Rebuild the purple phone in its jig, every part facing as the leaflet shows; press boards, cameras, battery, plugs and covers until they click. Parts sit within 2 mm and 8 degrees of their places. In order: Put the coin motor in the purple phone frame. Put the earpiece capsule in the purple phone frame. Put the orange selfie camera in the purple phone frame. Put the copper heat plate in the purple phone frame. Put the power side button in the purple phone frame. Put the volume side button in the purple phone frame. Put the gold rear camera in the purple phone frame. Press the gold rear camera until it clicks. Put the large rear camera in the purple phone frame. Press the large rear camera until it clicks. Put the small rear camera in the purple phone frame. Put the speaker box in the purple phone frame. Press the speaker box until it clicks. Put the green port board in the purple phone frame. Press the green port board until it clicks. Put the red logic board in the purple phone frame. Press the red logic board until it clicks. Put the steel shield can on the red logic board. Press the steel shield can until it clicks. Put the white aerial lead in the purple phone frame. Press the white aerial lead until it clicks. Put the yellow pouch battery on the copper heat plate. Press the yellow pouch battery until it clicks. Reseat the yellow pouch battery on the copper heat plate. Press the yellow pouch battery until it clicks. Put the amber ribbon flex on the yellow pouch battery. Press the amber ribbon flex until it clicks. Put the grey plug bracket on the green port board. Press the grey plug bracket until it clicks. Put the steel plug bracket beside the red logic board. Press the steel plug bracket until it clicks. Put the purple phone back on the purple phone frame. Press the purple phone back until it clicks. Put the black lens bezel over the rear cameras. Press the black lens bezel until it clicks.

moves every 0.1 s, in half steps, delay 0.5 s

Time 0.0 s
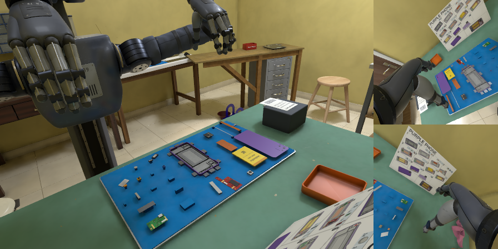C527 R451525336500600500556500417096t515488623i521606624m504606625r487607622l472604602e363502334 L511525414500600500445500583096t515512623i521394624m504394625r487393622l472396602e522519499

hold
B499500497
B495500490
B490500479
R496498501 L496498501 B485500468
B481501457
R496498501 B477501448
B473501442
B470502436
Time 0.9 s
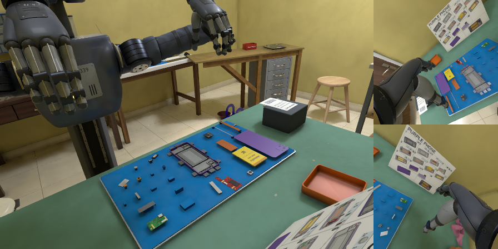C527 R445525336500600500552500415096t515488623i521606624m504606625r487607622l472604602e359502337 L508525412500600500448500585096t515512623i521394624m504394625r487393622l472396602e522519497

R498498504 L498498501 B468502428
B466503425
R497500499 B464503423
B463503422
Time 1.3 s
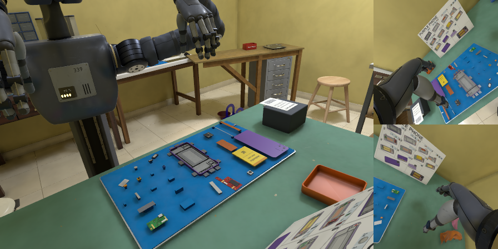C527 R419525337500600500538500407096t515488623i521606624m504606625r487607622l472604602e337503351 L494525402500600500462500593096t515512623i521394624m504394625r487393622l472396602e522519485

B463503422
B464503423
B466503426
B468502431
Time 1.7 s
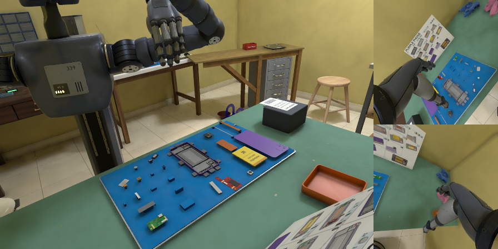C527 R388525345500600500518500402096t515488623i521606624m504606625r487607622l472604602e307503379 L474525393500600500482500598096t515512623i521394624m504394625r487393622l472396602e518519466

B470502437
B473502443
R503500501 B477502450
B481501460
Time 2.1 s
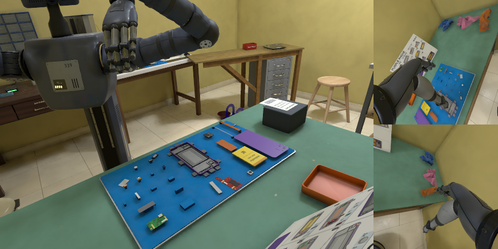C527 R355525363500600500494500400096t515488623i521606624m504606625r487607622l472604602e284503414 L450524389500600500506500600096t515512623i521394624m504394625r487393622l472396602e510519450

L503502498 B486501470
R503500498 B491501479
R503500498 B495501488
R502500496 L502500499 B498501498
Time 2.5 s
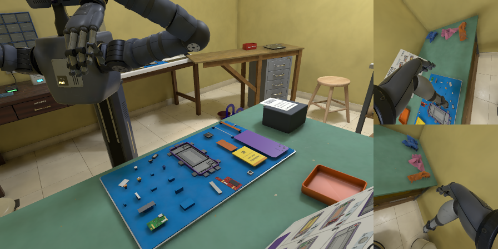C527 R332525383500600500475500403096t515488623i521606624m504606625r487607622l472604602e273503444 L430524390500600500525500597096t515512623i521394624m504394625r487393622l472396602e502519439

B500501509
B501501520
B501501530
R503500501 L503500501 B500501539
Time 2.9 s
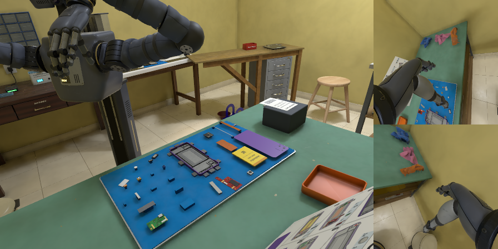C527 R327525389500600500470500404096t515488623i521606624m504606625r487607622l472604602e271503455 L426524391500600500530500595096t515512623i521394624m504394625r487393622l472396602e498519435

R503500501 B500501548
L502500503 B500501557
B500501564
R502500499 B499501569
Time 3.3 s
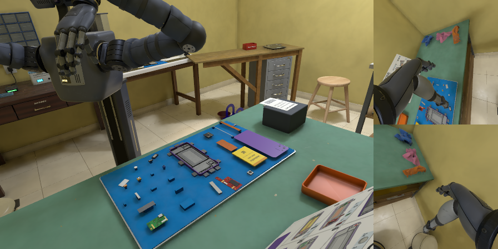C527 R334525385500600500476500403096t515488623i521606624m504606625r487607622l472604602e274503449 L432524393500600500525500597096t515512623i521394624m504394625r487393622l472396602e502519442

B499501574
R501498502 B500501578
B500501580
B499501579
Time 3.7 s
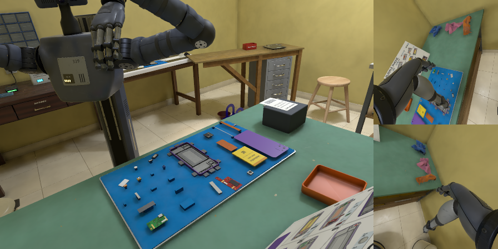C527 R356525379500600500492500400096t515488623i521606624m504606625r487607622l472604602e286503432 L451525404500600500508500600096t515512623i521394624m504394625r487393622l472396602e512520463

B499501579
B499501578
B499501574
L500500500 B499501569
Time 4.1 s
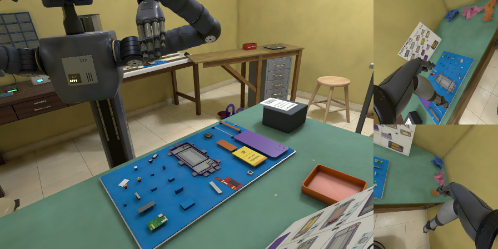C527 R387525377500600500515500401096t515488623i521606624m504606625r487607622l472604602e307502412 L474525423500600500485500599096t515512623i521394624m504394625r487393622l472396602e520520495

B500501564
B499501558
B499501549
R497500499 B499501541
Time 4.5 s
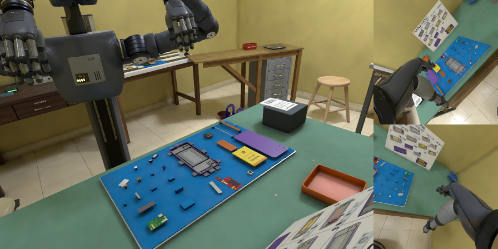C527 R418525382500600500538500407096t515488623i521606624m504606625r487607622l472604602e332502398 L492525447500600500462500593096t515512623i521394624m504394625r487393622l472396602e520520528

B499501531
L498500497 B499501521
R496500498 B500501512
L498500497 B503501504
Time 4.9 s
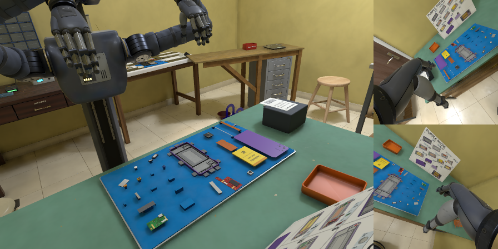C527 R441525391500600500554500416096t515488623i521606624m504606625r487607622l472604602e353502391 L502525468500600500447500585096t515512623i521394624m504394625r487393622l472396602e515520552

B514501499
B529501497
B542500491
B551500487
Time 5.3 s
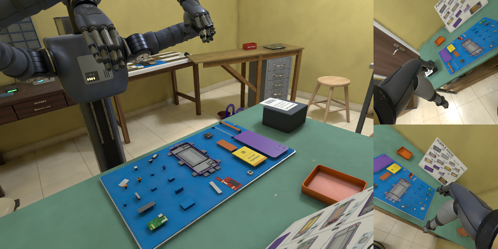C527 R449525395500600500560500420096t515488623i521606624m504606625r487607622l472604602e361502389 L505525477500600500440500580096t515512623i521394624m504394625r487393622l472396602e511519561

B556499489
L499498498 B556499490
B550499492
B539499493
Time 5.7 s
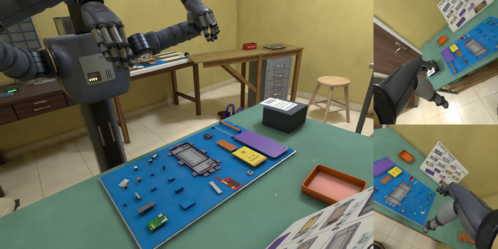C527 R457524388500600499561500421096t515488623i521606624m504606625r487607622l472604602e370502380 L512524471500600499439501579096t515512623i521394624m504394625r487393622l472396602e517519555

B526499493
hold
hold
hold
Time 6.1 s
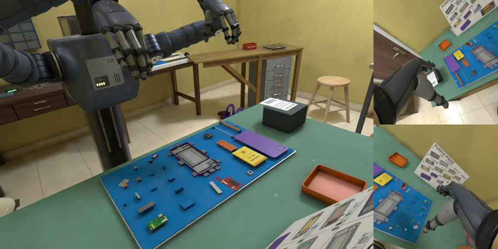C527 R471525368500600500561500420096t515488623i521606624m504606625r487607622l472604602e384503361 L526525450500600500440500580096t515512623i521394624m504394625r487393622l472396602e532519535

hold
hold
hold
hold
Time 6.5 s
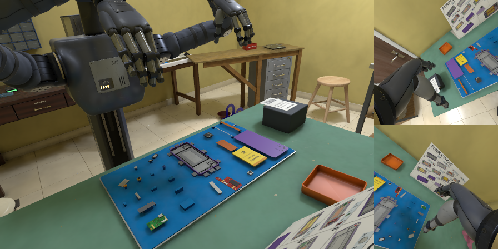C527 R473525361500600500559500419096t515488623i521606624m504606625r487607622l472604602e386503356 L530525442500600500441500581096t515512623i521394624m504394625r487393622l472396602e537519527

L497498502
hold
hold
B500500500
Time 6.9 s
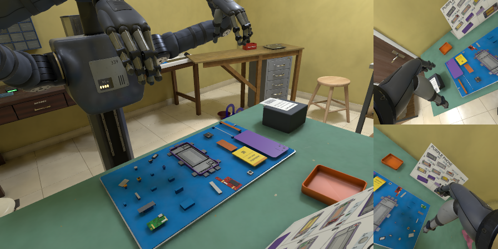C527 R474525362500600500559500420096t515488623i521606624m504606625r487607622l472604602e386503356 L530525443500600500441500581096t515512623i521394624m504394625r487393622l472396602e537519528

Ri499500500m500493500r500499500
Ri497500500m500467494r500480501l501492504
Ri495500500m501445473r501448487l503463506
Ri495500500m502450457r502438457l507439486
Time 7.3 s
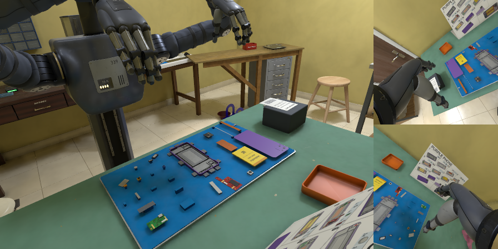C527 R474525362500600500560500420096t515488623i521606624m504606625r487607622l472604602e386503356 L530525443500600500441500581096t515512623i521394624m504394625r487393622l472396602e537519528

Rm502474462r502460447l506448460
Rl504475456
Rm500498493r501499488l500497475
Rm500499494r500500498l500500492
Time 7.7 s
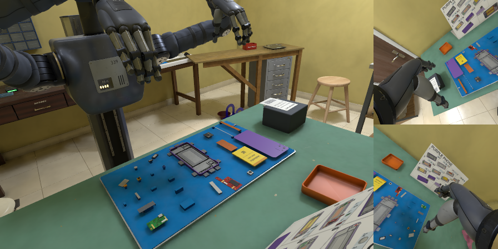C527 R474525362500600500560500420084t515488623i518605624m504570617r488580621l473590608e386503356 L530524443500600500441500580096t515512623i521394624m504394625r487393622l472396602e537519528

Rr500500498l501500498
R498504501t500506502i500488502r500500497l500500496 L501504497500504500500
R495514503t500512501i500483498 L502516489500514500500
R491526508502502499500t500511501i500485496 L503530479500524500500
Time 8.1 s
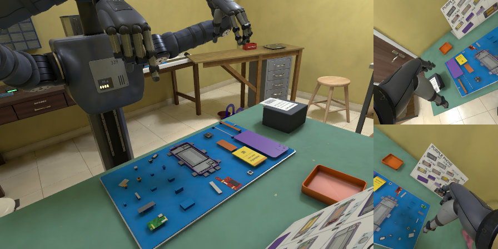C527 R474525362500600500560500420071t515488623i515605624m506543578r490540569l478539564e386503356 L530525443500600500441500581096t515512623i521394624m504394625r487393622l472396602e537519528

R489538512t500510499i500488487 L506544469500532500500
R487546513501502497500t500509495i501488485l501500500 L507552464500534500500
R484550513502504496500t500511488i502489489 L508556461500536500500
R483550514t500511484i501490495 L505558461500536500500
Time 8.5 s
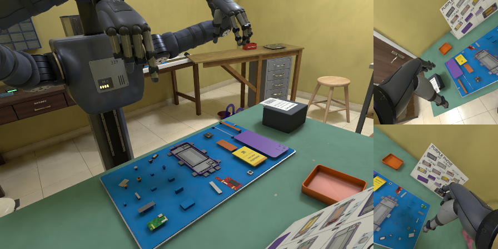C527 R473526363500600500560500420059t515494625i515593625m506543574r490540567l478539560e386503356 L530526442500600500445500583096t515512623i521394624m504394625r487393622l472396602e537520528

R484550513502502499500t500510487i501490499 L505556461498536501500
R486548514501502497500t501511493i501488500 L507556460498536501500
R484548516501502497500t501510498i500495500e486518493 L508556461500536500500
R484550516502502499500t502511499i501495500e487516494 L508556461499536498500
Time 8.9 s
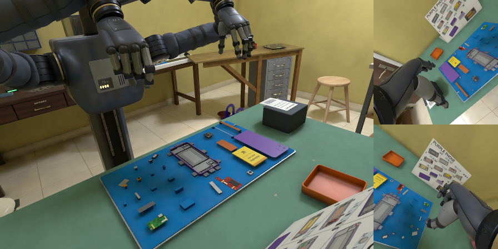C527 R470537366502600501557500418033t516511616i517575608m506543574r490540566l479539560e383508353 L531538434500600501471499596096t515512623i521394624m504394625r487393622l472396602e537524528

R486550514503502498500t501508500i500497500 L507556460497536499500
R486548514502504496500t501508500 L507556460498536501500e511506469
R484548513t500499499i501495498r500501499l500500499 L508556461500536500500e510500465
R484548513502502499500t500497500i500499500l500501500 L506556462500536500500e511508459
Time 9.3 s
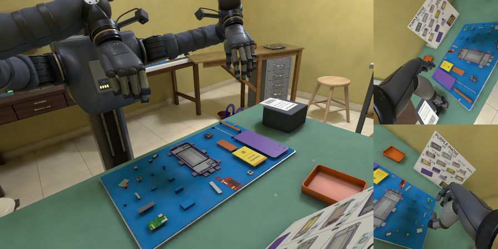C527 R467548369504600502556499417015t517524607i518564608m506543574r490540566l479539560e380513351 L533551425500600501498499600096t515512623i521394624m504394625r487393622l472396602e539526525

R484550516502502499500t500501500 L505556461500536500500e512516456
R484550516501502497500 L507556460499536498500e511516447
R486550514501502497500t500504499i500499499 L508556461497536499500e509518448
R486548514501504497500t501508496i502492496m500501498r500500499l500500498 L508556461498536501500e507518442
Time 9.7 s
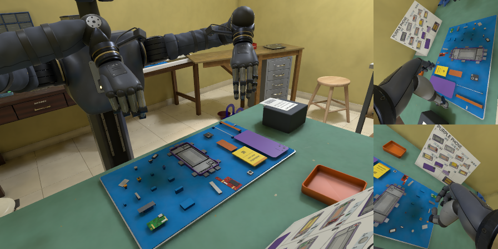C527 R463559372506600503554499416006t518530606i518560607m506543574r490540566l479539559e377518350 L534563416500600501525499597096t515512623i521394624m504394625r487393622l472396602e541528518

R486546514501504497500t500501500i500501500m500501500r500500501l500499500 L508556461500536500500e506520436
R483550514503502498500i500502501m500500501 L506556462500536500500
R484550513503502498500i499504502r500500501 L506552462499536498500
R484550516501502497500 L505546468499534498500
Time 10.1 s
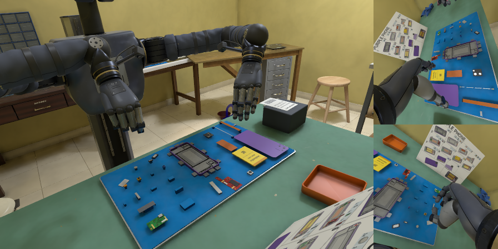C527 R460569375508600503553499415004t518533606i518560607m506543574r490541566l479540560e376523349 L536575408500600500551500586096t515512623i521394624m504394625r487393622l472396602e544531507

R484548516501502497500 L503532476500530500500
R484548516501502497500 L503518486500522500500
R486546514501502497500 L501508494499512498500
R487540513501504497500e499518498
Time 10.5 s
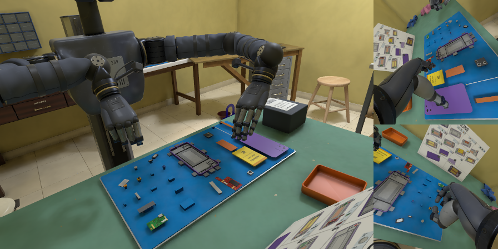C527 R457580379510599505551499414003t518533606i518560608m506543574r490540566l478539560e375530348 L537587399500600500572500569096t515512623i521394624m504394625r487393622l472396602e544537493

R491528508e500514500
R496516505e500512500
Re500506500
hold
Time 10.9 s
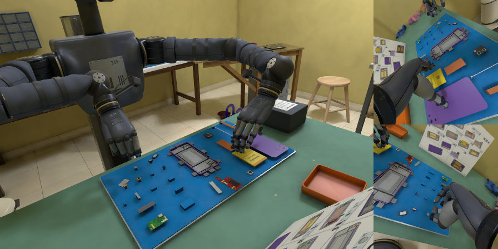C527 R454589381512599505550498413004t518533606i518560608m506543574r490540566l478539560e374537348 L538591396500600500581500559096t515512623i521394624m504394625r487393622l472396602e543540484

R500498500502500499500
hold
R498500501500500500500
hold
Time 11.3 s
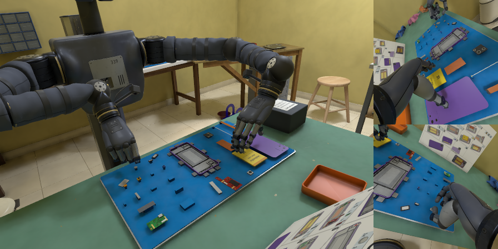C527 R453594383513599505549498413004t518533606i518560608m506543574r490540566l478539560e374539348 L538591397500600500581500559096t515512623i521394624m504394625r487393622l472396602e543539485

hold
R500526500
R498550501
R498542501
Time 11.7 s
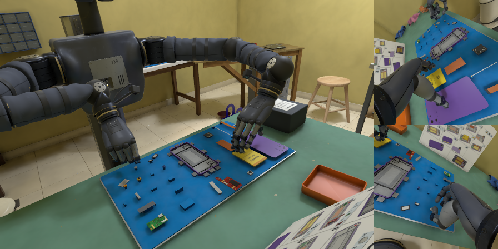C527 R453594383513599505549498413004t518533606i518560608m506543574r490540566l478539560e374539348 L538591397500600500581500559096t515512623i521394624m504394625r487393622l472396602e543539485

R500520500
hold
hold
hold
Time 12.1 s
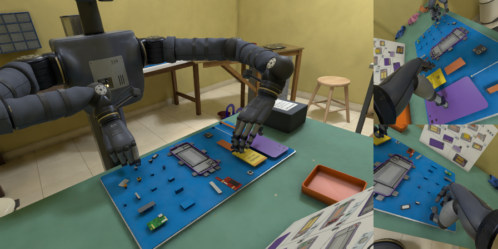C527 R453600383513599505549498413004t518533606i518560608m506543574r490540566l478539560e374543348 L538591397500600500581500559096t515512623i521394624m504394625r487393622l472396602e543539485

Rt500505500i500495500
hold
Ri501495500
Rt500502500i501495500
Ri501495500
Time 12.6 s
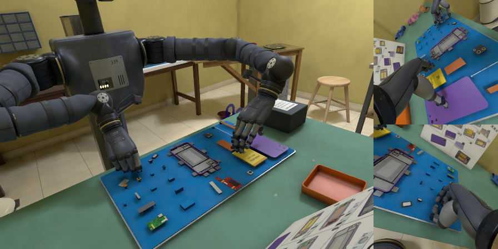C527 R453602383513599505549498413004t518533606i518560608m506543574r490540566l478539560e374544349 L538591397500600500581500559096t515512623i521394624m504394625r487393622l472396602e543539485

Rt500501500
Rt500503500
Rt500504500
Rt500501499i500498499
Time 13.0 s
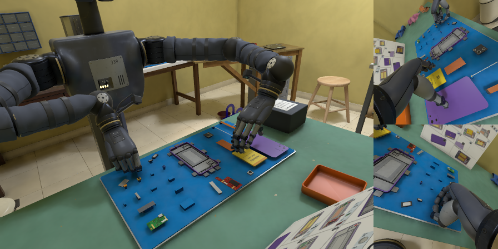C527 R453602383513599505549498413000t518538606i519554608m506543574r490540566l478539560e374544349 L538591397500600500581500559096t515512623i521394624m504394625r487393622l472396602e543539485

Rt500502498i500497498m500500498r500500498l500501498
Rm500500497r500500497l501500497
Rt500501499i500498498r500500498l501500498
Rt500498500i500503500m500500501l501500500
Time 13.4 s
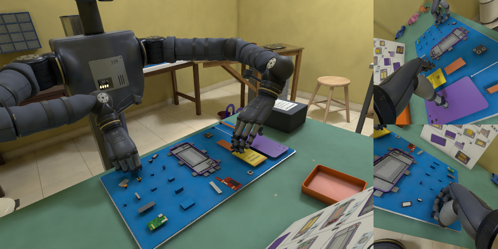C527 R453602383513599505549498413000t518540607i519552609m506543574r490540566l478539560e374544349 L538591397500600500581500559096t515512623i521394624m504394625r487393622l472396602e543539485

Rt500494500i499509500m500500502r500500502l500500502
Rt500493500i499510500m500500502
hold
Rm500500501l500500501
hold
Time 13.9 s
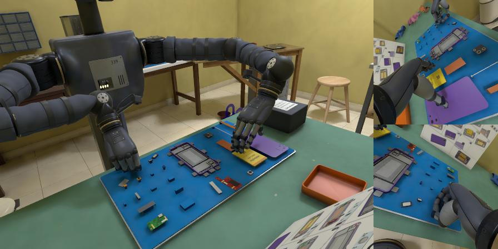C527 R453602383513599505549498413000t517539606i519552608m506543572r490540564l479539557e374544349 L538591397500600500581500559096t515512623i521394624m504394625r487393622l472396602e543539485

hold
R500494500
R500486500e501484497
R499474498t500502499i500498499m500500498r500500499l500500499
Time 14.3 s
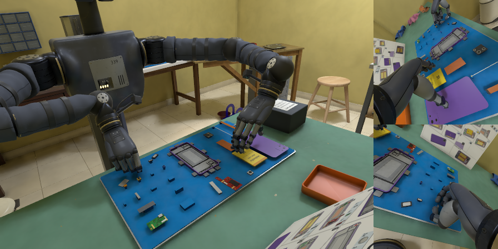C527 R453602383513599505549498413005t517532606i518562608m506543574r490540566l479539560e374544349 L538591397500600500581500559096t515512623i521394624m504394625r487393622l472396602e543539485

R498466501t501500500i499500500m500501500r500500501l501500500
R498476501t500502499i500498499m500500499r500500499l500500499
Rm500500498r500500497l500501498
R500500500m500500497l500500497
Rt500499501i500501501m500500502r500500502l500500501
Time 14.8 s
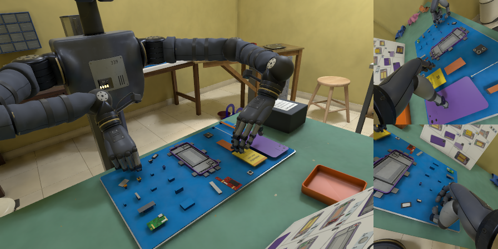C527 R453598383513599505549498413004t517533606i518561607m506543573r490540565l478539559e374542348 L538591397500600500581500559096t515512623i521394624m504394625r487393622l472396602e543540485

Rm500500502r500500502
Rt500499501i500501501m500500502r500500502
hold
hold
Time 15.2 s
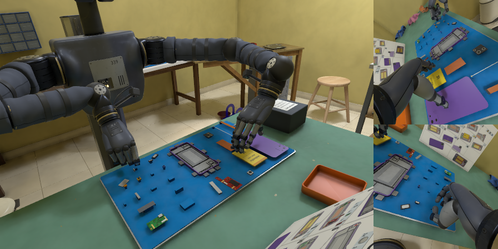C527 R453596383513599505549498413002t517534605i518560607m506544572r490540563l478540557e374540348 L538591397500600500581500559096t515512623i521394624m504394625r487393622l472396602e543540485

R500500500500490500500t500501500i500499500
R500500500498478501500t500502499i500497499m500500498r500500498l501500499
R499498498498468501500t500501500i500499500m500500501r500500501l501500500
R499498498498464501500t500502499i500498499m500500499r500500499l500500499
R499500498498462501500t500502501i500499501m500500502r500500501l500500501e458486502
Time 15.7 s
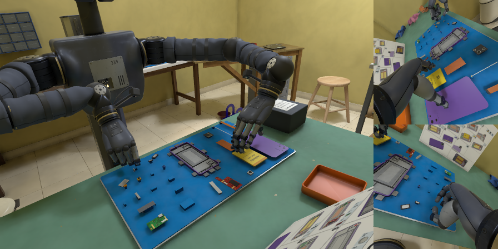C527 R453596383513599505549498413004t517533606i518561608m507543574r490540566l478539559e374540348 L538591397500600500581500559096t515512623i521394624m504394625r487393622l472396602e543540485

R499500498498462501500t500501500i500498500m499500500l501500500
R499500498498462501500i500498499m500500498r500500498l500500498
R499500498498462501500i500499500m500500501r500500501l500500501
R499498498498462501500t500501499i500498499m500500499r500500499l500500499
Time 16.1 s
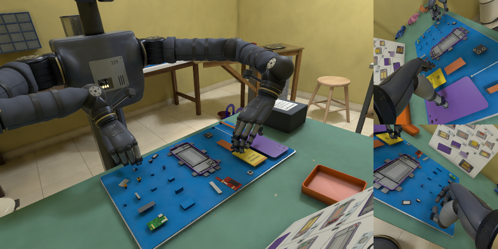C527 R453596383510599507569498428001t517535606i518559607m507543573r490540565l479539559e367539348 L538591397500600500581500559096t515512623i521394624m504394625r487393622l472396602e543540485

R499498498498462501500t500499500i500499500m500500502r500500501l500500501
R500500500497462499500t500500501i500501500r500500501l500500501e479484504 Le500502500
R500500500499462498500
R499498498500462500500
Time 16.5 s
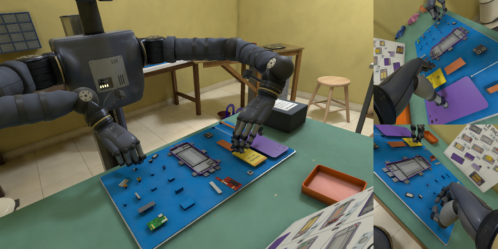C527 R452596382507599508585498447000t517536606i518557607m506543572r490540565l479539558e359536349 L538591397500600500581500559096t515512623i521394624m504394625r487393622l472396602e543539485

R499498498498462501500
R500500500497462499500
R500500500497462499500
R499500498497462499500
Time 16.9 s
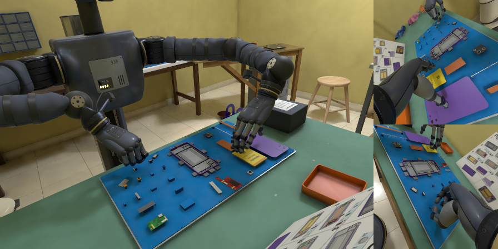C527 R452596382504600508597498478000t517536606i519558608m506543574r490540566l479539560e354533350 L538591397500600500581500559096t515512623i521394624m504394625r487393622l472396602e543540485

R499500498497462499500
R498500501497460499500
R498500501497460499500
R500500500499462498500
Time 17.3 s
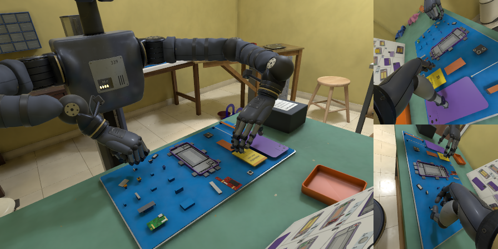C527 R452595382502600507600498506000t517536607i518558608m506543574r490540566l479539560e353530350 L538591397500600500581500559096t515512623i521394624m504394625r487393622l472396602e543540485

R499500498499462498500e511506498
R497500499497462499500
R497500499497460499500
R500500500499460498500
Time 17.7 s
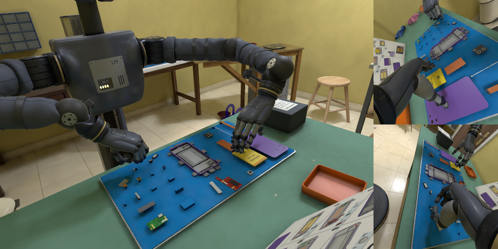C527 R452595382501600506594497535000t517536607i518558608m506543574r490540566l479539560e354530350 L538591397500600500581500559096t515512623i521394624m504394625r487393622l472396602e543540485

R500500500499462498500
R497500499497462499500
R497500499497462499500
R499500498499462498500e527506497
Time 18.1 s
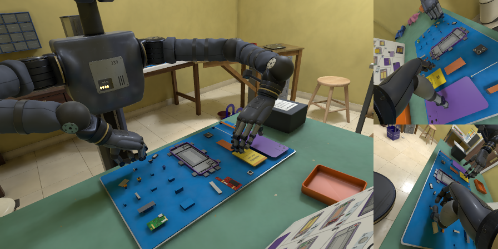C527 R451595382500600505582497557000t517536607i518558608m506543574r490540566l479539560e357532349 L538591397500600500581500559096t515512623i521394624m504394625r487393622l472396602e543540485

R500500500499462498500
R500502500499462498500
R500502500499462498500
R499498498499466498500
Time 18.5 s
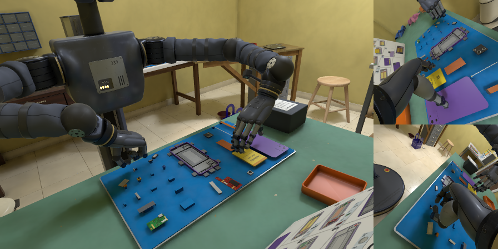C527 R451595382500600503562498578000t517536607i518558608m506543574r490540566l479539560e361535349 L538591397500600500581500559096t515512623i521394624m504394625r487393622l472396602e543540485

R497500499499474498500
R498500501500486500500
hold
R500500500500500500500
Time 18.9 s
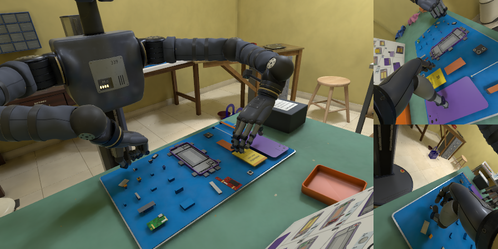C527 R451596382501600503534497594000t517536607i518558608m506543574r490540566l479539560e368537348 L538591397500600500581500559096t515512623i521394624m504394625r487393622l472396602e543540485

hold
hold
R500500500500510500500e493494500
R500500500500522500500e478490500
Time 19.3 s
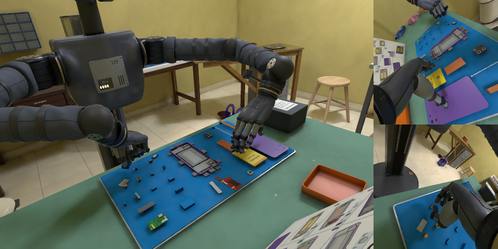C527 R451596382501600503525497597000t517536607i518558608m506543574r490540566l479539560e370538348 L538591397500600500581500559096t515512623i521394624m504394625r487393622l472396602e543540485

R500498500500532500500
R499498503500536500500
R500500500500538500500
R500500500500538500500
R501500502500538500500e472486502
R501500502500538500500
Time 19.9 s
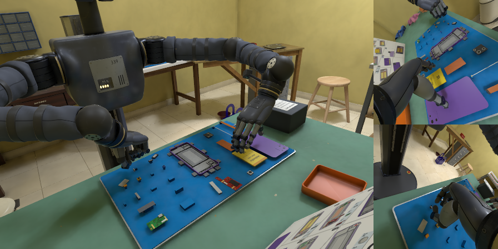C527 R451596381501600502535497593000t517536607i518558608m506543574r490540566l479539560e367537348 L538591397500600500581500559096t515512623i521394624m504394625r487393622l472396602e543539485

R501500502500536500500
R500500500499536498500
R501498502501532497500
R498498501502526499500e491484504
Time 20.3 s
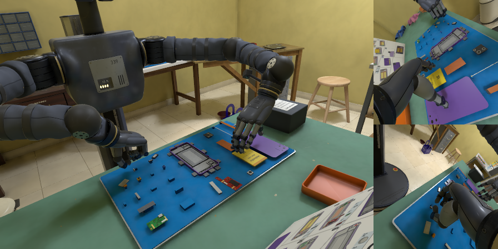C527 R451596382501600502561498579000t517536607i518558608m506543574r490540566l479539560e361535349 L538591397500600500581500559096t515512623i521394624m504394625r487393622l472396602e543539485

R498498501500516500500
R500500500
hold
hold
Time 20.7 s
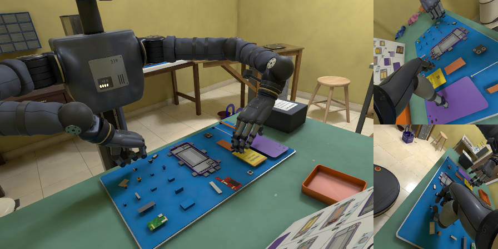C527 R451596382502600501580497560000t517536607i518558608m506543574r490540566l479539560e356532349 L538591397500600500581500559096t515512623i521394624m504394625r487393622l472396602e543539485

hold
R498520501
R498538501501500502500
R500532500
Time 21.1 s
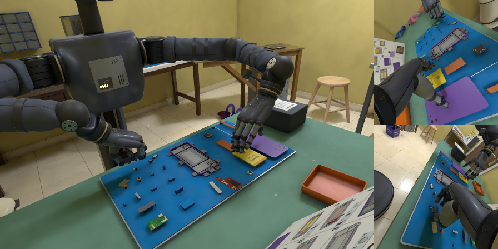C527 R451595382503600501585497552000t517536607i518558608m506543574r490540566l479539560e355530350 L538591397500600500581500559096t515512623i521394624m504394625r487393622l472396602e543539485

R502514499
R500504500
hold
hold
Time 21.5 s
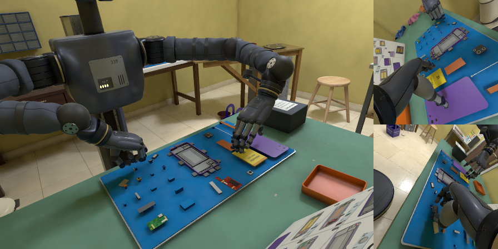C527 R451601382502600502585497552000t517536607i518558608m506543574r490540566l479539560e356533349 L538591397500600500581500559096t515512623i521394624m504394625r487393622l472396602e543539485

hold
Rt500505500i500495500
hold
Ri501495500
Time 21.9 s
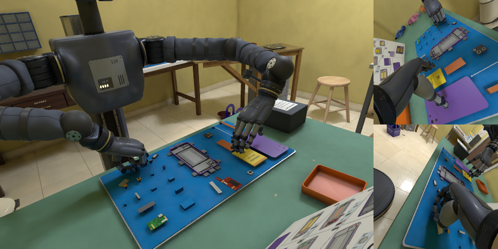C527 R451602382502600502585497552000t517536607i518558608m506543574r490540566l479539560e356533349 L538591397500600500581500559096t515512623i521394624m504394625r487393622l472396602e543539485

Rt500504500i500496500
Rt500500499i500498499m500500499r500500499l500500499
Rt500501498m500500497r500500497l500500498
Rt501503498i501496498l501500497
Rm500500497r500500497
Rm500500497l500501498
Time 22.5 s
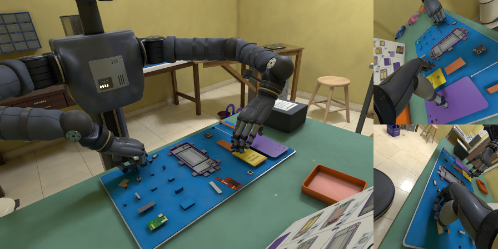C527 R451601382502600502585497552000t517540607i519554608m506543574r490540566l479539560e356533349 L538591397500600500581500559096t515512623i521394624m504394625r487393622l472396602e543539485

Rt500502499i500498499r500501498l500501498
hold
hold
R500496500m500501499
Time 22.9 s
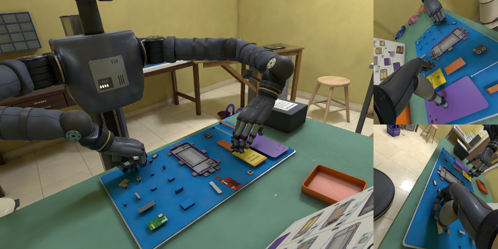C527 R451601382502600502585497552000t518540606i519552607m507543572r490540563l479539557e356533349 L538591397500600500581500559096t515512623i521394624m504394625r487393622l472396602e543539485

R501492504
R506492527
R511498545r499500499
R509504535
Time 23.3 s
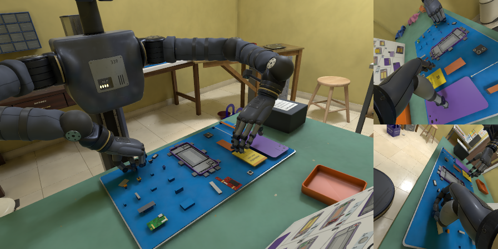C527 R451601382502600502585497552000t518540606i519552607m507543569r491541561l479540555e356533349 L538591397500600500581500559096t515512623i521394624m504394625r487393622l472396602e543539485

R503508512
hold
hold
hold
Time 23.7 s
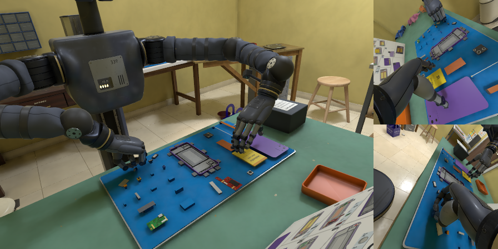C527 R452600387502600502585497552000t517540606i519552607m507544568r490541561l479540555e359532349 L538591397500600500581500559096t515512623i521394624m504394625r487393622l472396602e543539485

hold
Ri500499499r500501500
Rt500499500i500502500m500500502r500500502l500500502
Rt500497500i499505500m500499505r500498503l500499504
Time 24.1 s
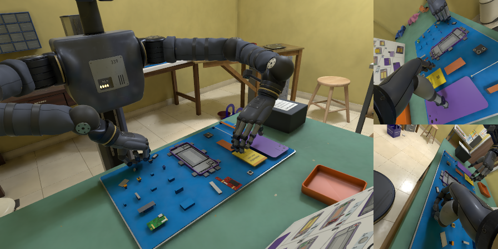C527 R453601388502600502585497552000t517540606i519552607m507544568r490541560l479540555e360533349 L538591397500600500581500559096t515512623i521394624m504394625r487393622l472396602e543539485

Rt500496500i499505500r500498504
Rm499499503r500500502
Rm499500502r500501502l501500501
hold
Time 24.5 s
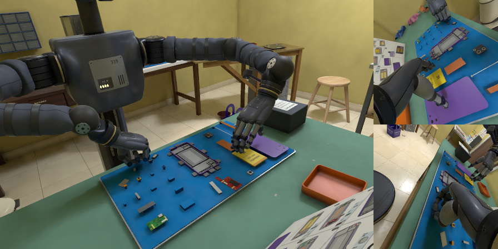C527 R453601388502600502585497552000t517540606i519553607m507544569r490541561l479540555e360533349 L538591397500600500581500559096t515512623i521394624m504394625r487393622l472396602e543539485

hold
R502500503
R505500504
R505500504
R505500504
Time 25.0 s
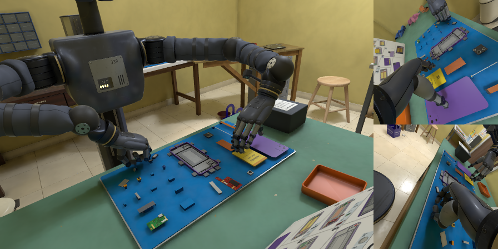C527 R453601388502600502585497552000t517536606i518558608m506543574r490540565l479539559e360533349 L538591397500600500581500559096t515512623i521394624m504394625r487393622l472396602e543539485

R502498503
R502496503
R505496504
R505494504t500497500i500503500
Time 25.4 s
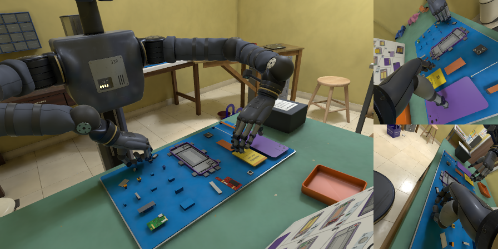C527 R454601389502600502585497552000t517536606i518558608m506543574r490540566l479539559e361533349 L538591397500600500581500559096t515512623i521394624m504394625r487393622l472396602e543539485

R504480502e503486501
R501468502e498478501
R498476501
hold
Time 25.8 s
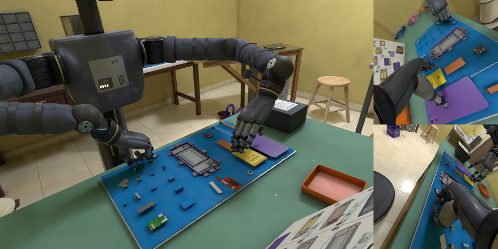C527 R455601390502600502585497552000t517536606i518558608m506543574r490540566l479539559e362533348 L538591397500600500581500559096t515512623i521394624m504394625r487393622l472396602e543539485

hold
L500500500
hold
R500498500
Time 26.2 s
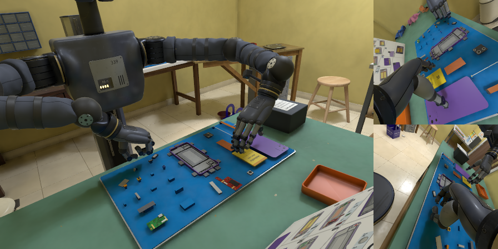C527 R455596390502600502585497552003t517534606i518561608m506543574r490540566l479539559e362530349 L538591397500600500581500559096t515512623i521394624m504394625r487393622l472396602e543539485

hold
hold
R489514466509500503500t500502500i500497500
R480526441521498506500t500502499i500498499m500500499l500500499
R483520456518498505500t500502500i500498500m501500500l500499500
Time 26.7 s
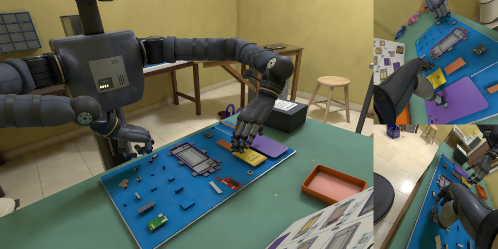C527 R455596390502600502585497552003t517534606i518561608m506543574r490540566l479539559e362530349 L538591397500600500581500559096t515512623i521394624m504394625r487393622l472396602e543539485

Rt500501499i500499499m500500499l500500499
R500498500500500500500m500500498r500501498l500500498
R501498502t500499500i500499500m500500501r500500501l500500501
Rt501500500i500498500m500500499r500500499l500500499
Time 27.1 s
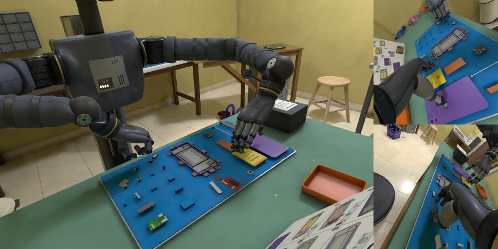C527 R453599384500600509585495552001t517535606i518559608m506543574r490540566l479539559e358534349 L538591397500600500581500559096t515512623i521394624m504394625r487393622l472396602e543539485

Rm500500498r500500498l501501498
Rt500501500i500499500m500501501r500500501l501500501
Rt500500501i500501501m500500502r500500502l500500502
hold
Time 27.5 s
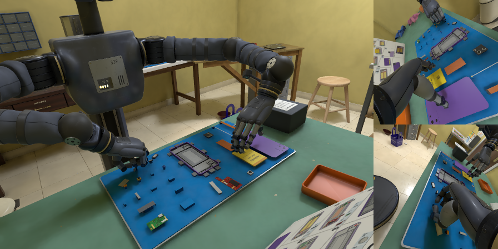C527 R452599382499599512585494552000t517536605i519558607m506543573r490540565l478539558e357535349 L538591397500600500581500559096t515512623i521394624m504394625r487393622l472396602e543539485

R498506501m500500501
R497510499
R497510499
R500508500
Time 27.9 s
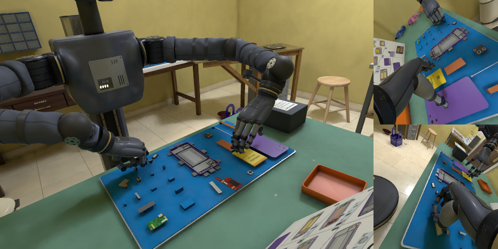C527 R452599382499599512585494552000t518536605i519557607m506543573r490540565l479539558e357535349 L538591397500600500581500559096t515512623i521394624m504394625r487393622l472396602e543539485

hold
hold
hold
Rt499504500i500495500
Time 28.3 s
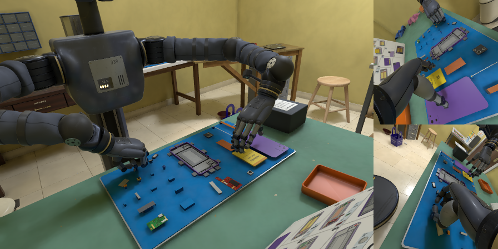C527 R452601382499599512585494552000t518536606i519558608m506543574r490540566l478539560e357536349 L538591397500600500581500559096t515512623i521394624m504394625r487393622l472396602e543539485

hold
Rt500504500i501495500
Rt500503500i500496499
Rt500500499i500499499
Ri500498498m500500498r500500498l501500498
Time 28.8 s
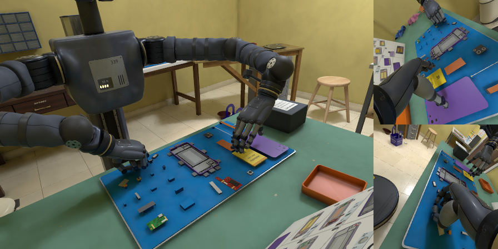C527 R452602382499599512585494552000t517538606i519556608m506543574r490540566l478539560e357536349 L538591397500600500581500559096t515512623i521394624m504394625r487393622l472396602e543539485

Rt501502499i501497499m500500497r500500497
Rm500500497r500500497l501500497
Rm500500497r500500497
Rt500502499i500498499m500500497l500501498
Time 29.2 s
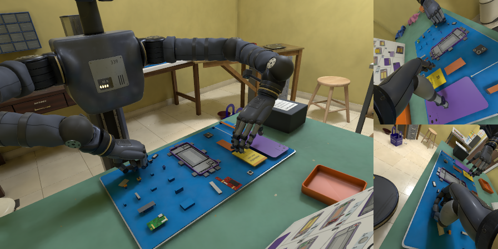C527 R452601382499599512585494552000t517539606i519553608m506543574r490540566l478539559e357536349 L538591397500600500581500559096t515512623i521394624m504394625r487393622l472396602e543539485

Rr500501498
hold
hold
hold
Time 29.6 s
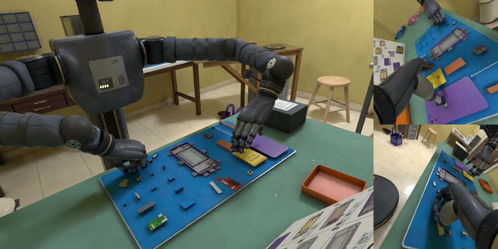C527 R452601382499599512585494552000t518539606i520551608m507543570r490540562l479539556e357536349 L538591397500600500581500559096t515512623i521394624m504394625r487393622l472396602e543539485

hold
hold
hold
hold
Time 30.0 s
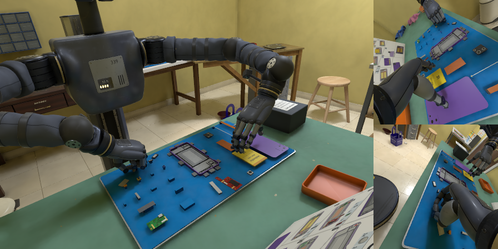C527 R452601382499599512585494552000t517540606i519551608m507543569r490541561l479540555e357536349 L538591397500600500581500559096t515512623i521394624m504394625r487393622l472396602e543539485

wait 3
Ri500499499
Rt500499500i500502500m500500502r500500502l500500501
Rt500497500i499506500m500501504r500499504l500498503
Rt500496500i499506500r500499505
Rm500500502r500500502l501499503
Rm500500502r500500501
Rl500501501
hold
hold
R500496500
R500492500t500498500i499503500
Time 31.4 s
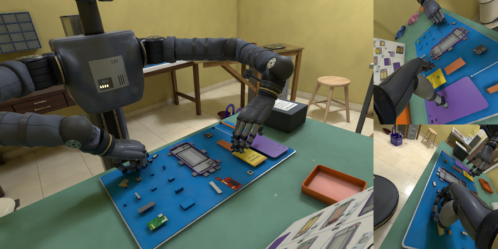C527 R452601382499599512585494552000t517536606i518558608m507544573r490540566l479539559e357536349 L538591397500600500581500559096t515512623i521394624m504394625r487393622l472396602e543539485

R500488500i500503500
R498486501500502500500
R498490501500512500500
R500494500498522501500
R500498500498528501500e487476502
R499498498497534499500
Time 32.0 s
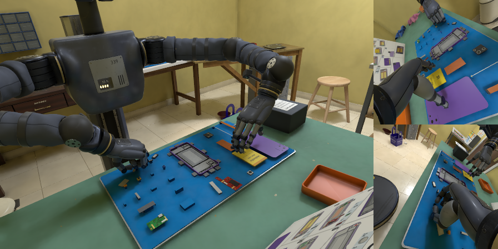C527 R452600382499599512585494552002t517534606i518560608m507544574r490540566l478539559e357536349 L538591397500600500581500559096t515512623i521394624m504394625r487393622l472396602e543539485

R499498498497536499500
R498498501497536499500
R499498503498536501500
R499498503498536501500
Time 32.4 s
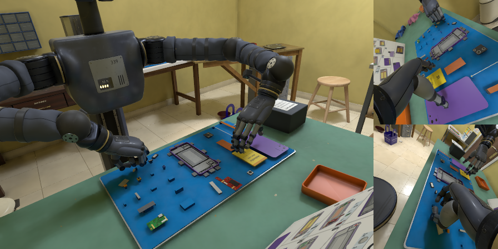C527 R452599382500599511590495542004t517534606i518561608m507544574r490540566l478539559e355532350 L538591397500600500581500559096t515512623i521394624m504394625r487393622l472396602e543539485

R500498500497536502500
R500498500497536502500e506508498
R500498500497536499500
R500498500497536499500
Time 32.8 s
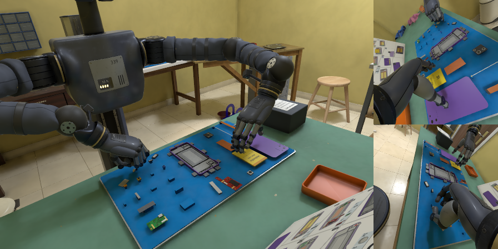C527 R451598382503600509599496514004t517534606i518561608m507544574r490540566l478539559e353529350 L538591397500600500581500559096t515512623i521394624m504394625r487393622l472396602e543539485

R500498500498536501500
R500498500497536502500
R500498500498536504500e529500493
R500498500499536503500
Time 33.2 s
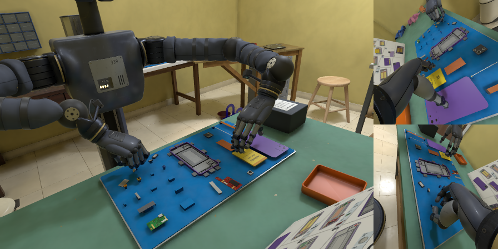C527 R451598382504600506599497487004t517534606i518561608m507544574r490540566l478539559e353532350 L538591397500600500581500559096t515512623i521394624m504394625r487393622l472396602e543540485

R500498500498536501500
R500500500497536502500
R501498502497534502500
R501498502498534504500
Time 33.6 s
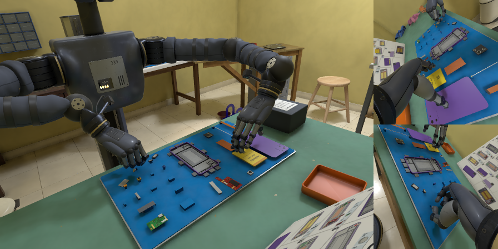C527 R451598382504600503593497464004t517534606i518561608m507544574r490540566l478539559e358534349 L538591397500600500581500559096t515512623i521394624m504394625r487393622l472396602e543540485

R500498500499536503500
R500498500499536503500e548498499
R500500500499530503500
R500500500498524504500
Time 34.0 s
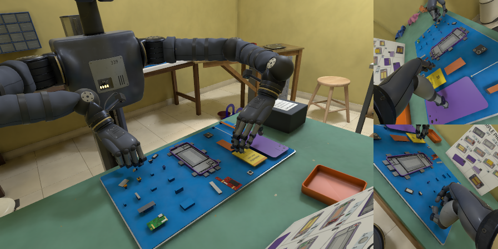C527 R451597381504600501580498440004t517534606i518561608m507544574r490540566l478539559e366535348 L538591397500600500581500559096t515512623i521394624m504394625r487393622l472396602e543540485

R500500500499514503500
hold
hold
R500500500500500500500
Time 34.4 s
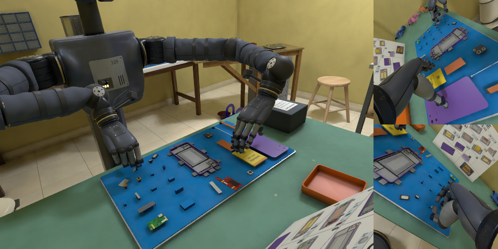C527 R451597382502600500562498421004t517534606i518561608m507544574r490540566l478539559e376536348 L538591397500600500581500559096t515512623i521394624m504394625r487393622l472396602e543539485

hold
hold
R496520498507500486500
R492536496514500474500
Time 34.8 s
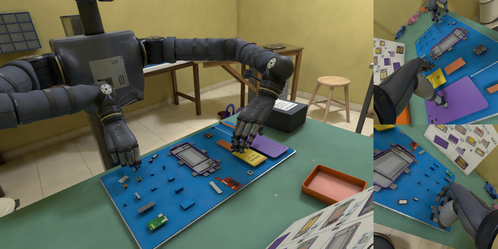C527 R451597381501600499555499416004t517534606i518561608m507544574r490540566l478539559e378536348 L538591397500600500581500559096t515512623i521394624m504394625r487393622l472396602e543540485

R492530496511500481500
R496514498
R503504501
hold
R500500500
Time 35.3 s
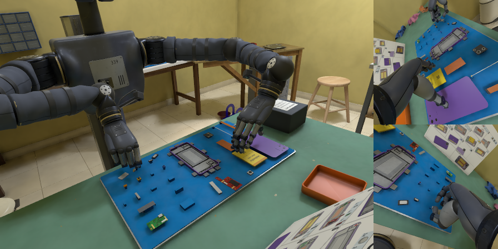C527 R452600381507600503554498416004t517534606i518561608m507544574r490540566l478539559e371541348 L538591397500600500581500559096t515512623i521394624m504394625r487393622l472396602e543540485

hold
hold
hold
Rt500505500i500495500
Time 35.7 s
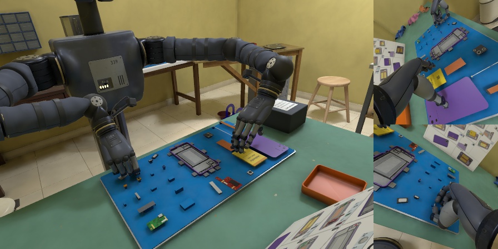C527 R451603381513599506554498416004t517534606i518561608m507544574r490540566l478539559e369542348 L538591397500600500581500559096t515512623i521394624m504394625r487393622l472396602e543540485

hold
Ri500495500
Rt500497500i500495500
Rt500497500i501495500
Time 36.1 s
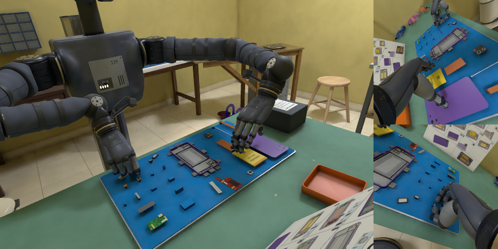C527 R451603381513599506554498416004t517534606i518561608m507544574r490540566l478539559e369542348 L538591397500600500581500559096t515512623i521394624m504394625r487393622l472396602e543540485

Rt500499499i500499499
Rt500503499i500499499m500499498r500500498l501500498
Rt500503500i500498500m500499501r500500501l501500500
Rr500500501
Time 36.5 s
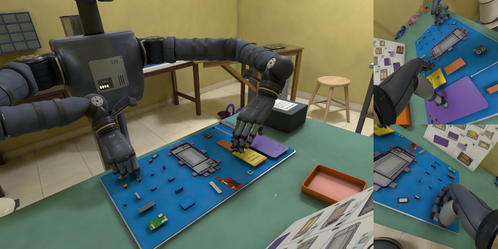C527 R451602381513599506554498416000t517536607i519556608m507544574r490540566l478539559e369542348 L538591397500600500581500559096t515512623i521394624m504394625r487393622l472396602e543540485

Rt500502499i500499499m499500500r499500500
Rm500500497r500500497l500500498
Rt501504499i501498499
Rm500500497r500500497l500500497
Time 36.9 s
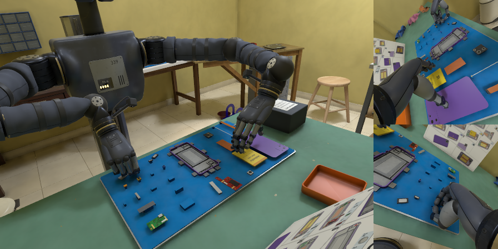C527 R451603381513599506554498416000t517536606i519552607m507543573r490540565l479539558e369542348 L538591397500600500581500559096t515512623i521394624m504394625r487393622l472396602e543540485

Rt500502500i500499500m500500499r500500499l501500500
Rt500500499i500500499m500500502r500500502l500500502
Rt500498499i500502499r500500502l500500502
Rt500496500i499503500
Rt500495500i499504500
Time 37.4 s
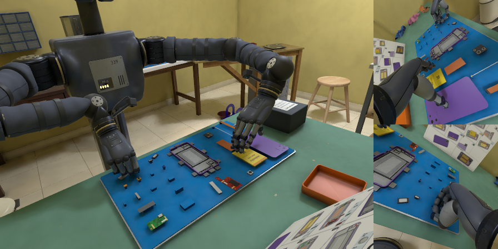C527 R451602381513599506554498416000t517536606i520552607m507543571r490540563l479539557e369542348 L538591397500600500581500559096t515512623i521394624m504394625r487393622l472396602e543540485

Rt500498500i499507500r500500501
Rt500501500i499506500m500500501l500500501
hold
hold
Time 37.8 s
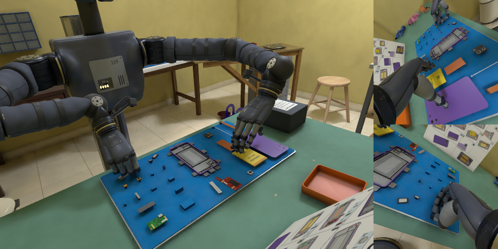C527 R451603381513599506554498416000t517533606i519554607m507543573r490540565l479539558e369542348 L538591397500600500581500559096t515512623i521394624m504394625r487393622l472396602e543540485

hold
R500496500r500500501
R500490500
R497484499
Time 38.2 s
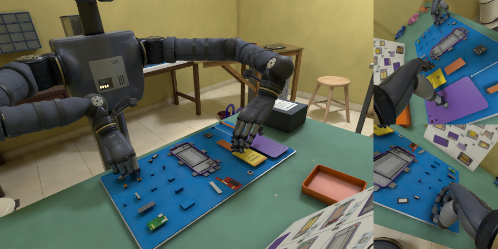C527 R451603381513599506554498416003t517533606i518560607m507543574r490540565l479539559e369542348 L538591397500600500581500559096t515512623i521394624m504394625r487393622l472396602e543540485

R496482498
R496482498
R497486499
hold
hold
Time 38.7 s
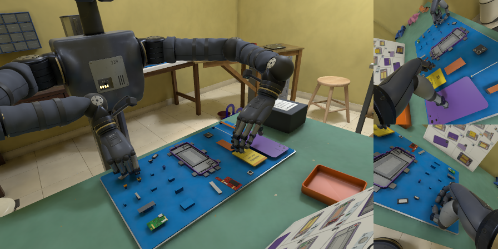C527 R451601381513599506554498416003t517533606i518561607m507543574r490540566l479539559e369541348 L538591397500600500581500559096t515512623i521394624m504394625r487393622l472396602e543540485

hold
hold
hold
R502504499500486500500e486490500
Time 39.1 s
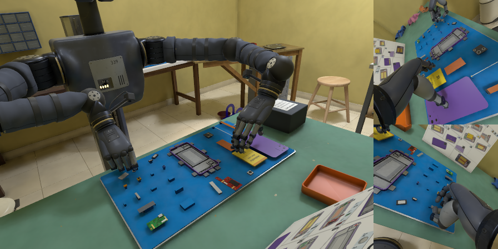C527 R450598381513599506554498416003t517533606i518561607m507543574r490540566l479539559e368540348 L538591397500600500581500559096t515512623i521394624m504394625r487393622l472396602e543540485

R503508501500472500500
R500508500500466500500
R500508500500466500500
R503508501499466498500
R503508501499468498500
R500510500500480500500
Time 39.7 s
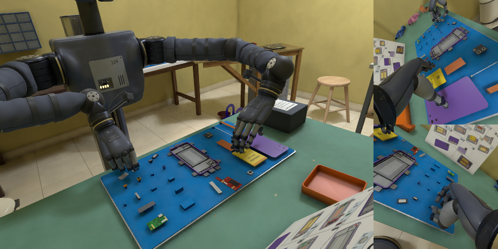C527 R451599381512599507563498422003t517533606i518561607m507543574r490540566l479539559e365539348 L538591397500600500581500559096t515512623i521394624m504394625r487393622l472396602e543539485

R500512500
R498512501
R500508500
hold
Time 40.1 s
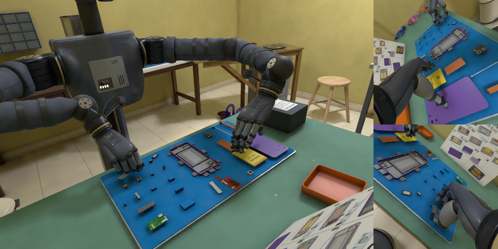C527 R451601381510599510581497442003t517533606i518561607m507543574r490540566l479539559e358538349 L538591397500600500581500559096t515512623i521394624m504394625r487393622l472396602e543540485

hold
hold
hold
R498498501
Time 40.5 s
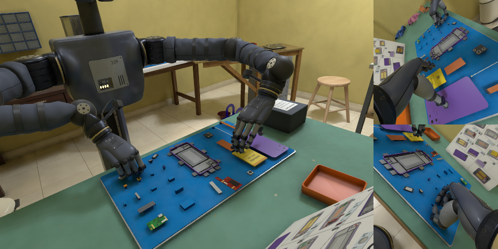C527 R451603381510599510582498443003t517533606i518561607m507543574r490540566l479539559e357539349 L538591397500600500581500559096t515512623i521394624m504394625r487393622l472396602e543540485

hold
R500500500
hold
hold
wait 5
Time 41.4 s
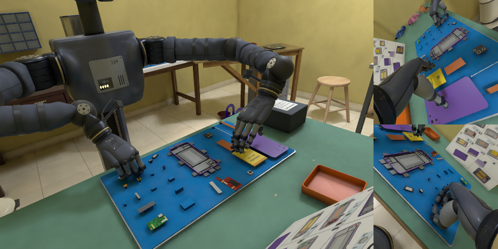C527 R451603381510599510582498443003t517533606i518561607m507543574r490540566l479539559e357540349 L538591397500600500581500559096t515512623i521394624m504394625r487393622l472396602e543540485

hold
Rt500505500i500496500
hold
Ri500496500
Rt500499500
Rt500499499i500498499m500500499r500500499l500500499
Rt501499499m500500497r500500497l500500498
Rt501502499l501500497
Ri500499500m500500497r500500497
Rr500501498l500501498
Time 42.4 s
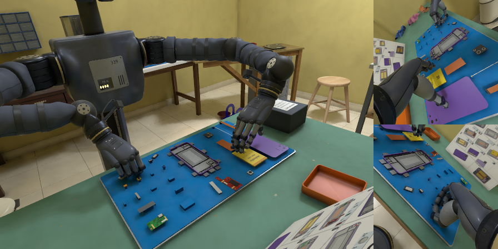C527 R451603381510599510582498443000t517537607i518557608m507543574r490540566l479539559e357539349 L538591397500600500581500559096t515512623i521394624m504394625r487393622l472396602e543540485

Ri500498499m500501498r500501498
hold
R500496500
R500490500t500502499
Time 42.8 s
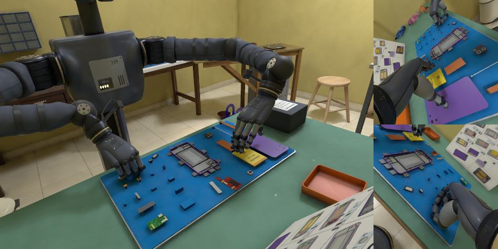C527 R451603381510599510582498443000t518536606i519557607m507543571r490540563l479539557e357540349 L538591397500600500581500559096t515512623i521394624m504394625r487393622l472396602e543540485

R507482507502502499500e513484498
R522476519502506499500
R542480534500510500500
R561490548498514501500
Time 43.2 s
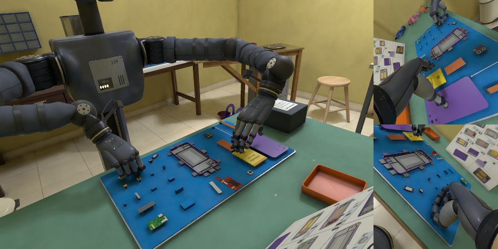C527 R451603381510599510582498443000t518536606i518557608m507544569r490541561l478540556e357539349 L538591397500600500581500559096t515512623i521394624m504394625r487393622l472396602e543540485

R571498556500516500500e628508504
R574500557500516500500
R571498556500516500500
R572498558500516500500
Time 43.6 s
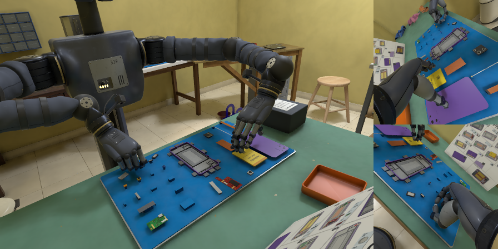C527 R456599385511599510579498439000t517536606i519557608m507544569r490541561l478540556e366537348 L538591397500600500581500559096t515512623i521394624m504394625r487393622l472396602e543539485

R568500556500516500500e611510544
R567500554500516500500e598508546
R556500544500514500500e580506545
R537504531500512500500e554510534
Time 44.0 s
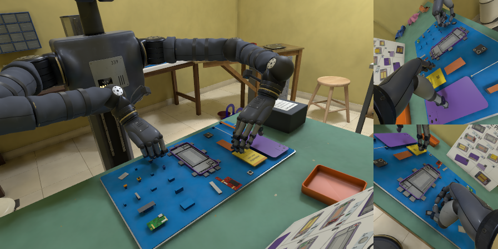C527 R471598397512599509571498430000t517536606i519557607m507544569r490541561l478540556e393540351 L538591397500600500581500559096t515512623i521394624m504394625r487393622l472396602e543540485

R520504516499510498500e530508521
hold
hold
hold
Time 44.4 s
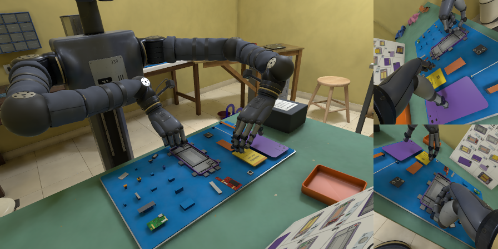C527 R487599409512599508562499421000t517536606i519557607m507544569r490541561l478540556e414542360 L538591397500600500581500559096t515512623i521394624m504394625r487393622l472396602e543539485

hold
hold
R501506502
R502510503
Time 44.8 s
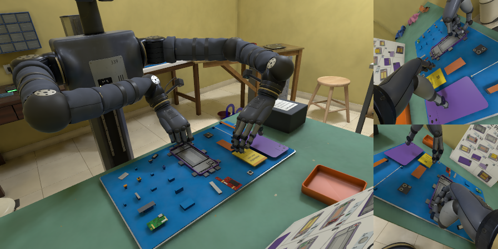C527 R488599410513599507559498419000t517536606i519557607m507544569r490541561l478540556e418543363 L538591397500600500581500559096t515512623i521394624m504394625r487393622l472396602e543539485

R501510502
R500506500
hold
hold
R500500500
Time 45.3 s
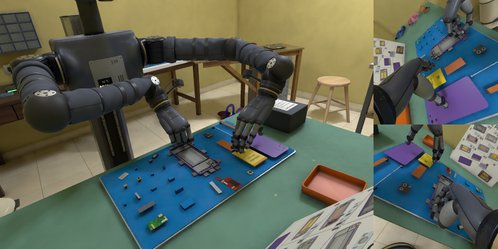C527 R489600411513599507559498419000t517536606i519557607m507544569r490541561l478540556e418544363 L538591397500600500581500559096t515512623i521394624m504394625r487393622l472396602e543539485

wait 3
R499498498501500502500
hold
R502500499
R500502500
hold
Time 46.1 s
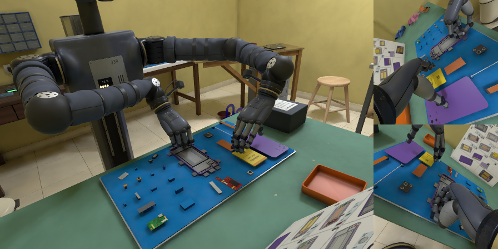C527 R489601411513599507559498419000t517536606i519557607m507544569r490541561l478540556e418544364 L538591397500600500581500559096t515512623i521394624m504394625r487393622l472396602e543539485

hold
hold
Rt500501500i500499500
Rt500501500i500499500
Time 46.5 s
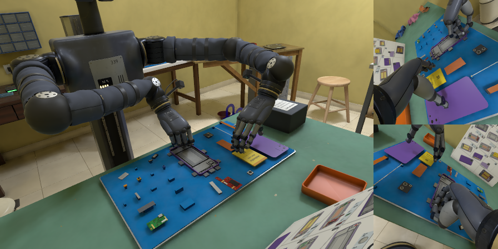C527 R489601410512599507559499419000t517536606i519557607m507544569r490541561l478540556e418544364 L538591397500600500581500559096t515512623i521394624m504394625r487393622l472396602e543539485

Rt500498500i500502500
Rt500497500i500503500
Rt500496500i499505500m500500501r500500501
Rm500500502r500500502l500500502
Rm500499504
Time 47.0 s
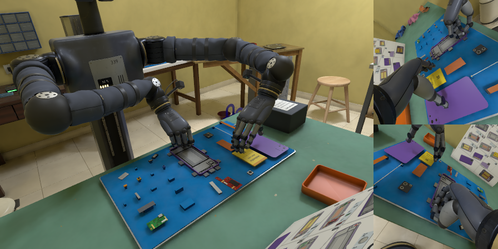C527 R489601410512599507559499419000t517536606i519557608m507544569r490541561l478540556e418544363 L538591397500600500581500559096t515512623i521394624m504394625r487393622l472396602e543539485

Ri500501500m499500502r500500502
Rm499500502r500500502l500500501
Rm500500502
Rm500500502r500500502l500500501
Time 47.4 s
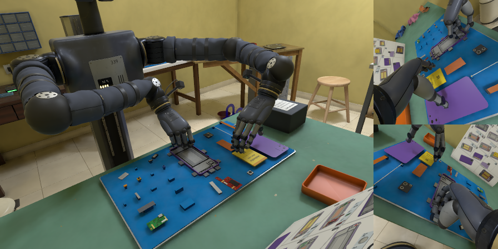C527 R489601410512599507559499419005t517533606i518561608m507544570r490541562l478540556e418544363 L538591397500600500581500559096t515512623i521394624m504394625r487393622l472396602e543539485

Rl501499502
hold
R500496500
R500492500
R500488500
R500486500
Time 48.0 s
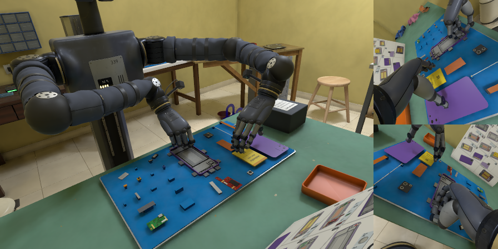C527 R489601410512599507559499419005t517532606i518562608m506544574r490540566l478540559e418544363 L538591397500600500581500559096t515512623i521394624m504394625r487393622l472396602e543539485

R500488500
hold
hold
hold
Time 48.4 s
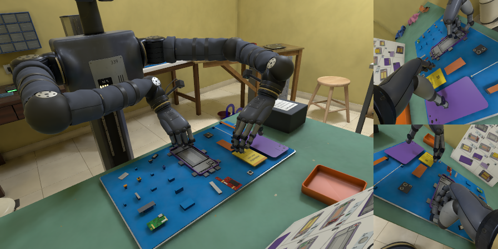C527 R489600410512599507559499419006t517532606i518562608m506544574r491540566l479539560e418544363 L538591397500600500581500559096t515512623i521394624m504394625r487393622l472396602e543539485

Lt505497501i500497499m500499500
Lt534476502i501487494m500492499r500497499
Lt556446489i503478488m500478495r499488496l498496497
Lt551421468i505469477m500465486r497476488l494493495
Lt514414454i504475480m500469484r496473484l491487489
Lt485436462m500481487l491485486
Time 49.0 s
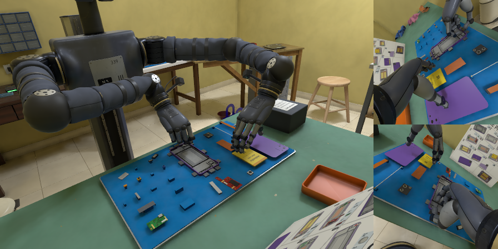C527 R489598410512599507559499419006t517532606i518562608m506544574r491540566l479539560e418543363 L538591397500600500581500559096t515512623i521394624m504394625r487393622l472396602e543539485

Lt478465478i501494494m501490491r498490492l494489489
Lt490490495i499502502m500496496r499496496l497495494
Lt497505505i494523518m500519512r500507505l498498498
Lt494521512i491556528m499568518r502545518l501519511
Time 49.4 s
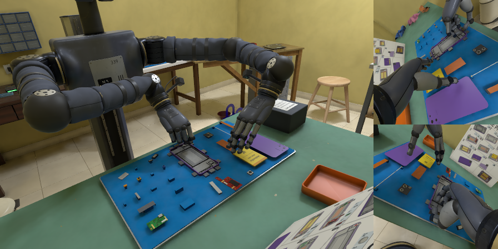C527 R489598410512599507559499419006t517532606i518562608m506544574r491540566l479539560e418543363 L538591397500600500581500559066t578446605i525367608m504363616r485374614l469393600e543539485

Lt483533512i493578520m501598486r505587499l509559508
Lt468541502i498566506m502578458r506584461l515575480
Lt466542496i501537497m502535458r505548447l512553457
Lt469542495i500513497r502512465l509518465
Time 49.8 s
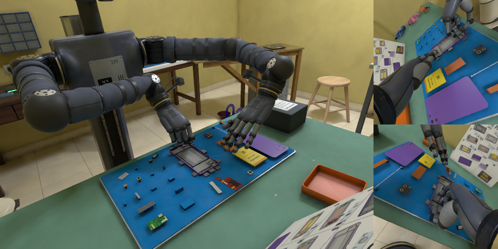C527 R489598410512599507559499419006t517532606i518562608m506544574r491540566l479539560e418543363 L538591397500600500581500559028t560399576i525361603m504350606r483360603l462382591e543539485

Lt472541492i499506498m501502493l503502486
Lt473541491i499503499m500501495r500500497l501500495
R490494492498500501500t500501500i500499500 L488500503t473542490i498503499m500500496
R472484480495502503500t500502499i500497499m500500498r500500498l500500498 L469502508503500501500t474540491
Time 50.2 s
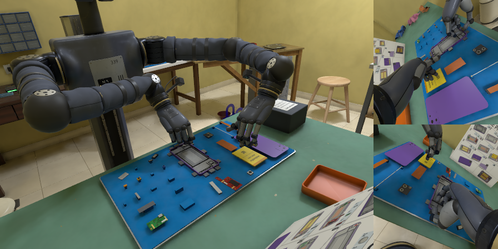C527 R489598410512599507559499419006t517532606i518562608m506544574r491540566l479539560e418543363 L538591397500600500581500559000t553413589i516440628m506455584r489459578l475460577e543539485

R448482462494504506500t500501500i500499500m500500501r499500500l500499500 L446504512504500502500i497503499
R427490445493504507500t500502499i500498499m500500499r500500498l500500499e440478463 L423506518502500503500t489532495i498505498e504494524
R419498436493506507500t500502500i500498500m500500501r500500501l500500501e427476459 L407506523502500503500i498503499
R419500436494506509500t500501500r500499500l500501500 L405504523504500502500t497503498i498501499
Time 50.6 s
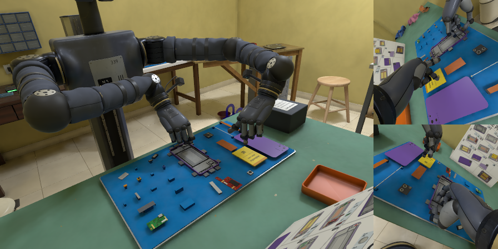C527 R489598410512599507559499419006t517532606i518562608m506544574r491540566l479539560e418543363 L538591397500600500581500559000t551413592i515442627m506457576r490460567l478462561e543539485

R434500448494506509500i500498500m500500498r500500498l500500498 L405506523504500502500t498503499i498502499
R453500466494504509500t500499500i500499500m500500501r500500501l500500501 L405506523502500503500t498502500i499502499
R475500481494502506500t500501499i500498499m500500499r500501499l500500499 L409504522503500505500i498499500
R490500492498502504500t501500500i500499500m500500502r500500501l500500501 L415502523i498498500
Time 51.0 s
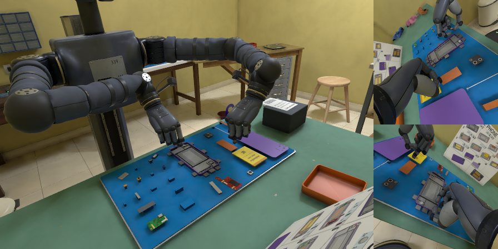C527 R474595399508600502556497418002t518534606i518560607m506543573r490540565l479539559e406539356 L522592401499600502581500559000t526454581i517450625m506456575r490459566l478462560e544539490

Rt500501500i500498500m500500499r500500499l500500499 L428504519502500503500e499494491
Rt500500501i500501501m500500502r500500501l500500501 L450508512502500503500
L471512507i498498500
Ri500501500 L488516503501500502500
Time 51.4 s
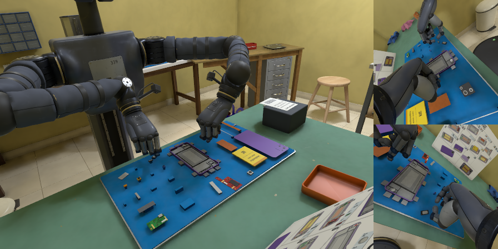C527 R463595390502600497554496416001t517535606i518558607m506543573r490540565l478539559e396537352 L501593406497600505581500559000t524456580i517454624m506456575r490459566l478462560e544539491

L498516501t499499499
L502512499
Rl501500500 L502508499t501500499
L501504502t501500499
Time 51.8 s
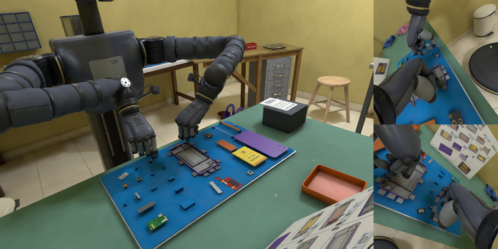C527 R462595390502600497554497416000t518535606i518558608m506543574r490540565l478539559e396537352 L490595409495600506581500559000t524457580i517454624m506456575r490459566l478462560e544538490

L503502505
L506500506
hold
hold
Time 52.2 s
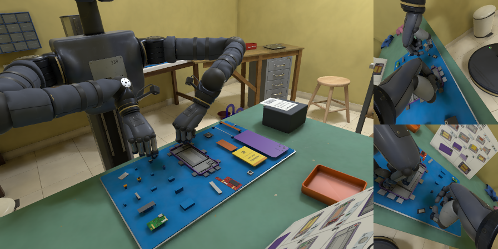C527 R463595390501600497554497416001t518535606i518559608m506543575r490540566l478539559e396537352 L489598409495600507581500559000t523456580i518455624m506456575r490459566l478462560e544540489

L500498500i498498500
L500492500
L500484500
L500478500
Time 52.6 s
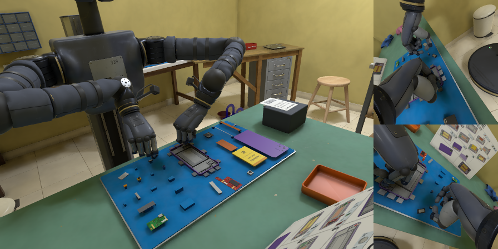C527 R463595390501600497554497416001t518535606i518559608m506543575r490540566l479539559e396537352 L490598410495600507581500559000t524457581i518455624m506456575r490459566l478462560e544540491

L509476496
L529476493499500498500
L553480486
L576490481496500498500
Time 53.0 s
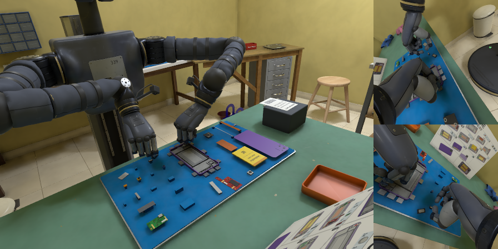C527 R463595390501600497554497416001t518535606i518559608m506543575r490540566l479539559e396537352 L490597410495600507581500559000t524457581i518455623m506456575r490459566l478462560e544539491

L588498477496500498500e500498500
L592502475498500497500
R500500500 L592500475498500497500
L592500475496500498500
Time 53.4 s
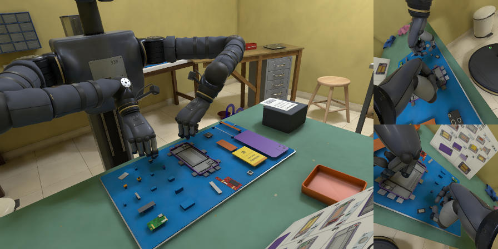C527 R462595390502600497554497416001t518535606i518559608m506543575r490540566l479539559e396537352 L494592409495600506581500559000t524457581i518455623m506456575r490459566l478462560e544538492

L589498475495500496500
L585500477
L570500482498500497500e497494478
L547500488498500497500e498496482
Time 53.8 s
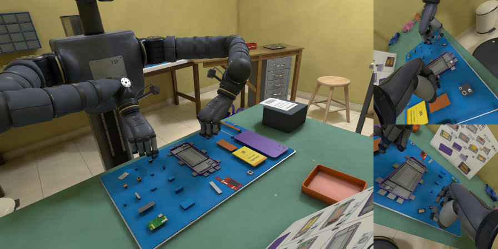C527 R463595390502600497554497416001t518535606i518559608m506543575r490540566l479539559e396537352 L513591403497600504581500559000t524457581i518455623m506456575r490459566l478462560e544538491

L526498492498500497500e498498494
L509500496
hold
hold
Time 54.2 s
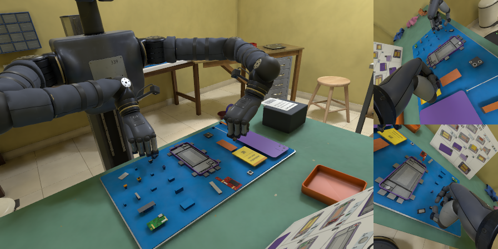C527 R463596390501600497554497416001t518535606i518559608m506543575r490540566l479539559e396537352 L534591398499600501581501559000t524457581i518455623m506456575r490459566l478462560e543539486

hold
hold
L479502504
L455504508501500502500
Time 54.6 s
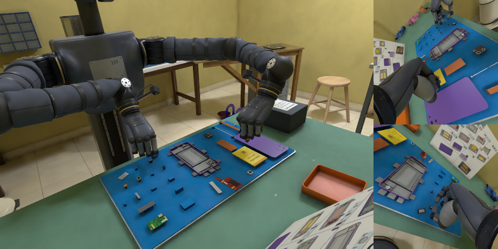C527 R463595390501600497554497416001t518535606i518559608m506543575r490540566l479539559e396537352 L538591397500600500581500559000t524457581i518455623m506456575r490459566l478462560e543539484

L428506514504500502500
L410508519504500502500
L402510519504500502500
L400508519502500503500e501494509
L400504519502500503500
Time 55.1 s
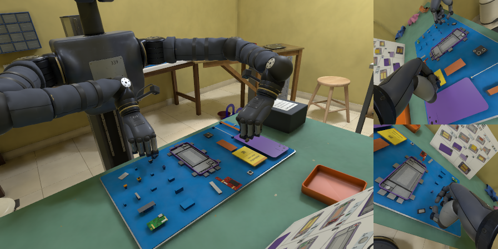C527 R463595390501600497554497416001t518535606i518559608m506543575r490540566l479539559e396537352 L534591397500600500581500559000t524457581i518455623m506456575r490459566l478462560e543539486

L402500519502500503500
L407502519505500504500
L415504516
L434510513502500503500
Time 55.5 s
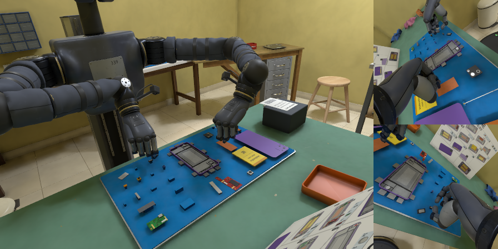C527 R463595390501600497554497416001t518535606i518559608m506543575r490540566l479539559e396537352 L515593401498600503581500559000t524457581i518455623m506456575r490459566l478462560e544539489

L458514509502500503500
L481512503
hold
L500500500
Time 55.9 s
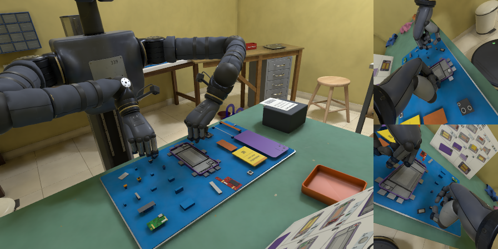C527 R463595390501600497554497416001t518535606i518559608m506543575r490540566l479539559e396537352 L492594406496600506581500559000t524457581i518455623m506456575r490459566l478462560e544538488

hold
hold
L500504500
L498508501
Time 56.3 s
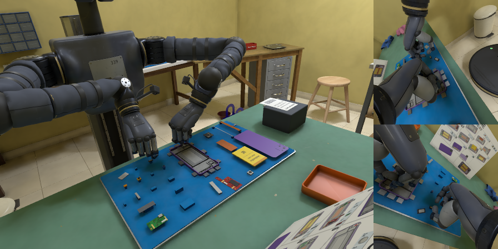C527 R463595390501600497554497416001t518535606i518559608m506543575r490540566l479539559e396537352 L486596407495600507581500559000t524457581i518455623m506456575r490459566l478462560e543540486

L498508501
L500504500e499492496
L503502501e501492502
L504500502
L503500505
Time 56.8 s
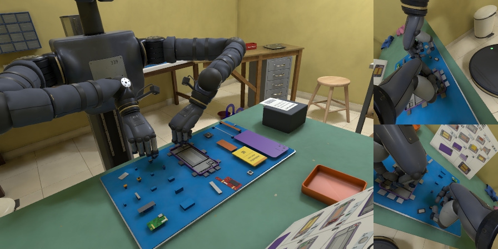C527 R463595390501600497554497416001t518535606i518559608m506543575r490540566l479539559e396537352 L486597407495600506581500559000t524457581i518455623m506456575r490459566l478462560e543540486

L503500505
L504500502
L504500502
hold
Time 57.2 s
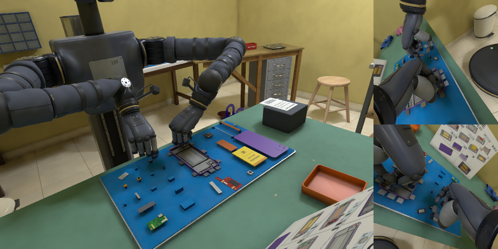C527 R463595390502600497554497416001t518535606i518559608m506543575r490540566l479539559e396537352 L486598407495600507581500559000t524457581i518455623m506456575r490459566l478462560e543539487

hold
L500494500
L501486502
L506478506
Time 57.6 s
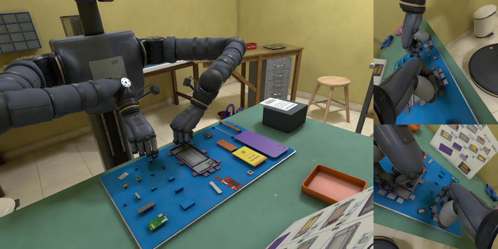C527 R463595390501600497554497416001t518535606i518559608m506543575r490540566l479539559e396537352 L487598408495600506581500559000t524457581i518455623m506456575r490459566l478462560e544539488

L512474511
L510482508
hold
L500498500
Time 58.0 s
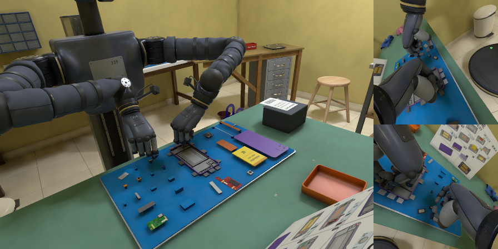C527 R463595390501600497554497416001t518535606i518559608m506543575r490540566l479539559e396537352 L488596408495600506581500559000t524457581i518455623m506456575r490459566l478462560e544539488

hold
L500500500
hold
hold
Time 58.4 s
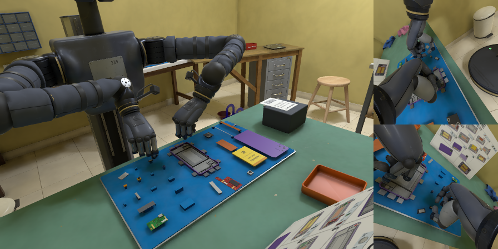C527 R463595390501600497554497416001t518535606i518559608m506543575r490540566l479539559e396537352 L489593409495600506581500559000t524457581i518455623m506456575r490459566l478462560e544538490

hold
R500520500 L518492495
R500536500499502498500 L541486489499500498500
R500530500 L567490482496500498500
R500514500e504502502 L585498480496500498500
R501506502 L593500477498500497500
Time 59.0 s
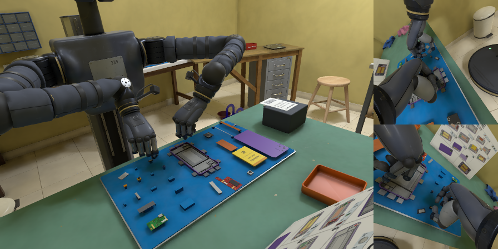C527 R463595390501600497554497416001t518535606i518559608m506543575r490540566l479539559e396537352 L489593409495600506581500559000t524457581i518455623m506456575r490459566l478462560e544538490

L593500477498500497500
L592500475496500498500e499498488
L592500475496500498500
L588498477497500495500
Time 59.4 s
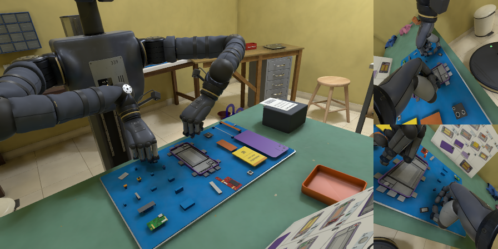C527 R463601390502600497553496415001t518535606i518559608m506543575r490540566l479539559e396540352 L500591406496600505581500559000t524457581i518455623m506456575r490459566l478462560e544538492

L580498480497500495500
L559500485
L537500490498500497500
L518500495
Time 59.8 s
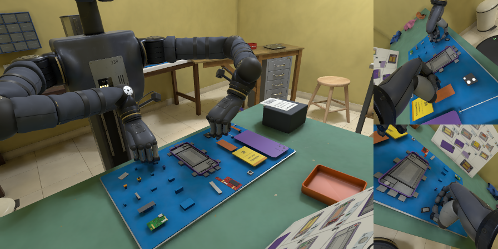C527 R463602390502600497553496415001t518535606i518559608m506543575r490540566l479539559e397541352 L523591400497600502581501559000t524457581i518455623m506456575r490459566l478462560e544538489

hold
hold
hold
Rt500504500i501495500
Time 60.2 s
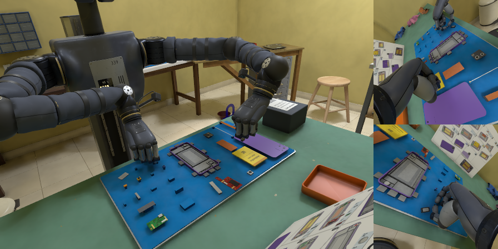C527 R463601390502600497553496415001t518535606i518559608m506543575r490540566l479539559e397540352 L537591397500600500581500558000t524457581i518455623m506456575r490459566l478462560e543539485

hold
Rt500504500i500495500
Ri500496500
Rt500499499i500498499m500500499
Rt500500498i500498497m500500497r500500498l500500498
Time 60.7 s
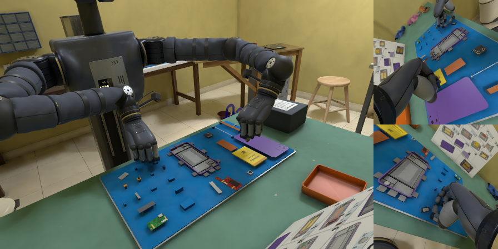C527 R463601390502600497553496415001t518535606i518559608m506543575r490540566l479539559e397540352 L538591397500600500581500558000t524457581i518455623m506456575r490459566l478462560e543539485

Rt500503498i501496497r500500497
Ri500497499m500500497l500500497
Rm500500497r500500497
Rt500503499r500501498l500501498
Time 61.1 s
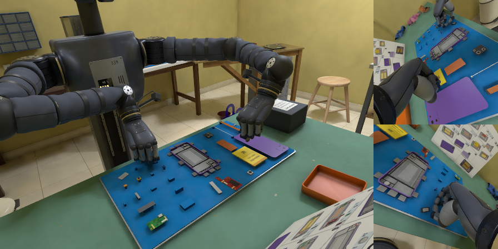C527 R463601390502600497553496415000t518538607i519554609m506543574r490540566l479539559e397540352 L538591397500600500581500559000t524457581i518455623m506456575r490459566l478462560e543539485

Rm500501498
R499496498
R499492498
R512488497
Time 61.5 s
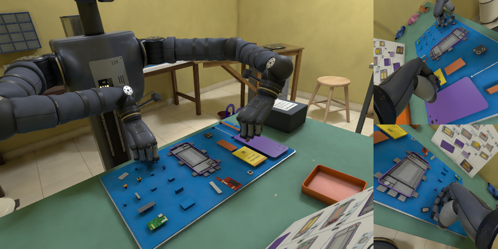C527 R463601390502600497553496415000t517537606i519554608m506543571r490540563l479539557e397540352 L538591397500600500581500559000t524457581i518455624m506456575r490459566l478462560e543539485

R534486489501500502500
R563488482503500501500
R586494474e543490517 L500500500
R602498468
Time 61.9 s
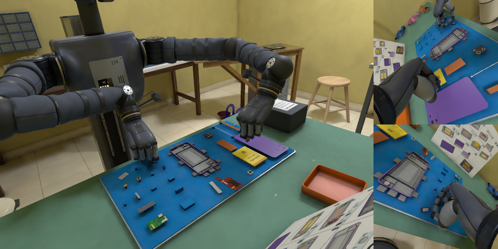C527 R463601390502600497553496415000t517537607i519554608m507544568r490541561l479540555e396540352 L538591397500600500581500559000t524457581i518455624m506456575r490459566l478462560e543539485

R606500468501500502500
R604500469503500501500
R598500471e554502531
R582500475502500499500e549500530
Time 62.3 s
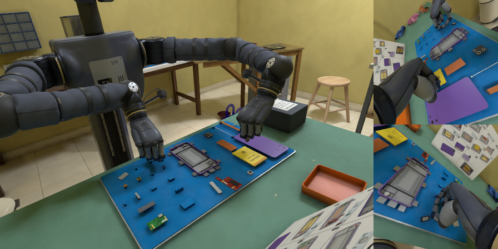C527 R472599387501600498553498415000t517537607i519554608m507544568r490541561l479540555e402538354 L537591397501600500581500559000t524457581i518455624m506456575r490459566l478462560e543539485

R557502481
R532504491
hold
hold
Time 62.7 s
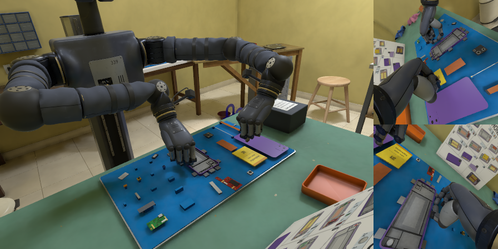C527 R495598380500600500553500415000t517537607i519554608m507544568r490541561l479540555e414539360 L537591397500600500581500559000t524457581i518455624m506456575r490459566l478462560e543539485

R499500498
hold
hold
hold
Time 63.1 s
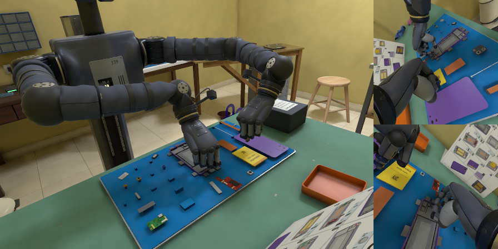C527 R506599377500600500553500415000t517537607i519554608m507544568r490541561l479540555e419539364 L538591397500600500581500559000t524457581i518455624m506456575r490459566l478462560e543539485

R498504501
R498510501
R500510500
R500506500
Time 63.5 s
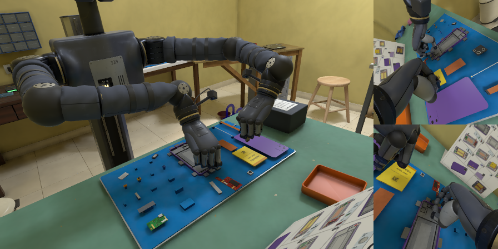C527 R506599377500600500553500415000t517537607i519554608m507544568r490541561l479540555e419539364 L537591397500600500581500559000t524457581i518455624m506456575r490459566l478462560e543539485

hold
hold
hold
Rt500502499i500498499
Rt500501500i500499500
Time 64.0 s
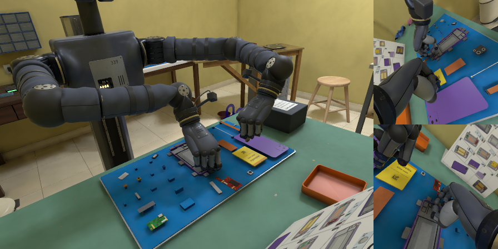C527 R506601377500600500553500415000t517537607i519554608m507544568r490541561l479540555e419540364 L537591397500600500581500559000t524457581i518455624m506456575r490459566l478462560e543539485

Rt500498500i500502500
Rt500497500i500503500
Rt500496500i499505500
Rt500499500i499505500m500500502r500500502l500500502
Rr500499503
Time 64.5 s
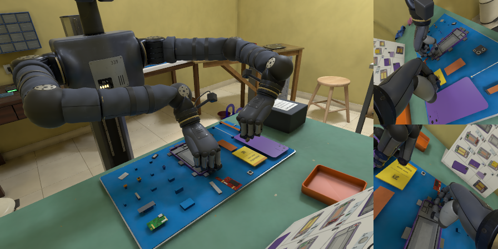C527 R506601377500600500553500415000t517537607i519554609m507544568r490541561l479540555e419540364 L537591397500600500581500559000t524457581i518455624m506456575r490459566l478462560e543539485

R500500500i500501500m500500502r500499503
Rm500500502l500500502
Rm500500502r500500502
Rm500500502
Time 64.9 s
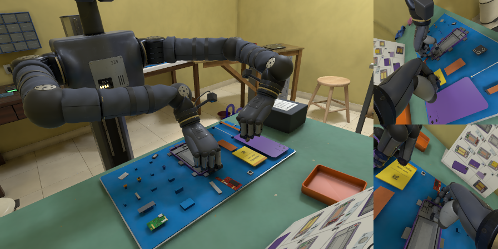C527 R506601377500600500553500415002t517534607i518559608m507544570r490541562l478540556e419540364 L537591397500600500581500559000t524457581i518455624m506456575r490459566l478462560e543539485

Rm500500502l501499501
hold
R500498500m500500502
R500492500
R500488500
R497484499
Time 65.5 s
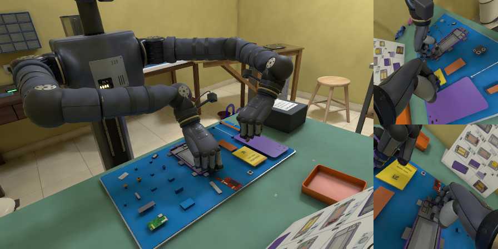C527 R506601377500600500553500415002t517534607i518560608m507544573r491540566l479540559e419541364 L537591397500600500581500559000t524457581i518455624m506456575r490459566l478462560e543539485

R486482497
R466478492
R437480484e449478467
R409490479
R394498474497500499500
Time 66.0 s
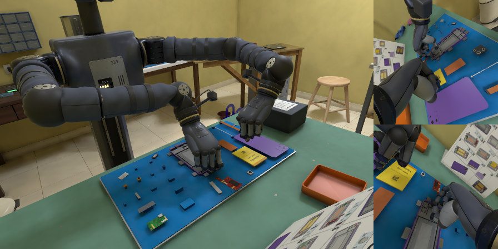C527 R506599377501600500553500415002t517534607i518560608m507544575r491540566l479539559e419540363 L537591397500600500581500559000t524457581i518455624m506456575r490459566l478462560e543539485

R390500472
R391502474e395494464
R390502475e393492473
R392500475498500501500e390494479 Li498498500
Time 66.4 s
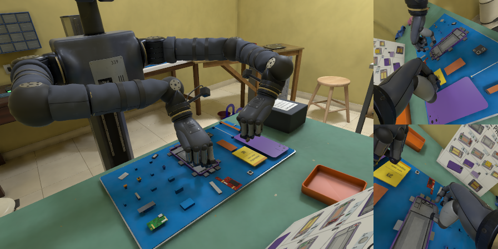C527 R496595375501600500553499415002t517534607i518560608m507544575r491540566l479539559e408536357 L538591397500600500581500559000t524457581i518455624m506456575r490459566l478462560e543539485

R398500477e391494488
R417502481
R442502486500500500500
R467500493
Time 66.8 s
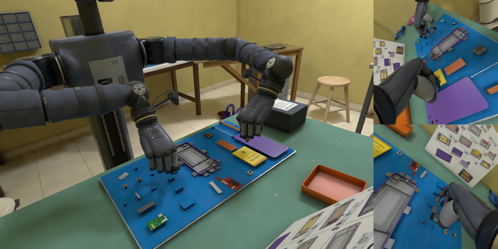C527 R472595369502600499553498415002t517534607i518560608m507544575r491540566l479539559e386535349 L537591397500600500581500559000t524457581i518455624m506456575r490459566l478462560e543539485

R486500497
R499500498498500501500
hold
hold
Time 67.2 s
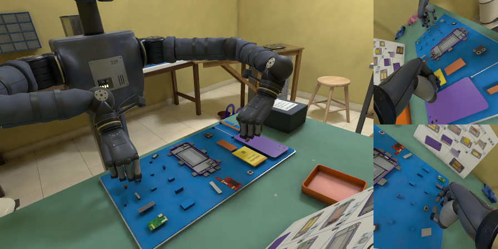C527 R451595364502600498553497415002t517534607i518560608m507544575r491540566l479539559e366535348 L537591397500600500581500559000t524457581i518455623m506456575r490459566l478462560e543539485

hold
R498518501
R498534501
R498530501
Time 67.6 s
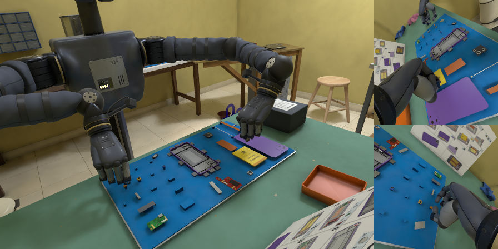C527 R450595363502600497553497415002t517534607i518560608m507544575r491540566l479539559e364535348 L537591397500600500581500559000t524457581i518455623m506456575r490459566l478462560e543539485

R500516500
hold
hold
hold
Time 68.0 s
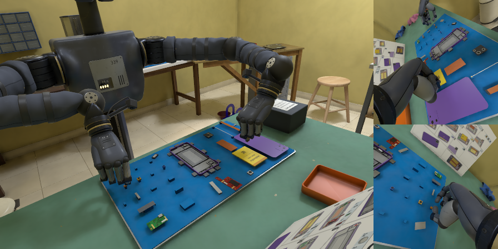C527 R449598363502600497553497415002t517534607i518560608m507544575r491540566l479539559e365537348 L537591397500600500581500559000t524457581i518455623m506456575r490459566l478462560e543539485

Rt501504500i501494500
hold
Rt500504500i500494499
Ri500496499
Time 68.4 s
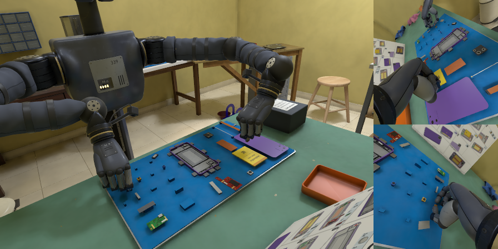C527 R449601364502600497553497415002t517534607i518560608m507544575r491540566l479539559e365539348 L537591397500600500581500559000t524457581i518455623m506456575r490459566l478462560e543539485

Rt500499498i500497498m500500499
Ri501497498m500500497r499500498l500500498
Rt501502498i501496498r500500497
Rm500500497r500500497l500500497
Rt500504499m500500497r500500497
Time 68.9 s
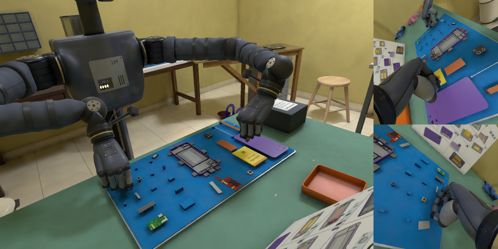C527 R449601363502600497553497415000t517537607i519555609m507544575r491540566l479539559e365538348 L537591397500600500581500559000t524457581i518455623m506456575r490459566l478462560e543539485

Rt500503499m500500497r500501498
Rl500501499
R500498500r500501499
R500492500
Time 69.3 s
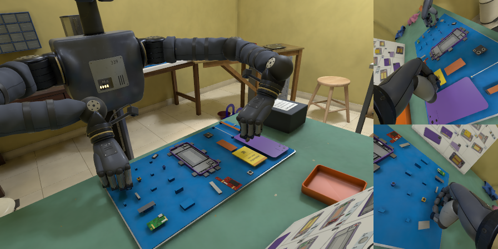C527 R449601363502600497553497415000t518536606i519553608m507544572r490540564l479540557e365538348 L537591397500600500581500559000t524457581i518455623m506456575r490459566l478462560e543539485

R511488502
R532486508502500499500e535488498
R559488513e568492501
R586492517e594498505
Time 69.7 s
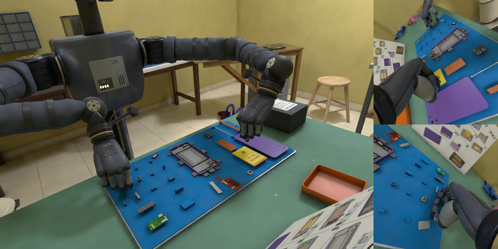C527 R449601363502600497553497415000t518536606i519553608m507544569r490541561l479540555e365538348 L537591397500600500581500559000t524457581i518455623m506456575r490459566l478462560e543539485

R599498523501500502500e605502510
R604498522e605502517
R601498522503500501500e596502522
R601498522
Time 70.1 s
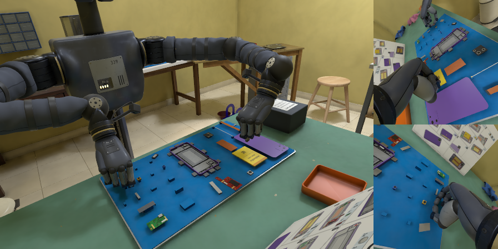C527 R454599364502600498553497415000t518536606i519553608m507544569r490541561l479541555e372537348 L537591397501600500581500558000t524457581i518455623m506456575r490459566l478462560e543539485

R598500521500498500500
R595500521500498500500
R579502517
R554506512e547502527
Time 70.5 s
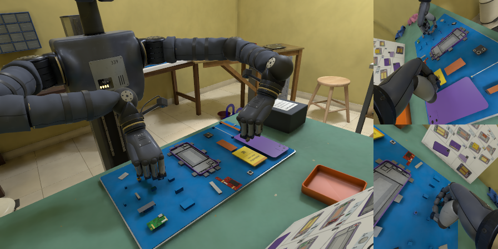C527 R476598369501600499553498415000t518536606i519553608m507544569r490541561l479541555e395537351 L538591397501600500581500559000t524457581i518455623m506456575r490459566l478462560e543539485

R528506506
R510502501502500499500
hold
hold
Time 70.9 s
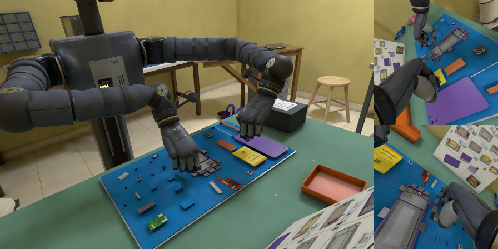C527 R497598374500600500553500415000t518536606i519553608m507544569r490541561l479541555e412539359 L538591397501600500581500559000t524457581i518455623m506456575r490459566l478462560e543539485

hold
hold
R501504497500496500500
R501510497498494501500
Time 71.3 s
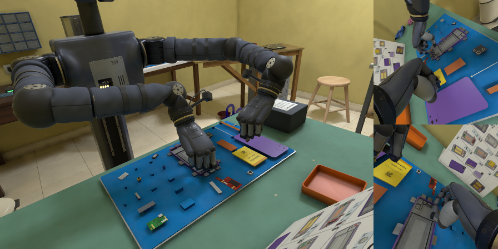C527 R502599375500600501553501415000t518536606i519553608m507544569r490541561l479541555e416539361 L537591397500600500581500559000t524457581i518455623m506456575r490459566l478462560e543539485

R501510497
R500506500
R500502500
hold
hold
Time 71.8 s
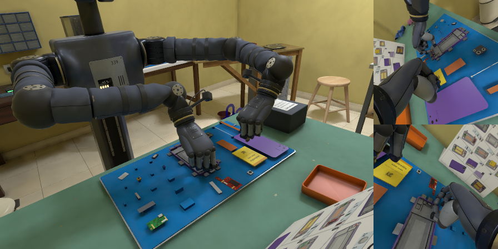C527 R502600374500600501555500416000t518536606i519553608m507544569r490541561l479541555e415540361 L537591397500600500581500559000t524457581i518455623m506456575r490459566l478462560e543539485

Rt500502499i500499499
Rt500499500i500499500
Rt500498500i500502500
Rt500497500i500503500
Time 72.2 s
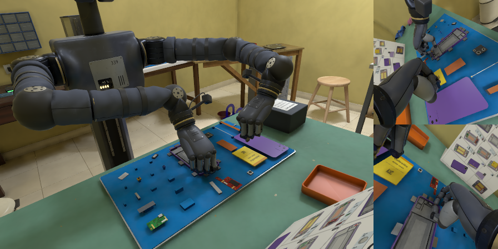C527 R502601374500600500556500417000t518536606i519553608m507544569r490541561l479541555e415540361 L537591397500600500581500559000t524457581i518455623m506456575r490459566l478462560e543539485

Rt500497500i499507500m500500501r500500501l500500501
Rt500501500m500500503r500500502l500499502
Rt500501500m500500504r500499503l500499503
Rm499500504r500499503
hold
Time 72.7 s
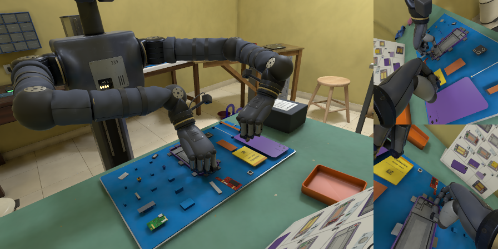C527 R502601374500600500556500417001t518534606i519555608m507544569r490541561l479541555e415540361 L537591397500600500581500559000t524457581i518455623m506456575r490459566l478462560e543539485

Rr500500502l500500501
Rm500500501
hold
Ri500499499
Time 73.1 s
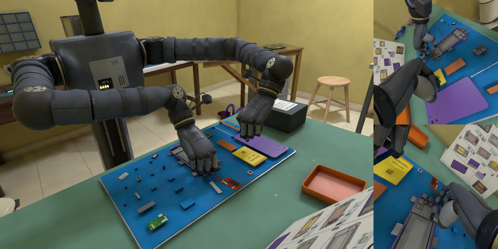C527 R502601374500600500556500417003t518534606i518560608m506544573r491540564l478540558e415540361 L537591397500600500581500559000t524457581i518455623m506456575r490459566l478462560e543539485

R500498500
R500494500
R500488500
R498484501
R492474498499494498500t500501500i500499500 L488500493
R482458491500486500500t500502499i500498499m500500498r500500498l501500499 L471502481501500502500
R466458482502478499500t500501500i500499500m501500500r499500500l501500501 L448502465502500503500
R452476474502470499500t500501499i500498499m500500498r500500499l500500499e428480464 L426504451504500502500e491496453
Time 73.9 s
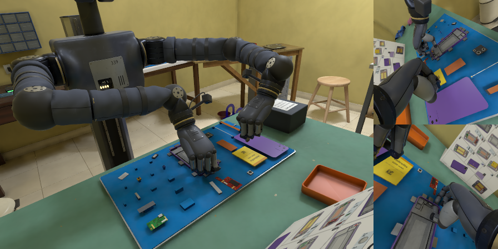C527 R503600374500600500556500417002t518534606i518560608m506544574r491540566l478540559e415540361 L537591397500600500581500559000t524457581i518455623m506456575r490459566l478462560e543539485

R442492471500468500500m500500497r500501498l500500498 L414506442504500502500e487494444
R440498471500468500500t500500501i500500501m499500501r500500501l500499501 L410504440504500502500e482500437
R442500471500468500500t500501500i500499500m500500502r500500501l500500501 L413506445505500504500e479504440
R442500471500468500500m500500499r500500499l500500499 L417506447503500505500e477498441
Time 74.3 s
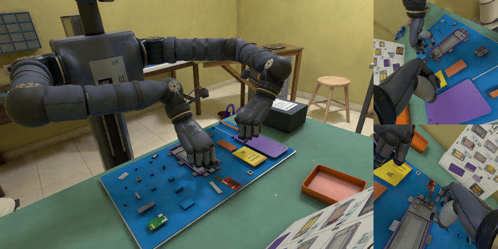C527 R500593373500600500561500421001t518535606i518559607m506544573r490540565l479540559e409536357 L533591394499600500581500559000t524457581i518455623m506456575r490459566l478462560e542540481

R443500473501468502500t500500501i500501500m500500501r500500501l500500501 L432504456502500503500e478500450
R445500472501468502500t500499501i500501501m500500502 L453502469e484502465
R456498477500470500500 L473500482501500502500
R470502487500474500500
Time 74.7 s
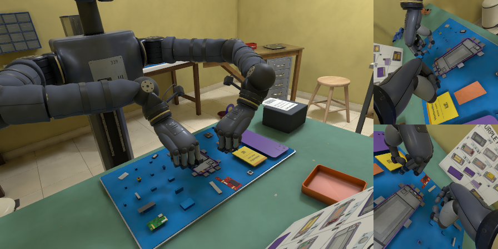C527 R486591366501600500580499440000t518536606i518558608m506543573r490540565l479539559e391534350 L512592380497600505581500558000t524457581i518455624m506456575r490459566l478462560e539539468

R484500491500482500500
L501500502
hold
hold
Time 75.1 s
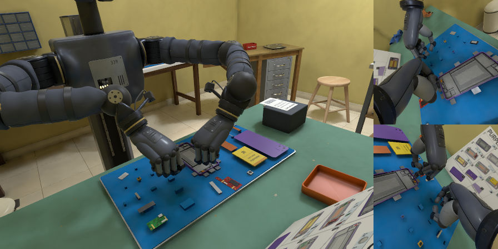C527 R475591360500600500592500461000t518536607i518559608m506543574r490540566l478539560e374534348 L501593373495600506581500558000t524457581i518455624m506456575r490459566l478462560e535539459

hold
hold
L498512497
L493522493500498500500
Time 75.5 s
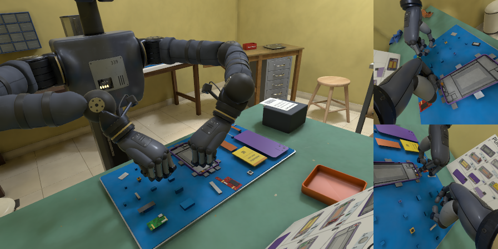C527 R473591359500600500595499469001t518535607i518559608m506543574r490540566l478539560e371534348 L501593373495600506581500558000t524457581i518455624m506456575r490459566l478462560e535539459

L494522494
L498514497
L501506502
L502504503
L504502502
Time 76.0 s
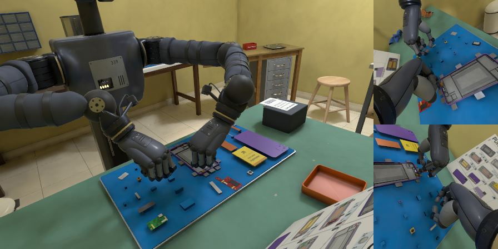C527 R473591359500600500595500468001t518535607i518559608m506543574r490540566l478539560e371534348 L500596372495600507581500559000t524457581i518455624m506456575r490459566l478462560e534541459

L504502502
L502502503
L501500502
L500494500i498497500
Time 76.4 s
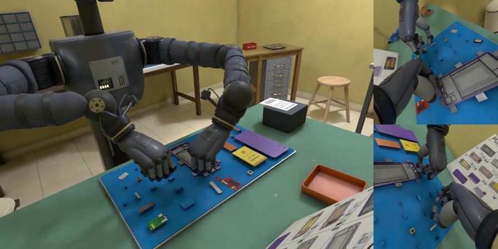C527 R473591359500600500595500468001t518535607i518559608m506543574r490540566l478539560e371534348 L500598372495600506581500559000t524457581i518455624m506456575r490459566l478462560e534542459

L501488502
L512486507
L522488512
L527494516i498498500
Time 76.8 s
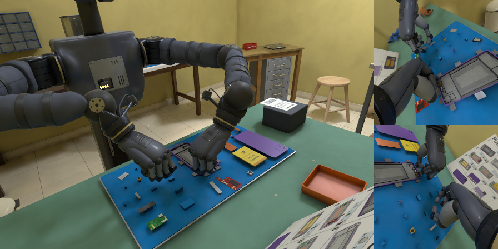C527 R473591359500600500595500468001t518535607i518559608m506543574r490540566l478539560e371534348 L501598373495600506581500559000t524457581i518455624m506456575r490459566l478462560e534542459

L526500514
L514502507
hold
L500500500
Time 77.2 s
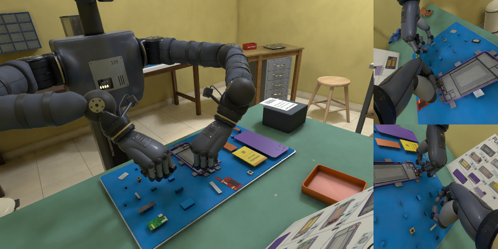C527 R473591359500600500595500468001t518535607i518559608m506543574r490540566l478539560e371534348 L503595374495600506581500559000t524457581i518455624m506456575r490459566l478462560e535541461

hold
hold
L498504501
L499510503
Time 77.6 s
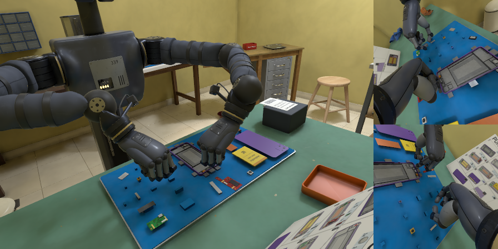C527 R473591359500600500595500468001t518535607i518559608m506543574r490540566l478539560e371534348 L507596376495600506581500559000t524457581i518455623m506456575r490459566l478462560e536541463

L499510503
L499504503
L498502504
L496502505
L496504505
Le501492502
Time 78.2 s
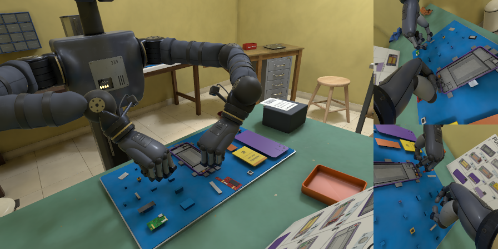C527 R473591359500600500595500468001t518535607i518559608m506543574r490540566l478539560e371534348 L507597376495600506581500559000t524457581i518455623m506456575r490459566l478462560e536542463

L497500502
L497498502
hold
hold
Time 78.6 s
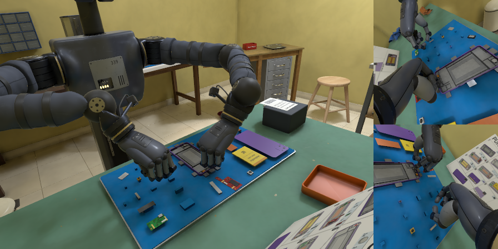C527 R473591359500600500595500468001t518535607i518559608m506543574r490540566l478539560e371534348 L506597377495600506581500559000t524457581i518455623m506456575r490459566l478462560e537543464

L500494500
L501486502
L508474509
L517468515
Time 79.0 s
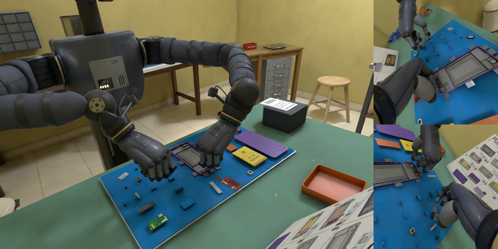C527 R473591359500600500595500468001t518535607i518559608m506543574r490540566l478539560e371534348 L506598377495600506581500559000t524457581i518455623m506456575r490459566l478462560e537541464

L515478512
hold
hold
hold
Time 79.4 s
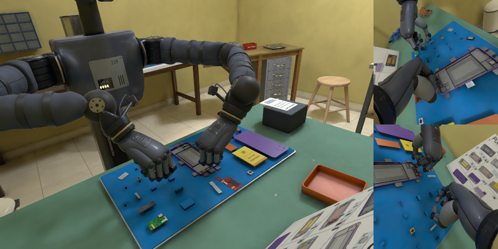C527 R473591359500600500595500468001t518535607i518559608m506543574r490540566l478539560e371534348 L507594378495600506581500559000t524457581i518455623m506456575r490459566l478462560e537540465

hold
hold
Lt500499501i497495501
Lt500500514i496481504
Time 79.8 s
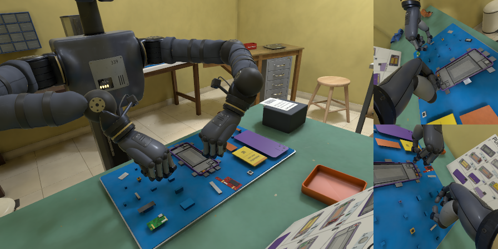C527 R473591359500600500595500468001t518535607i518559608m506543574r490540566l478539560e371534348 L508592379495600506581500559000t524457581i518455623m506456575r490459566l478462560e538539466

Lt497517537i495466505
Lt494545541i495450500
Lt493551526i498461498l501499500
Lt495537506i500473495
Lt497517497i501485496
hold
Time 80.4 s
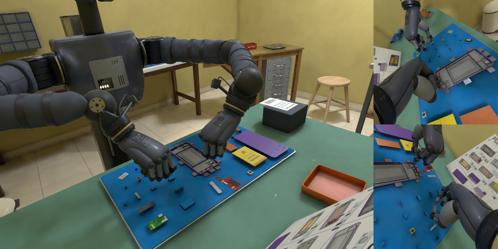C527 R473591359500600500595500468001t518535607i518559608m506543574r490540566l478539560e371534348 L508592379495600506581500559000t524456590i516446626m506456575r490459566l478462560e538539466

Lt499503499i501495498
Lt500493501i501504501
L502500506t500484501i501512501
L505500511t500483496i501510500
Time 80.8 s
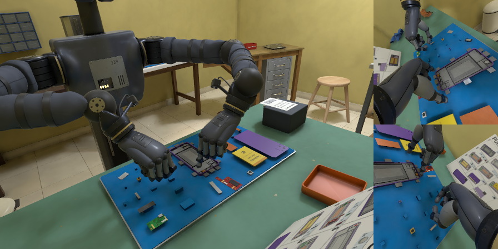C527 R473591359500600500595500468001t518535607i518559608m506543574r490540566l478539560e371534348 L508592379495600506581500559064t517508624i513401625m506456575r490459566l478461560e538539466

L511500519499500498500t499486490i500506498
L514502524t500487484i500508488
L515502526499502498500t501489487i501512482
L515500526499502498500t501487492i501510485
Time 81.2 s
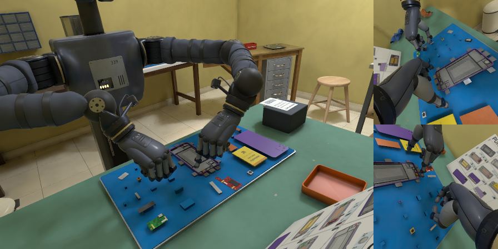C527 R473591359500600500595500468001t518535607i518559608m506543574r490540566l478539560e371534348 L508592380495600506581500559063t515507624i515402626m506456575r490459566l479461560e538539467

L513500527497500499500i501509493
L513502527497500499500t500496499i501508498
L513502527i501505500
L515500526499500498500i500503500e507492524
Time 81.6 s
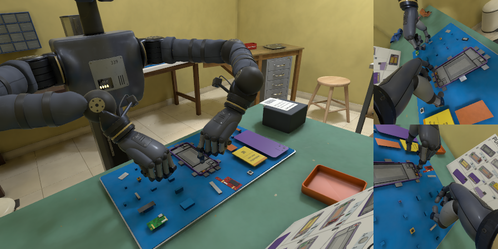C527 R473591359500600500595500468001t518535607i518559608m506543574r490540566l478539560e371534348 L511592384496600506581500559035t516486611i515417619m506456575r490459566l479461560e540539472

L515500526498500497500i500501500
L515500526t500501500
L513502527497502499500t501498500i501504499m500500499r500500499l500500499
L513502527t501498500i500501500m500500499
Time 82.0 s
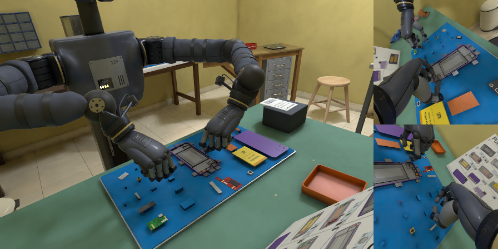C527 R473591359500600500595500468001t518535607i518559608m506543574r490540566l478539560e371534348 L514593390497600504581500558019t516477606i517429607m506456575r490459566l479461560e542540478

L513502527t500497499i500503499
L515500526499500498500t500499500i500498500m500500501
L514500524r500500501
L513500523497500499500t500501501
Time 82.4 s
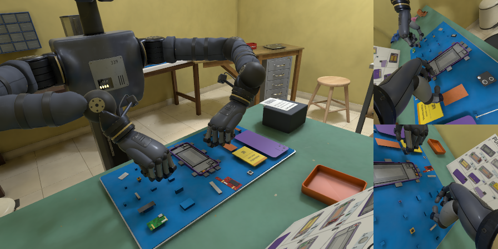C527 R473591359500600500595500468001t518535607i518559608m506543574r490540566l478539560e371534348 L517593396498600502581500558018t516477606i517431607m506456574r490459566l478461560e543539485

L509500518
L506500513499500498500
L502502506
hold
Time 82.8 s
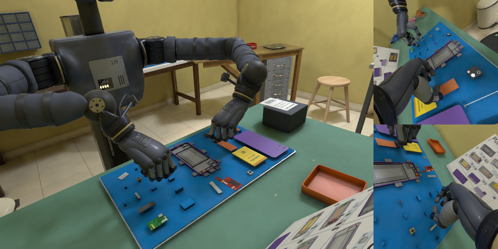C527 R473591359500600500595500468001t518535607i518559608m506543574r490540566l478539560e371534348 L521593402499600501582500558016t517475606i517431607m506456574r490460566l478461559e544539491

L500500500
hold
hold
L500530500500502500500
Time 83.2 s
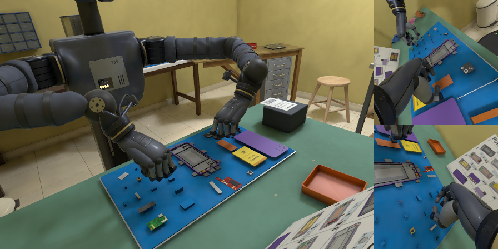C527 R473591359500600500595500468001t518535607i518559608m506543574r490540566l478539560e371534348 L522593404500600500582500558017t517475606i517430607m506456575r490460566l478461559e544540494

L498556501e499516498
L499546503
L500518500
L500504500
hold
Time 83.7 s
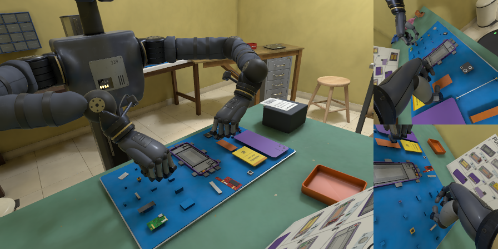C527 R473591359500600500595500468001t518535607i518559608m506543574r490540566l478539560e371534348 L522594404500600499582500558017t517475606i517430607m506456575r490460566l478461559e544541494

L500500500
hold
Lt501496500i500504501
Lt501495500
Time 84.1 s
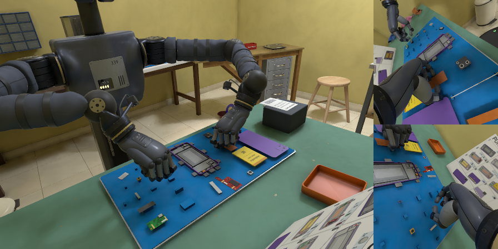C527 R473591359500600500595500468001t518535607i518559608m506543574r490540566l478539560e371534348 L522602405500600500582500557017t517475606i517430607m506456575r490460566l478461559e544542494

Li500505500
Lt500501499i500501499
Lt500500499i501503498m500500497r500500498l501500498
Lt500499499r500500497
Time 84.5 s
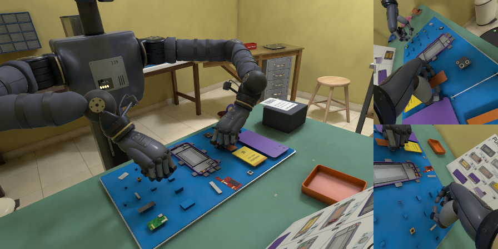C527 R473591359500600500595500468001t518535607i518559608m506543574r490540566l478539560e371534348 L522602405500600500582500557016t517475607i517431608m506456575r490460566l478461559e544542494

Lm500500497r500500497l501500497
Lt500498500i500502500m500500497r500500497
Lm500500497r500500497l500500498
Lm500500497l500499498
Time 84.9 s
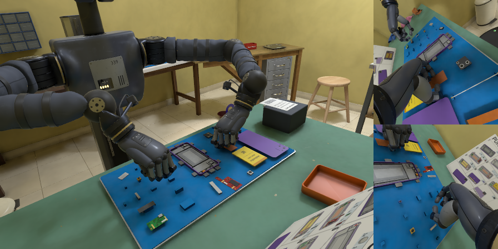C527 R473591359500600500595500468001t518535607i518559608m506543574r490540566l478539560e371534348 L522602405500600500582500557013t517473606i517433608m506456575r490460566l478461559e544542494

Lt500498499r500499498
hold
L500496500
L496492498
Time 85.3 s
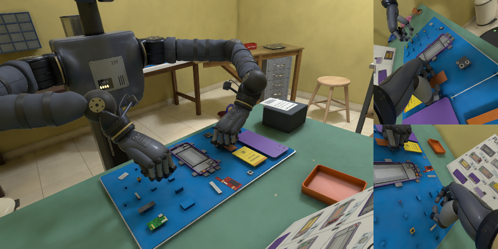C527 R473591359500600500595500468001t518535607i518559608m506543574r490540566l478539560e371534348 L522602405500600500582500557013t517473606i518434607m506456570r490460562l479461556e544542494

L478486493
L457484486
L432490473
L413496467e497492459
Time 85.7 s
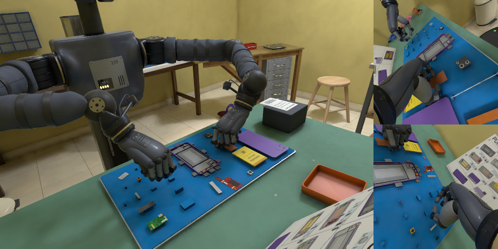C527 R473591359500600500595500468001t518535607i518559608m506543574r490540566l478539560e371534348 L522602405500600500582500557013t517473606i518434608m506456568r490459560l479460554e544542494

L410500466
L417500469
L437502477
L460504486
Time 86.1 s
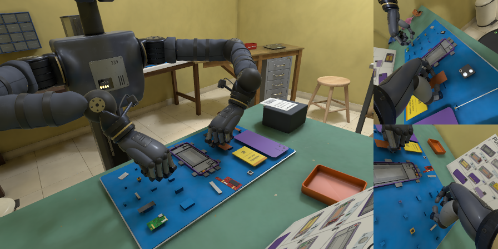C527 R473591359500600500595500468001t518535607i518559608m506543574r490540566l478539560e371534348 L511599400500600500582500557012t517473606i518434608m506456568r490459560l479460554e544542490

L480502492
hold
L500500500498498501500
hold
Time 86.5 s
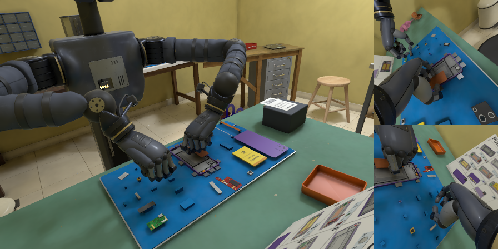C527 R473591359500600500595500468001t518535607i518559608m506543574r490540566l478539560e371534348 L495599394500600500582500557012t517473606i518434608m506456568r490459560l479460554e542541480

hold
hold
L501504502
L501508502
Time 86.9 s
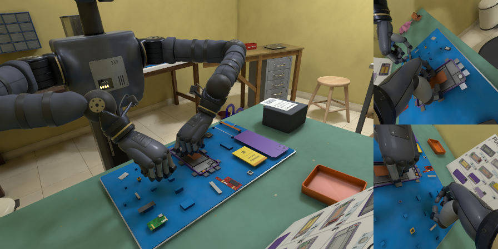C527 R473591359500600500595500468001t518535607i518559608m506543574r490540566l478539560e371534348 L493600394500600499582501558012t517473606i518434608m506456568r490459560l479460554e542541479

L501508502
L500506500
hold
hold
hold
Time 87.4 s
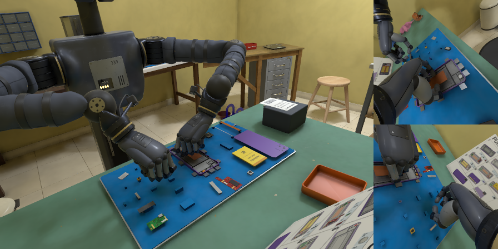C527 R473591359500600500595500468001t518535607i518559608m506543574r490540566l478539560e371534348 L494600394500600499582501558012t517473606i518434608m506456568r490459560l479460554e542542479

Lt500499500i500501500
Lt499500500i500501500
Lt500502500i500498500
Lt500503501i500497500
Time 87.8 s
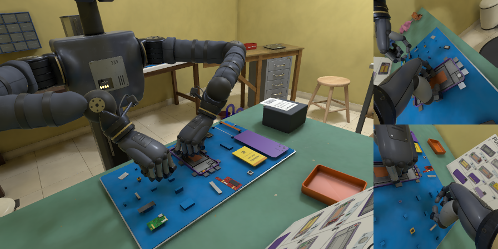C527 R473591359500600500595500468001t518535607i518559608m506543574r490540566l478539560e371534348 L494601394500600499582501558012t517473606i518434608m506456568r490459560l479460554e542542479

Lt500504501i499496500
Lt500503500m500500502r500500502l500500502
Lm500500504r500501503
Lm500500505l500500503
Lm500500504r500501503
Lr500500502l500500502
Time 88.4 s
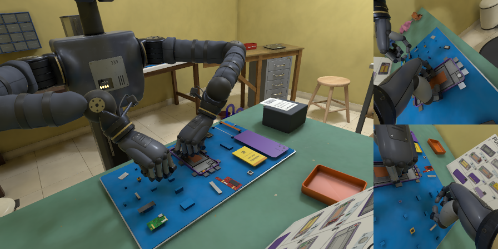C527 R473591359500600500595500468001t518535607i518559608m506543574r490540566l478539560e371534348 L494601394500600499582501558016t517475607i517432608m506456568r490459560l479460554e542542479

Lr500500502
Ll500501501
Lr500500501
L500498500
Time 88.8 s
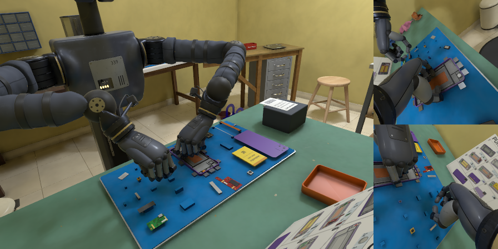C527 R473591359500600500595500468001t518535607i518559608m506543574r490540566l478539560e371534348 L494601394500600499582501558019t517477607i517430608m506457572r490460563l478460557e542542479

L500492500l501501501
L500488500
L500486500
L503484505500494500500t500491500i501509500e502486506
L512484514500484500500t501488500i502512500e506478523
L523490523500474500500i501508500
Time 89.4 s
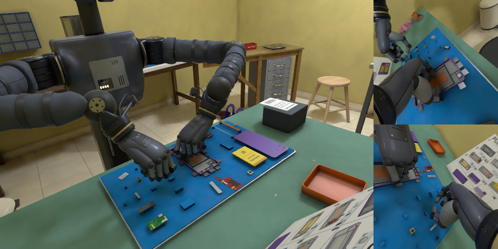C527 R473591359500600500595500468001t518535607i518559608m506543574r490540566l478539560e371534348 L494600394500600499582501558019t517477607i517430608m506457574r490460566l479461559e542542479

L532496534500468500500t500495500
L535496539498464501500t499504499i500502498m500500499r500500499l500499499
L537498541499462503500t500505500i500502500m500500501r500499500l500499500
L535500539500464500500t500499500i500502500m500500501
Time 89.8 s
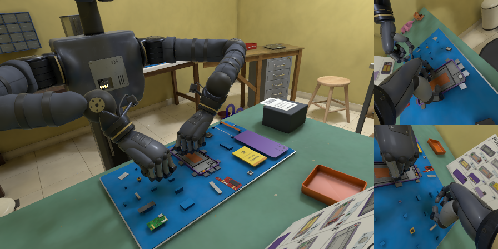C527 R473591359500600500595500468001t518535607i518559608m506543574r490540566l478539560e371534348 L495597395500600499578501562009t517470607i518437608m506457574r490460566l479461560e543539482

L535500539500464500500t500497500r500500501l500500501
L535500539498464501500t500496500
L537500541498464501500t500499499i500502499r500500499l500500499
L537500541500464500500t501499499i501503499m500500497r500500497l500500498
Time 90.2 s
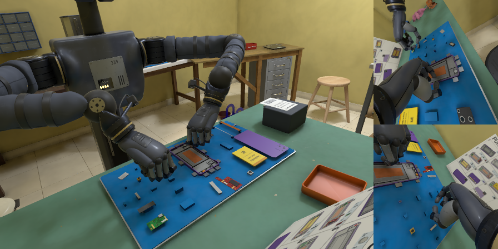C527 R473591359500600500595500468001t518535607i518559608m506543574r490540566l478539560e371534348 L502597403499600499559502581005t517469606i518441607m506457573r490460566l479461559e544537496

L535500539500464500500t500501500i500501500m500499500r499500500l500501500
L535500539500464500500t500498499i500502499m500500499r500500499l500500499
L537500541500462500500t500499501i500498501m500500502r500500501l500500501
L537500541500462500500r500500501
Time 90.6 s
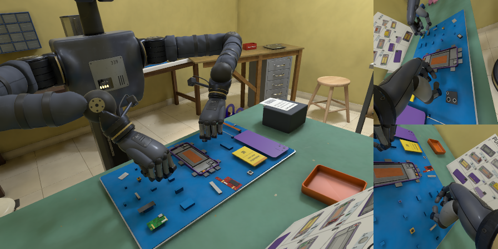C527 R473591359500600500595500468001t518535607i518559608m506543574r490540566l478539560e371534348 L511597413499600497532503595001t517466606i518442608m506457574r490460566l479460559e543536510

L537500538500464500500
L537500538500464500500
L535500539499464498500
L535500539499464498500
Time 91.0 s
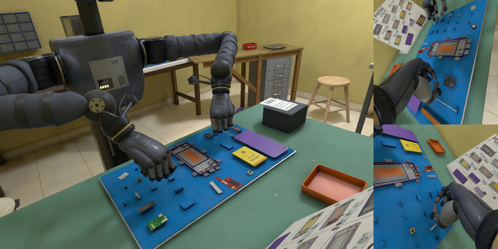C527 R473591359500600500595500468001t518535607i518559608m506543574r490540566l478539560e371534348 L518597420499600497508503600000t518465606i519443607m506457573r490460565l478461559e540537523

L537500541500464500500
L535500539500464500500
L533500536500464500500
L527500530500466500500
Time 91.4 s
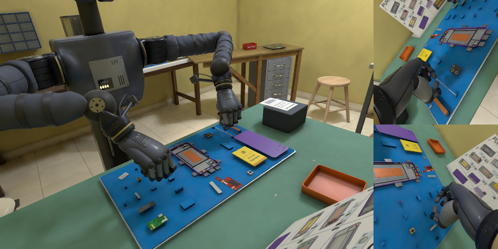C527 R473591359500600500595500468001t518535607i518559608m506543574r490540566l478539560e371534348 L526597429500600496480504598000t518465607i519442608m506457574r490460566l478461560e536537533

L519500521500470500500
L511500512501478497500
hold
hold
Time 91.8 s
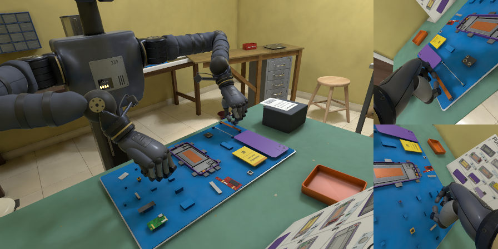C527 R473591359500600500595500468001t518535607i518559608m506543574r490540566l478539560e371534348 L534597437501600496454505589000t518465607i519442608m506457574r490460566l478461560e532537540

hold
hold
hold
L500520500501498502500
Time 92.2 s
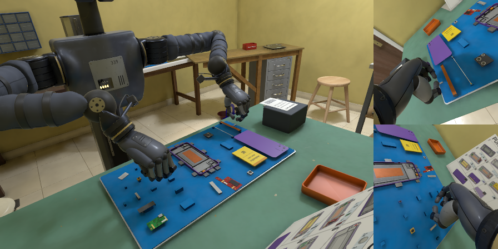C527 R473591359500600500595500468001t518535607i518559608m506543574r490540566l478539560e371534348 L537597440503600496440505580000t518465607i519442608m506457574r490460566l478461560e531537542

L500536500
L500530500
L500516500
hold
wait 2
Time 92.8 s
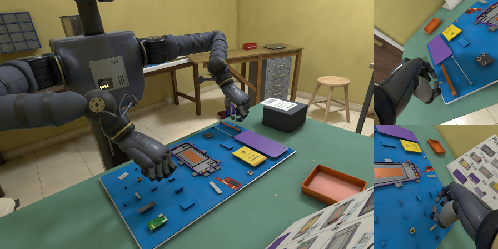C527 R473591359500600500595500468001t518535607i518559608m506543574r490540566l478539560e371534348 L537600440502600497440504580000t518465607i519442608m506457574r490460566l478461560e532537540

L498498501
hold
hold
hold
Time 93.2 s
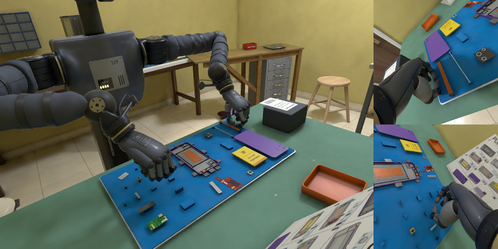C527 R473591359500600500595500468001t518535607i518559608m506543574r490540566l478539560e371534348 L537603440502600497440504580000t518465607i519442608m506457574r490460566l478461560e532537540

hold
hold
L500498500499498498500
L500500500
L500502500500500500500
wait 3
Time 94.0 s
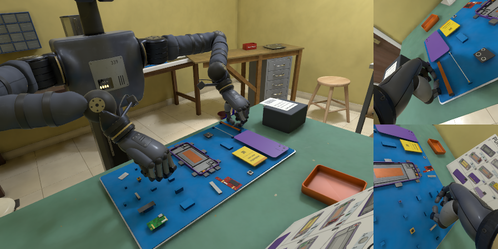C527 R473591359500600500595500468001t518535607i518559608m506543574r490540566l478539560e371534348 L537603440503600496440504580000t518465607i519442608m506457574r490460566l478461560e532537540

Lt500495500i500505500
hold
Li500506499
Lt500496499
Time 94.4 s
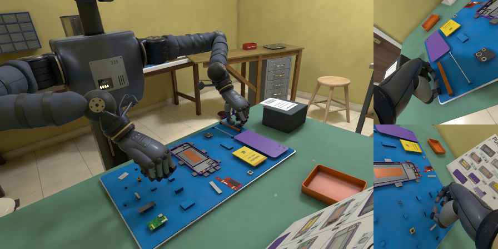C527 R473591359500600500595500468001t518535607i518559608m506543574r490540566l478539560e371534348 L537603440503600496439505579000t518464607i519442608m506457574r490460566l478461560e532537540

Lt500499498m500500499r500500499l501500499
Li501503498m500500497r500500497l501500498
Ll501500497
Lt501497498i501503498m500500497r500500497
Lm500500497r500499498l500499498
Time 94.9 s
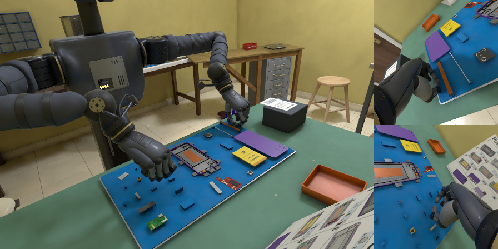C527 R473591359500600500595500468001t518535607i518559608m506543574r490540566l478539560e371534348 L537603440503600496439505579000t518461607i519445609m506457574r490460566l478461560e532537540

L500498500
L500492500
L496484493500506500500
L490478485500516500500
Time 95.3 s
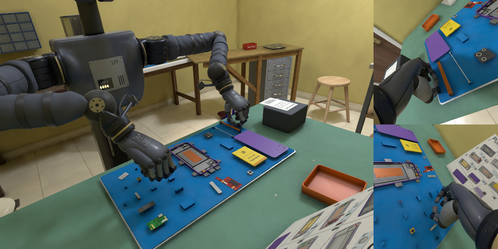C527 R473591359500600500595500468001t518535607i518559608m506543574r490540566l478539560e371534348 L537603440503600496439505579000t518462606i519446608m506457571r490460563l479461557e532537540

L482480473500526500500
L476486463501534502500
L471494457501538502500
L472498454500538500500e522494461
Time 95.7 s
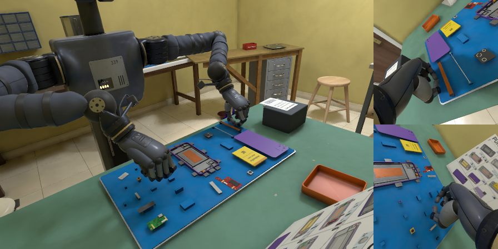C527 R473591359500600500595500468001t518535607i518559608m506543574r490540566l478539560e371534348 L537601440503600496441505580000t518462606i519446608m506457569r490459562l479460556e532537540

L472500454500538500500
L470500455500538500500
L468500456501538502500
L470498455501538502500
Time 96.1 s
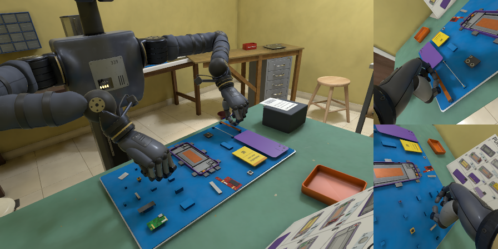C527 R473591359500600500595500468001t518535607i518559608m506543574r490540566l478539560e371534348 L531598431501600496465504594000t518462606i519446608m506457569r490459562l479460556e535537536

Re501500502 L472498454500538500500e518492447
L470500455502538499500
L470498455502538499500
L471500457500538500500
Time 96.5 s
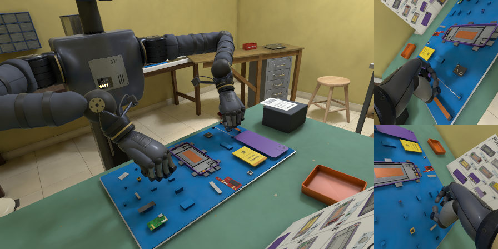C527 R473591359500600500595500468001t518535607i518559608m506543574r490540566l478539560e371533348 L525598423500600497489503599000t518462606i519446608m506457569r490459562l479460556e539537526

L473500456500538500500
L470500455500538500500
L468498456500538500500
L470500455502538499500
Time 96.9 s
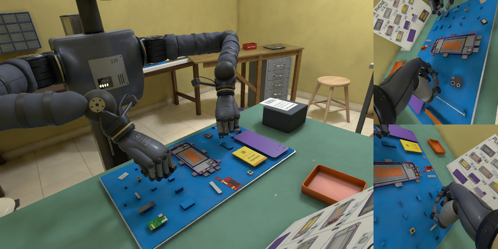C527 R473591359500600500595500468001t518535607i518559608m506543574r490540566l478539560e371533348 L518598411500600498522502598000t518462606i519446608m506457569r490459562l479460556e543535513

L471502457502538499500e500502431
L472502458500538500500
L477502465500536500500
L483506475499530498500
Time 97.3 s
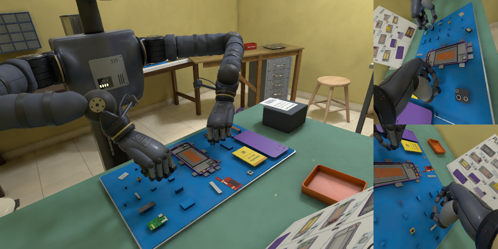C527 R473591359500600500595500468001t518535607i518559608m506543574r490540566l478539560e371533348 L511598402499600499549501587000t518462606i519446608m506457569r490459562l479460556e544536500

L491508487499520498500
L498504497500510500500
L500502500
hold
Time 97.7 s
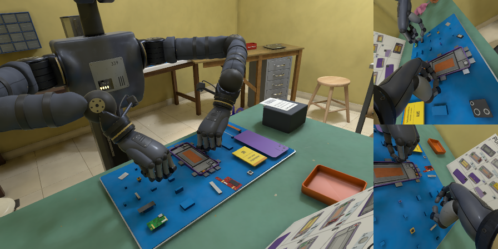C527 R473591359500600500595500468001t518535607i518559608m506543574r490540566l478539560e371534348 L506598394500600500569500573000t518462606i519446608m506457569r490459562l479460556e543538486

hold
hold
L501500502498500501500
L503502501497502502500
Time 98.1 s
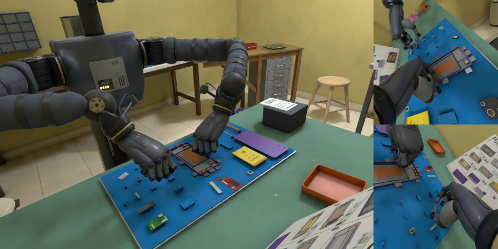C527 R473591359500600500595500468001t518535607i518559608m506543574r490540566l478539560e371534348 L505600392500600500576500565000t518462606i519446608m506457569r490459562l479460556e543540482

L503504501
L500504500
hold
hold
hold
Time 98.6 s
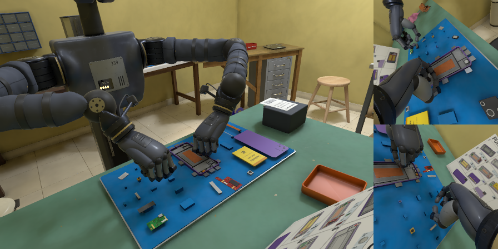C527 R473591359500600500595500468001t518535607i518559608m506543574r490540566l478539560e371534348 L505600392499600498576501565000t518462606i519446608m506457569r490459562l479460556e543540483

L500502500
L500504500
L500504500
L500504500
hold
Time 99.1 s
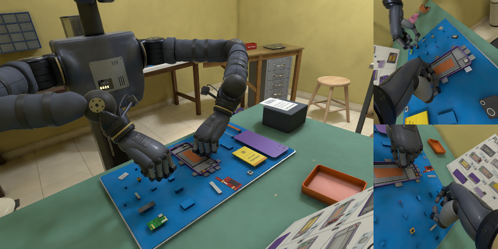C527 R473591359500600500595500468001t518535607i518559608m506543574r490540566l478539560e371534348 L505600392499600498576502565000t518461606i519446608m506457569r490459562l479460556e543541483

hold
hold
hold
L500502500t500498500m500500499r500500499l500500499
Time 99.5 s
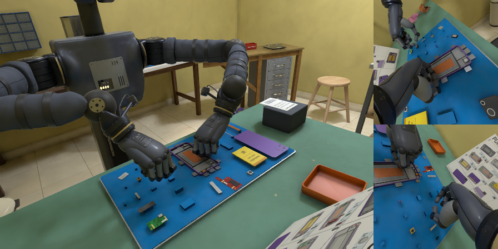C527 R473591359500600500595500468001t518535607i518559608m506543574r490540566l478539560e371534348 L505601392499600498576502565000t518461606i519446608m506457569r490459562l479460556e543541483

Lt500499500i500501500m500500499l500500499
Lt500501500i500499500m500500501r500500501l500500501
Lt500502500i500497500m500500501r500500501l500500501
Lt500504500i500496500
Lt500503500i499495500m500500502r500500502l500500501
Lm500500503l500500502
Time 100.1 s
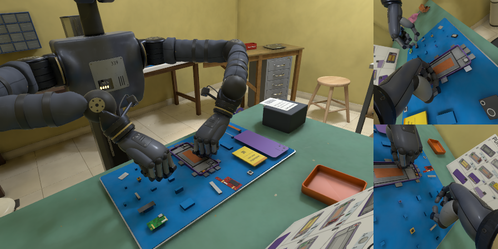C527 R473591359500600500595500468001t518535607i518559608m506543574r490540566l478539560e371534348 L505602392499600498576502565000t518462607i519446608m506457568r490459561l478460555e543541483

Lm500500504r500500502
Lr500500502
hold
Lm500500501l501501501
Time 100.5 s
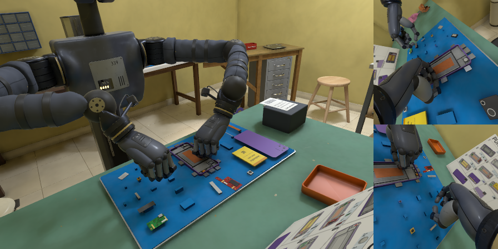C527 R473591359500600500595500468001t518535607i518559608m506543574r490540566l478539560e371534348 L505602392499600498576502565000t518464607i519443608m506457569r490459562l478460556e543541483

Lr500500501
hold
R497500499500498500500 Ll500501501
R494500499502490499500 L500496500
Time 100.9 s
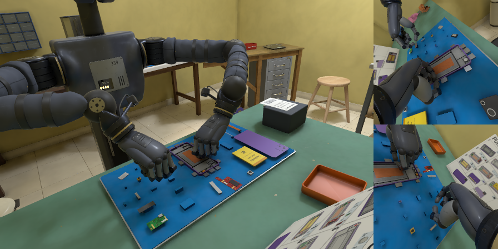C527 R473591359500600500595500468001t518535607i518559608m506543574r490540566l478539560e371534348 L505602392499600498576502565002t518465607i518440608m506457574r490459566l479461559e543541483

R491502497502480499500 L500490500
R484506494499470498500e477496501 L500484500e500496500
R479506494499466498500 L502480503e502486506
R478506493501464497500 L515462512
R478506493501464497500 L530446521500502500500
R478506493499464498500 L549460534500504500500
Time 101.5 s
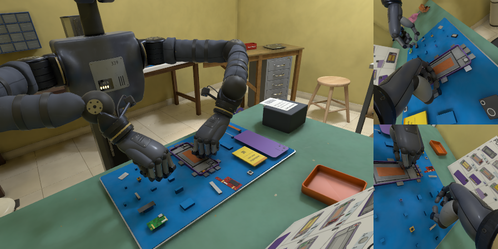C527 R472591359501600500597499476001t518535607i518559608m506543574r490540566l478539560e369535348 L506601392499600498576502565002t518465607i518440608m506457574r490459566l478461560e543541483

R480506492500464500500 L565484543502506499500
R480506492502464499500 L570500547e503498541
R480506492501464497500 L572500546502504499500
R478506493501464497500 L568500544502506499500
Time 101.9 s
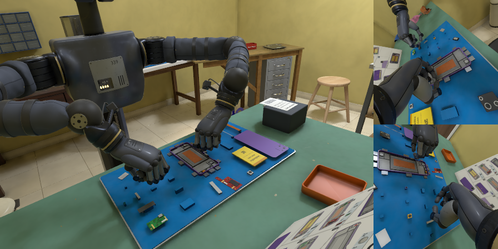C527 R467593357503600500600497506001t518535607i518559608m506543574r490540566l478539560e363535348 L510592395499600498577502564002t518465607i518440608m506457574r490459566l478461560e543538486

R481506493502464499500 L561500541
R487504494502468499500 L547500531500504500500
R492502498499474498500 L530500521
R494500499499486498500 L514500510502502499500
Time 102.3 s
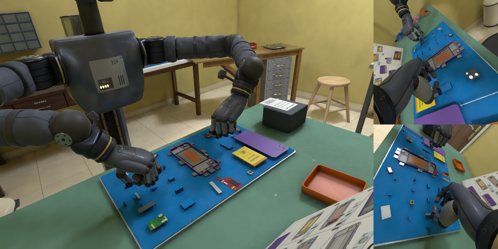C527 R463594356503600501596497529001t518535607i518559608m506543574r490540566l478539560e360538349 L524591404500600499579501562002t518465607i518440608m506457574r490459566l478461560e544537496

hold
hold
hold
hold
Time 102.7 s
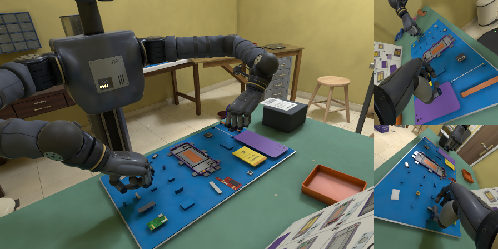C527 R460595355504600502586495550001t518535607i518559608m506543574r490540566l478539560e360542349 L534591411500600499581501559002t518465607i518440608m506457574r490459566l478461560e544538501

R502520499
R502538499499500503500
R500534500
R500516500
hold
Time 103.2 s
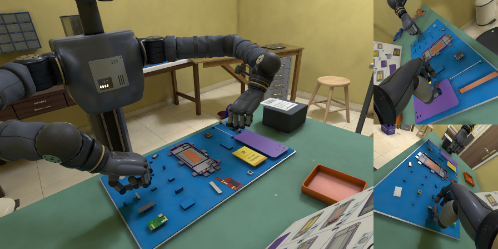C527 R459595355505600503585495552001t518535607i518559608m506543574r490540566l478539560e360542349 L535591412500600499581500559002t518465607i518440608m506457574r490459566l478461560e544538501

hold
hold
R500498500
Re497492499
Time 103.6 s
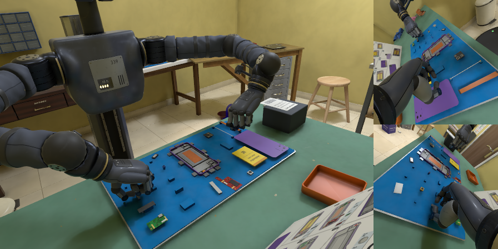C527 R460601354503600503585496552001t518535607i518559608m506543574r490540566l478539560e361545349 L534591412500600500581500559002t518465607i518440608m506457574r490459566l478461560e544538501

hold
hold
L500500500
hold
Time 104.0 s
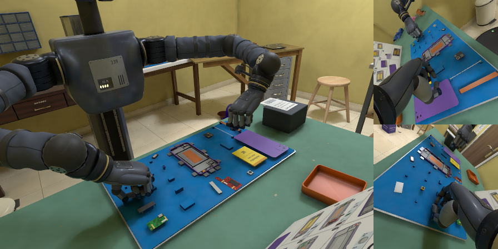C527 R460601354503600503585496552001t518535607i518559608m506543574r490540566l478539560e361545349 L534591412500600499581500559002t518465607i518440608m506457574r490459566l478461560e544538501

hold
Rt500505500i501494500
hold
Ri501494499
Rt500499499i500499499
Rt500501498i500497498m500500499r500500499l501500499
Rm500500497r500500497l501500497
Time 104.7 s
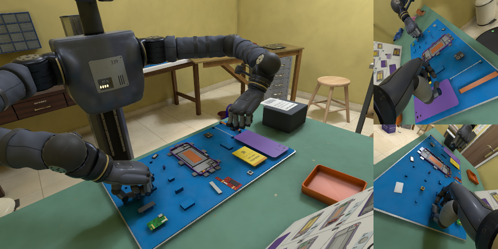C527 R460601354503600502585496552000t518536607i519557608m506543574r490540566l478539560e361544349 L534591412500600499581500559002t518465607i518440608m506457574r490459566l478461560e544538501

Rt500503499
Rm500500497r500500497l500500497
Rm500500497r500501498l500501498
R500498500r500501498
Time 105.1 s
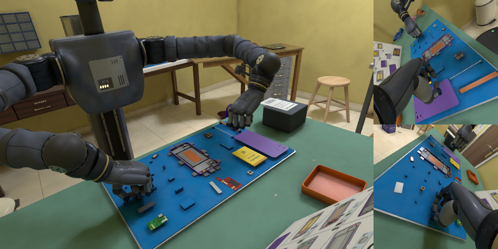C527 R460601354503600502585496552000t517538606i519553608m506543574r490540566l479539559e361544349 L534591412500600499581500559002t518465607i518440608m506457574r490459566l478461560e544538501

R500494500
R509488506
R524484518
R547486534
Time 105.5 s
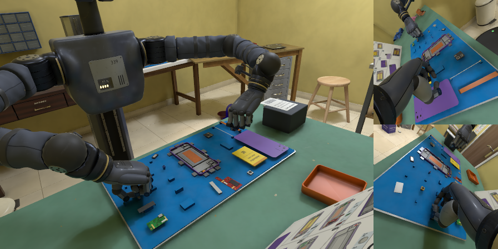C527 R460601354503600502585496552000t517538607i519553608m506544570r490541562l479540556e361544349 L534591412500600499581500559002t518465607i518440608m506457574r490459566l478461560e544538501

R565492548498500501500
R577498554e574490499
R580500555498500501500e579488503
R578500556499500503500e582490508
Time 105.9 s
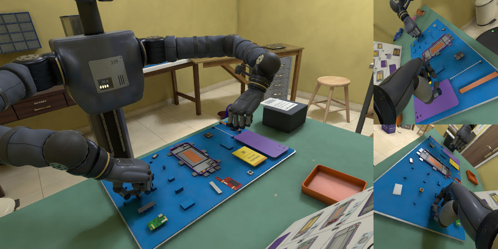C527 R462599356503600503585496552000t517538607i519553608m507543569r490541561l479540556e363543349 L534591412500600499581500559002t518465607i518440608m506457574r490459566l478461560e544538501

R578500556
R578498556498500501500
R578498556
R577500554498500501500e584492528
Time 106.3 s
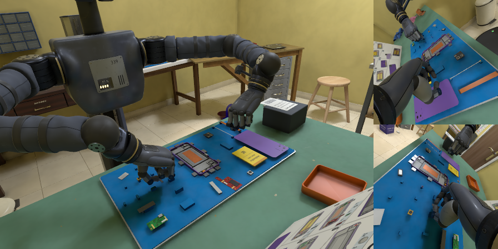C527 R478598367502600502585497552000t517538607i519553608m507543569r490541561l479540555e379542349 L535591412500600499581500559002t518465607i518440608m506457574r490459566l478461560e544538501

R573500552 Le500496500
R560502544497498499500
R542510530
R523512516500500500500
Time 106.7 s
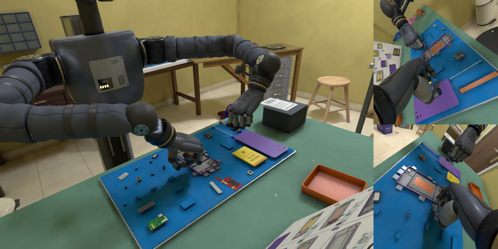C527 R495598379500600501585499552000t517538607i519553608m507543569r490541561l479540555e397541353 L534591412500600500581500559002t518465607i518440608m506457574r490459566l478461560e544538501

hold
hold
hold
hold
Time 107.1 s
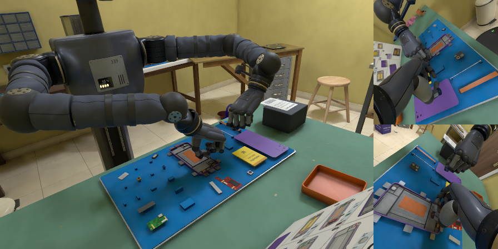C527 R509600389499600500585501553000t517538607i519553608m507543569r490541561l479540555e412540359 L535591412500600499581500559002t518465607i518440608m506457574r490459566l478461560e544538501

hold
R500502500496502508500
R501504502492504513500
R503502501494504509500
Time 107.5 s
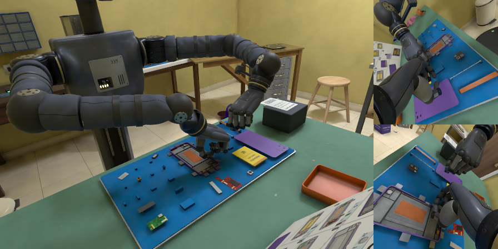C527 R509600389499600500585500553000t517538607i519553608m507543569r490541561l479540555e413541360 L534591412500600499581500559002t518465607i518440608m506457574r490459566l478461560e544538501

R500502500
hold
hold
R500500500
hold
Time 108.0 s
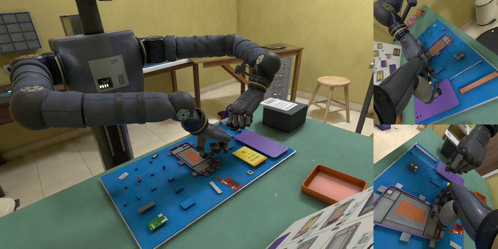C527 R509600389494600497586507551000t517538607i519553608m507543569r490541561l479540555e416539361 L535591412500600499581500559002t518465607i518440608m506457574r490459566l478461560e544538501

hold
R500502500
R500504500
R500504500
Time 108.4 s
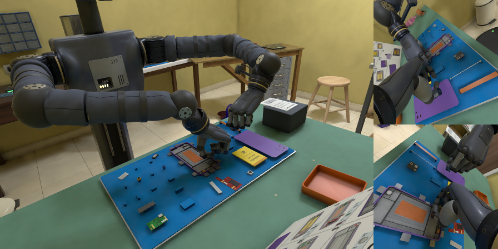C527 R509601389493600497586508551000t517538607i519553608m507543569r490541561l479540555e416539361 L534591412500600499581500559002t518465607i518440608m506457574r490459566l478461560e544538501

hold
R500502500
hold
hold
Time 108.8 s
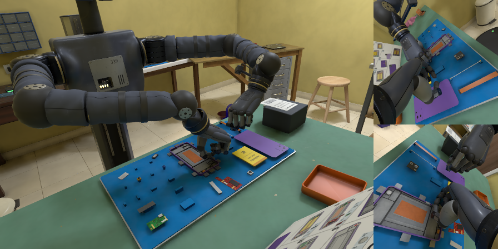C527 R509601389493600497586508551000t517538607i519553608m507543569r490541561l479540555e416539361 L534591412500600499581500559002t518465607i518440608m506457574r490459566l478461560e544538501

hold
hold
R498502501t501502498i500499499m500500499
Rt500501500i500499500m500500499
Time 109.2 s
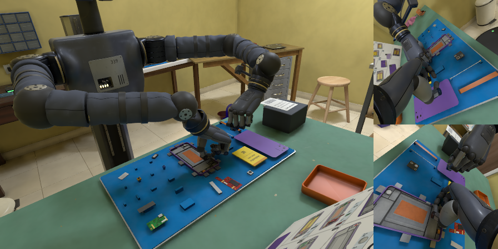C527 R509602389493600497586508551000t517538607i519553608m507543569r490541561l479540555e416540361 L534591412500600499581500559002t518465607i518440608m506457574r490459566l478461560e544538501

R500502500t500499500i500501500m500500501
Rt500498500i500502500m500500501
Rt500496500i500504500
Rt500497500i499505500m500500501r500500501l500500501
Rt500499500m500500502r500500502l500500502
Rm500500502r500499503l500499503
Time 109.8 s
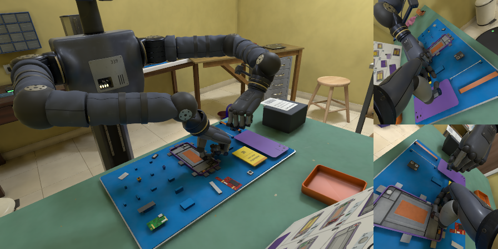C527 R509602389493600497586508551000t517538607i519553608m507544568r490541561l479540555e416540361 L534591412500600499581500559002t518465607i518440608m506457574r490459566l478461560e544538501

Rm500500502r500500502
Rm500500502r500500502
Rm500500502l500500501
Rm500500502
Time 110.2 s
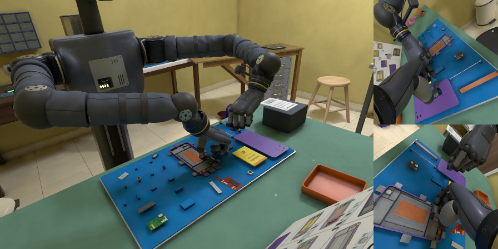C527 R509602389493600497586508551001t517534607i518559608m507543570r490541562l479540556e416540361 L534591412500600499581500559002t518465607i518440608m506457574r490459566l478461560e544538501

hold
L501500494
R500494500 L507500467
R500490500 L511498437
R499486498 L513498429
R496484498500502500500t500499500i500501500r500500501 L512500442e495498441
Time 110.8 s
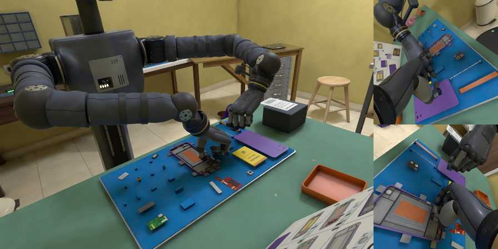C527 R509602389493600497586508551001t517535607i518559608m507543574r491540565l478539559e416540361 L535591412500600499581500559002t518465607i518440608m506457574r490459566l478461560e544538501

R488476496500510500500 L506500469e497494466
R478472493500522500500
R465480487502532499500t500499500e461462478 L498498501
R456490484501536497500
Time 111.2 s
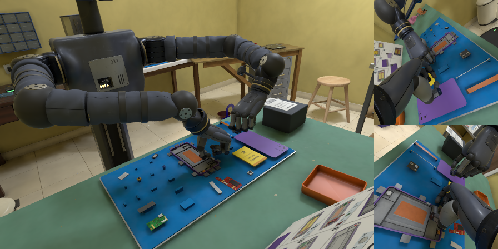C527 R509601389493600497586508551001t517535607i518559608m507543574r491541565l478539559e416539361 L536591403500600500581500559002t518465607i518440608m506457574r490459566l478461560e544539489

R451496480501538497500
R451498480502538499500
R452500482502538499500
R452500482500540500500 L500500500
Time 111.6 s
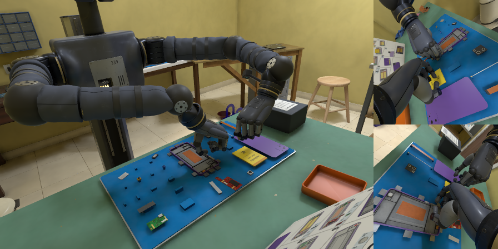C527 R506596388493600497591507540003t517534607i518560608m507543574r491540566l478539559e410533358 L537591397500600500581500559002t518465607i518440608m506457574r490459566l478461560e543538485

R452500482500540500500
R452500482499538498500
R451500480499538498500
R451500480499540498500
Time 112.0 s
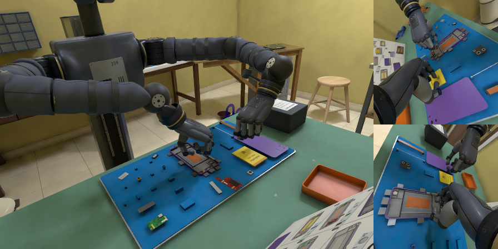C527 R495595384495600500599505513003t517533607i518560608m507543574r491540566l478539559e399526353 L537591397500600499581500559002t518465607i518440608m506457574r490459566l478461560e543538485

R452500482500540500500
R452500482500538500500
R452500482499538498500e469496494
R452500482499538498500
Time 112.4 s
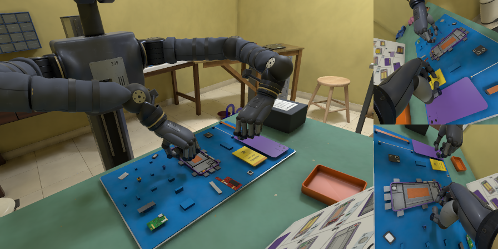C527 R485595380496600501599504484003t517533607i518560608m507543574r491540566l478539559e390524351 L537591397500600499581500559002t518465607i518440608m506457574r490459566l478461560e543538485

R452500482500538500500
R453502483500538500500
R455500482497538499500
R457500486497538499500
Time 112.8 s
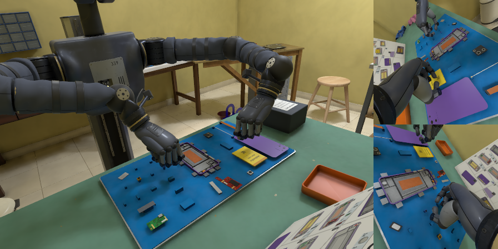C527 R474595376498600501590502456003t517533607i518560608m507543574r491540566l478539559e382524349 L537591397500600499581500559002t518465607i518440608m506457574r490459566l478461560e543538485

R468500488498534501500e497496499
R480500492498528501500e511494502
R492500498
R498500501500504500500
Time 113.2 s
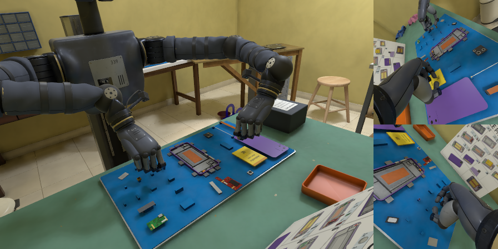C527 R464595372500600501573501432003t517533607i518560608m507543574r491540566l478539559e377525349 L537591397500600499581500559002t518465607i518440608m506457574r490459566l478461560e543538485

hold
hold
hold
R499520503
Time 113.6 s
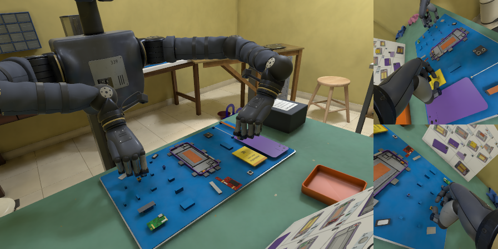C527 R458595369500600500555500417003t517533607i518560608m507543574r491540566l478539559e377525349 L537591397500600499581500559002t518465607i518440608m506457574r490459566l478461560e543538485

R499538503
R500532500
R499516498500502500500
R500504500
hold
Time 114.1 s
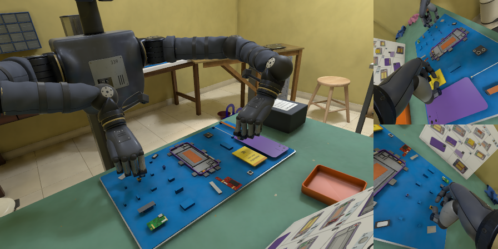C527 R458595369501600500555500416003t517533607i518560608m507543574r491540566l478539559e377526349 L537591397500600499581500559002t518465607i518440608m506457574r490459566l478461560e543538485

hold
hold
Rt500505500i500495500
hold
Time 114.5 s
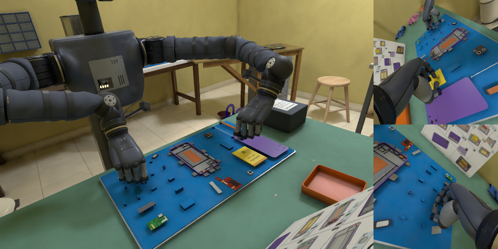C527 R457601369500600500554500416003t517533607i518560608m507543574r491540566l478539559e378529348 L537591397500600499581500559002t518465607i518440608m506457574r490459566l478461560e543538485

Ri501494500
Rt500498499i500498499
Rt501500498i501497497m500500498r500500498l501500499
Rm500500497r500500497l501500498
Rt500503499i500498499m500500497l500500497
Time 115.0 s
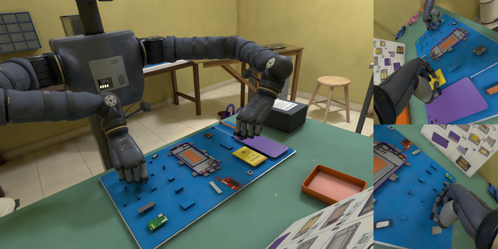C527 R458601369500600500554500416000t517536607i518557609m507543574r491540566l478539559e378529348 L537591397500600499581500559002t518465607i518440608m506457574r490459566l478461560e543538485

Rt500503499m500500497r499500497
Rl500501498
Rm500500498r500501498
hold
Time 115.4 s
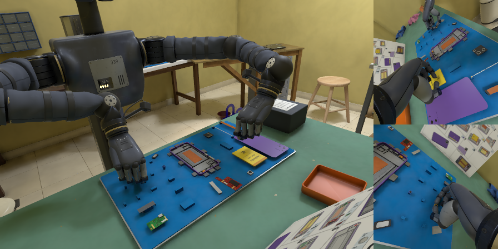C527 R458601369500600500554500416000t518535606i519556607m507543572r491540564l479539558e378529348 L537591397500600499581500559002t518465607i518440608m506457574r490459566l478461560e543538485

R500498500
R500492500
R509488503
R531486511
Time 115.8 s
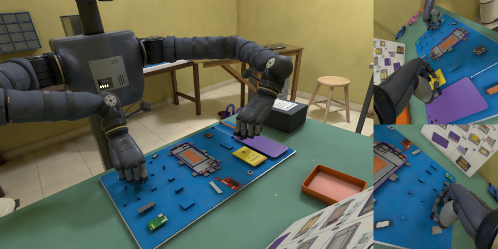C527 R458601369500600500554500416000t517535606i519556608m507543569r490541561l479540555e378529348 L537591397500600499581500559002t518465607i518440608m506457574r490459566l478461560e543538485

R557488517e562490509
R582494525e586494517
R596496529e595502523
R598500531e594508529
R596498529e591508536
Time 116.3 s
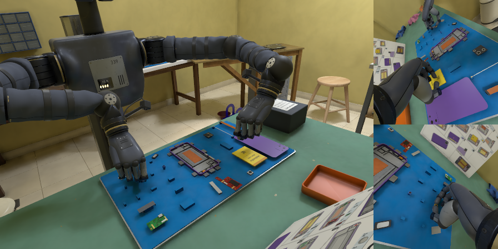C527 R459599370500600500554500416000t517535606i519556608m507543569r490541561l479540555e381528349 L537591397500600499581500559002t518465607i518440608m506457574r490459566l478461560e543538485

R596500529e587508541
R595500531e583510546
R592500530e574510547
R576504524
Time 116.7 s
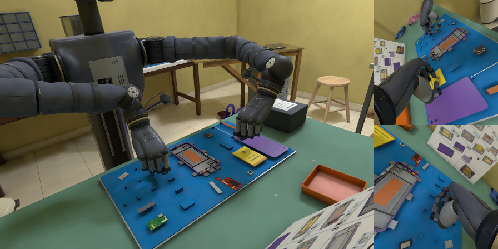C527 R477598375500600500554500416000t517535606i519556608m507543569r490541561l479540555e401528354 L538591397500600500581500559002t518465607i518440608m506457574r490459566l478461560e543538485

R552508516
R527510508
hold
R502500499
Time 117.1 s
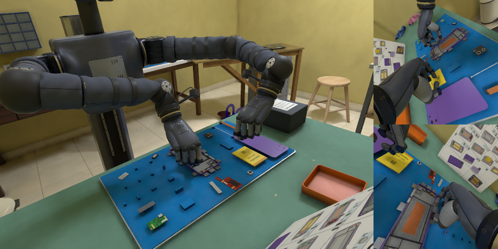C527 R498598382500600500554500416000t517535606i519556608m507543569r490541561l479540555e419530364 L537591397500600499581500559002t518465607i518440608m506457574r490459566l478461560e543538485

hold
hold
hold
R499504498500498500500
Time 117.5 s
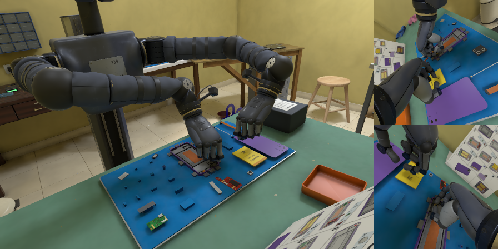C527 R508600385500600500554500416000t517535606i519556608m507543569r490541561l479540555e425532368 L537591397500600499581500559002t518465607i518440608m506457574r490459566l478461560e543538485

R499510498500496500500
R499510498
R499506498
R500504500
hold
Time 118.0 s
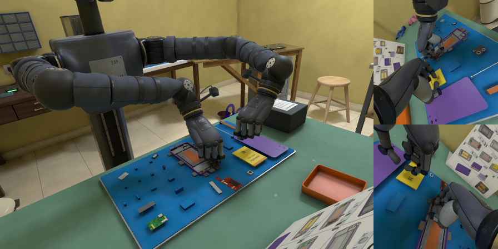C527 R509600385500600500554500416000t517535606i519556608m507543569r490541561l479540555e425533368 L537591397500600499581500559002t518465607i518440608m506457574r490459566l478461560e543538485

hold
hold
Rt500501499i500499499
Rt500501500i500499500
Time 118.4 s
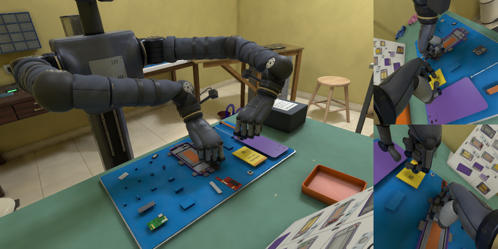C527 R508601385500600500556500417000t517535606i519556608m507543569r490541561l479540555e425534368 L537591397500600499581500559002t518465607i518440608m506457574r490459566l478461560e543538485

Rt500498500i500502500
Rt500497500i500503500
Rt500496500i499506500m500500501r500500501
Rt500499500m500500503r500500502l500500502
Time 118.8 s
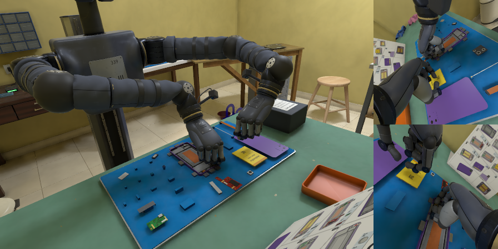C527 R508602385500600500556500417000t517535606i519556608m507543569r490541561l479540555e425534368 L537591397500600499581500559002t518465607i518440608m506457574r490459566l478461560e543538485

Rm500500504l500499503
Rm499500504r500500502
Rr500500502
Rl500500501
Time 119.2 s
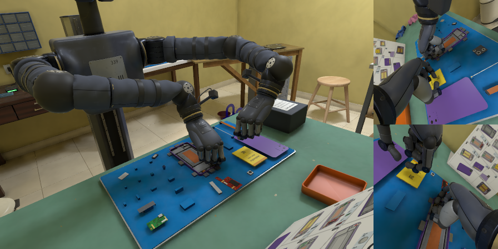C527 R508602385500600500556500417005t517532606i518560608m507543569r490541562l479540555e425534368 L537591397500600499581500559002t518465607i518440608m506457574r490459566l478461560e543538485

Rr500499501
Rr500499501
hold
R500496500
R500492500
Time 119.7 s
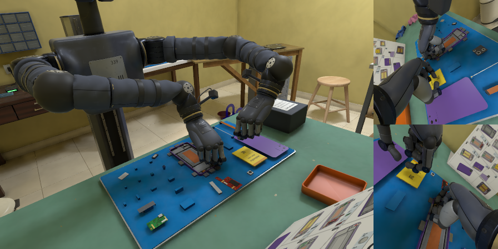C527 R508602385500600500556500417005t517533606i518562608m506543574r491540565l478539559e425534368 L537591397500600499581500559002t518465607i518440608m506457574r490459566l478461560e543538485

R500488500
R500486500l501500501
R500474500
R500456500
R498458501e493472497
R498478501
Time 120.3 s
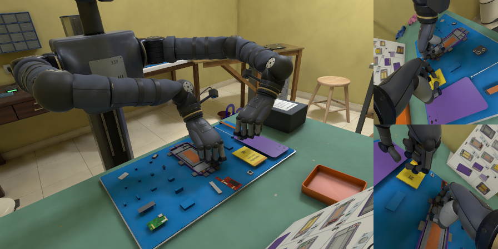C527 R509600385500600500556500417005t517533606i518562608m506543574r491540565l478539559e425533368 L537591397500600499581500559002t518465607i518440608m506457574r490459566l478461560e543538485

hold
hold
hold
Rt504501501i500502501m500500502
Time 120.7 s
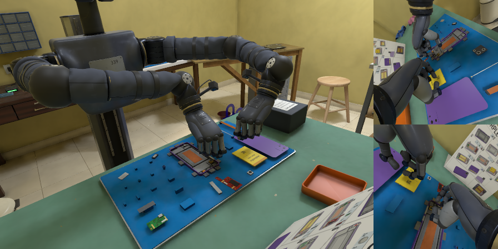C527 R508593385500600500556500417005t517533606i518562608m506543574r491540566l479539560e424529367 L537591397500600499581500559002t518465607i518440608m506457574r490459566l478461560e543538485

Rt524513502i498519509m500500514r500499504l500499501
Rt541530495i501552507m498528545r498508534l499500516
Rt542545482i506565495m497581544r494550554l492520539
Rt521552470i507556479m499601514r492594532l482563536
Rt496544471i508529481m501575485r494594495l481576511
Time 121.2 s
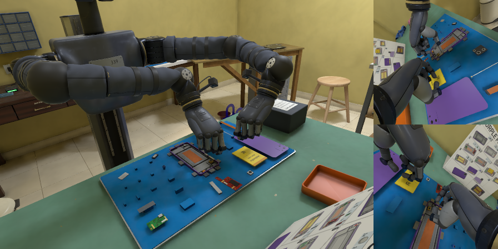C527 R508592385500600500556500417005t518533606i518562608m506543574r491540566l479539560e424528367 L537591397500600499581500559002t518465607i518440608m506457574r490459566l478461560e543538485

Ri505512489m501530483l486557488
Rt493509494i502500501m500506495l495522487
Rt498494504i495480518m499480512r500497502l498504496
Rt495478512i491448530m499433515r503451521l503481511
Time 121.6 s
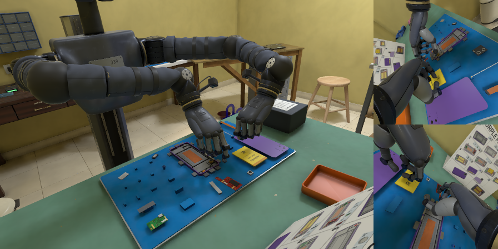C527 R508592385500600500556500417027t565568598i520623613m503597627r486567616l476548591e424528367 L537591397500600499581500559002t518465607i518440608m506457574r490459566l478461560e543538485

Rt484464512i492420522m501405482r506409502l513440508
Rt472456502i497430508m503426454r507411462l518427481
Rt473464494i501458497m502467458r505450451l514447461
Rt481478494i501485497l509482466
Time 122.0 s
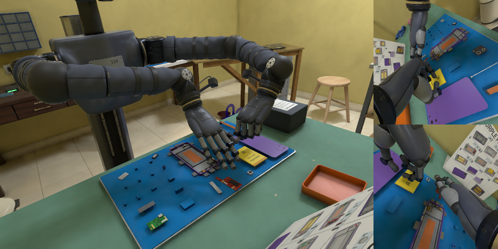C527 R508592385500600500556500417023t557601577i524637604m504642612r482642601l458617590e424528367 L537591397500600499581500559002t518465607i518440608m506457574r490459566l478461560e543538485

Rt491492496i500494498m500498493
Rt495498497m500500495r500500494l501500494
R499502498502492499500t499498498l500500496 L499500498500494500500t499503500i499498500
R497504499503478498500t499498499r500501496 L500500493500484500500
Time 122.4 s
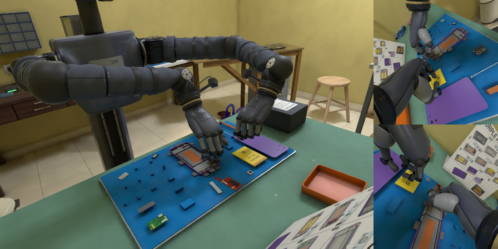C527 R508592385500600500556500417000t536561586i517558627m505546587r489543588l472545587e424528367 L537591397500600499581500559002t518465607i518440608m506457574r490459566l478461560e543538485

R497506499503468498500 L498502487500474500500t500502500
R496506498503466498500 L495504482500466500500
R496508498503466498500 L494504477500462500500
R497508499505464497500e470504479 L496504476498462501500
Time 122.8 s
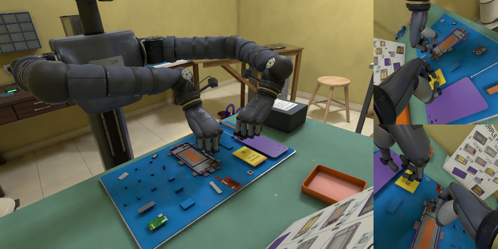C527 R508592385500600500556500417000t522546581i517548624m506544575r490539568l478538562e423528367 L537591397500600499580500559002t518465607i518440608m506457574r490459566l478461560e543538485

R497508499505464497500 L496504476498462501500
R496506498504466495500 L497504478500462500500
R496508498504466495500 L496504476500462500500
R497508499503466498500 L494504477500462500500
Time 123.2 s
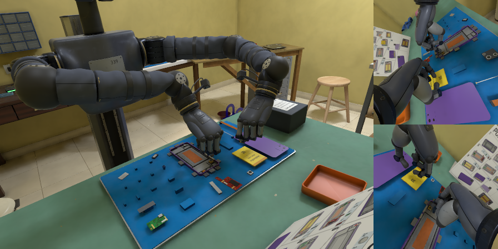C527 R508594385501600503576501435000t521544580i517548624m506544574r490540566l477538560e417530362 L537592393500600500563500577005t518468606i518438608m506457574r490459566l478461560e544537487

R497506499503474498500 L494504477500462500500e498478494
R497508499502488499500 L496504476500462500500e498476489
R498510501 L496504476499462498500e497482485
R501510502 L494506477500462500500e496482483
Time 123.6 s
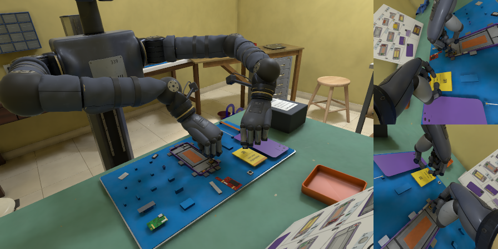C527 R507595384503600506589500454000t521544580i517548624m506544574r490540566l477538560e411532358 L536593388500600500542500591005t518468606i518438608m506457574r490459566l478461560e544536488

R500508500i500501501 L497504478500460500500
Ri500501501 L496504476500460500500
R498504501 L496504476500462500500
R498496501 L496506476500462500500
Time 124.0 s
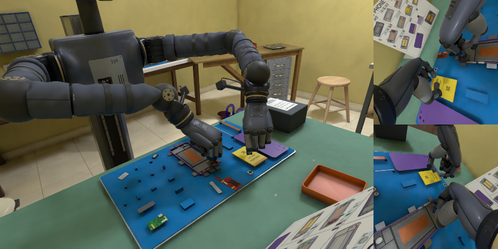C527 R507597384503600508595500469000t521544580i517547624m506544574r490540566l477538560e409534357 L535594383500600500514500599005t518468606i518438608m506457574r490459566l478461560e543532485

R499488503 L496506476500462500500
R501478502 L496504476500462500500
R500480500 L497502478500460500500
R499490498e500488500 L496504479500460500500e486496461
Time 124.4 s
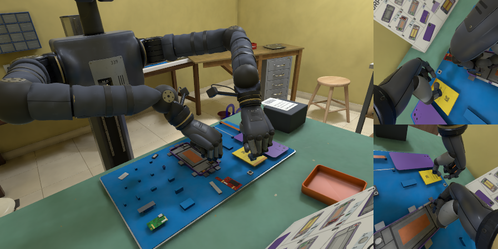C527 R507597384503600508595500468000t521544580i518547624m506544574r490540566l477538560e409534357 L534595378500600500482500598005t518468606i518438608m506457574r490459566l478461560e542529479

L497504481500464500500e487494466
L498502487500470500500e488494472
L498502494500478500500e492500481
hold
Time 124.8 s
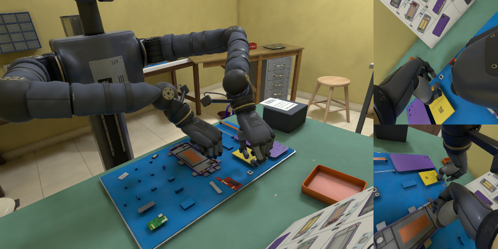C527 R507594385503600508595500468000t521544580i517548624m506544574r490540566l477538560e409532357 L534596373500600500454500589005t518468606i518438608m506457574r490459566l478461560e540529472

hold
hold
hold
hold
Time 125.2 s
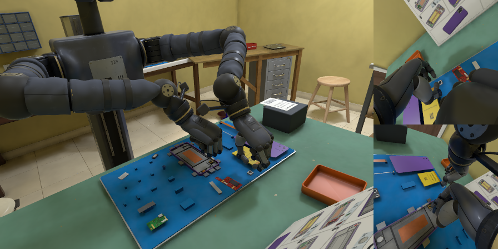C527 R507594384503600508595500468000t521544580i517548624m506544574r490540566l477538560e409531357 L533596370499600499437500577005t518468606i518438608m506457574r490459566l478461560e537528465

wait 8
R500494500
R500490500
R500492500
R498496501
hold
R500500500
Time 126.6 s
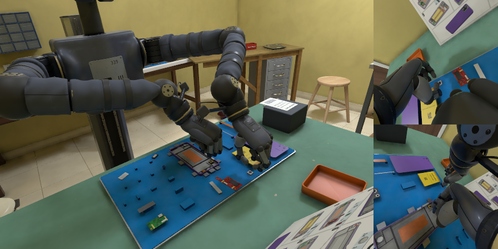C527 R507594384503600508595500468000t521544580i517548624m506544574r490540566l477538560e409531357 L533596369500600499435500576005t518468606i518438608m506457574r490459566l478461560e537528465

hold
Rt500500508i499509503
Rt498492529i497528504
Rt495468542i497545502l501500500
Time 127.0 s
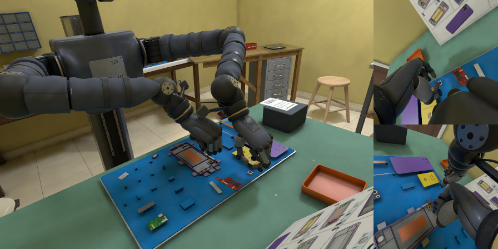C527 R507592384503600508595500468000t521544580i517548624m506544574r490540566l477538560e408530357 L533596369500600499435500576005t518468606i518438608m506457574r490459566l478461560e537528465

Rt495450533i499546497
Rt496456514i500530495l501501500
Rt499473499
hold
Rt500495499
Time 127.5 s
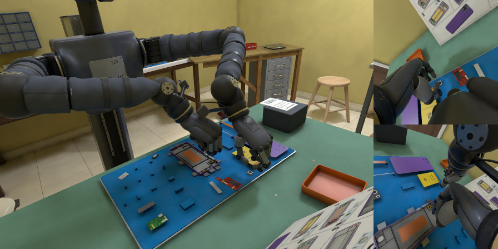C527 R507592384503600508595500468000t520541601i515567628m506544574r490540566l478538560e408530357 L533596369500600499435500576005t518468606i518438608m506457574r490459566l478461560e537528465

hold
hold
R482496488t499502500i500496501 L498520501
R461492473498500501500t499510502i500485502 L498538501
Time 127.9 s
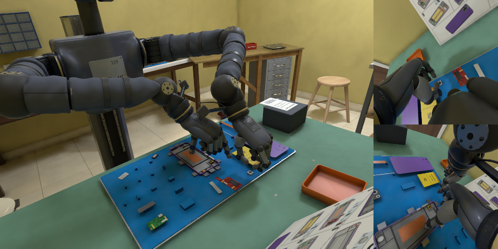C527 R507592384503600508595500468068t516491624i515605624m506544574r490540566l478539560e409530357 L533596369500600499435500576005t518468606i518438608m506457574r490459566l478461560e537528465

R438494454496500501500t500515502i500484498 L500532500
R424498443494500502500i500488494e418488471 L499514498
R415498437i501488484e414484476
R416498438497500502500t500502498i501489485 L498500501
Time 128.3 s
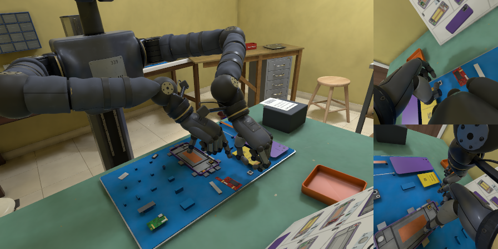C527 R507592384503600508595500468072t515488623i515605624m506544574r490540566l479539560e407530356 L533597369500600499435500576005t518468606i518438608m506457574r490459566l478461560e537529465

R419500443495500503500t500501497i502490490
R427500448495500503500t500505493i501490497
R445502460495498503500t500510486i501488500 L500500500
R466500474t500511484i501488500
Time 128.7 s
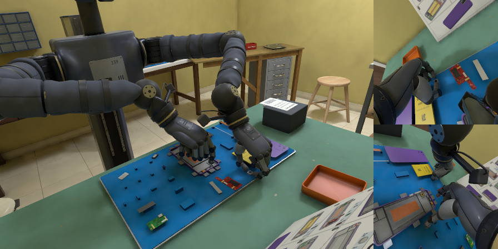C527 R493591374502600505595500468047t515503627i515586620m506544574r490540566l479539560e391528351 L533602369499600499435500576005t518468606i518438608m506457574r490459566l478461560e537531464

R485500488498500501500t501510488i501495500
Rt501509495i501495500
Rt501510499i500496500
Rt501510500
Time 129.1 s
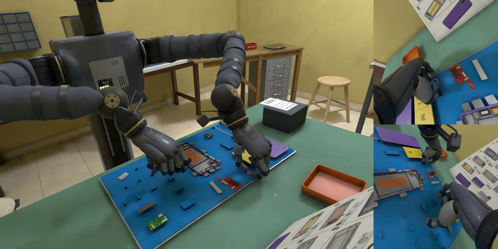C527 R476591361501600501595500468034t516508621i517571608m506544574r490540566l479539560e374528348 L533602370500600499435500576005t518468606i518438608m506457574r490459566l478461560e537532464

Rt501511500
Rt500503499i500498499
Rt500498499i501497499m500500498r500500498l500500498
Rt500497499m500500497r500500497
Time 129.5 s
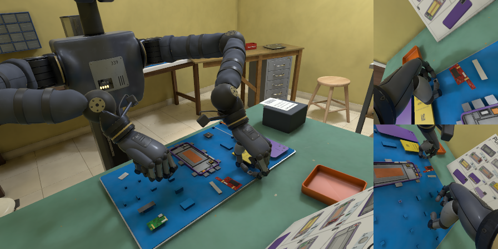C527 R473591359500600500595500469016t516521607i518562608m506544574r490540566l479539560e372528348 L533603370500600499435500576005t518468606i518438608m506457574r490459566l478461560e537532464

Rt501503500i500501500m500500501r500500501l501500500 Lt500495500i501506500
hold
Rt500504500 Li501506500
Rt500500499i500499500 Lt500501499i500502498
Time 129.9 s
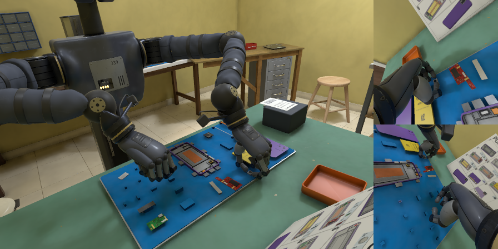C527 R473591359500600500595500469005t517531607i518559608m506544574r490540566l479539560e372528348 L533603370500600499435500576005t518468606i518438608m506457574r490459566l478461560e537532464

Rt500499500i499500500 Lt500499498i500503497m500500498r500500498l501499498
Rt500501500i500499500 Lm500500497r500500497
Rt500502500i500498499m500500497r500500498l500500498 Lt500497498i500503499m500500497l501500497
Rr500500497 Lt500497499m500500497r500500497l500500498
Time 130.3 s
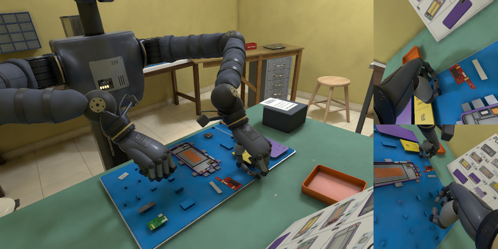C527 R473591359500600500595500469004t518533606i518559608m506544574r490540566l479539559e372528348 L533602369500600499435500576001t518465607i518442609m506457574r490459566l478461560e537531464

Rt500501500i500501500m500500501r500500501l500500501
Rm500500502r500500502
Lm500500499r500499499l500499499
L500498500
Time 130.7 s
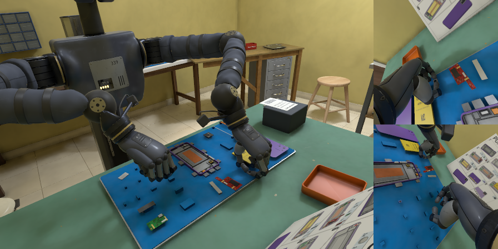C527 R473591359500600500595500469002t518533606i518558608m506544574r490540566l479539559e372528348 L533603370500600499435500576002t518466606i518442608m507457571r490459564l479461557e537532464

L500494500
L495488503
L481478511
L463474520500502500500e502480506
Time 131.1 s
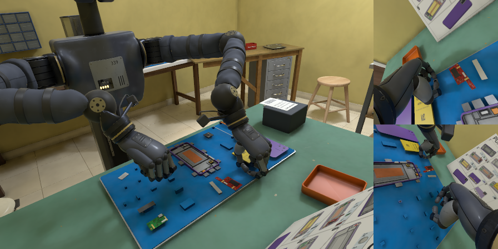C527 R473591359500600500595500469002t518534606i518559607m506544574r490540566l479539559e372528348 L533603370500600499435500576002t517466606i518443608m507457569r490459562l479461556e537532464

L442482529e502482506
R498500501 L428494536502504499500e502488506
L426502537e502492506
L436504533500502500500
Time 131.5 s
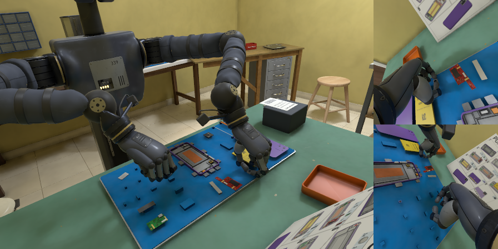C527 R473591359500600500595500469002t518534606i518559607m506544574r490540566l479539560e372528348 L532601370500600499435500576002t517466607i518443608m507457569r490459561l479460555e537530465

L453506524500502500500
L471506514
L487506506501502502500
L497502502
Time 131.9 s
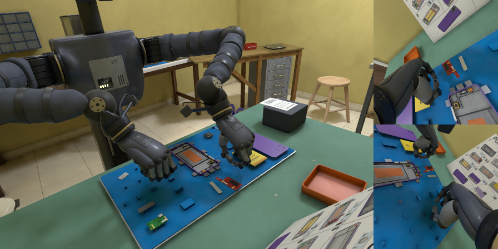C527 R473591359500600500595500469002t518534606i518559607m506544574r490540566l479539560e372528348 L517598378500600499437501577002t517466607i518443608m507457569r490459561l479460555e538527467

hold
hold
hold
L501504497502496499500
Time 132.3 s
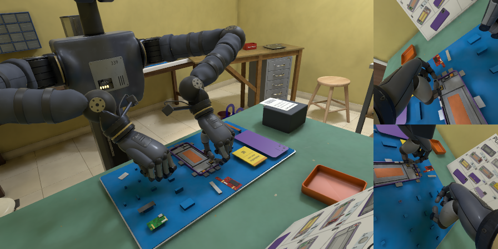C527 R473591359500600500595500469002t518534606i518559607m506544574r490540566l479539560e372528348 L510599381500600499437501578002t517466607i518443608m507457569r490459561l479460555e538528466

L501508497502492499500
L499508498
L499506498
hold
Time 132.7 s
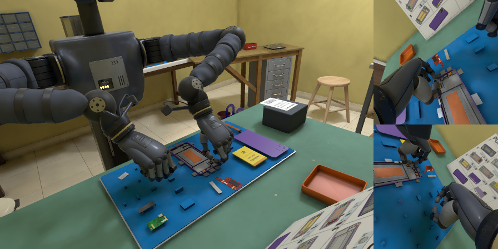C527 R473591359500600500595500469002t518534606i518559607m506544574r490540566l479539560e372528348 L510599381500600500437500578002t517466607i518443608m507457569r490459561l479460555e538528467

hold
hold
Lt500499499i500501499
Lt499500500i500501500
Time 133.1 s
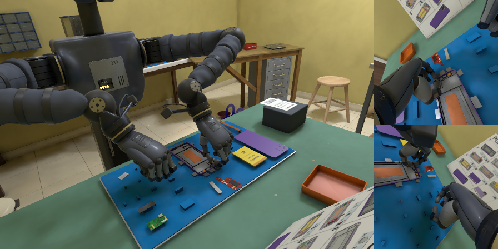C527 R473591359500600500595500469002t518534606i518559607m506544574r490540566l479539560e372528348 L510601381500600500435500576002t517466607i518443608m507457569r490459561l479460555e537529465

Lt500502500i500498500
Lt500504501i499497500
Lt500503500i499494500m500500501r500500501l500500501
Lt500501500m500500502r500500502l500500502
Li500498499m500501503r500501503
Lt500499500m500500504r500501503l500500502
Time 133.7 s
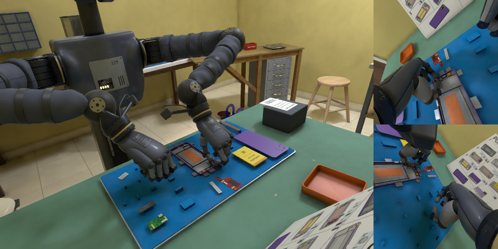C527 R473591359500600500595500469002t518534606i518559607m506544574r490540566l479539560e372528348 L510601381500600500435500576002t517467607i518442608m507457569r490459561l479460555e537529465

hold
Lr500500502
Ll500501501
Ll501501501
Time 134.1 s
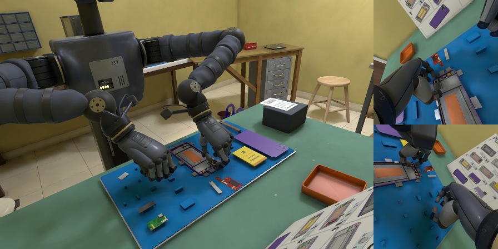C527 R473591359500600500595500469002t518534606i518559607m506544574r490540566l479539560e372528348 L510601381500600500435500576008t517470607i518437608m507457571r490459563l478460557e537529465

Ll501501501
L501498502
L500492500
L500488500
L500486500
L500476500
L498460501
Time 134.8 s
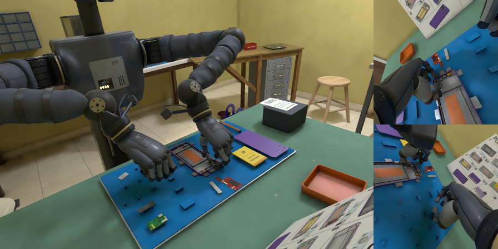C527 R473591359500600500595500469002t518534606i518559607m506544574r490540566l479539560e372528348 L510601381500600500435500576007t517469607i518437607m507457574r490460566l479461559e537529465

L498462501e498472504
L500480500e497482499
hold
L500500500
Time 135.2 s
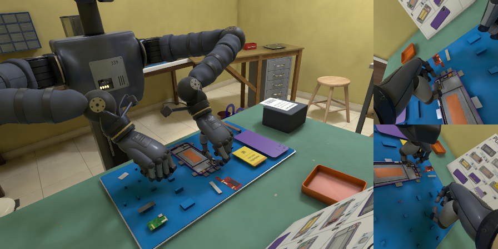C527 R473591359500600500595500469002t518534606i518559607m506544574r490540566l479539560e372528348 L510597381500600500435500576007t517469607i518437607m507457574r490460566l479461559e537527466

hold
Lt504498501i499497503m499500502
Lt524487502i498478510m499500514r499501505l500500501
Lt542470495i500450507m497472545r498491534l500501513
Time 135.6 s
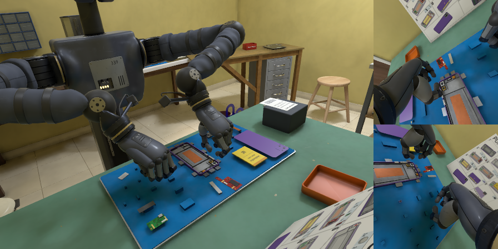C527 R473591359500600500595500469002t518534606i518559607m506544574r490540566l479539560e372528348 L510592381500600500435500576007t517469607i518437607m507457574r490460566l479461559e537524466

Lt542454481i508432490m497419544r493449553l493479540
Lt521447470i509450484m499399514r493404529l482438538
Lt498456471i508476486m501425485r495413499l481423513
Lt487473481i504491492m501470483l487440485
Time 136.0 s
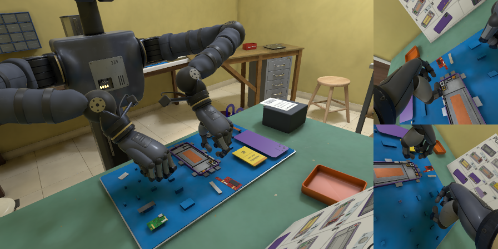C527 R473591359500600500595500469002t518534606i518559607m506544574r490540566l479539560e372528348 L510592381500600500435500576007t525466609i517430613m506457578r490460567l479461560e537524466

Lt493490492i501499499m500495495r500488491l497475484
Lt497505504i494521517m500520512r500506504
Lt495521512i490555528m500567515r502545517l502518511
Lt484535513i493580520m501595482r505586496l511561511
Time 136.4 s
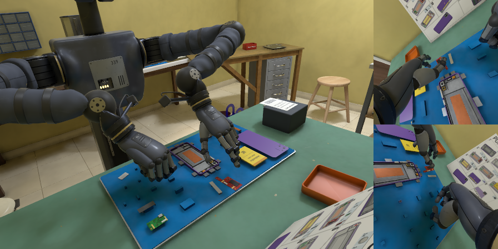C527 R473591359500600500595500469002t518534606i518559607m506544574r490540566l479539560e372528348 L510592381500600500435500576032t567408581i525363603m504359614r483374613l463405604e537524466

L500500500t472544503i498567506m502575456r506583459l516577483
Lt471538495m501533457r505547451l513555459
Lt480524494
Lt491508496i500505499m501502493l503502487
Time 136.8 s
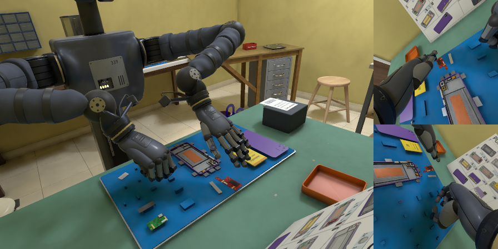C527 R473591359500600500595500469002t518534606i518559607m506544574r490540566l479539560e372528348 L510592381500600500435500576007t556405581i519384619m504382623r483378614l460384592e537524466

Lt498502499i500503499m501500495r500500494l501500495
R501500504500506500500 L500500500500508500500t499501499i500502499r500499495
R501502512500516500500 L500502500501522502500
R501504526500524500500 L501502502501532502500t498501498
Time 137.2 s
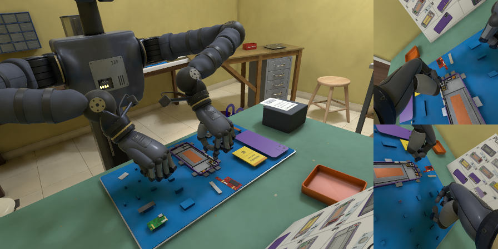C527 R473591359500600500595500469002t518534606i518559607m506544574r490540566l479539560e372528348 L510592381500600500435500576000t524454582i517449626m505456578r490461571l477461563e537524466

R501506538500530500500e530496502 L503502501499536503500t499501499i500501500
R503506541500532500500 L503502501499536503500i500502500
R503506541498534501500 L503504501499536503500i500501500
R503508544500534500500 L500504500499536503500i500499500
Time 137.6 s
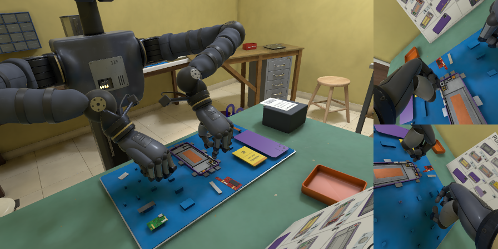C527 R473592360500600500593500463002t518534606i518559607m506544574r490540566l479539560e373528348 L510592381500600501441499581000t522455581i517452624m506456574r490460566l478461560e538524468

R503506544500534500500 L500504500499536503500
R502506542500534500500 L500502500502536503500
R501506540500534500500 L501502502502536503500i500498501e502498511
R501506533500532500500e553500515 L501502502499536503500i500498501
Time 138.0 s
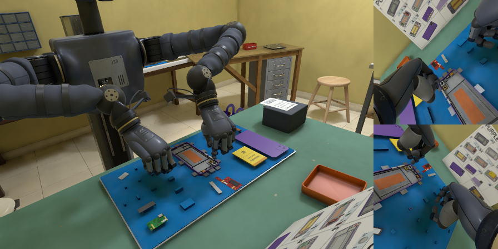C527 R473593370500600500580500440002t518534606i518559607m506544574r490540566l479539560e380528349 L511593381498600501468498595000t521456580i517453624m506456574r490460566l478461559e540525473

R501504523501528502500 L503504501499536503500
R502502513501520502500 L502504499499536503500
L500502500499536503500
L500502500501538502500e501510497
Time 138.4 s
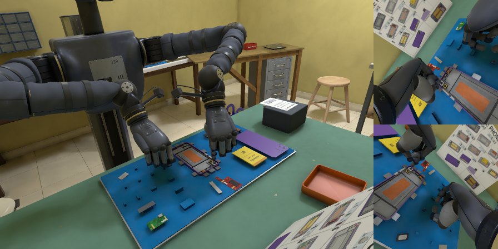C527 R473594378501600500564500423002t518534606i518559607m506544574r490540566l479539560e391530351 L510594381497600503492497600000t521456580i518454624m506456574r490460566l478461559e541525476

L500502500501538502500
L500504500499536503500
L503506501499536503500
L503504501499536503500
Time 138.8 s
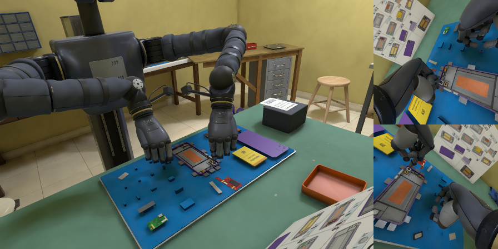C527 R474595381500600501552501415002t518534606i518559607m506544574r490540566l479539560e398530353 L511594381496600503519498598000t521456580i518452624m506456574r490460566l478461559e541528478

L500502500501536502500
L497502499501538502500
L499502498499538503500
L500504500499536503500e491512472
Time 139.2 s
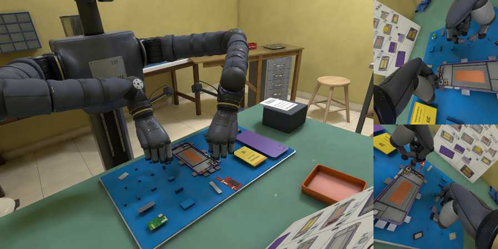C527 R474595381500600501552501415002t518534606i518559607m506544574r490540566l479539560e398530353 L511595381495600505548498588000t521456580i518452625m506456574r490460566l478461559e541533476

L501504502499536503500
L500504500501528502500
L500506500
L500508500
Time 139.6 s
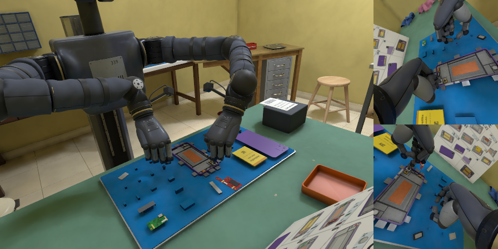C527 R474595381500600501552501415002t518534606i518559607m506544574r490540566l479539560e398530353 L511596381495600506568499573000t521456580i518452625m506456574r490460566l478461559e540538472

L501510502499500498500
L501510502i499500500
Li499499500
L503504501
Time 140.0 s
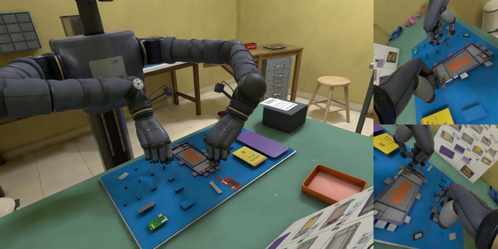C527 R474595381500600501552501415002t518534606i518559607m506544574r490540566l479539560e398530353 L511597381495600508581500559000t521456580i518452625m506456574r490460566l478461559e538540467

L503496501
L503486501
L500478500
R498498501 L500480500
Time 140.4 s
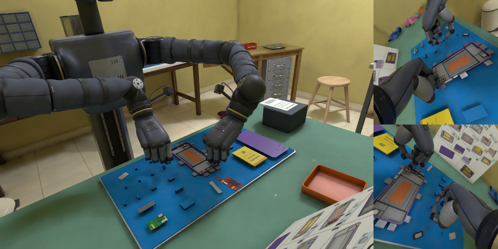C527 R473595381500600501552500415002t518534606i518559607m506544574r490540566l479539560e398530353 L511597381495600507581500559000t521456580i517454624m506456574r490460566l478461559e538540467

L500490500i500498501
hold
hold
hold
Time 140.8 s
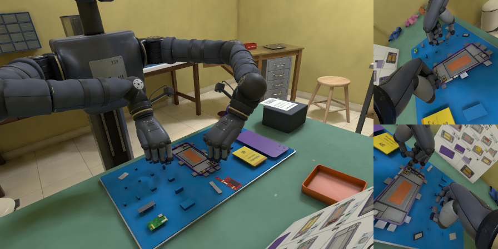C527 R474595381500600501552501415002t518534606i518559607m506544574r490540566l479539560e398530353 L511595381495600507581500559000t521456580i518454624m506456574r490460566l478461559e539539467

hold
R500520500498504501500 L518490512
R500538500497508499500 L540482524496500498500
R501532502 L564486539495500496500e515488545
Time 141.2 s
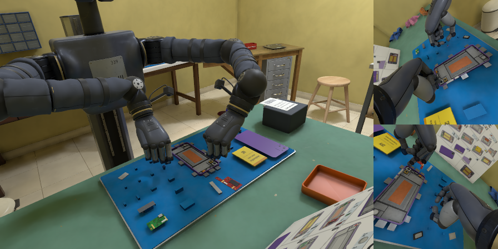C527 R474595381500600501552501415002t518534606i518559607m506544574r490540566l479539560e398530353 L511593381496600507581499559000t521456580i518452625m506456574r490460566l478461559e539538468

R501514502 L578494549495500496500e515490552
L582498551495500496500
L575500548495500496500
L558500536496500498500
L536500522496500498500
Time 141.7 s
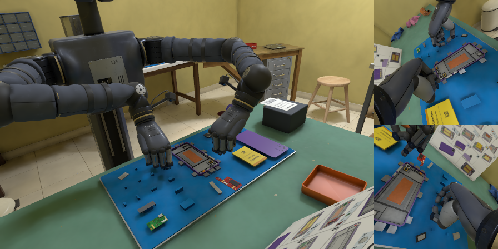C527 R474600381500600500549500413002t518534606i518559607m506544574r490540566l479539560e400534353 L519591386497600505581499559000t521456580i518452625m506456574r490460566l478461559e541537473

L516500509
hold
L500500500
hold
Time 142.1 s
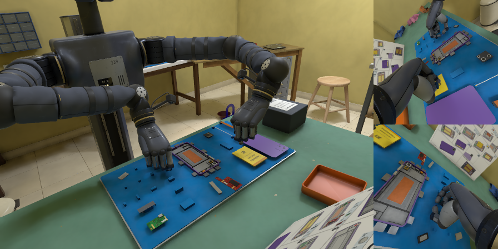C527 R474601381500600500549499413002t518534606i518559607m506544574r490540566l479539560e400534353 L535591396499600501581500559000t521456580i518452625m506456574r490460566l478461559e543538484

Rt500504500i500496500
Rt500505500
Ri501495500
Ri501495500
Rt500499499i500498499r500500499l500500499
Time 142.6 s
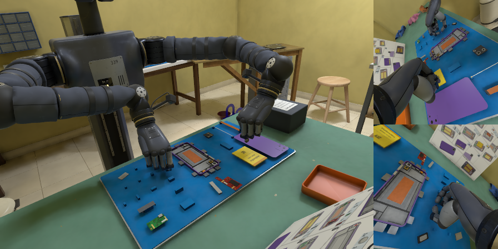C527 R474601381500600500549499413002t518534606i518559607m506544574r490540566l479539560e400534353 L537591397500600500581500559000t521456580i518452625m506456574r490460566l478461559e543538485

Rt500500498m500500497r500500497l500500498
Rt500503498i500497498l500500497
Rm500500497r500500497
Rm500500497r500500497l500500498
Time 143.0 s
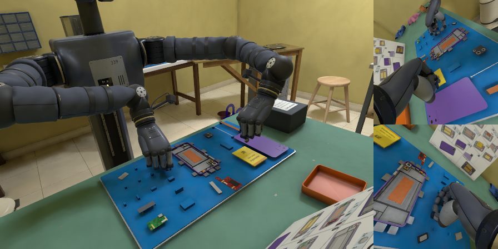C527 R474601381500600500549499413000t518537607i519555609m506544574r490540566l479539560e400534353 L537591397500600500581500559000t521456580i518452625m506456574r490460566l478461559e543538485

Rt501503499l500501498
Rr499501498
Rm500500499
R500496500
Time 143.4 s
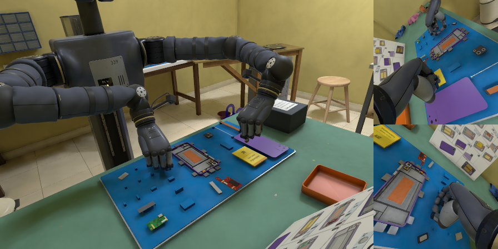C527 R474601381500600500549499413000t517537606i519555608m506544571r490540563l479539557e400534353 L537591397500600500581500559000t521456580i518452625m506456574r490460566l478461559e543538485

R503490501
R519486499
R537484497500498500500
R560490496
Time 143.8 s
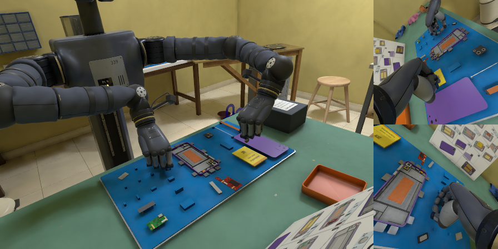C527 R474601381500600500549499413000t518536607i519555608m507544569r490541561l478540555e400534353 L537591397500600500581500559000t521456580i518452625m506456574r490460566l478461559e543538485

R577496497500498500500
R586500496500496500500e554502527
R585500494502496499500e553500529
R580500495
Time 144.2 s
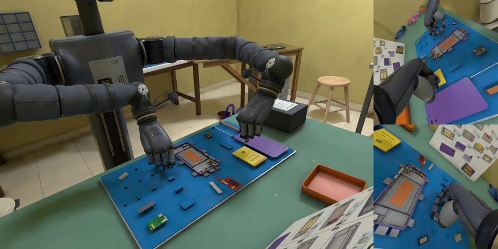C527 R478598381500600500550500413000t518536607i519555608m507544568r490541560l478540555e402533354 L537591397500600500581500559000t521456580i518452625m506456574r490460566l478461559e543538485

R574500496499496498500
R555504497
R535508498499498498500
R516506499
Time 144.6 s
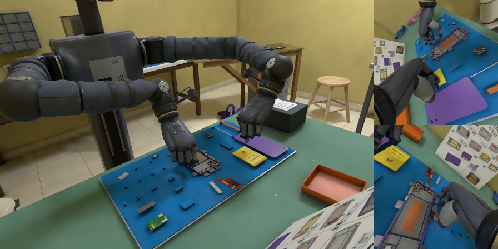C527 R495598380500600500552500414000t518536607i519555608m507544568r490541560l478540555e414533360 L538591397500600500581500559000t521456580i518452625m506456574r490460566l478461559e543538485

hold
hold
hold
hold
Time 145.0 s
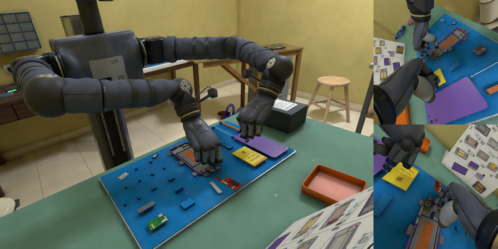C527 R508599379500600500553500415000t518536607i519555608m507544568r490541560l478540555e422535366 L538591397500600500581500559000t521456580i518452625m506456574r490460566l478461559e543538485

R500504500500492500500
R500508500500484500500
R499508498500488500500
R499506498
R500504500
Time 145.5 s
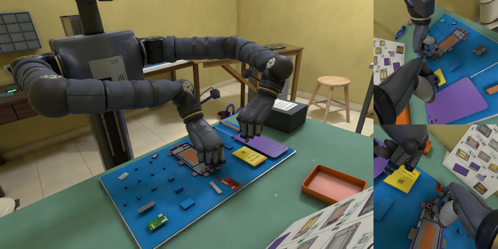C527 R508599379500600500554500416000t518536607i519555608m507544568r490541560l478540555e422536366 L538591397500600500581500559000t521456580i518452625m506456574r490460566l478461559e543538485

hold
hold
hold
Rt500502499i500499499
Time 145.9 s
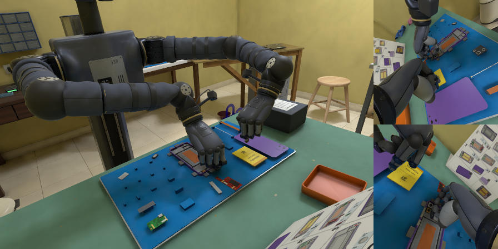C527 R508601379500600500560500420000t518536607i519555608m507544568r490541560l478540555e421537365 L537591397500600500581500559000t521456580i518452625m506456574r490460566l478461559e543538485

Rt501500500i500499500
Rt500498500i500502500
Rt500497500i500503500
Rt499497500i499506500m500500501r500500501l500500501
Rt500499500m500500502r500500502l500499502
Rm500499504l501499503
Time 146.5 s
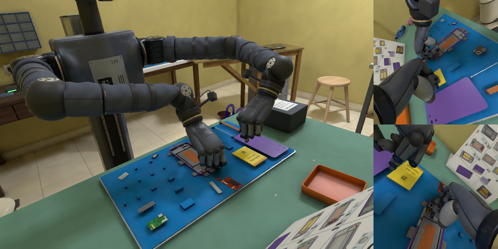C527 R509601379500600500560500420000t518536607i519555608m507544568r490541560l478540555e421537365 L537591397500600500581500559000t521456580i518452625m506456574r490460566l478461559e543538485

Rr500500502l501499503
Rm500500502r500500502
Rm500500502r500500502
Rr500500502l500500501
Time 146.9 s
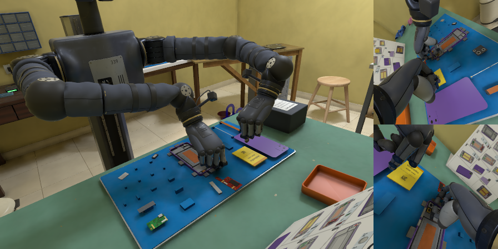C527 R509601379500600500560500420003t517533607i518560608m507544569r490541562l478540556e421537365 L537591397500600500581500559000t521456580i518452625m506456574r490460566l478461559e543538485

hold
hold
R500494500
R500490500
R500486500
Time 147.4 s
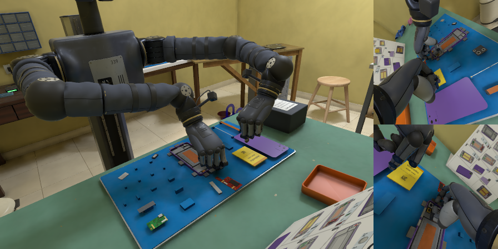C527 R509601379500600500560500420003t518534607i518561608m507543574r490541565l478539559e421537365 L537591397500600500581500559000t521456580i518452625m506456574r490460566l478461559e543538485

R496484501t500499500i500501500 L497500499
R481486508500494500500e485484488 L484500491e499500498
R462490515500486500500e470482479 L470502479503500501500e497494481
R439494524500482500500t500499500r500499501e453488469 L449504467504502502500
R420498532501478502500e443494466 L435504457505500504500
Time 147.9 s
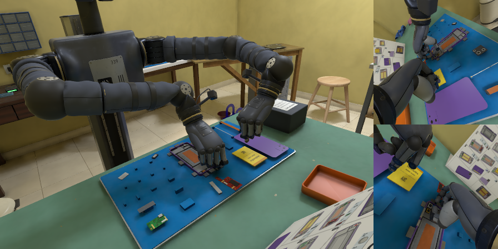C527 R509599379500600500560500420003t518534607i518561608m507543574r490541565l478539559e421536365 L537591397500600500581500559000t521456580i518452625m506456574r490460566l478461559e543538485

R415500538501478502500e443492468 L428508454
R415502538500478500500e443492473 L431508454502500503500
R416500537500478500500e442490474 L436506458502500503500
R416500537501476502500 L440506461502500503500
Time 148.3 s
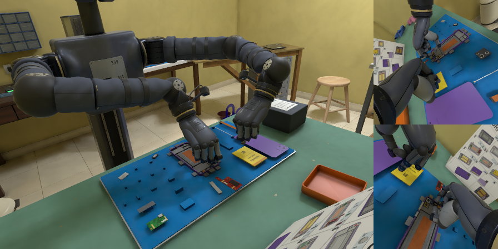C527 R499597383501600500568499426005t518533606i518562608m507543574r490540566l478539559e415533360 L529591392499600502581500559000t521456580i518452625m506456574r490460566l478461559e542537481

R420500534501476502500 L454504471502500503500
R426502533501478502500 L471504481502500503500
R445500525501482502500 L487508492
R465500516501484502500 L496516498
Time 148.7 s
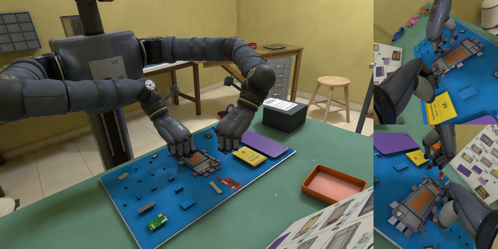C527 R482597390501600500578499437005t518532606i518562608m507543574r490540566l478539559e402531354 L516593383497600504581500559000t521456580i518452625m506456574r490460566l478461559e540537471

R484500508 L501516502
L501512502
R500500500 L500510500
L500508500
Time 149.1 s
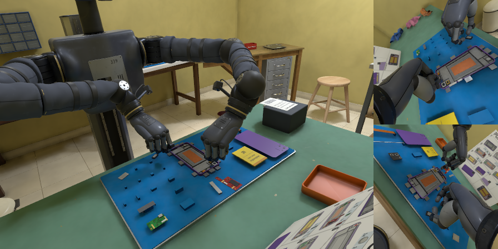C527 R466597397500600500588500452005t518532606i518562608m507543574r490540566l478539559e391531350 L509595378495600506581501559000t521456580i518452625m506456574r490460566l478461559e537538465

hold
Li499499500
L503500501
L503490501i499498501
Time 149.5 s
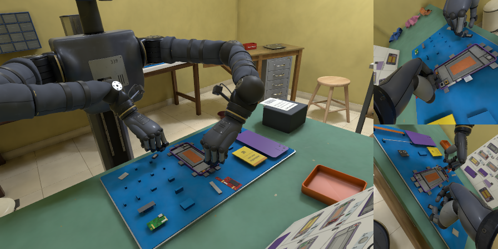C527 R465597398500600500589500454005t518532606i518562608m507543574r490540566l478539559e389531350 L509597378495600506581501559000t521456580i518453624m506456574r490460566l478461559e537540465

L501480502
L498476501
L498484501
hold
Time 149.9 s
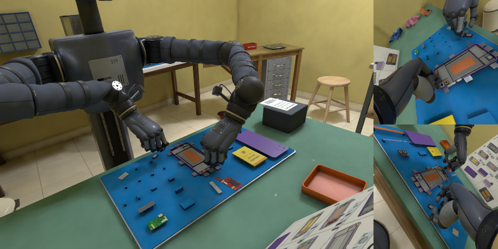C527 R464597398500600500589500454005t518532606i518562608m507543574r490540566l478539559e389531350 L509597378495600506581501559000t521456580i517454624m506456574r490460566l478461559e537540465

hold
hold
hold
R498520501e502506499 L514490510
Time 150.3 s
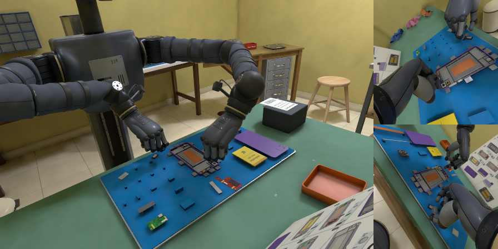C527 R465597398500600500589500454005t518532606i518562608m507543574r490540566l478539559e389531350 L509593379495600506581501559000t521456580i517452625m506456574r490460566l478461559e538538465

R498538501499498498500 L532484519499500498500
R501530502 L551488533496500498500
R501514502 L562494543495500496500e517494551
L570500547e514492550
L569500546496500498500
L565502543496500498500
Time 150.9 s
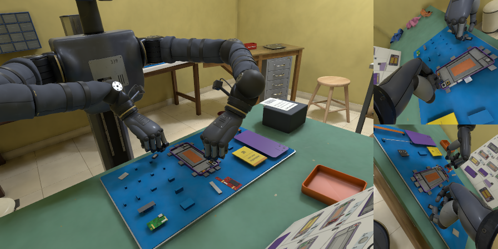C527 R464600398500600500589500454005t518532606i518562608m507543574r490540566l478539559e389533350 L511592380495600506581501559000t521456580i517452625m506456574r490460566l478461559e539538468

L560502539497500495500
L544500531498500497500
R500500500 L528498520496500498500
L513498508
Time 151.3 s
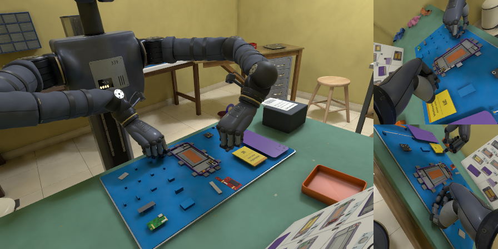C527 R465603398501600500589499455005t518532606i518562608m507543574r490540566l478539559e389535350 L525591389497600503581501559000t521456580i517452625m506456574r490460566l478461559e542537478

L504500502
hold
hold
Rt500504500i501495500
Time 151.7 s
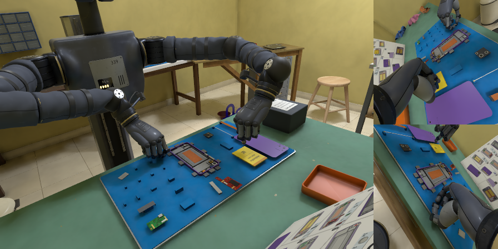C527 R465603398501600500589500455005t518532606i518562608m507543574r490540566l478539559e389535350 L536591396499600500581501559000t521456580i517452625m506456574r490460566l478461559e543538485

Rt500505500i501494500
Ri501494500
Rt500499500i500499499
Rt500500498i500497497m500501499r500501498l501500499
Ri500497498m500500498r500500497l501500498
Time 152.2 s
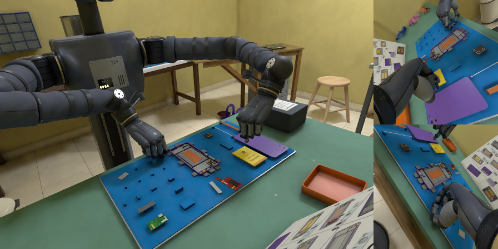C527 R465603398501600500589499455004t518533607i518561608m507543574r490540566l478539559e389535350 L537591397500600499581501559000t521456580i517452625m506456574r490460566l478461559e543538486

Rt500502498m500500497r500500497l501500497
Rt500502499m500500497r500500497
Rm500500497l500501498
Rr500501498
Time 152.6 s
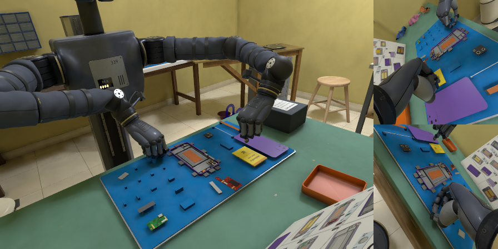C527 R465603398501600500589499455001t518535607i519558608m507543574r490540566l478539559e389535350 L537591397500600499581501559000t521456580i517452625m506456574r490460566l478461559e543538486

hold
hold
R500494500
R503488501500502500500
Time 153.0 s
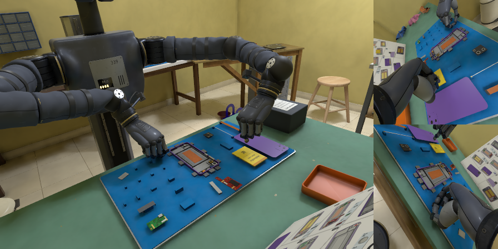C527 R465603398501600500589499455001t518534606i518557608m507543570r490540562l479540556e389535350 L537591397500600499581501559000t521456580i517452625m506456574r490460566l478461559e543538486

R519480507500512500500
R539476515500524500500
R562482524500532500500e590498531
R578492530500536500500e605502543
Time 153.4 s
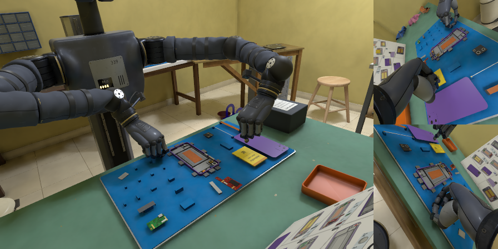C527 R465603398501600500589499455001t518534606i518557608m507543569r490541561l479540555e389535350 L537591397500600499581501559000t521456580i517452625m506456574r490460566l478461559e543538486

R583498531500538500500e608512553
R577502528500538500500e596514558
R556506523500534500500
R534508516500526500500
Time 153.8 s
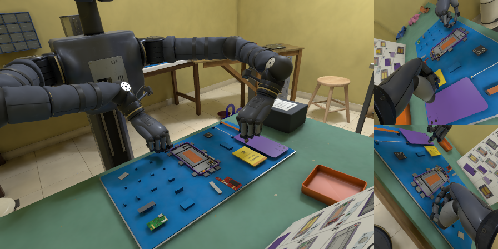C527 R472598401501600500581500442001t518534606i518557608m507543569r490541561l479540555e401534354 L537591397500600499581501559000t521456580i517452625m506456574r490460566l478461559e543538485

R516506506499516498500
hold
hold
hold
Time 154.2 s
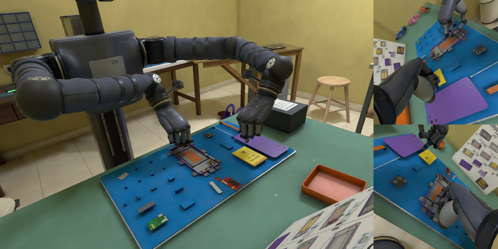C527 R488599407500600500562500422001t518534606i518557608m507543569r490541561l479540555e421536365 L538591397500600499581501559000t521456580i517452625m506456574r490460566l478461559e543538486

hold
R500504500
R500510500501498502500
R500510500
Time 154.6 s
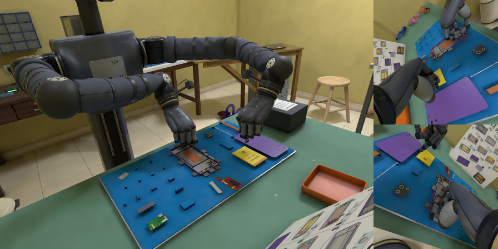C527 R490600408501600500556500417001t518534606i518557608m507543569r490541561l479540555e424538367 L537591397500600499581501559000t521456580i517452625m506456574r490460566l478461559e543538486

R500506500500500500500
hold
hold
hold
Rt500501500i500499500
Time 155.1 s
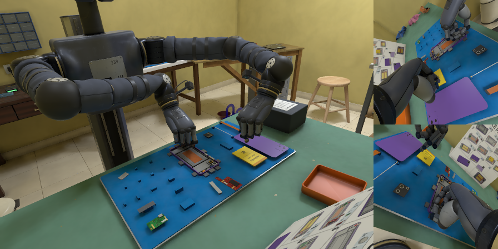C527 R491601408500600500557500418001t518534606i518557608m507543569r490541561l479540555e424538367 L537591397500600499581501559000t521456580i517452625m506456574r490460566l478461559e543538486

Rt500500499i500499500
Rt500498500i500502500
Rt500497501i500503500
Rt500496501i499505500
Rt500499500i499504500m500500503r500500502l500500502
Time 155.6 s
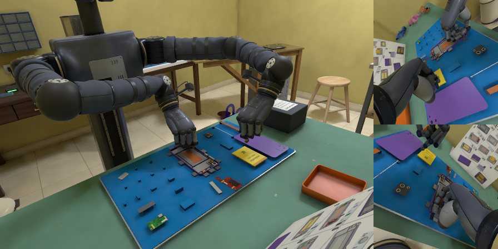C527 R491601408500600500557500418001t518534606i518557608m507543569r490541561l479540555e424539368 L537591397500600499581501559000t521456580i517452625m506456574r490460566l478461559e543538486

Rm500500504
Rm500500504r500500502
Rr500500502l500500501
Rr500500502l500500501
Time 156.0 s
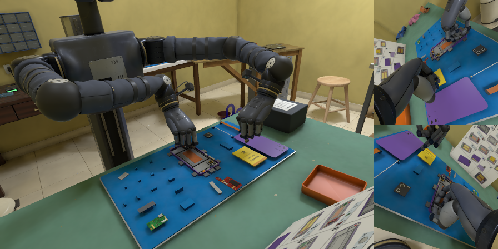C527 R491601408500600500557500418005t518531607i518560608m507543569r490541561l479540555e424539368 L537591397500600499581501559000t521456580i517452625m506456574r490460566l478461559e543538486

Rm499500501
Rr500500501
Rl500499501
R500498500
R500494500l501499501
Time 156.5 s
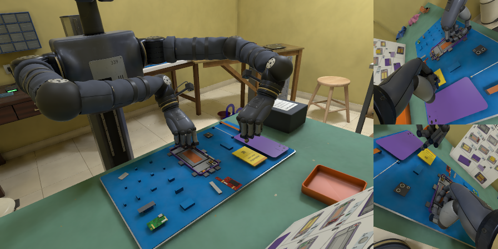C527 R491601408500600500557500418006t518531606i518563608m506543573r490541565l478540558e424539368 L537591397500600499581501559000t521456580i517452625m506456574r490460566l478461559e543538486

R500488500
R498484501
R497482492500494500500t499492500i499508499 L489500502
R496482479500484500500t498487500i499513499 L471502507503500501500
R491484465500474500500t498490500 L449504510504500502500
R487492448500466500500t499494500i499506500e438480457 L428504514504500502500e503492515
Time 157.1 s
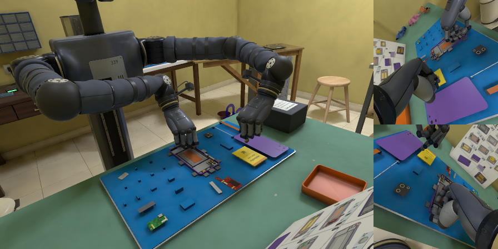C527 R491601408500600500557500418006t518531606i518563608m506543574r490541566l479539559e424538367 L537591397500600499581501559000t521456580i517452625m506456574r490460566l478461559e543538486

R485498438500462500500t500497500 L414504519504500502500e502492518
R484498436500462500500 L410504519504500502500e502492518
R483500439500464500500 L410506519502500503500
R485500438502464499500 L411506521502500503500
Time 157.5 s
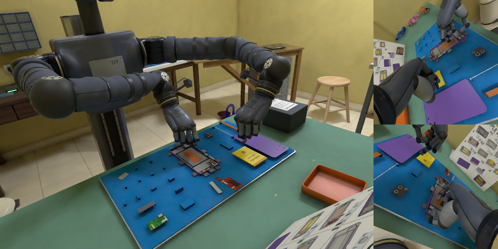C527 R490597404500600500566500424023t516520606i517574607m506543574r490541566l479539559e419535363 L532592398499600500581501559000t521456580i517452625m506456574r490460566l478461559e543538487

R487498437501462497500 L414504519505500504500
R487498437499462498500 L417504517
R485500438500462500500e443488487 L431504515502500503500
R485500438500462500500 L452504510502500503500
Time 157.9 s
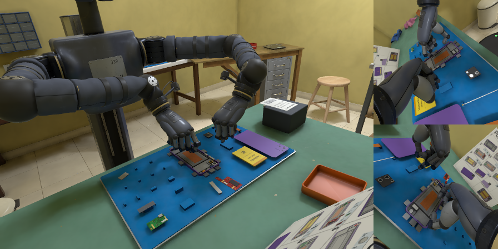C527 R487596392500600500582500443027t516518606i516576608m506543574r490541566l479539559e403533354 L515593402498600503581500559000t521456580i517452625m506456574r490460566l478461559e544537490

R485500438500462500500 L474508505
R485500438500462500500 L489516502
R487500437500462500500 L498518501501500502500
R487500437500462500500 L500514500
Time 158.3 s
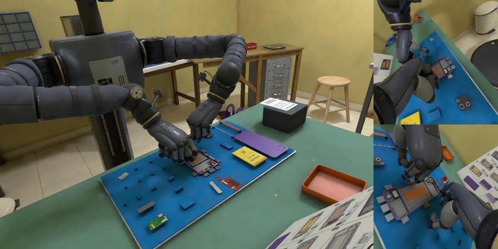C527 R483596376500600500596500472027t516517606i516576608m506543574r490541566l479539559e388531350 L495594406496600505581500559000t521456580i517452625m506456574r490460566l478461559e544537490

R485500438500462500500 L500510500
R485500438500462500500 L501510502i500501500
R487500437499462498500 L501514502i500501500
R487502437500462500500 L503518501i500499500e499498496
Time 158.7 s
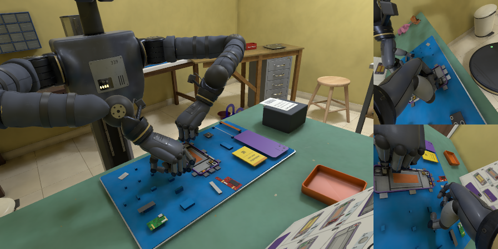C527 R481596365500600500600500496027t516517606i516576608m506543574r490541566l479539559e379530348 L491596407495600506581500559000t521456580i517452625m506456574r490460566l478461559e544538489

R487502441500462500500 L504518502e498500494
R488502443500460500500
R491502451500464500500 L505510504i499496502
R495500467500468500500 L505498504i499495502
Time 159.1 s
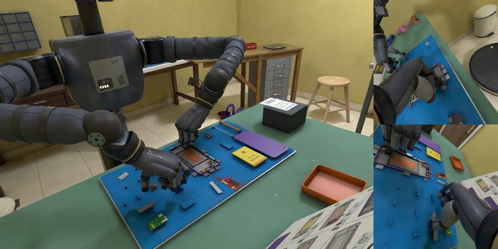C527 R478596351500600500597500524027t516517606i516576608m506543574r490541566l479539559e377537348 L491597407494600506581501559000t521456580i517454624m506456574r490460566l478461559e544539489

R498500482500478500500 L505486504
L501478502i500498501
L498478501i500501500
hold
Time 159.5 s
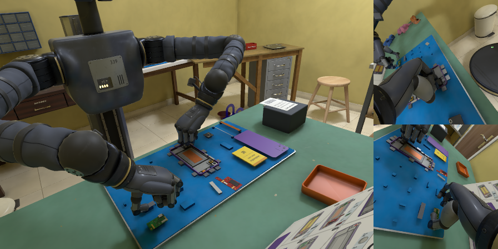C527 R474596337501600501585499553027t516517606i516576608m506543574r490541566l479539559e382542349 L491598407494600506581501559000t521456580i518454624m506456574r490460566l478461559e544538488

hold
L502500499i500501500
hold
hold
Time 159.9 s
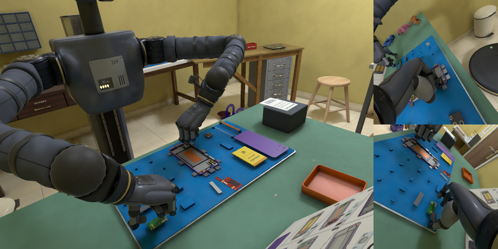C527 R474596334501600501579498561027t516517606i516576608m506543574r490541566l479539559e386543350 L491595407495600507581501559000t521456580i517450625m506456574r490460566l478461559e544537489

hold
R499520498 L519490497499500498500
R499536498 L541480492
R498532501 L565484486496500498500
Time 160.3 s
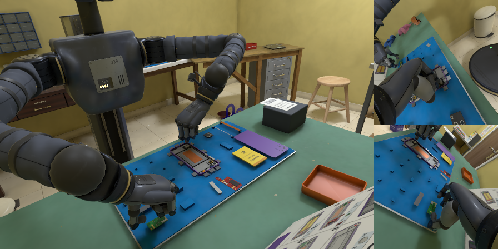C527 R474596334501600501579499561027t516517606i516576608m506543574r490541566l479539559e386543350 L491594407495600507581500559000t521456580i517452625m506456574r490460566l478461559e544536489

R500516500 L582496482
R500504500497500499500 L589500482498500497500e501498497
Re499494498 L588500480498500497500
R500500500500500500500 L588500480496500498500
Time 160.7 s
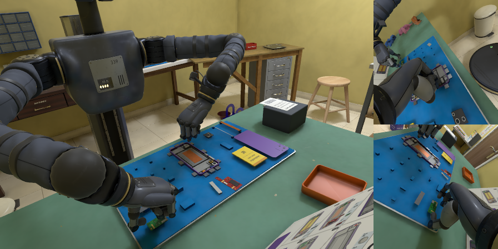C527 R474600334501600501579499561027t516517606i516576608m506543574r490541566l479539559e386545350 L495592406495600506581500559000t521456580i517453624m506456574r490460566l478461559e544536490

L586500481496500498500
L584502482497500495500
L577500482497500495500
L557498488
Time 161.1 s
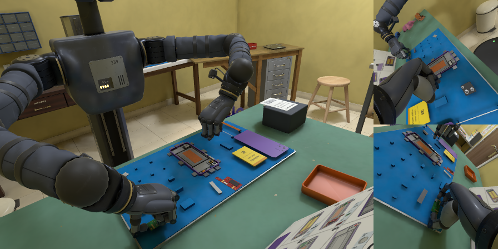C527 R474602334501600500579499561027t516517606i516576608m506543574r490541566l479539559e386545350 L514591402497600504581500559000t521456580i517453624m506456574r490460566l478461559e544536490

L536500493498500497500
L517500496
hold
hold
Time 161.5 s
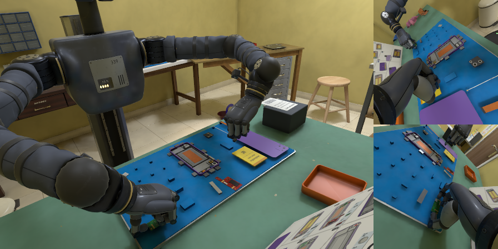C527 R474602334501600501579499561027t516517606i516576608m506543574r490541566l479539559e386545350 L532591398499600501581500559000t521456580i517453624m506456574r490460566l478461559e543538486

hold
Rt501505500i501495500
hold
Ri501495500
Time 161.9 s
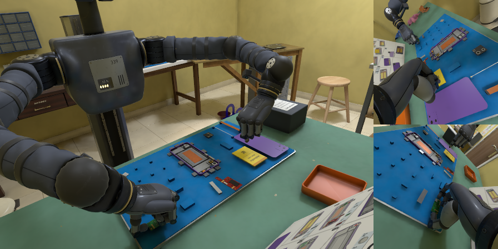C527 R474602334501600501579499561027t516517606i516576608m506543574r490541566l479539559e386545350 L537591397500600500581500559000t521456580i517453624m506456574r490460566l478461559e543538485

Rt500499500i500499500
Rt500501500i500497499m500500498r500500499l500500499
Rt500501499m501500497r500500497l500500497
Rt500503499i500497499m501500497
Ri501496499m500500497r500500497l501500497
Rm500500497r500500497
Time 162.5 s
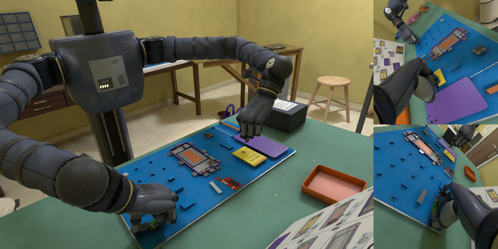C527 R474602334501600501579499561022t517520606i517572608m506543574r490541565l479539559e386545350 L537591397500600500581500559000t521456580i517453624m506456574r490460566l478461559e543538485

Rm500500497l500501498
hold
R500498500m500501498r500501498l500501499
R500494500
R502488513
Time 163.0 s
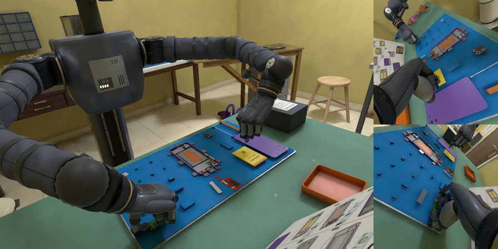C527 R474602334501600501579499561022t517521606i517572608m506543570r490540562l479539556e386545350 L537591397500600500581500559000t521456580i517453624m506456574r490460566l478461559e543538485

R503484537
R506486563
R509494590e478488496
R513498607e483486497
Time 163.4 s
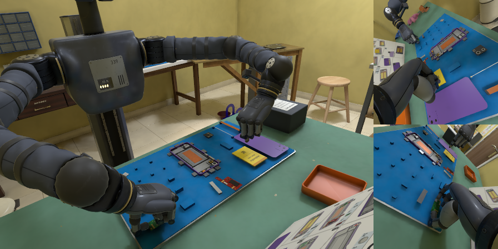C527 R474602334501600501579499561022t517521606i517572608m506544567r490541559l479540554e386545350 L537591397500600500581500559000t521456580i517453624m506456574r490460566l478461559e543538485

R515500613e492488498
R513500614e504488499
R512498612e513490501
R514498611e518486502
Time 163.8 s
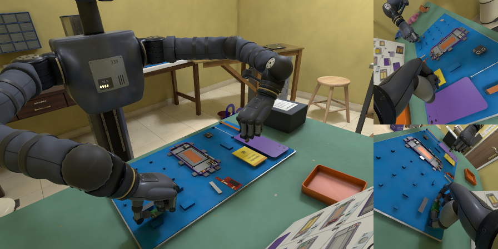C527 R475599344501600500579499561022t517521606i517572608m506544567r490541559l479540554e382543349 L537591397500600500581500559000t521456580i517453624m506456574r490460566l478461559e543538485

R512500612e529484504
R513500609e538482506
R514500604e542482508
R512500586e539484508
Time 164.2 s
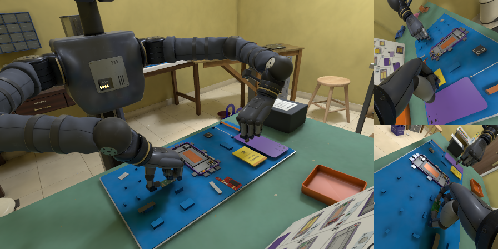C527 R478599369501600500579499561022t517521606i517572608m506544567r490541559l479540554e382540349 L537591397500600500581500559000t521456580i517453624m506456574r490460566l478461559e543538485

R507498560
R502500535500498500500
hold
hold
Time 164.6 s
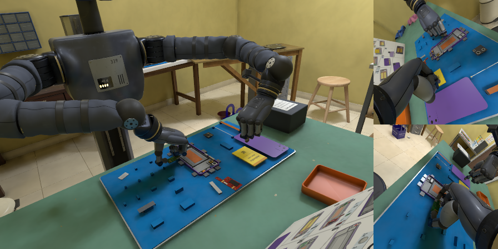C527 R481599395501600500579499561022t517521606i517572608m506544567r490541559l479540554e390536350 L537591397500600500581500559000t521456580i517453624m506456574r490460566l478461559e543538485

hold
R500500500
hold
hold
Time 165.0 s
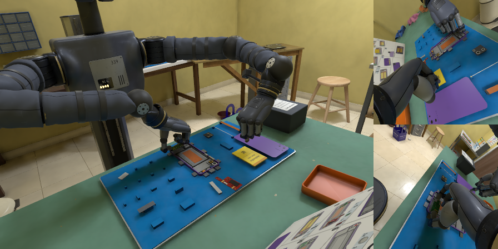C527 R482599404501600500579499562022t517521606i517572608m506544567r490541559l479540554e395534352 L537591397500600500581500559000t521456580i517453624m506456574r490460566l478461559e543538485

R502504499500502500500
R502510499
R502510499
R500506500
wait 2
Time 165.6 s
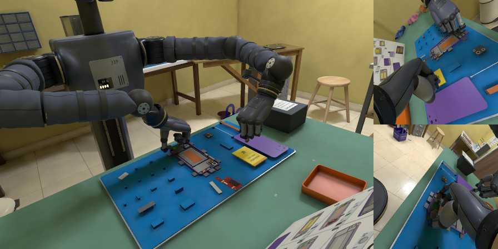C527 R482599404501600500579499562022t517521606i517572608m506544567r490541559l479540554e395535352 L537591397500600500581500559000t521456580i517453624m506456574r490460566l478461559e543538485

hold
hold
R500500500501502502500
hold
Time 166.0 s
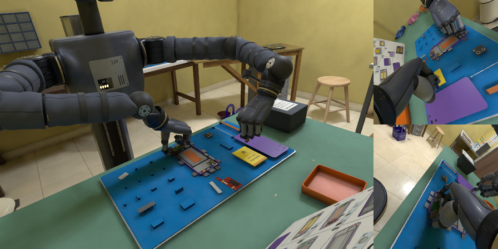C527 R483601404501600500579499561022t517521606i517572608m506544567r490541559l479540554e395536352 L537591397500600500581500559000t521456580i517453624m506456574r490460566l478461559e543538485

hold
hold
Rt500501500i500498500
Rt499500500i500499500
R500502500t500498500i500502500
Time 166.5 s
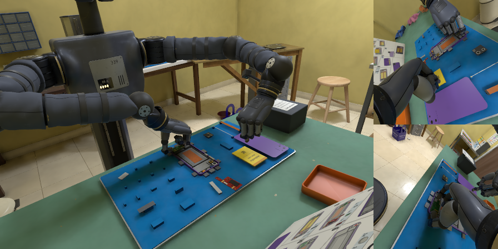C527 R482601404500600501580499560022t517521606i517572608m506544567r490541559l479540554e395536352 L537591397500600500581500559000t521456580i517453624m506456574r490460566l478461559e543538485

Rt500497500i500503500
Rt500497500i500504500
Rt500498500i500503500m500500502r500500501l500500501
Ri499502500m500499504r500499504l500499502
Rm500500505r500499505l500499504
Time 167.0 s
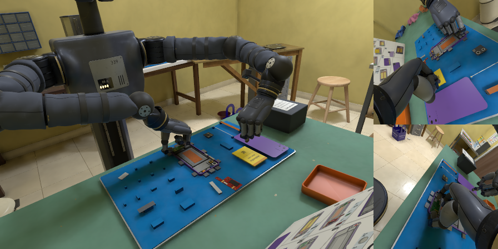C527 R483601404500600501580499560023t516520607i517573608m506544567r490541559l479540554e396536352 L537591397500600500581500559000t521456580i517453624m506456574r490460566l478461559e543538485

Rm500500505r500499505l500499504
Rr500500502
Rm500500502r500500502
Rl501500501
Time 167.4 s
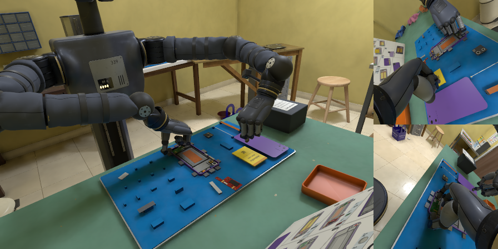C527 R483601404500600501580499560027t516517607i517576608m506544569r490541561l478540555e396536352 L537591397500600500581500559000t521456580i517453624m506456574r490460566l478461559e543538485

hold
R500496500
R500492500
R500488500
R500484500
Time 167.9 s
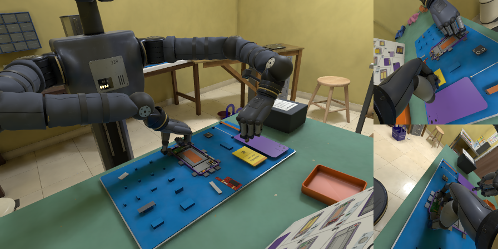C527 R483601404500600501580499560028t516517607i516576608m506544574r491540566l479539559e396536352 L537591397500600500581500559000t521456580i517453624m506456574r490460566l478461559e543538485

R497474492500506500500
R494458480500514500500
R491458465500524500500 L488500501
R488474450500532500500e464472493 L465502502501500502500
R486492442500534500500e462476494 L438504505502500503500
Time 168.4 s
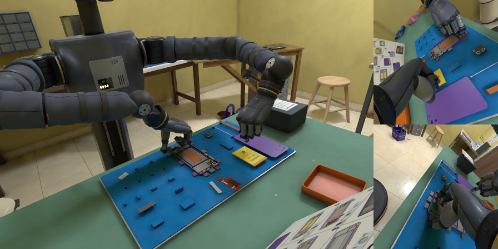C527 R483599404500600501580499560028t516517607i516576608m506544574r491540566l479539559e395535352 L537591397500600500581500559000t521456580i517453624m506456574r490460566l478461559e543538485

R486498440500534500500 L411506507502500503500e502492511
R486500440500534500500 L396508509504500502500
R486498440500534500500 L393506509504500502500
R486500440498534501500 L392506507502500503500
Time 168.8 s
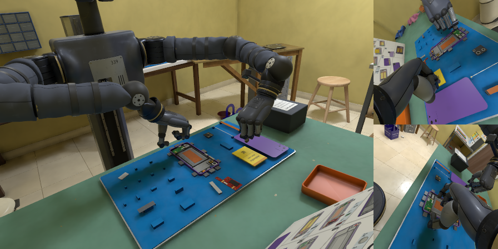C527 R481592398500600501587499549028t516517607i516576608m506544574r491540566l479539559e389529350 L536591397500600500581500559000t521456580i517453624m506456574r490460566l478461559e543538486

R486500440498534501500 L392504507502500503500
R486500440500534500500 L396504509504500502500e496492476
R486500440500536500500 L400502509504500502500e497486471
R486500440498536501500 L417502505502500503500e496490472
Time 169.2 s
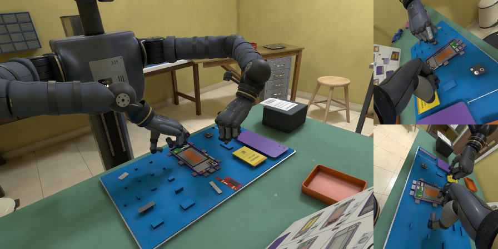C527 R478591385501600501597499525028t516517607i516576608m506544574r491540566l479539559e381527349 L516593399499600503581500559000t521456580i517453624m506456574r490460566l478461559e544537487

R488500443498534501500 L443508504502500503500
R491500453500532500500 L469514504502500503500
R493500468500528500500 L487518502
R495500482498520501500 L497516499
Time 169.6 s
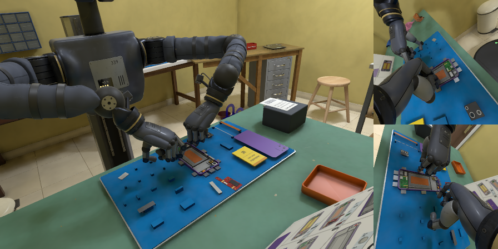C527 R475591372500600501600500499028t516517607i516576608m506544574r491540566l479539559e375526349 L493594401497600505581499559000t521456580i517453624m506456574r490460566l478461559e543535482

L500512500
L500508500
hold
L498504501
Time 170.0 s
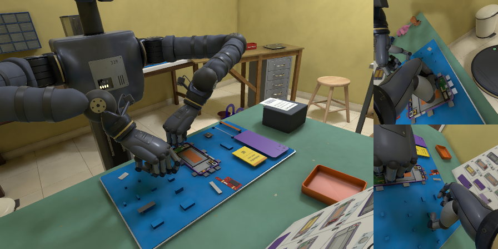C527 R473591361500600501596500474028t516517607i516576608m506544574r491540566l479539559e372526348 L482596401495600507581500559000t521456580i517453624m506456574r490460566l478461559e542536479

L497504502i500498501
hold
Li499496501
L498500501
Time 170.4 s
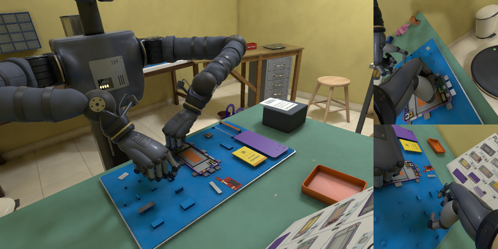C527 R472591359500600500595500468028t516517607i516576608m506544574r491540566l479539559e372526348 L481598401495600507581500559000t521456580i517454624m506456574r490460566l478461559e542537479

L500494500
L505488504i499495502
L517484511i500500501
R500498500 L518492512i500502499
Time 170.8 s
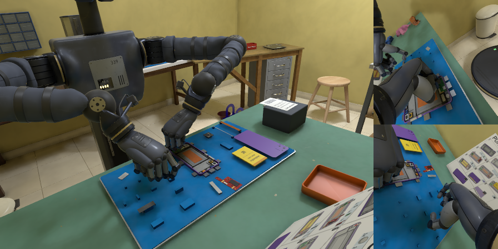C527 R472591359500600500595500468028t516517607i516576608m506544574r491540566l479539559e372526348 L481598401495600506581500559000t521456580i517454624m506456574r490460566l478461559e542537479

L510506508
L501516502
L500516500
L500512500i500498501
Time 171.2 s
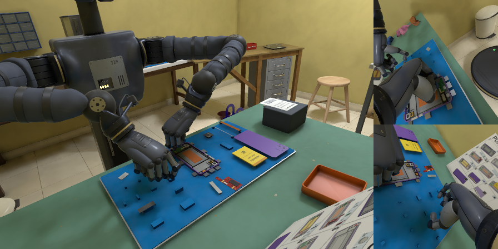C527 R472591359500600500595500468028t516517607i516576608m506544574r491540566l479539559e372526348 L482596402495600507581500559000t521456580i517449626m506456574r490460566l478461559e542536480

L501512502i500498501
L501516502
L501520502i499497501
R502502499 L502522503i499496501
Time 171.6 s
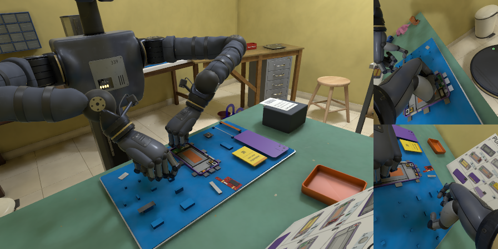C527 R472591359500600500595500468028t516517607i516576608m506544574r491540566l479539559e372526348 L483598403495600507581500559000t521456580i518455624m506456574r490460566l478461559e543537481

Li499495502
L505514504i499495502
L505502504
L504490502i499494502e501486502
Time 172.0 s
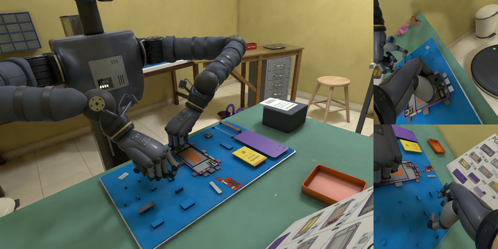C527 R472591359500600500595500468028t516517607i516576608m506544574r491540566l479539559e372526348 L483598403495600506581501559000t521456580i518457623m506456574r490460566l478461559e543538481

L501482502i499493502
L498480501i500497501
Li500501500
L500496500i500503499
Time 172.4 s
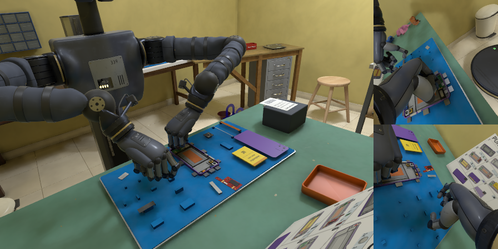C527 R472591359500600500595500468028t516517607i516576608m506544574r491540566l479539559e372526348 L483598403495600506581500559000t521456580i518454624m506456574r490460566l478461559e543538482

hold
hold
hold
hold
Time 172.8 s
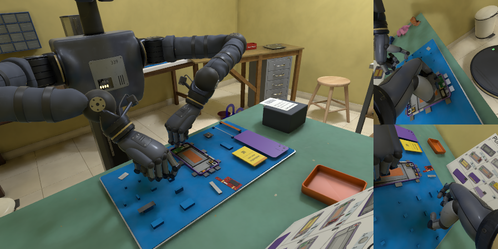C527 R472591359500600500595500468028t516517607i516576608m506544574r491540566l479539559e372526348 L483595403495600507581500559000t521456580i517450625m506456574r490460566l478461559e543535482

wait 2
L492504491
L486508486
L488512489
L495516496
L500514500
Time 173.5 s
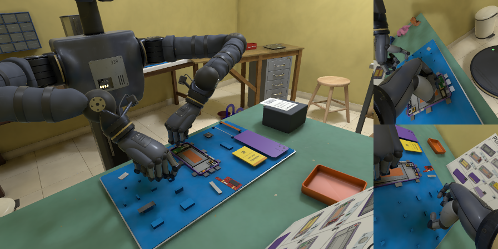C527 R473591359500600500595500468028t516517607i516576608m506544574r491540566l479539559e372526348 L484594403495600507581500559000t521456580i517452625m506456574r490460566l478461559e543535482

L500510500
L497506499
L496506501
Li500499500
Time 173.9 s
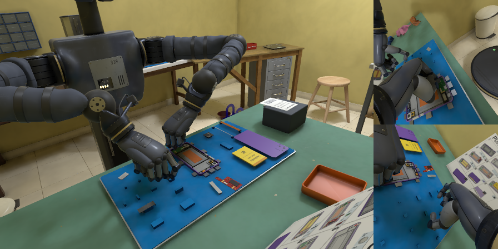C527 R472591359500600500595500468028t516517607i516576608m506544574r491540566l479539559e372526348 L481597401495600507581500559000t521456580i517452625m506456574r490460566l478461559e542536479

L499504503
L499498503i500498501
L502490503i499496502
L507474507i499498501
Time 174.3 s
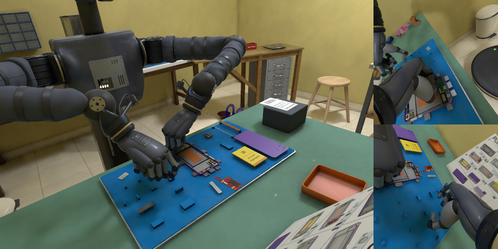C527 R472591359500600500595500468028t516517607i516576608m506544574r491540566l479539559e372526348 L481598401495600506581500559000t521456580i517453624m506456574r490460566l478461559e542537478

L514462510i500501500
L510472508
hold
hold
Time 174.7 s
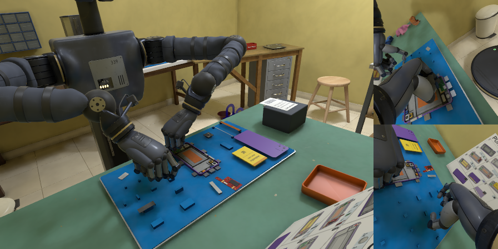C527 R472591359500600500595500468028t516517607i516576608m506544574r491540566l479539559e372526348 L481597401495600507581500559000t521456580i517451625m506456574r490460566l478461559e542537479

hold
hold
hold
L515512512
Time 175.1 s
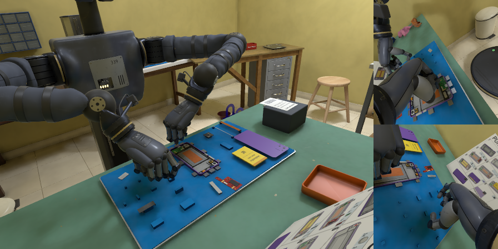C527 R472591359500600500595500468028t516517607i516576608m506544574r491540566l479539559e372526348 L483592403495600507581500559000t521456580i517452625m506456574r490460566l478461559e543535481

L527522523
L521524517
L507520507e501502504
L500516500
L499510498
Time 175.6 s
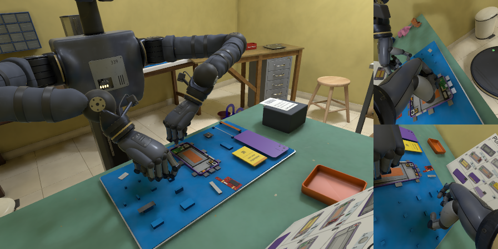C527 R472591359500600500595500468028t516517607i516576608m506544574r491540566l479539559e372526348 L484593404495600507581500559000t521456580i517452625m506456574r490460566l478461559e543535482

L502504499
L503502498i500501500
hold
L500500500
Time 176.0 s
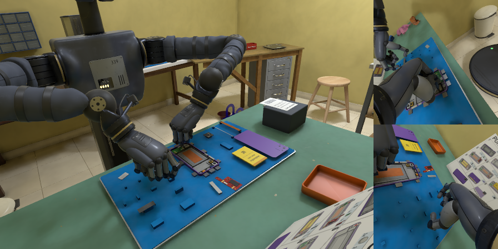C527 R472591359500600500595500468028t516517607i516576608m506544574r491540566l479539559e372526348 L487597406495600507581500559000t521456580i517452625m506456574r490460566l478461559e543537485

L500494500i500499500
L501486502
L509472506
L514462510i500498501
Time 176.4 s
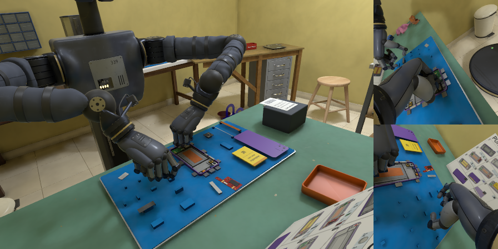C527 R473591359500600500595500468028t516517607i516576608m506544574r491540566l479539559e372526348 L487598405495600507581500559000t521456580i517452625m506456574r490460566l478461559e543537485

L510472508i500498501
hold
hold
hold
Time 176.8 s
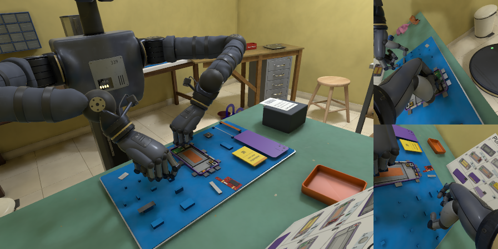C527 R473591359500600500595500468028t516517607i516576608m506544574r491540566l479539559e372526348 L487596406495600507581500559000t521456580i518454624m506456574r490460566l478461559e543536486

hold
L478514486
L460528472
L468530478
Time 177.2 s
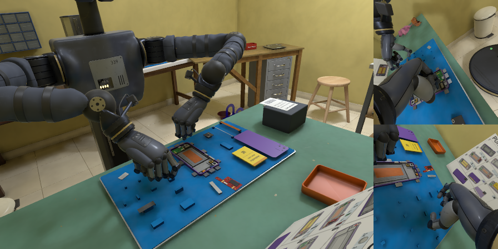C527 R473591359500600500595500468028t516517607i516576608m506544574r491540566l479539559e372526348 L489591407495600507581500559000t521456580i518452624m506456574r490460566l478461559e544535488

L490522492e499504491
L501514502
L501512502
L500512500
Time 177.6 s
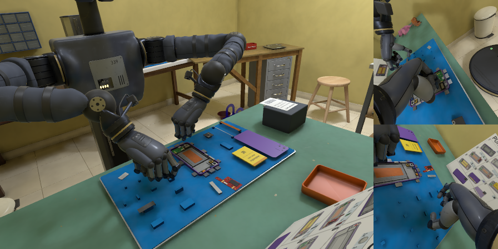C527 R473591359500600500595500468028t516517607i516576608m506544574r491540566l479539559e372526348 L485594404495600507581500559000t521456580i518452625m506456574r490460566l478461559e543536483

L500514500i499499500
L501518502
L504520502
Li499494502
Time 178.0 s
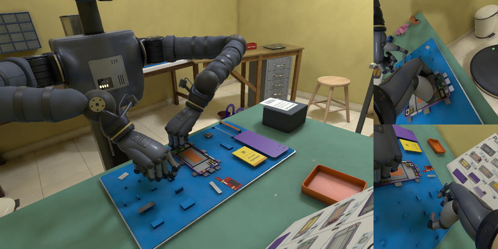C527 R473591359500600500595500468028t516517607i516576608m506544574r491540566l479539559e372526348 L484598403495600507581500559000t521456580i518452625m506456574r490460566l478461559e543537481

L506516501
L506504501i498493502
L504492502i499496502
L503480501i499495502
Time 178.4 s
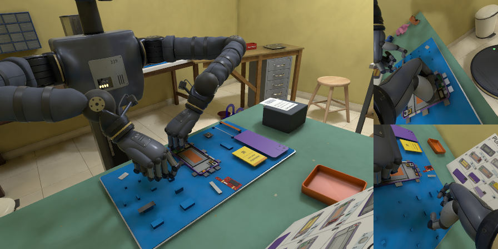C527 R472591359500600500595500468028t516517607i516576608m506544574r491540566l479539559e372526348 L483599403494600506581501559000t521457580i518456623m506456574r490460566l478461559e542538481

L500474500
L498482501i500500501
Li500502500
hold
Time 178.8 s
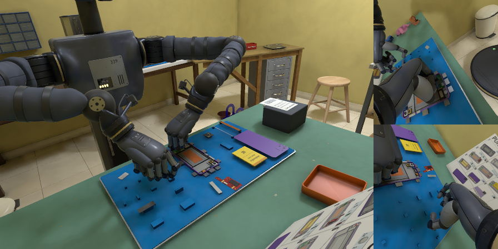C527 R472591359500600500595500468028t516517607i516576608m506544574r491540566l479539559e372526348 L483598403495600507581500559000t521456580i517454624m506456574r490460566l478461559e543538481

hold
hold
L500490500i500501500
L500482500e501486502
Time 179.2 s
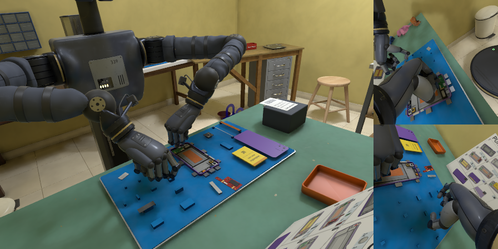C527 R472591359500600500595500468028t516517607i516576608m506544574r491540566l479539559e372526348 L483595403495600507581500559000t521456580i517451625m506456574r490460566l478461559e543536482

L500486500i500501500
Li500499500
Li500499500
hold
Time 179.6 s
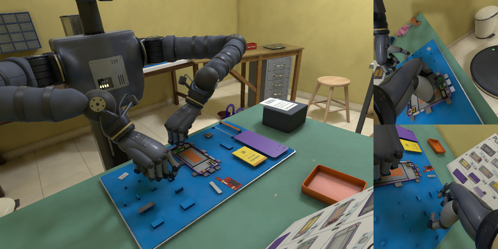C527 R472591359500600500595500468028t516517607i516576608m506544574r491540566l479539559e372526348 L483594403495600507581500559000t521456580i517452624m506456574r490460566l478461559e543536482

hold
Lt499499508i498489503
Lt498508529i497470505
Lt496532542i497458503
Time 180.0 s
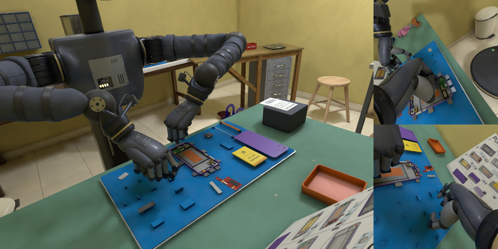C527 R472591359500600500595500468028t516517607i516576608m506544574r491540566l479539559e372526348 L483592403495600507581500559000t521456580i518454624m506456574r490460566l478461559e543534482

Lt495549533i499452498l501500500
Lt496546513i500465495
hold
Lt500512498
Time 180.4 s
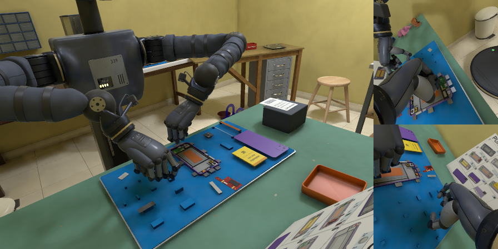C527 R472591359500600500595500468028t516517607i516576608m506544574r491540566l479539559e372526348 L483592403495600507581500559000t520456592i516444627m506456574r490460566l478461559e543534482

hold
hold
R488486493t501508500i501492500 L507500493500488500500t500487502i500508501
R479474487t501512500i502488500 L516500484500476500500t500488502i500512501
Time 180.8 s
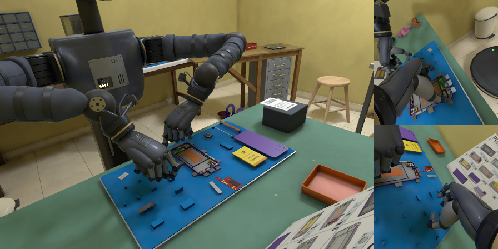C527 R472591359500600500595500468028t516517607i516576608m506544574r491540566l479539559e372526348 L483592403495600507581500559065t515508624i515398625m506456574r490460566l478461559e543534482

R483480489502500499500i502489500 L522498476500468500500t500487500i500510500
Rt501506500 L527500468500464500500t500491496i500505498
Rt500503500 L530502466500462500500t500490490i500507489
Rt500497500 L532502465500462500500t500488483i501511482e499480498
Rt499496499i500496499m500500499r499500498l500500499e501496502 L530500466499462498500t500491487i501509486e498480494
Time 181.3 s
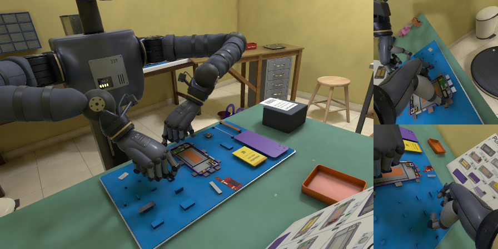C527 R471589358500600500595500468021t517521607i517572608m506544574r491540566l479539559e369525349 L485592402494600507577500564061t515505625i515403626m506456574r490460566l478461559e543534482

Rt500500499i500499500m500500501r499500500l499500500 L530498466499462498500t499498500i500502499m500500499r500500499l501499499e498486494
Ri500499499m499500500l499500500 L530498466497462499500t500499498i500501498m500500501r501500500l501500500
Rt500504499i500498499m500500498r500501498l500500498 L531502467500462500500t500500499i500501498m499500500r500500499
Rt500500501i499500500m500500501r501500500l501500500 L530500466500462500500t500498497i500502497m500500498r500500498l500500498
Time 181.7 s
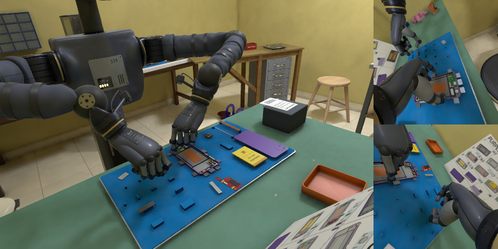C527 R470588357500600501595500468008t518530607i518564608m506544574r491540566l479539559e368525349 L490592395492600505557500582039t516491618i515416620m506456574r490460566l478461559e543531482

Rt500501501i499502501m500500501r500500501l501500501 L532500465500462500500m500500497r500500497
L530502466499462498500t500501500i500499500m500500501r500500501l500500501
Rt500501500i500501500 L530502466499462498500t500499499i500500499m500501500r500500501l500500501
L530500466500462500500m500500498r500499499l500499499
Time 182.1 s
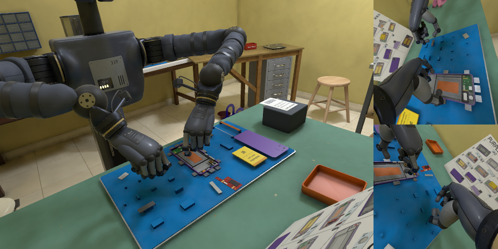C527 R470588357500600501595500468008t517529606i518562607m506544574r490540566l478539559e368524349 L497592387492600502532500595030t516484610i516422610m506456574r490460566l479461559e542529480

L530500466500462500500m500500497r500500497e491492472
L531502467500462500500t500501499i500499500m500500502r500500502l500500501
L530500466499462498500r500500502
L530500466499462498500m500500503r500500502l501501502
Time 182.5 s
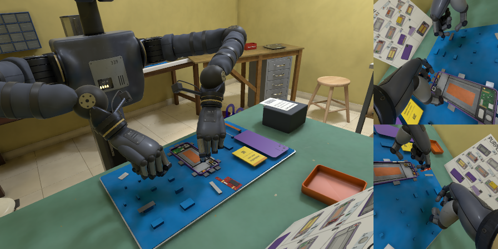C527 R470588357500600501595500468007t517531607i518563608m506544574r490540566l479539560e368524349 L505593379492600500500500600029t516484609i516423609m506457573r490460565l479461559e541528475

L530500466500462500500r500500501
L528502467500462500500
L526500471499462498500
L519500478499466498500e484494469
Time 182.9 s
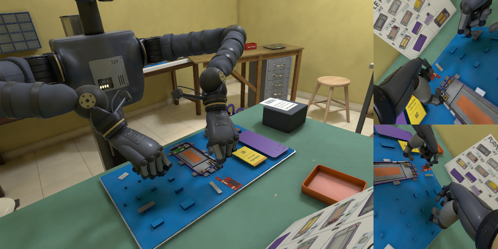C527 R470588357500600501595500468007t517531607i518563608m506544574r490540566l479539560e368524349 L512593371492600497471500596029t516484607i516422608m506457573r490460565l478461559e539528469

L512500485500472500500
L506498494500484500500
L502500499
hold
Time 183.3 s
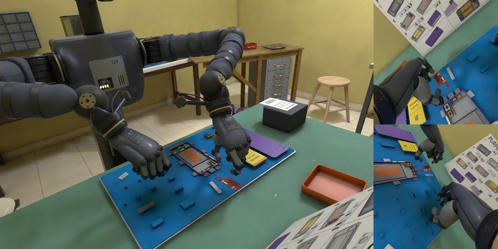C527 R470588357500600501595500468007t517531607i518563608m506544574r490540566l479539560e368524349 L518593364493600495445500584029t516484607i516422608m506457574r490460566l479461559e536529462

hold
hold
L498536501502500499500
L499568503
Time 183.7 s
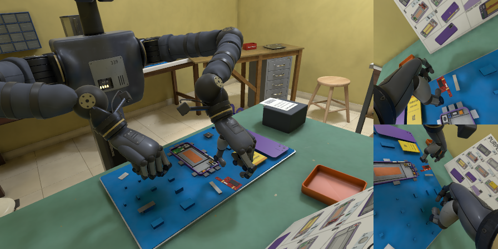C527 R470588357500600501595500468007t517531607i518563608m506544574r490540566l479539560e368524349 L520593362493600494435500576029t516484607i516422608m506457574r490460566l479461559e534528458

L499558503502502499500
L500524500
L500504500500500500500
hold
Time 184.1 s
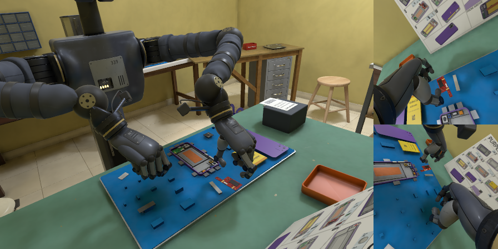C527 R469588357500600501595500468007t517531607i518563608m506544574r490540566l479539560e368524349 L519596362494600494435500576029t516484607i516422608m506457574r490460566l479461559e534529458

hold
Lt501500500i500499500
Lt501497499i500502499m500500499r500500499l500500499
Lt500496499i500503499m500500497r500500497l500500498
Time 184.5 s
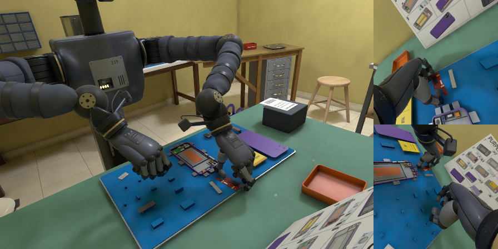C527 R469588357500600501595500468007t517531607i518563608m506544574r490540566l479539560e368524349 L520603362494600495435500576029t516484607i516422608m506457574r490460566l479461559e534533457

L500504500t500496499i500504499l500500497
Lt500501500i500500501m500500501r500500501l500500501
Lm500500503
Lt500499500i500501500
Lt500497500i500503500m500500499r500500499l500499499
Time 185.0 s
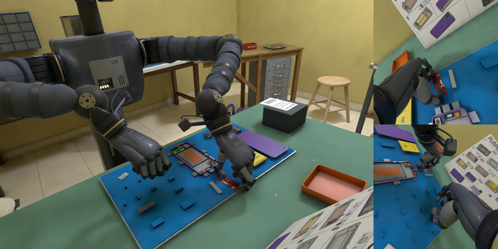C527 R470588357500600501595500468007t517531607i518563608m506544574r490540566l479539560e368524349 L520603362494600495435500576027t516482606i516424607m506457573r490460565l479461558e534534457

Li500503499m500500497r500500497l501500497
Lm500500497l501500497
Lt500497499m500500497r500500497l501500498
Lm500500497r500500497l500499498
hold
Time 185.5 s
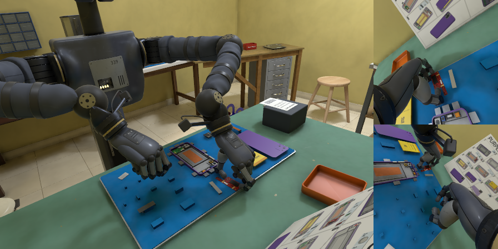C527 R470588357500600501595500468007t517531607i518563608m506544574r490540566l479539560e368524349 L520603362494600495435500576027t516482606i516424607m506457574r490460565l479461559e534534457

Lm500500497r500499498l500499498
L500498500
L498492501500502500500
L497484502500512500500
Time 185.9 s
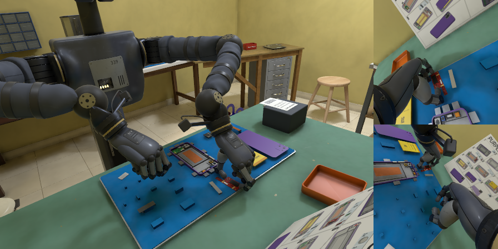C527 R470588357500600501595500468007t517531607i518563608m506544574r490540566l479539560e368524349 L520603362494600495435500576026t516481606i516423607m506457570r490460561l479461556e534534457

L492480506500522500500e507484514
L488482511500530500500e511482524
L486486514500536500500
L486492514501538502500
L484494513499538503500
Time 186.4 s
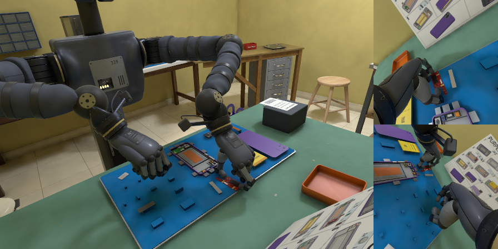C527 R470588357500600501595500468007t517531607i518563608m506544574r490540566l479539560e368524349 L519602362494600495436500577026t516481606i516423607m506457567r490459560l479460554e534533458

L486496514498538501500
L484498516500540500500
L484500516500540500500
L483500514501538502500e504500509
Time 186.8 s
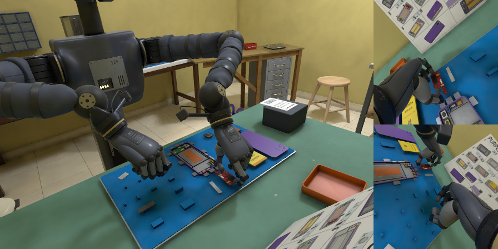C527 R470588357500600501595500468007t517531607i518563608m506544574r490540566l479539560e368524349 L517599365493600497456500590026t516481606i516423607m506457567r490459560l479460554e536530463

L486500514501538502500e504502509
L486500514500538500500e504506509
L484500516500538500500
L483500514500538500500
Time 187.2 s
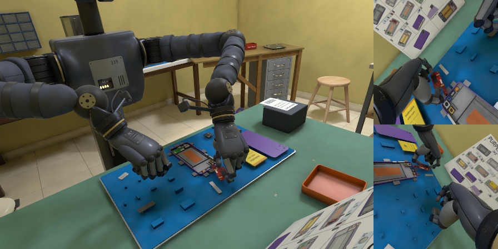C527 R470588357500600501595500468007t517531607i518563608m506544574r490540566l479539560e368524349 L513598368492600499485500599026t516481606i516423607m506457567r490459560l479460554e538531467

L483500514500540500500
L484500516501540502500
L484500516501538502500
L486500514500538500500
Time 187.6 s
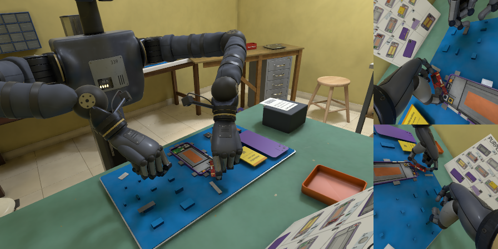C527 R470588357500600501595500468007t517531607i518563608m506544574r490540566l479539560e368524349 L510598371492600502513500599026t516481606i516423607m506457567r490459560l479460554e539532469

L483500514500540500500
L483500514500540500500
L484500513500538500500
L487502513500536500500e493510483
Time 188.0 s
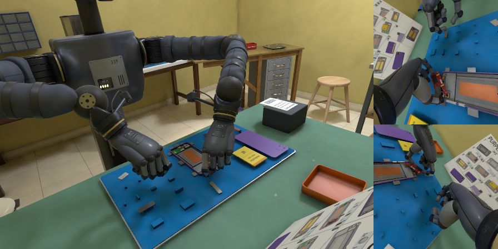C527 R470588357500600501595500468007t517531607i518563608m506544574r490540566l479539560e368524349 L506598374492600504541499591026t516481606i516423607m506457567r490459560l479460554e539537469

L488502511501534502500e492504481
L493500507501528502500
L497500502500516500500
hold
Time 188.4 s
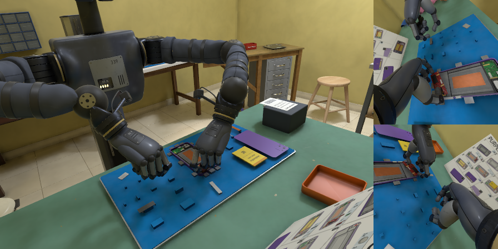C527 R470588357500600501595500468007t517531607i518563608m506544574r490540566l479539560e368524349 L502598378494600506569499573026t516481606i516423607m506457567r490459560l479460554e538541467

hold
hold
hold
L502504499506500506500
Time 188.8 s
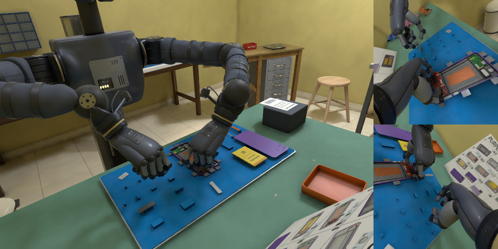C527 R470588357500600501595500468007t517531607i518563608m506544574r490540566l479539560e368524349 L501599379495600507582500557026t516481606i516423607m506457567r490459560l479460554e537542464

L504506499511502509500
L502506499
L500504500
hold
L499502503
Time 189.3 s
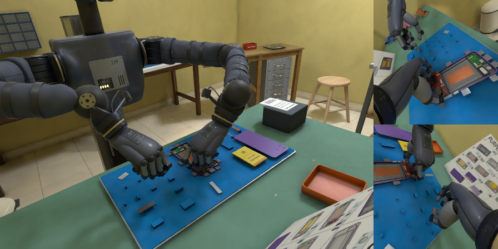C527 R470588357500600501595500468007t517531607i518563608m506544574r490540566l479539560e368524349 L501599379495600508582500557026t516481606i516423607m506457567r490459560l479460554e537543463

hold
hold
hold
hold
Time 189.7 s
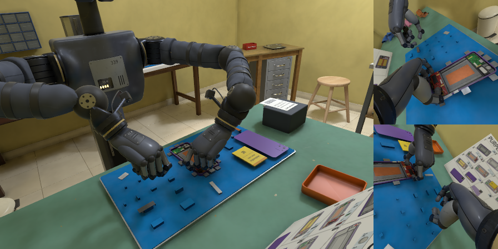C527 R470588357500600501595500468007t517531607i518563608m506544574r490540566l479539560e368524349 L501600379491599512582500557026t516481606i516423607m506457567r490459560l479460554e536544462

Lt500499500i500501500
Lt500501500i500499500
Lt499502500i499498501
Lt499503501i499497502
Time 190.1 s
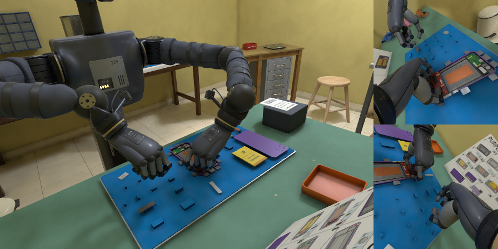C527 R470588357500600501595500468007t517531607i518563608m506544574r490540566l479539560e368524349 L501600379491599512582500557026t516481606i516423607m506457567r490459560l479460554e536544462

Lt500503502i500498501m500500503r500500502l500500502
Lm500500505r500500503
Lt500502501m500500506r499500504
Ll500500502
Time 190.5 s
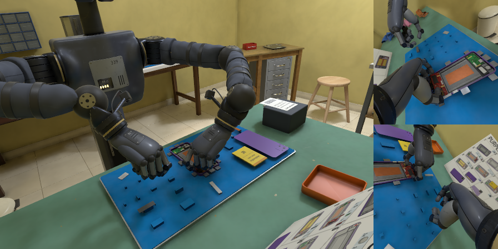C527 R470588357500600501595500468007t517531607i518563608m506544574r490540566l479539560e368524349 L501600379491599512582500557027t516482606i516422608m506457567r490459560l479460554e536544462

Lm500500502r500500502
Lm500500501r500500502l500500502
L499498498
L499494498501500502500r500501501
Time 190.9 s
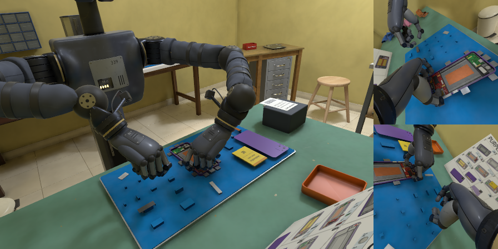C527 R470588357500600501595500468007t517531607i518563608m506544574r490540566l479539560e368524349 L501600379491599512582500557031t516485608i516420609m506457572r490459562l479460556e536544462

L500490500r500501501l500501501
L500486500
L500482500
L500470500l501500501
L500460500
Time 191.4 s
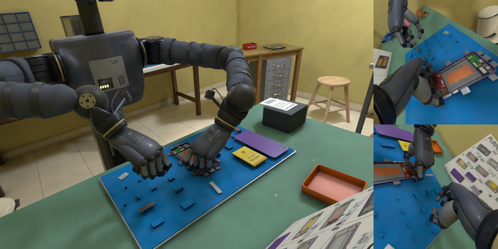C527 R470588357500600501595500468007t517531607i518563608m506544574r490540566l479539560e368524349 L501600379491599513582500557032t516486608i516420609m506457574r490459565l478460558e536544462

L500472500
hold
hold
hold
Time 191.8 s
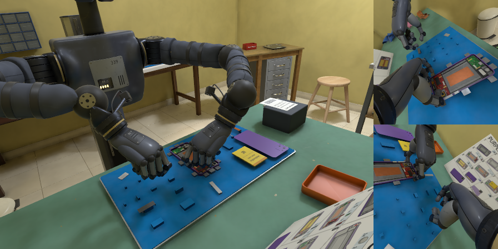C527 R470588357500600501595500468007t517531607i518563608m506544574r490540566l479539560e368524349 L501594379490599513582501557032t516486608i516420609m506457574r490460566l479461559e536542462

Lt514493503i499492503m500500506r500500501
Lt539474501i501473507m499490531r500500517l500501506
Lt551453490i503450496m497447551r496473548l497494528
Lt538439474i507450486m498403528r493421545l487460543
Lt507438466i508470485m499404493r493403514l477426523
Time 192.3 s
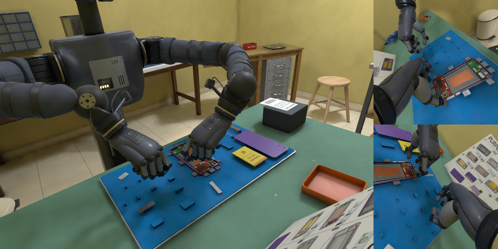C527 R470588357500600501595500468007t517531607i518563608m506544574r490540566l479539560e368524349 L501592379490599513582501557032t516486608i516420609m506457574r490460566l479460560e536540462

Lt491456472i508489492r497426483l483429498
Lt486477485i505495496m501489492r500477488l495462487
Lt492496500i499508508m500509507r500497497l501489492
Lt494513511i491537525m500544520r501525514l502502502
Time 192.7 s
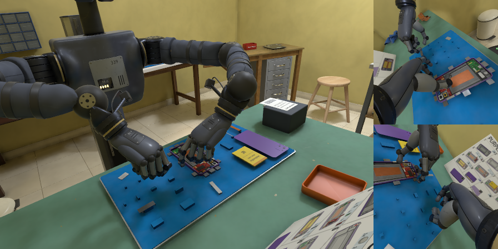C527 R470588357500600501595500468007t517531607i518563608m506544574r490540566l479539560e368524349 L501592379491599513582501557039t570442601i519370608m504404627r486431617l475452591e536540462

Lt488528514i490570528m500586501r504567510l507538513
Lt477540508i495574515m502589464r506590476l515572495
Lt469541496i500555501m503554454r506567451l516568467
Lt476530493r503527455l505536458
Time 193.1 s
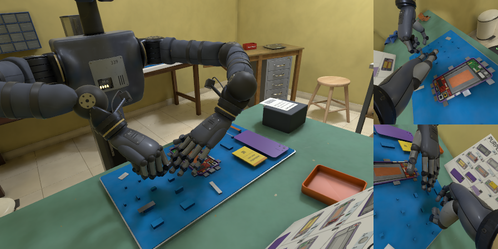C527 R470588357500600501595500468007t517531607i518563608m506544574r490540566l479539560e368524349 L501592379490599513582501557026t560398575i526360601m504355610r483363605l459384591e536540462

Lt486516494m500503491r501504479
Lt494504497i501506498m500501494r500500493l503500494
R497500502 L501500502t498502499i500503499m500500495l501500497
R483506514499506498500 L506510508494498494500t499502499i500502500m500500496
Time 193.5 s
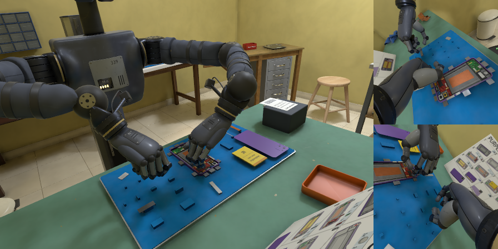C527 R470588357500600501595500468007t517531607i518563608m506544574r490540566l479539560e368524349 L501592379490599513582501557000t531444585i516445627m506455583r490459579l473460577e536540462

R463514527499514498500 L509522513487496492500e514500532
R439522545499518498500 L505524511491496494500
R423528558498520497500 L501520504
R420532560498522497500 L498516501
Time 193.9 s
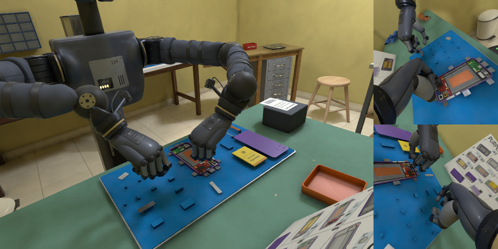C527 R469588357500600501595500468007t517531607i518563608m506544574r490540566l479539560e368524349 L501592379490599513582501557000t522454581i517452625m506456576r490460567l478462562e536540462

R426530554499522498500 L500512500
R444522542499520498500 L502510499
R466514528499516498500e494510502 L503512501
R484508513 L503516501
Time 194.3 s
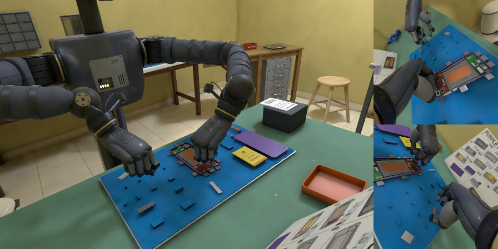C527 R457592366502600499590498457007t517531607i518563608m506544574r490540566l479539560e360527349 L502597381495600507581500559000t522456580i517453624m506457574r490460566l478461560e538541467

R498504504501502502500 L503518501
R502500499 L504522502
L504524502
hold
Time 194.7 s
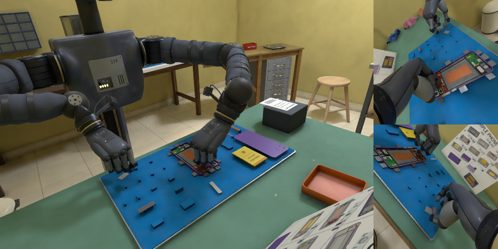C527 R445597376505600497582495444007t517531607i518563608m506544574r490540566l479539560e354533350 L502598381494600506581501559000t521456580i518455624m506457574r490460566l478461560e538542466

L505522504
L505508504
L505494504i499495502
L504482502i499495502e502484503
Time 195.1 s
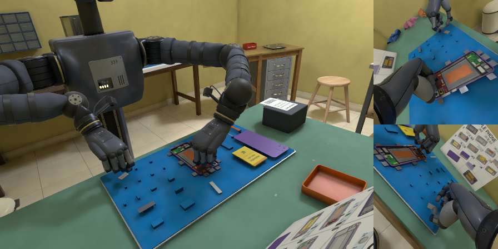C527 R444597376504600498582495443007t517531607i518563608m506544574r490540566l479539560e354532350 L502598380494600506581501559000t521456580i518456623m506457574r490460566l478461560e538543466

L500474500
L498482501i500501500
hold
hold
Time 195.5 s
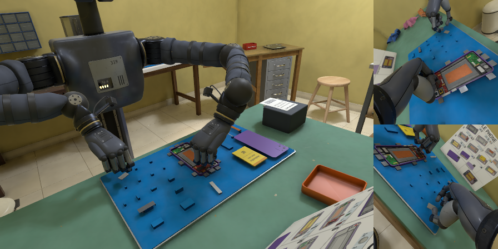C527 R444598376504600498582495443007t517531607i518563608m506544574r490540566l479539560e354533350 L503598381495600507581500559000t521456580i517452625m506457574r490460566l478461560e538543467

hold
hold
hold
L500490500
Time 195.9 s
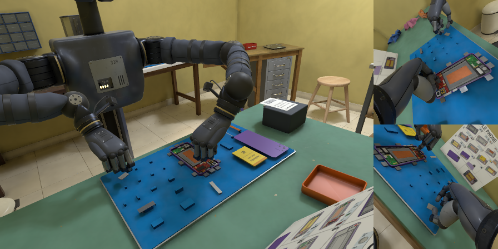C527 R444597376504600498582495443007t517531607i518563608m506544574r490540566l479539560e354532350 L502594381495600507581500559000t521456580i517452625m506457574r490460566l478461560e538540467

L500482500
L500486500
hold
hold
L500500500
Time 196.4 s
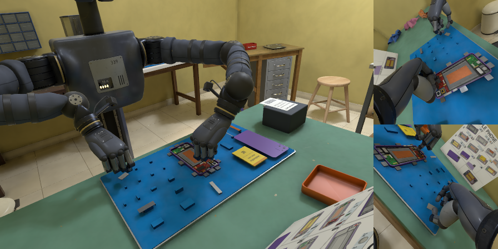C527 R444597376504600498582495443007t517531607i518563608m506544574r490540566l479539560e354532350 L503594381495600507581500559000t521456580i517452624m506457574r490460566l478461560e538540467

Lt499500508i499491502
Lt498508529i498472504
Lt495532542i497455502
Lt495551533i499454497l501500500
Lt496545514i500470495
Lt499527499
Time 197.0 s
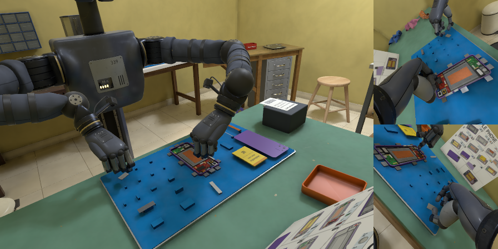C527 R444597376504600498582495443007t517531607i518563608m506544574r490540566l479539560e354532350 L503592381495600507581500559000t521456582i517450625m506457574r490460566l478461560e538539467

hold
Lt500504499
hold
hold
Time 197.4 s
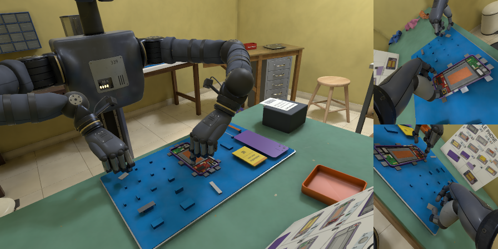C527 R444597376504600498582495443007t517531607i518563608m506544574r490540566l479539560e354532350 L503592381495600507581500559051t516495626i515402626m506457574r490460566l478461560e538539467

hold
R501520502 L518496509497500499500t500498501i500505502
R501538502 L538492518t500490502i500514502
R501532502500498500500 L562494528496500498500t500489501i500515499
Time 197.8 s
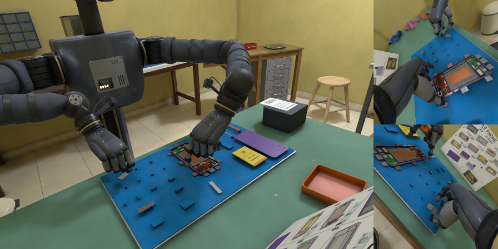C527 R444597376504600498582495443007t517531607i518563608m506544574r490540566l479539560e354532350 L503592381495600507581500559072t515512623i515395624m506457574r490460566l479462560e538539467

R500514500 L579498536495500496500t500487501i500511496e514496543
R500504500 L585500542i500510486e513496544
L584500540498500497500i501511484e510498544
L580502538495500496500t499499497i501510488e509502535
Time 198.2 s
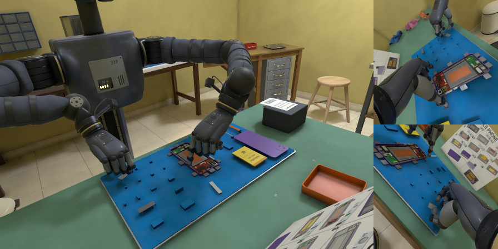C527 R445601376504600498582495443007t517531607i518563608m506544574r490540566l479539560e355535350 L506591383495600506581501559066t515510624i515401626m506457574r490460566l479462560e539539470

L574500532t500495492i502510495e506504530
L555500526498500497500t500490485i501510499e503502519
L535500517498500497500t501489484i502512500e502498518
L516500509t501490489i502512500
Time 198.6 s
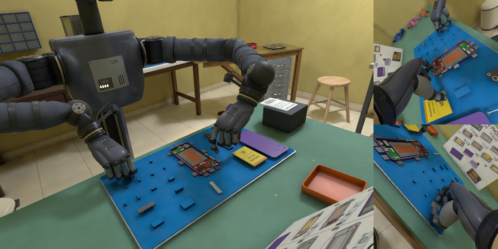C527 R445603376504600498582495444007t517531606i518563608m506544574r490540566l479539560e355536350 L527591392498600502581501559042t515496625i516422610m506457574r490460566l479462560e542539479

Lt501491495i501508500
Lt501489499i500505500
Lt501490500i500503500
Lt501490500
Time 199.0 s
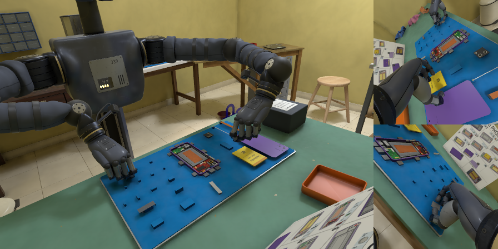C527 R445603376504600498582495444007t517531606i518563608m506544574r490540566l479539560e355536350 L537591397499600500581501559026t516486611i517433608m506457574r490460566l479462560e543539485

Lt500491500
Lt500501499i500502499r500500499
Lt500502498i500504498m500500497r500500497l501499498
Rt500503500i500497500 Lt500498500i500501500m500499500r500499500l500499500
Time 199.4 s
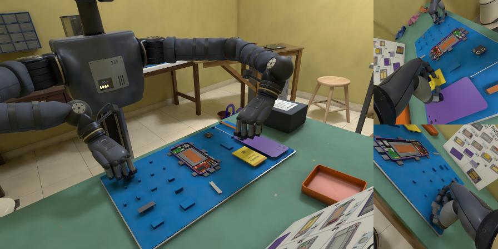C527 R445603376504600498582495444007t517531606i518563608m506544574r490540566l479539560e355536350 L537591397500600500581500559008t517472607i518442608m506457574r490460566l479462560e543539485

Rt500505500i500495500 Lt500497501i500499501m500500501r500500501
Lt500497501l500500501
Rt500501500 Lm500500501
Ri501497498m500500499r500500499l500500499 Lt500498498i500503498m500500499r500500499l500500499
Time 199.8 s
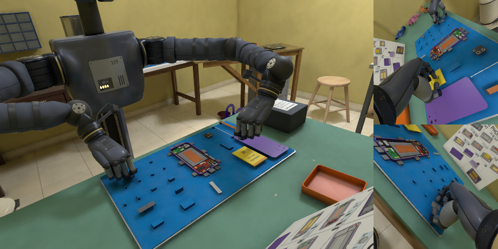C527 R445603376504600498582495444007t517531606i518563608m506544574r490540566l479539560e355536350 L537591397500600500581500559003t517469606i519444607m506457572r490460565l479461559e543539485

Rt501500498m500500497r500500497l500500498 L502500499t500498500i500500499m500499500r500499500l501500500
Rt501501498i501497498m500500497l501500497 Lt500498500i500499500r500499500
Rt500502499m500500497r500500497 Lm500500501r500500501
Rm500500497r500501497l500501498
hold
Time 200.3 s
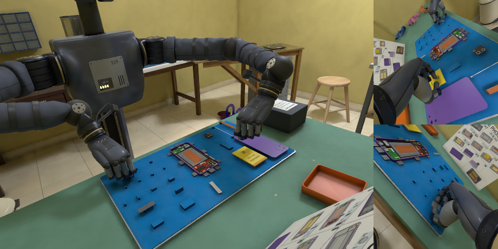C527 R445603376504600498582495444003t517534607i518561609m506544574r490540566l479539560e355536350 L537591397500600500581500559001t517465607i519443608m506457574r490460566l479461560e543539485

hold
R500496500
R503490501500502500500
R523478502500506500500
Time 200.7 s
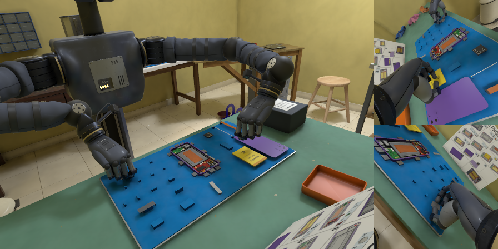C527 R445603376504600498582495444004t518533606i519560608m506544570r490540562l479539556e355536350 L538591397500600500581500559000t518463607i519443608m506456574r490460566l479461560e543539485

R547472502500510500500
R576482502500514500500e595490492
R599494504500516500500e620492497
R609498505500518500500
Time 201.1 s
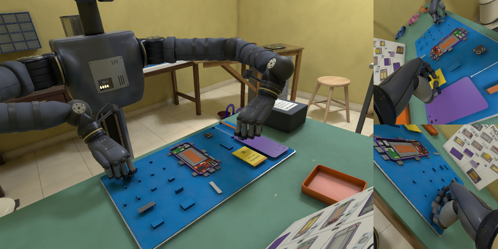C527 R445603376504600498582496443004t517533606i519560608m506544569r490541561l478540556e355536349 L538591397500600500581500559000t518463606i519443608m506457574r490460567l479461560e543539485

R609498505498518501500
R607500506500518500500
R607500506499518498500e606506530
R602500505499516498500e599502537
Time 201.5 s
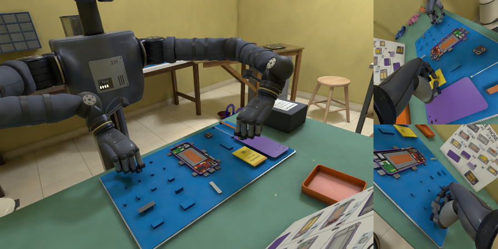C527 R457599377504600498577496437004t517533606i519560608m506544569r490541561l478540556e374534348 L538591397500600500581500559000t518463606i519443608m506457574r490460567l479461560e543539485

R593498503499516498500
R570504504500516500500
R544508502499512498500
R519506499499506498500
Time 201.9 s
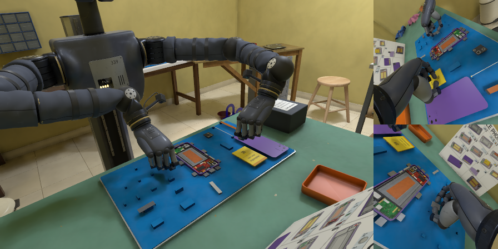C527 R481599378503600498568496427004t517533606i519560608m506544569r490541561l478540556e399535353 L538591397500600500581500559000t518463606i519443608m506457574r490460567l479461560e543539485

R504500499
hold
hold
hold
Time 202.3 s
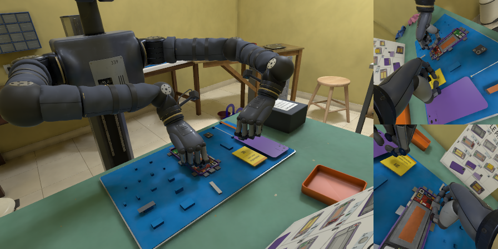C527 R499599379502600497559497419004t517533606i519560608m506544569r490541561l478540556e414537360 L538591397500600500581500559000t518463606i519443608m506457574r490460567l479461560e543539485

R499506498500504500500
R499510498500508500500
R500510500t501503499i500498500l501500499
R500506500
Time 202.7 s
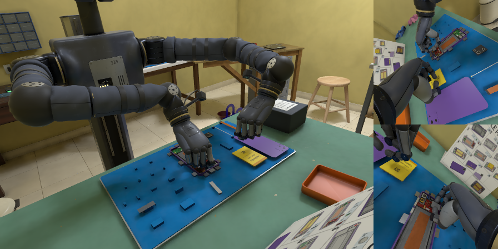C527 R500600379503600497557496418004t517533606i519560608m506544569r490541561l478540556e415538361 L538591397500600500581500559000t518463606i519443608m506457574r490460567l479461560e543539485

R500504500
hold
hold
hold
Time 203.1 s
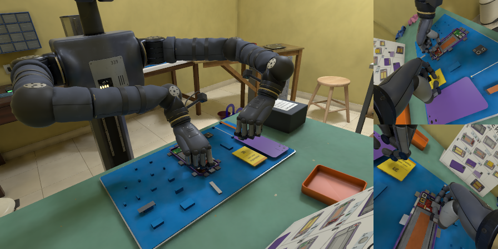C527 R500601378503600497554496416004t517533606i519560608m506544569r490541561l478540555e416539361 L538591397500600500581500559000t518463606i519443608m506457574r490460567l479461560e543539485

R498500501500492500500
R498500501500486500500
R500498500500488500500
hold
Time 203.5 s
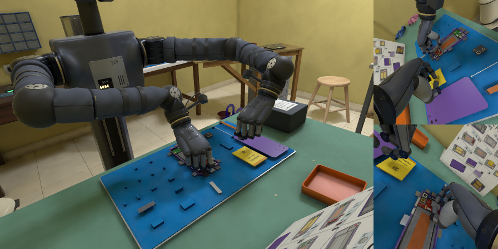C527 R500602378503600497554496416003t518533606i518560608m506544569r490541561l479540555e416539361 L538591397500600500581500559000t518463606i519443608m506457574r490460567l479461560e543539485

R500500500
hold
hold
hold
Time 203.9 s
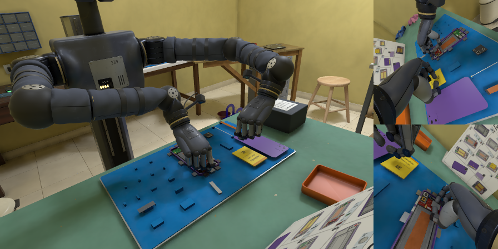C527 R500602378503600497560496420003t518533606i518560608m506544569r490541561l479540555e414539360 L538591397500600500581500559000t518463606i519443608m506457574r490460567l479461560e543539485

Rt500501499i500498499
Rt501500500i500499500
Rt500498500i500502500
Rt500497500i500503500
Ri499505500m500500501r500500501l500500501
Rm500500503r500500502l500500502
Rm500500504l500499502
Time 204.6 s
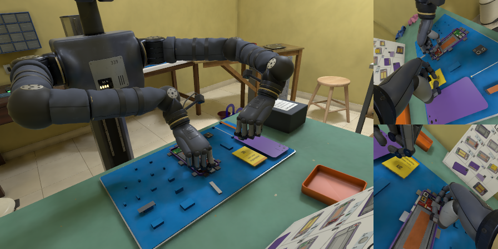C527 R500602378503600497561496421003t518533606i518560608m506544569r490541561l479540555e414539360 L538591397500600500581500559000t518463606i519443608m506457574r490460567l479461560e543539485

Ri500501499r500500502l500500502
Rm500500501l500500501
hold
Rt499499500m500500501r500499501l501500501
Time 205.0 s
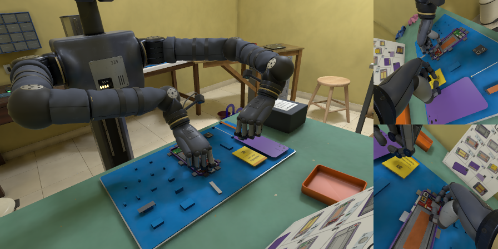C527 R500602378503600497561496420008t518530606i518564608m506543569r490541561l479540555e414539360 L538591397500600500581500559000t518463606i519443608m506457574r490460567l479461560e543539485

Rr500500502
Ri500499500m500500502r500500502
R500496500r500500501l500499501
R500492500
R498488501
R498486501
R500474500e499478498
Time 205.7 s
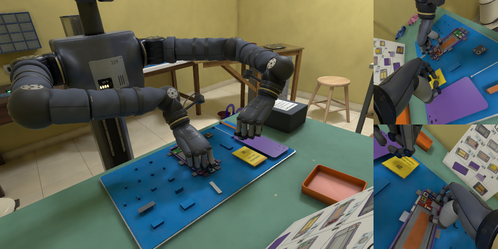C527 R500602378503600497561496420010t517529606i518565607m506543573r490541565l479540559e414539360 L538591397500600500581500559000t518463606i519443608m506457574r490460567l479461560e543539485

R500456500
R500456500
R500476500
hold
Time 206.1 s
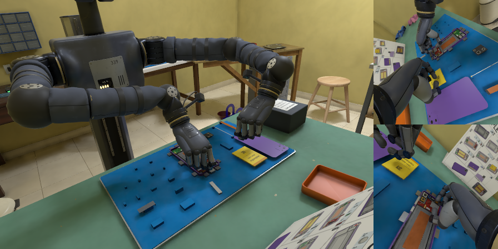C527 R500600378503600497560496420009t517529606i518564607m506543574r490540566l479539559e414538360 L538591397500600500581500559000t518463606i519443608m506457574r490460567l479461560e543539485

hold
Ri500500501
Rt513506502i499506504m500502504r500500502
Rt535522500i497536510m498511532r500498515l500499504
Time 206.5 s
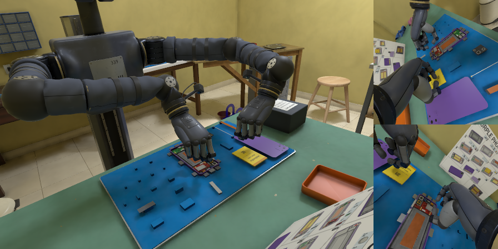C527 R500592378503600497561496421009t517529606i518564607m506543574r490540566l479539559e413533360 L538591397500600500581500559000t518463606i519443608m506457574r490460567l479461560e543539485

Rt545540489i503561501m497554551r496523547l497508529
Rt534552475i509564485m498598527r493575547l487543544
Rt507553467i509541480m500595492r493604511l478573526
Rt492536476i507517487l484570498
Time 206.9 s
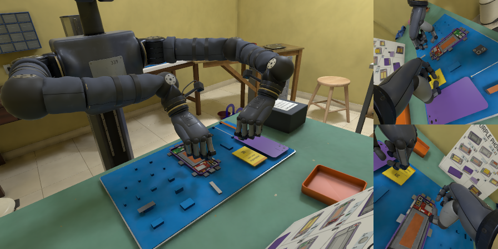C527 R500592378503600497561496420009t520530607i517566609m506544575r490540566l479539559e414533360 L538591397500600500581500559000t518463606i519443608m506457574r490460567l479461560e543539485

Rt491518485i503503496m501511492r500524487l495537487
Rt492503499i498490509m500492507r500500499l500514489
Rt495487509i491462526m499455521r501474515l501498501
Rt489471515i491431527m500412501r504432510l506461513
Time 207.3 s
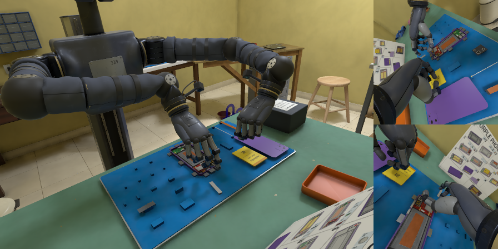C527 R500592378503600497561496420035t569576592i522633606m503620624r484589622l469562602e414533360 L538591397500600500581500559000t518463606i519443608m506457574r490460567l479461560e543539485

Rt479459509i496420513m502410463r506409475l515427496
Rt470457497i499448501m503446454r505434450l516433469
Rt477470495i500481497m502485470r503474457l505463461
Rt488485496i500497499m501497491
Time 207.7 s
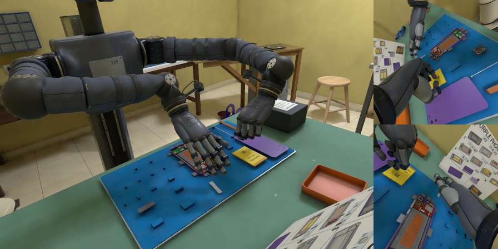C527 R500592378503600497561496421022t558601575i524635605m504642612r483636606l459618590e414533360 L538591397500600500581500559000t518463606i519443608m506457574r490460567l479461560e543539485

Rt494495498m500499494r501499493l503499492
R500502500500498500500t498498499m500500495r500500496l501500495 L498500504
R499504498502488499500t497498498i500501500l501501496 L489504524498498501500
R497506499504476499500i500499500l500501497 L482510548498494501500
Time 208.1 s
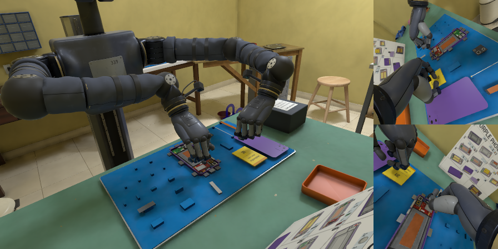C527 R500592378503600497561496420000t530551584i517548625m506544581r490540573l475539571e414533360 L538591397500600500581500559000t518463606i519443608m506457574r490460567l479461560e543539485

R496506501504470499500i500498500 L472514574497492502500
R497508499506468498500 L467518587498492504500
R496508498506468498500i500499500 L472514574498492504500
R498508497506468498500e471502486 L481510547498492504500
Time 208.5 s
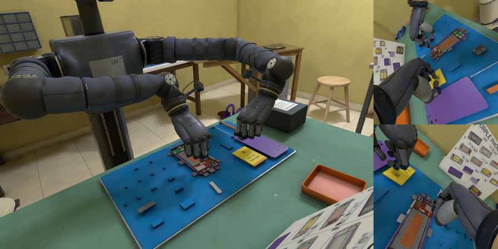C527 R500592378503600497562496422000t524545582i517549625m506543575r490540567l478538561e412533359 L537591398500600500581501559000t518463606i519443608m506457574r490460567l479461560e543539487

R498510497506468498500 L490504521
R498508497504470499500
R497508499504470499500
R499508498506470498500
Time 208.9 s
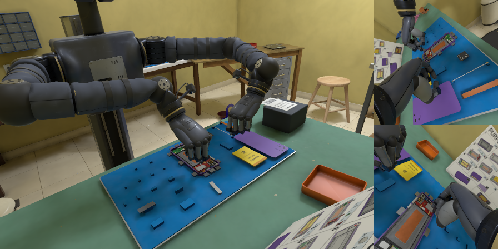C527 R500594378504600502578498437000t521544580i517547624m506543574r490540567l478539559e406535356 L531595414498600498577503563000t518463606i519443608m506457574r490460567l479461560e543541507

R499510498503482498500
R499510498502494499500 L500500500
R498512501
R498514501
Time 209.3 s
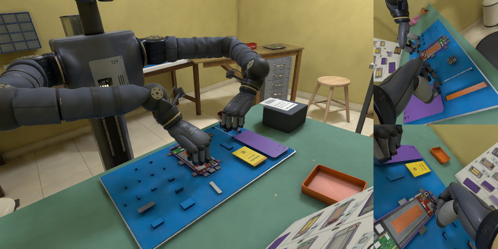C527 R499596378503600506592500460000t521544580i517547624m506544574r490540567l478539559e401536354 L529595418497600497576505565000t518463606i519443608m506457574r490460567l479461560e543541510

R498518501i500502501
R498522501
Ri499504501
R497518502
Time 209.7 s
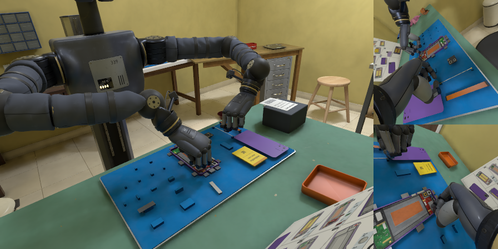C527 R499598378503600509595500468000t521544580i517546624m506543574r490540567l478539559e399538353 L529595418497600497576505565000t518463606i519443608m506457574r490460567l479461560e543541510

R495506503i499505502
R495492503i499505502e503488501
R498482501i499505502e502478499
R500476500i500501500e501482497 Le500496500
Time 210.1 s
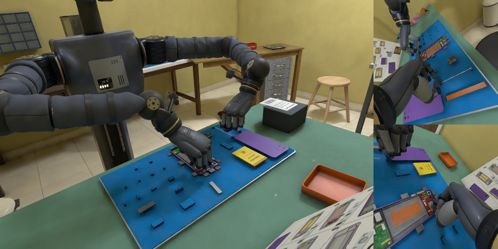C527 R500598378504600509595499468000t521544580i518545623m506544574r490540567l478539559e399538353 L529595418497600497576505565000t518463606i519443608m506457574r490460567l479461560e543541510

R498482501i500498499
Ri500498499
R500500500i500502501
Ri500502501
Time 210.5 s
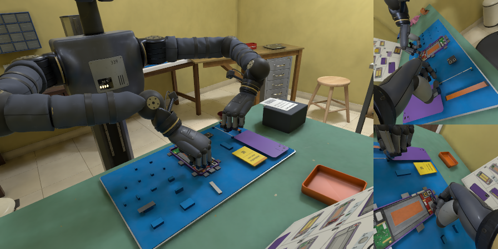C527 R499597378503600509595500468000t521544580i517550625m506544574r490540567l478539559e399536353 L529596418497600497576505565000t518463606i519443608m506457574r490460567l479461560e543541510

hold
hold
R481488501498500501500 L500518500
R461480499496500501500 L498536501
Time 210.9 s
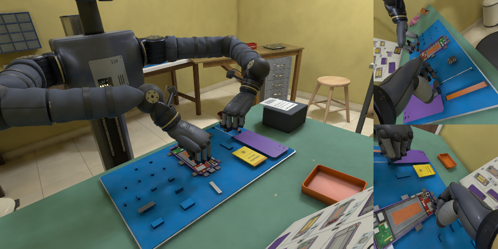C527 R499594378503600509595500468000t521544580i517546624m506544574r490540567l478539559e399535353 L529595418497600497576505565000t518463606i519443608m506457574r490460567l479461560e543540510

R440484499496500501500 L498532501
R423494500497500502500 L499514498
R415498502497500502500
R415500502497500502500e427490488
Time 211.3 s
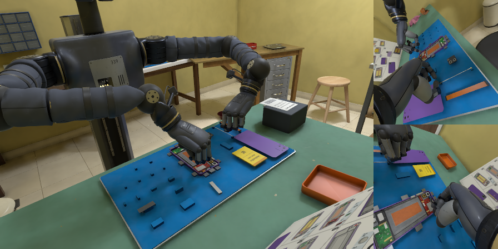C527 R499594378503600509595500468000t521544580i518548625m506544574r490540567l478539559e398534352 L530596418497600497576505565000t518463606i519443608m506457574r490460567l479461560e543541510

R419500501495500503500e435488493 Le501492502
R427500503495500503500e436492494
R446500502497498502500
R464502500497500502500 L498502501
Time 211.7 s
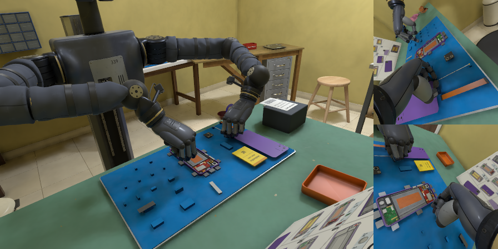C527 R485591378502600505595500468000t521544580i518548625m506544574r490540567l478539559e385533349 L529601418497600497576505565000t518463606i519443608m506457574r490460567l479461560e543542510

R483500499
hold
hold
hold
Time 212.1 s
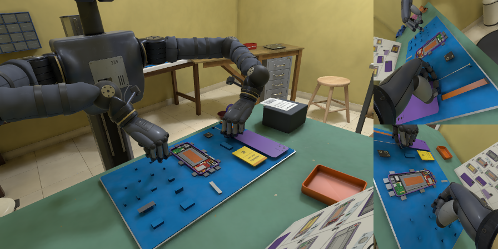C527 R468591378501600502595499468000t521544580i518548625m506544574r490540567l478539559e372531348 L529601418497600497576505565000t518463606i519443608m506457574r490460567l479461560e543541509

Lt500496500i500504500
Li500505500
Lt500496500
Lt500499500i500502500
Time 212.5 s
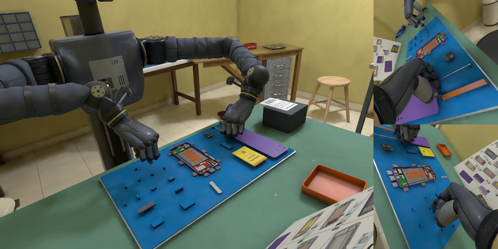C527 R465591378500600500595500468000t521544580i518548625m506544574r490540567l478539559e370531348 L529601418497600497576505565000t518463606i519443608m506457574r490460567l479461560e543541510

Lt500499499i500502499m500500499r500500498l500500499
Lm500500497r500500497l500500498
Lt500498498i500503498r500500497l500500497
Lm500500497r500500497
Lr500499498
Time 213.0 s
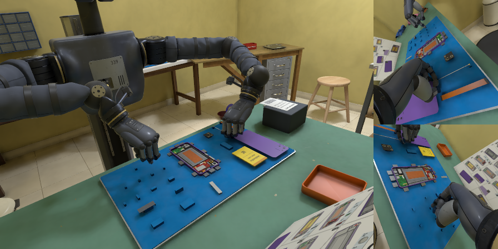C527 R465591378500600500595500468000t521544580i518548625m506544574r490540567l478539559e370531348 L529601418497600497576505565000t517460607i519446608m506457574r490460567l479461560e543541510

Li500502499
hold
hold
L500494500
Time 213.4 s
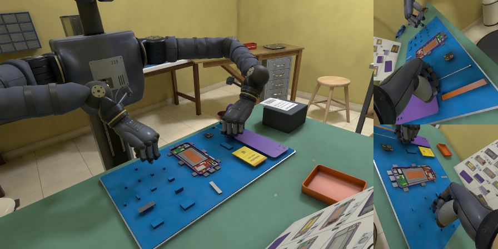C527 R465591378500600500595500468000t521544580i518548625m506544574r490540567l478539559e370531348 L529601418497600497576505565000t517460606i519446608m506457571r490460563l479461557e543541510

L498490497
L484486484499500498500
L469486468
L451490448499500498500
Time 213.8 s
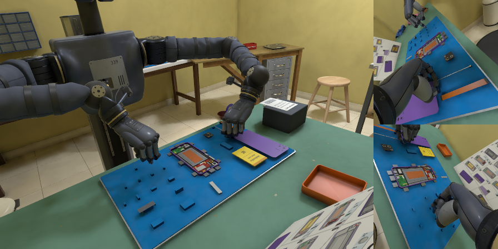C527 R465591378500600500595500468000t521544580i518548625m506544574r490540567l478539559e370531348 L529601418497600497576505565000t517460606i519446608m506457570r490459562l479461556e543541510

L440494432499500498500
L433498424
L430498424496500498500
L431498426e494498422
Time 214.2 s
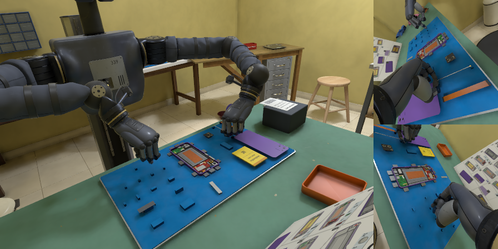C527 R465591378500600500595500468000t521544580i518548625m506544574r490540567l478539559e370531348 L527599415497600496576504565000t517460606i519446608m506457570r490459562l479461556e543541507

L432498427497502499500e490494420
L434500429497502499500e486498421
R500502500 L440500434496500498500e483500427
L456498452e485496445
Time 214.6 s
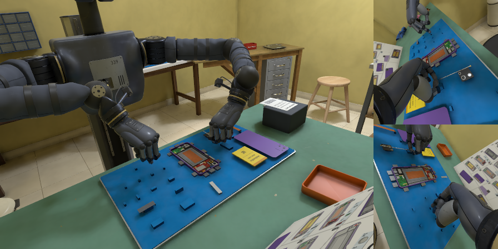C527 R465591378500600500595500468000t521544580i518548625m506544574r490540567l478539559e370531348 L514598401498600496576504565000t517460606i519446608m506457570r490459562l479461556e544542492

L471500471
L487500487
hold
L500500500
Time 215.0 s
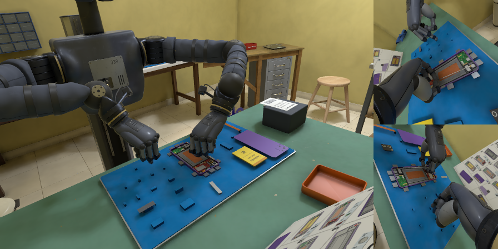C527 R465591378500600500595500468000t521544580i518548625m506544574r490540567l478539559e370531348 L499598385499600494576504564000t517460606i519446608m506457570r490459562l479461556e541541475

hold
hold
L501508502500496500500
L501516502500492500500
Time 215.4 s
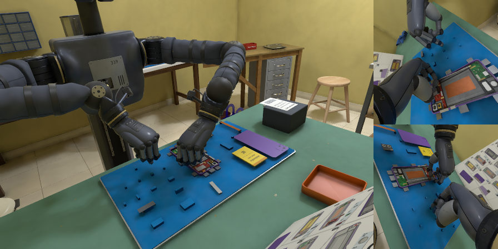C527 R465591378500600500595500468000t521544580i518548625m506544574r490540567l478539559e370531348 L494598379500600493576505565000t517460606i519446608m506457570r490459562l479461556e539541470

L500514500500494500500
L500508500
hold
hold
hold
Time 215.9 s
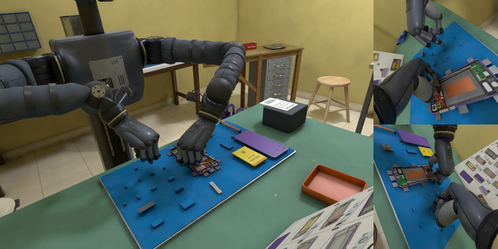C527 R465591378500600500595500468000t521544580i518548625m506544574r490540567l478539559e370531348 L494600379500600493574505567000t517460606i519446608m506457570r490459562l479461556e539542470

hold
hold
Lt500499500i500501500
Lt499500500i500501500
Lt500502500i500498500
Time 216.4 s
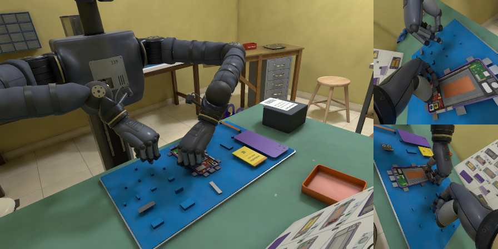C527 R465591378500600500595500468000t521544580i518548625m506544574r490540567l478539559e370531348 L494601379500600493574505567000t517460606i519446608m506457570r490459562l479461556e539542471

Lt500503500i499497500
Li499495500m500500502r500500501l500500501
Lr500500502l500500502
Lt500501500m500500502
Lm500500502r500500502l500500502
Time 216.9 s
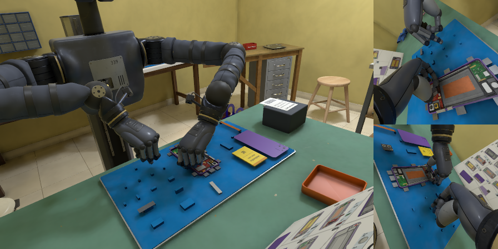C527 R465591378500600500595500468000t521544580i518548625m506544574r490540567l478539559e370531348 L494601379500600493574505567000t517461607i519447608m506457570r490459562l479461556e539542471

Lm500500502
Lr500501502
hold
hold
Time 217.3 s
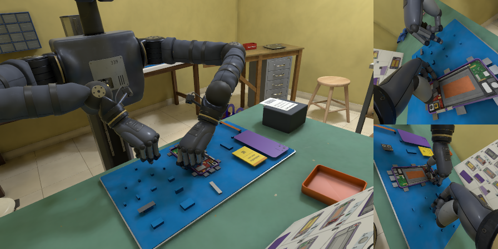C527 R465591378500600500595500468000t521544580i518548625m506544574r490540567l478539559e370531348 L494601379500600493574505567000t517463606i518442608m506457572r490459563l479461558e539542471

hold
L500494500
L500490500
L500486500
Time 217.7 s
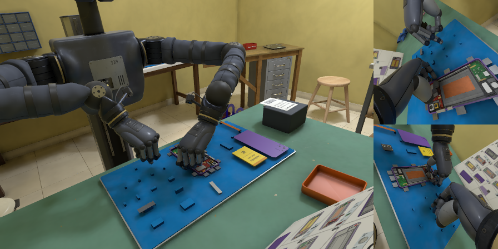C527 R465591378500600500595500468000t521544580i518548625m506544574r490540567l478539559e370531348 L494601379500600493574505567000t517464607i518441608m507457574r490460566l479461559e539542471

L500482500
L500468500
L500458500
L500470500
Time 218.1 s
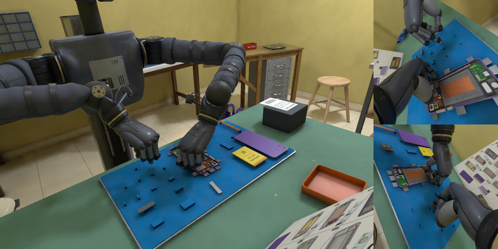C527 R465591378500600500595500468000t521544580i518548625m506544574r490540567l478539559e370531348 L494600379500600493574505567000t517464607i518441608m507457574r490460566l479461559e539542471

L498490501
hold
hold
hold
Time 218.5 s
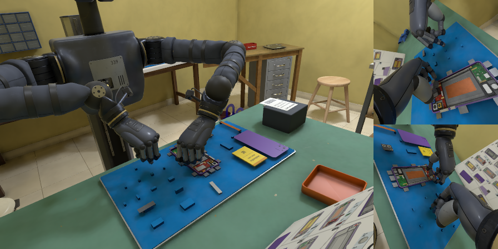C527 R465591378500600500595500468000t521544580i518548625m506544574r490540567l478539559e370531348 L494593379500600493574505567000t517464607i518441608m507457574r490460566l479461559e540539471

Lt501504505i499496506
Lt501516514i497482515
Lt500531518i496465516
Lt501538511i498464508
Lt499531502i501474499
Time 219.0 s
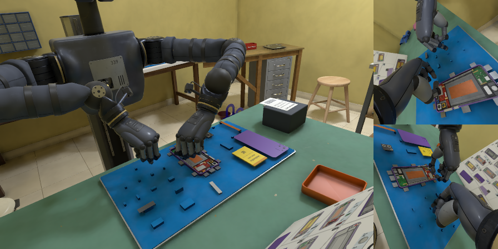C527 R465591378500600500595500468000t521544580i518548625m506544574r490540567l478539559e370531348 L494592379500600493574505567000t517464607i518441609m507457574r490460566l479461559e540539471

Lt497518498
hold
Li500498500
hold
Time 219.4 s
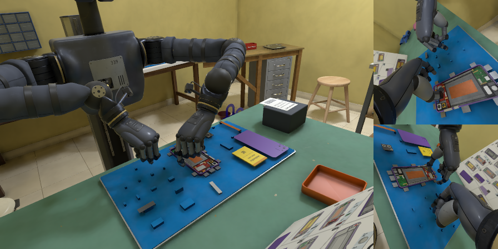C527 R465591378500600500595500468000t521544580i518548625m506544574r490540567l478539559e370531348 L494592379500600493574505567056t518500625i514402626m506457574r490460566l479461559e540539471

R501500502500502500500 L503498501t500495501i500512502
R510502508502510499500 L516494502503500501500t500487502
R522504519502518499500 L532492505504502502500t500484501i500512501
R534506530503526498500 L550494510504504502500t500487500i500512500e504498514
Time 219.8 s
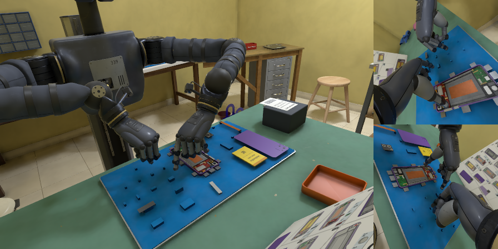C527 R465591378500600500595500468000t521544580i518548625m506544574r490540567l478539559e370531348 L494592379500600493574505567072t515512623i516394623m506457574r490460566l479461559e540539471

R542506537503530498500 L564498513505506504500t500490500i500512500e504500514
R545506539503530498500 L568498512507506503500t500488500i500511500
R544508538505532497500 L567500513507504503500t500495500i500501500
R542506537505532497500e578508520 L567500513507504503500t500495500i500501500m500500498r500499498l500500498
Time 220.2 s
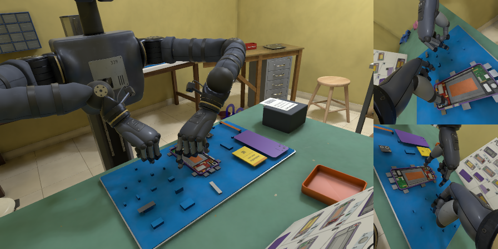C527 R468592381501600502591500459000t521544580i518548625m506544574r490540567l478539559e374532348 L499591380499600495574504567050t515498625i516408626m506457574r490460566l479461559e540539472

R538504535503530498500 L567500513506506501500i500503500m500500501r499500500l501500500
R527504526503526498500 L565498512506506501500t500497500l500500501
R516508516503522498500 L565500512507504503500t500499500i500502500m500500501r500500501l500500501
R506512506 L563500511507504503500t500496499i500504499m500500498r500500498l500500499
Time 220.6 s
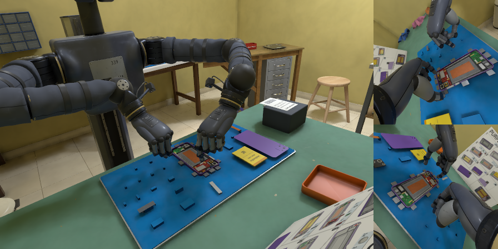C527 R477593388504600504581500441000t521544580i518548625m506544574r490540567l478539559e391536350 L511591382497600499577503564034t515487625i516420626m506457574r490460566l479461559e541539474

R501516502 L555500511506506501500t500498500m500499500r501500500l501500500
R500516500 L540500507506506501500t500499500i499500500m500500501r500500501
R500512500 L526500502t500501500r500500501l500500501
R500508500 L511500502503502501500
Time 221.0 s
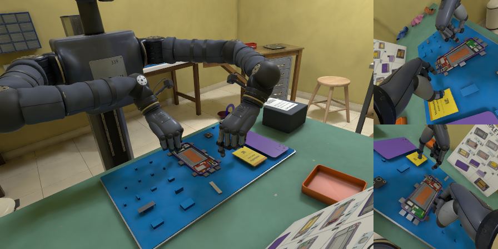C527 R483594394506600506567500426000t521544580i518548625m506544574r490540567l478539559e403538355 L526591385495600503579502561030t515485625i516422626m506457574r490460566l478461560e541540474

R498508501
L500500500
R498506501500500500500i499501500
R498498501
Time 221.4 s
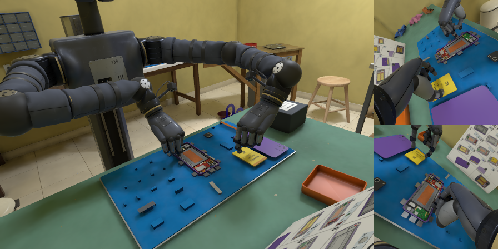C527 R483598394507600506566500425000t521544580i518548625m506544574r490540567l478539559e404540355 L536591387493600507581501559028t515483624i515423625m506457574r490460566l479461559e539541471

R498490501
R500480500
R500478500i500499500
R498486501
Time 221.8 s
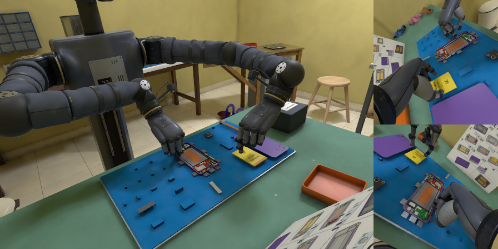C527 R483598394507600506566500425000t521544580i517547624m506544574r490540567l478539559e404540355 L536591387493599508581501558029t515484624i515423625m506457575r490460566l478461560e539541470

Ri500499500
hold
hold
hold
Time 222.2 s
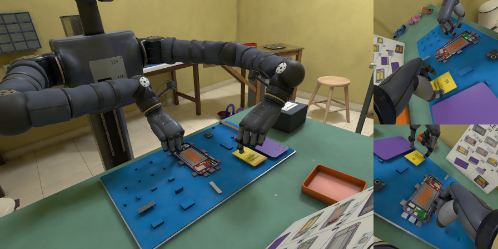C527 R483595394507600506566500425000t521544580i517548625m506543574r490540567l478539559e404538355 L536591387493599508581501558029t515484624i515423625m506457575r490460566l478461560e539541470

R495488482498492501500e478484493 L500520500e499500503
R489480459497482502500e453474481 L501538502500498500500
R482486437498474504500e431478476 L500530500
R477496422498470504500 L500514500
R474498414497468502500
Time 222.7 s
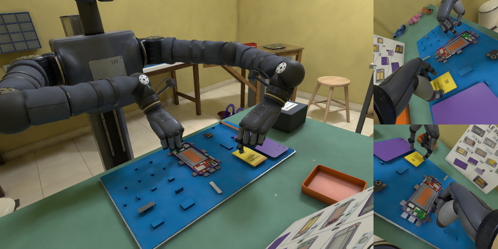C527 R483594394507600506566500425000t521544580i517548624m506543574r490540567l478539559e404538355 L536591387493599508581501558029t515484624i515423625m506457575r490460566l478461560e539541470

R474498414494468502500
R476500417494470502500 L500504500
R477502426497470502500
R482500445497472502500 Li501499500
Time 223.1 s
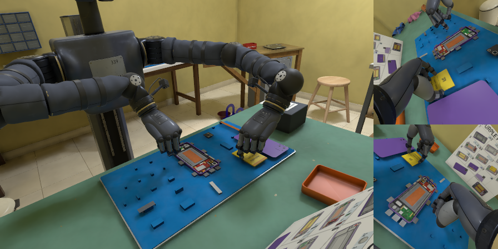C527 R480591382503600505578500438000t521544580i517547624m506543574r490540567l478539559e390534350 L536596388493599508581501559029t515484624i515423625m506457575r490460566l478461560e539542470

R490500463496478501500
R496500483497488499500e486492500
R499500496 Li500499500
hold
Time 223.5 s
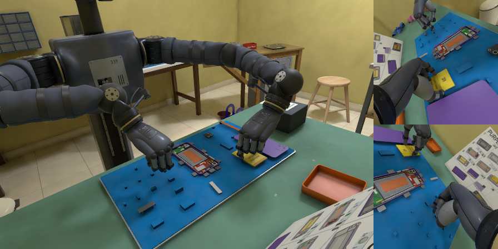C527 R473591363501600502592500460000t521544580i517547624m506543574r490540567l478539559e375533348 L536596387493599507581501559029t515484624i515423625m506457575r490460566l478461560e539542470

hold
R500500500 Lt500496500i500503500
Lt500495500i500504500
Li500504500
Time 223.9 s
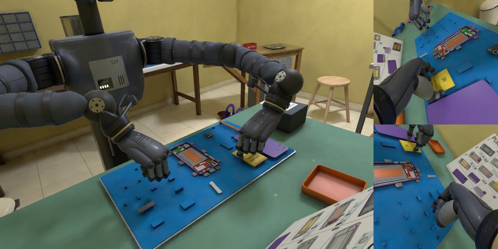C527 R473591359501600500595499468000t521544580i517547624m506543574r490540567l478539559e371532348 L536596387493600507581501559029t515484624i515423625m506457575r490460566l478461560e539542470

Li500505500
Lt500495500
Li500505500
Lt500499500i500502500
Lt500495499i501506499m500500498r500500499l501500499
Lt500490498i501510498m500500497r500500497l501500497
Lm500500497
Lm500500497r500500497l501500497
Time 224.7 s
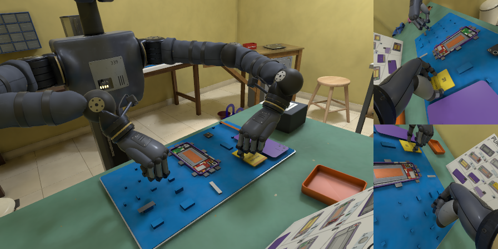C527 R473591359501600500595499468000t521544580i517547624m506543574r490540567l478539559e371532348 L536596387493600507581501559025t515481624i515426626m507457574r490460566l479461560e539542470

Lm500500497r500500497l501500497
L500504500m500500497r500500497
hold
Lm500500497r500500497l500500498
hold
L500500500m500500497l500499498
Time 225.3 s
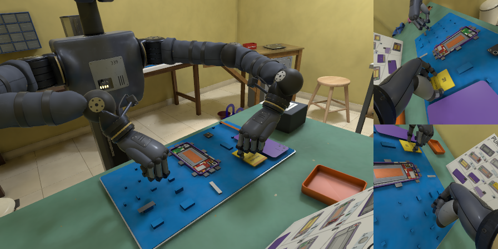C527 R473591359501600500595499468000t521544580i517547624m506543574r490540567l478539559e371532348 L536596387493600507581501559024t515481624i515426625m507457570r490460562l479461556e539542470

L496494501i501510498m500500497r500499498
L478486503
L455480508
L425484514m500499499r499499499l500499499
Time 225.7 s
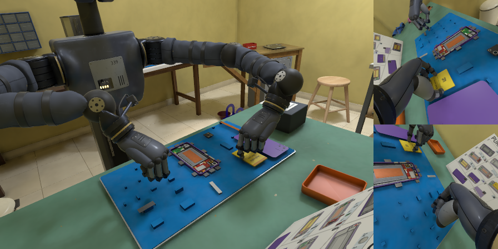C527 R473591359501600500595499468000t521544580i517547624m506543574r490540567l478539559e371532348 L536596387493599507581501559025t515481624i515426625m507457566r491460559l479461553e539542470

L405494515
L396500517
L396500517m500499500r500498499l500499500e505490518
L400500516
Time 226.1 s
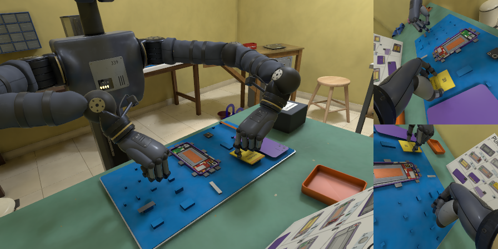C527 R473591359501600500595499468000t521544580i517547624m506543574r490540567l478539559e371532348 L531594388493599508581501559025t515481624i515426625m507457564r491460557l479460552e540541473

L408500513
L430506510
L457512507
L481510503
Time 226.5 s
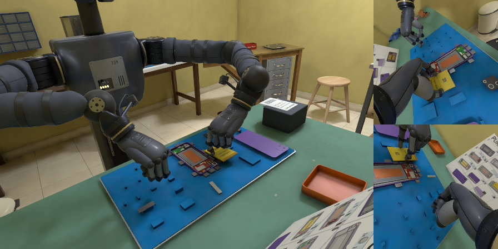C527 R473591359501600500595499468000t521544580i517547624m506543574r490540567l478539559e371532348 L509593392494600508581501559025t515481624i515426625m507455563r490458556l478459551e542540478

hold
hold
hold
hold
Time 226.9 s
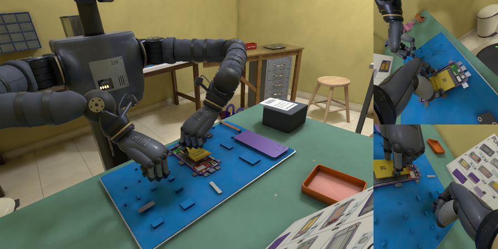C527 R473591359501600500595499468000t521544580i517547624m506543574r490540567l478539559e371532348 L494595394494600508581501559025t515481624i515426625m507455563r490457556l478458551e542540477

L501502497507498507500
L502502496515498512500
L502504496513500508500
L500506500
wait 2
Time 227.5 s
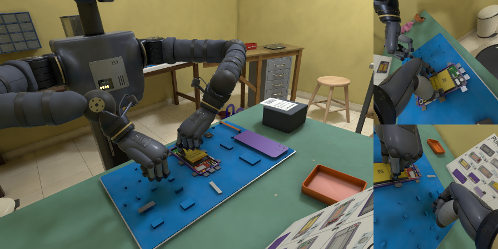C527 R473591359501600500595499468000t521544580i517547624m506543574r490540567l478539559e371532348 L493595394491599510580501559025t515481624i515426625m507455563r490457556l478458551e541541477

hold
hold
L502498499
hold
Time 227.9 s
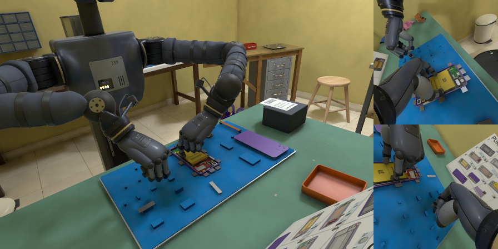C527 R473591359501600500595499468000t521544580i517547624m506543574r490540567l478539559e371532348 L493596394488598515580501559025t515481624i515426625m507455563r490457556l478458551e541542474

hold
hold
hold
hold
hold
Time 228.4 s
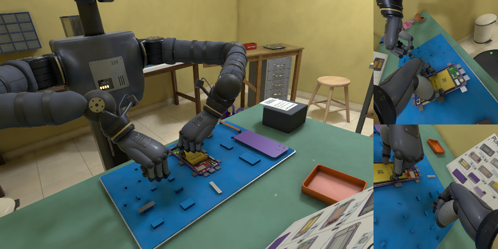C527 R473591359501600500595499468000t521544580i517547624m506543574r490540567l478539559e371532348 L494596394488598515580501560025t515481624i515426625m507455563r490457556l478458551e541542474

hold
L498502501
hold
L500500500
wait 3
Lt501493499i501507499m500501502r500501502l500501501
Lt500499500i500501500m500500506r500502507l501501503
Lt500502500i500497500m500501510r500502506l501502507
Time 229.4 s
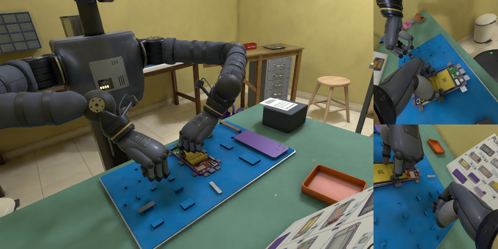C527 R473591359501600500595499468000t521544580i517547624m506543574r490540567l478539559e371532348 L494596394488598515580501559025t515481624i515426625m507455563r490457556l478458551e541542474

Lt500503500i500496500m500501508l501502506
Lm500501505r500500502
Lr500500502l500500502
Lr500500502l500500502
Lr500500502
Lr500500502
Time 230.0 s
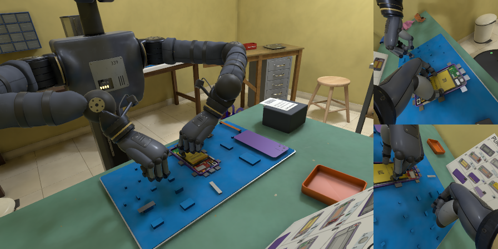C527 R473591359501600500595499468000t521544580i517547624m506543574r490540567l478539559e371532348 L494596394488598515580501559027t515482624i515424625m507456572r490459562l479460557e541542474

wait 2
L500496500
L500490500
L500486500
L498484501
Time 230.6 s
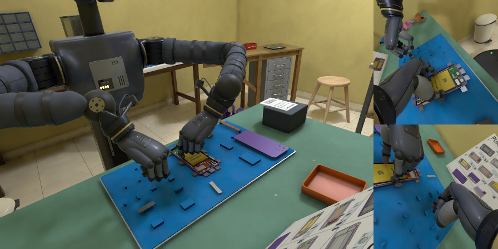C527 R473591359501600500595499468000t521544580i517547624m506543574r490540567l478539559e371532348 L494596394488598515580501559029t515484624i515422625m507457574r490460566l479461560e541542474

L498486501
L500488500
hold
hold
hold
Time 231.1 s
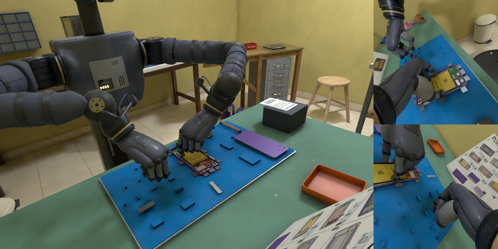C527 R473591359501600500595499468000t521544580i517547624m506543574r490540567l478539559e371532348 L493594394488598515580501559029t515484624i515422625m507457574r490460566l479461560e541541474

Li500499500
Lt500507501i500492501
Lt500517501i500482501
Lt500524499i500478499
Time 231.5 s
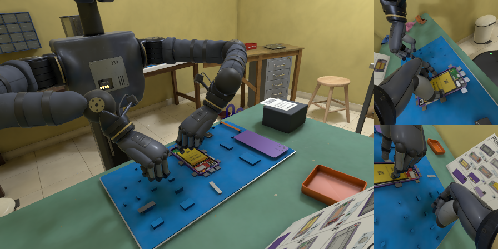C527 R473591359501600500595499468000t521544580i517547624m506543574r490540567l478539559e371532348 L494592394488598515580501559029t515484624i515422625m507457574r490460566l479461560e541541475

Lt500521498i500482497
hold
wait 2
Li500499500
hold
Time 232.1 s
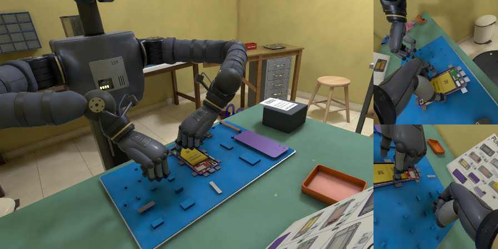C527 R473591359501600500595499468000t521544580i517547624m506543574r490540567l478539559e371532348 L494592394488598515580501559065t515508624i515399625m507457574r490460566l479461560e541541475

L504498502t500487502i500514502
L510500508t500484500i500512502
L520500516497498499500t500486498i500511500e507492524
L527500523496498498500t500490492i500510490
R505500511 L533500524496498498500t500489486i500511487
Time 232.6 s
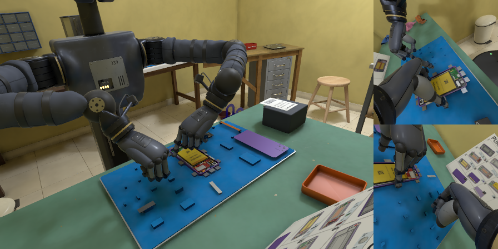C527 R473591359501600500595499468000t521544580i517547624m506543574r490540567l478539559e371532348 L493592394488598515580501559072t515512623i515394624m507457574r490460566l479461560e541541475

R516504528503500501500 L534502526496500498500t501490486i501511484
R529504548504500499500 L534502526496500498500t501489490i501510491
R541506569504500499500 L534502526496498498500t501489495i501510495
R547506582504498499500 L534500526496498498500t501486498i501509499
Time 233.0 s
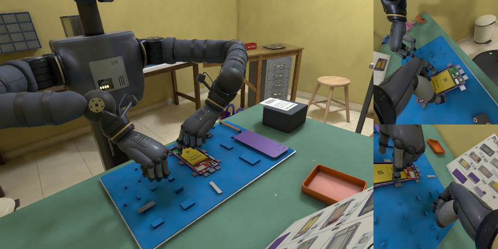C527 R473591359501600500595499468000t521544580i517547624m506543574r490540567l478539559e371532348 L497592396488598514580501560047t515495623i515409625m507457574r490460566l479461560e542539479

R549506585503500498500e572508510 L535500527496500498500t501491500i501512500
R548506583505500497500e572508514 L534502526t501495500i501505500
R546506580506500498500e572508517 L534502526496500498500t501498500i501505500
R538504564e559506516 L534500526496498498500t500501500i500501500
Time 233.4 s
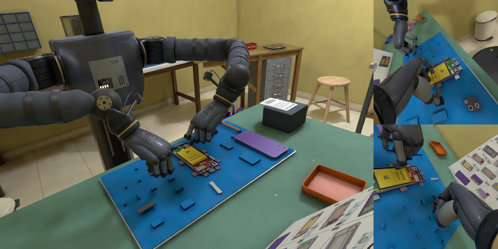C527 R478592369501600503595500468000t521544580i517547624m506543574r490540567l478539559e379533348 L505592402490599510579502561023t516480607i516427608m507457574r490460566l479461560e543540487

R525502546503500498500 L534498526496498498500t499503499i500505499m500500499r500500499l500500498
R514508524503500498500 L533500524t500498500i500502500m499500500r500501500l500500499
R504516509 L533502524498500497500t500499499i500501499r500501500
R500518500 L533502524496500498500t500496499i500502499m500500499r500500499l500500499e499492527
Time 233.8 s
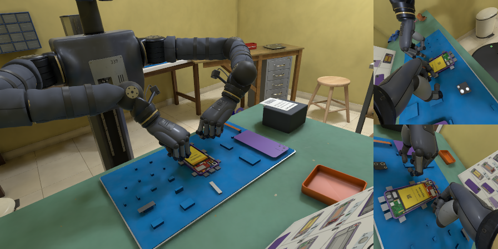C527 R489594387502600507595500468000t521544580i517547624m506543574r490540567l478539559e395535351 L513593408491599507579503561009t518470607i518436608m507457574r490460566l479461560e544540495

R500514500 L534502526496498498500t500499500i500501500m500500501r500499500l500500501
R500510500 L534500526496498498500t500499500i500502500m500499500l501500500
R498510501 L534500526496500498500t500499501i500499501m500499501r500500501l500500501
R497514499i500501500 L534500526496500498500
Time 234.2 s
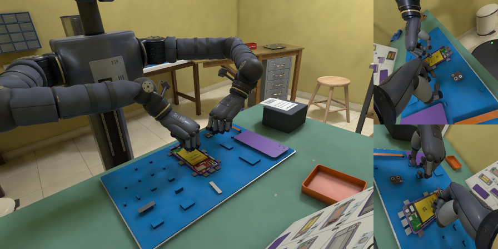C527 R493595394503600508595500468000t521544580i517547624m506543574r490540567l478539559e400537353 L520593413493600505579503562007t517470606i518439608m506457574r490460566l479461559e544541501

R497518499 L534502526498498497500m500500501
R498522501 L533502524498498497500
R497526502i500501501 L532502522496498498500
R496528501 L527502518
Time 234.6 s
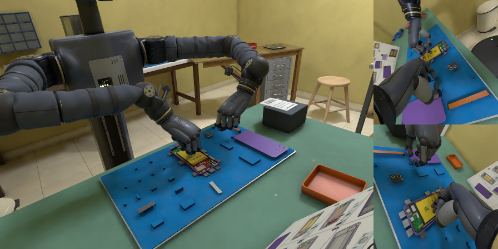C527 R493597394503600508595499468000t521544580i517547624m506543574r490540567l478539559e400538353 L527593418494600502578504562005t517468606i518440607m506457574r490460566l479461559e543540508

R494528502i499504501 L521502513497500499500
R492518503i499506502 L513502506499500498500
R492502503i499505502
R494488502
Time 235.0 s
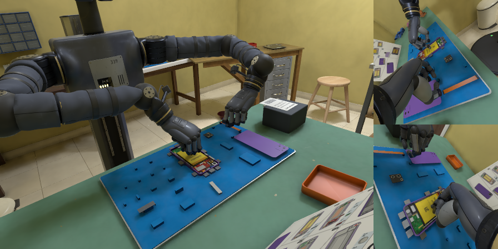C527 R494598394505600508595498468000t521544580i518544623m506543574r490540567l478539559e400539353 L535593424496600498578504563005t517467607i518439608m506456574r490460566l478461560e542540514

R498478501i499503501
R498478501i500501500
R498488501i500499500
hold
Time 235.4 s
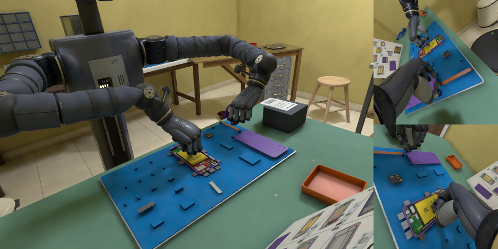C527 R493597394504600509595499468000t521544580i518546624m506543574r490540567l478539559e400539353 L537594426497600497578504563005t517467607i518439608m506456574r490460566l478461560e542540515

hold
hold
hold
R500502500
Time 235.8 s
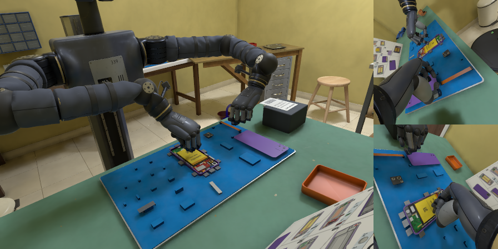C527 R493594394503600508595500468000t521544580i517547624m506543574r490540567l478539559e400537353 L538593426497600497577504563005t517467607i518439608m506456574r490460566l478461560e542540515

R500506500
R500514500
R500516500
R500514500
R500510500e504502502
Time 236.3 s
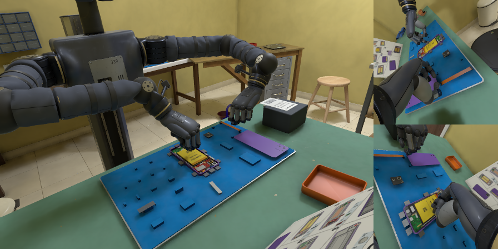C527 R493594394503600508595500468000t521544580i517548625m506543574r490540567l478539559e400537353 L538593426497600497577504563005t517467607i518439608m506456574r490460566l478461560e542540515

R500506500e503494501
Re499494498 Le499500503
Ri500499500
R499502498i500499500
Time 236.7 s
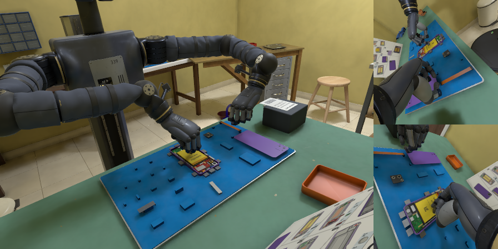C527 R493597394503600508595500468000t521544580i517548625m506543574r490540567l478539559e400539353 L538593426497600497577504563005t517467607i518439608m506456574r490460566l478461560e542540515

R499498498i500501500
R500492500
R500494500
R500500500
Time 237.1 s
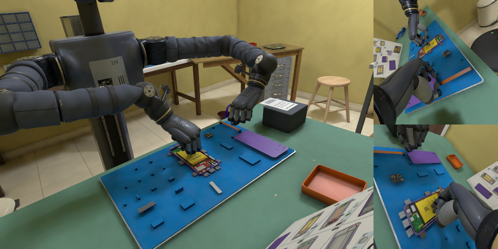C527 R493597394503600508595500468000t521544580i517547624m506543574r490540567l478539559e400538353 L538593426497600497577504563005t517467607i518439608m506456574r490460566l478461560e542540515

R498506501
R500508500
R500508500
R498512501i499503501
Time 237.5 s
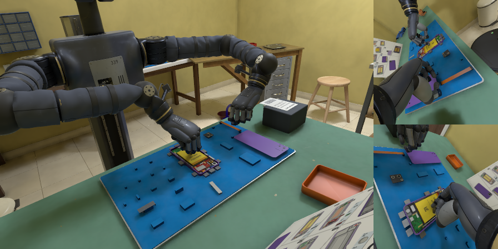C527 R493596394503600508595500468000t521544580i517548624m506543574r490540567l478539559e400537353 L538594426497600497577504563005t517467607i518439608m506456574r490460566l478461560e542540515

R498514501
R498518501
R498522501
R497526502
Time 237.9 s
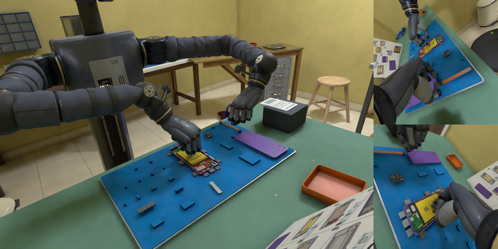C527 R493597394503600508595499468000t521544580i517547624m506543574r490540567l478539559e400538353 L538593426497600497577504563005t517467607i518439608m506456574r490460566l478461560e542540515

R497528502i499504502
R496532501
R494532502i499504502
R492528503i499506502
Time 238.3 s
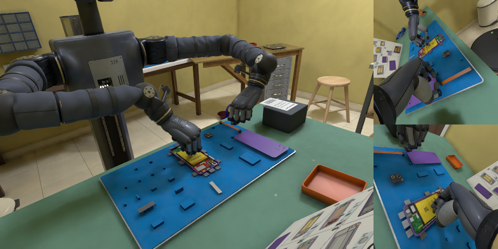C527 R493597394504600508595499468000t521544580i518546623m506543574r490540567l478539559e400539353 L537593426497600497578504563005t517467607i518439608m506456574r490460566l478461560e542540515

R492512503i499507502
R495494503i499505501
R498482501i499505501
R500476500
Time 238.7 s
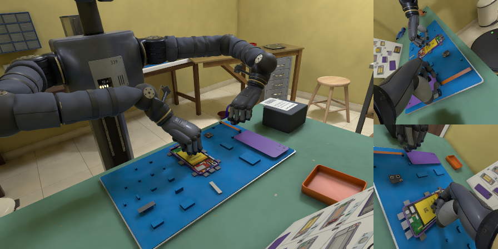C527 R494598393505600508595498468000t521544580i518543623m506543574r490540567l478539559e400539353 L537593426497600497578504563005t517467607i518439608m506456574r490460566l478461560e542540515

R498482501i500502501
hold
hold
hold
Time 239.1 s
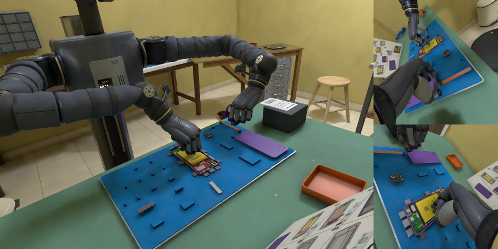C527 R493595394503600509595500468000t521544580i517546624m506543574r490540567l478539559e400538353 L538594425497600497577504563005t517467607i518439608m506456574r490460566l478461560e542540515

hold
R500502500
R500506500
R498512501
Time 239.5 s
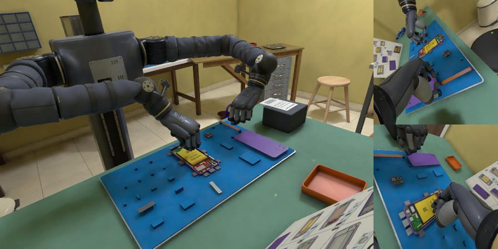C527 R493594394503600508595500468000t521544580i517548625m506543574r490540567l478539559e400537353 L538593425497600497577504563005t517467607i518439608m506456574r490460566l478461560e542540515

R498516501
R500514500
R500510500
R500506500
R501504497
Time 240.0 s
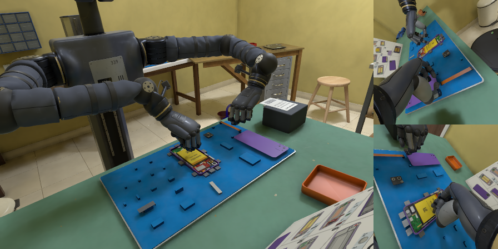C527 R493595394503600508595500468000t521544580i517548625m506543574r490540567l478539559e400537353 L538593426497600497577504563005t517467607i518439608m506456574r490460566l478461560e542540515

hold
R499502498
R499496498i499501500
R500492500
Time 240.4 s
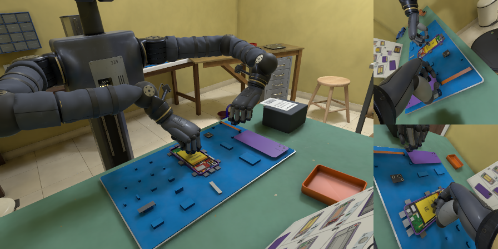C527 R493597394503600508595500468000t521544580i518548625m506543574r490540567l478539559e400539353 L538593426497600497577504563005t517467607i518439608m506456574r490460566l478461560e542540515

R500494500
R498500501e500494500
R498506501i500499500e500498500
R500508500e504504502
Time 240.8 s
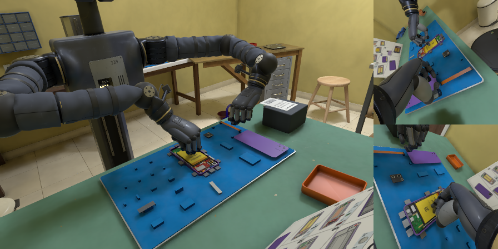C527 R493597394503600509595500468000t521544580i518547624m506543574r490540567l478539559e400539353 L538593426497600497577504563005t517467607i518439608m506456574r490460566l478461560e542540515

R500510500i500499500e500506500
R500510500i500501500e500504500
R498514501
R498518501
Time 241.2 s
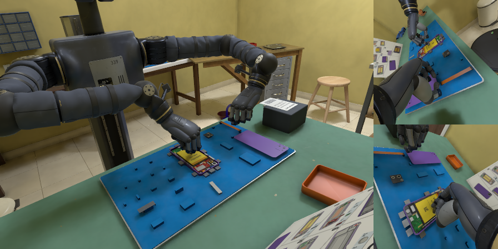C527 R493596394503600508595500468000t521544580i517548624m506543574r490540567l478539559e400538353 L538593426497600497578504563005t517467607i518439608m506456574r490460566l478461560e542539515

R498520501
R497524502i499505502
R497526502i499506502
R496530501
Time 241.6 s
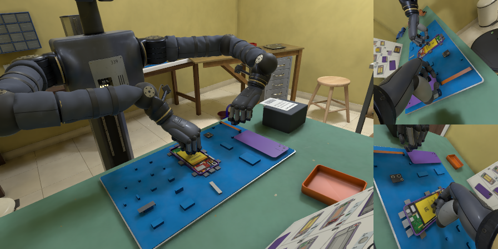C527 R493597394504600508595499468000t521544580i518546624m506543574r490540567l478539559e400538353 L537593426497600497578504563005t517467607i518439608m506456574r490460566l478461560e542539515

Ri499504501
R495528503
R495512503i499505502
R495492503i499506502
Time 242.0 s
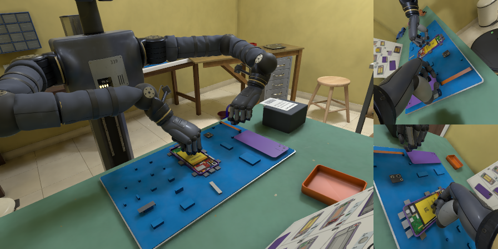C527 R494598394505600508595498468000t521544580i518544623m506543574r490540567l478539559e400539353 L537593426497600497578504563005t517467607i518439608m506456574r490460566l478461560e542539515

R498482501i499506502
R500476500
R498482501i500501500
hold
Ri500499500
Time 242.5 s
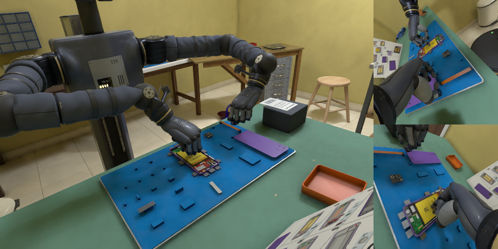C527 R493597394503600509595500468000t521544580i517547624m506543574r490540567l478539559e400538353 L538594426497600497577504563005t517467607i518439608m506456574r490460566l478461560e542539515

hold
Ri500501500
hold
hold
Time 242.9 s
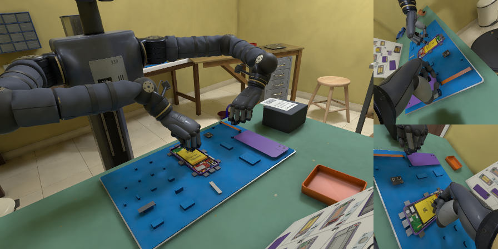C527 R493594394503600508595500468000t521544580i517547624m506543574r490540567l478539559e400537353 L538593426497600497577504563005t517467607i518439608m506456574r490460566l478461560e542539515

R500510500i500499500
R500520500i500498500
R498520501i499500500
R498514501i500501500
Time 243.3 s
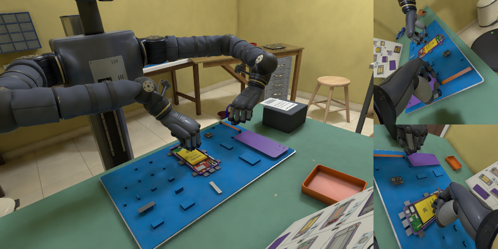C527 R493594394503600508595500468000t521544580i517547624m506543574r490540567l478539559e400537353 L538593426497600497577504563005t517467607i518439608m506456574r490460566l478461560e542539515

R500512500e504502502
R500512500e503496501
R498516501i499503501e500506500
R498518501i499504502e500510500
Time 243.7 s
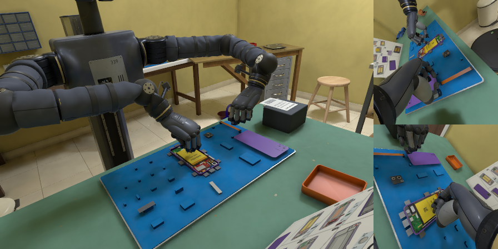C527 R493596394503600508595500468000t521544580i517546624m506543574r490540567l478539559e400539353 L538593426497600497577504563005t517467607i518439608m506456574r490460566l478461560e542539515

R497522502
R497526502i499504502
R496530501i499505502
R496534501
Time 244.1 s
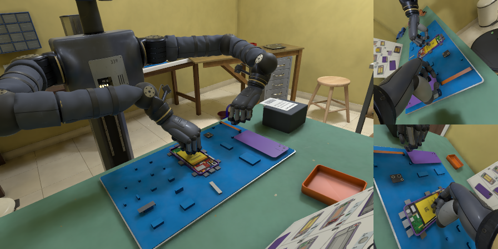C527 R493597394504600508595499468000t521544580i518545623m506543574r490540567l478539559e400538353 L537594426497600497577504563005t517467607i518439608m506456574r490460566l478461560e542539515

R494534502
Ri499507502
Ri499508503
hold
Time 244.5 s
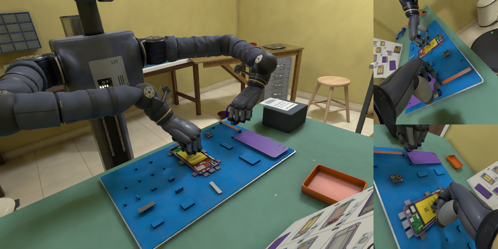C527 R494598394505600508595498468000t521544580i518543623m506543574r490540567l478539559e400539353 L537593426497600497578504563005t517467607i518439608m506456574r490460566l478461560e542540515

R495530503
R495512503i498510503
R495494503i498511503
R498482501i498510503
R500474500i498508502
R498476501i500499500
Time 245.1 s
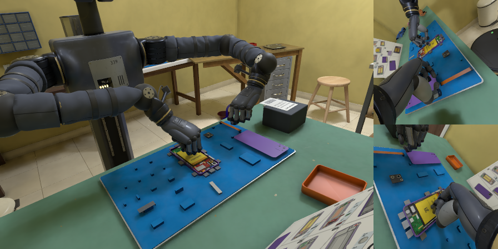C527 R494598394505600508595498468000t521544580i518543623m506543574r490540567l478539559e400539353 L537593426497600497577504563005t517467607i518439608m506456574r490460566l478461560e542540515

R500482500i501496499
Ri501496499
R500498500
hold
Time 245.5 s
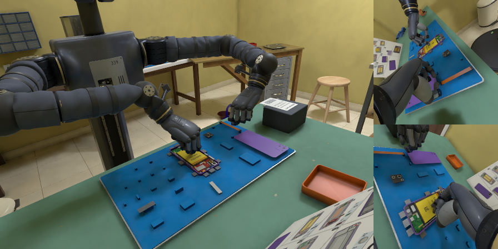C527 R493595394503600509595500468000t521544580i517552626m506543574r490540567l478539559e400537353 L538594425497600497577504563005t517467607i518439608m506456574r490460566l478461560e542540515

hold
hold
Rt500500508i499509502
Rt498492529i497527504
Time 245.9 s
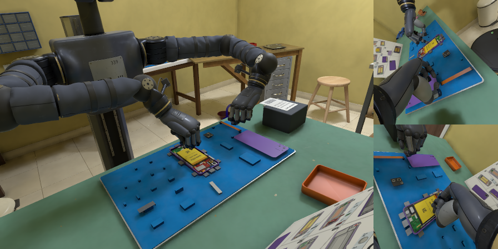C527 R493592394503600508595500468000t521544580i517548625m506543574r490540567l478539559e400536353 L538593426497600497577504563005t517467607i518439608m506456574r490460566l478461560e542540515

Rt495467542i497540503l501500500
Rt495449533i499549497
Rt496455514i500535495
Rt498474499
Rt499490498
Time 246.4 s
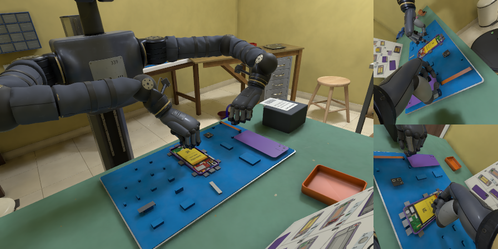C527 R493592394503600508595500468000t521544592i517556627m506543574r490540567l478539559e400536353 L538593426497600497577504563005t517467607i518439608m506456574r490460566l478461560e542540515

hold
hold
hold
R489496481498500501500t500507501i500492501 L500526500
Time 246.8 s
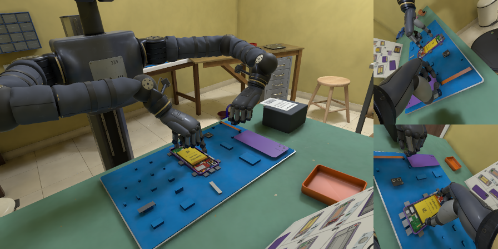C527 R493592394503600508595500468065t515492624i515602625m506543574r490540567l478539559e400536353 L538593426497600497577504563005t517467607i518439608m506456574r490460566l478461560e542540515

R476492461t500515501i500488501e466486489 L498548501
R465494440496500501500t500515498i500490500e448486484 L498540501
R456498423494500502500t500512493i500495498e433490482 L500516500499500498500e500496500
R449500416t501511486i500492488e427494484 Le499502503
R449502416497500502500t501510485i501488482e423498486 L498502501
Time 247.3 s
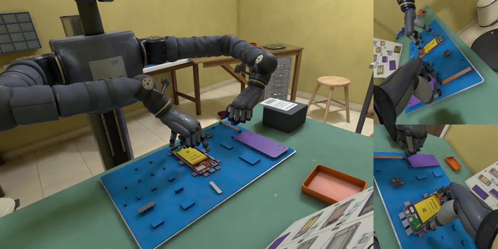C527 R492592392503600508595500468067t515490623i515601625m506543574r490540567l478539559e399535353 L538595426497600497578504563005t517467607i518439608m506456574r490460566l478461560e542540515

R453500418494500502500t501512490i501490485e435494493
R457500428494500502500t501512495i501491493
R466500446t501509498i501490498
R478498464497500502500t501510499i501488499
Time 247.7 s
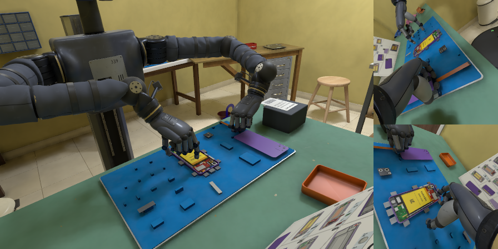C527 R483591377502600505595500468040t515509617i515587623m506543574r490540567l478539559e385533349 L538601426498600497577503563005t517467607i518439608m506456574r490460566l478461560e542541515

R489500483497500502500i501493500
R499500496i501495500 L500500500
Ri500499500
Rt499495499i500497499m500500499r500500498l501500499
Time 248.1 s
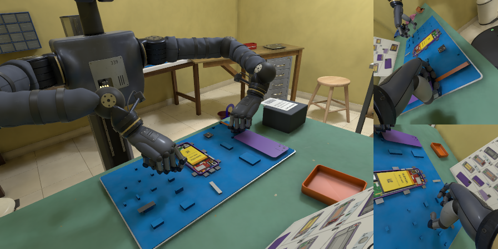C527 R475591363501600502595500468021t517522607i516574608m506543574r490540567l478539559e372532348 L538601426498600497577503563005t517467607i518439608m506456574r490460566l478461560e542542515

Rt500499500i500498500m500500501r500500499l501500500
Rt500499500i500499500m500500501 Lt500495500i500505500
Rt500502500i500499500m500500498r500501498l500501499
Rt500501500m500501500r500500501l500500501 Li500505500
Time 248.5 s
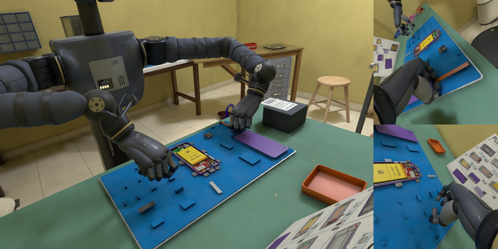C527 R473591359500600500595500468008t517530606i518564608m506543574r490540567l478539559e371532348 L538601426498600497577504563005t517467607i518439608m506456574r490460566l478461560e542542515

Rt500502499i500497499m500500499r500500499l500500499 Lt500502499i500501499
Rt500502500i500500501m500500501r500500501l500500501 Lt501500498i501503498m500500499r500500499l501500499
Ri500499500 Lm500500497r500500497l501500498
Ri500501501m500500501 Lt500499499l501500497
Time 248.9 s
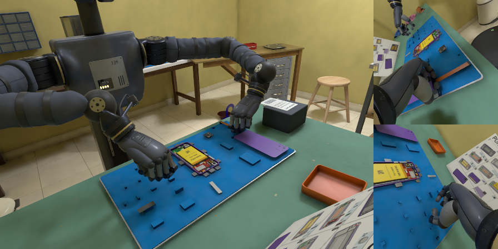C527 R473591359500600500595500468009t517529606i518563608m506543574r490540565l479539559e371532348 L538601426498600497577503563000t517464607i518442608m506456574r490460566l478461560e542542515

Lm500500497r500500497
Lt500498499i500502499m500500497l500499498
Lr500499498
Lm500500498
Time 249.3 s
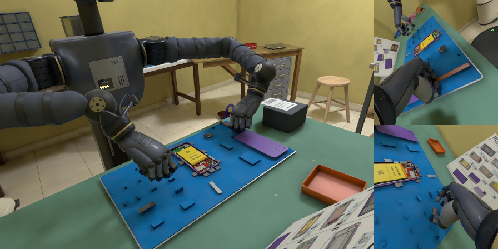C527 R473591359500600500595500468006t517531606i518562608m506543573r490540566l479539559e371532348 L538601426498600497577503563000t518465606i519443608m506457573r490460565l479461559e542542515

Ri500500499 L500498500
L500492500
L492488491
L476486475
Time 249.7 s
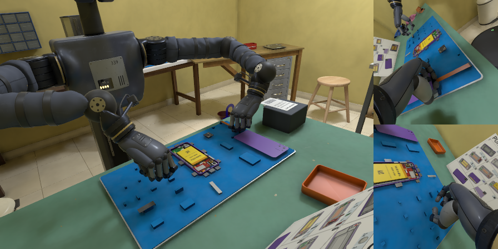C527 R473591359500600500595500468006t517532606i518562608m506543574r490540566l479539560e371532348 L538601426498600497577503563001t518466606i519444608m506456570r490460562l479460556e542542515

L459488453e507492464
L440494432
L430498420
L427500419
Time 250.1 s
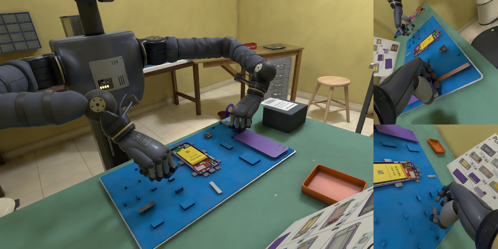C527 R473591359500600500595500468006t517532606i518562607m506543574r490540566l479539560e371532348 L538600425498600497577503563001t518466606i519444608m506456568r490459561l479460556e542542515

L427498419
L427498419e497498420
L431498421e492498416
L433500424e488498421
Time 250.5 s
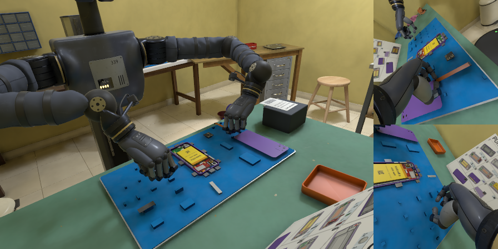C527 R473591359500600500595500468006t517532606i518562607m506543574r490540566l479539560e371532348 L527598414498600497578503563001t518466606i519444608m506456568r490459561l479460556e544541503

L443502439e487500434
L462504458e489502455
L479504476e492504474
Le497502492
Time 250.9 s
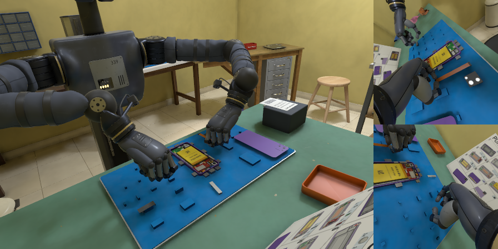C527 R473591359500600500595500468006t517532606i518562607m506543574r490540566l479539560e371532348 L511598396498600498578503563001t518466606i519444608m506456568r490459561l479460556e543542485

hold
hold
L500500500
hold
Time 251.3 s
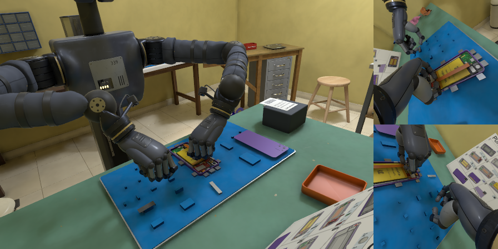C527 R473591359500600500595500468006t517532606i518562607m506543574r490540566l479539560e371532348 L501599384498600498578503563001t518466606i519444608m506456568r490459561l479460556e541542474

hold
hold
Rt504502501i499503503m500500501
Rt524513502i498522510m499500514r500499505l500500501
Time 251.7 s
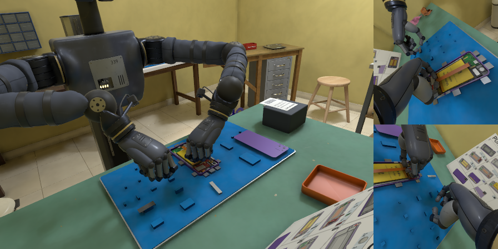C527 R473591359500600500595500468006t517532606i518562607m506543574r490540566l479539560e371532348 L500599384498600497577504563001t518466606i519444608m506456568r490459561l479460556e541542474

Rt541530496i501552507m497529546r498509535l499500516
Rt542545482i506567491m497582544r493551554l492521540
Rt522552470i509553481m499601513r493595530l483565536
Rt499544471i508524486m501574484r495587499l480579508
Rt486528481i505509492m501529483l487555488
Rt489511493i501500501m500505495r500513490
Rt496495505i494479517m500478513r500494504l499501498
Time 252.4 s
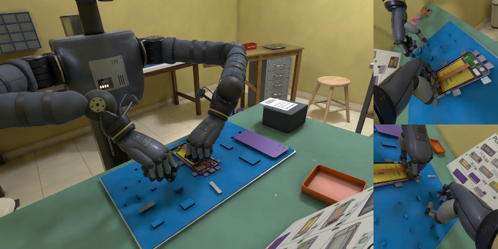C527 R473591359500600500595500468020t559559604i518615616m503575623r488551605l478541580e371532348 L500599384498600497577504563001t518466606i519444608m506456568r490459561l479460556e541542474

Rt496479512i490446528m500431514r502457516l502480512
Rt486464512i493422521m501405480r505415497l512439508
Rt474456503i498432506m502427454r507417460l518428481
Rt472462497m502469456r505452451l514448460
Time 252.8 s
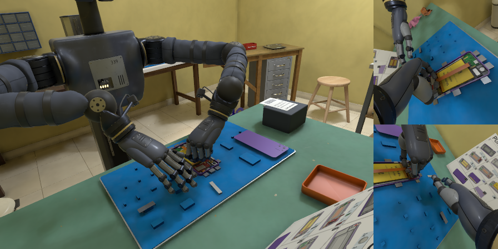C527 R473591359500600500595500468026t558602575i526640600m504647608r483637605l459617591e371532348 L500599384498600497577504563001t518466606i519444608m506456568r490459561l479460556e541542474

Rt482477495i500486497l510482466
Rt492491496i500497499m500499494
Rt496498496i500497499m500500498r500500494l501499494
R504500509t497499498l500501496 L510496508
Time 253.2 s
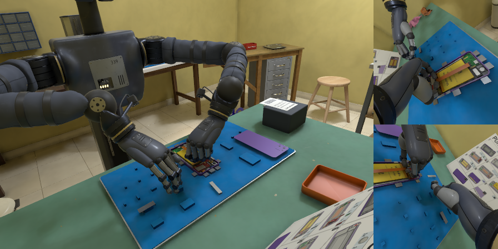C527 R473591359500600500595500468000t541569587i517564628m505549596r488552601l468556597e371532348 L500599384498600497577504563001t518466606i519444608m506456568r490459561l479460556e541542474

R515502526502500499500t497498498m500500499l500501497 L525488519
R529504551504500499500 L548488536
R542506570506500498500 L570494552
R548506583e569508509 L580498559e511500567
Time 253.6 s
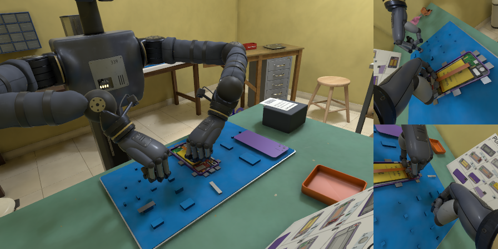C527 R473591359500600500595500468000t524546583i517550625m506544575r490540571l478538564e371532348 L500599384498600497577504563001t518466606i519444608m506456568r490459561l479460556e541542474

R550506587503500498500e573504512 L580500559e508494559
R548504583505500497500e572506514 L565500548500500500500
R545504578506500498500e569510517 L544500533
R536504565506500498500e558512519 L524500518
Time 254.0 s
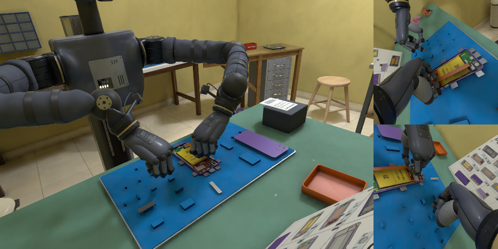C527 R477592367501600502595500468000t521544580i517548625m506544574r490540566l478539560e379534348 L508597389498600497578503563001t518466606i519444608m506456568r490459561l479460556e543542483

R525506546e540508514
R514508524503500498500
R504514509
R498516501 L500500500
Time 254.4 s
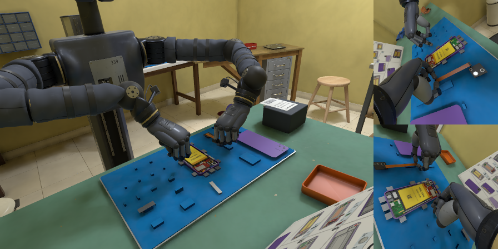C527 R488593385502600506595500468000t521544580i517548625m506544574r490540566l478539560e395535351 L523597401498600496577504563001t518466606i519444608m506456568r490459561l479460556e544542494

R500514500
R502510499
R500510500
R499512498i500499500
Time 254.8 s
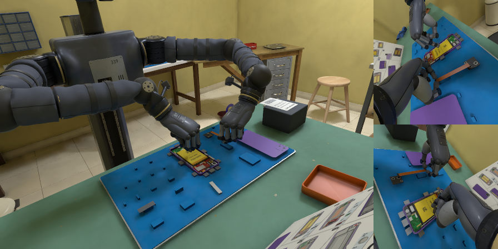C527 R493595394503600509595500468000t521544580i517548625m506544574r490540566l478539560e400537353 L525597402498600497577504563001t518466606i519444608m506456568r490459561l479460556e544541494

R499516498
R499520498i500502501
R497522499i500502501
R497524499i499503501
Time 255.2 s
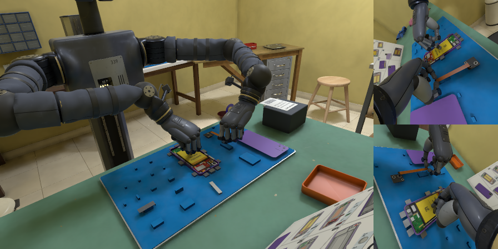C527 R493597394503600509595500468000t521544580i517547624m506544574r490540566l478539560e400539353 L525597402498600497577504563001t518466606i519444608m506456568r490459561l479460556e544541494

Ri499505502
Ri499505502
Ri499506502
Ri499508503
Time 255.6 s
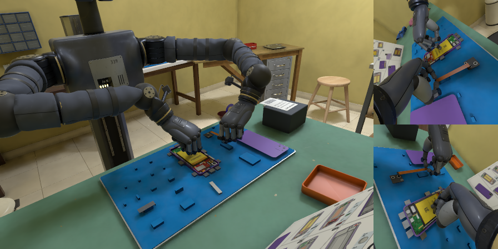C527 R494598394504600509595499468000t521544580i518544623m506544574r490540566l478539560e400539353 L525597402498600497577504563001t518466606i519444608m506456568r490459561l479460556e544541494

Ri499507502
hold
Ri498510503
L502500496
Ri498511504
Ri498511504
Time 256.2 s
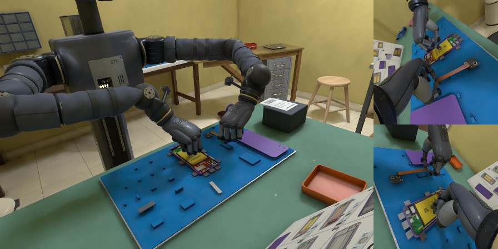C527 R494598394505599509595498468000t521544580i518544623m506544574r490540566l478539560e400539353 L525597402498600497577504563001t518466606i519444608m506456568r490459561l479460556e544542494

L502502499
R496524501
R496520501i498511503
R496514501i498511503
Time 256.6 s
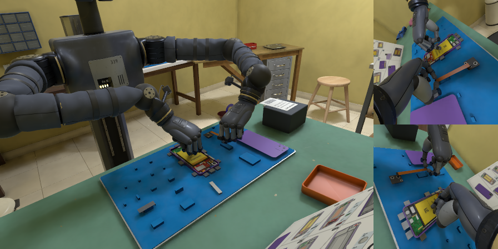C527 R494598394505599509595498468000t521544580i518544623m506544574r490540566l478539560e400539353 L525597402498600497577504563001t518466606i519444608m506456568r490459561l479460556e544542494

R496510501i498511503
R497504499
R498500501i498511503
R500494500
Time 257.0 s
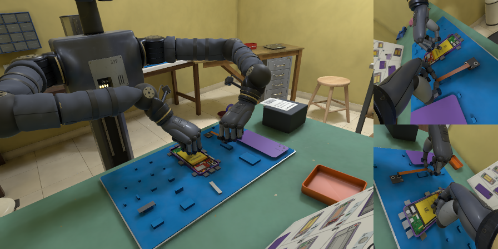C527 R493597394504599509595499468000t521544580i518546624m506544574r490540566l478539560e400539353 L525597402498600497577504563001t518466606i519444608m506456568r490459561l479460556e544542494

R500484500
R500478500i500501500
R500484500i501494498
Ri501493498
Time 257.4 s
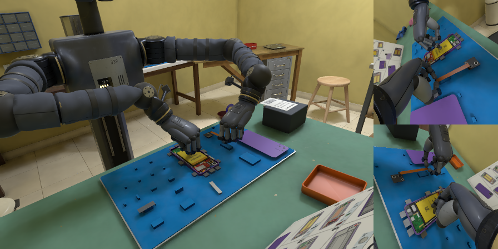C527 R493597394503600509595500468000t521544580i517549625m506544574r490540566l478539560e400539353 L525597402498600497577504563001t518466606i519444608m506456568r490459561l479460556e544542494

R499498498
hold
hold
hold
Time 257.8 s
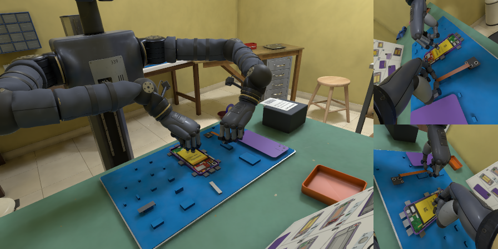C527 R493594394503600509595500468000t521544580i517549625m506544574r490540566l478539560e400537353 L526597402498600497577504563001t518466606i519444608m506456568r490459561l479460556e544542494

L509502518
L519502536501500502500
L529502558502498503500
R499500503 L538502571504498502500
L538502575504500502500
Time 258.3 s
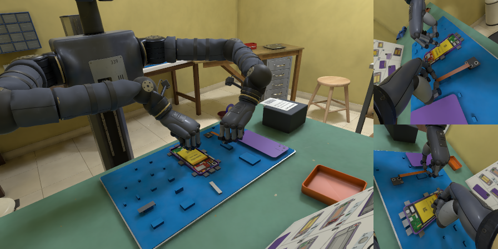C527 R493593394503600509595500468000t521544580i517547624m506544574r490540566l478539560e400537353 L526597402498600497577504563001t518466606i519444608m506456568r490459561l479460556e544542494

L534502569504500502500
L526508550504500502500
L518516531
L508516516
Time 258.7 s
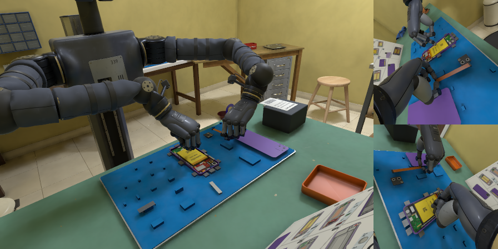C527 R493593394503600509595500468000t521544580i517547624m506544574r490540566l478539560e400537353 L530597411497600498577504564001t518466606i519444608m506456568r490459561l479460556e544542504

L503510505
L500506500
L499506498
hold
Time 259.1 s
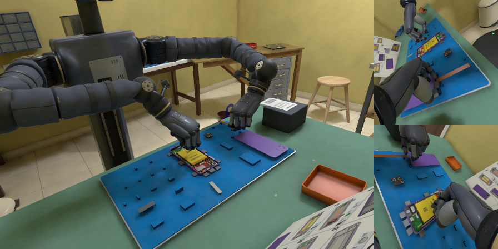C527 R493593394503600509595500468000t521544580i517547624m506544574r490540566l478539560e400537353 L537599424495600500577504564001t518466606i519444608m506456568r490459561l479460556e542542513

hold
hold
hold
hold
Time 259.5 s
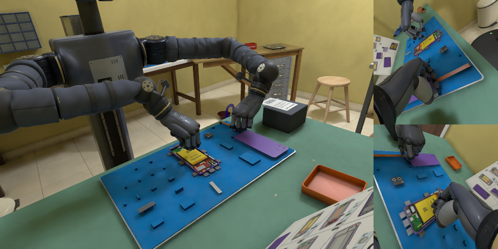C527 R493593394503600509595500468000t521544580i517547624m506544574r490540566l478539560e400537353 L538601425495600500577504564001t518466606i519444608m506456568r490459561l479460556e542542513

L497498502
hold
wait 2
Lt500499500
Lt499500500i500501500
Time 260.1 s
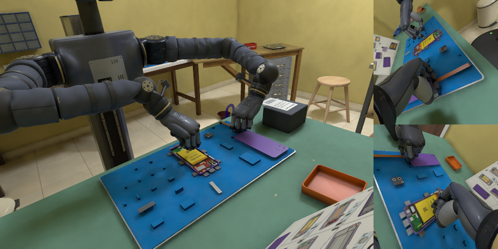C527 R493594394503600509595500468000t521544580i517547624m506544574r490540566l478539560e400537353 L537601426495600500577503564001t518466606i519444608m506456568r490459561l479460556e542542513

Lt500502500i500498500
Lt500503500i499496500
Li499495500m500500501r500500501l500500501
Lt500501500m500500502r500500502l500500502
Lt500499500m500500502r500501503l500501503
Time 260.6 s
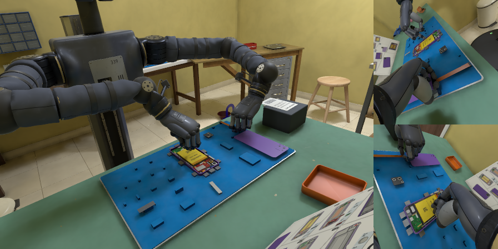C527 R493594394503600509595500468000t521544580i517547624m506544574r490540566l478539560e400537353 L537601426495600500577503564001t518466606i519444608m506456568r490459561l479460556e542542514

Lt500499500m500500502r500500502
Lm500500502r500500502
Lm500500502r500500502l500500501
Lm500500502
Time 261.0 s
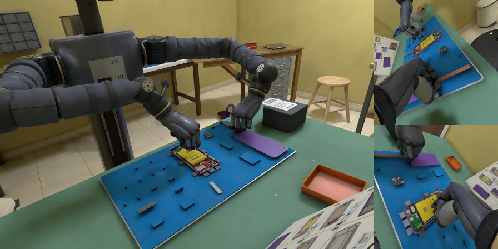C527 R493593394503600509595500468000t521544580i517547624m506544574r490540566l478539560e400537353 L537601426495600500577503564006t517469606i518439608m506456569r490459562l479460556e542542514

R496496491498500501500 L500496500m500500502
R489486476e483482492 L500492500m500500502
R478484457496500501500e465478487 L500474500e500500500
R468492437496500501500e449486488 L498450501e501482504
R463498426496500501500 L498450501e501478504
R461498423494500502500 L499472498e502486499
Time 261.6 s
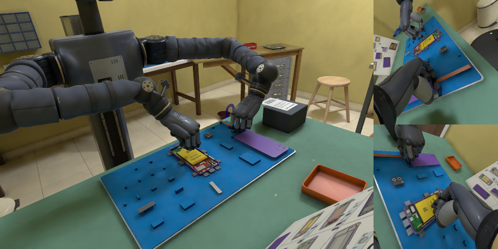C527 R493593394503600509595500468000t521544580i517547624m506544574r490540566l478539560e400537353 L537601426495600500577503564005t517468606i518438608m506457572r491460566l478461559e542542513

R463500426495500503500 Le501498497
R468502430495500503500
R474500443496500501500
R479500461496500501500
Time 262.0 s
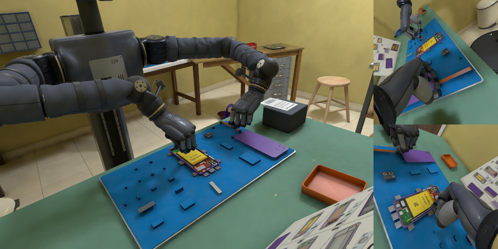C527 R487591383502600506595500468000t521544580i517547624m506544574r490540566l478539560e390533350 L538594426495600500577504564005t517468606i518438608m506457574r491460566l478461559e542539514

R487500477
R496500491498500501500
hold
hold
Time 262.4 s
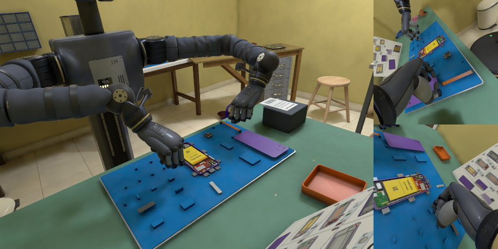C527 R480591367501600502595500468000t521544580i517547624m506544574r490540566l478539560e379532348 L537592426495600500577504564005t517468606i518438608m506457574r491460566l478461559e542539514

hold
Lt500501501i499499502
Lt501508509i498490511
Lt501521517i497474517
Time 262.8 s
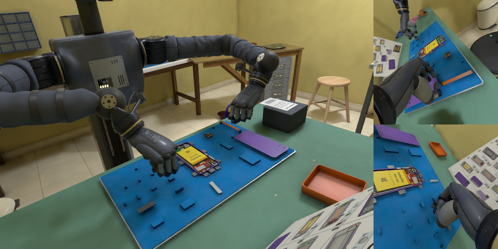C527 R478591363500600500595500468000t521544580i517547624m506544574r490540566l478539560e377532348 L537592426495600500577503564005t517468606i518438608m506457574r491460566l478461559e542539514

Lt500534516i497465513
Lt498532508i500471504
Lt497522500i501483498
Lt498511498
hold
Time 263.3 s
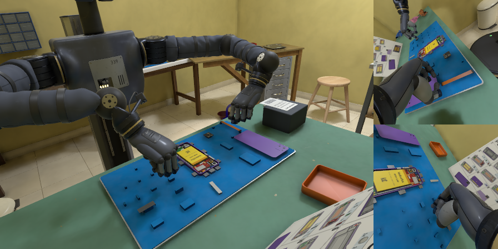C527 R478591363500600500595500468000t521544580i517547624m506544574r490540566l478539560e377532348 L537592426495600500577503564014t518473612i516431616m506457574r491460566l478461559e542539514

hold
L487498492501500502500t500488501i500508501
L472496480t500487501i500512501
L456496469503502501500t500486501i500512501
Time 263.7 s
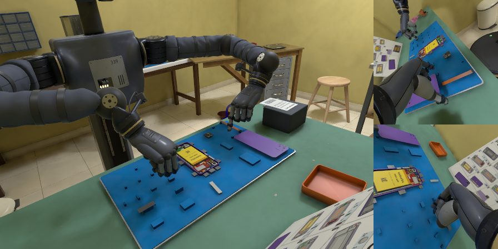C527 R478591363500600500595500468000t521544580i517547624m506544574r490540566l478539560e377532348 L537592426495600500577503564069t516510624i515395624m506457574r491460566l478461559e542539514

L446498462t499488500i500507499
L440500456502504499500t500487500i500509499
L440500456t500488500i500511500e505496461
L439498459501502502500t500496500i500511500e504494459
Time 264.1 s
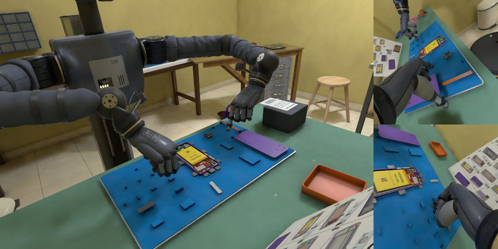C527 R478591363500600500595500468000t521544580i517547624m506544574r490540566l478539560e377532348 L536592424494600501577504564061t516505624i515401626m506457574r491460566l478461559e543539513

L441498458501502502500t500498500i500505500e502498453
L441500458501502502500t500501500i500501500e501500447
L441500458501502502500t500496500i500503500m500500498r499500498l501500499
L439500459503502501500t500498500i500501500m500500501r499500500l501500500
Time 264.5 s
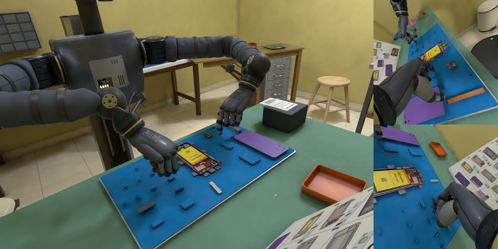C527 R478591363500600500595500468000t521544580i517547624m506544574r490540566l478539560e377532348 L524591416495600503578502562038t515489625i515414625m506457574r491460566l478461559e544539504

R500498500 L439500459t500497500i500504500m500499500
L442500459501502502500t499500500i500499500m500500501r500500501
L448498462501504502500t500501500i500499500
L460498472t500501500e492496459
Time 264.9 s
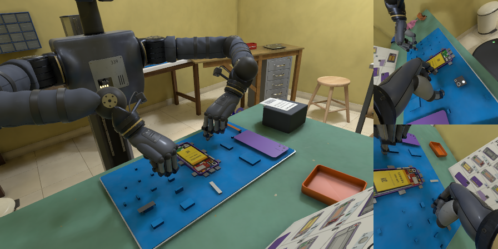C527 R478591363500600500595500468000t521544580i517547624m506544574r490540566l478539560e377532348 L511591407494600504579502561032t515486625i515421625m506457574r491460566l478461559e544539493

L474500483e495490474
L488500493500500500500e498496489
hold
hold
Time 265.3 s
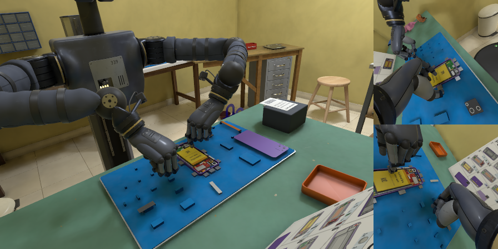C527 R478591363500600500595500468000t521544580i517547624m506544574r490540566l478539560e377532348 L498591398493600506580502560028t515483625i515424625m506456574r490460566l479461559e542540481

hold
hold
L501520497
L501538497
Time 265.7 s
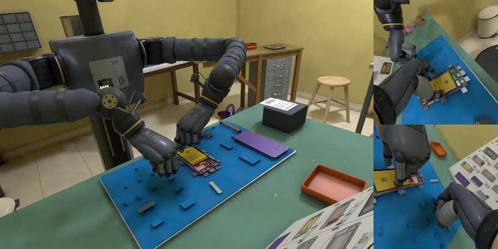C527 R478591363500600500595500468000t521544580i517547624m506544574r490540566l478539560e377532348 L493591395493600507581501559029t515484625i515423625m506457574r490460566l479461559e542539478

L500534500
L500516500
L500504500
hold
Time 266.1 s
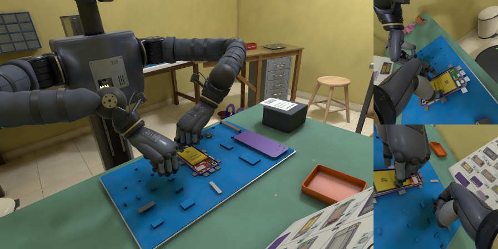C527 R478591363500600500595500468000t521544580i517547624m506544574r490540566l478539560e377532348 L493593394493600507581502559029t515484625i515423625m506457574r490460566l479461559e542540478

hold
Lt500495500i500504500
Li500505500
Lt500495500i500501500
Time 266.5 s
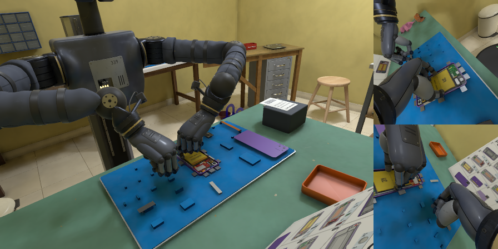C527 R478591363500600500595500468000t521544580i517547624m506544574r490540566l478539560e377532348 L493597394493600507581501559029t515484625i515423625m506457574r490460566l479461559e541542477

Lt500494500i500499500
hold
Lt500494500
Lt500494500
Lt500493500
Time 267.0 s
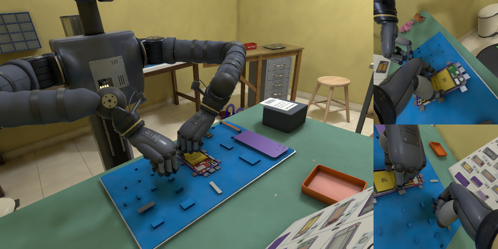C527 R478591363500600500595500468000t521544580i517547624m506544574r490540566l478539560e377532348 L493597394493600507581501559027t515483625i515425626m506457574r490460566l479461559e541542477

Lt500493499
Lt500496499i500502500
Lt500491498i500507499m500500499r500500499l500500499
Lt501487497i501511498m500500497r500500497l500500497
hold
Lm500500497r500500497l501500497
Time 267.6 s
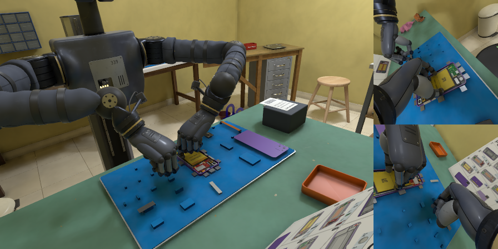C527 R478591363500600500595500468000t521544580i517547624m506544574r490540566l478539560e377532348 L493597394493600507581501559025t515479625i515423626m506457574r490460566l479461559e541542478

Lm500500497r500500497
Lm500500497l501499498
Lm500500497r500500497l500500498
hold
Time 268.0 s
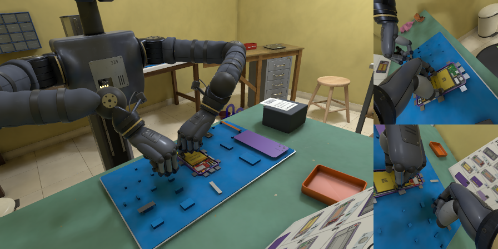C527 R478591363500600500595500468000t521544580i517547624m506544574r490540566l478539560e377532348 L493597394493600507581501559024t515480625i515425625m506457572r490460563l479461557e541542478

L498500501m500500497r500499497l500500498
L498498501
L499494498m500500497l500499498
L499490498
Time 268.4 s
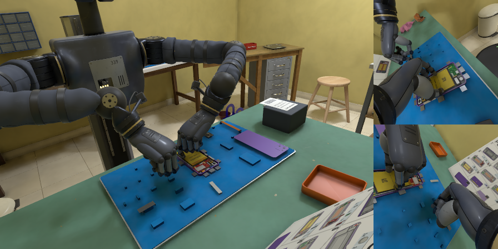C527 R478591363500600500595500468000t521544580i517547624m506544574r490540566l478539560e377532348 L493597394493600507581501559024t515480625i515425625m506457568r490460560l479460554e541542478

L497486499m500499498r500499499l500499499
L498486501
hold
L500496500m500499500r499499499l500499500
hold
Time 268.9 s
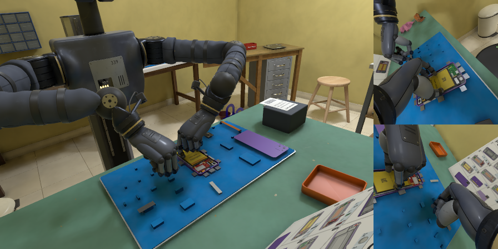C527 R478591363500600500595500468000t521544580i517547624m506544574r490540566l478539560e377532348 L493596394493600507581501559024t515479625i515425625m506457564r490459557l478460552e542542478

hold
hold
L502496499507500503500
L502492496513500508500
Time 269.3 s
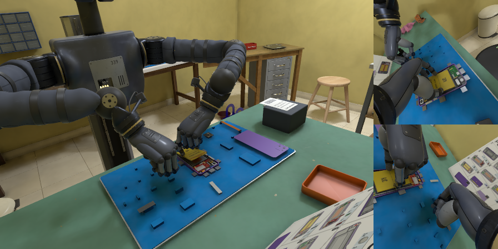C527 R478591363500600500595500468000t521544580i517547624m506544574r490540566l478539560e377532348 L493594394493600507581501559024t515479625i515424625m506456563r490458557l478459551e542541478

L503490493516500513500
L505490497518500512500
L518492509512500507500e499492496
L533494524504500502500
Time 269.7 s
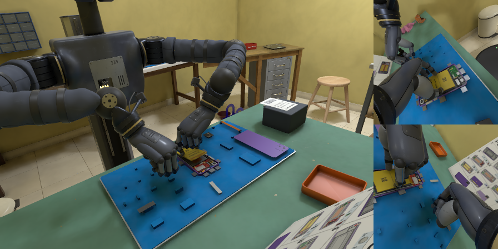C527 R478591363500600500595500468000t521544580i517547624m506544574r490540566l478539560e377532348 L493594394492599510581501559024t515479625i515424625m506455563r489458556l478458551e541541477

L552498538
L565500548501500502500
L570500552
L564500546e508496548
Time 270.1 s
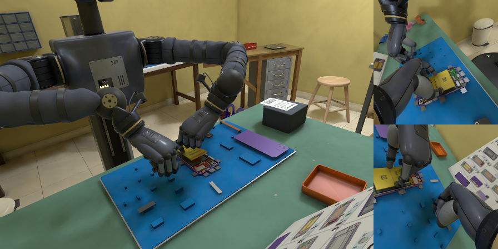C527 R478591363500600500595500468000t521544580i517547624m506544574r490540566l478539560e377532348 L495592395485597520581501559024t515479625i515424625m506455563r489458556l478458551e541541474

L547500534e505492533
L529500522503500501500
L514500510
hold
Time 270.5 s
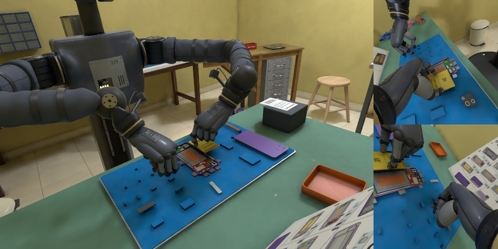C527 R478591363500600500595500468000t521544580i517547624m506544574r490540566l478539560e377532348 L508592404484597520581501559024t515479625i515424625m506455563r489458556l478458551e543541485

hold
hold
L500498500
hold
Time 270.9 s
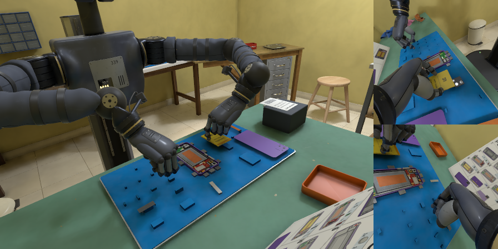C527 R478591363500600500595500468000t521544580i517547624m506544574r490540566l478539560e377532348 L515592410483596521580501559024t515479625i515424625m506455563r489458556l478458551e544540490

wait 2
R505502518502500499500
R511504541
R518508563504500499500
R523510578504500499500e544506504
R525508589506500498500e557506510
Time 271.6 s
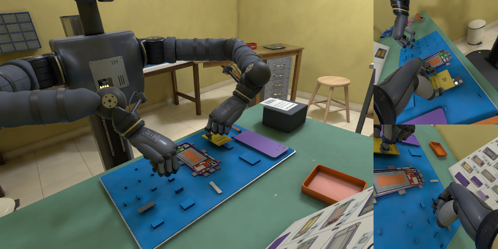C527 R478591363500600500595500468000t521544580i517547624m506544574r490540566l478539560e377532348 L515592410483596521581501559024t515479625i515424625m506455563r489458556l478458551e544540489

R525506589e554506509
R522504584506500498500e554508512
R522502577
R517508558504500499500
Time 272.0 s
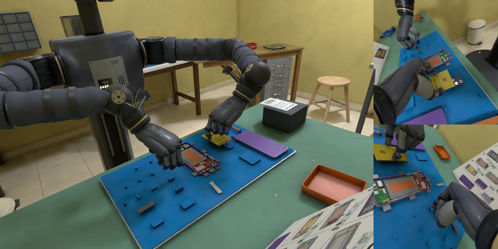C527 R481593376501600503595500468000t521544580i517547624m506544574r490540566l478539560e384534349 L515591410483596521581501559024t515479625i515424625m506455563r489458556l478458551e544540489

R510516537503500498500
R504518517
R501518504
R500516500
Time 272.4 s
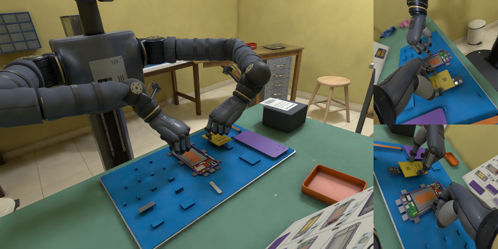C527 R487594394502600507595500468000t521544580i517547624m506544574r490540566l478539560e396535352 L515592410483596521581501559024t515479625i515424625m506455563r489458556l478458551e544540489

R499510498
R497504499
R496502498
R496502498
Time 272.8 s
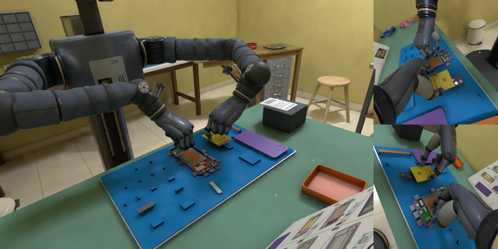C527 R488597399503600508595500468000t521544580i517547624m506544574r490540566l478539560e400539353 L515592409483596521581501559024t515479625i515424625m506455563r489458556l478458551e544540489

L500500500
R499496498
R499490498i499503501
R500482500
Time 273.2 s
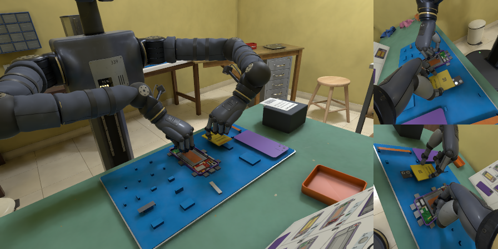C527 R488598399503600508595500468000t521544580i517546624m506544574r490540566l478539560e399540353 L515592410483596521581501559024t515479625i515424625m506455563r489458556l478458551e544540489

R499478498i500501500
R490472492
R482472488
R487480492i500499500
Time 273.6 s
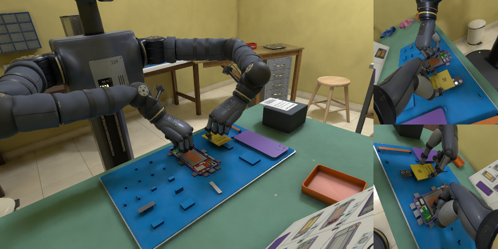C527 R488598398503600508595500468000t521544580i517547624m506544574r490540566l478539560e399539353 L515592410483596521581501559024t515479625i515424625m506455563r489458556l478458551e544540489

Ri500498500
Ri500499500
Ri500501500
hold
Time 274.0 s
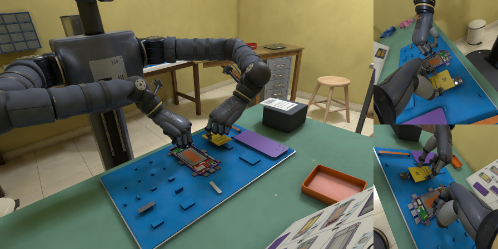C527 R485592397503600508595500468000t521544580i517548624m506544574r490540566l478539560e396536352 L515592410483596521581501559024t515479625i515424625m506455563r489458556l478458551e544540489

hold
R515518512i500502501
R528532520i500502501e534514511
R521532517
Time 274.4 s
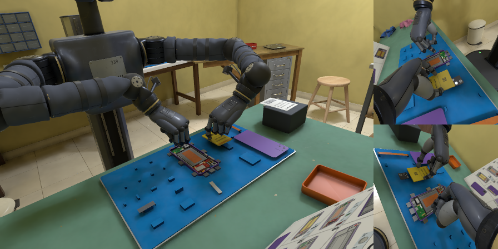C527 R485591397503600508595500468000t521544580i517547624m506544574r490540566l478539560e395536352 L515592410483596521581501559024t515479625i515424625m506455563r489458556l478458551e544540489

R509520506500500500500
R498514501
R497510499
R498506497
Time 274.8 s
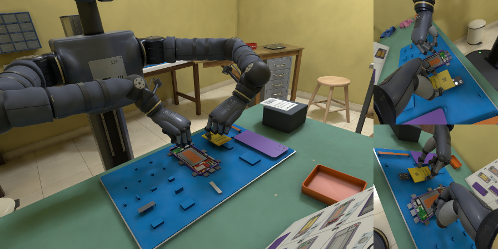C527 R488595399503600508595500468000t521544580i518547624m506544574r490540566l478539560e399537353 L515592410483596521581501559024t515479625i515424625m506455563r489458556l478458551e544540489

R498504497i499501500
R495504496
Ri499502501
R495502496
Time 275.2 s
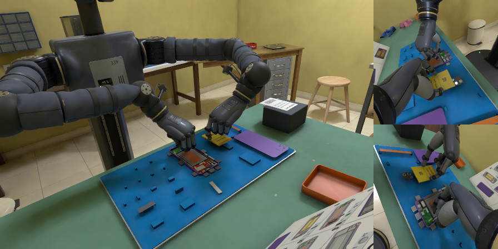C527 R489598400503600508595500468000t521544580i518547624m506544574r490540566l478539560e401539354 L515591410483596521581501559024t515479625i515424625m506455563r489458556l478458551e544541489

R495502496
Ri499503501
Ri499502501
R497498499
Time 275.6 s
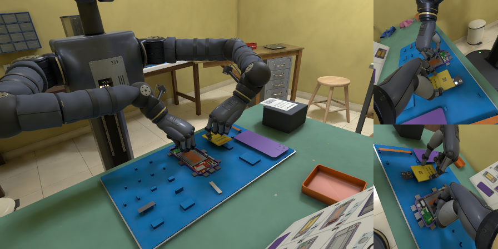C527 R489599399503600508595500468000t521544580i518546624m506544574r490540566l478539560e400540353 L515592410483596521581501559024t515479625i515424625m506455563r489458556l478458551e544541489

R497492499i499503501
R499482498
R499476498i500499500
R491472494
R483472489
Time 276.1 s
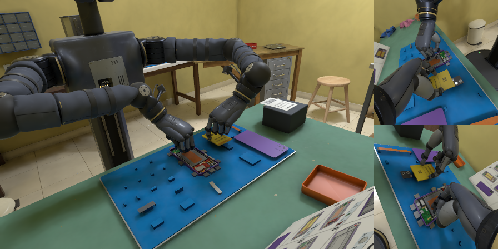C527 R488598399503600508595500468000t521544580i517547624m506544574r490540566l478539560e399539353 L515592410483596521581501559024t515479625i515424625m506455563r489458556l478458551e544541489

R486482490
hold
R500498500
hold
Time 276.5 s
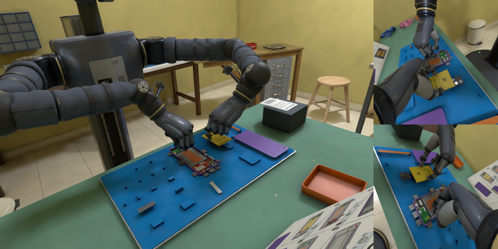C527 R487594398503600508595500468000t521544580i517548625m506544574r490540566l478539560e398537353 L515592410483596521581501559024t515479625i515424625m506455563r489458556l478458551e544541489

R500500500
hold
hold
R502502503494500492500
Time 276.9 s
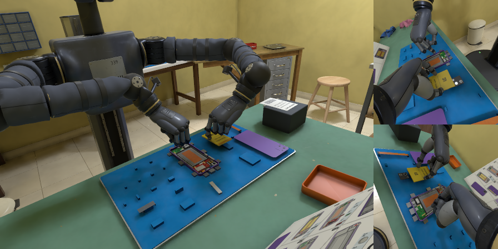C527 R485591397503600508595500468000t521544580i517548625m506544574r490540566l478539560e396535352 L515592410483596521581501559024t515479625i515424625m506455563r489458556l478458551e544541489

R504502507491500482500
R507504510486502476500e500518500 Le500498500
R508508512484502472500
R510512515484500472500
R509516513484500472500
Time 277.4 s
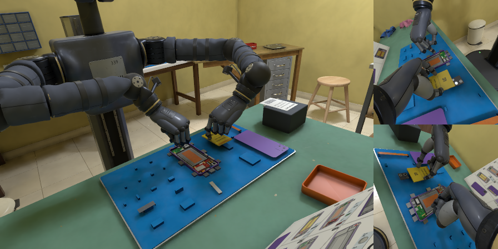C527 R486592397507600506595495468000t521544580i517548625m506544574r490540566l478539560e396536352 L515592410483596521581501559024t515479625i515424625m506455563r489458556l478458551e544541489

R507520510485502474500
R503522508488502479500
R501518504492500488500
R499514503
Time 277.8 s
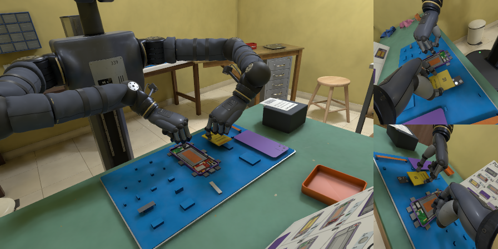C527 R488593399524597496592476469000t521544580i517548625m506544574r490540566l478539560e396542352 L515592410483596521581501559024t515479625i515424625m506455563r489458556l478458551e544540489

R500512500e501502502
R500510500
R499504498
hold
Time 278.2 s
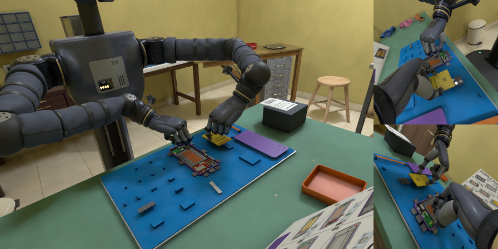C527 R490597400539591487587459471000t521544580i517548625m506544574r490540566l478539560e396551353 L515592410483596521581501559024t515479625i515424625m506455563r489458556l478458551e544540489

R496502498
hold
R499500498
R499500498
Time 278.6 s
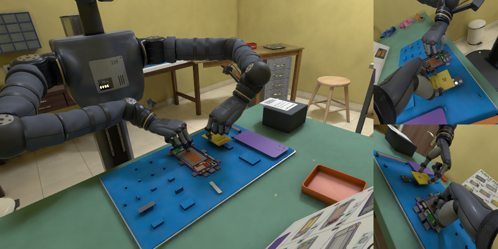C527 R490599400539591487587459471000t521544580i517548625m506544574r490540566l478539560e396552354 L515592410483596521581501559024t515479625i515424625m506455563r489458556l478458551e544540489

R499494498
R499488498
R496482498
R492478496
R487476492
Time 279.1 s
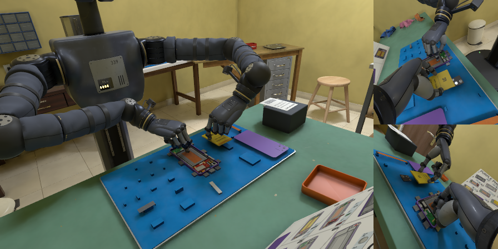C527 R489599400538591487587459471000t521544580i517548625m506544574r490540566l478539560e395552353 L515592410483596521581501559024t515479625i515424625m506455563r489458556l478458551e544540489

R483478489
R488486493
hold
R500500500
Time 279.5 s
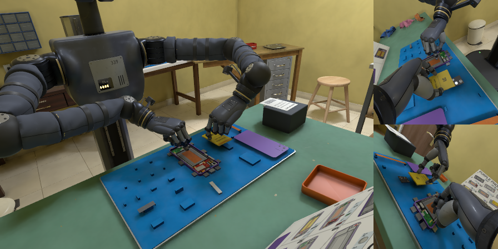C527 R488595399538591487587460471000t521544580i517548625m506544574r490540566l478539560e394550353 L515592410483596521581501559024t515479625i515424625m506455563r489458556l478458551e544540489

hold
hold
R494496480502500506500e489476495 L483500489
R489490459504500514500 L467502476
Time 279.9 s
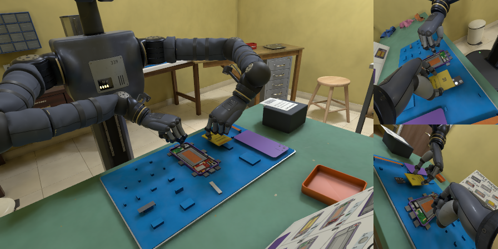C527 R486592398538591487587459471000t521544580i517548625m506544574r490540566l478539560e391548351 L515592410483596521581501559024t515479625i515424625m506455563r489458556l478458551e544540489

R485490433508500519500 L447504461
R479496418508500523500 L433504451
R476498410508500523500 L431504450501500502500
R476498410508500523500e456446496 L436502454e491506472
R478498413508500523500 L453504466e490498463
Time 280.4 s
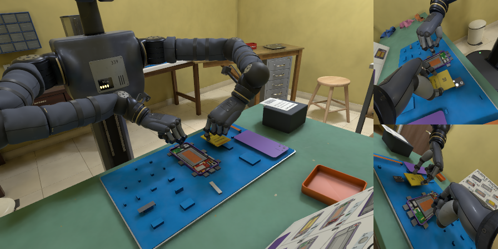C527 R485592394534593488589464471000t521544580i517548625m506544574r490540566l478539560e389543350 L512592407483596521581501559024t515479625i515424625m506455563r489458556l478458551e543540487

R480498422508500523500 L471508478
R486498442507500522500 L486506490
R493496464507500517500 L495502496
R496498483502500511500
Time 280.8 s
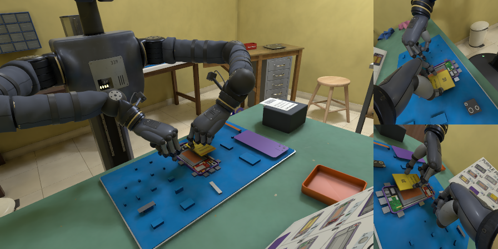C527 R480592375517598494593482469000t521544580i517548625m506544574r490540566l478539560e378533348 L498593397483596522580501559024t515479625i515424625m506455563r489458556l478458551e541542476

hold
hold
hold
hold
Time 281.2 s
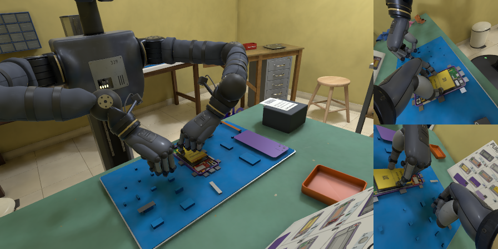C527 R476591362502600500595498468000t521544580i517548625m506544574r490540566l478539560e375526349 L494594394483596522581501559024t515479625i515424625m506455563r489458556l478458551e540542472

L501504502501498502500
L503508501
L502508499
L500506500
hold
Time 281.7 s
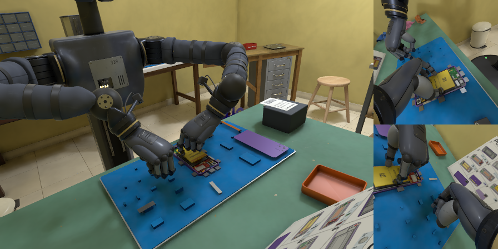C527 R476591361500600500595500468000t521544580i517548625m506544574r490540566l478539560e376525349 L494594394482596522580501559024t515479625i515424625m506455563r489458556l478458551e540542472

hold
L500500500
hold
Lr500499500
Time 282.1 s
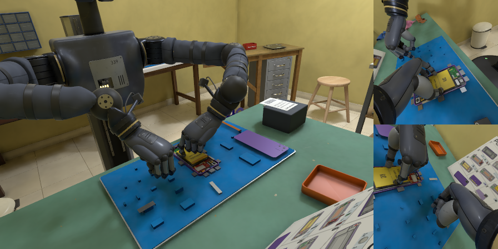C527 R476591361500600500595500468000t521544580i517548625m506544574r490540566l478539560e376525349 L494596394482596522580502560024t515479625i515424625m506455563r489458556l478458551e540543472

Lt500492498i500508499m500501502r500500502l501501501
Lt500499500i500503500m500500506r500501503l501502505
Lt500505500i500499500m500502508r500502507
Lt500505500m500501508r500501504
Lt500505500i500498500l500500502
Lt500502500m500500503r500500502l500500502
hold
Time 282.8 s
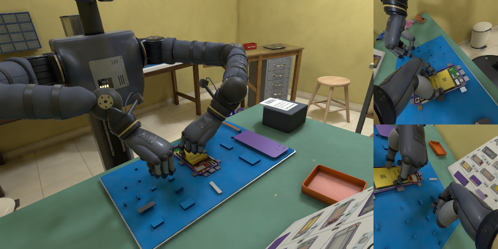C527 R476591361500600500595500468000t521544580i517548625m506544574r490540566l478539560e376525349 L494596394482596522580502560024t515479625i515424625m506455567r490458559l478460554e540543472

Lr500500502l500500502
Lr500500502
hold
Ll501501501
Lr500501501
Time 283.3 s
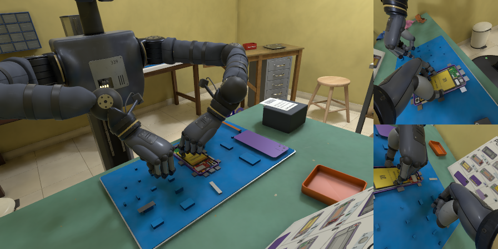C527 R476591361500600500595500468000t521544580i517548625m506544574r490540566l478539560e376525349 L494596394482596522580502560029t515484624i515423625m506457574r490459564l478460558e540543472

hold
L500496500
L500490500501500502500
L500486500
L500484500
L500486500
L500490500
hold
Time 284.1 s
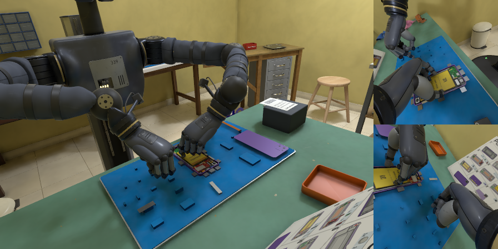C527 R476591361500600500595500468000t521544580i517548625m506544574r490540566l478539560e376525349 L494595394481596522580502560029t515484624i515423625m506457574r490460566l479461560e540543472

hold
hold
Lt500501500i500499500
Lt500507501i500492501
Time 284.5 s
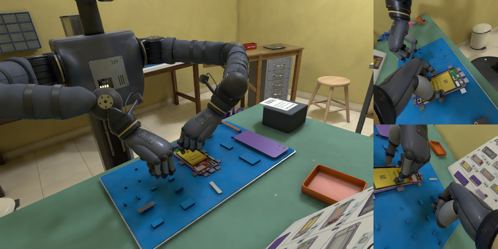C527 R476591361500600500595500468000t521544580i517548625m506544574r490540566l478539560e376525349 L494592394481596522580502560029t515484624i515423625m506457574r490460566l479461560e540542472

Lt500517501i500482501
Lt500523499i500476499
Lt500520497i500481497
hold
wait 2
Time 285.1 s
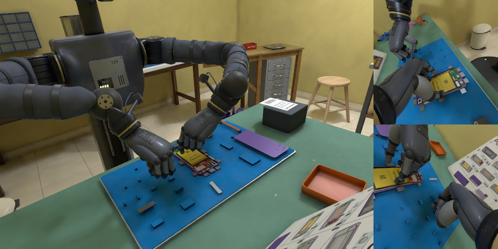C527 R476591361500600500595500468000t521544580i517548625m506544574r490540566l478539560e376525349 L494592394481596522580502560042t515492626i515413627m506457574r490460566l479461560e540542472

hold
L507498507499500498500t500497501i500504501
R502500503 L516498513498500497500t500485502i500516502
R509502518502500499500 L526500521495498496500t500483498i500517498
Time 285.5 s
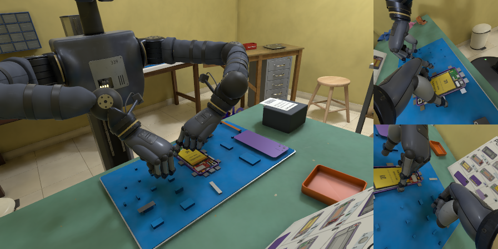C527 R476591361500600500595500468000t521544580i517548625m506544574r490540566l478539560e376525349 L494592394481596522580502560071t515512623i515394624m506457574r490460566l479461560e540542472

R518504534504500499500 L534502526493498497500t500486495i500513494
R528506556504500499500 L536500529493500497500t500489488i501512483
R536506572504500499500e555502507 L536500529495500496500t501490485i501511485e509492539
R540506579503500498500e565504512 L536500529495498496500t501488488i501510490
R540506579505502497500e564510513 L538500528495498496500t501488494i501510498
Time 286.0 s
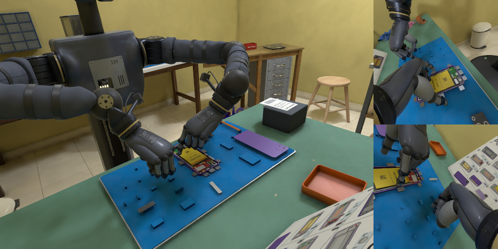C527 R477591363501600500595500468000t521544580i517548625m506544574r490540566l478539560e377526349 L497592396483596520580501560051t515499624i515409625m506457574r490460566l479461560e541542476

R539506577506500498500e563510516 L536502529495500496500t501490498i501512500
R535506568506500498500e557506517 L535502527495500496500t501490499i501511500
R527504552e539508512 L535500527495500496500i501505500
R517504532503500498500 L538500528493498497500t501496500i501503500
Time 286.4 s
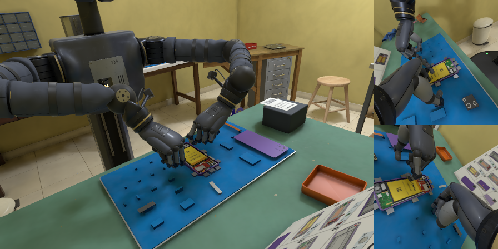C527 R484593377501600503595500468000t521544580i517548625m506544574r490540566l478539560e388527350 L505592402485598516579502561028t516484608i516425608m506457574r490460566l479461560e543541485

R507510514 L535500527493498497500i500501500
R502516503 L535500527495500496500t500503499i500505498m500500499r500500499l500500499
R500516500 L535500527494500494500t500501500i500501500m500499500r500499500l501500500
R500512500 L536502529495498496500t500499500i500501500l501500500
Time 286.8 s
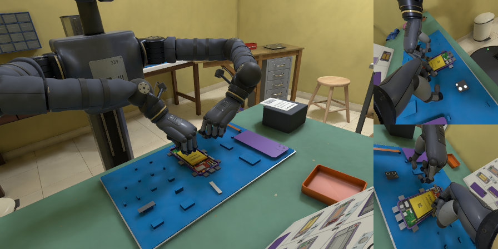C527 R491594392502600507595500468000t521544580i517548625m506544574r490540566l478539560e400529353 L514593408488599512579502561009t517471606i518437608m506457574r490460566l479461560e544541493

R500510500 L536502529495498496500t500496499i500502499m500500499r500500499l500500499
R500512500 L538500528495500496500t500498500i500499500m500500501r500501500l499500500e497494531
R497516499 L538500528495500496500t500498499i500502499m500500499r500500499e497492531
R497520499 L537502526495498496500t500499501i500498501m500500501r500500501l500500501e497492531
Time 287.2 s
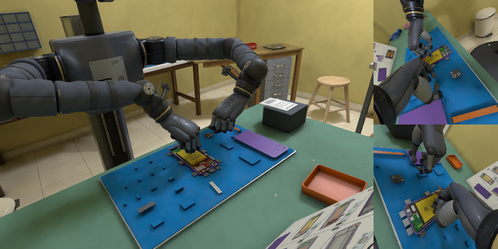C527 R493597394503600508595500468000t521544580i517548625m506544574r490540566l478539560e401531354 L522593414491599507579503562008t517472606i518440607m506457574r490460566l479461559e544541501

R497524499 L534504526495498496500i500499501
R497526499 L533500524495500496500l501500500
R496526501i499504501 L526500517495500496500
R494524502i499505502 L517502511496498498500
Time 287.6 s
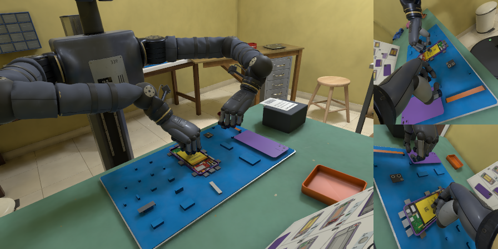C527 R493597394504600508595499468000t521544580i518546624m506544574r490540566l478539560e401532354 L530593420494600502578504562005t517468606i518440607m507456574r490460566l478461559e543540509

R492516503i499504502 L508502504
R491506504
R494498502i499507502
R497488502
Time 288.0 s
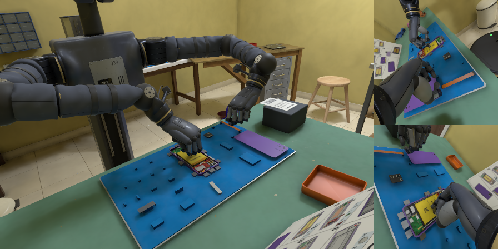C527 R494598393505600508595498468000t521544580i518544623m506544574r490540566l478539560e401533354 L536593425497600498578504563005t517467607i518439608m507456574r490460566l479461560e542540515

R498480501i499506502e501478502
R498478501i500502501
R500486500i500499500
hold
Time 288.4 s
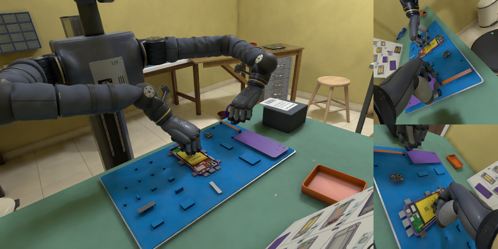C527 R493597394503600509595500468000t521544580i517547624m506544574r490540566l478539560e401532354 L538593426497600497577504563005t517467607i518439608m507456574r490460566l479461560e542540516

hold
hold
hold
R498494501
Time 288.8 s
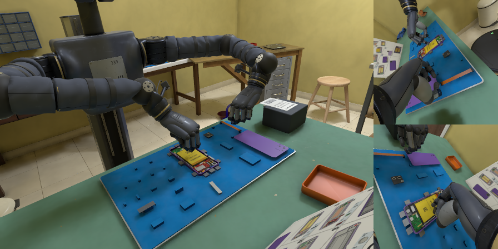C527 R492594394503600508595500468000t521544580i517550625m506544574r490540566l478539560e401529354 L537593426497600497577504563005t517467607i518439608m507456574r490460566l479461560e542539516

R500490500
R500492500
hold
hold
hold
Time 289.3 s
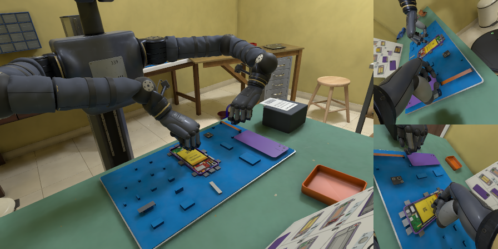C527 R492593394503600508595500468000t521544580i517547624m506544574r490540566l478539560e401529354 L537593426497600497577504563005t517467607i518439608m507456574r490460566l479461560e542539516

Rt500501502i499504501
Rt500499515i498514503
Rt497483537i497536504
Rt493455540i497547501
Rt496449525i500544497l501500500
Rt498464507i500525496
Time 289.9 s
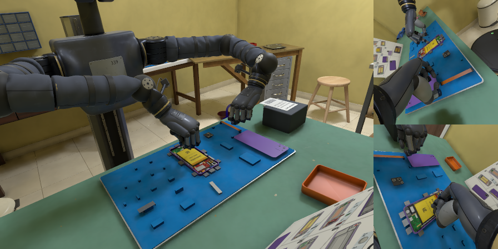C527 R493592394503600508595500468000t521544581i517547624m506544574r490540566l478539560e401528354 L537593426497600497577504563005t517467607i518439608m507456574r490460566l479461560e542539516

Rt501484499i501511497
Rt500494499i500507498
Rt500497499
hold
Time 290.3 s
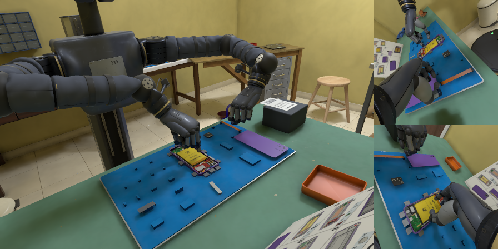C527 R493592394503600508595500468047t515506625i515591627m506544574r490540566l478539560e401528354 L537593426497600497577504563005t517467607i518439608m507456574r490460566l479461560e542539516

hold
hold
hold
hold
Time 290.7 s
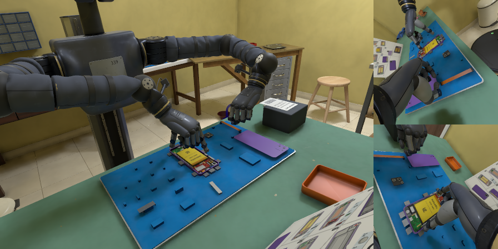C527 R493592394503600508595500468069t515489623i515603624m506544574r490540566l479539560e401528354 L537593426497600497577504563005t517467607i518439608m507456574r490460566l479461560e542539516

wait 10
R489496481t500512501i500493501 L500526500499504498500
R476492461498500501500t500516500i500488501 L500550500501508497500
R463494438496500501500t500514497i500488500 L500540500502506499500
R456498423494500502500t500510492i500492498 L499518498
R452500417494500502500t500512484i500490487e430490484
R451500415t501510486i501488483e430488489
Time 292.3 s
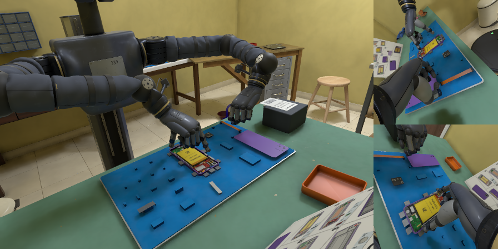C527 R491592391503600508595500468061t516495624i515600626m506544574r490540566l479539560e399528353 L538597426497600497579504562005t517467607i518439608m507456574r490460566l479461560e542540515

R453500418497500502500t500512491i501490486 L501500502
R457500428495500503500t500511497i501491494
R469500446494500502500t501511499i501490499
R480500466496500501500t501509499i501488499
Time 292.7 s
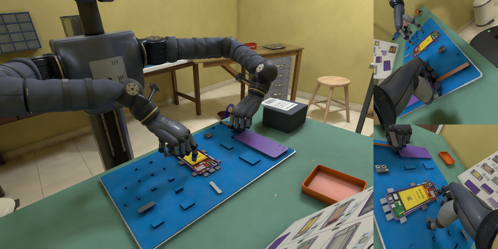C527 R483591377502600504595499468039t516511616i515586622m506544574r490540566l479539560e386526350 L538601426497600498580503560005t517467607i518439608m507456574r490460566l479461560e542542514

R491500482i501494500
Ri501495500
Rt500499500i500499499
Rt500496499i501495498m500500499r500500498l500500499
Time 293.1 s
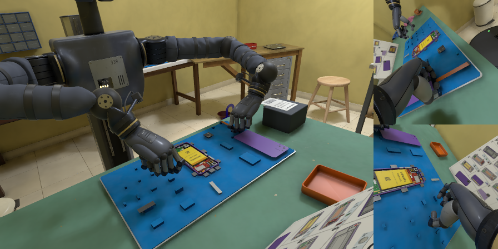C527 R474591361501600501595500468018t517525607i517572608m506544574r490540566l479539560e374526348 L538601426498600498580503560005t517467607i518439608m507456574r490460566l479461560e542541514

Rt500499500i500498500m500500501r500500499
Ri500499500m500500501 Lt500495500i500505500
Rt500504499i500498499m500500499r500500499l501501499
Rt500502500i500500501m500501500r500500501l501500501 Li501505500
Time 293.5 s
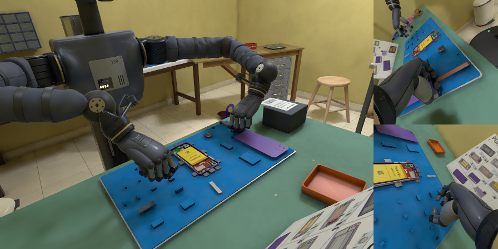C527 R473591359501600500595499468009t517530606i518564608m506544574r490540566l479539560e372526348 L538601426498600498580503560005t517467607i518439608m507456574r490460566l479461560e542541514

Ri500498500m500500499r500501500l501500500 Lt500502499i500501499
Rt500501501i500501501m500500501r500500501l500500501 Lt500500498i500503498m500500498r500500498l500500499
Li500502498m500500497r500500497l500500498
Lm500500497r500500497l500500497
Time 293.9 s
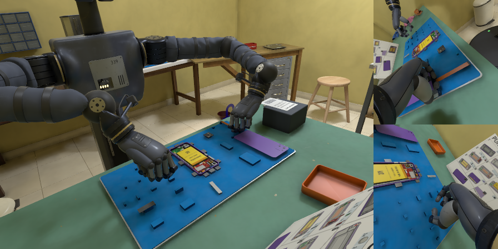C527 R473591359501600500595500468008t517530606i518562607m506543574r490540565l478539559e372526348 L538601426498600498580503560000t517464607i518442608m507456574r490460566l479461560e542541514

Lt500498499m500500497r500500497
Lm500500497r500499498l500499498
Li500502500r500499498
hold
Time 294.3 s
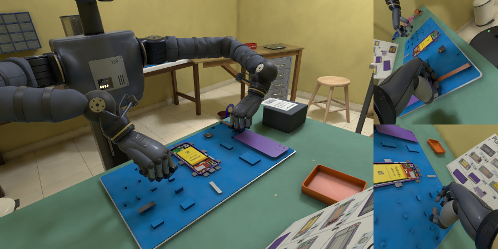C527 R473591359501600500595500468006t517531606i518562608m506543574r490540566l479539560e372526348 L538601426498600498580503560001t517466606i519443608m507456573r490460565l479461559e542541514

L500498500
L500492500
L492488491
L477486477
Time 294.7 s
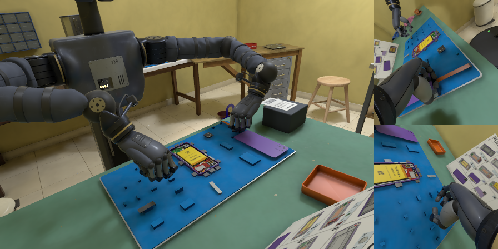C527 R473591359501600500595500468006t517532606i518562608m506543574r490540566l479539560e372526348 L538601426498600498580503560001t517465606i518443608m507456569r490459561l478460556e542541514

L460488454
L441492433
L429498422500498500500
L427498419
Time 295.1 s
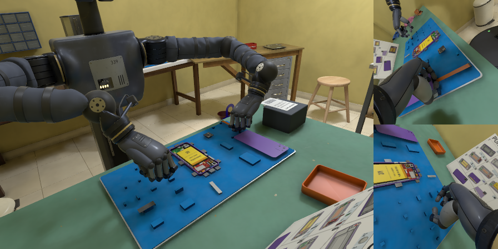C527 R473591359501600500595500468006t517532606i518562608m506543574r490540566l479539560e372526348 L536599424498600498580503560000t517465606i518443608m507456569r490459561l478460556e542541514

L427498419e501498422
L427498419497498499500t501497500i501503499l501500499e497496420
L428500421e493498421
L430500424500498500500
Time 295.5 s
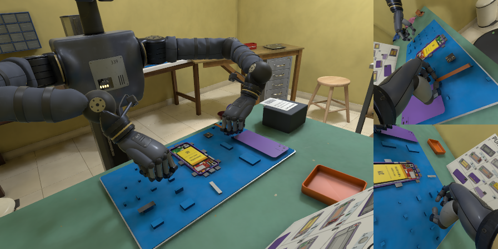C527 R473591359501600500595500468006t517532606i518562608m506543574r490540566l479539560e372526348 L525598412498600498579503561000t517465606i518443608m507456569r490459561l478460556e544542503

L442502435500498500500
L458506456
L476506475
hold
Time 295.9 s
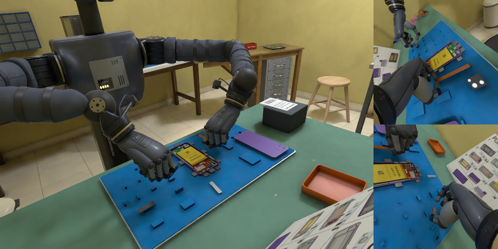C527 R473591359501600500595500468006t517532606i518562608m506543574r490540566l479539560e372526348 L509598394498600498579503561000t518465607i519444609m507456569r490459561l479460555e543542485

hold
hold
hold
hold
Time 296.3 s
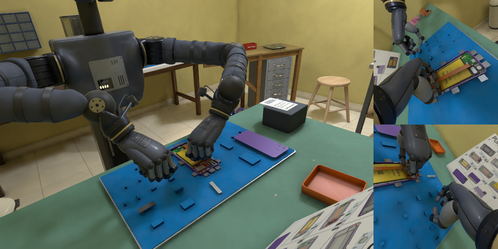C527 R473591359501600500595500468006t517532606i518562608m506543574r490540566l479539560e372526348 L500599384498600498578503562000t518465607i519444609m507456569r490459561l479460555e540543474

L501506497501496502500
L502510496503492505500
L502510496
L502506499501498502500
hold
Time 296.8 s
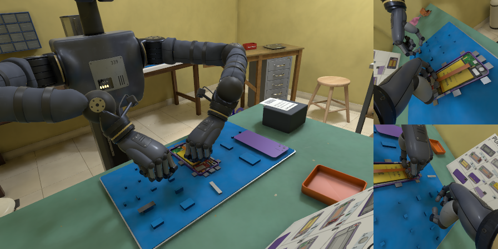C527 R473591359501600500595500468006t517532606i518562608m506543574r490540566l479539560e372526348 L500599384497600498578503562000t518465607i519444609m507456569r490459561l479460555e540543474

hold
L500500500
hold
Lt500498499i500502499
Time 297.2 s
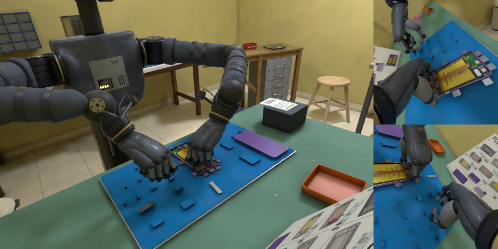C527 R473591359501600500595500468006t517532606i518562608m506543574r490540566l479539560e372526348 L500601383495600499576504565000t518465607i519444609m507456569r490459561l479460555e540545473

Lt500499500i500501500
Lt500501500i500499500
Lt500502500i500498500
Lt500504500i500496500
Lt500502500i499495500m500500502r500500502l500500502
Lm500500504
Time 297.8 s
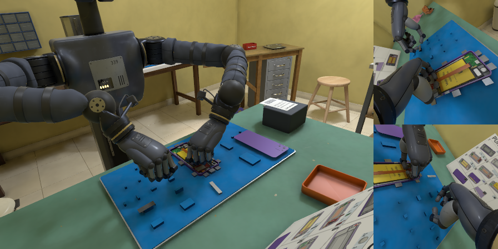C527 R473591359501600500595500468006t517532606i518562608m506543574r490540566l479539560e372526348 L500601383495600499576504565000t518465607i519444609m507456569r490459561l479460555e540545473

Li499498499m500500504r500500502
Lm500500503r500500502l500500502
Lr500500502
Lt500500499r500500502l500500502
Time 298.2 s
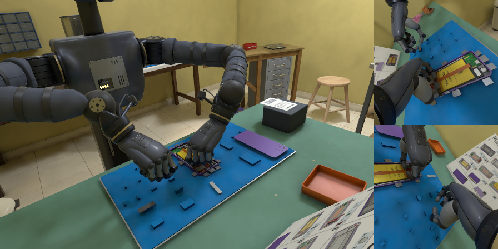C527 R473591359501600500595500468006t517532606i518562608m506543574r490540566l479539560e372526348 L500601383495600499576504565005t518468607i519440609m507456569r490459561l479460555e540545473

Lr500500502
Ll500501501
hold
L500496500
L500490500502500499500
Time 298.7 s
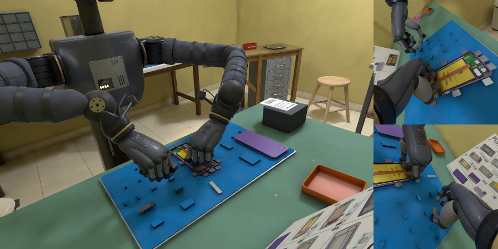C527 R473591359501600500595500468006t517532606i518562608m506543574r490540566l479539560e372526348 L500601383495600499576504565006t518468606i518438608m507457573r490459566l478460559e540545473

L500486500
L499482498
L498466501
L498454501e502476499
L500468500e502478503
L500490500
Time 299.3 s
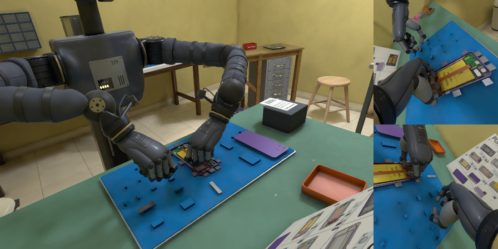C527 R473591359501600500595500468006t517532606i518562608m506543574r490540566l479539560e372526348 L500599383496600500576503565006t518468606i518438608m507457573r490459566l478461559e540544473

hold
hold
hold
Lt512494503i499494504m499500505r500501501
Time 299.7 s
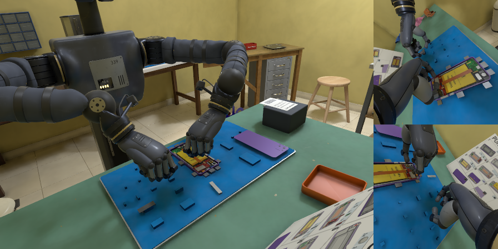C527 R473591359501600500595499468006t517532606i518562608m506543574r490540566l479539560e372526348 L500592383496600500576503565006t518468606i518438608m507457574r490459566l478461559e540540473

Lt534478500i497469511m498490532r500502514l501502505
Lt544461489i504436501m496447551r496477546l497493528
Lt534450475i508432485m497403529r493425548l487457544
Lt507449468i508459483m500404493r493397511l478423523
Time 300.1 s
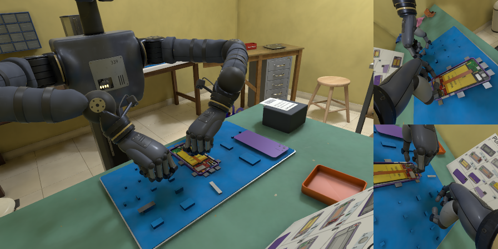C527 R473591359501600500595500468006t517532606i518562608m506543574r490540566l479539560e372526348 L500592383496600500576503565006t518468606i518438608m507457573r490459566l478461559e540540473

Lt488464475i506486490l485426495
Lt493485487i504494494m502489492r500475487l496463485
Lt499502502i499506506m500509507r500498499l500493494
Lt498515511i492537524m499547520r501521514l500507505
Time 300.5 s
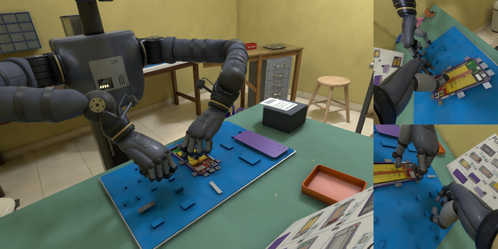C527 R473591359501600500595500468006t517532606i518562608m506543574r490540566l479539560e372526348 L500592383496600500576503565033t569423592i522367607m502382625r484412622l467439602e540540473

Lt487528515i490569527m500588499r504571510l506537514
Lt475539508i495578514m502586466r506593475l515570495
Lt469542496i499551501m503552453r506568450l516566466
Lt476530492i501523497r503525455l504537458
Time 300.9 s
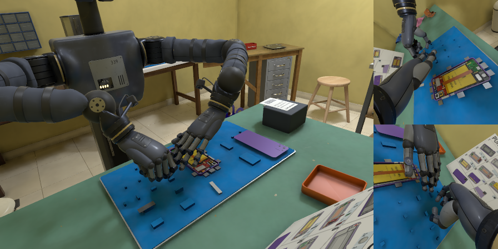C527 R473591359501600500595500468006t517532606i518562608m506543574r490540566l479539560e372526348 L500592383496600500576503565026t561399574i526361601m504355610r483363604l459383591e540540473

Lt487516495i500504499l505508474
Li501504499m500501494r500500494l503500492
R499500498500502500500 L496500505t498502499l502500497
R494502492500512500500 L481504529503504501500i500504499
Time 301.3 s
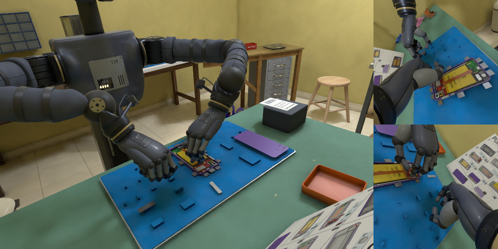C527 R473591359501600500595500468006t517532606i518562608m506543574r490540566l479539560e372526348 L500592383496600500576503565000t535439587i516442627m506453588r489457586l472454587e540540473

R491504482500522500500 L468508553506510501500t499501499
R486504471500532500500 L467508558508512502500
R480506463499538498500 L470508549508510502500
R480510458499538498500e493502500 L482514527506506501500
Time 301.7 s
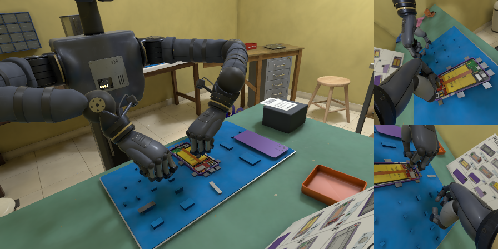C527 R473591359501600500595500468006t517532606i518562608m506543574r490540566l479539560e372526348 L500592383496600500576503565000t522455582i517450625m506456575r490460566l477462561e541540473

R480510458500538500500 L494518509
R481508460498540501500 L500516500
R484508465497538499500 L502512499
R488506474499534498500 L500508500e499494496
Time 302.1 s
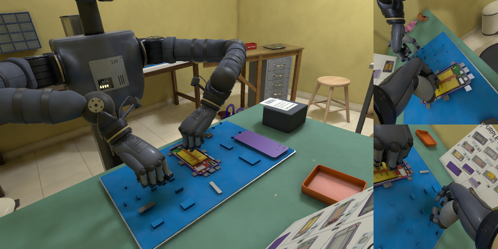C527 R469593352501600500583499444006t517532606i518562608m506543574r490540566l479539560e370527348 L493594395495600506581501559000t521456581i517452624m506457574r490460566l478462560e542540479

R491504482500528500500 L500510500e499494496
R496502491498516501500 L500512500i500499500e500500500
L501514502e499506498
L502516503502500499500e499508498
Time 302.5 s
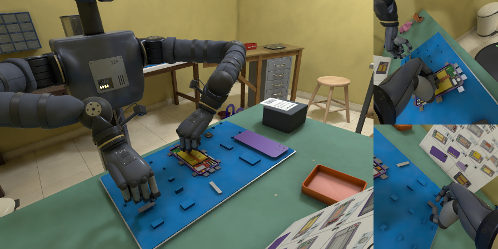C527 R466595344502600499566498425006t517532606i518562608m506543574r490540566l479539560e370528348 L492597396495600506581500559000t521456581i517452624m506457574r490460566l478462560e542542479

L502512503i499496502
L502502503i499495502
L502492503i499496502
L501482502i500497501
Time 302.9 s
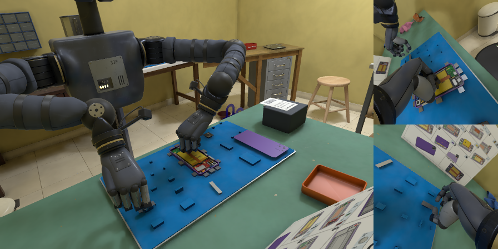C527 R464595342502600498556498417006t517532606i518562608m506543574r490540566l479539560e372529348 L492597395495600506581501559000t521456581i518454623m506457574r490460566l478462560e542541478

L500474500i500501500
L500482500i500501500
L500494500
hold
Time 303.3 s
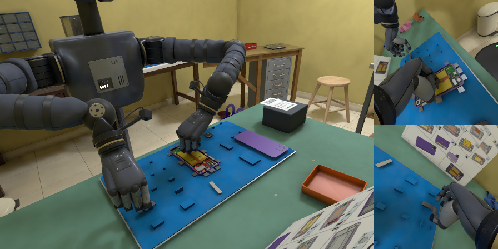C527 R464595342501600498556498417006t517532606i518562608m506543574r490540566l479539560e372529348 L492597396495600507581500559000t521456581i517451625m506457574r490460566l478462560e542541479

hold
hold
R498518501 L523490502499500498500
R501536502 L550482503496500498500
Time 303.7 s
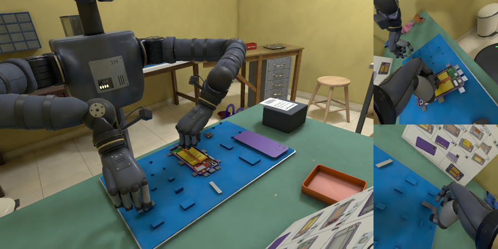C527 R464595342501600498556498417006t517532606i518562608m506543574r490540566l479539560e372529348 L492593396495600507581500559000t521456581i517452624m506457574r490460566l478462560e542540479

R501532502 L580486502496500498500
R500516500 L600496503496500498500e505496526
Re503496501 L609500505496500498500
L608498503496500498500
L605500502498500497500
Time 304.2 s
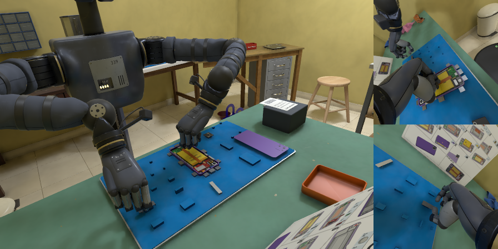C527 R464598342501600498556498417006t517532606i518562608m506543574r490540566l479539560e372531348 L496592396496600506581500559000t521456581i517453624m506457574r490460566l478462560e542539481

L595502502497500495500
R500500500 L570500501497500495500
L544500502498500497500
L520500501
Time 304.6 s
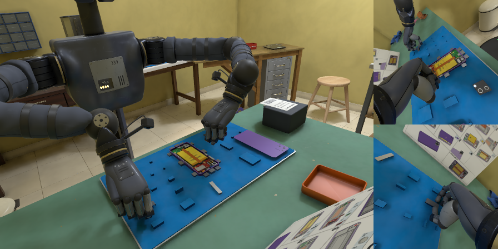C527 R464601342501600498556498417006t517532606i518562608m506543574r490540566l479539560e373531348 L517591396497600502581501559000t521456581i517453624m506457574r490460566l478462560e543539485

L506500501
hold
hold
Rt500505500i500495500
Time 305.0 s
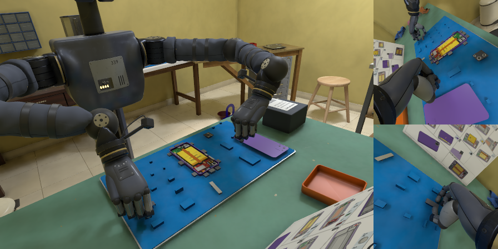C527 R464601342501600498556498417006t517532606i518562608m506543574r490540566l479539560e373531348 L536591397500600500581500559000t521456581i517453624m506457574r490460566l478462560e543540485

hold
Ri500495500
Rt500499500i500499500
Rt501499499i501497498m500500499r500500499l500500499
Rm500500497r500500497l501500497
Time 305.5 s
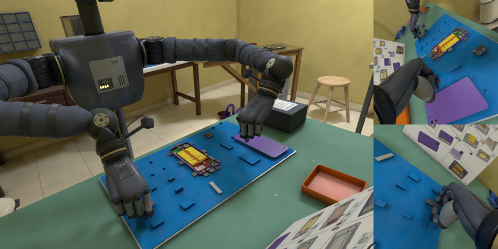C527 R464601342501600498556498417005t517533606i518562608m506543574r490540566l479539560e373531348 L537591397500600500581500559000t521456581i517453624m506457574r490460566l478462560e543540485

Rt500501499i500497499
Rt500502499m500500497r500500497l501500497
Rt500503499m500500497r500501498l500501498
Rr500501498
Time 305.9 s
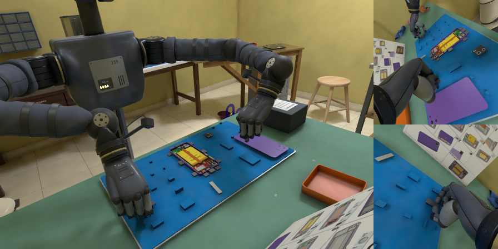C527 R464601342501600498556498417001t517534607i518558608m506543574r490540566l478539560e373531348 L537591397500600500581500559000t521456581i517453624m506457574r490460566l478462560e543540485

hold
R500496500m500500499
R500488500
R502484511
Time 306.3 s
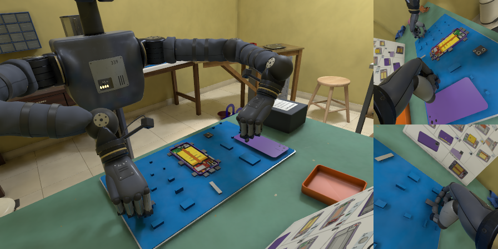C527 R464601342501600498556498417002t518534606i518557608m506544570r490540562l479539556e373531348 L537591397500600500581500559000t521456581i517453624m506457574r490460566l478462560e543540485

R507488529
R515492555
R522496579501500502500
R525498592e559496506
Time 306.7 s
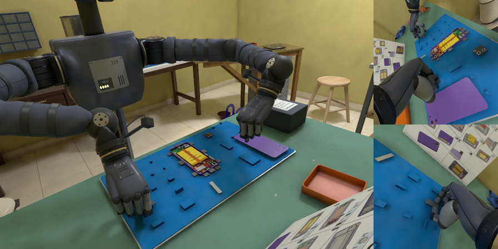C527 R464600342501600498556498417002t518534607i518558608m506544568r490541561l479540555e372531348 L537591397500600500581500559000t521456581i517453624m506457574r490460566l478462560e543540485

R527500595e566496509
R527500595e571500513
R524502594e570504516
R524500594e574508521
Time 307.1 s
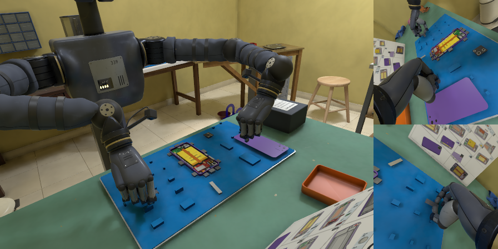C527 R468598356501600499556498417002t518534607i518558608m506544568r490541561l479540555e378530348 L537591397500600500581500559000t521456581i517453624m506457574r490460566l478462560e543540485

R524500594e578508527
R525498592e575506529
R524500587e573510533
R520504573e562510531
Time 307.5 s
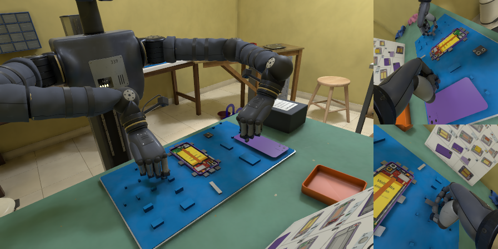C527 R473598374501600499556498417002t518534607i518558608m506544568r490541561l479540555e393530351 L537591397500600500581500559000t521456581i517453624m506457574r490460566l478462560e543540485

R514506550e547506527
R506508527
R501506512
hold
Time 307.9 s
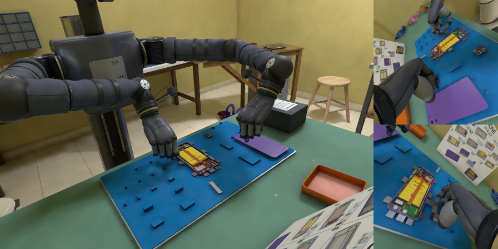C527 R479598396501600499556498417002t518534607i518558608m506544568r490541561l479540555e409532357 L537591397500600500581500559000t521456581i517453624m506457574r490460566l478462560e543541485

hold
hold
hold
R501504497501500497500
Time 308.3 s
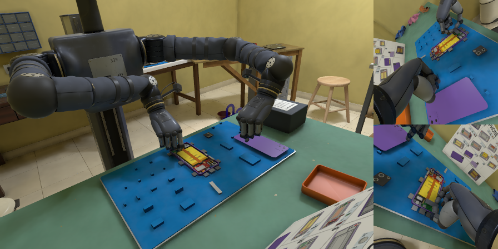C527 R480599401501600499556499417002t518534607i518558608m506544568r490541561l479540555e416533361 L537591397500600500581500559000t521456581i517453624m506457574r490460566l478462560e543539485

R502510496
R501512497
R500508500
hold
hold
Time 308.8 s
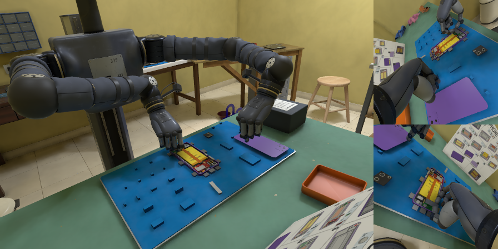C527 R480600401502600499556498417002t518534607i518558608m506544568r490541561l479540555e416534361 L537591397500600500581500559000t521456581i517453624m506457574r490460566l478462560e543539485

hold
hold
R500498500
R500500500
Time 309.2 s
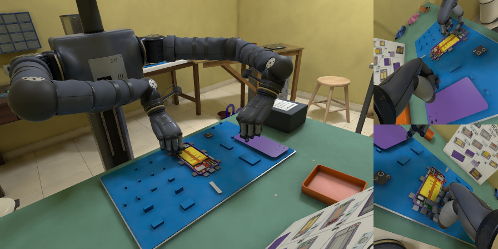C527 R481601401502600499556498417002t518534607i518558608m506544568r490541561l479540555e415535361 L537591397500600500581500559000t521456581i517453624m506457574r490460566l478462560e543539485

hold
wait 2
Rt499501499i500499499
Rt501500500i500499500
Rt500498500i500502500
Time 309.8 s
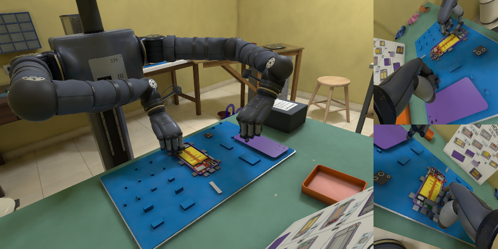C527 R481601401502600499556498417002t518534607i518558608m506544568r490541561l479540555e415535361 L537591397500600500581500559000t521456581i517453624m506457574r490460566l478462560e543539485

Rt500496501i499503500
Rt500497500i500506500m500500501r500500501l500500501
Rt500499500i500504500m500500502r500500502l500500502
Rm500500502l500499503
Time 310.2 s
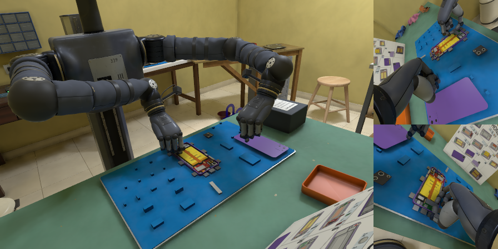C527 R481601401502600499556498417002t518534606i518558608m506544568r490541561l479540555e415535361 L537591397500600500581500559000t521456581i517453624m506457574r490460566l478462560e543539485

Rm500500504r500500502
Rm500500504r500500502
Rr500500502l501500501
Rr500500502
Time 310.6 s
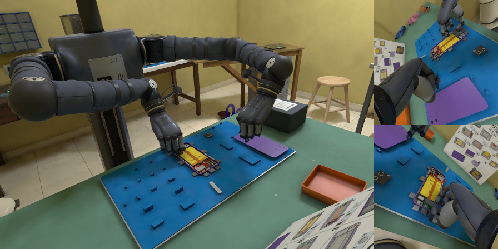C527 R481601401502600499556498417007t518531607i518563608m506543570r490541563l478540557e415535361 L537591397500600500581500559000t521456581i517453624m506457574r490460566l478462560e543539485

hold
hold
R500496500
R500490500
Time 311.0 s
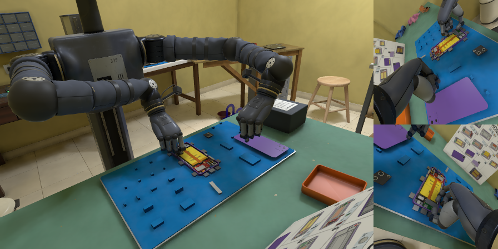C527 R481601401502600499556498417007t518531607i518563608m506543574r490540566l479539559e415535361 L537591397500600500581500559000t521456581i517453624m506457574r490460566l478462560e543539485

R500486500
R500482500
R500466500
R499454498
R497468499
R498488501
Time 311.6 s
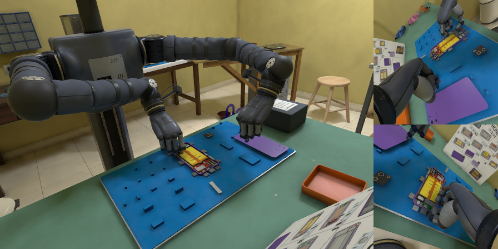C527 R481600401502600499556498417007t518531607i518563608m506543574r490540566l479539559e415534361 L537591397500600500581500559000t521456581i517453624m506457574r490460566l478462560e543539485

R500498500
hold
hold
Rt512507502i499508504m500500506r500499501
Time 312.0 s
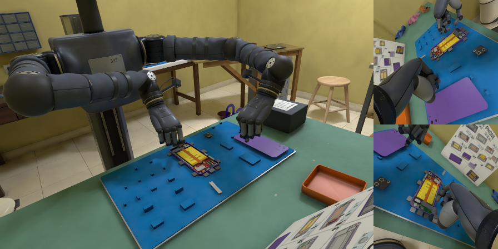C527 R481593401502600499556498417007t518531607i518563608m506543574r490540566l479539559e414530360 L537591397500600500581500559000t521456581i517453624m506457574r490460566l478462560e543539485

Rt534522499i499537510m498510531r500498515l500498505
Rt544539488i503561501m497553551r496523547l496506529
Rt534551475i507561488m498597528r493575547l488540544
Rt507552468i509541480m500596493r493604511l476574524
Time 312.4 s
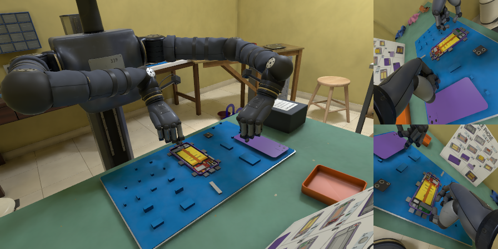C527 R480592401502600499556498417007t518531607i518563608m506543574r490540566l479539559e414530360 L537591397500600500581500559000t521456581i517453624m506457574r490460566l478462560e543539485

Rt488537476l484574496
Rt492516487i503504496m501511492r500524487l495538487
Rt500498501i497489510m500491507r500501498l502509493
Rt499484510i491461526m499456520r501476513l502496503
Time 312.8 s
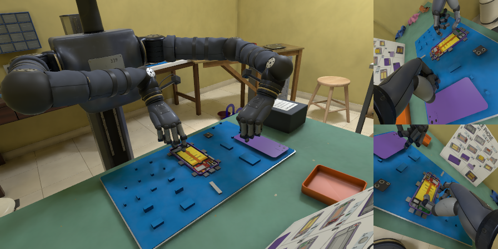C527 R480592401502600499556498417027t566568598i520624612m503596627r486565615l475547591e414530360 L537591397500600500581500559000t521456581i517453624m506457574r490460566l478462560e543539485

Rt488471514i491430526m500414501r504429509l507463513
Rt475461508i496426513m502411464r506408474l515429495
Rt469459497i500447500m503445454r505434452l515434468
Rt476473495r502476455l504463460
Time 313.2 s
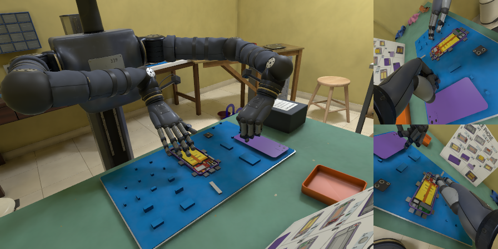C527 R480592401502600499556498417025t561602574i525638603m504645610r483637605l459616592e414530360 L537591397500600500581500559000t521456581i517453624m506457574r490460566l478462560e543539485

Rt488485495m501497491r501497480
Rt495495498i501495499m500499494l504499493
Ri500497499m500500495l502500495
Rt498498499i500498499 Lt500499507i499490503
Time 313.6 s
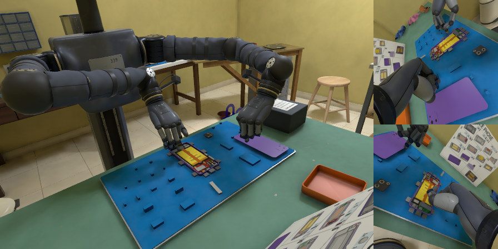C527 R480592401502600499556498417000t536561586i517557627m505546588r489543586l472547588e414530360 L537591397500600500581500559000t521456581i517453624m506457574r490460566l478462560e543539485

Ri500498500 Lt498507527i497472505
Rt498499499i500499500 Lt495530542i497455502
Lt494553533i499454497
Lt496547515i500469495l501499500
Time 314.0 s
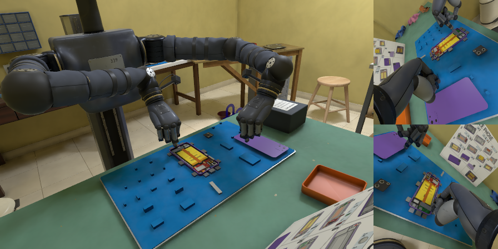C527 R480592401502600499556498417000t524546582i517549625m506543576r490540566l478538563e414530360 L537591397500600500581500559000t521456581i517453624m506457574r490460566l478462560e543539485

Li501486496
Lt500510498
hold
Li500499500
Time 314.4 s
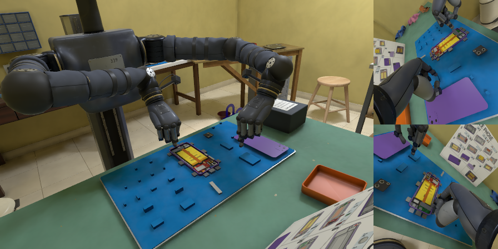C527 R480592401502600499556498417000t522544581i517548624m506543575r490540566l478538560e414530360 L537591397500600500581500559036t517484623i514409627m506457574r490460566l478462560e543539485

R501500502502498499500
R502500503502488499500e492490496
R504502502502478499500
R505502504503472498500
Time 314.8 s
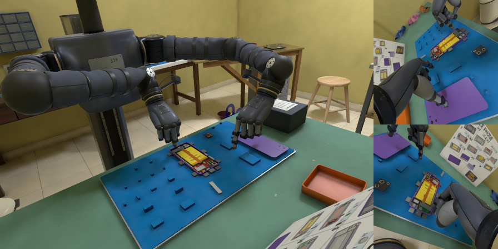C527 R480592401502600499556498417000t521544581i517548624m506543575r490540566l478538560e414530360 L537591397500600500581500559071t515512623i515395624m506457574r490460566l479461560e543539485

R507504507503470498500
R509504506503468498500
R510504508503468498500
R509502506503468498500
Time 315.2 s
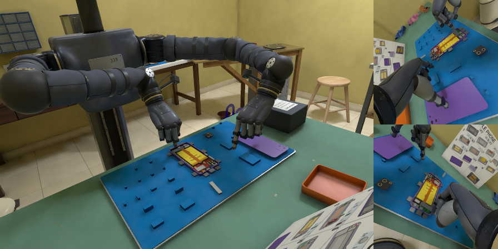C527 R481592401503600501565499424000t521544581i517548624m506543575r490540566l478538560e413529359 L537591397500600500581500559072t515512623i515394624m506457574r490460566l479461560e543539485

R509502506503468498500
R509504506505468497500
R506504506505470497500e481496493
R505502504504474499500e484494494
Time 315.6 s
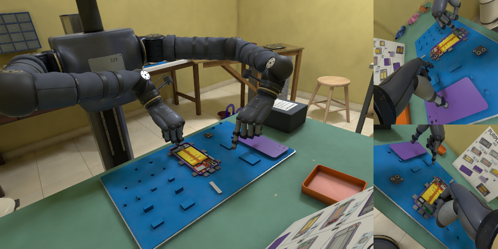C527 R483593403504600504581499441000t521544581i517548624m506543575r490540566l478538560e408530357 L537591397500600500581500559072t515512623i515394624m506457574r490460566l479461560e543539485

R504502502503480501500
R501510502
R500514500
R500514500
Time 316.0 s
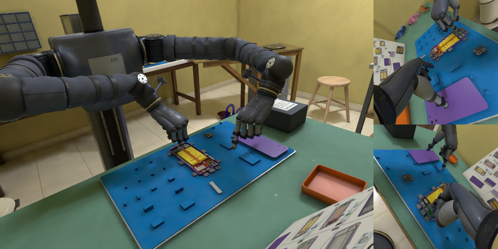C527 R485594404504600507591499459000t521544581i517548624m506543575r490540566l478538560e403530355 L537591397500600500581500559072t515512623i515394624m506457574r490460566l479461560e543539485

R498510501
hold
R498502504
hold
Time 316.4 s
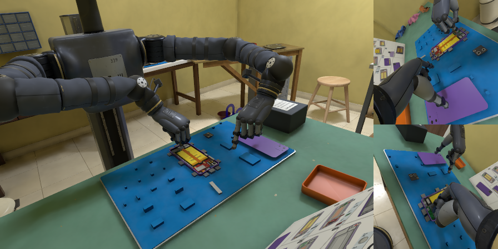C527 R485596405503600508595500468000t521544581i517548624m506543575r490540566l478538560e402531354 L537591397500600500581500559072t515512623i515394624m506457574r490460566l479461560e543539485

R498500501
R500494500i500501500
R496488498
R490484492i500501500
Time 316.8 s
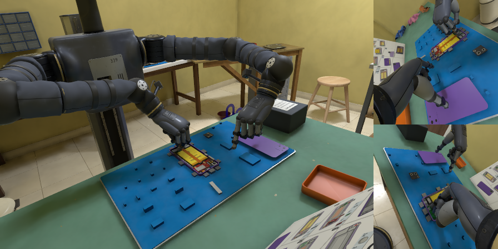C527 R485597405503600509595500468000t521544581i517548624m506543575r490540566l478538560e402532354 L537591397500600500581500559072t515512623i515394624m506457574r490460566l479461560e543539485

R488490489i500499500
R493504493i500499500
R499514498500498500500
R500514500
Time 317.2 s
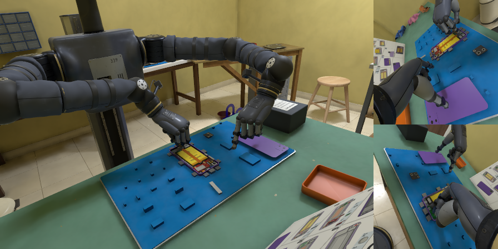C527 R485595405503600509595500468000t521544581i517548624m506543575r490540566l478538560e402531354 L537591397500600500581500559072t515512623i515394624m506457574r490460566l479461560e543539485

R500510500
R498510501
R498512501i500501500
R498514501
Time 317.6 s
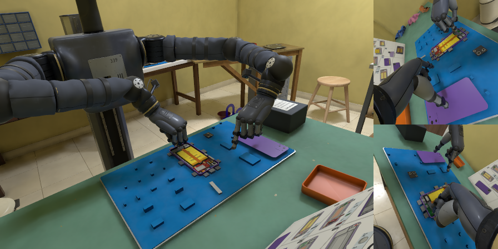C527 R483596403503600509595500468000t521544581i517548624m506543575r490540566l478538560e399532353 L537591397500600500581500559072t515512623i515394624m506457574r490460566l479461560e543539485

R498516501
Ri500501501
R497510502
R497498502i499503501e503490501 Le500502500
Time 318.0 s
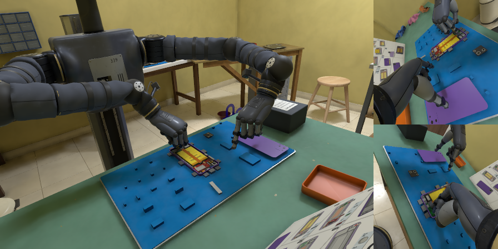C527 R483597403503600509595499468000t521544581i517546624m506543575r490540566l478538560e399533353 L537591397500600500581500559072t515512623i515394624m506457574r490460566l479461560e543539485

R497488502i499503501e500484500
R498478501e501480502
R500476500
Ri500499500
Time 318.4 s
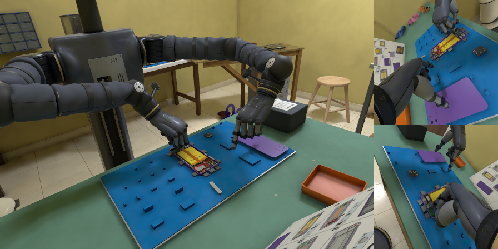C527 R484597403504600509595499468000t521544581i518547624m506543575r490540566l478538560e399533353 L537591397500600500581500559072t515512623i515394624m506457574r490460566l479461560e543539485

hold
R500500500
hold
hold
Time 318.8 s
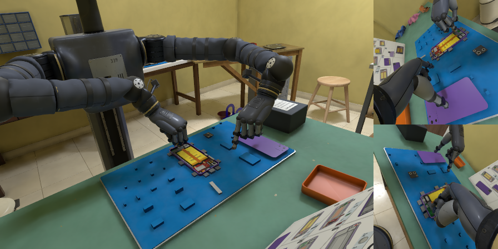C527 R483594404503600509595500468000t521544581i517549625m506543575r490540566l478538560e399529353 L537591397500600500581500559072t515512623i515394624m506457574r490460566l479461560e543539485

R494454492 L494500494t500489502i500506502e499512498
R492414481 L489500488t500484501i500511502e498510494
R487424470497500499500 L483500482500502500500t500485498i500512501e497504485
R483456463 L479498476t500490493i500511496e496498476
R482482459498500501500 L477502472498502501500t500489487i500510491
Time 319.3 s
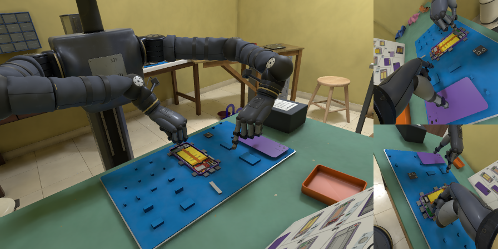C527 R483593403503600509595500468000t521544581i517547624m506543575r490540566l478538560e399529353 L537591397500600500581500559072t515512623i515394624m506457574r490460566l479461560e543539485

R484496458 L478502474498502501500t501490485i501513483
R484500458498500501500 L478502474500502500500t501489489i501511486
R482500459 L478500474500502500500t501488494i501510492
R482500459498500501500 L476500475t501490498i501510498
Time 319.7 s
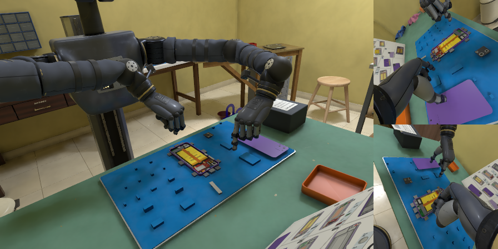C527 R481580399503600507595499468000t521544581i517547624m506543575r490540566l478538560e392521352 L535591394500600500581500558048t515495623i515407626m506457574r490460566l479461560e542541481

R482500459 L478502474499502498500t501490500i501512500
R482500459498500501500 L478502474i501511500
R482502459 L478500474498502501500t500496500i500505500
R482500459497500499500 L476500475498504501500t500496500i500504500
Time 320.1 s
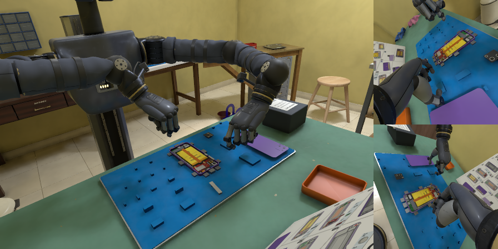C527 R478579390502600506595500468000t521544581i517547624m506543575r490540566l478538560e384521350 L530591388500600500582501557027t516482607i516424608m506457574r490460566l479461560e541541476

R482500459 L476502475t500504499i501503499m500500499r500500499l500500499e491498472
R483500461498500501500e471496500 L478502474500502500500t500502500i500502500m500499500r500499500l500501500e491494472
R483500461e472492502 L478500474t500498500r500500501
R482498459498500501500e472496502 L479500476500502500500t500496500m500500501r500500501
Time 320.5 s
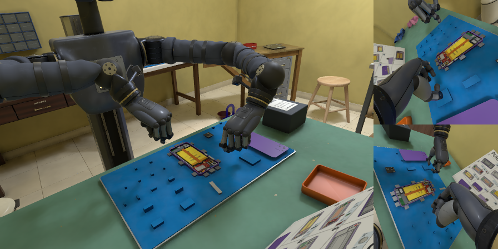C527 R473579379502600505595500468000t521544581i517547624m506543575r490540566l478538560e376522349 L524591381500600499583501556008t517470607i518437608m506457574r490460566l479461560e539542471

R482500459496500501500e471504500 L478502474t500500499i500501499
R482500459 L478502474500502500500t500499499i500502499m500500498r500500498l501499498
R482500459 L476502475t500498500i500500499m500500499r500500499l500499500
R483500461498500501500 L476500475498502501500t500498500i500499500m500500501
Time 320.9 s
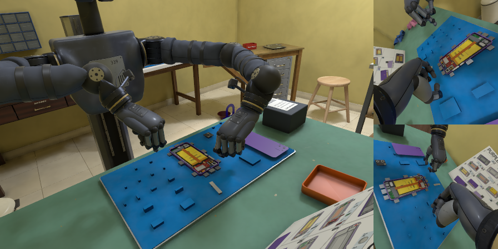C527 R470579372501600504595500468000t521544581i517547624m506543575r490540566l478538560e369522349 L520592376499600499584501554008t517471607i518440608m506456574r490459566l479461560e537541465

R483500461 L478500474m500500501r500500501l500500501
R483500461498500501500 L478502474500502500500
R484500465 L478502474500502500500
R488500474498500501500 L479502476
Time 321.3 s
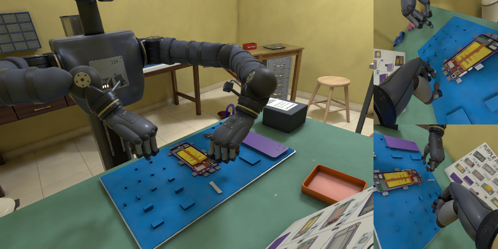C527 R466579361501600502595500468000t521544581i517547624m506543575r490540566l478538560e363523349 L514592370499600499585501553004t517468606i518440607m506456573r490460565l479461559e534542459

R493498483 L481500479497502499500
R497498492 L484500484
L492500491500502500500
L495500496
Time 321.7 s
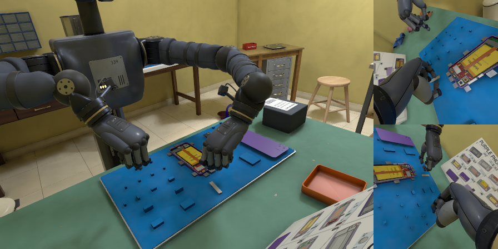C527 R462579354501600501595500468000t521544581i517547624m506543575r490540566l478538560e359524350 L510592365499600499586502552004t517467606i518439607m506456574r490460566l479461560e531542453

hold
hold
hold
hold
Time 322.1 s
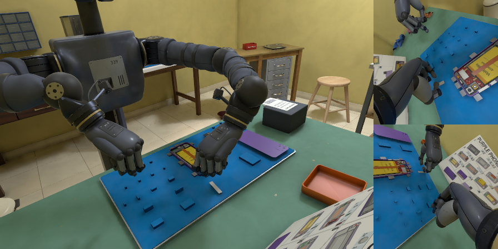C527 R461579351500600501595500468000t521544581i517547624m506543575r490540566l478538560e358524350 L506593361499600498586502550004t517467606i518439607m506456574r490460566l479461560e528543449

L502532499e497510499
L503562501e496524501
L501552502
L500522500
hold
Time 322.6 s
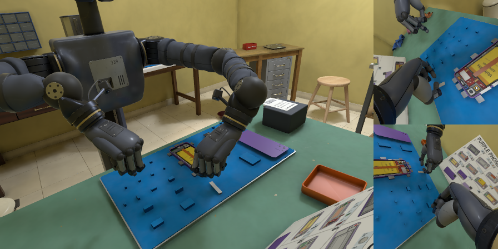C527 R461579351500600501595500468000t521544581i517547624m506543575r490540566l478538560e358524350 L506593361499600498586502550004t517467606i518439607m506456574r490460566l479461560e528543449

hold
L500500500
hold
hold
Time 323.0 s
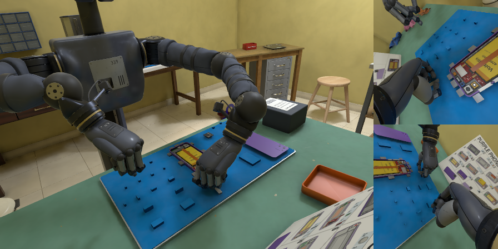C527 R461579351500600501595500468000t521544581i517547624m506543575r490540566l478538560e358524350 L506602361499600498586502550004t517467606i518439607m506456574r490460566l479461560e527547449

hold
Lt500496500i500504500
hold
Li500505500
Lt500498500i500505500
Lt500502500i500501500
Lt500500498i500501498m500500498r500500498l500500498
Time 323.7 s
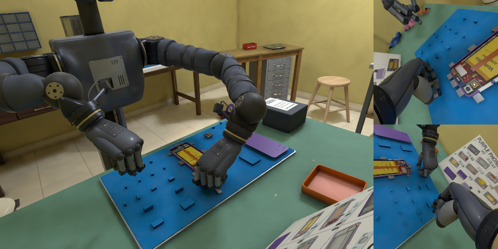C527 R461579351500600501595500468000t521544581i517547624m506543575r490540566l478538560e358524350 L506602361499600498586502550003t517466606i518440608m506456574r490460566l479461560e527547449

Lt501498498i501503498m500500497r500500497
Lm500500497r500500497l501500497
Lt500498500m500500497r500500497
Lm500500497r500499498l501499498
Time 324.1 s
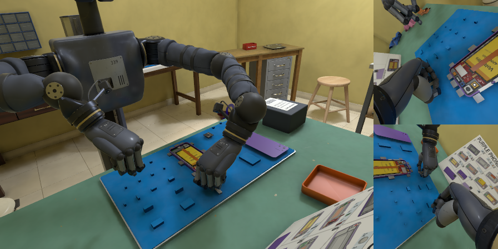C527 R461579351500600501595500468000t521544581i517547624m506543575r490540566l478538560e358524350 L506602361499600498586502550000t517464607i518443609m506457574r490460566l479461560e527547449

Li500502499r500499498l500499498
L500498500
L500494500
L498488501500494500500
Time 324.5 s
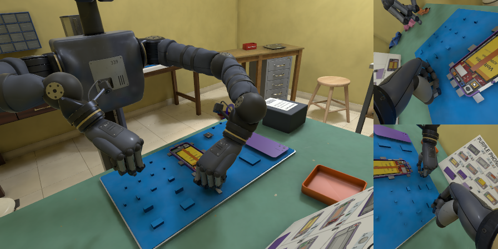C527 R461579351500600501595500468000t521544581i517547624m506543575r490540566l478538560e358524350 L506602361499600498586502550000t518465606i519444608m507456570r490460563l479461557e527547449

L496484505500484500500
L497484509500474500500
L494486513500468500500
L493490514498464501500
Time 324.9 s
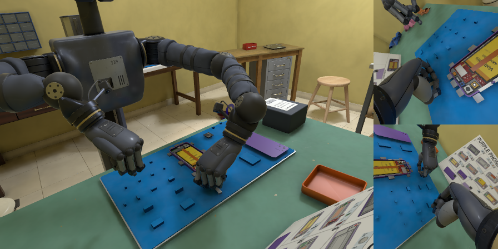C527 R461579351500600501595500468000t521544581i517547624m506543575r490540566l478538560e358524350 L506601361499600498586502551000t517465606i519444608m507456568r490459561l479460555e527547449

L491492516498462501500
L492496517500462500500e520474534
L493496514500464500500e516466528
L493498514500464500500
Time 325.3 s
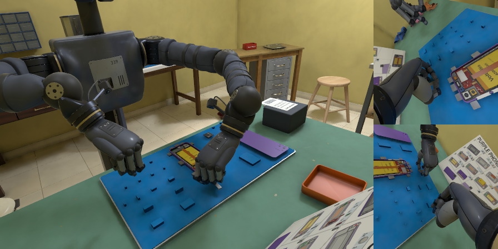C527 R461579351500600501595500468000t521544581i517547624m506543575r490540566l478538560e358524350 L505599362499600498576502565000t517465606i519444608m507456568r490459561l479460555e532544455

L491500516501464502500
L491500516501464502500
L491500516500462500500
L493500514500462500500
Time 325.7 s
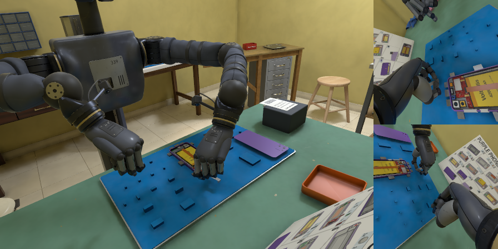C527 R461579351500600501595500468000t521544581i517547624m506543575r490540566l478538560e358525350 L504597366500600497552502585000t517465606i519444608m507456568r490459561l479460555e536539462

L490500514500464500500
L491500516500464500500
L493500514500462500500e500492500
L493500514500462500500e500494500
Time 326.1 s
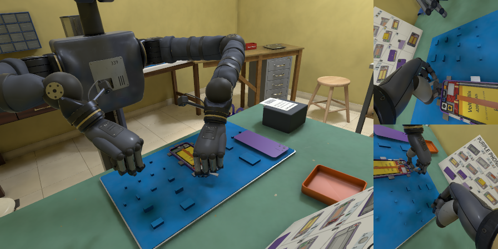C527 R461579351500600501595500468000t521544581i517547624m506543575r490540566l478538560e358525350 L502598369500600498530502595000t517465606i519444608m507456568r490459561l479460555e538533466

Re500494500 L490500514500462500500t501497498e497500495
L490500514501462502500e498504494
L492500513500464500500
L493502514500464500500
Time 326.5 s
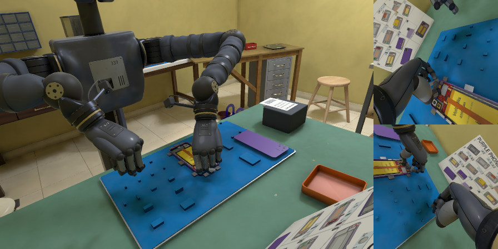C527 R461578351500600501595500468000t521544581i517547624m506543575r490540566l478538560e358524350 L500598372501600497500503600000t517465606i519444608m507456568r490459561l479460555e538530467

L493502514500464500500
L493502514500464500500
L490504514500464500500
L492506510500466500500e488502474
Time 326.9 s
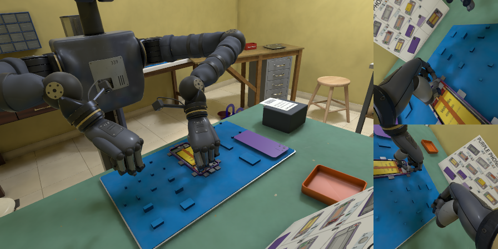C527 R461579351500600501595500468000t521544581i517547624m506543575r490540566l478538560e358524350 L498598376501600497472503596000t518465606i519444608m507456568r490459561l479460555e537531465

L496508508500470500500
L498506504500478500500
hold
L498500501502498499500
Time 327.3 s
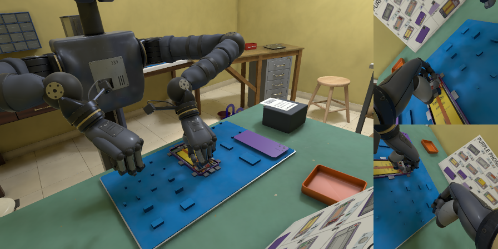C527 R461578351500600501595500468000t521544581i517547624m506543575r490540566l478538560e358524350 L497598378501600497450503586000t518465606i519444608m507456568r490459561l479460555e536533461

hold
hold
hold
L503504501503508501500
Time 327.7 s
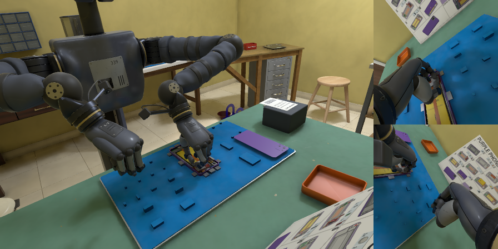C527 R461579351500600501595500468000t521544581i517547624m506543575r490540566l478538560e358524350 L496599379502600497437503577000t518465606i519444608m507456568r490459561l479460555e534534458

L503508501503516501500
L500508500503512501500
L498506501
hold
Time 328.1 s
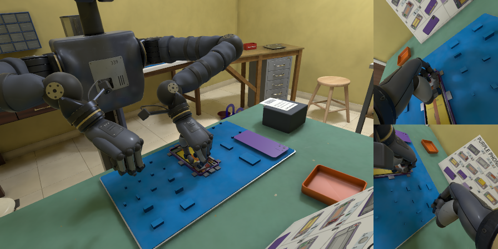C527 R461579351500600501595500468000t521544581i517547624m506543575r490540566l478538560e358524350 L496599379502600498437503577000t518465606i519444608m507456568r490459561l479460555e534533458

hold
Lt500499500
Li500501500
Lt499498502i500503501m500500506r500501505l500501505
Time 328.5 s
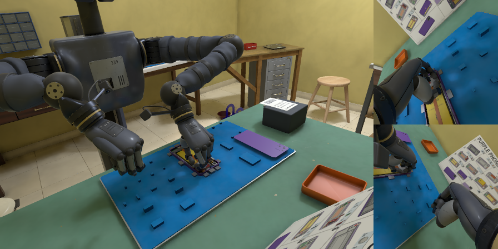C527 R461579351500600501595500468000t521544581i517547624m506543575r490540566l478538560e358524350 L496601379502600500443501582000t518464606i519444608m507456568r490459561l479460555e535534459

Lt499497502i500503501
Lt499496501
Lt500498500i500501500
Lt500500499i500499500
Lt501503500i500497500
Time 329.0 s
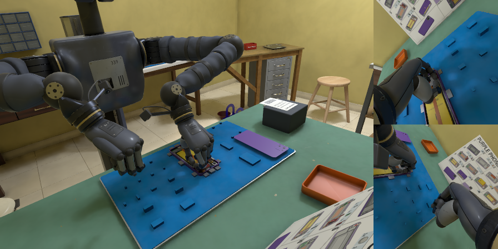C527 R461579351500600501595500468000t521544581i517547624m506543575r490540566l478538560e358524350 L496601379502600500443501582000t518462605i519446607m507457568r490459561l479460555e535534459

Lt500505500i499494500
Lt500505500i499494500
Lt500504500i499495500
Lt500503500i500498500
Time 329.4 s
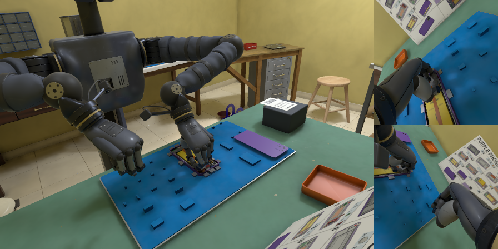C527 R461579351500600501595500468000t521544581i517547624m506543575r490540566l478538560e358524350 L496601379502600500443501582000t517460607i519447608m507457574r490460566l479461560e535534459

Lt500503500
hold
Lt500500501
Lt500499500
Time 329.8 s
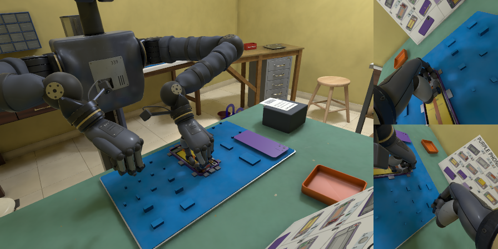C527 R461579351500600501595500468000t521544581i517547624m506543575r490540566l478538560e358524350 L496601379502600500443501582001t517464606i518441608m507456574r490460566l479461560e535534459

hold
hold
L500494500
L500490500
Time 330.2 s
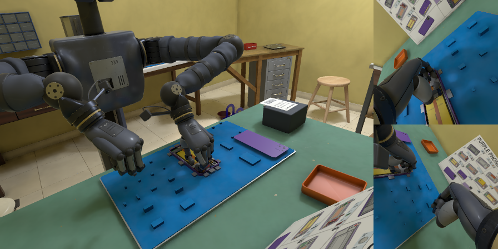C527 R461579351500600501595500468000t521544581i517547624m506543575r490540566l478538560e358524350 L496601379502600500443501582003t517466606i518440608m507456574r490460566l479461560e535534459

L500486500
L500482500
L500466500
L500454500
L500468500
L501490502
hold
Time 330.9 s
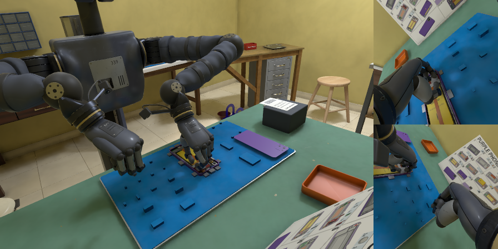C527 R461579351500600501595500468000t521544581i517547624m506543575r490540566l478538560e358524350 L496598379502600500443501582003t517466606i518440608m507456574r490460566l479461560e535533459

hold
hold
hold
Lt500500501i499499502
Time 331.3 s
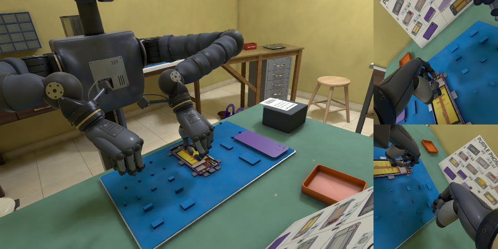C527 R461579351500600501595500468000t521544581i517547624m506543575r490540566l478538560e358524350 L496592379502600500443501582003t517466606i518440608m507456574r490460566l479461560e535530460

Lt501507509i498490511
Lt501520517i497473517
Lt501535516i497463512
Lt498535508i499468504
Lt498524500
Lt497512498i501493499
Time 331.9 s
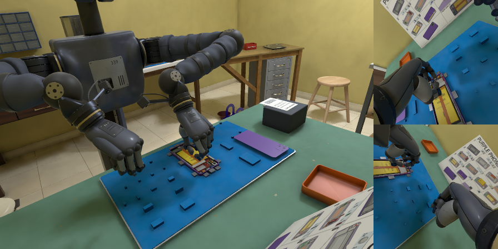C527 R461579351500600501595500468000t521544581i517547624m506543575r490540566l478538560e358524350 L496592379502600500443501582004t517466607i518439610m507456574r490460566l479461560e535530460

hold
hold
R516506513 L509496503498510501500t500498501i500502501
R533514528502500499500 L521494510498522504500t500490501i500510501
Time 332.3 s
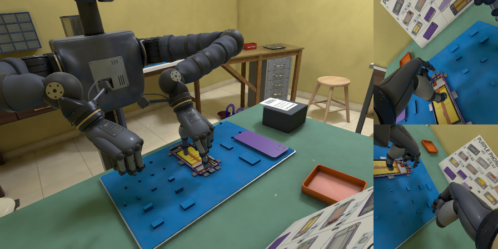C527 R461579351500600501595500468000t521544581i517547624m506543575r490540566l478538560e358524350 L496592379502600500443501582062t517504625i515399624m507456574r490460566l479461560e535530460

R554520546504500499500 L535494517499530506500t500489501i500511501e525492563
R569524557504500499500e576504495 L543498522499534506500t500487501i500513501
R574530564503500498500e585504498 L543500522497536507500i500506500
R574530564503500498500 L543500522497536507500i500506500
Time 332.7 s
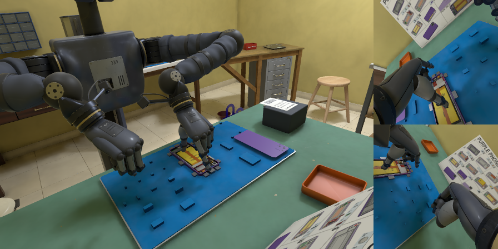C527 R461579351500600501595500468000t521544581i517547624m506543575r490540566l478538560e359524350 L496592379501600500443501582071t515512623i515395624m507456574r490460566l479461560e536530461

R573530562503500498500 L546502522497536507500t500498498i500504500
R573528559503500498500 L548498521498536508500t500502499i500504500l500500499
R570528559503500498500e580518516 L546500522500536507500t500499500i500506500m500500497r500499498l500500498
R564524556503500498500e573516519 L548500521499536506500i500501500m499500500r500500501l501500500
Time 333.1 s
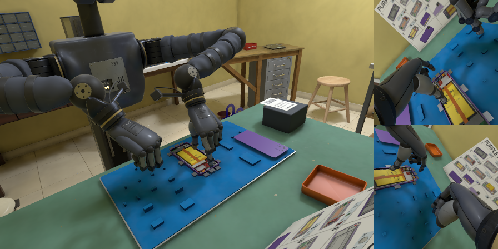C527 R474583361501600503595501469000t521544581i517547624m506543575r490540566l478538560e374525349 L504591383498600499464500593050t515498627i515409626m507456574r490460566l479461560e541529476

R547518541503500498500e552512516 L547500519499536506500t500494500i500503500m500500499r500500499l501500499
R529514526503500498500 L545500521502536506500t500498500i500497500m500500502r500500501l500500501
R514514510 L545500521502538506500
R504516502 L544498519502538506500
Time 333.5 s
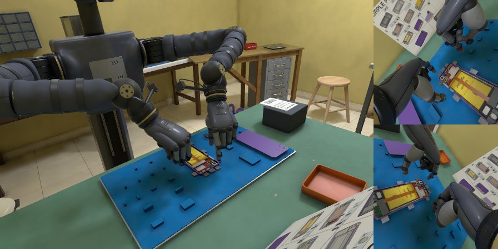C527 R492591376502600507595500469000t521544581i517547624m506543575r490540566l478538560e393529351 L515591388491600499494500600045t515496624i515416625m507456573r490460565l478461559e543530488

R500516500 L544500519502536506500
R500510500 L544500519502536506500
R499508498 L545500521503538505500
R497508499 L545500521503538505500e497506471
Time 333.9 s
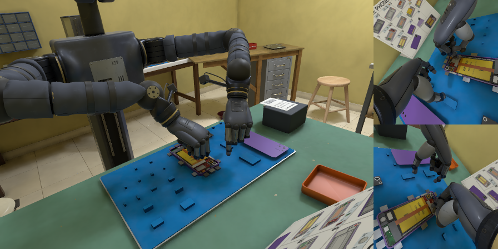C527 R499594383503600509595500469000t521544581i517547624m506543575r490540566l478538560e402532354 L525591393487599502521501598042t515492625i515415625m506457574r490460565l479461559e544534494

R497512499 L544500519503536505500
R498514501 L543500517503536505500
L541502518505536504500
R497510499i500503501 L540502517505536504500
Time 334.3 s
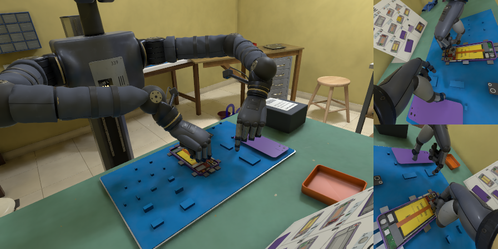C527 R500597383503600509595500469000t521544581i517547624m506543575r490540566l478538560e402534354 L534591397484598507543501590043t515493625i515414625m506456574r490460566l478461560e544538491

R497500499 L529500512505532504500
R498490501i499503501 L518500505504526502500
R498480501i499503501 L508500502503516501500
R498474501i500501500
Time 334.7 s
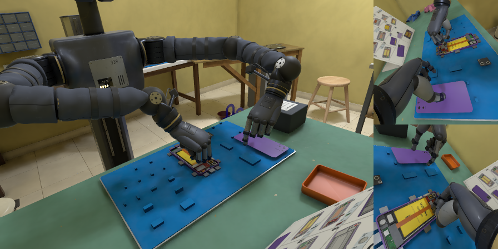C527 R500597383504600508595499469000t521544581i517546624m506543575r490540566l478538560e402534354 L544591402483597515569501573043t515493625i515414625m506456574r490460566l478461560e543539483

R498482501i500499500
hold
hold
hold
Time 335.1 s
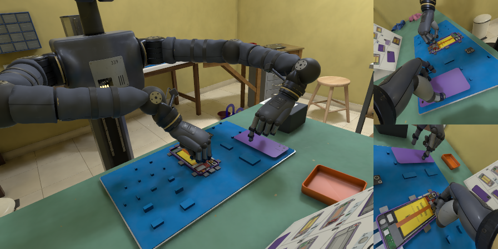C527 R500595383503600509595500469000t521544581i517549625m506543575r490540566l478538560e402533354 L549591404484597520581502558043t515493625i515414625m506456574r490460566l478461560e540540473

R500500500
hold
hold
R487492487498500501500 L498520501
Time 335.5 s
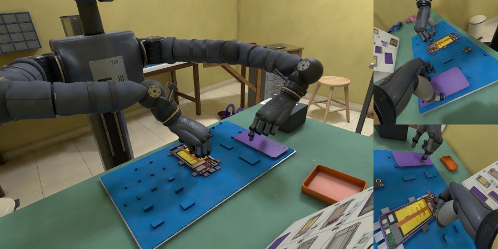C527 R499593383503600509595500469000t521544581i517548625m506543575r490540566l478538560e401532354 L549591404484597520581501558043t515493625i515414625m506456574r490460566l478461560e540540473

R471486471 L499538503
R454488456497500502500e448484484 L499532503500498500500
R438494447494500502500e436486483 L498514501e501500504
R433498443494500502500e426492482
R433500443497500502500e429494487
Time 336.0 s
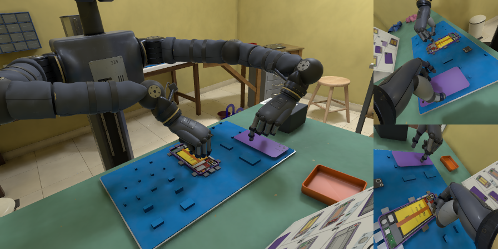C527 R499593383503600509595500469000t521544581i517548625m506543575r490540566l478538560e400531353 L549591404484597520581501558043t515493625i515414625m506456574r490460566l478461560e540541473

R436502444497500502500
R442500449495500503500 Lt500498500i500504500m500500499
R457500464495500503500 Lt500497500i500505500m500500497r500500498l501500498
R473500477 Lt500496500r500500497
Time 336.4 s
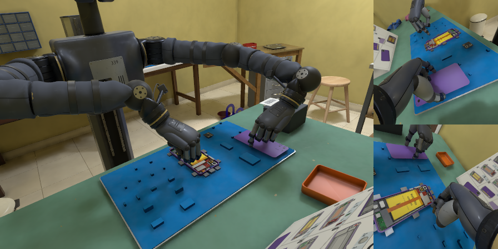C527 R488591373502600505595500469000t521544581i517548625m506543575r490540566l478538560e387529350 L549597404484597520581501559043t515493625i515414625m506456574r490460566l478461560e540542473

R488500489498500501500 Li500501500m500500497l500500497
Lm500500497r500499498
Lt500498500i500499500m500500499
Li500499500
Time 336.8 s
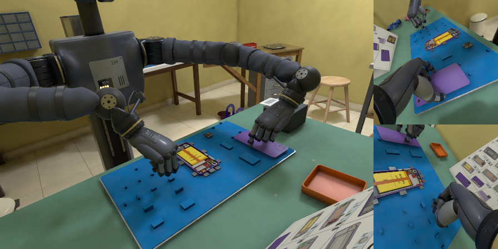C527 R475591361500600502595500468000t521544581i517548625m506543575r490540566l478538560e373528348 L549597404484597520581501559042t515493625i515416625m506456574r490460566l478461560e540542473

Lt500497500i500503500m500500501r500500501l500500501
Lt500493500i500507500m500500499r499500499l500499499
Li500508500m500500497r499500497l501499498
hold
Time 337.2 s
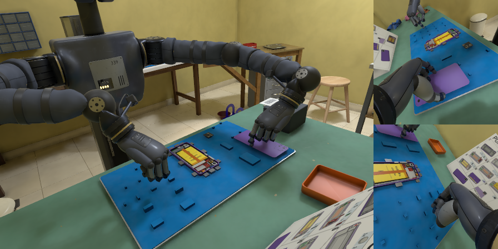C527 R472591359500600500595501469000t521544581i517548625m506543575r490540566l478538560e372528348 L549597404484597520581501559040t515492625i515417625m506456570r490459562l478461556e540542474

Lm500500497r500499497l500499498
Lm500500497l500499498
Lm500499498r500499498
hold
L500498500
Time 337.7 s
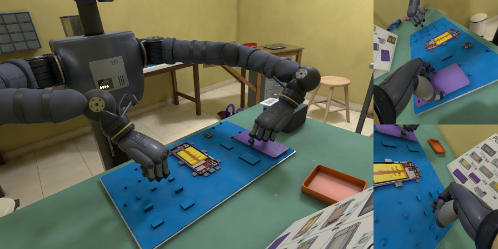C527 R472591359500600500595501468000t521544581i517548625m506543575r490540566l478538560e372528348 L549597404484597520581501559036t516489625i515419626m506456568r490459560l479460555e540542473

L497492499
L478484496
L455482489
L426488482
L404494478e504496517
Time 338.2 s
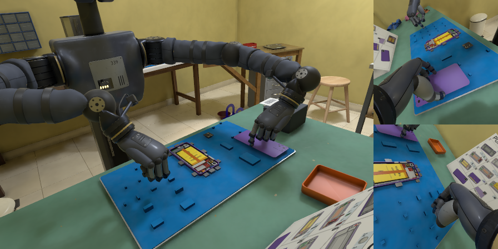C527 R472591359500600500595501468000t521544581i517548625m506543575r490540566l478538560e372528348 L549597404484597520581501559037t516489625i515419626m506456565r490458558l478459553e540542473

L394498477e502494511
L394500477498498501500e502494499
L394502477e499500496
L395500476e497500488
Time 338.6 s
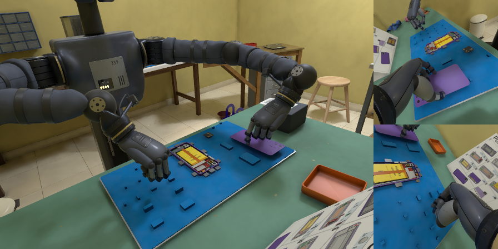C527 R473591359500600500595501468000t521544581i517548625m506543575r490540566l478538560e372528348 L539594402484597520581501559037t515489625i515419626m506455565r490458558l478459553e541541477

L398498477e494496477
L406498478
L430502484
L457502490500498500500
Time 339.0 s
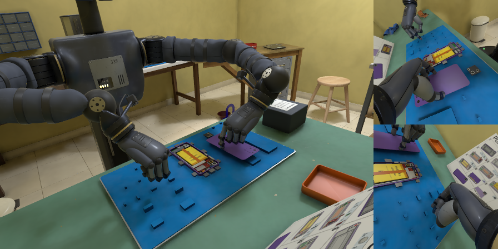C527 R473591359500600501595501468000t521544581i517548625m506543575r490540566l478538560e372528348 L519594398484597520580501559037t515489625i515419626m506455565r490458558l478459553e542540477

L481504496
hold
hold
hold
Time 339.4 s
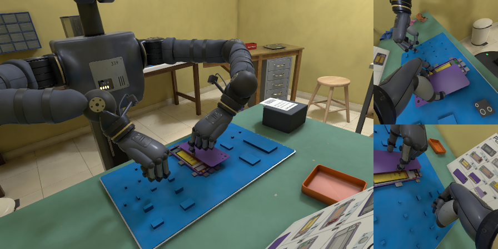C527 R472591359500600501595501468000t521544581i517548625m506543575r490540566l478538560e372529348 L496594393484597520580501559037t515489625i515419626m506455565r490458558l478459553e540540472

hold
L500504500502500503500
L501508497506502506500
L501508497
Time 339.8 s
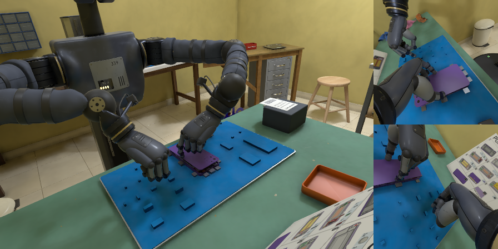C527 R473591359500600500595501468000t521544581i517548625m506543575r490540566l478538560e372529348 L494594392484597520580501560037t515489625i515419626m506455565r490458558l478459553e540540471

L499506498
hold
hold
hold
Lm500500499
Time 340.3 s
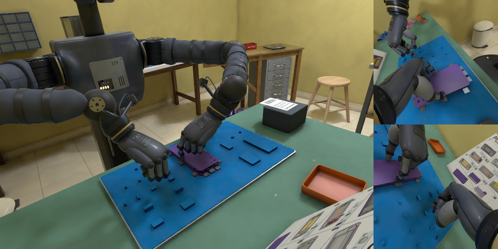C527 R473591359500600500595501468000t521544581i517548625m506543575r490540566l478538560e372529348 L494595392482596522580501560037t515489625i515419626m506455565r490458558l478459553e539541469

Lt500496500i500503500m500501502r500501501l501501501
Lt500500499i500498500m500501505r500500502l500500503
Lt500503500i500495500m500501508r500502507l500501505
Li500494500m500500506
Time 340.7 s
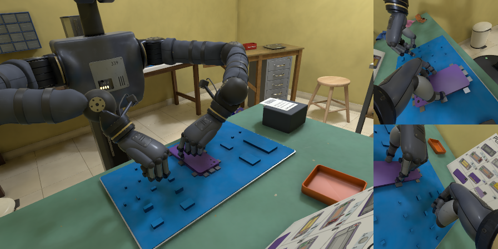C527 R473591359500600500595501468000t521544581i517548625m506543575r490540566l478538560e372529348 L494596392482596522580501559037t515490625i515419626m506455565r490458558l478459553e539541469

Lt500503500i500496500m500500504
Lr500500502l500500502
hold
hold
L500496500l501501501
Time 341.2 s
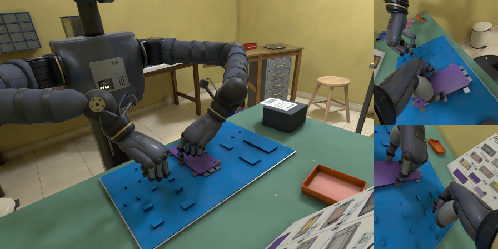C527 R473591359500600500595501468000t521544581i517548625m506543575r490540566l478538560e372529348 L494596392482596522580501559041t515492625i515415626m506457572r490460564l478460557e539541469

L500490500501500502500
L500486500
L500484500
L500486500
L500490500
hold
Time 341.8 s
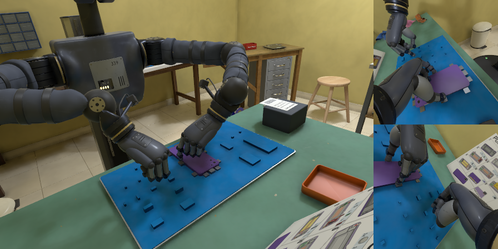C527 R473591359500600500595501468000t521544581i517548625m506543575r490540566l478538560e372529348 L494595392482596523580501559043t515493624i515414626m506457574r490460566l479461560e539541469

hold
hold
Li500499500
Lt500504500i500494500
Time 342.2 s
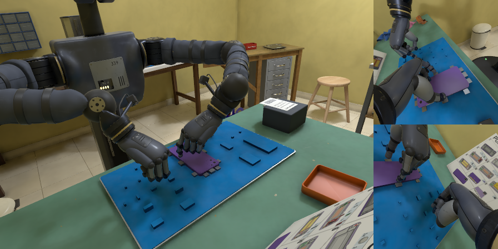C527 R473591359500600500595501468000t521544581i517548625m506543575r490540566l478538560e372529348 L494592392481596523580501559043t515493624i515414626m506457574r490460566l479461560e539540469

Lt500511501i500488500
Lt500516499i500484498
Lt500514498i500488498
hold
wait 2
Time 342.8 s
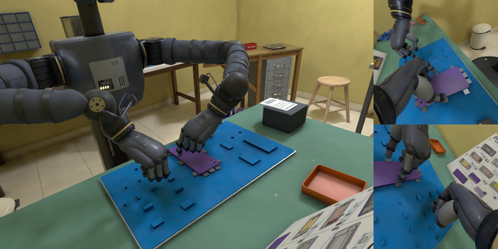C527 R473591359500600500595501468000t521544581i517548625m506543575r490540566l478538560e372529348 L494592392481596523580502559056t515501625i515403626m506457574r490460566l479461560e539540469

hold
L503498508499500498500t500487502i500508502
L506500516495500496500t500484500i500511502
L510500522493500497500t500486498i500513501
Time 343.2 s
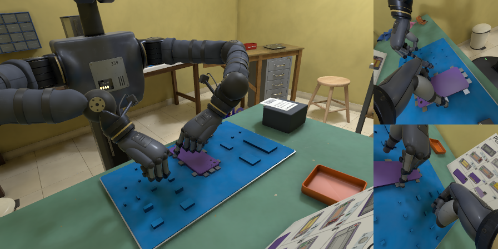C527 R473591359500600500595501468000t521544581i517548625m506543575r490540566l478538560e372529348 L494592392481596523580501559071t515512623i515394624m506457574r490460566l479461560e539540469

L512500528495500496500t500490492i500511494e511488534
L513500530494500494500t500488485i500510490
R501500502 L514500529494500494500t500490486i501512483
R511500517502500499500 L514502529493500497500t501489490i501510487
R523502535503500498500e527494501 L513502530493502497500t501490496i501510493
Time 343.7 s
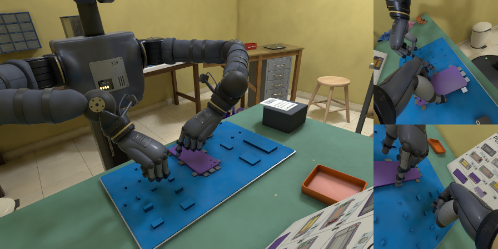C527 R473591359500600500595501468000t521544581i517548625m506543575r490540566l478538560e372529348 L496592395483597520580502559048t515495623i515408625m506457574r490460566l479461560e541540473

R536504558503500498500 L514502532494502494500t501493499i501509499
R546504573504500499500 L513500530494500494500t501498499i501505500
R549506580504500499500 L513500530495500496500i500503500
R550506579505500497500 L513500530495500496500i500501500
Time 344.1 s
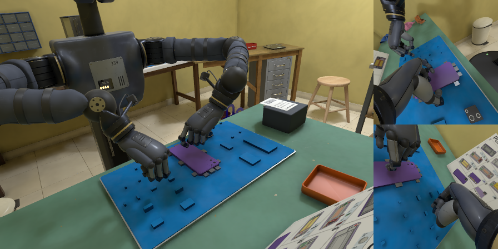C527 R473591360500600501595500468000t521544581i517548625m506543575r490540566l478538560e373529348 L498592401486598516580502559028t516483608i516423609m506457574r490460566l479461560e543538482

R548506576506500498500 L513500530495500496500t500498500
R544504569506500498500e564506517 L513500530494500494500t499499500i500503499l500500499
R533502553503500498500e549498516 L513502530494500494500t500498500i500501500l500500499
R520504534503500498500e528502510 L513502530493500497500i500499500l501500500
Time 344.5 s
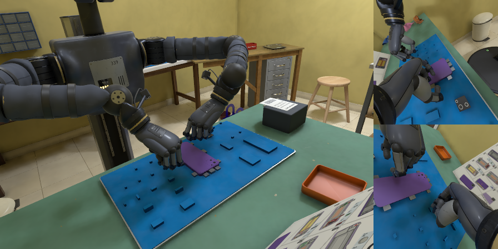C527 R484592377501600505595500469000t521544581i517548625m506543575r490540566l478538560e385529349 L502593408490599511581502559018t517477606i517431608m506457574r490460566l479461560e544538490

R510510515e512510504 L513502530493502497500i500499500l500500501
R502514503 L514500529494502494500
R500516500 L513500527494500494500
R498514501 L511502527495500496500
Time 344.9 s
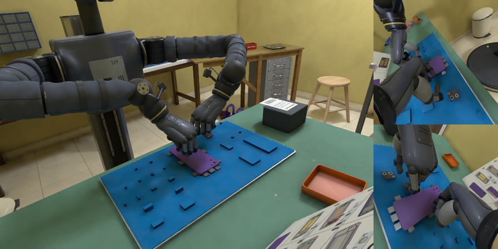C527 R493593391502600508595500469000t521544581i517548625m506543575r490540566l478538560e398531353 L505593414494600506581501559015t517475606i517433608m506457574r490460566l479461559e544538499

R500510500 L507500522495500496500
R499512498 L506500513496500498500
R497516499
R497520499i500501500
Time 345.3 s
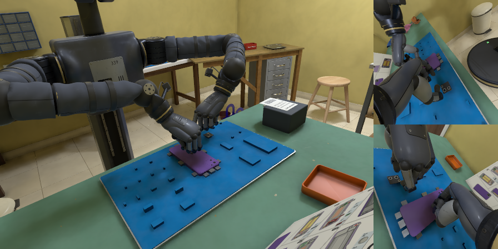C527 R493596392503600509595500468000t521544581i517548625m506543575r490540566l478538560e400533353 L508593420497600501581502558015t517474606i517432607m506457574r490460566l478461560e543538508

R496524501
R496528501i499503501 L500502500
R494530502i499504502
R492534503
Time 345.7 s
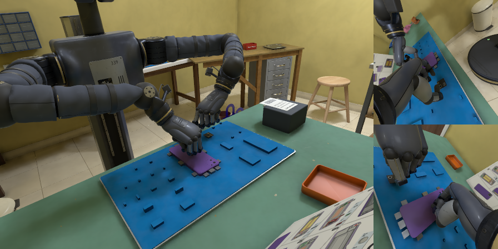C527 R494597392504600509595499468000t521544581i518546624m506543575r490540566l478538560e400534353 L509593423499600498581502558015t517474606i517432607m506457574r490460566l478461560e543538512

hold
R492530503
R494510502 L503500498
R494490502
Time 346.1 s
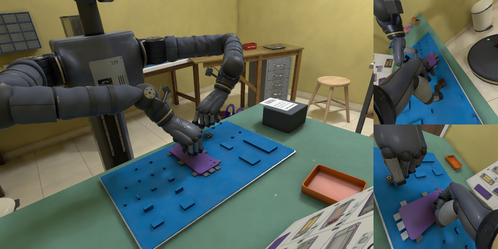C527 R494597392505599509595498468000t521544581i518544623m506543575r490540566l478538560e400535353 L509593423499600498581502558015t517474606i517432607m506457574r490460566l478461560e543538512

R496478501i499505502
R497472499i500503501
R498482501i500499500
hold
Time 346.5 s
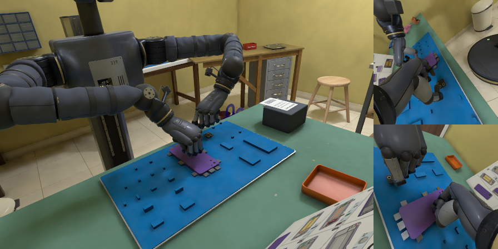C527 R494597392504599509595499468000t521544581i518546624m506543575r490540566l478538560e400534353 L509593423499600499581502558015t517474606i517432607m506457574r490460566l478461560e543538512

hold
hold
hold
R489492483498500501500e488486496 L498530501
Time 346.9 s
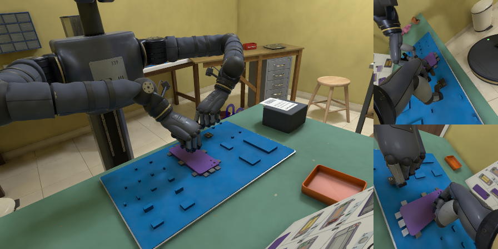C527 R493593392503600509595500468000t521544581i517550625m506543575r490540566l478538560e400532353 L509593423499600499581502558015t517474606i517432607m506457574r490460566l478461560e543538512

R476486463e467478491 L498554501499500498500
R464490442496500501500 L500544500
R452498428496500501500 L500520500
R447498420496500501500 L499504498500500500500
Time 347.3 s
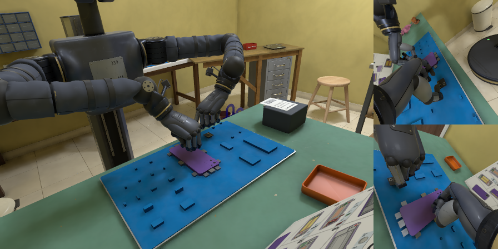C527 R493593392503600509595500468000t521544581i517547624m506543575r490540566l478538560e400532353 L509593423499600499581502558015t517474606i517432607m506457574r490460566l478461560e543538512

R447500420495500503500
R452500424495500503500e438490493
R456500431494500502500
R467500447
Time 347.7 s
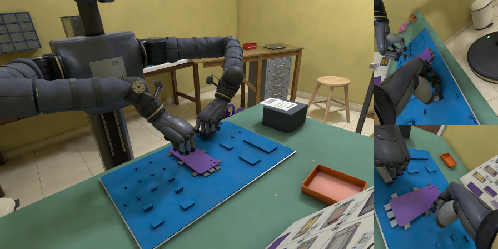C527 R486591380502600506595500468000t521544581i517547624m506543575r490540566l478538560e389529350 L509602423499600498581502558015t517474606i517432607m506457574r490460566l478461560e543541512

R479500468497500502500
R490500485
hold
R500500500
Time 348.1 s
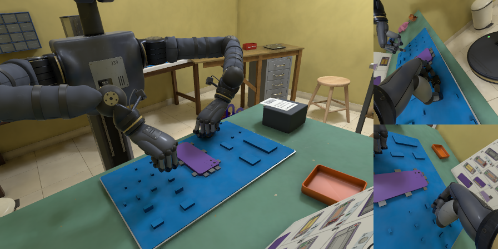C527 R474591362501600502595500468000t521544581i517547624m506543575r490540566l478538560e375528348 L509602423499600498581502558015t517474606i517432607m506457574r490460566l478461560e543541512

hold
Lt500496500i500504500
Li500505500
Lt500496500
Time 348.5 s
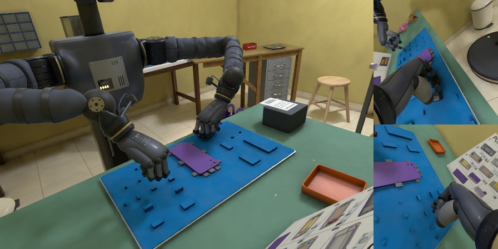C527 R472591359500600501595500468000t521544581i517547624m506543575r490540566l478538560e371528348 L509602423499600498581502558015t517474606i517432607m506457574r490460566l478461560e543541512

Lt500501500i500501500
Lt500500499i500502499m500500499r500500499l501500498
Lm500500497r500500497l501500497
Lt500498499i500503499
R500500500 Lt500498500m500500497r500500497l500500498
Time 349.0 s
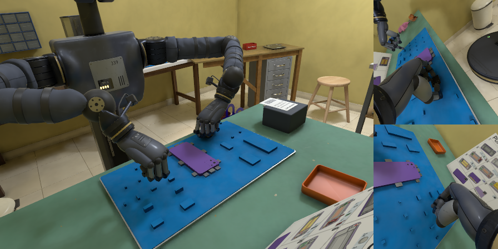C527 R472591359500600501595501468000t521544581i517547624m506543575r490540566l478538560e371528348 L509602423499600498581502558011t517472606i517434608m506457574r490460566l478461560e543541512

Lm500500497r500499498l500499498
Lr500499498
hold
hold
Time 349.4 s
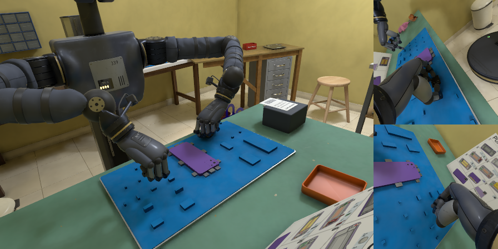C527 R472591359500600501595501468000t521544581i517547624m506543575r490540566l478538560e371528348 L509602423499600498581502558012t517472606i517435608m506457571r490460563l479461557e543541512

L500496500
L499490498
L498486479
L497484456e506494455
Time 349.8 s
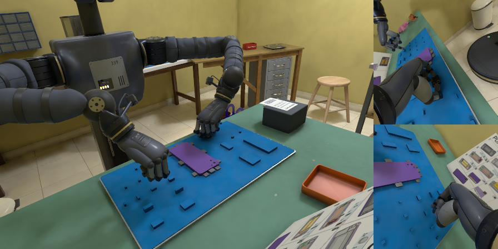C527 R472591359500600501595500468000t521544581i517547624m506543575r490540566l478538560e371528348 L509602423499600498581502558011t517472607i517435608m506457569r490459561l479460556e543541512

L498490429e507494428
L497496408500498500500e505496410
L496500400
L497500401
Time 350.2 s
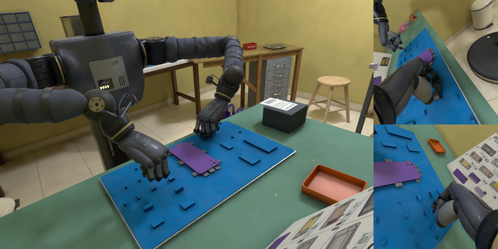C527 R472591359500600501595500468000t521544581i517547624m506543575r490540566l478538560e372528348 L509600420499600498581502558011t517472607i517435608m506457568r490459561l479460555e543540510

L497500406
L497498413
L497500435
L498500458
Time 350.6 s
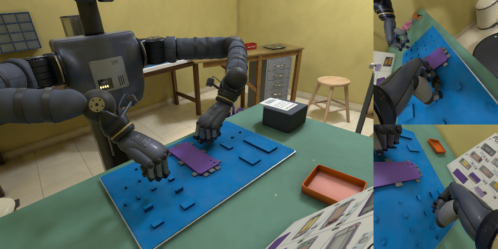C527 R472591359500600501595501468000t521544581i517547624m506543575r490540566l478538560e372528348 L508599400499600499581502559011t517472607i517435608m506457568r490459561l479460555e544540492

L499498481
hold
L501500502
hold
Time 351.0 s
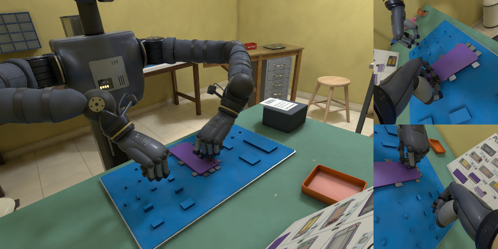C527 R472591359500600501595501468000t521544581i517547624m506543575r490540566l478538560e372528348 L507599385499600499581502559011t517472607i517435608m506457568r490459561l479460555e541542474

hold
hold
L501504502500498500500
L501510502
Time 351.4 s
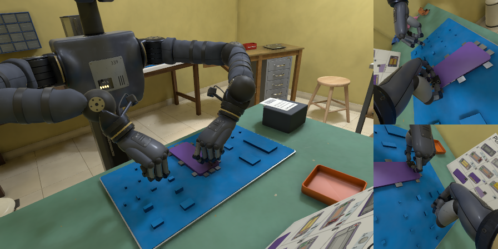C527 R472591359500600501595500468000t521544581i517547624m506543575r490540566l478538560e372528348 L507598382499600499581502559011t517472607i517435608m506457568r490459561l479460555e540542472

L500510500
L500506500
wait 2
L500500500
hold
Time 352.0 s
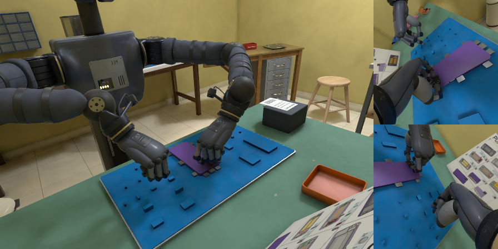C527 R472591359500600501595501468000t521544581i517547624m506543575r490540566l478538560e372528348 L508600382499600499580502559011t517472607i517435608m506457568r490459561l479460555e540543472

Li500502499
Lt500499500i500501500
Lt500501500i500499500
Lt500503500i500498500
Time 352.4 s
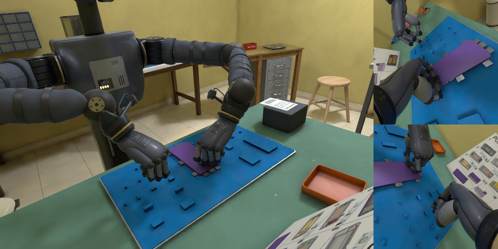C527 R472591359500600501595501468000t521544581i517547624m506543575r490540566l478538560e372528348 L508600382499600498580502559011t517472607i517435608m506457568r490459561l479460555e540543472

Lt500504501i500496500
Lt500503500m500500502r500500502l500500502
Lm500500504l500501502
Lm500500504r500501503l500501503
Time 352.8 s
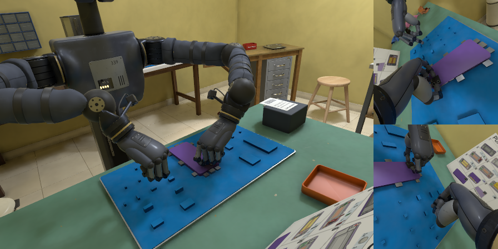C527 R472591359500600501595501468000t521544581i517547624m506543575r490540566l478538560e372528348 L508601382499600499580502559011t517472607i517435608m506457568r490459561l479460555e540543472

Lm500500503r500500502l500500502
Lm500500502r500500502l500500502
Lr500500502
hold
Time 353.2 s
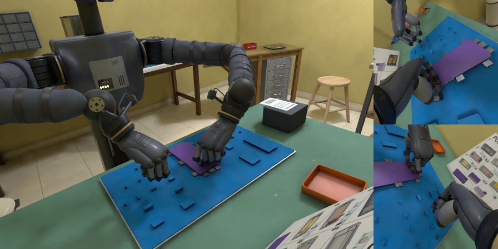C527 R472591359500600501595501468000t521544581i517547624m506543575r490540566l478538560e372528348 L508600382499600499580502559017t517476607i517431608m506457570r490459563l478460557e540543472

hold
L498494501
R504500502 L498490501e501488502
R518500512502500499500 L500486500
R535502524503500498500 L502482503t499503500i499496500
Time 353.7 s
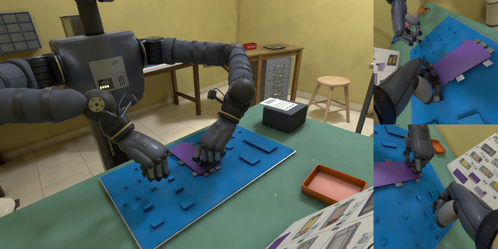C527 R472591359500600501595501468000t521544581i517547624m506543575r490540566l478538560e372528348 L508600382499600498580502559017t517476607i517431608m506457574r490460566l478461560e540543472

R560504539503500498500 L511464517500492500500t498506500i499493500
R578504552504500499500 L522448533499484498500i499494499
R585504559504500499500e589506515 L534456554499480498500t500503500
R584502557505500497500e585502520 L544472569500476500500
R579502553505500497500e584504526 L547470574503476501500t500501500
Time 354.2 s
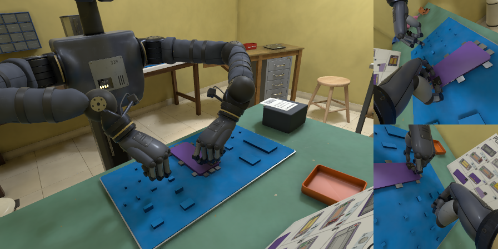C527 R475591361500600502595500468000t521544581i517547624m506543575r490540566l478538560e376528348 L507598382499600498580502559018t517476607i517431608m506457574r490460566l478461560e540541473

R573504548503500498500 L547456574503476501500
R553504537503500498500 L545448575501474502500
R534504523503500498500 L545446575500474500500
R515508512 L543450572502476499500e488482580
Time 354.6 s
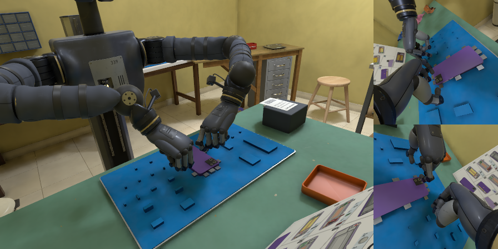C527 R494592374501600506595501469000t521544581i517547624m506543575r490540566l478538560e394530352 L515589393500600498571501571027t516482607i516424607m506457574r490460566l478461560e544536487

R504514502 L540454564503476501500e486484572
R499516498 L531466547503478501500
R499512498 L520478530502482499500
R500510500 L509490513
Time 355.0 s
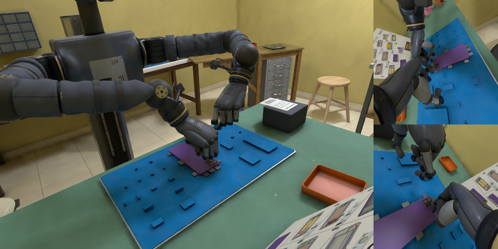C527 R506593382502600509595501469000t521544581i517547624m506543575r490540566l478538560e407532356 L525578410500600498556502583027t516483607i516424607m506457574r490460566l478461560e543533508

R499510498 L502496503500498500500
R499512498 L500500500
R497516499i500502501
R498518501
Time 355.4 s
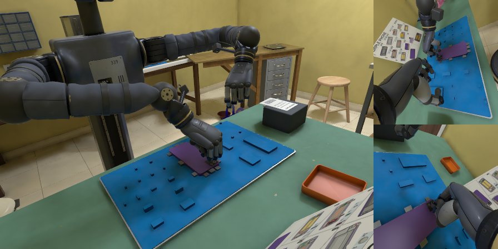C527 R507596382503600509595500469000t521544581i517547624m506543575r490540566l478538560e408534357 L532571420500600499543501590027t516483607i516424607m506457574r490460566l478461560e541530520

R497520499i499504501
hold
R496518501i499505502
R496506501i499505502
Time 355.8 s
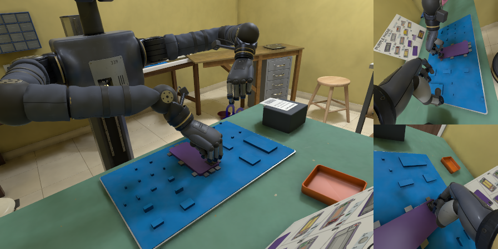C527 R507597382504600509595499469000t521544581i518546624m506543575r490540566l478538560e408535356 L532570421501600499540501591027t516483607i516424607m506457574r490460566l478461560e541530521

R496490501
R497480499e497480499
R500474500i500501500
R498482501i500499500
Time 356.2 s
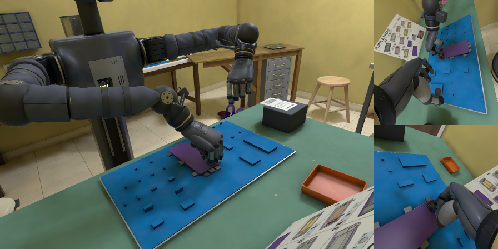C527 R508597382504600509595499469000t521544581i518545623m506543575r490540566l478538560e408535356 L532570421501600499541501591027t516483607i516424607m506457574r490460566l478461560e541531521

Ri500498500
hold
hold
R482492495
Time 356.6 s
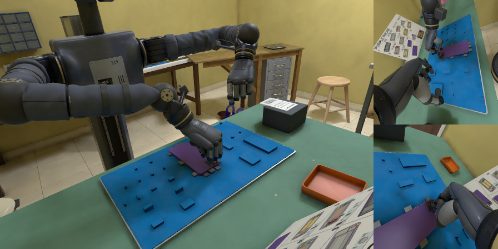C527 R507594382503600509595500469000t521544581i517550625m506543575r490540566l478538560e407532356 L532571421500600499541501591027t516483607i516424607m506457574r490460566l478461560e541531521

R463482488498500501500
R442472481
R424468476498500501500
R417466473496500501500e421470478
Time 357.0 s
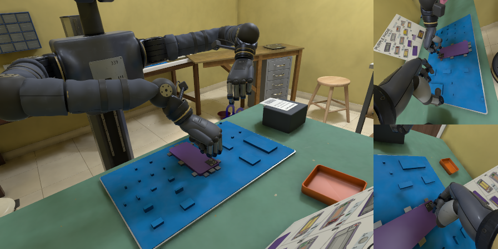C527 R507592382503600509595500469000t521544581i517547624m506543575r490540566l478538560e407531356 L532570421501600499541501591027t516483607i516424607m506457574r490460566l478461560e541531521

R417466473497500502500
R417464473497500502500
R417464473497500502500
R417466473497500502500
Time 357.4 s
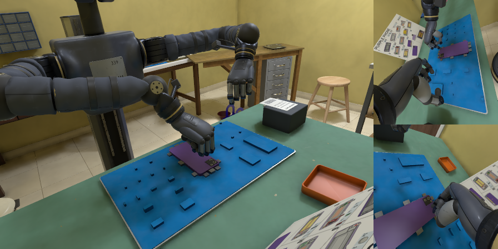C527 R497588379502600508595500468000t521544581i517547624m506543575r490540566l478538560e396528352 L532570421500600499541501591027t516483607i516424607m506457574r490460566l478461560e541531521

R420466474e413480503
R421466476498500504500
R428468478
R447478482497500502500
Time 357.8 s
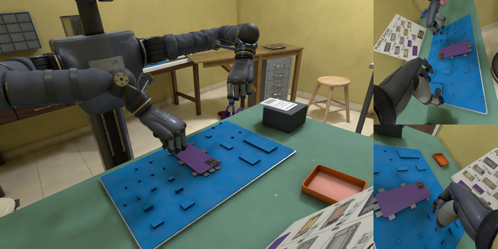C527 R479580373502600505595499468000t521544581i517547624m506543575r490540566l478538560e377523349 L532571421500600499541501591027t516483607i516424607m506457574r490460566l478461560e541530521

R466486489
R484492494
hold
hold
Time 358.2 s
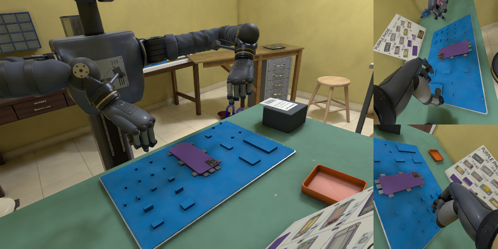C527 R462573367501600502595500468000t521544581i517547624m506543575r490540566l478538560e359520350 L532570421500600499541501591027t516483607i516424607m506457574r490460566l478461560e541531521

hold
hold
hold
hold
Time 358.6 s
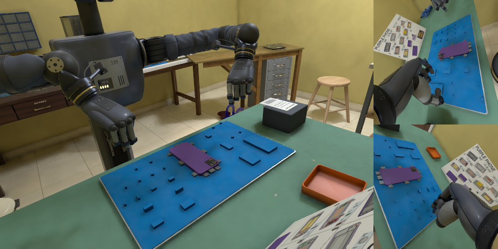C527 R455570365501600501595500468000t521544581i517547624m506543575r490540566l478538560e353520351 L532570421501600499541501591027t516483607i516424607m506457574r490460566l478461560e541531521

hold
hold
hold
hold
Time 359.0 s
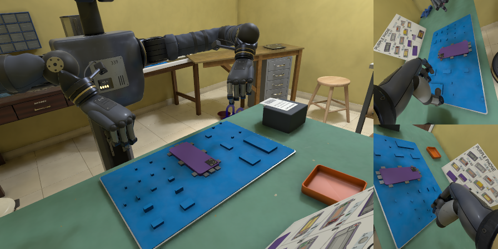C527 R455570365500600501595500468000t521544581i517547624m506543575r490540566l478538560e354520351 L532570421501600499541501591027t516483607i516424607m506457574r490460566l478461560e541531521

hold
hold
hold
hold
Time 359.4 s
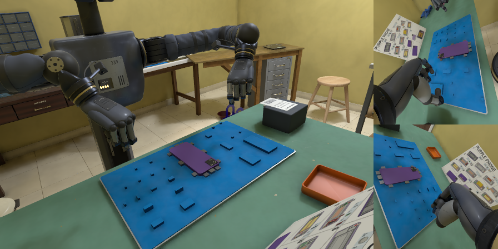C527 R455570365500600501595500468000t521544581i517547624m506543575r490540566l478538560e354520351 L532570421501600499541501591027t516483607i516424607m506457574r490460566l478461560e541531521

done
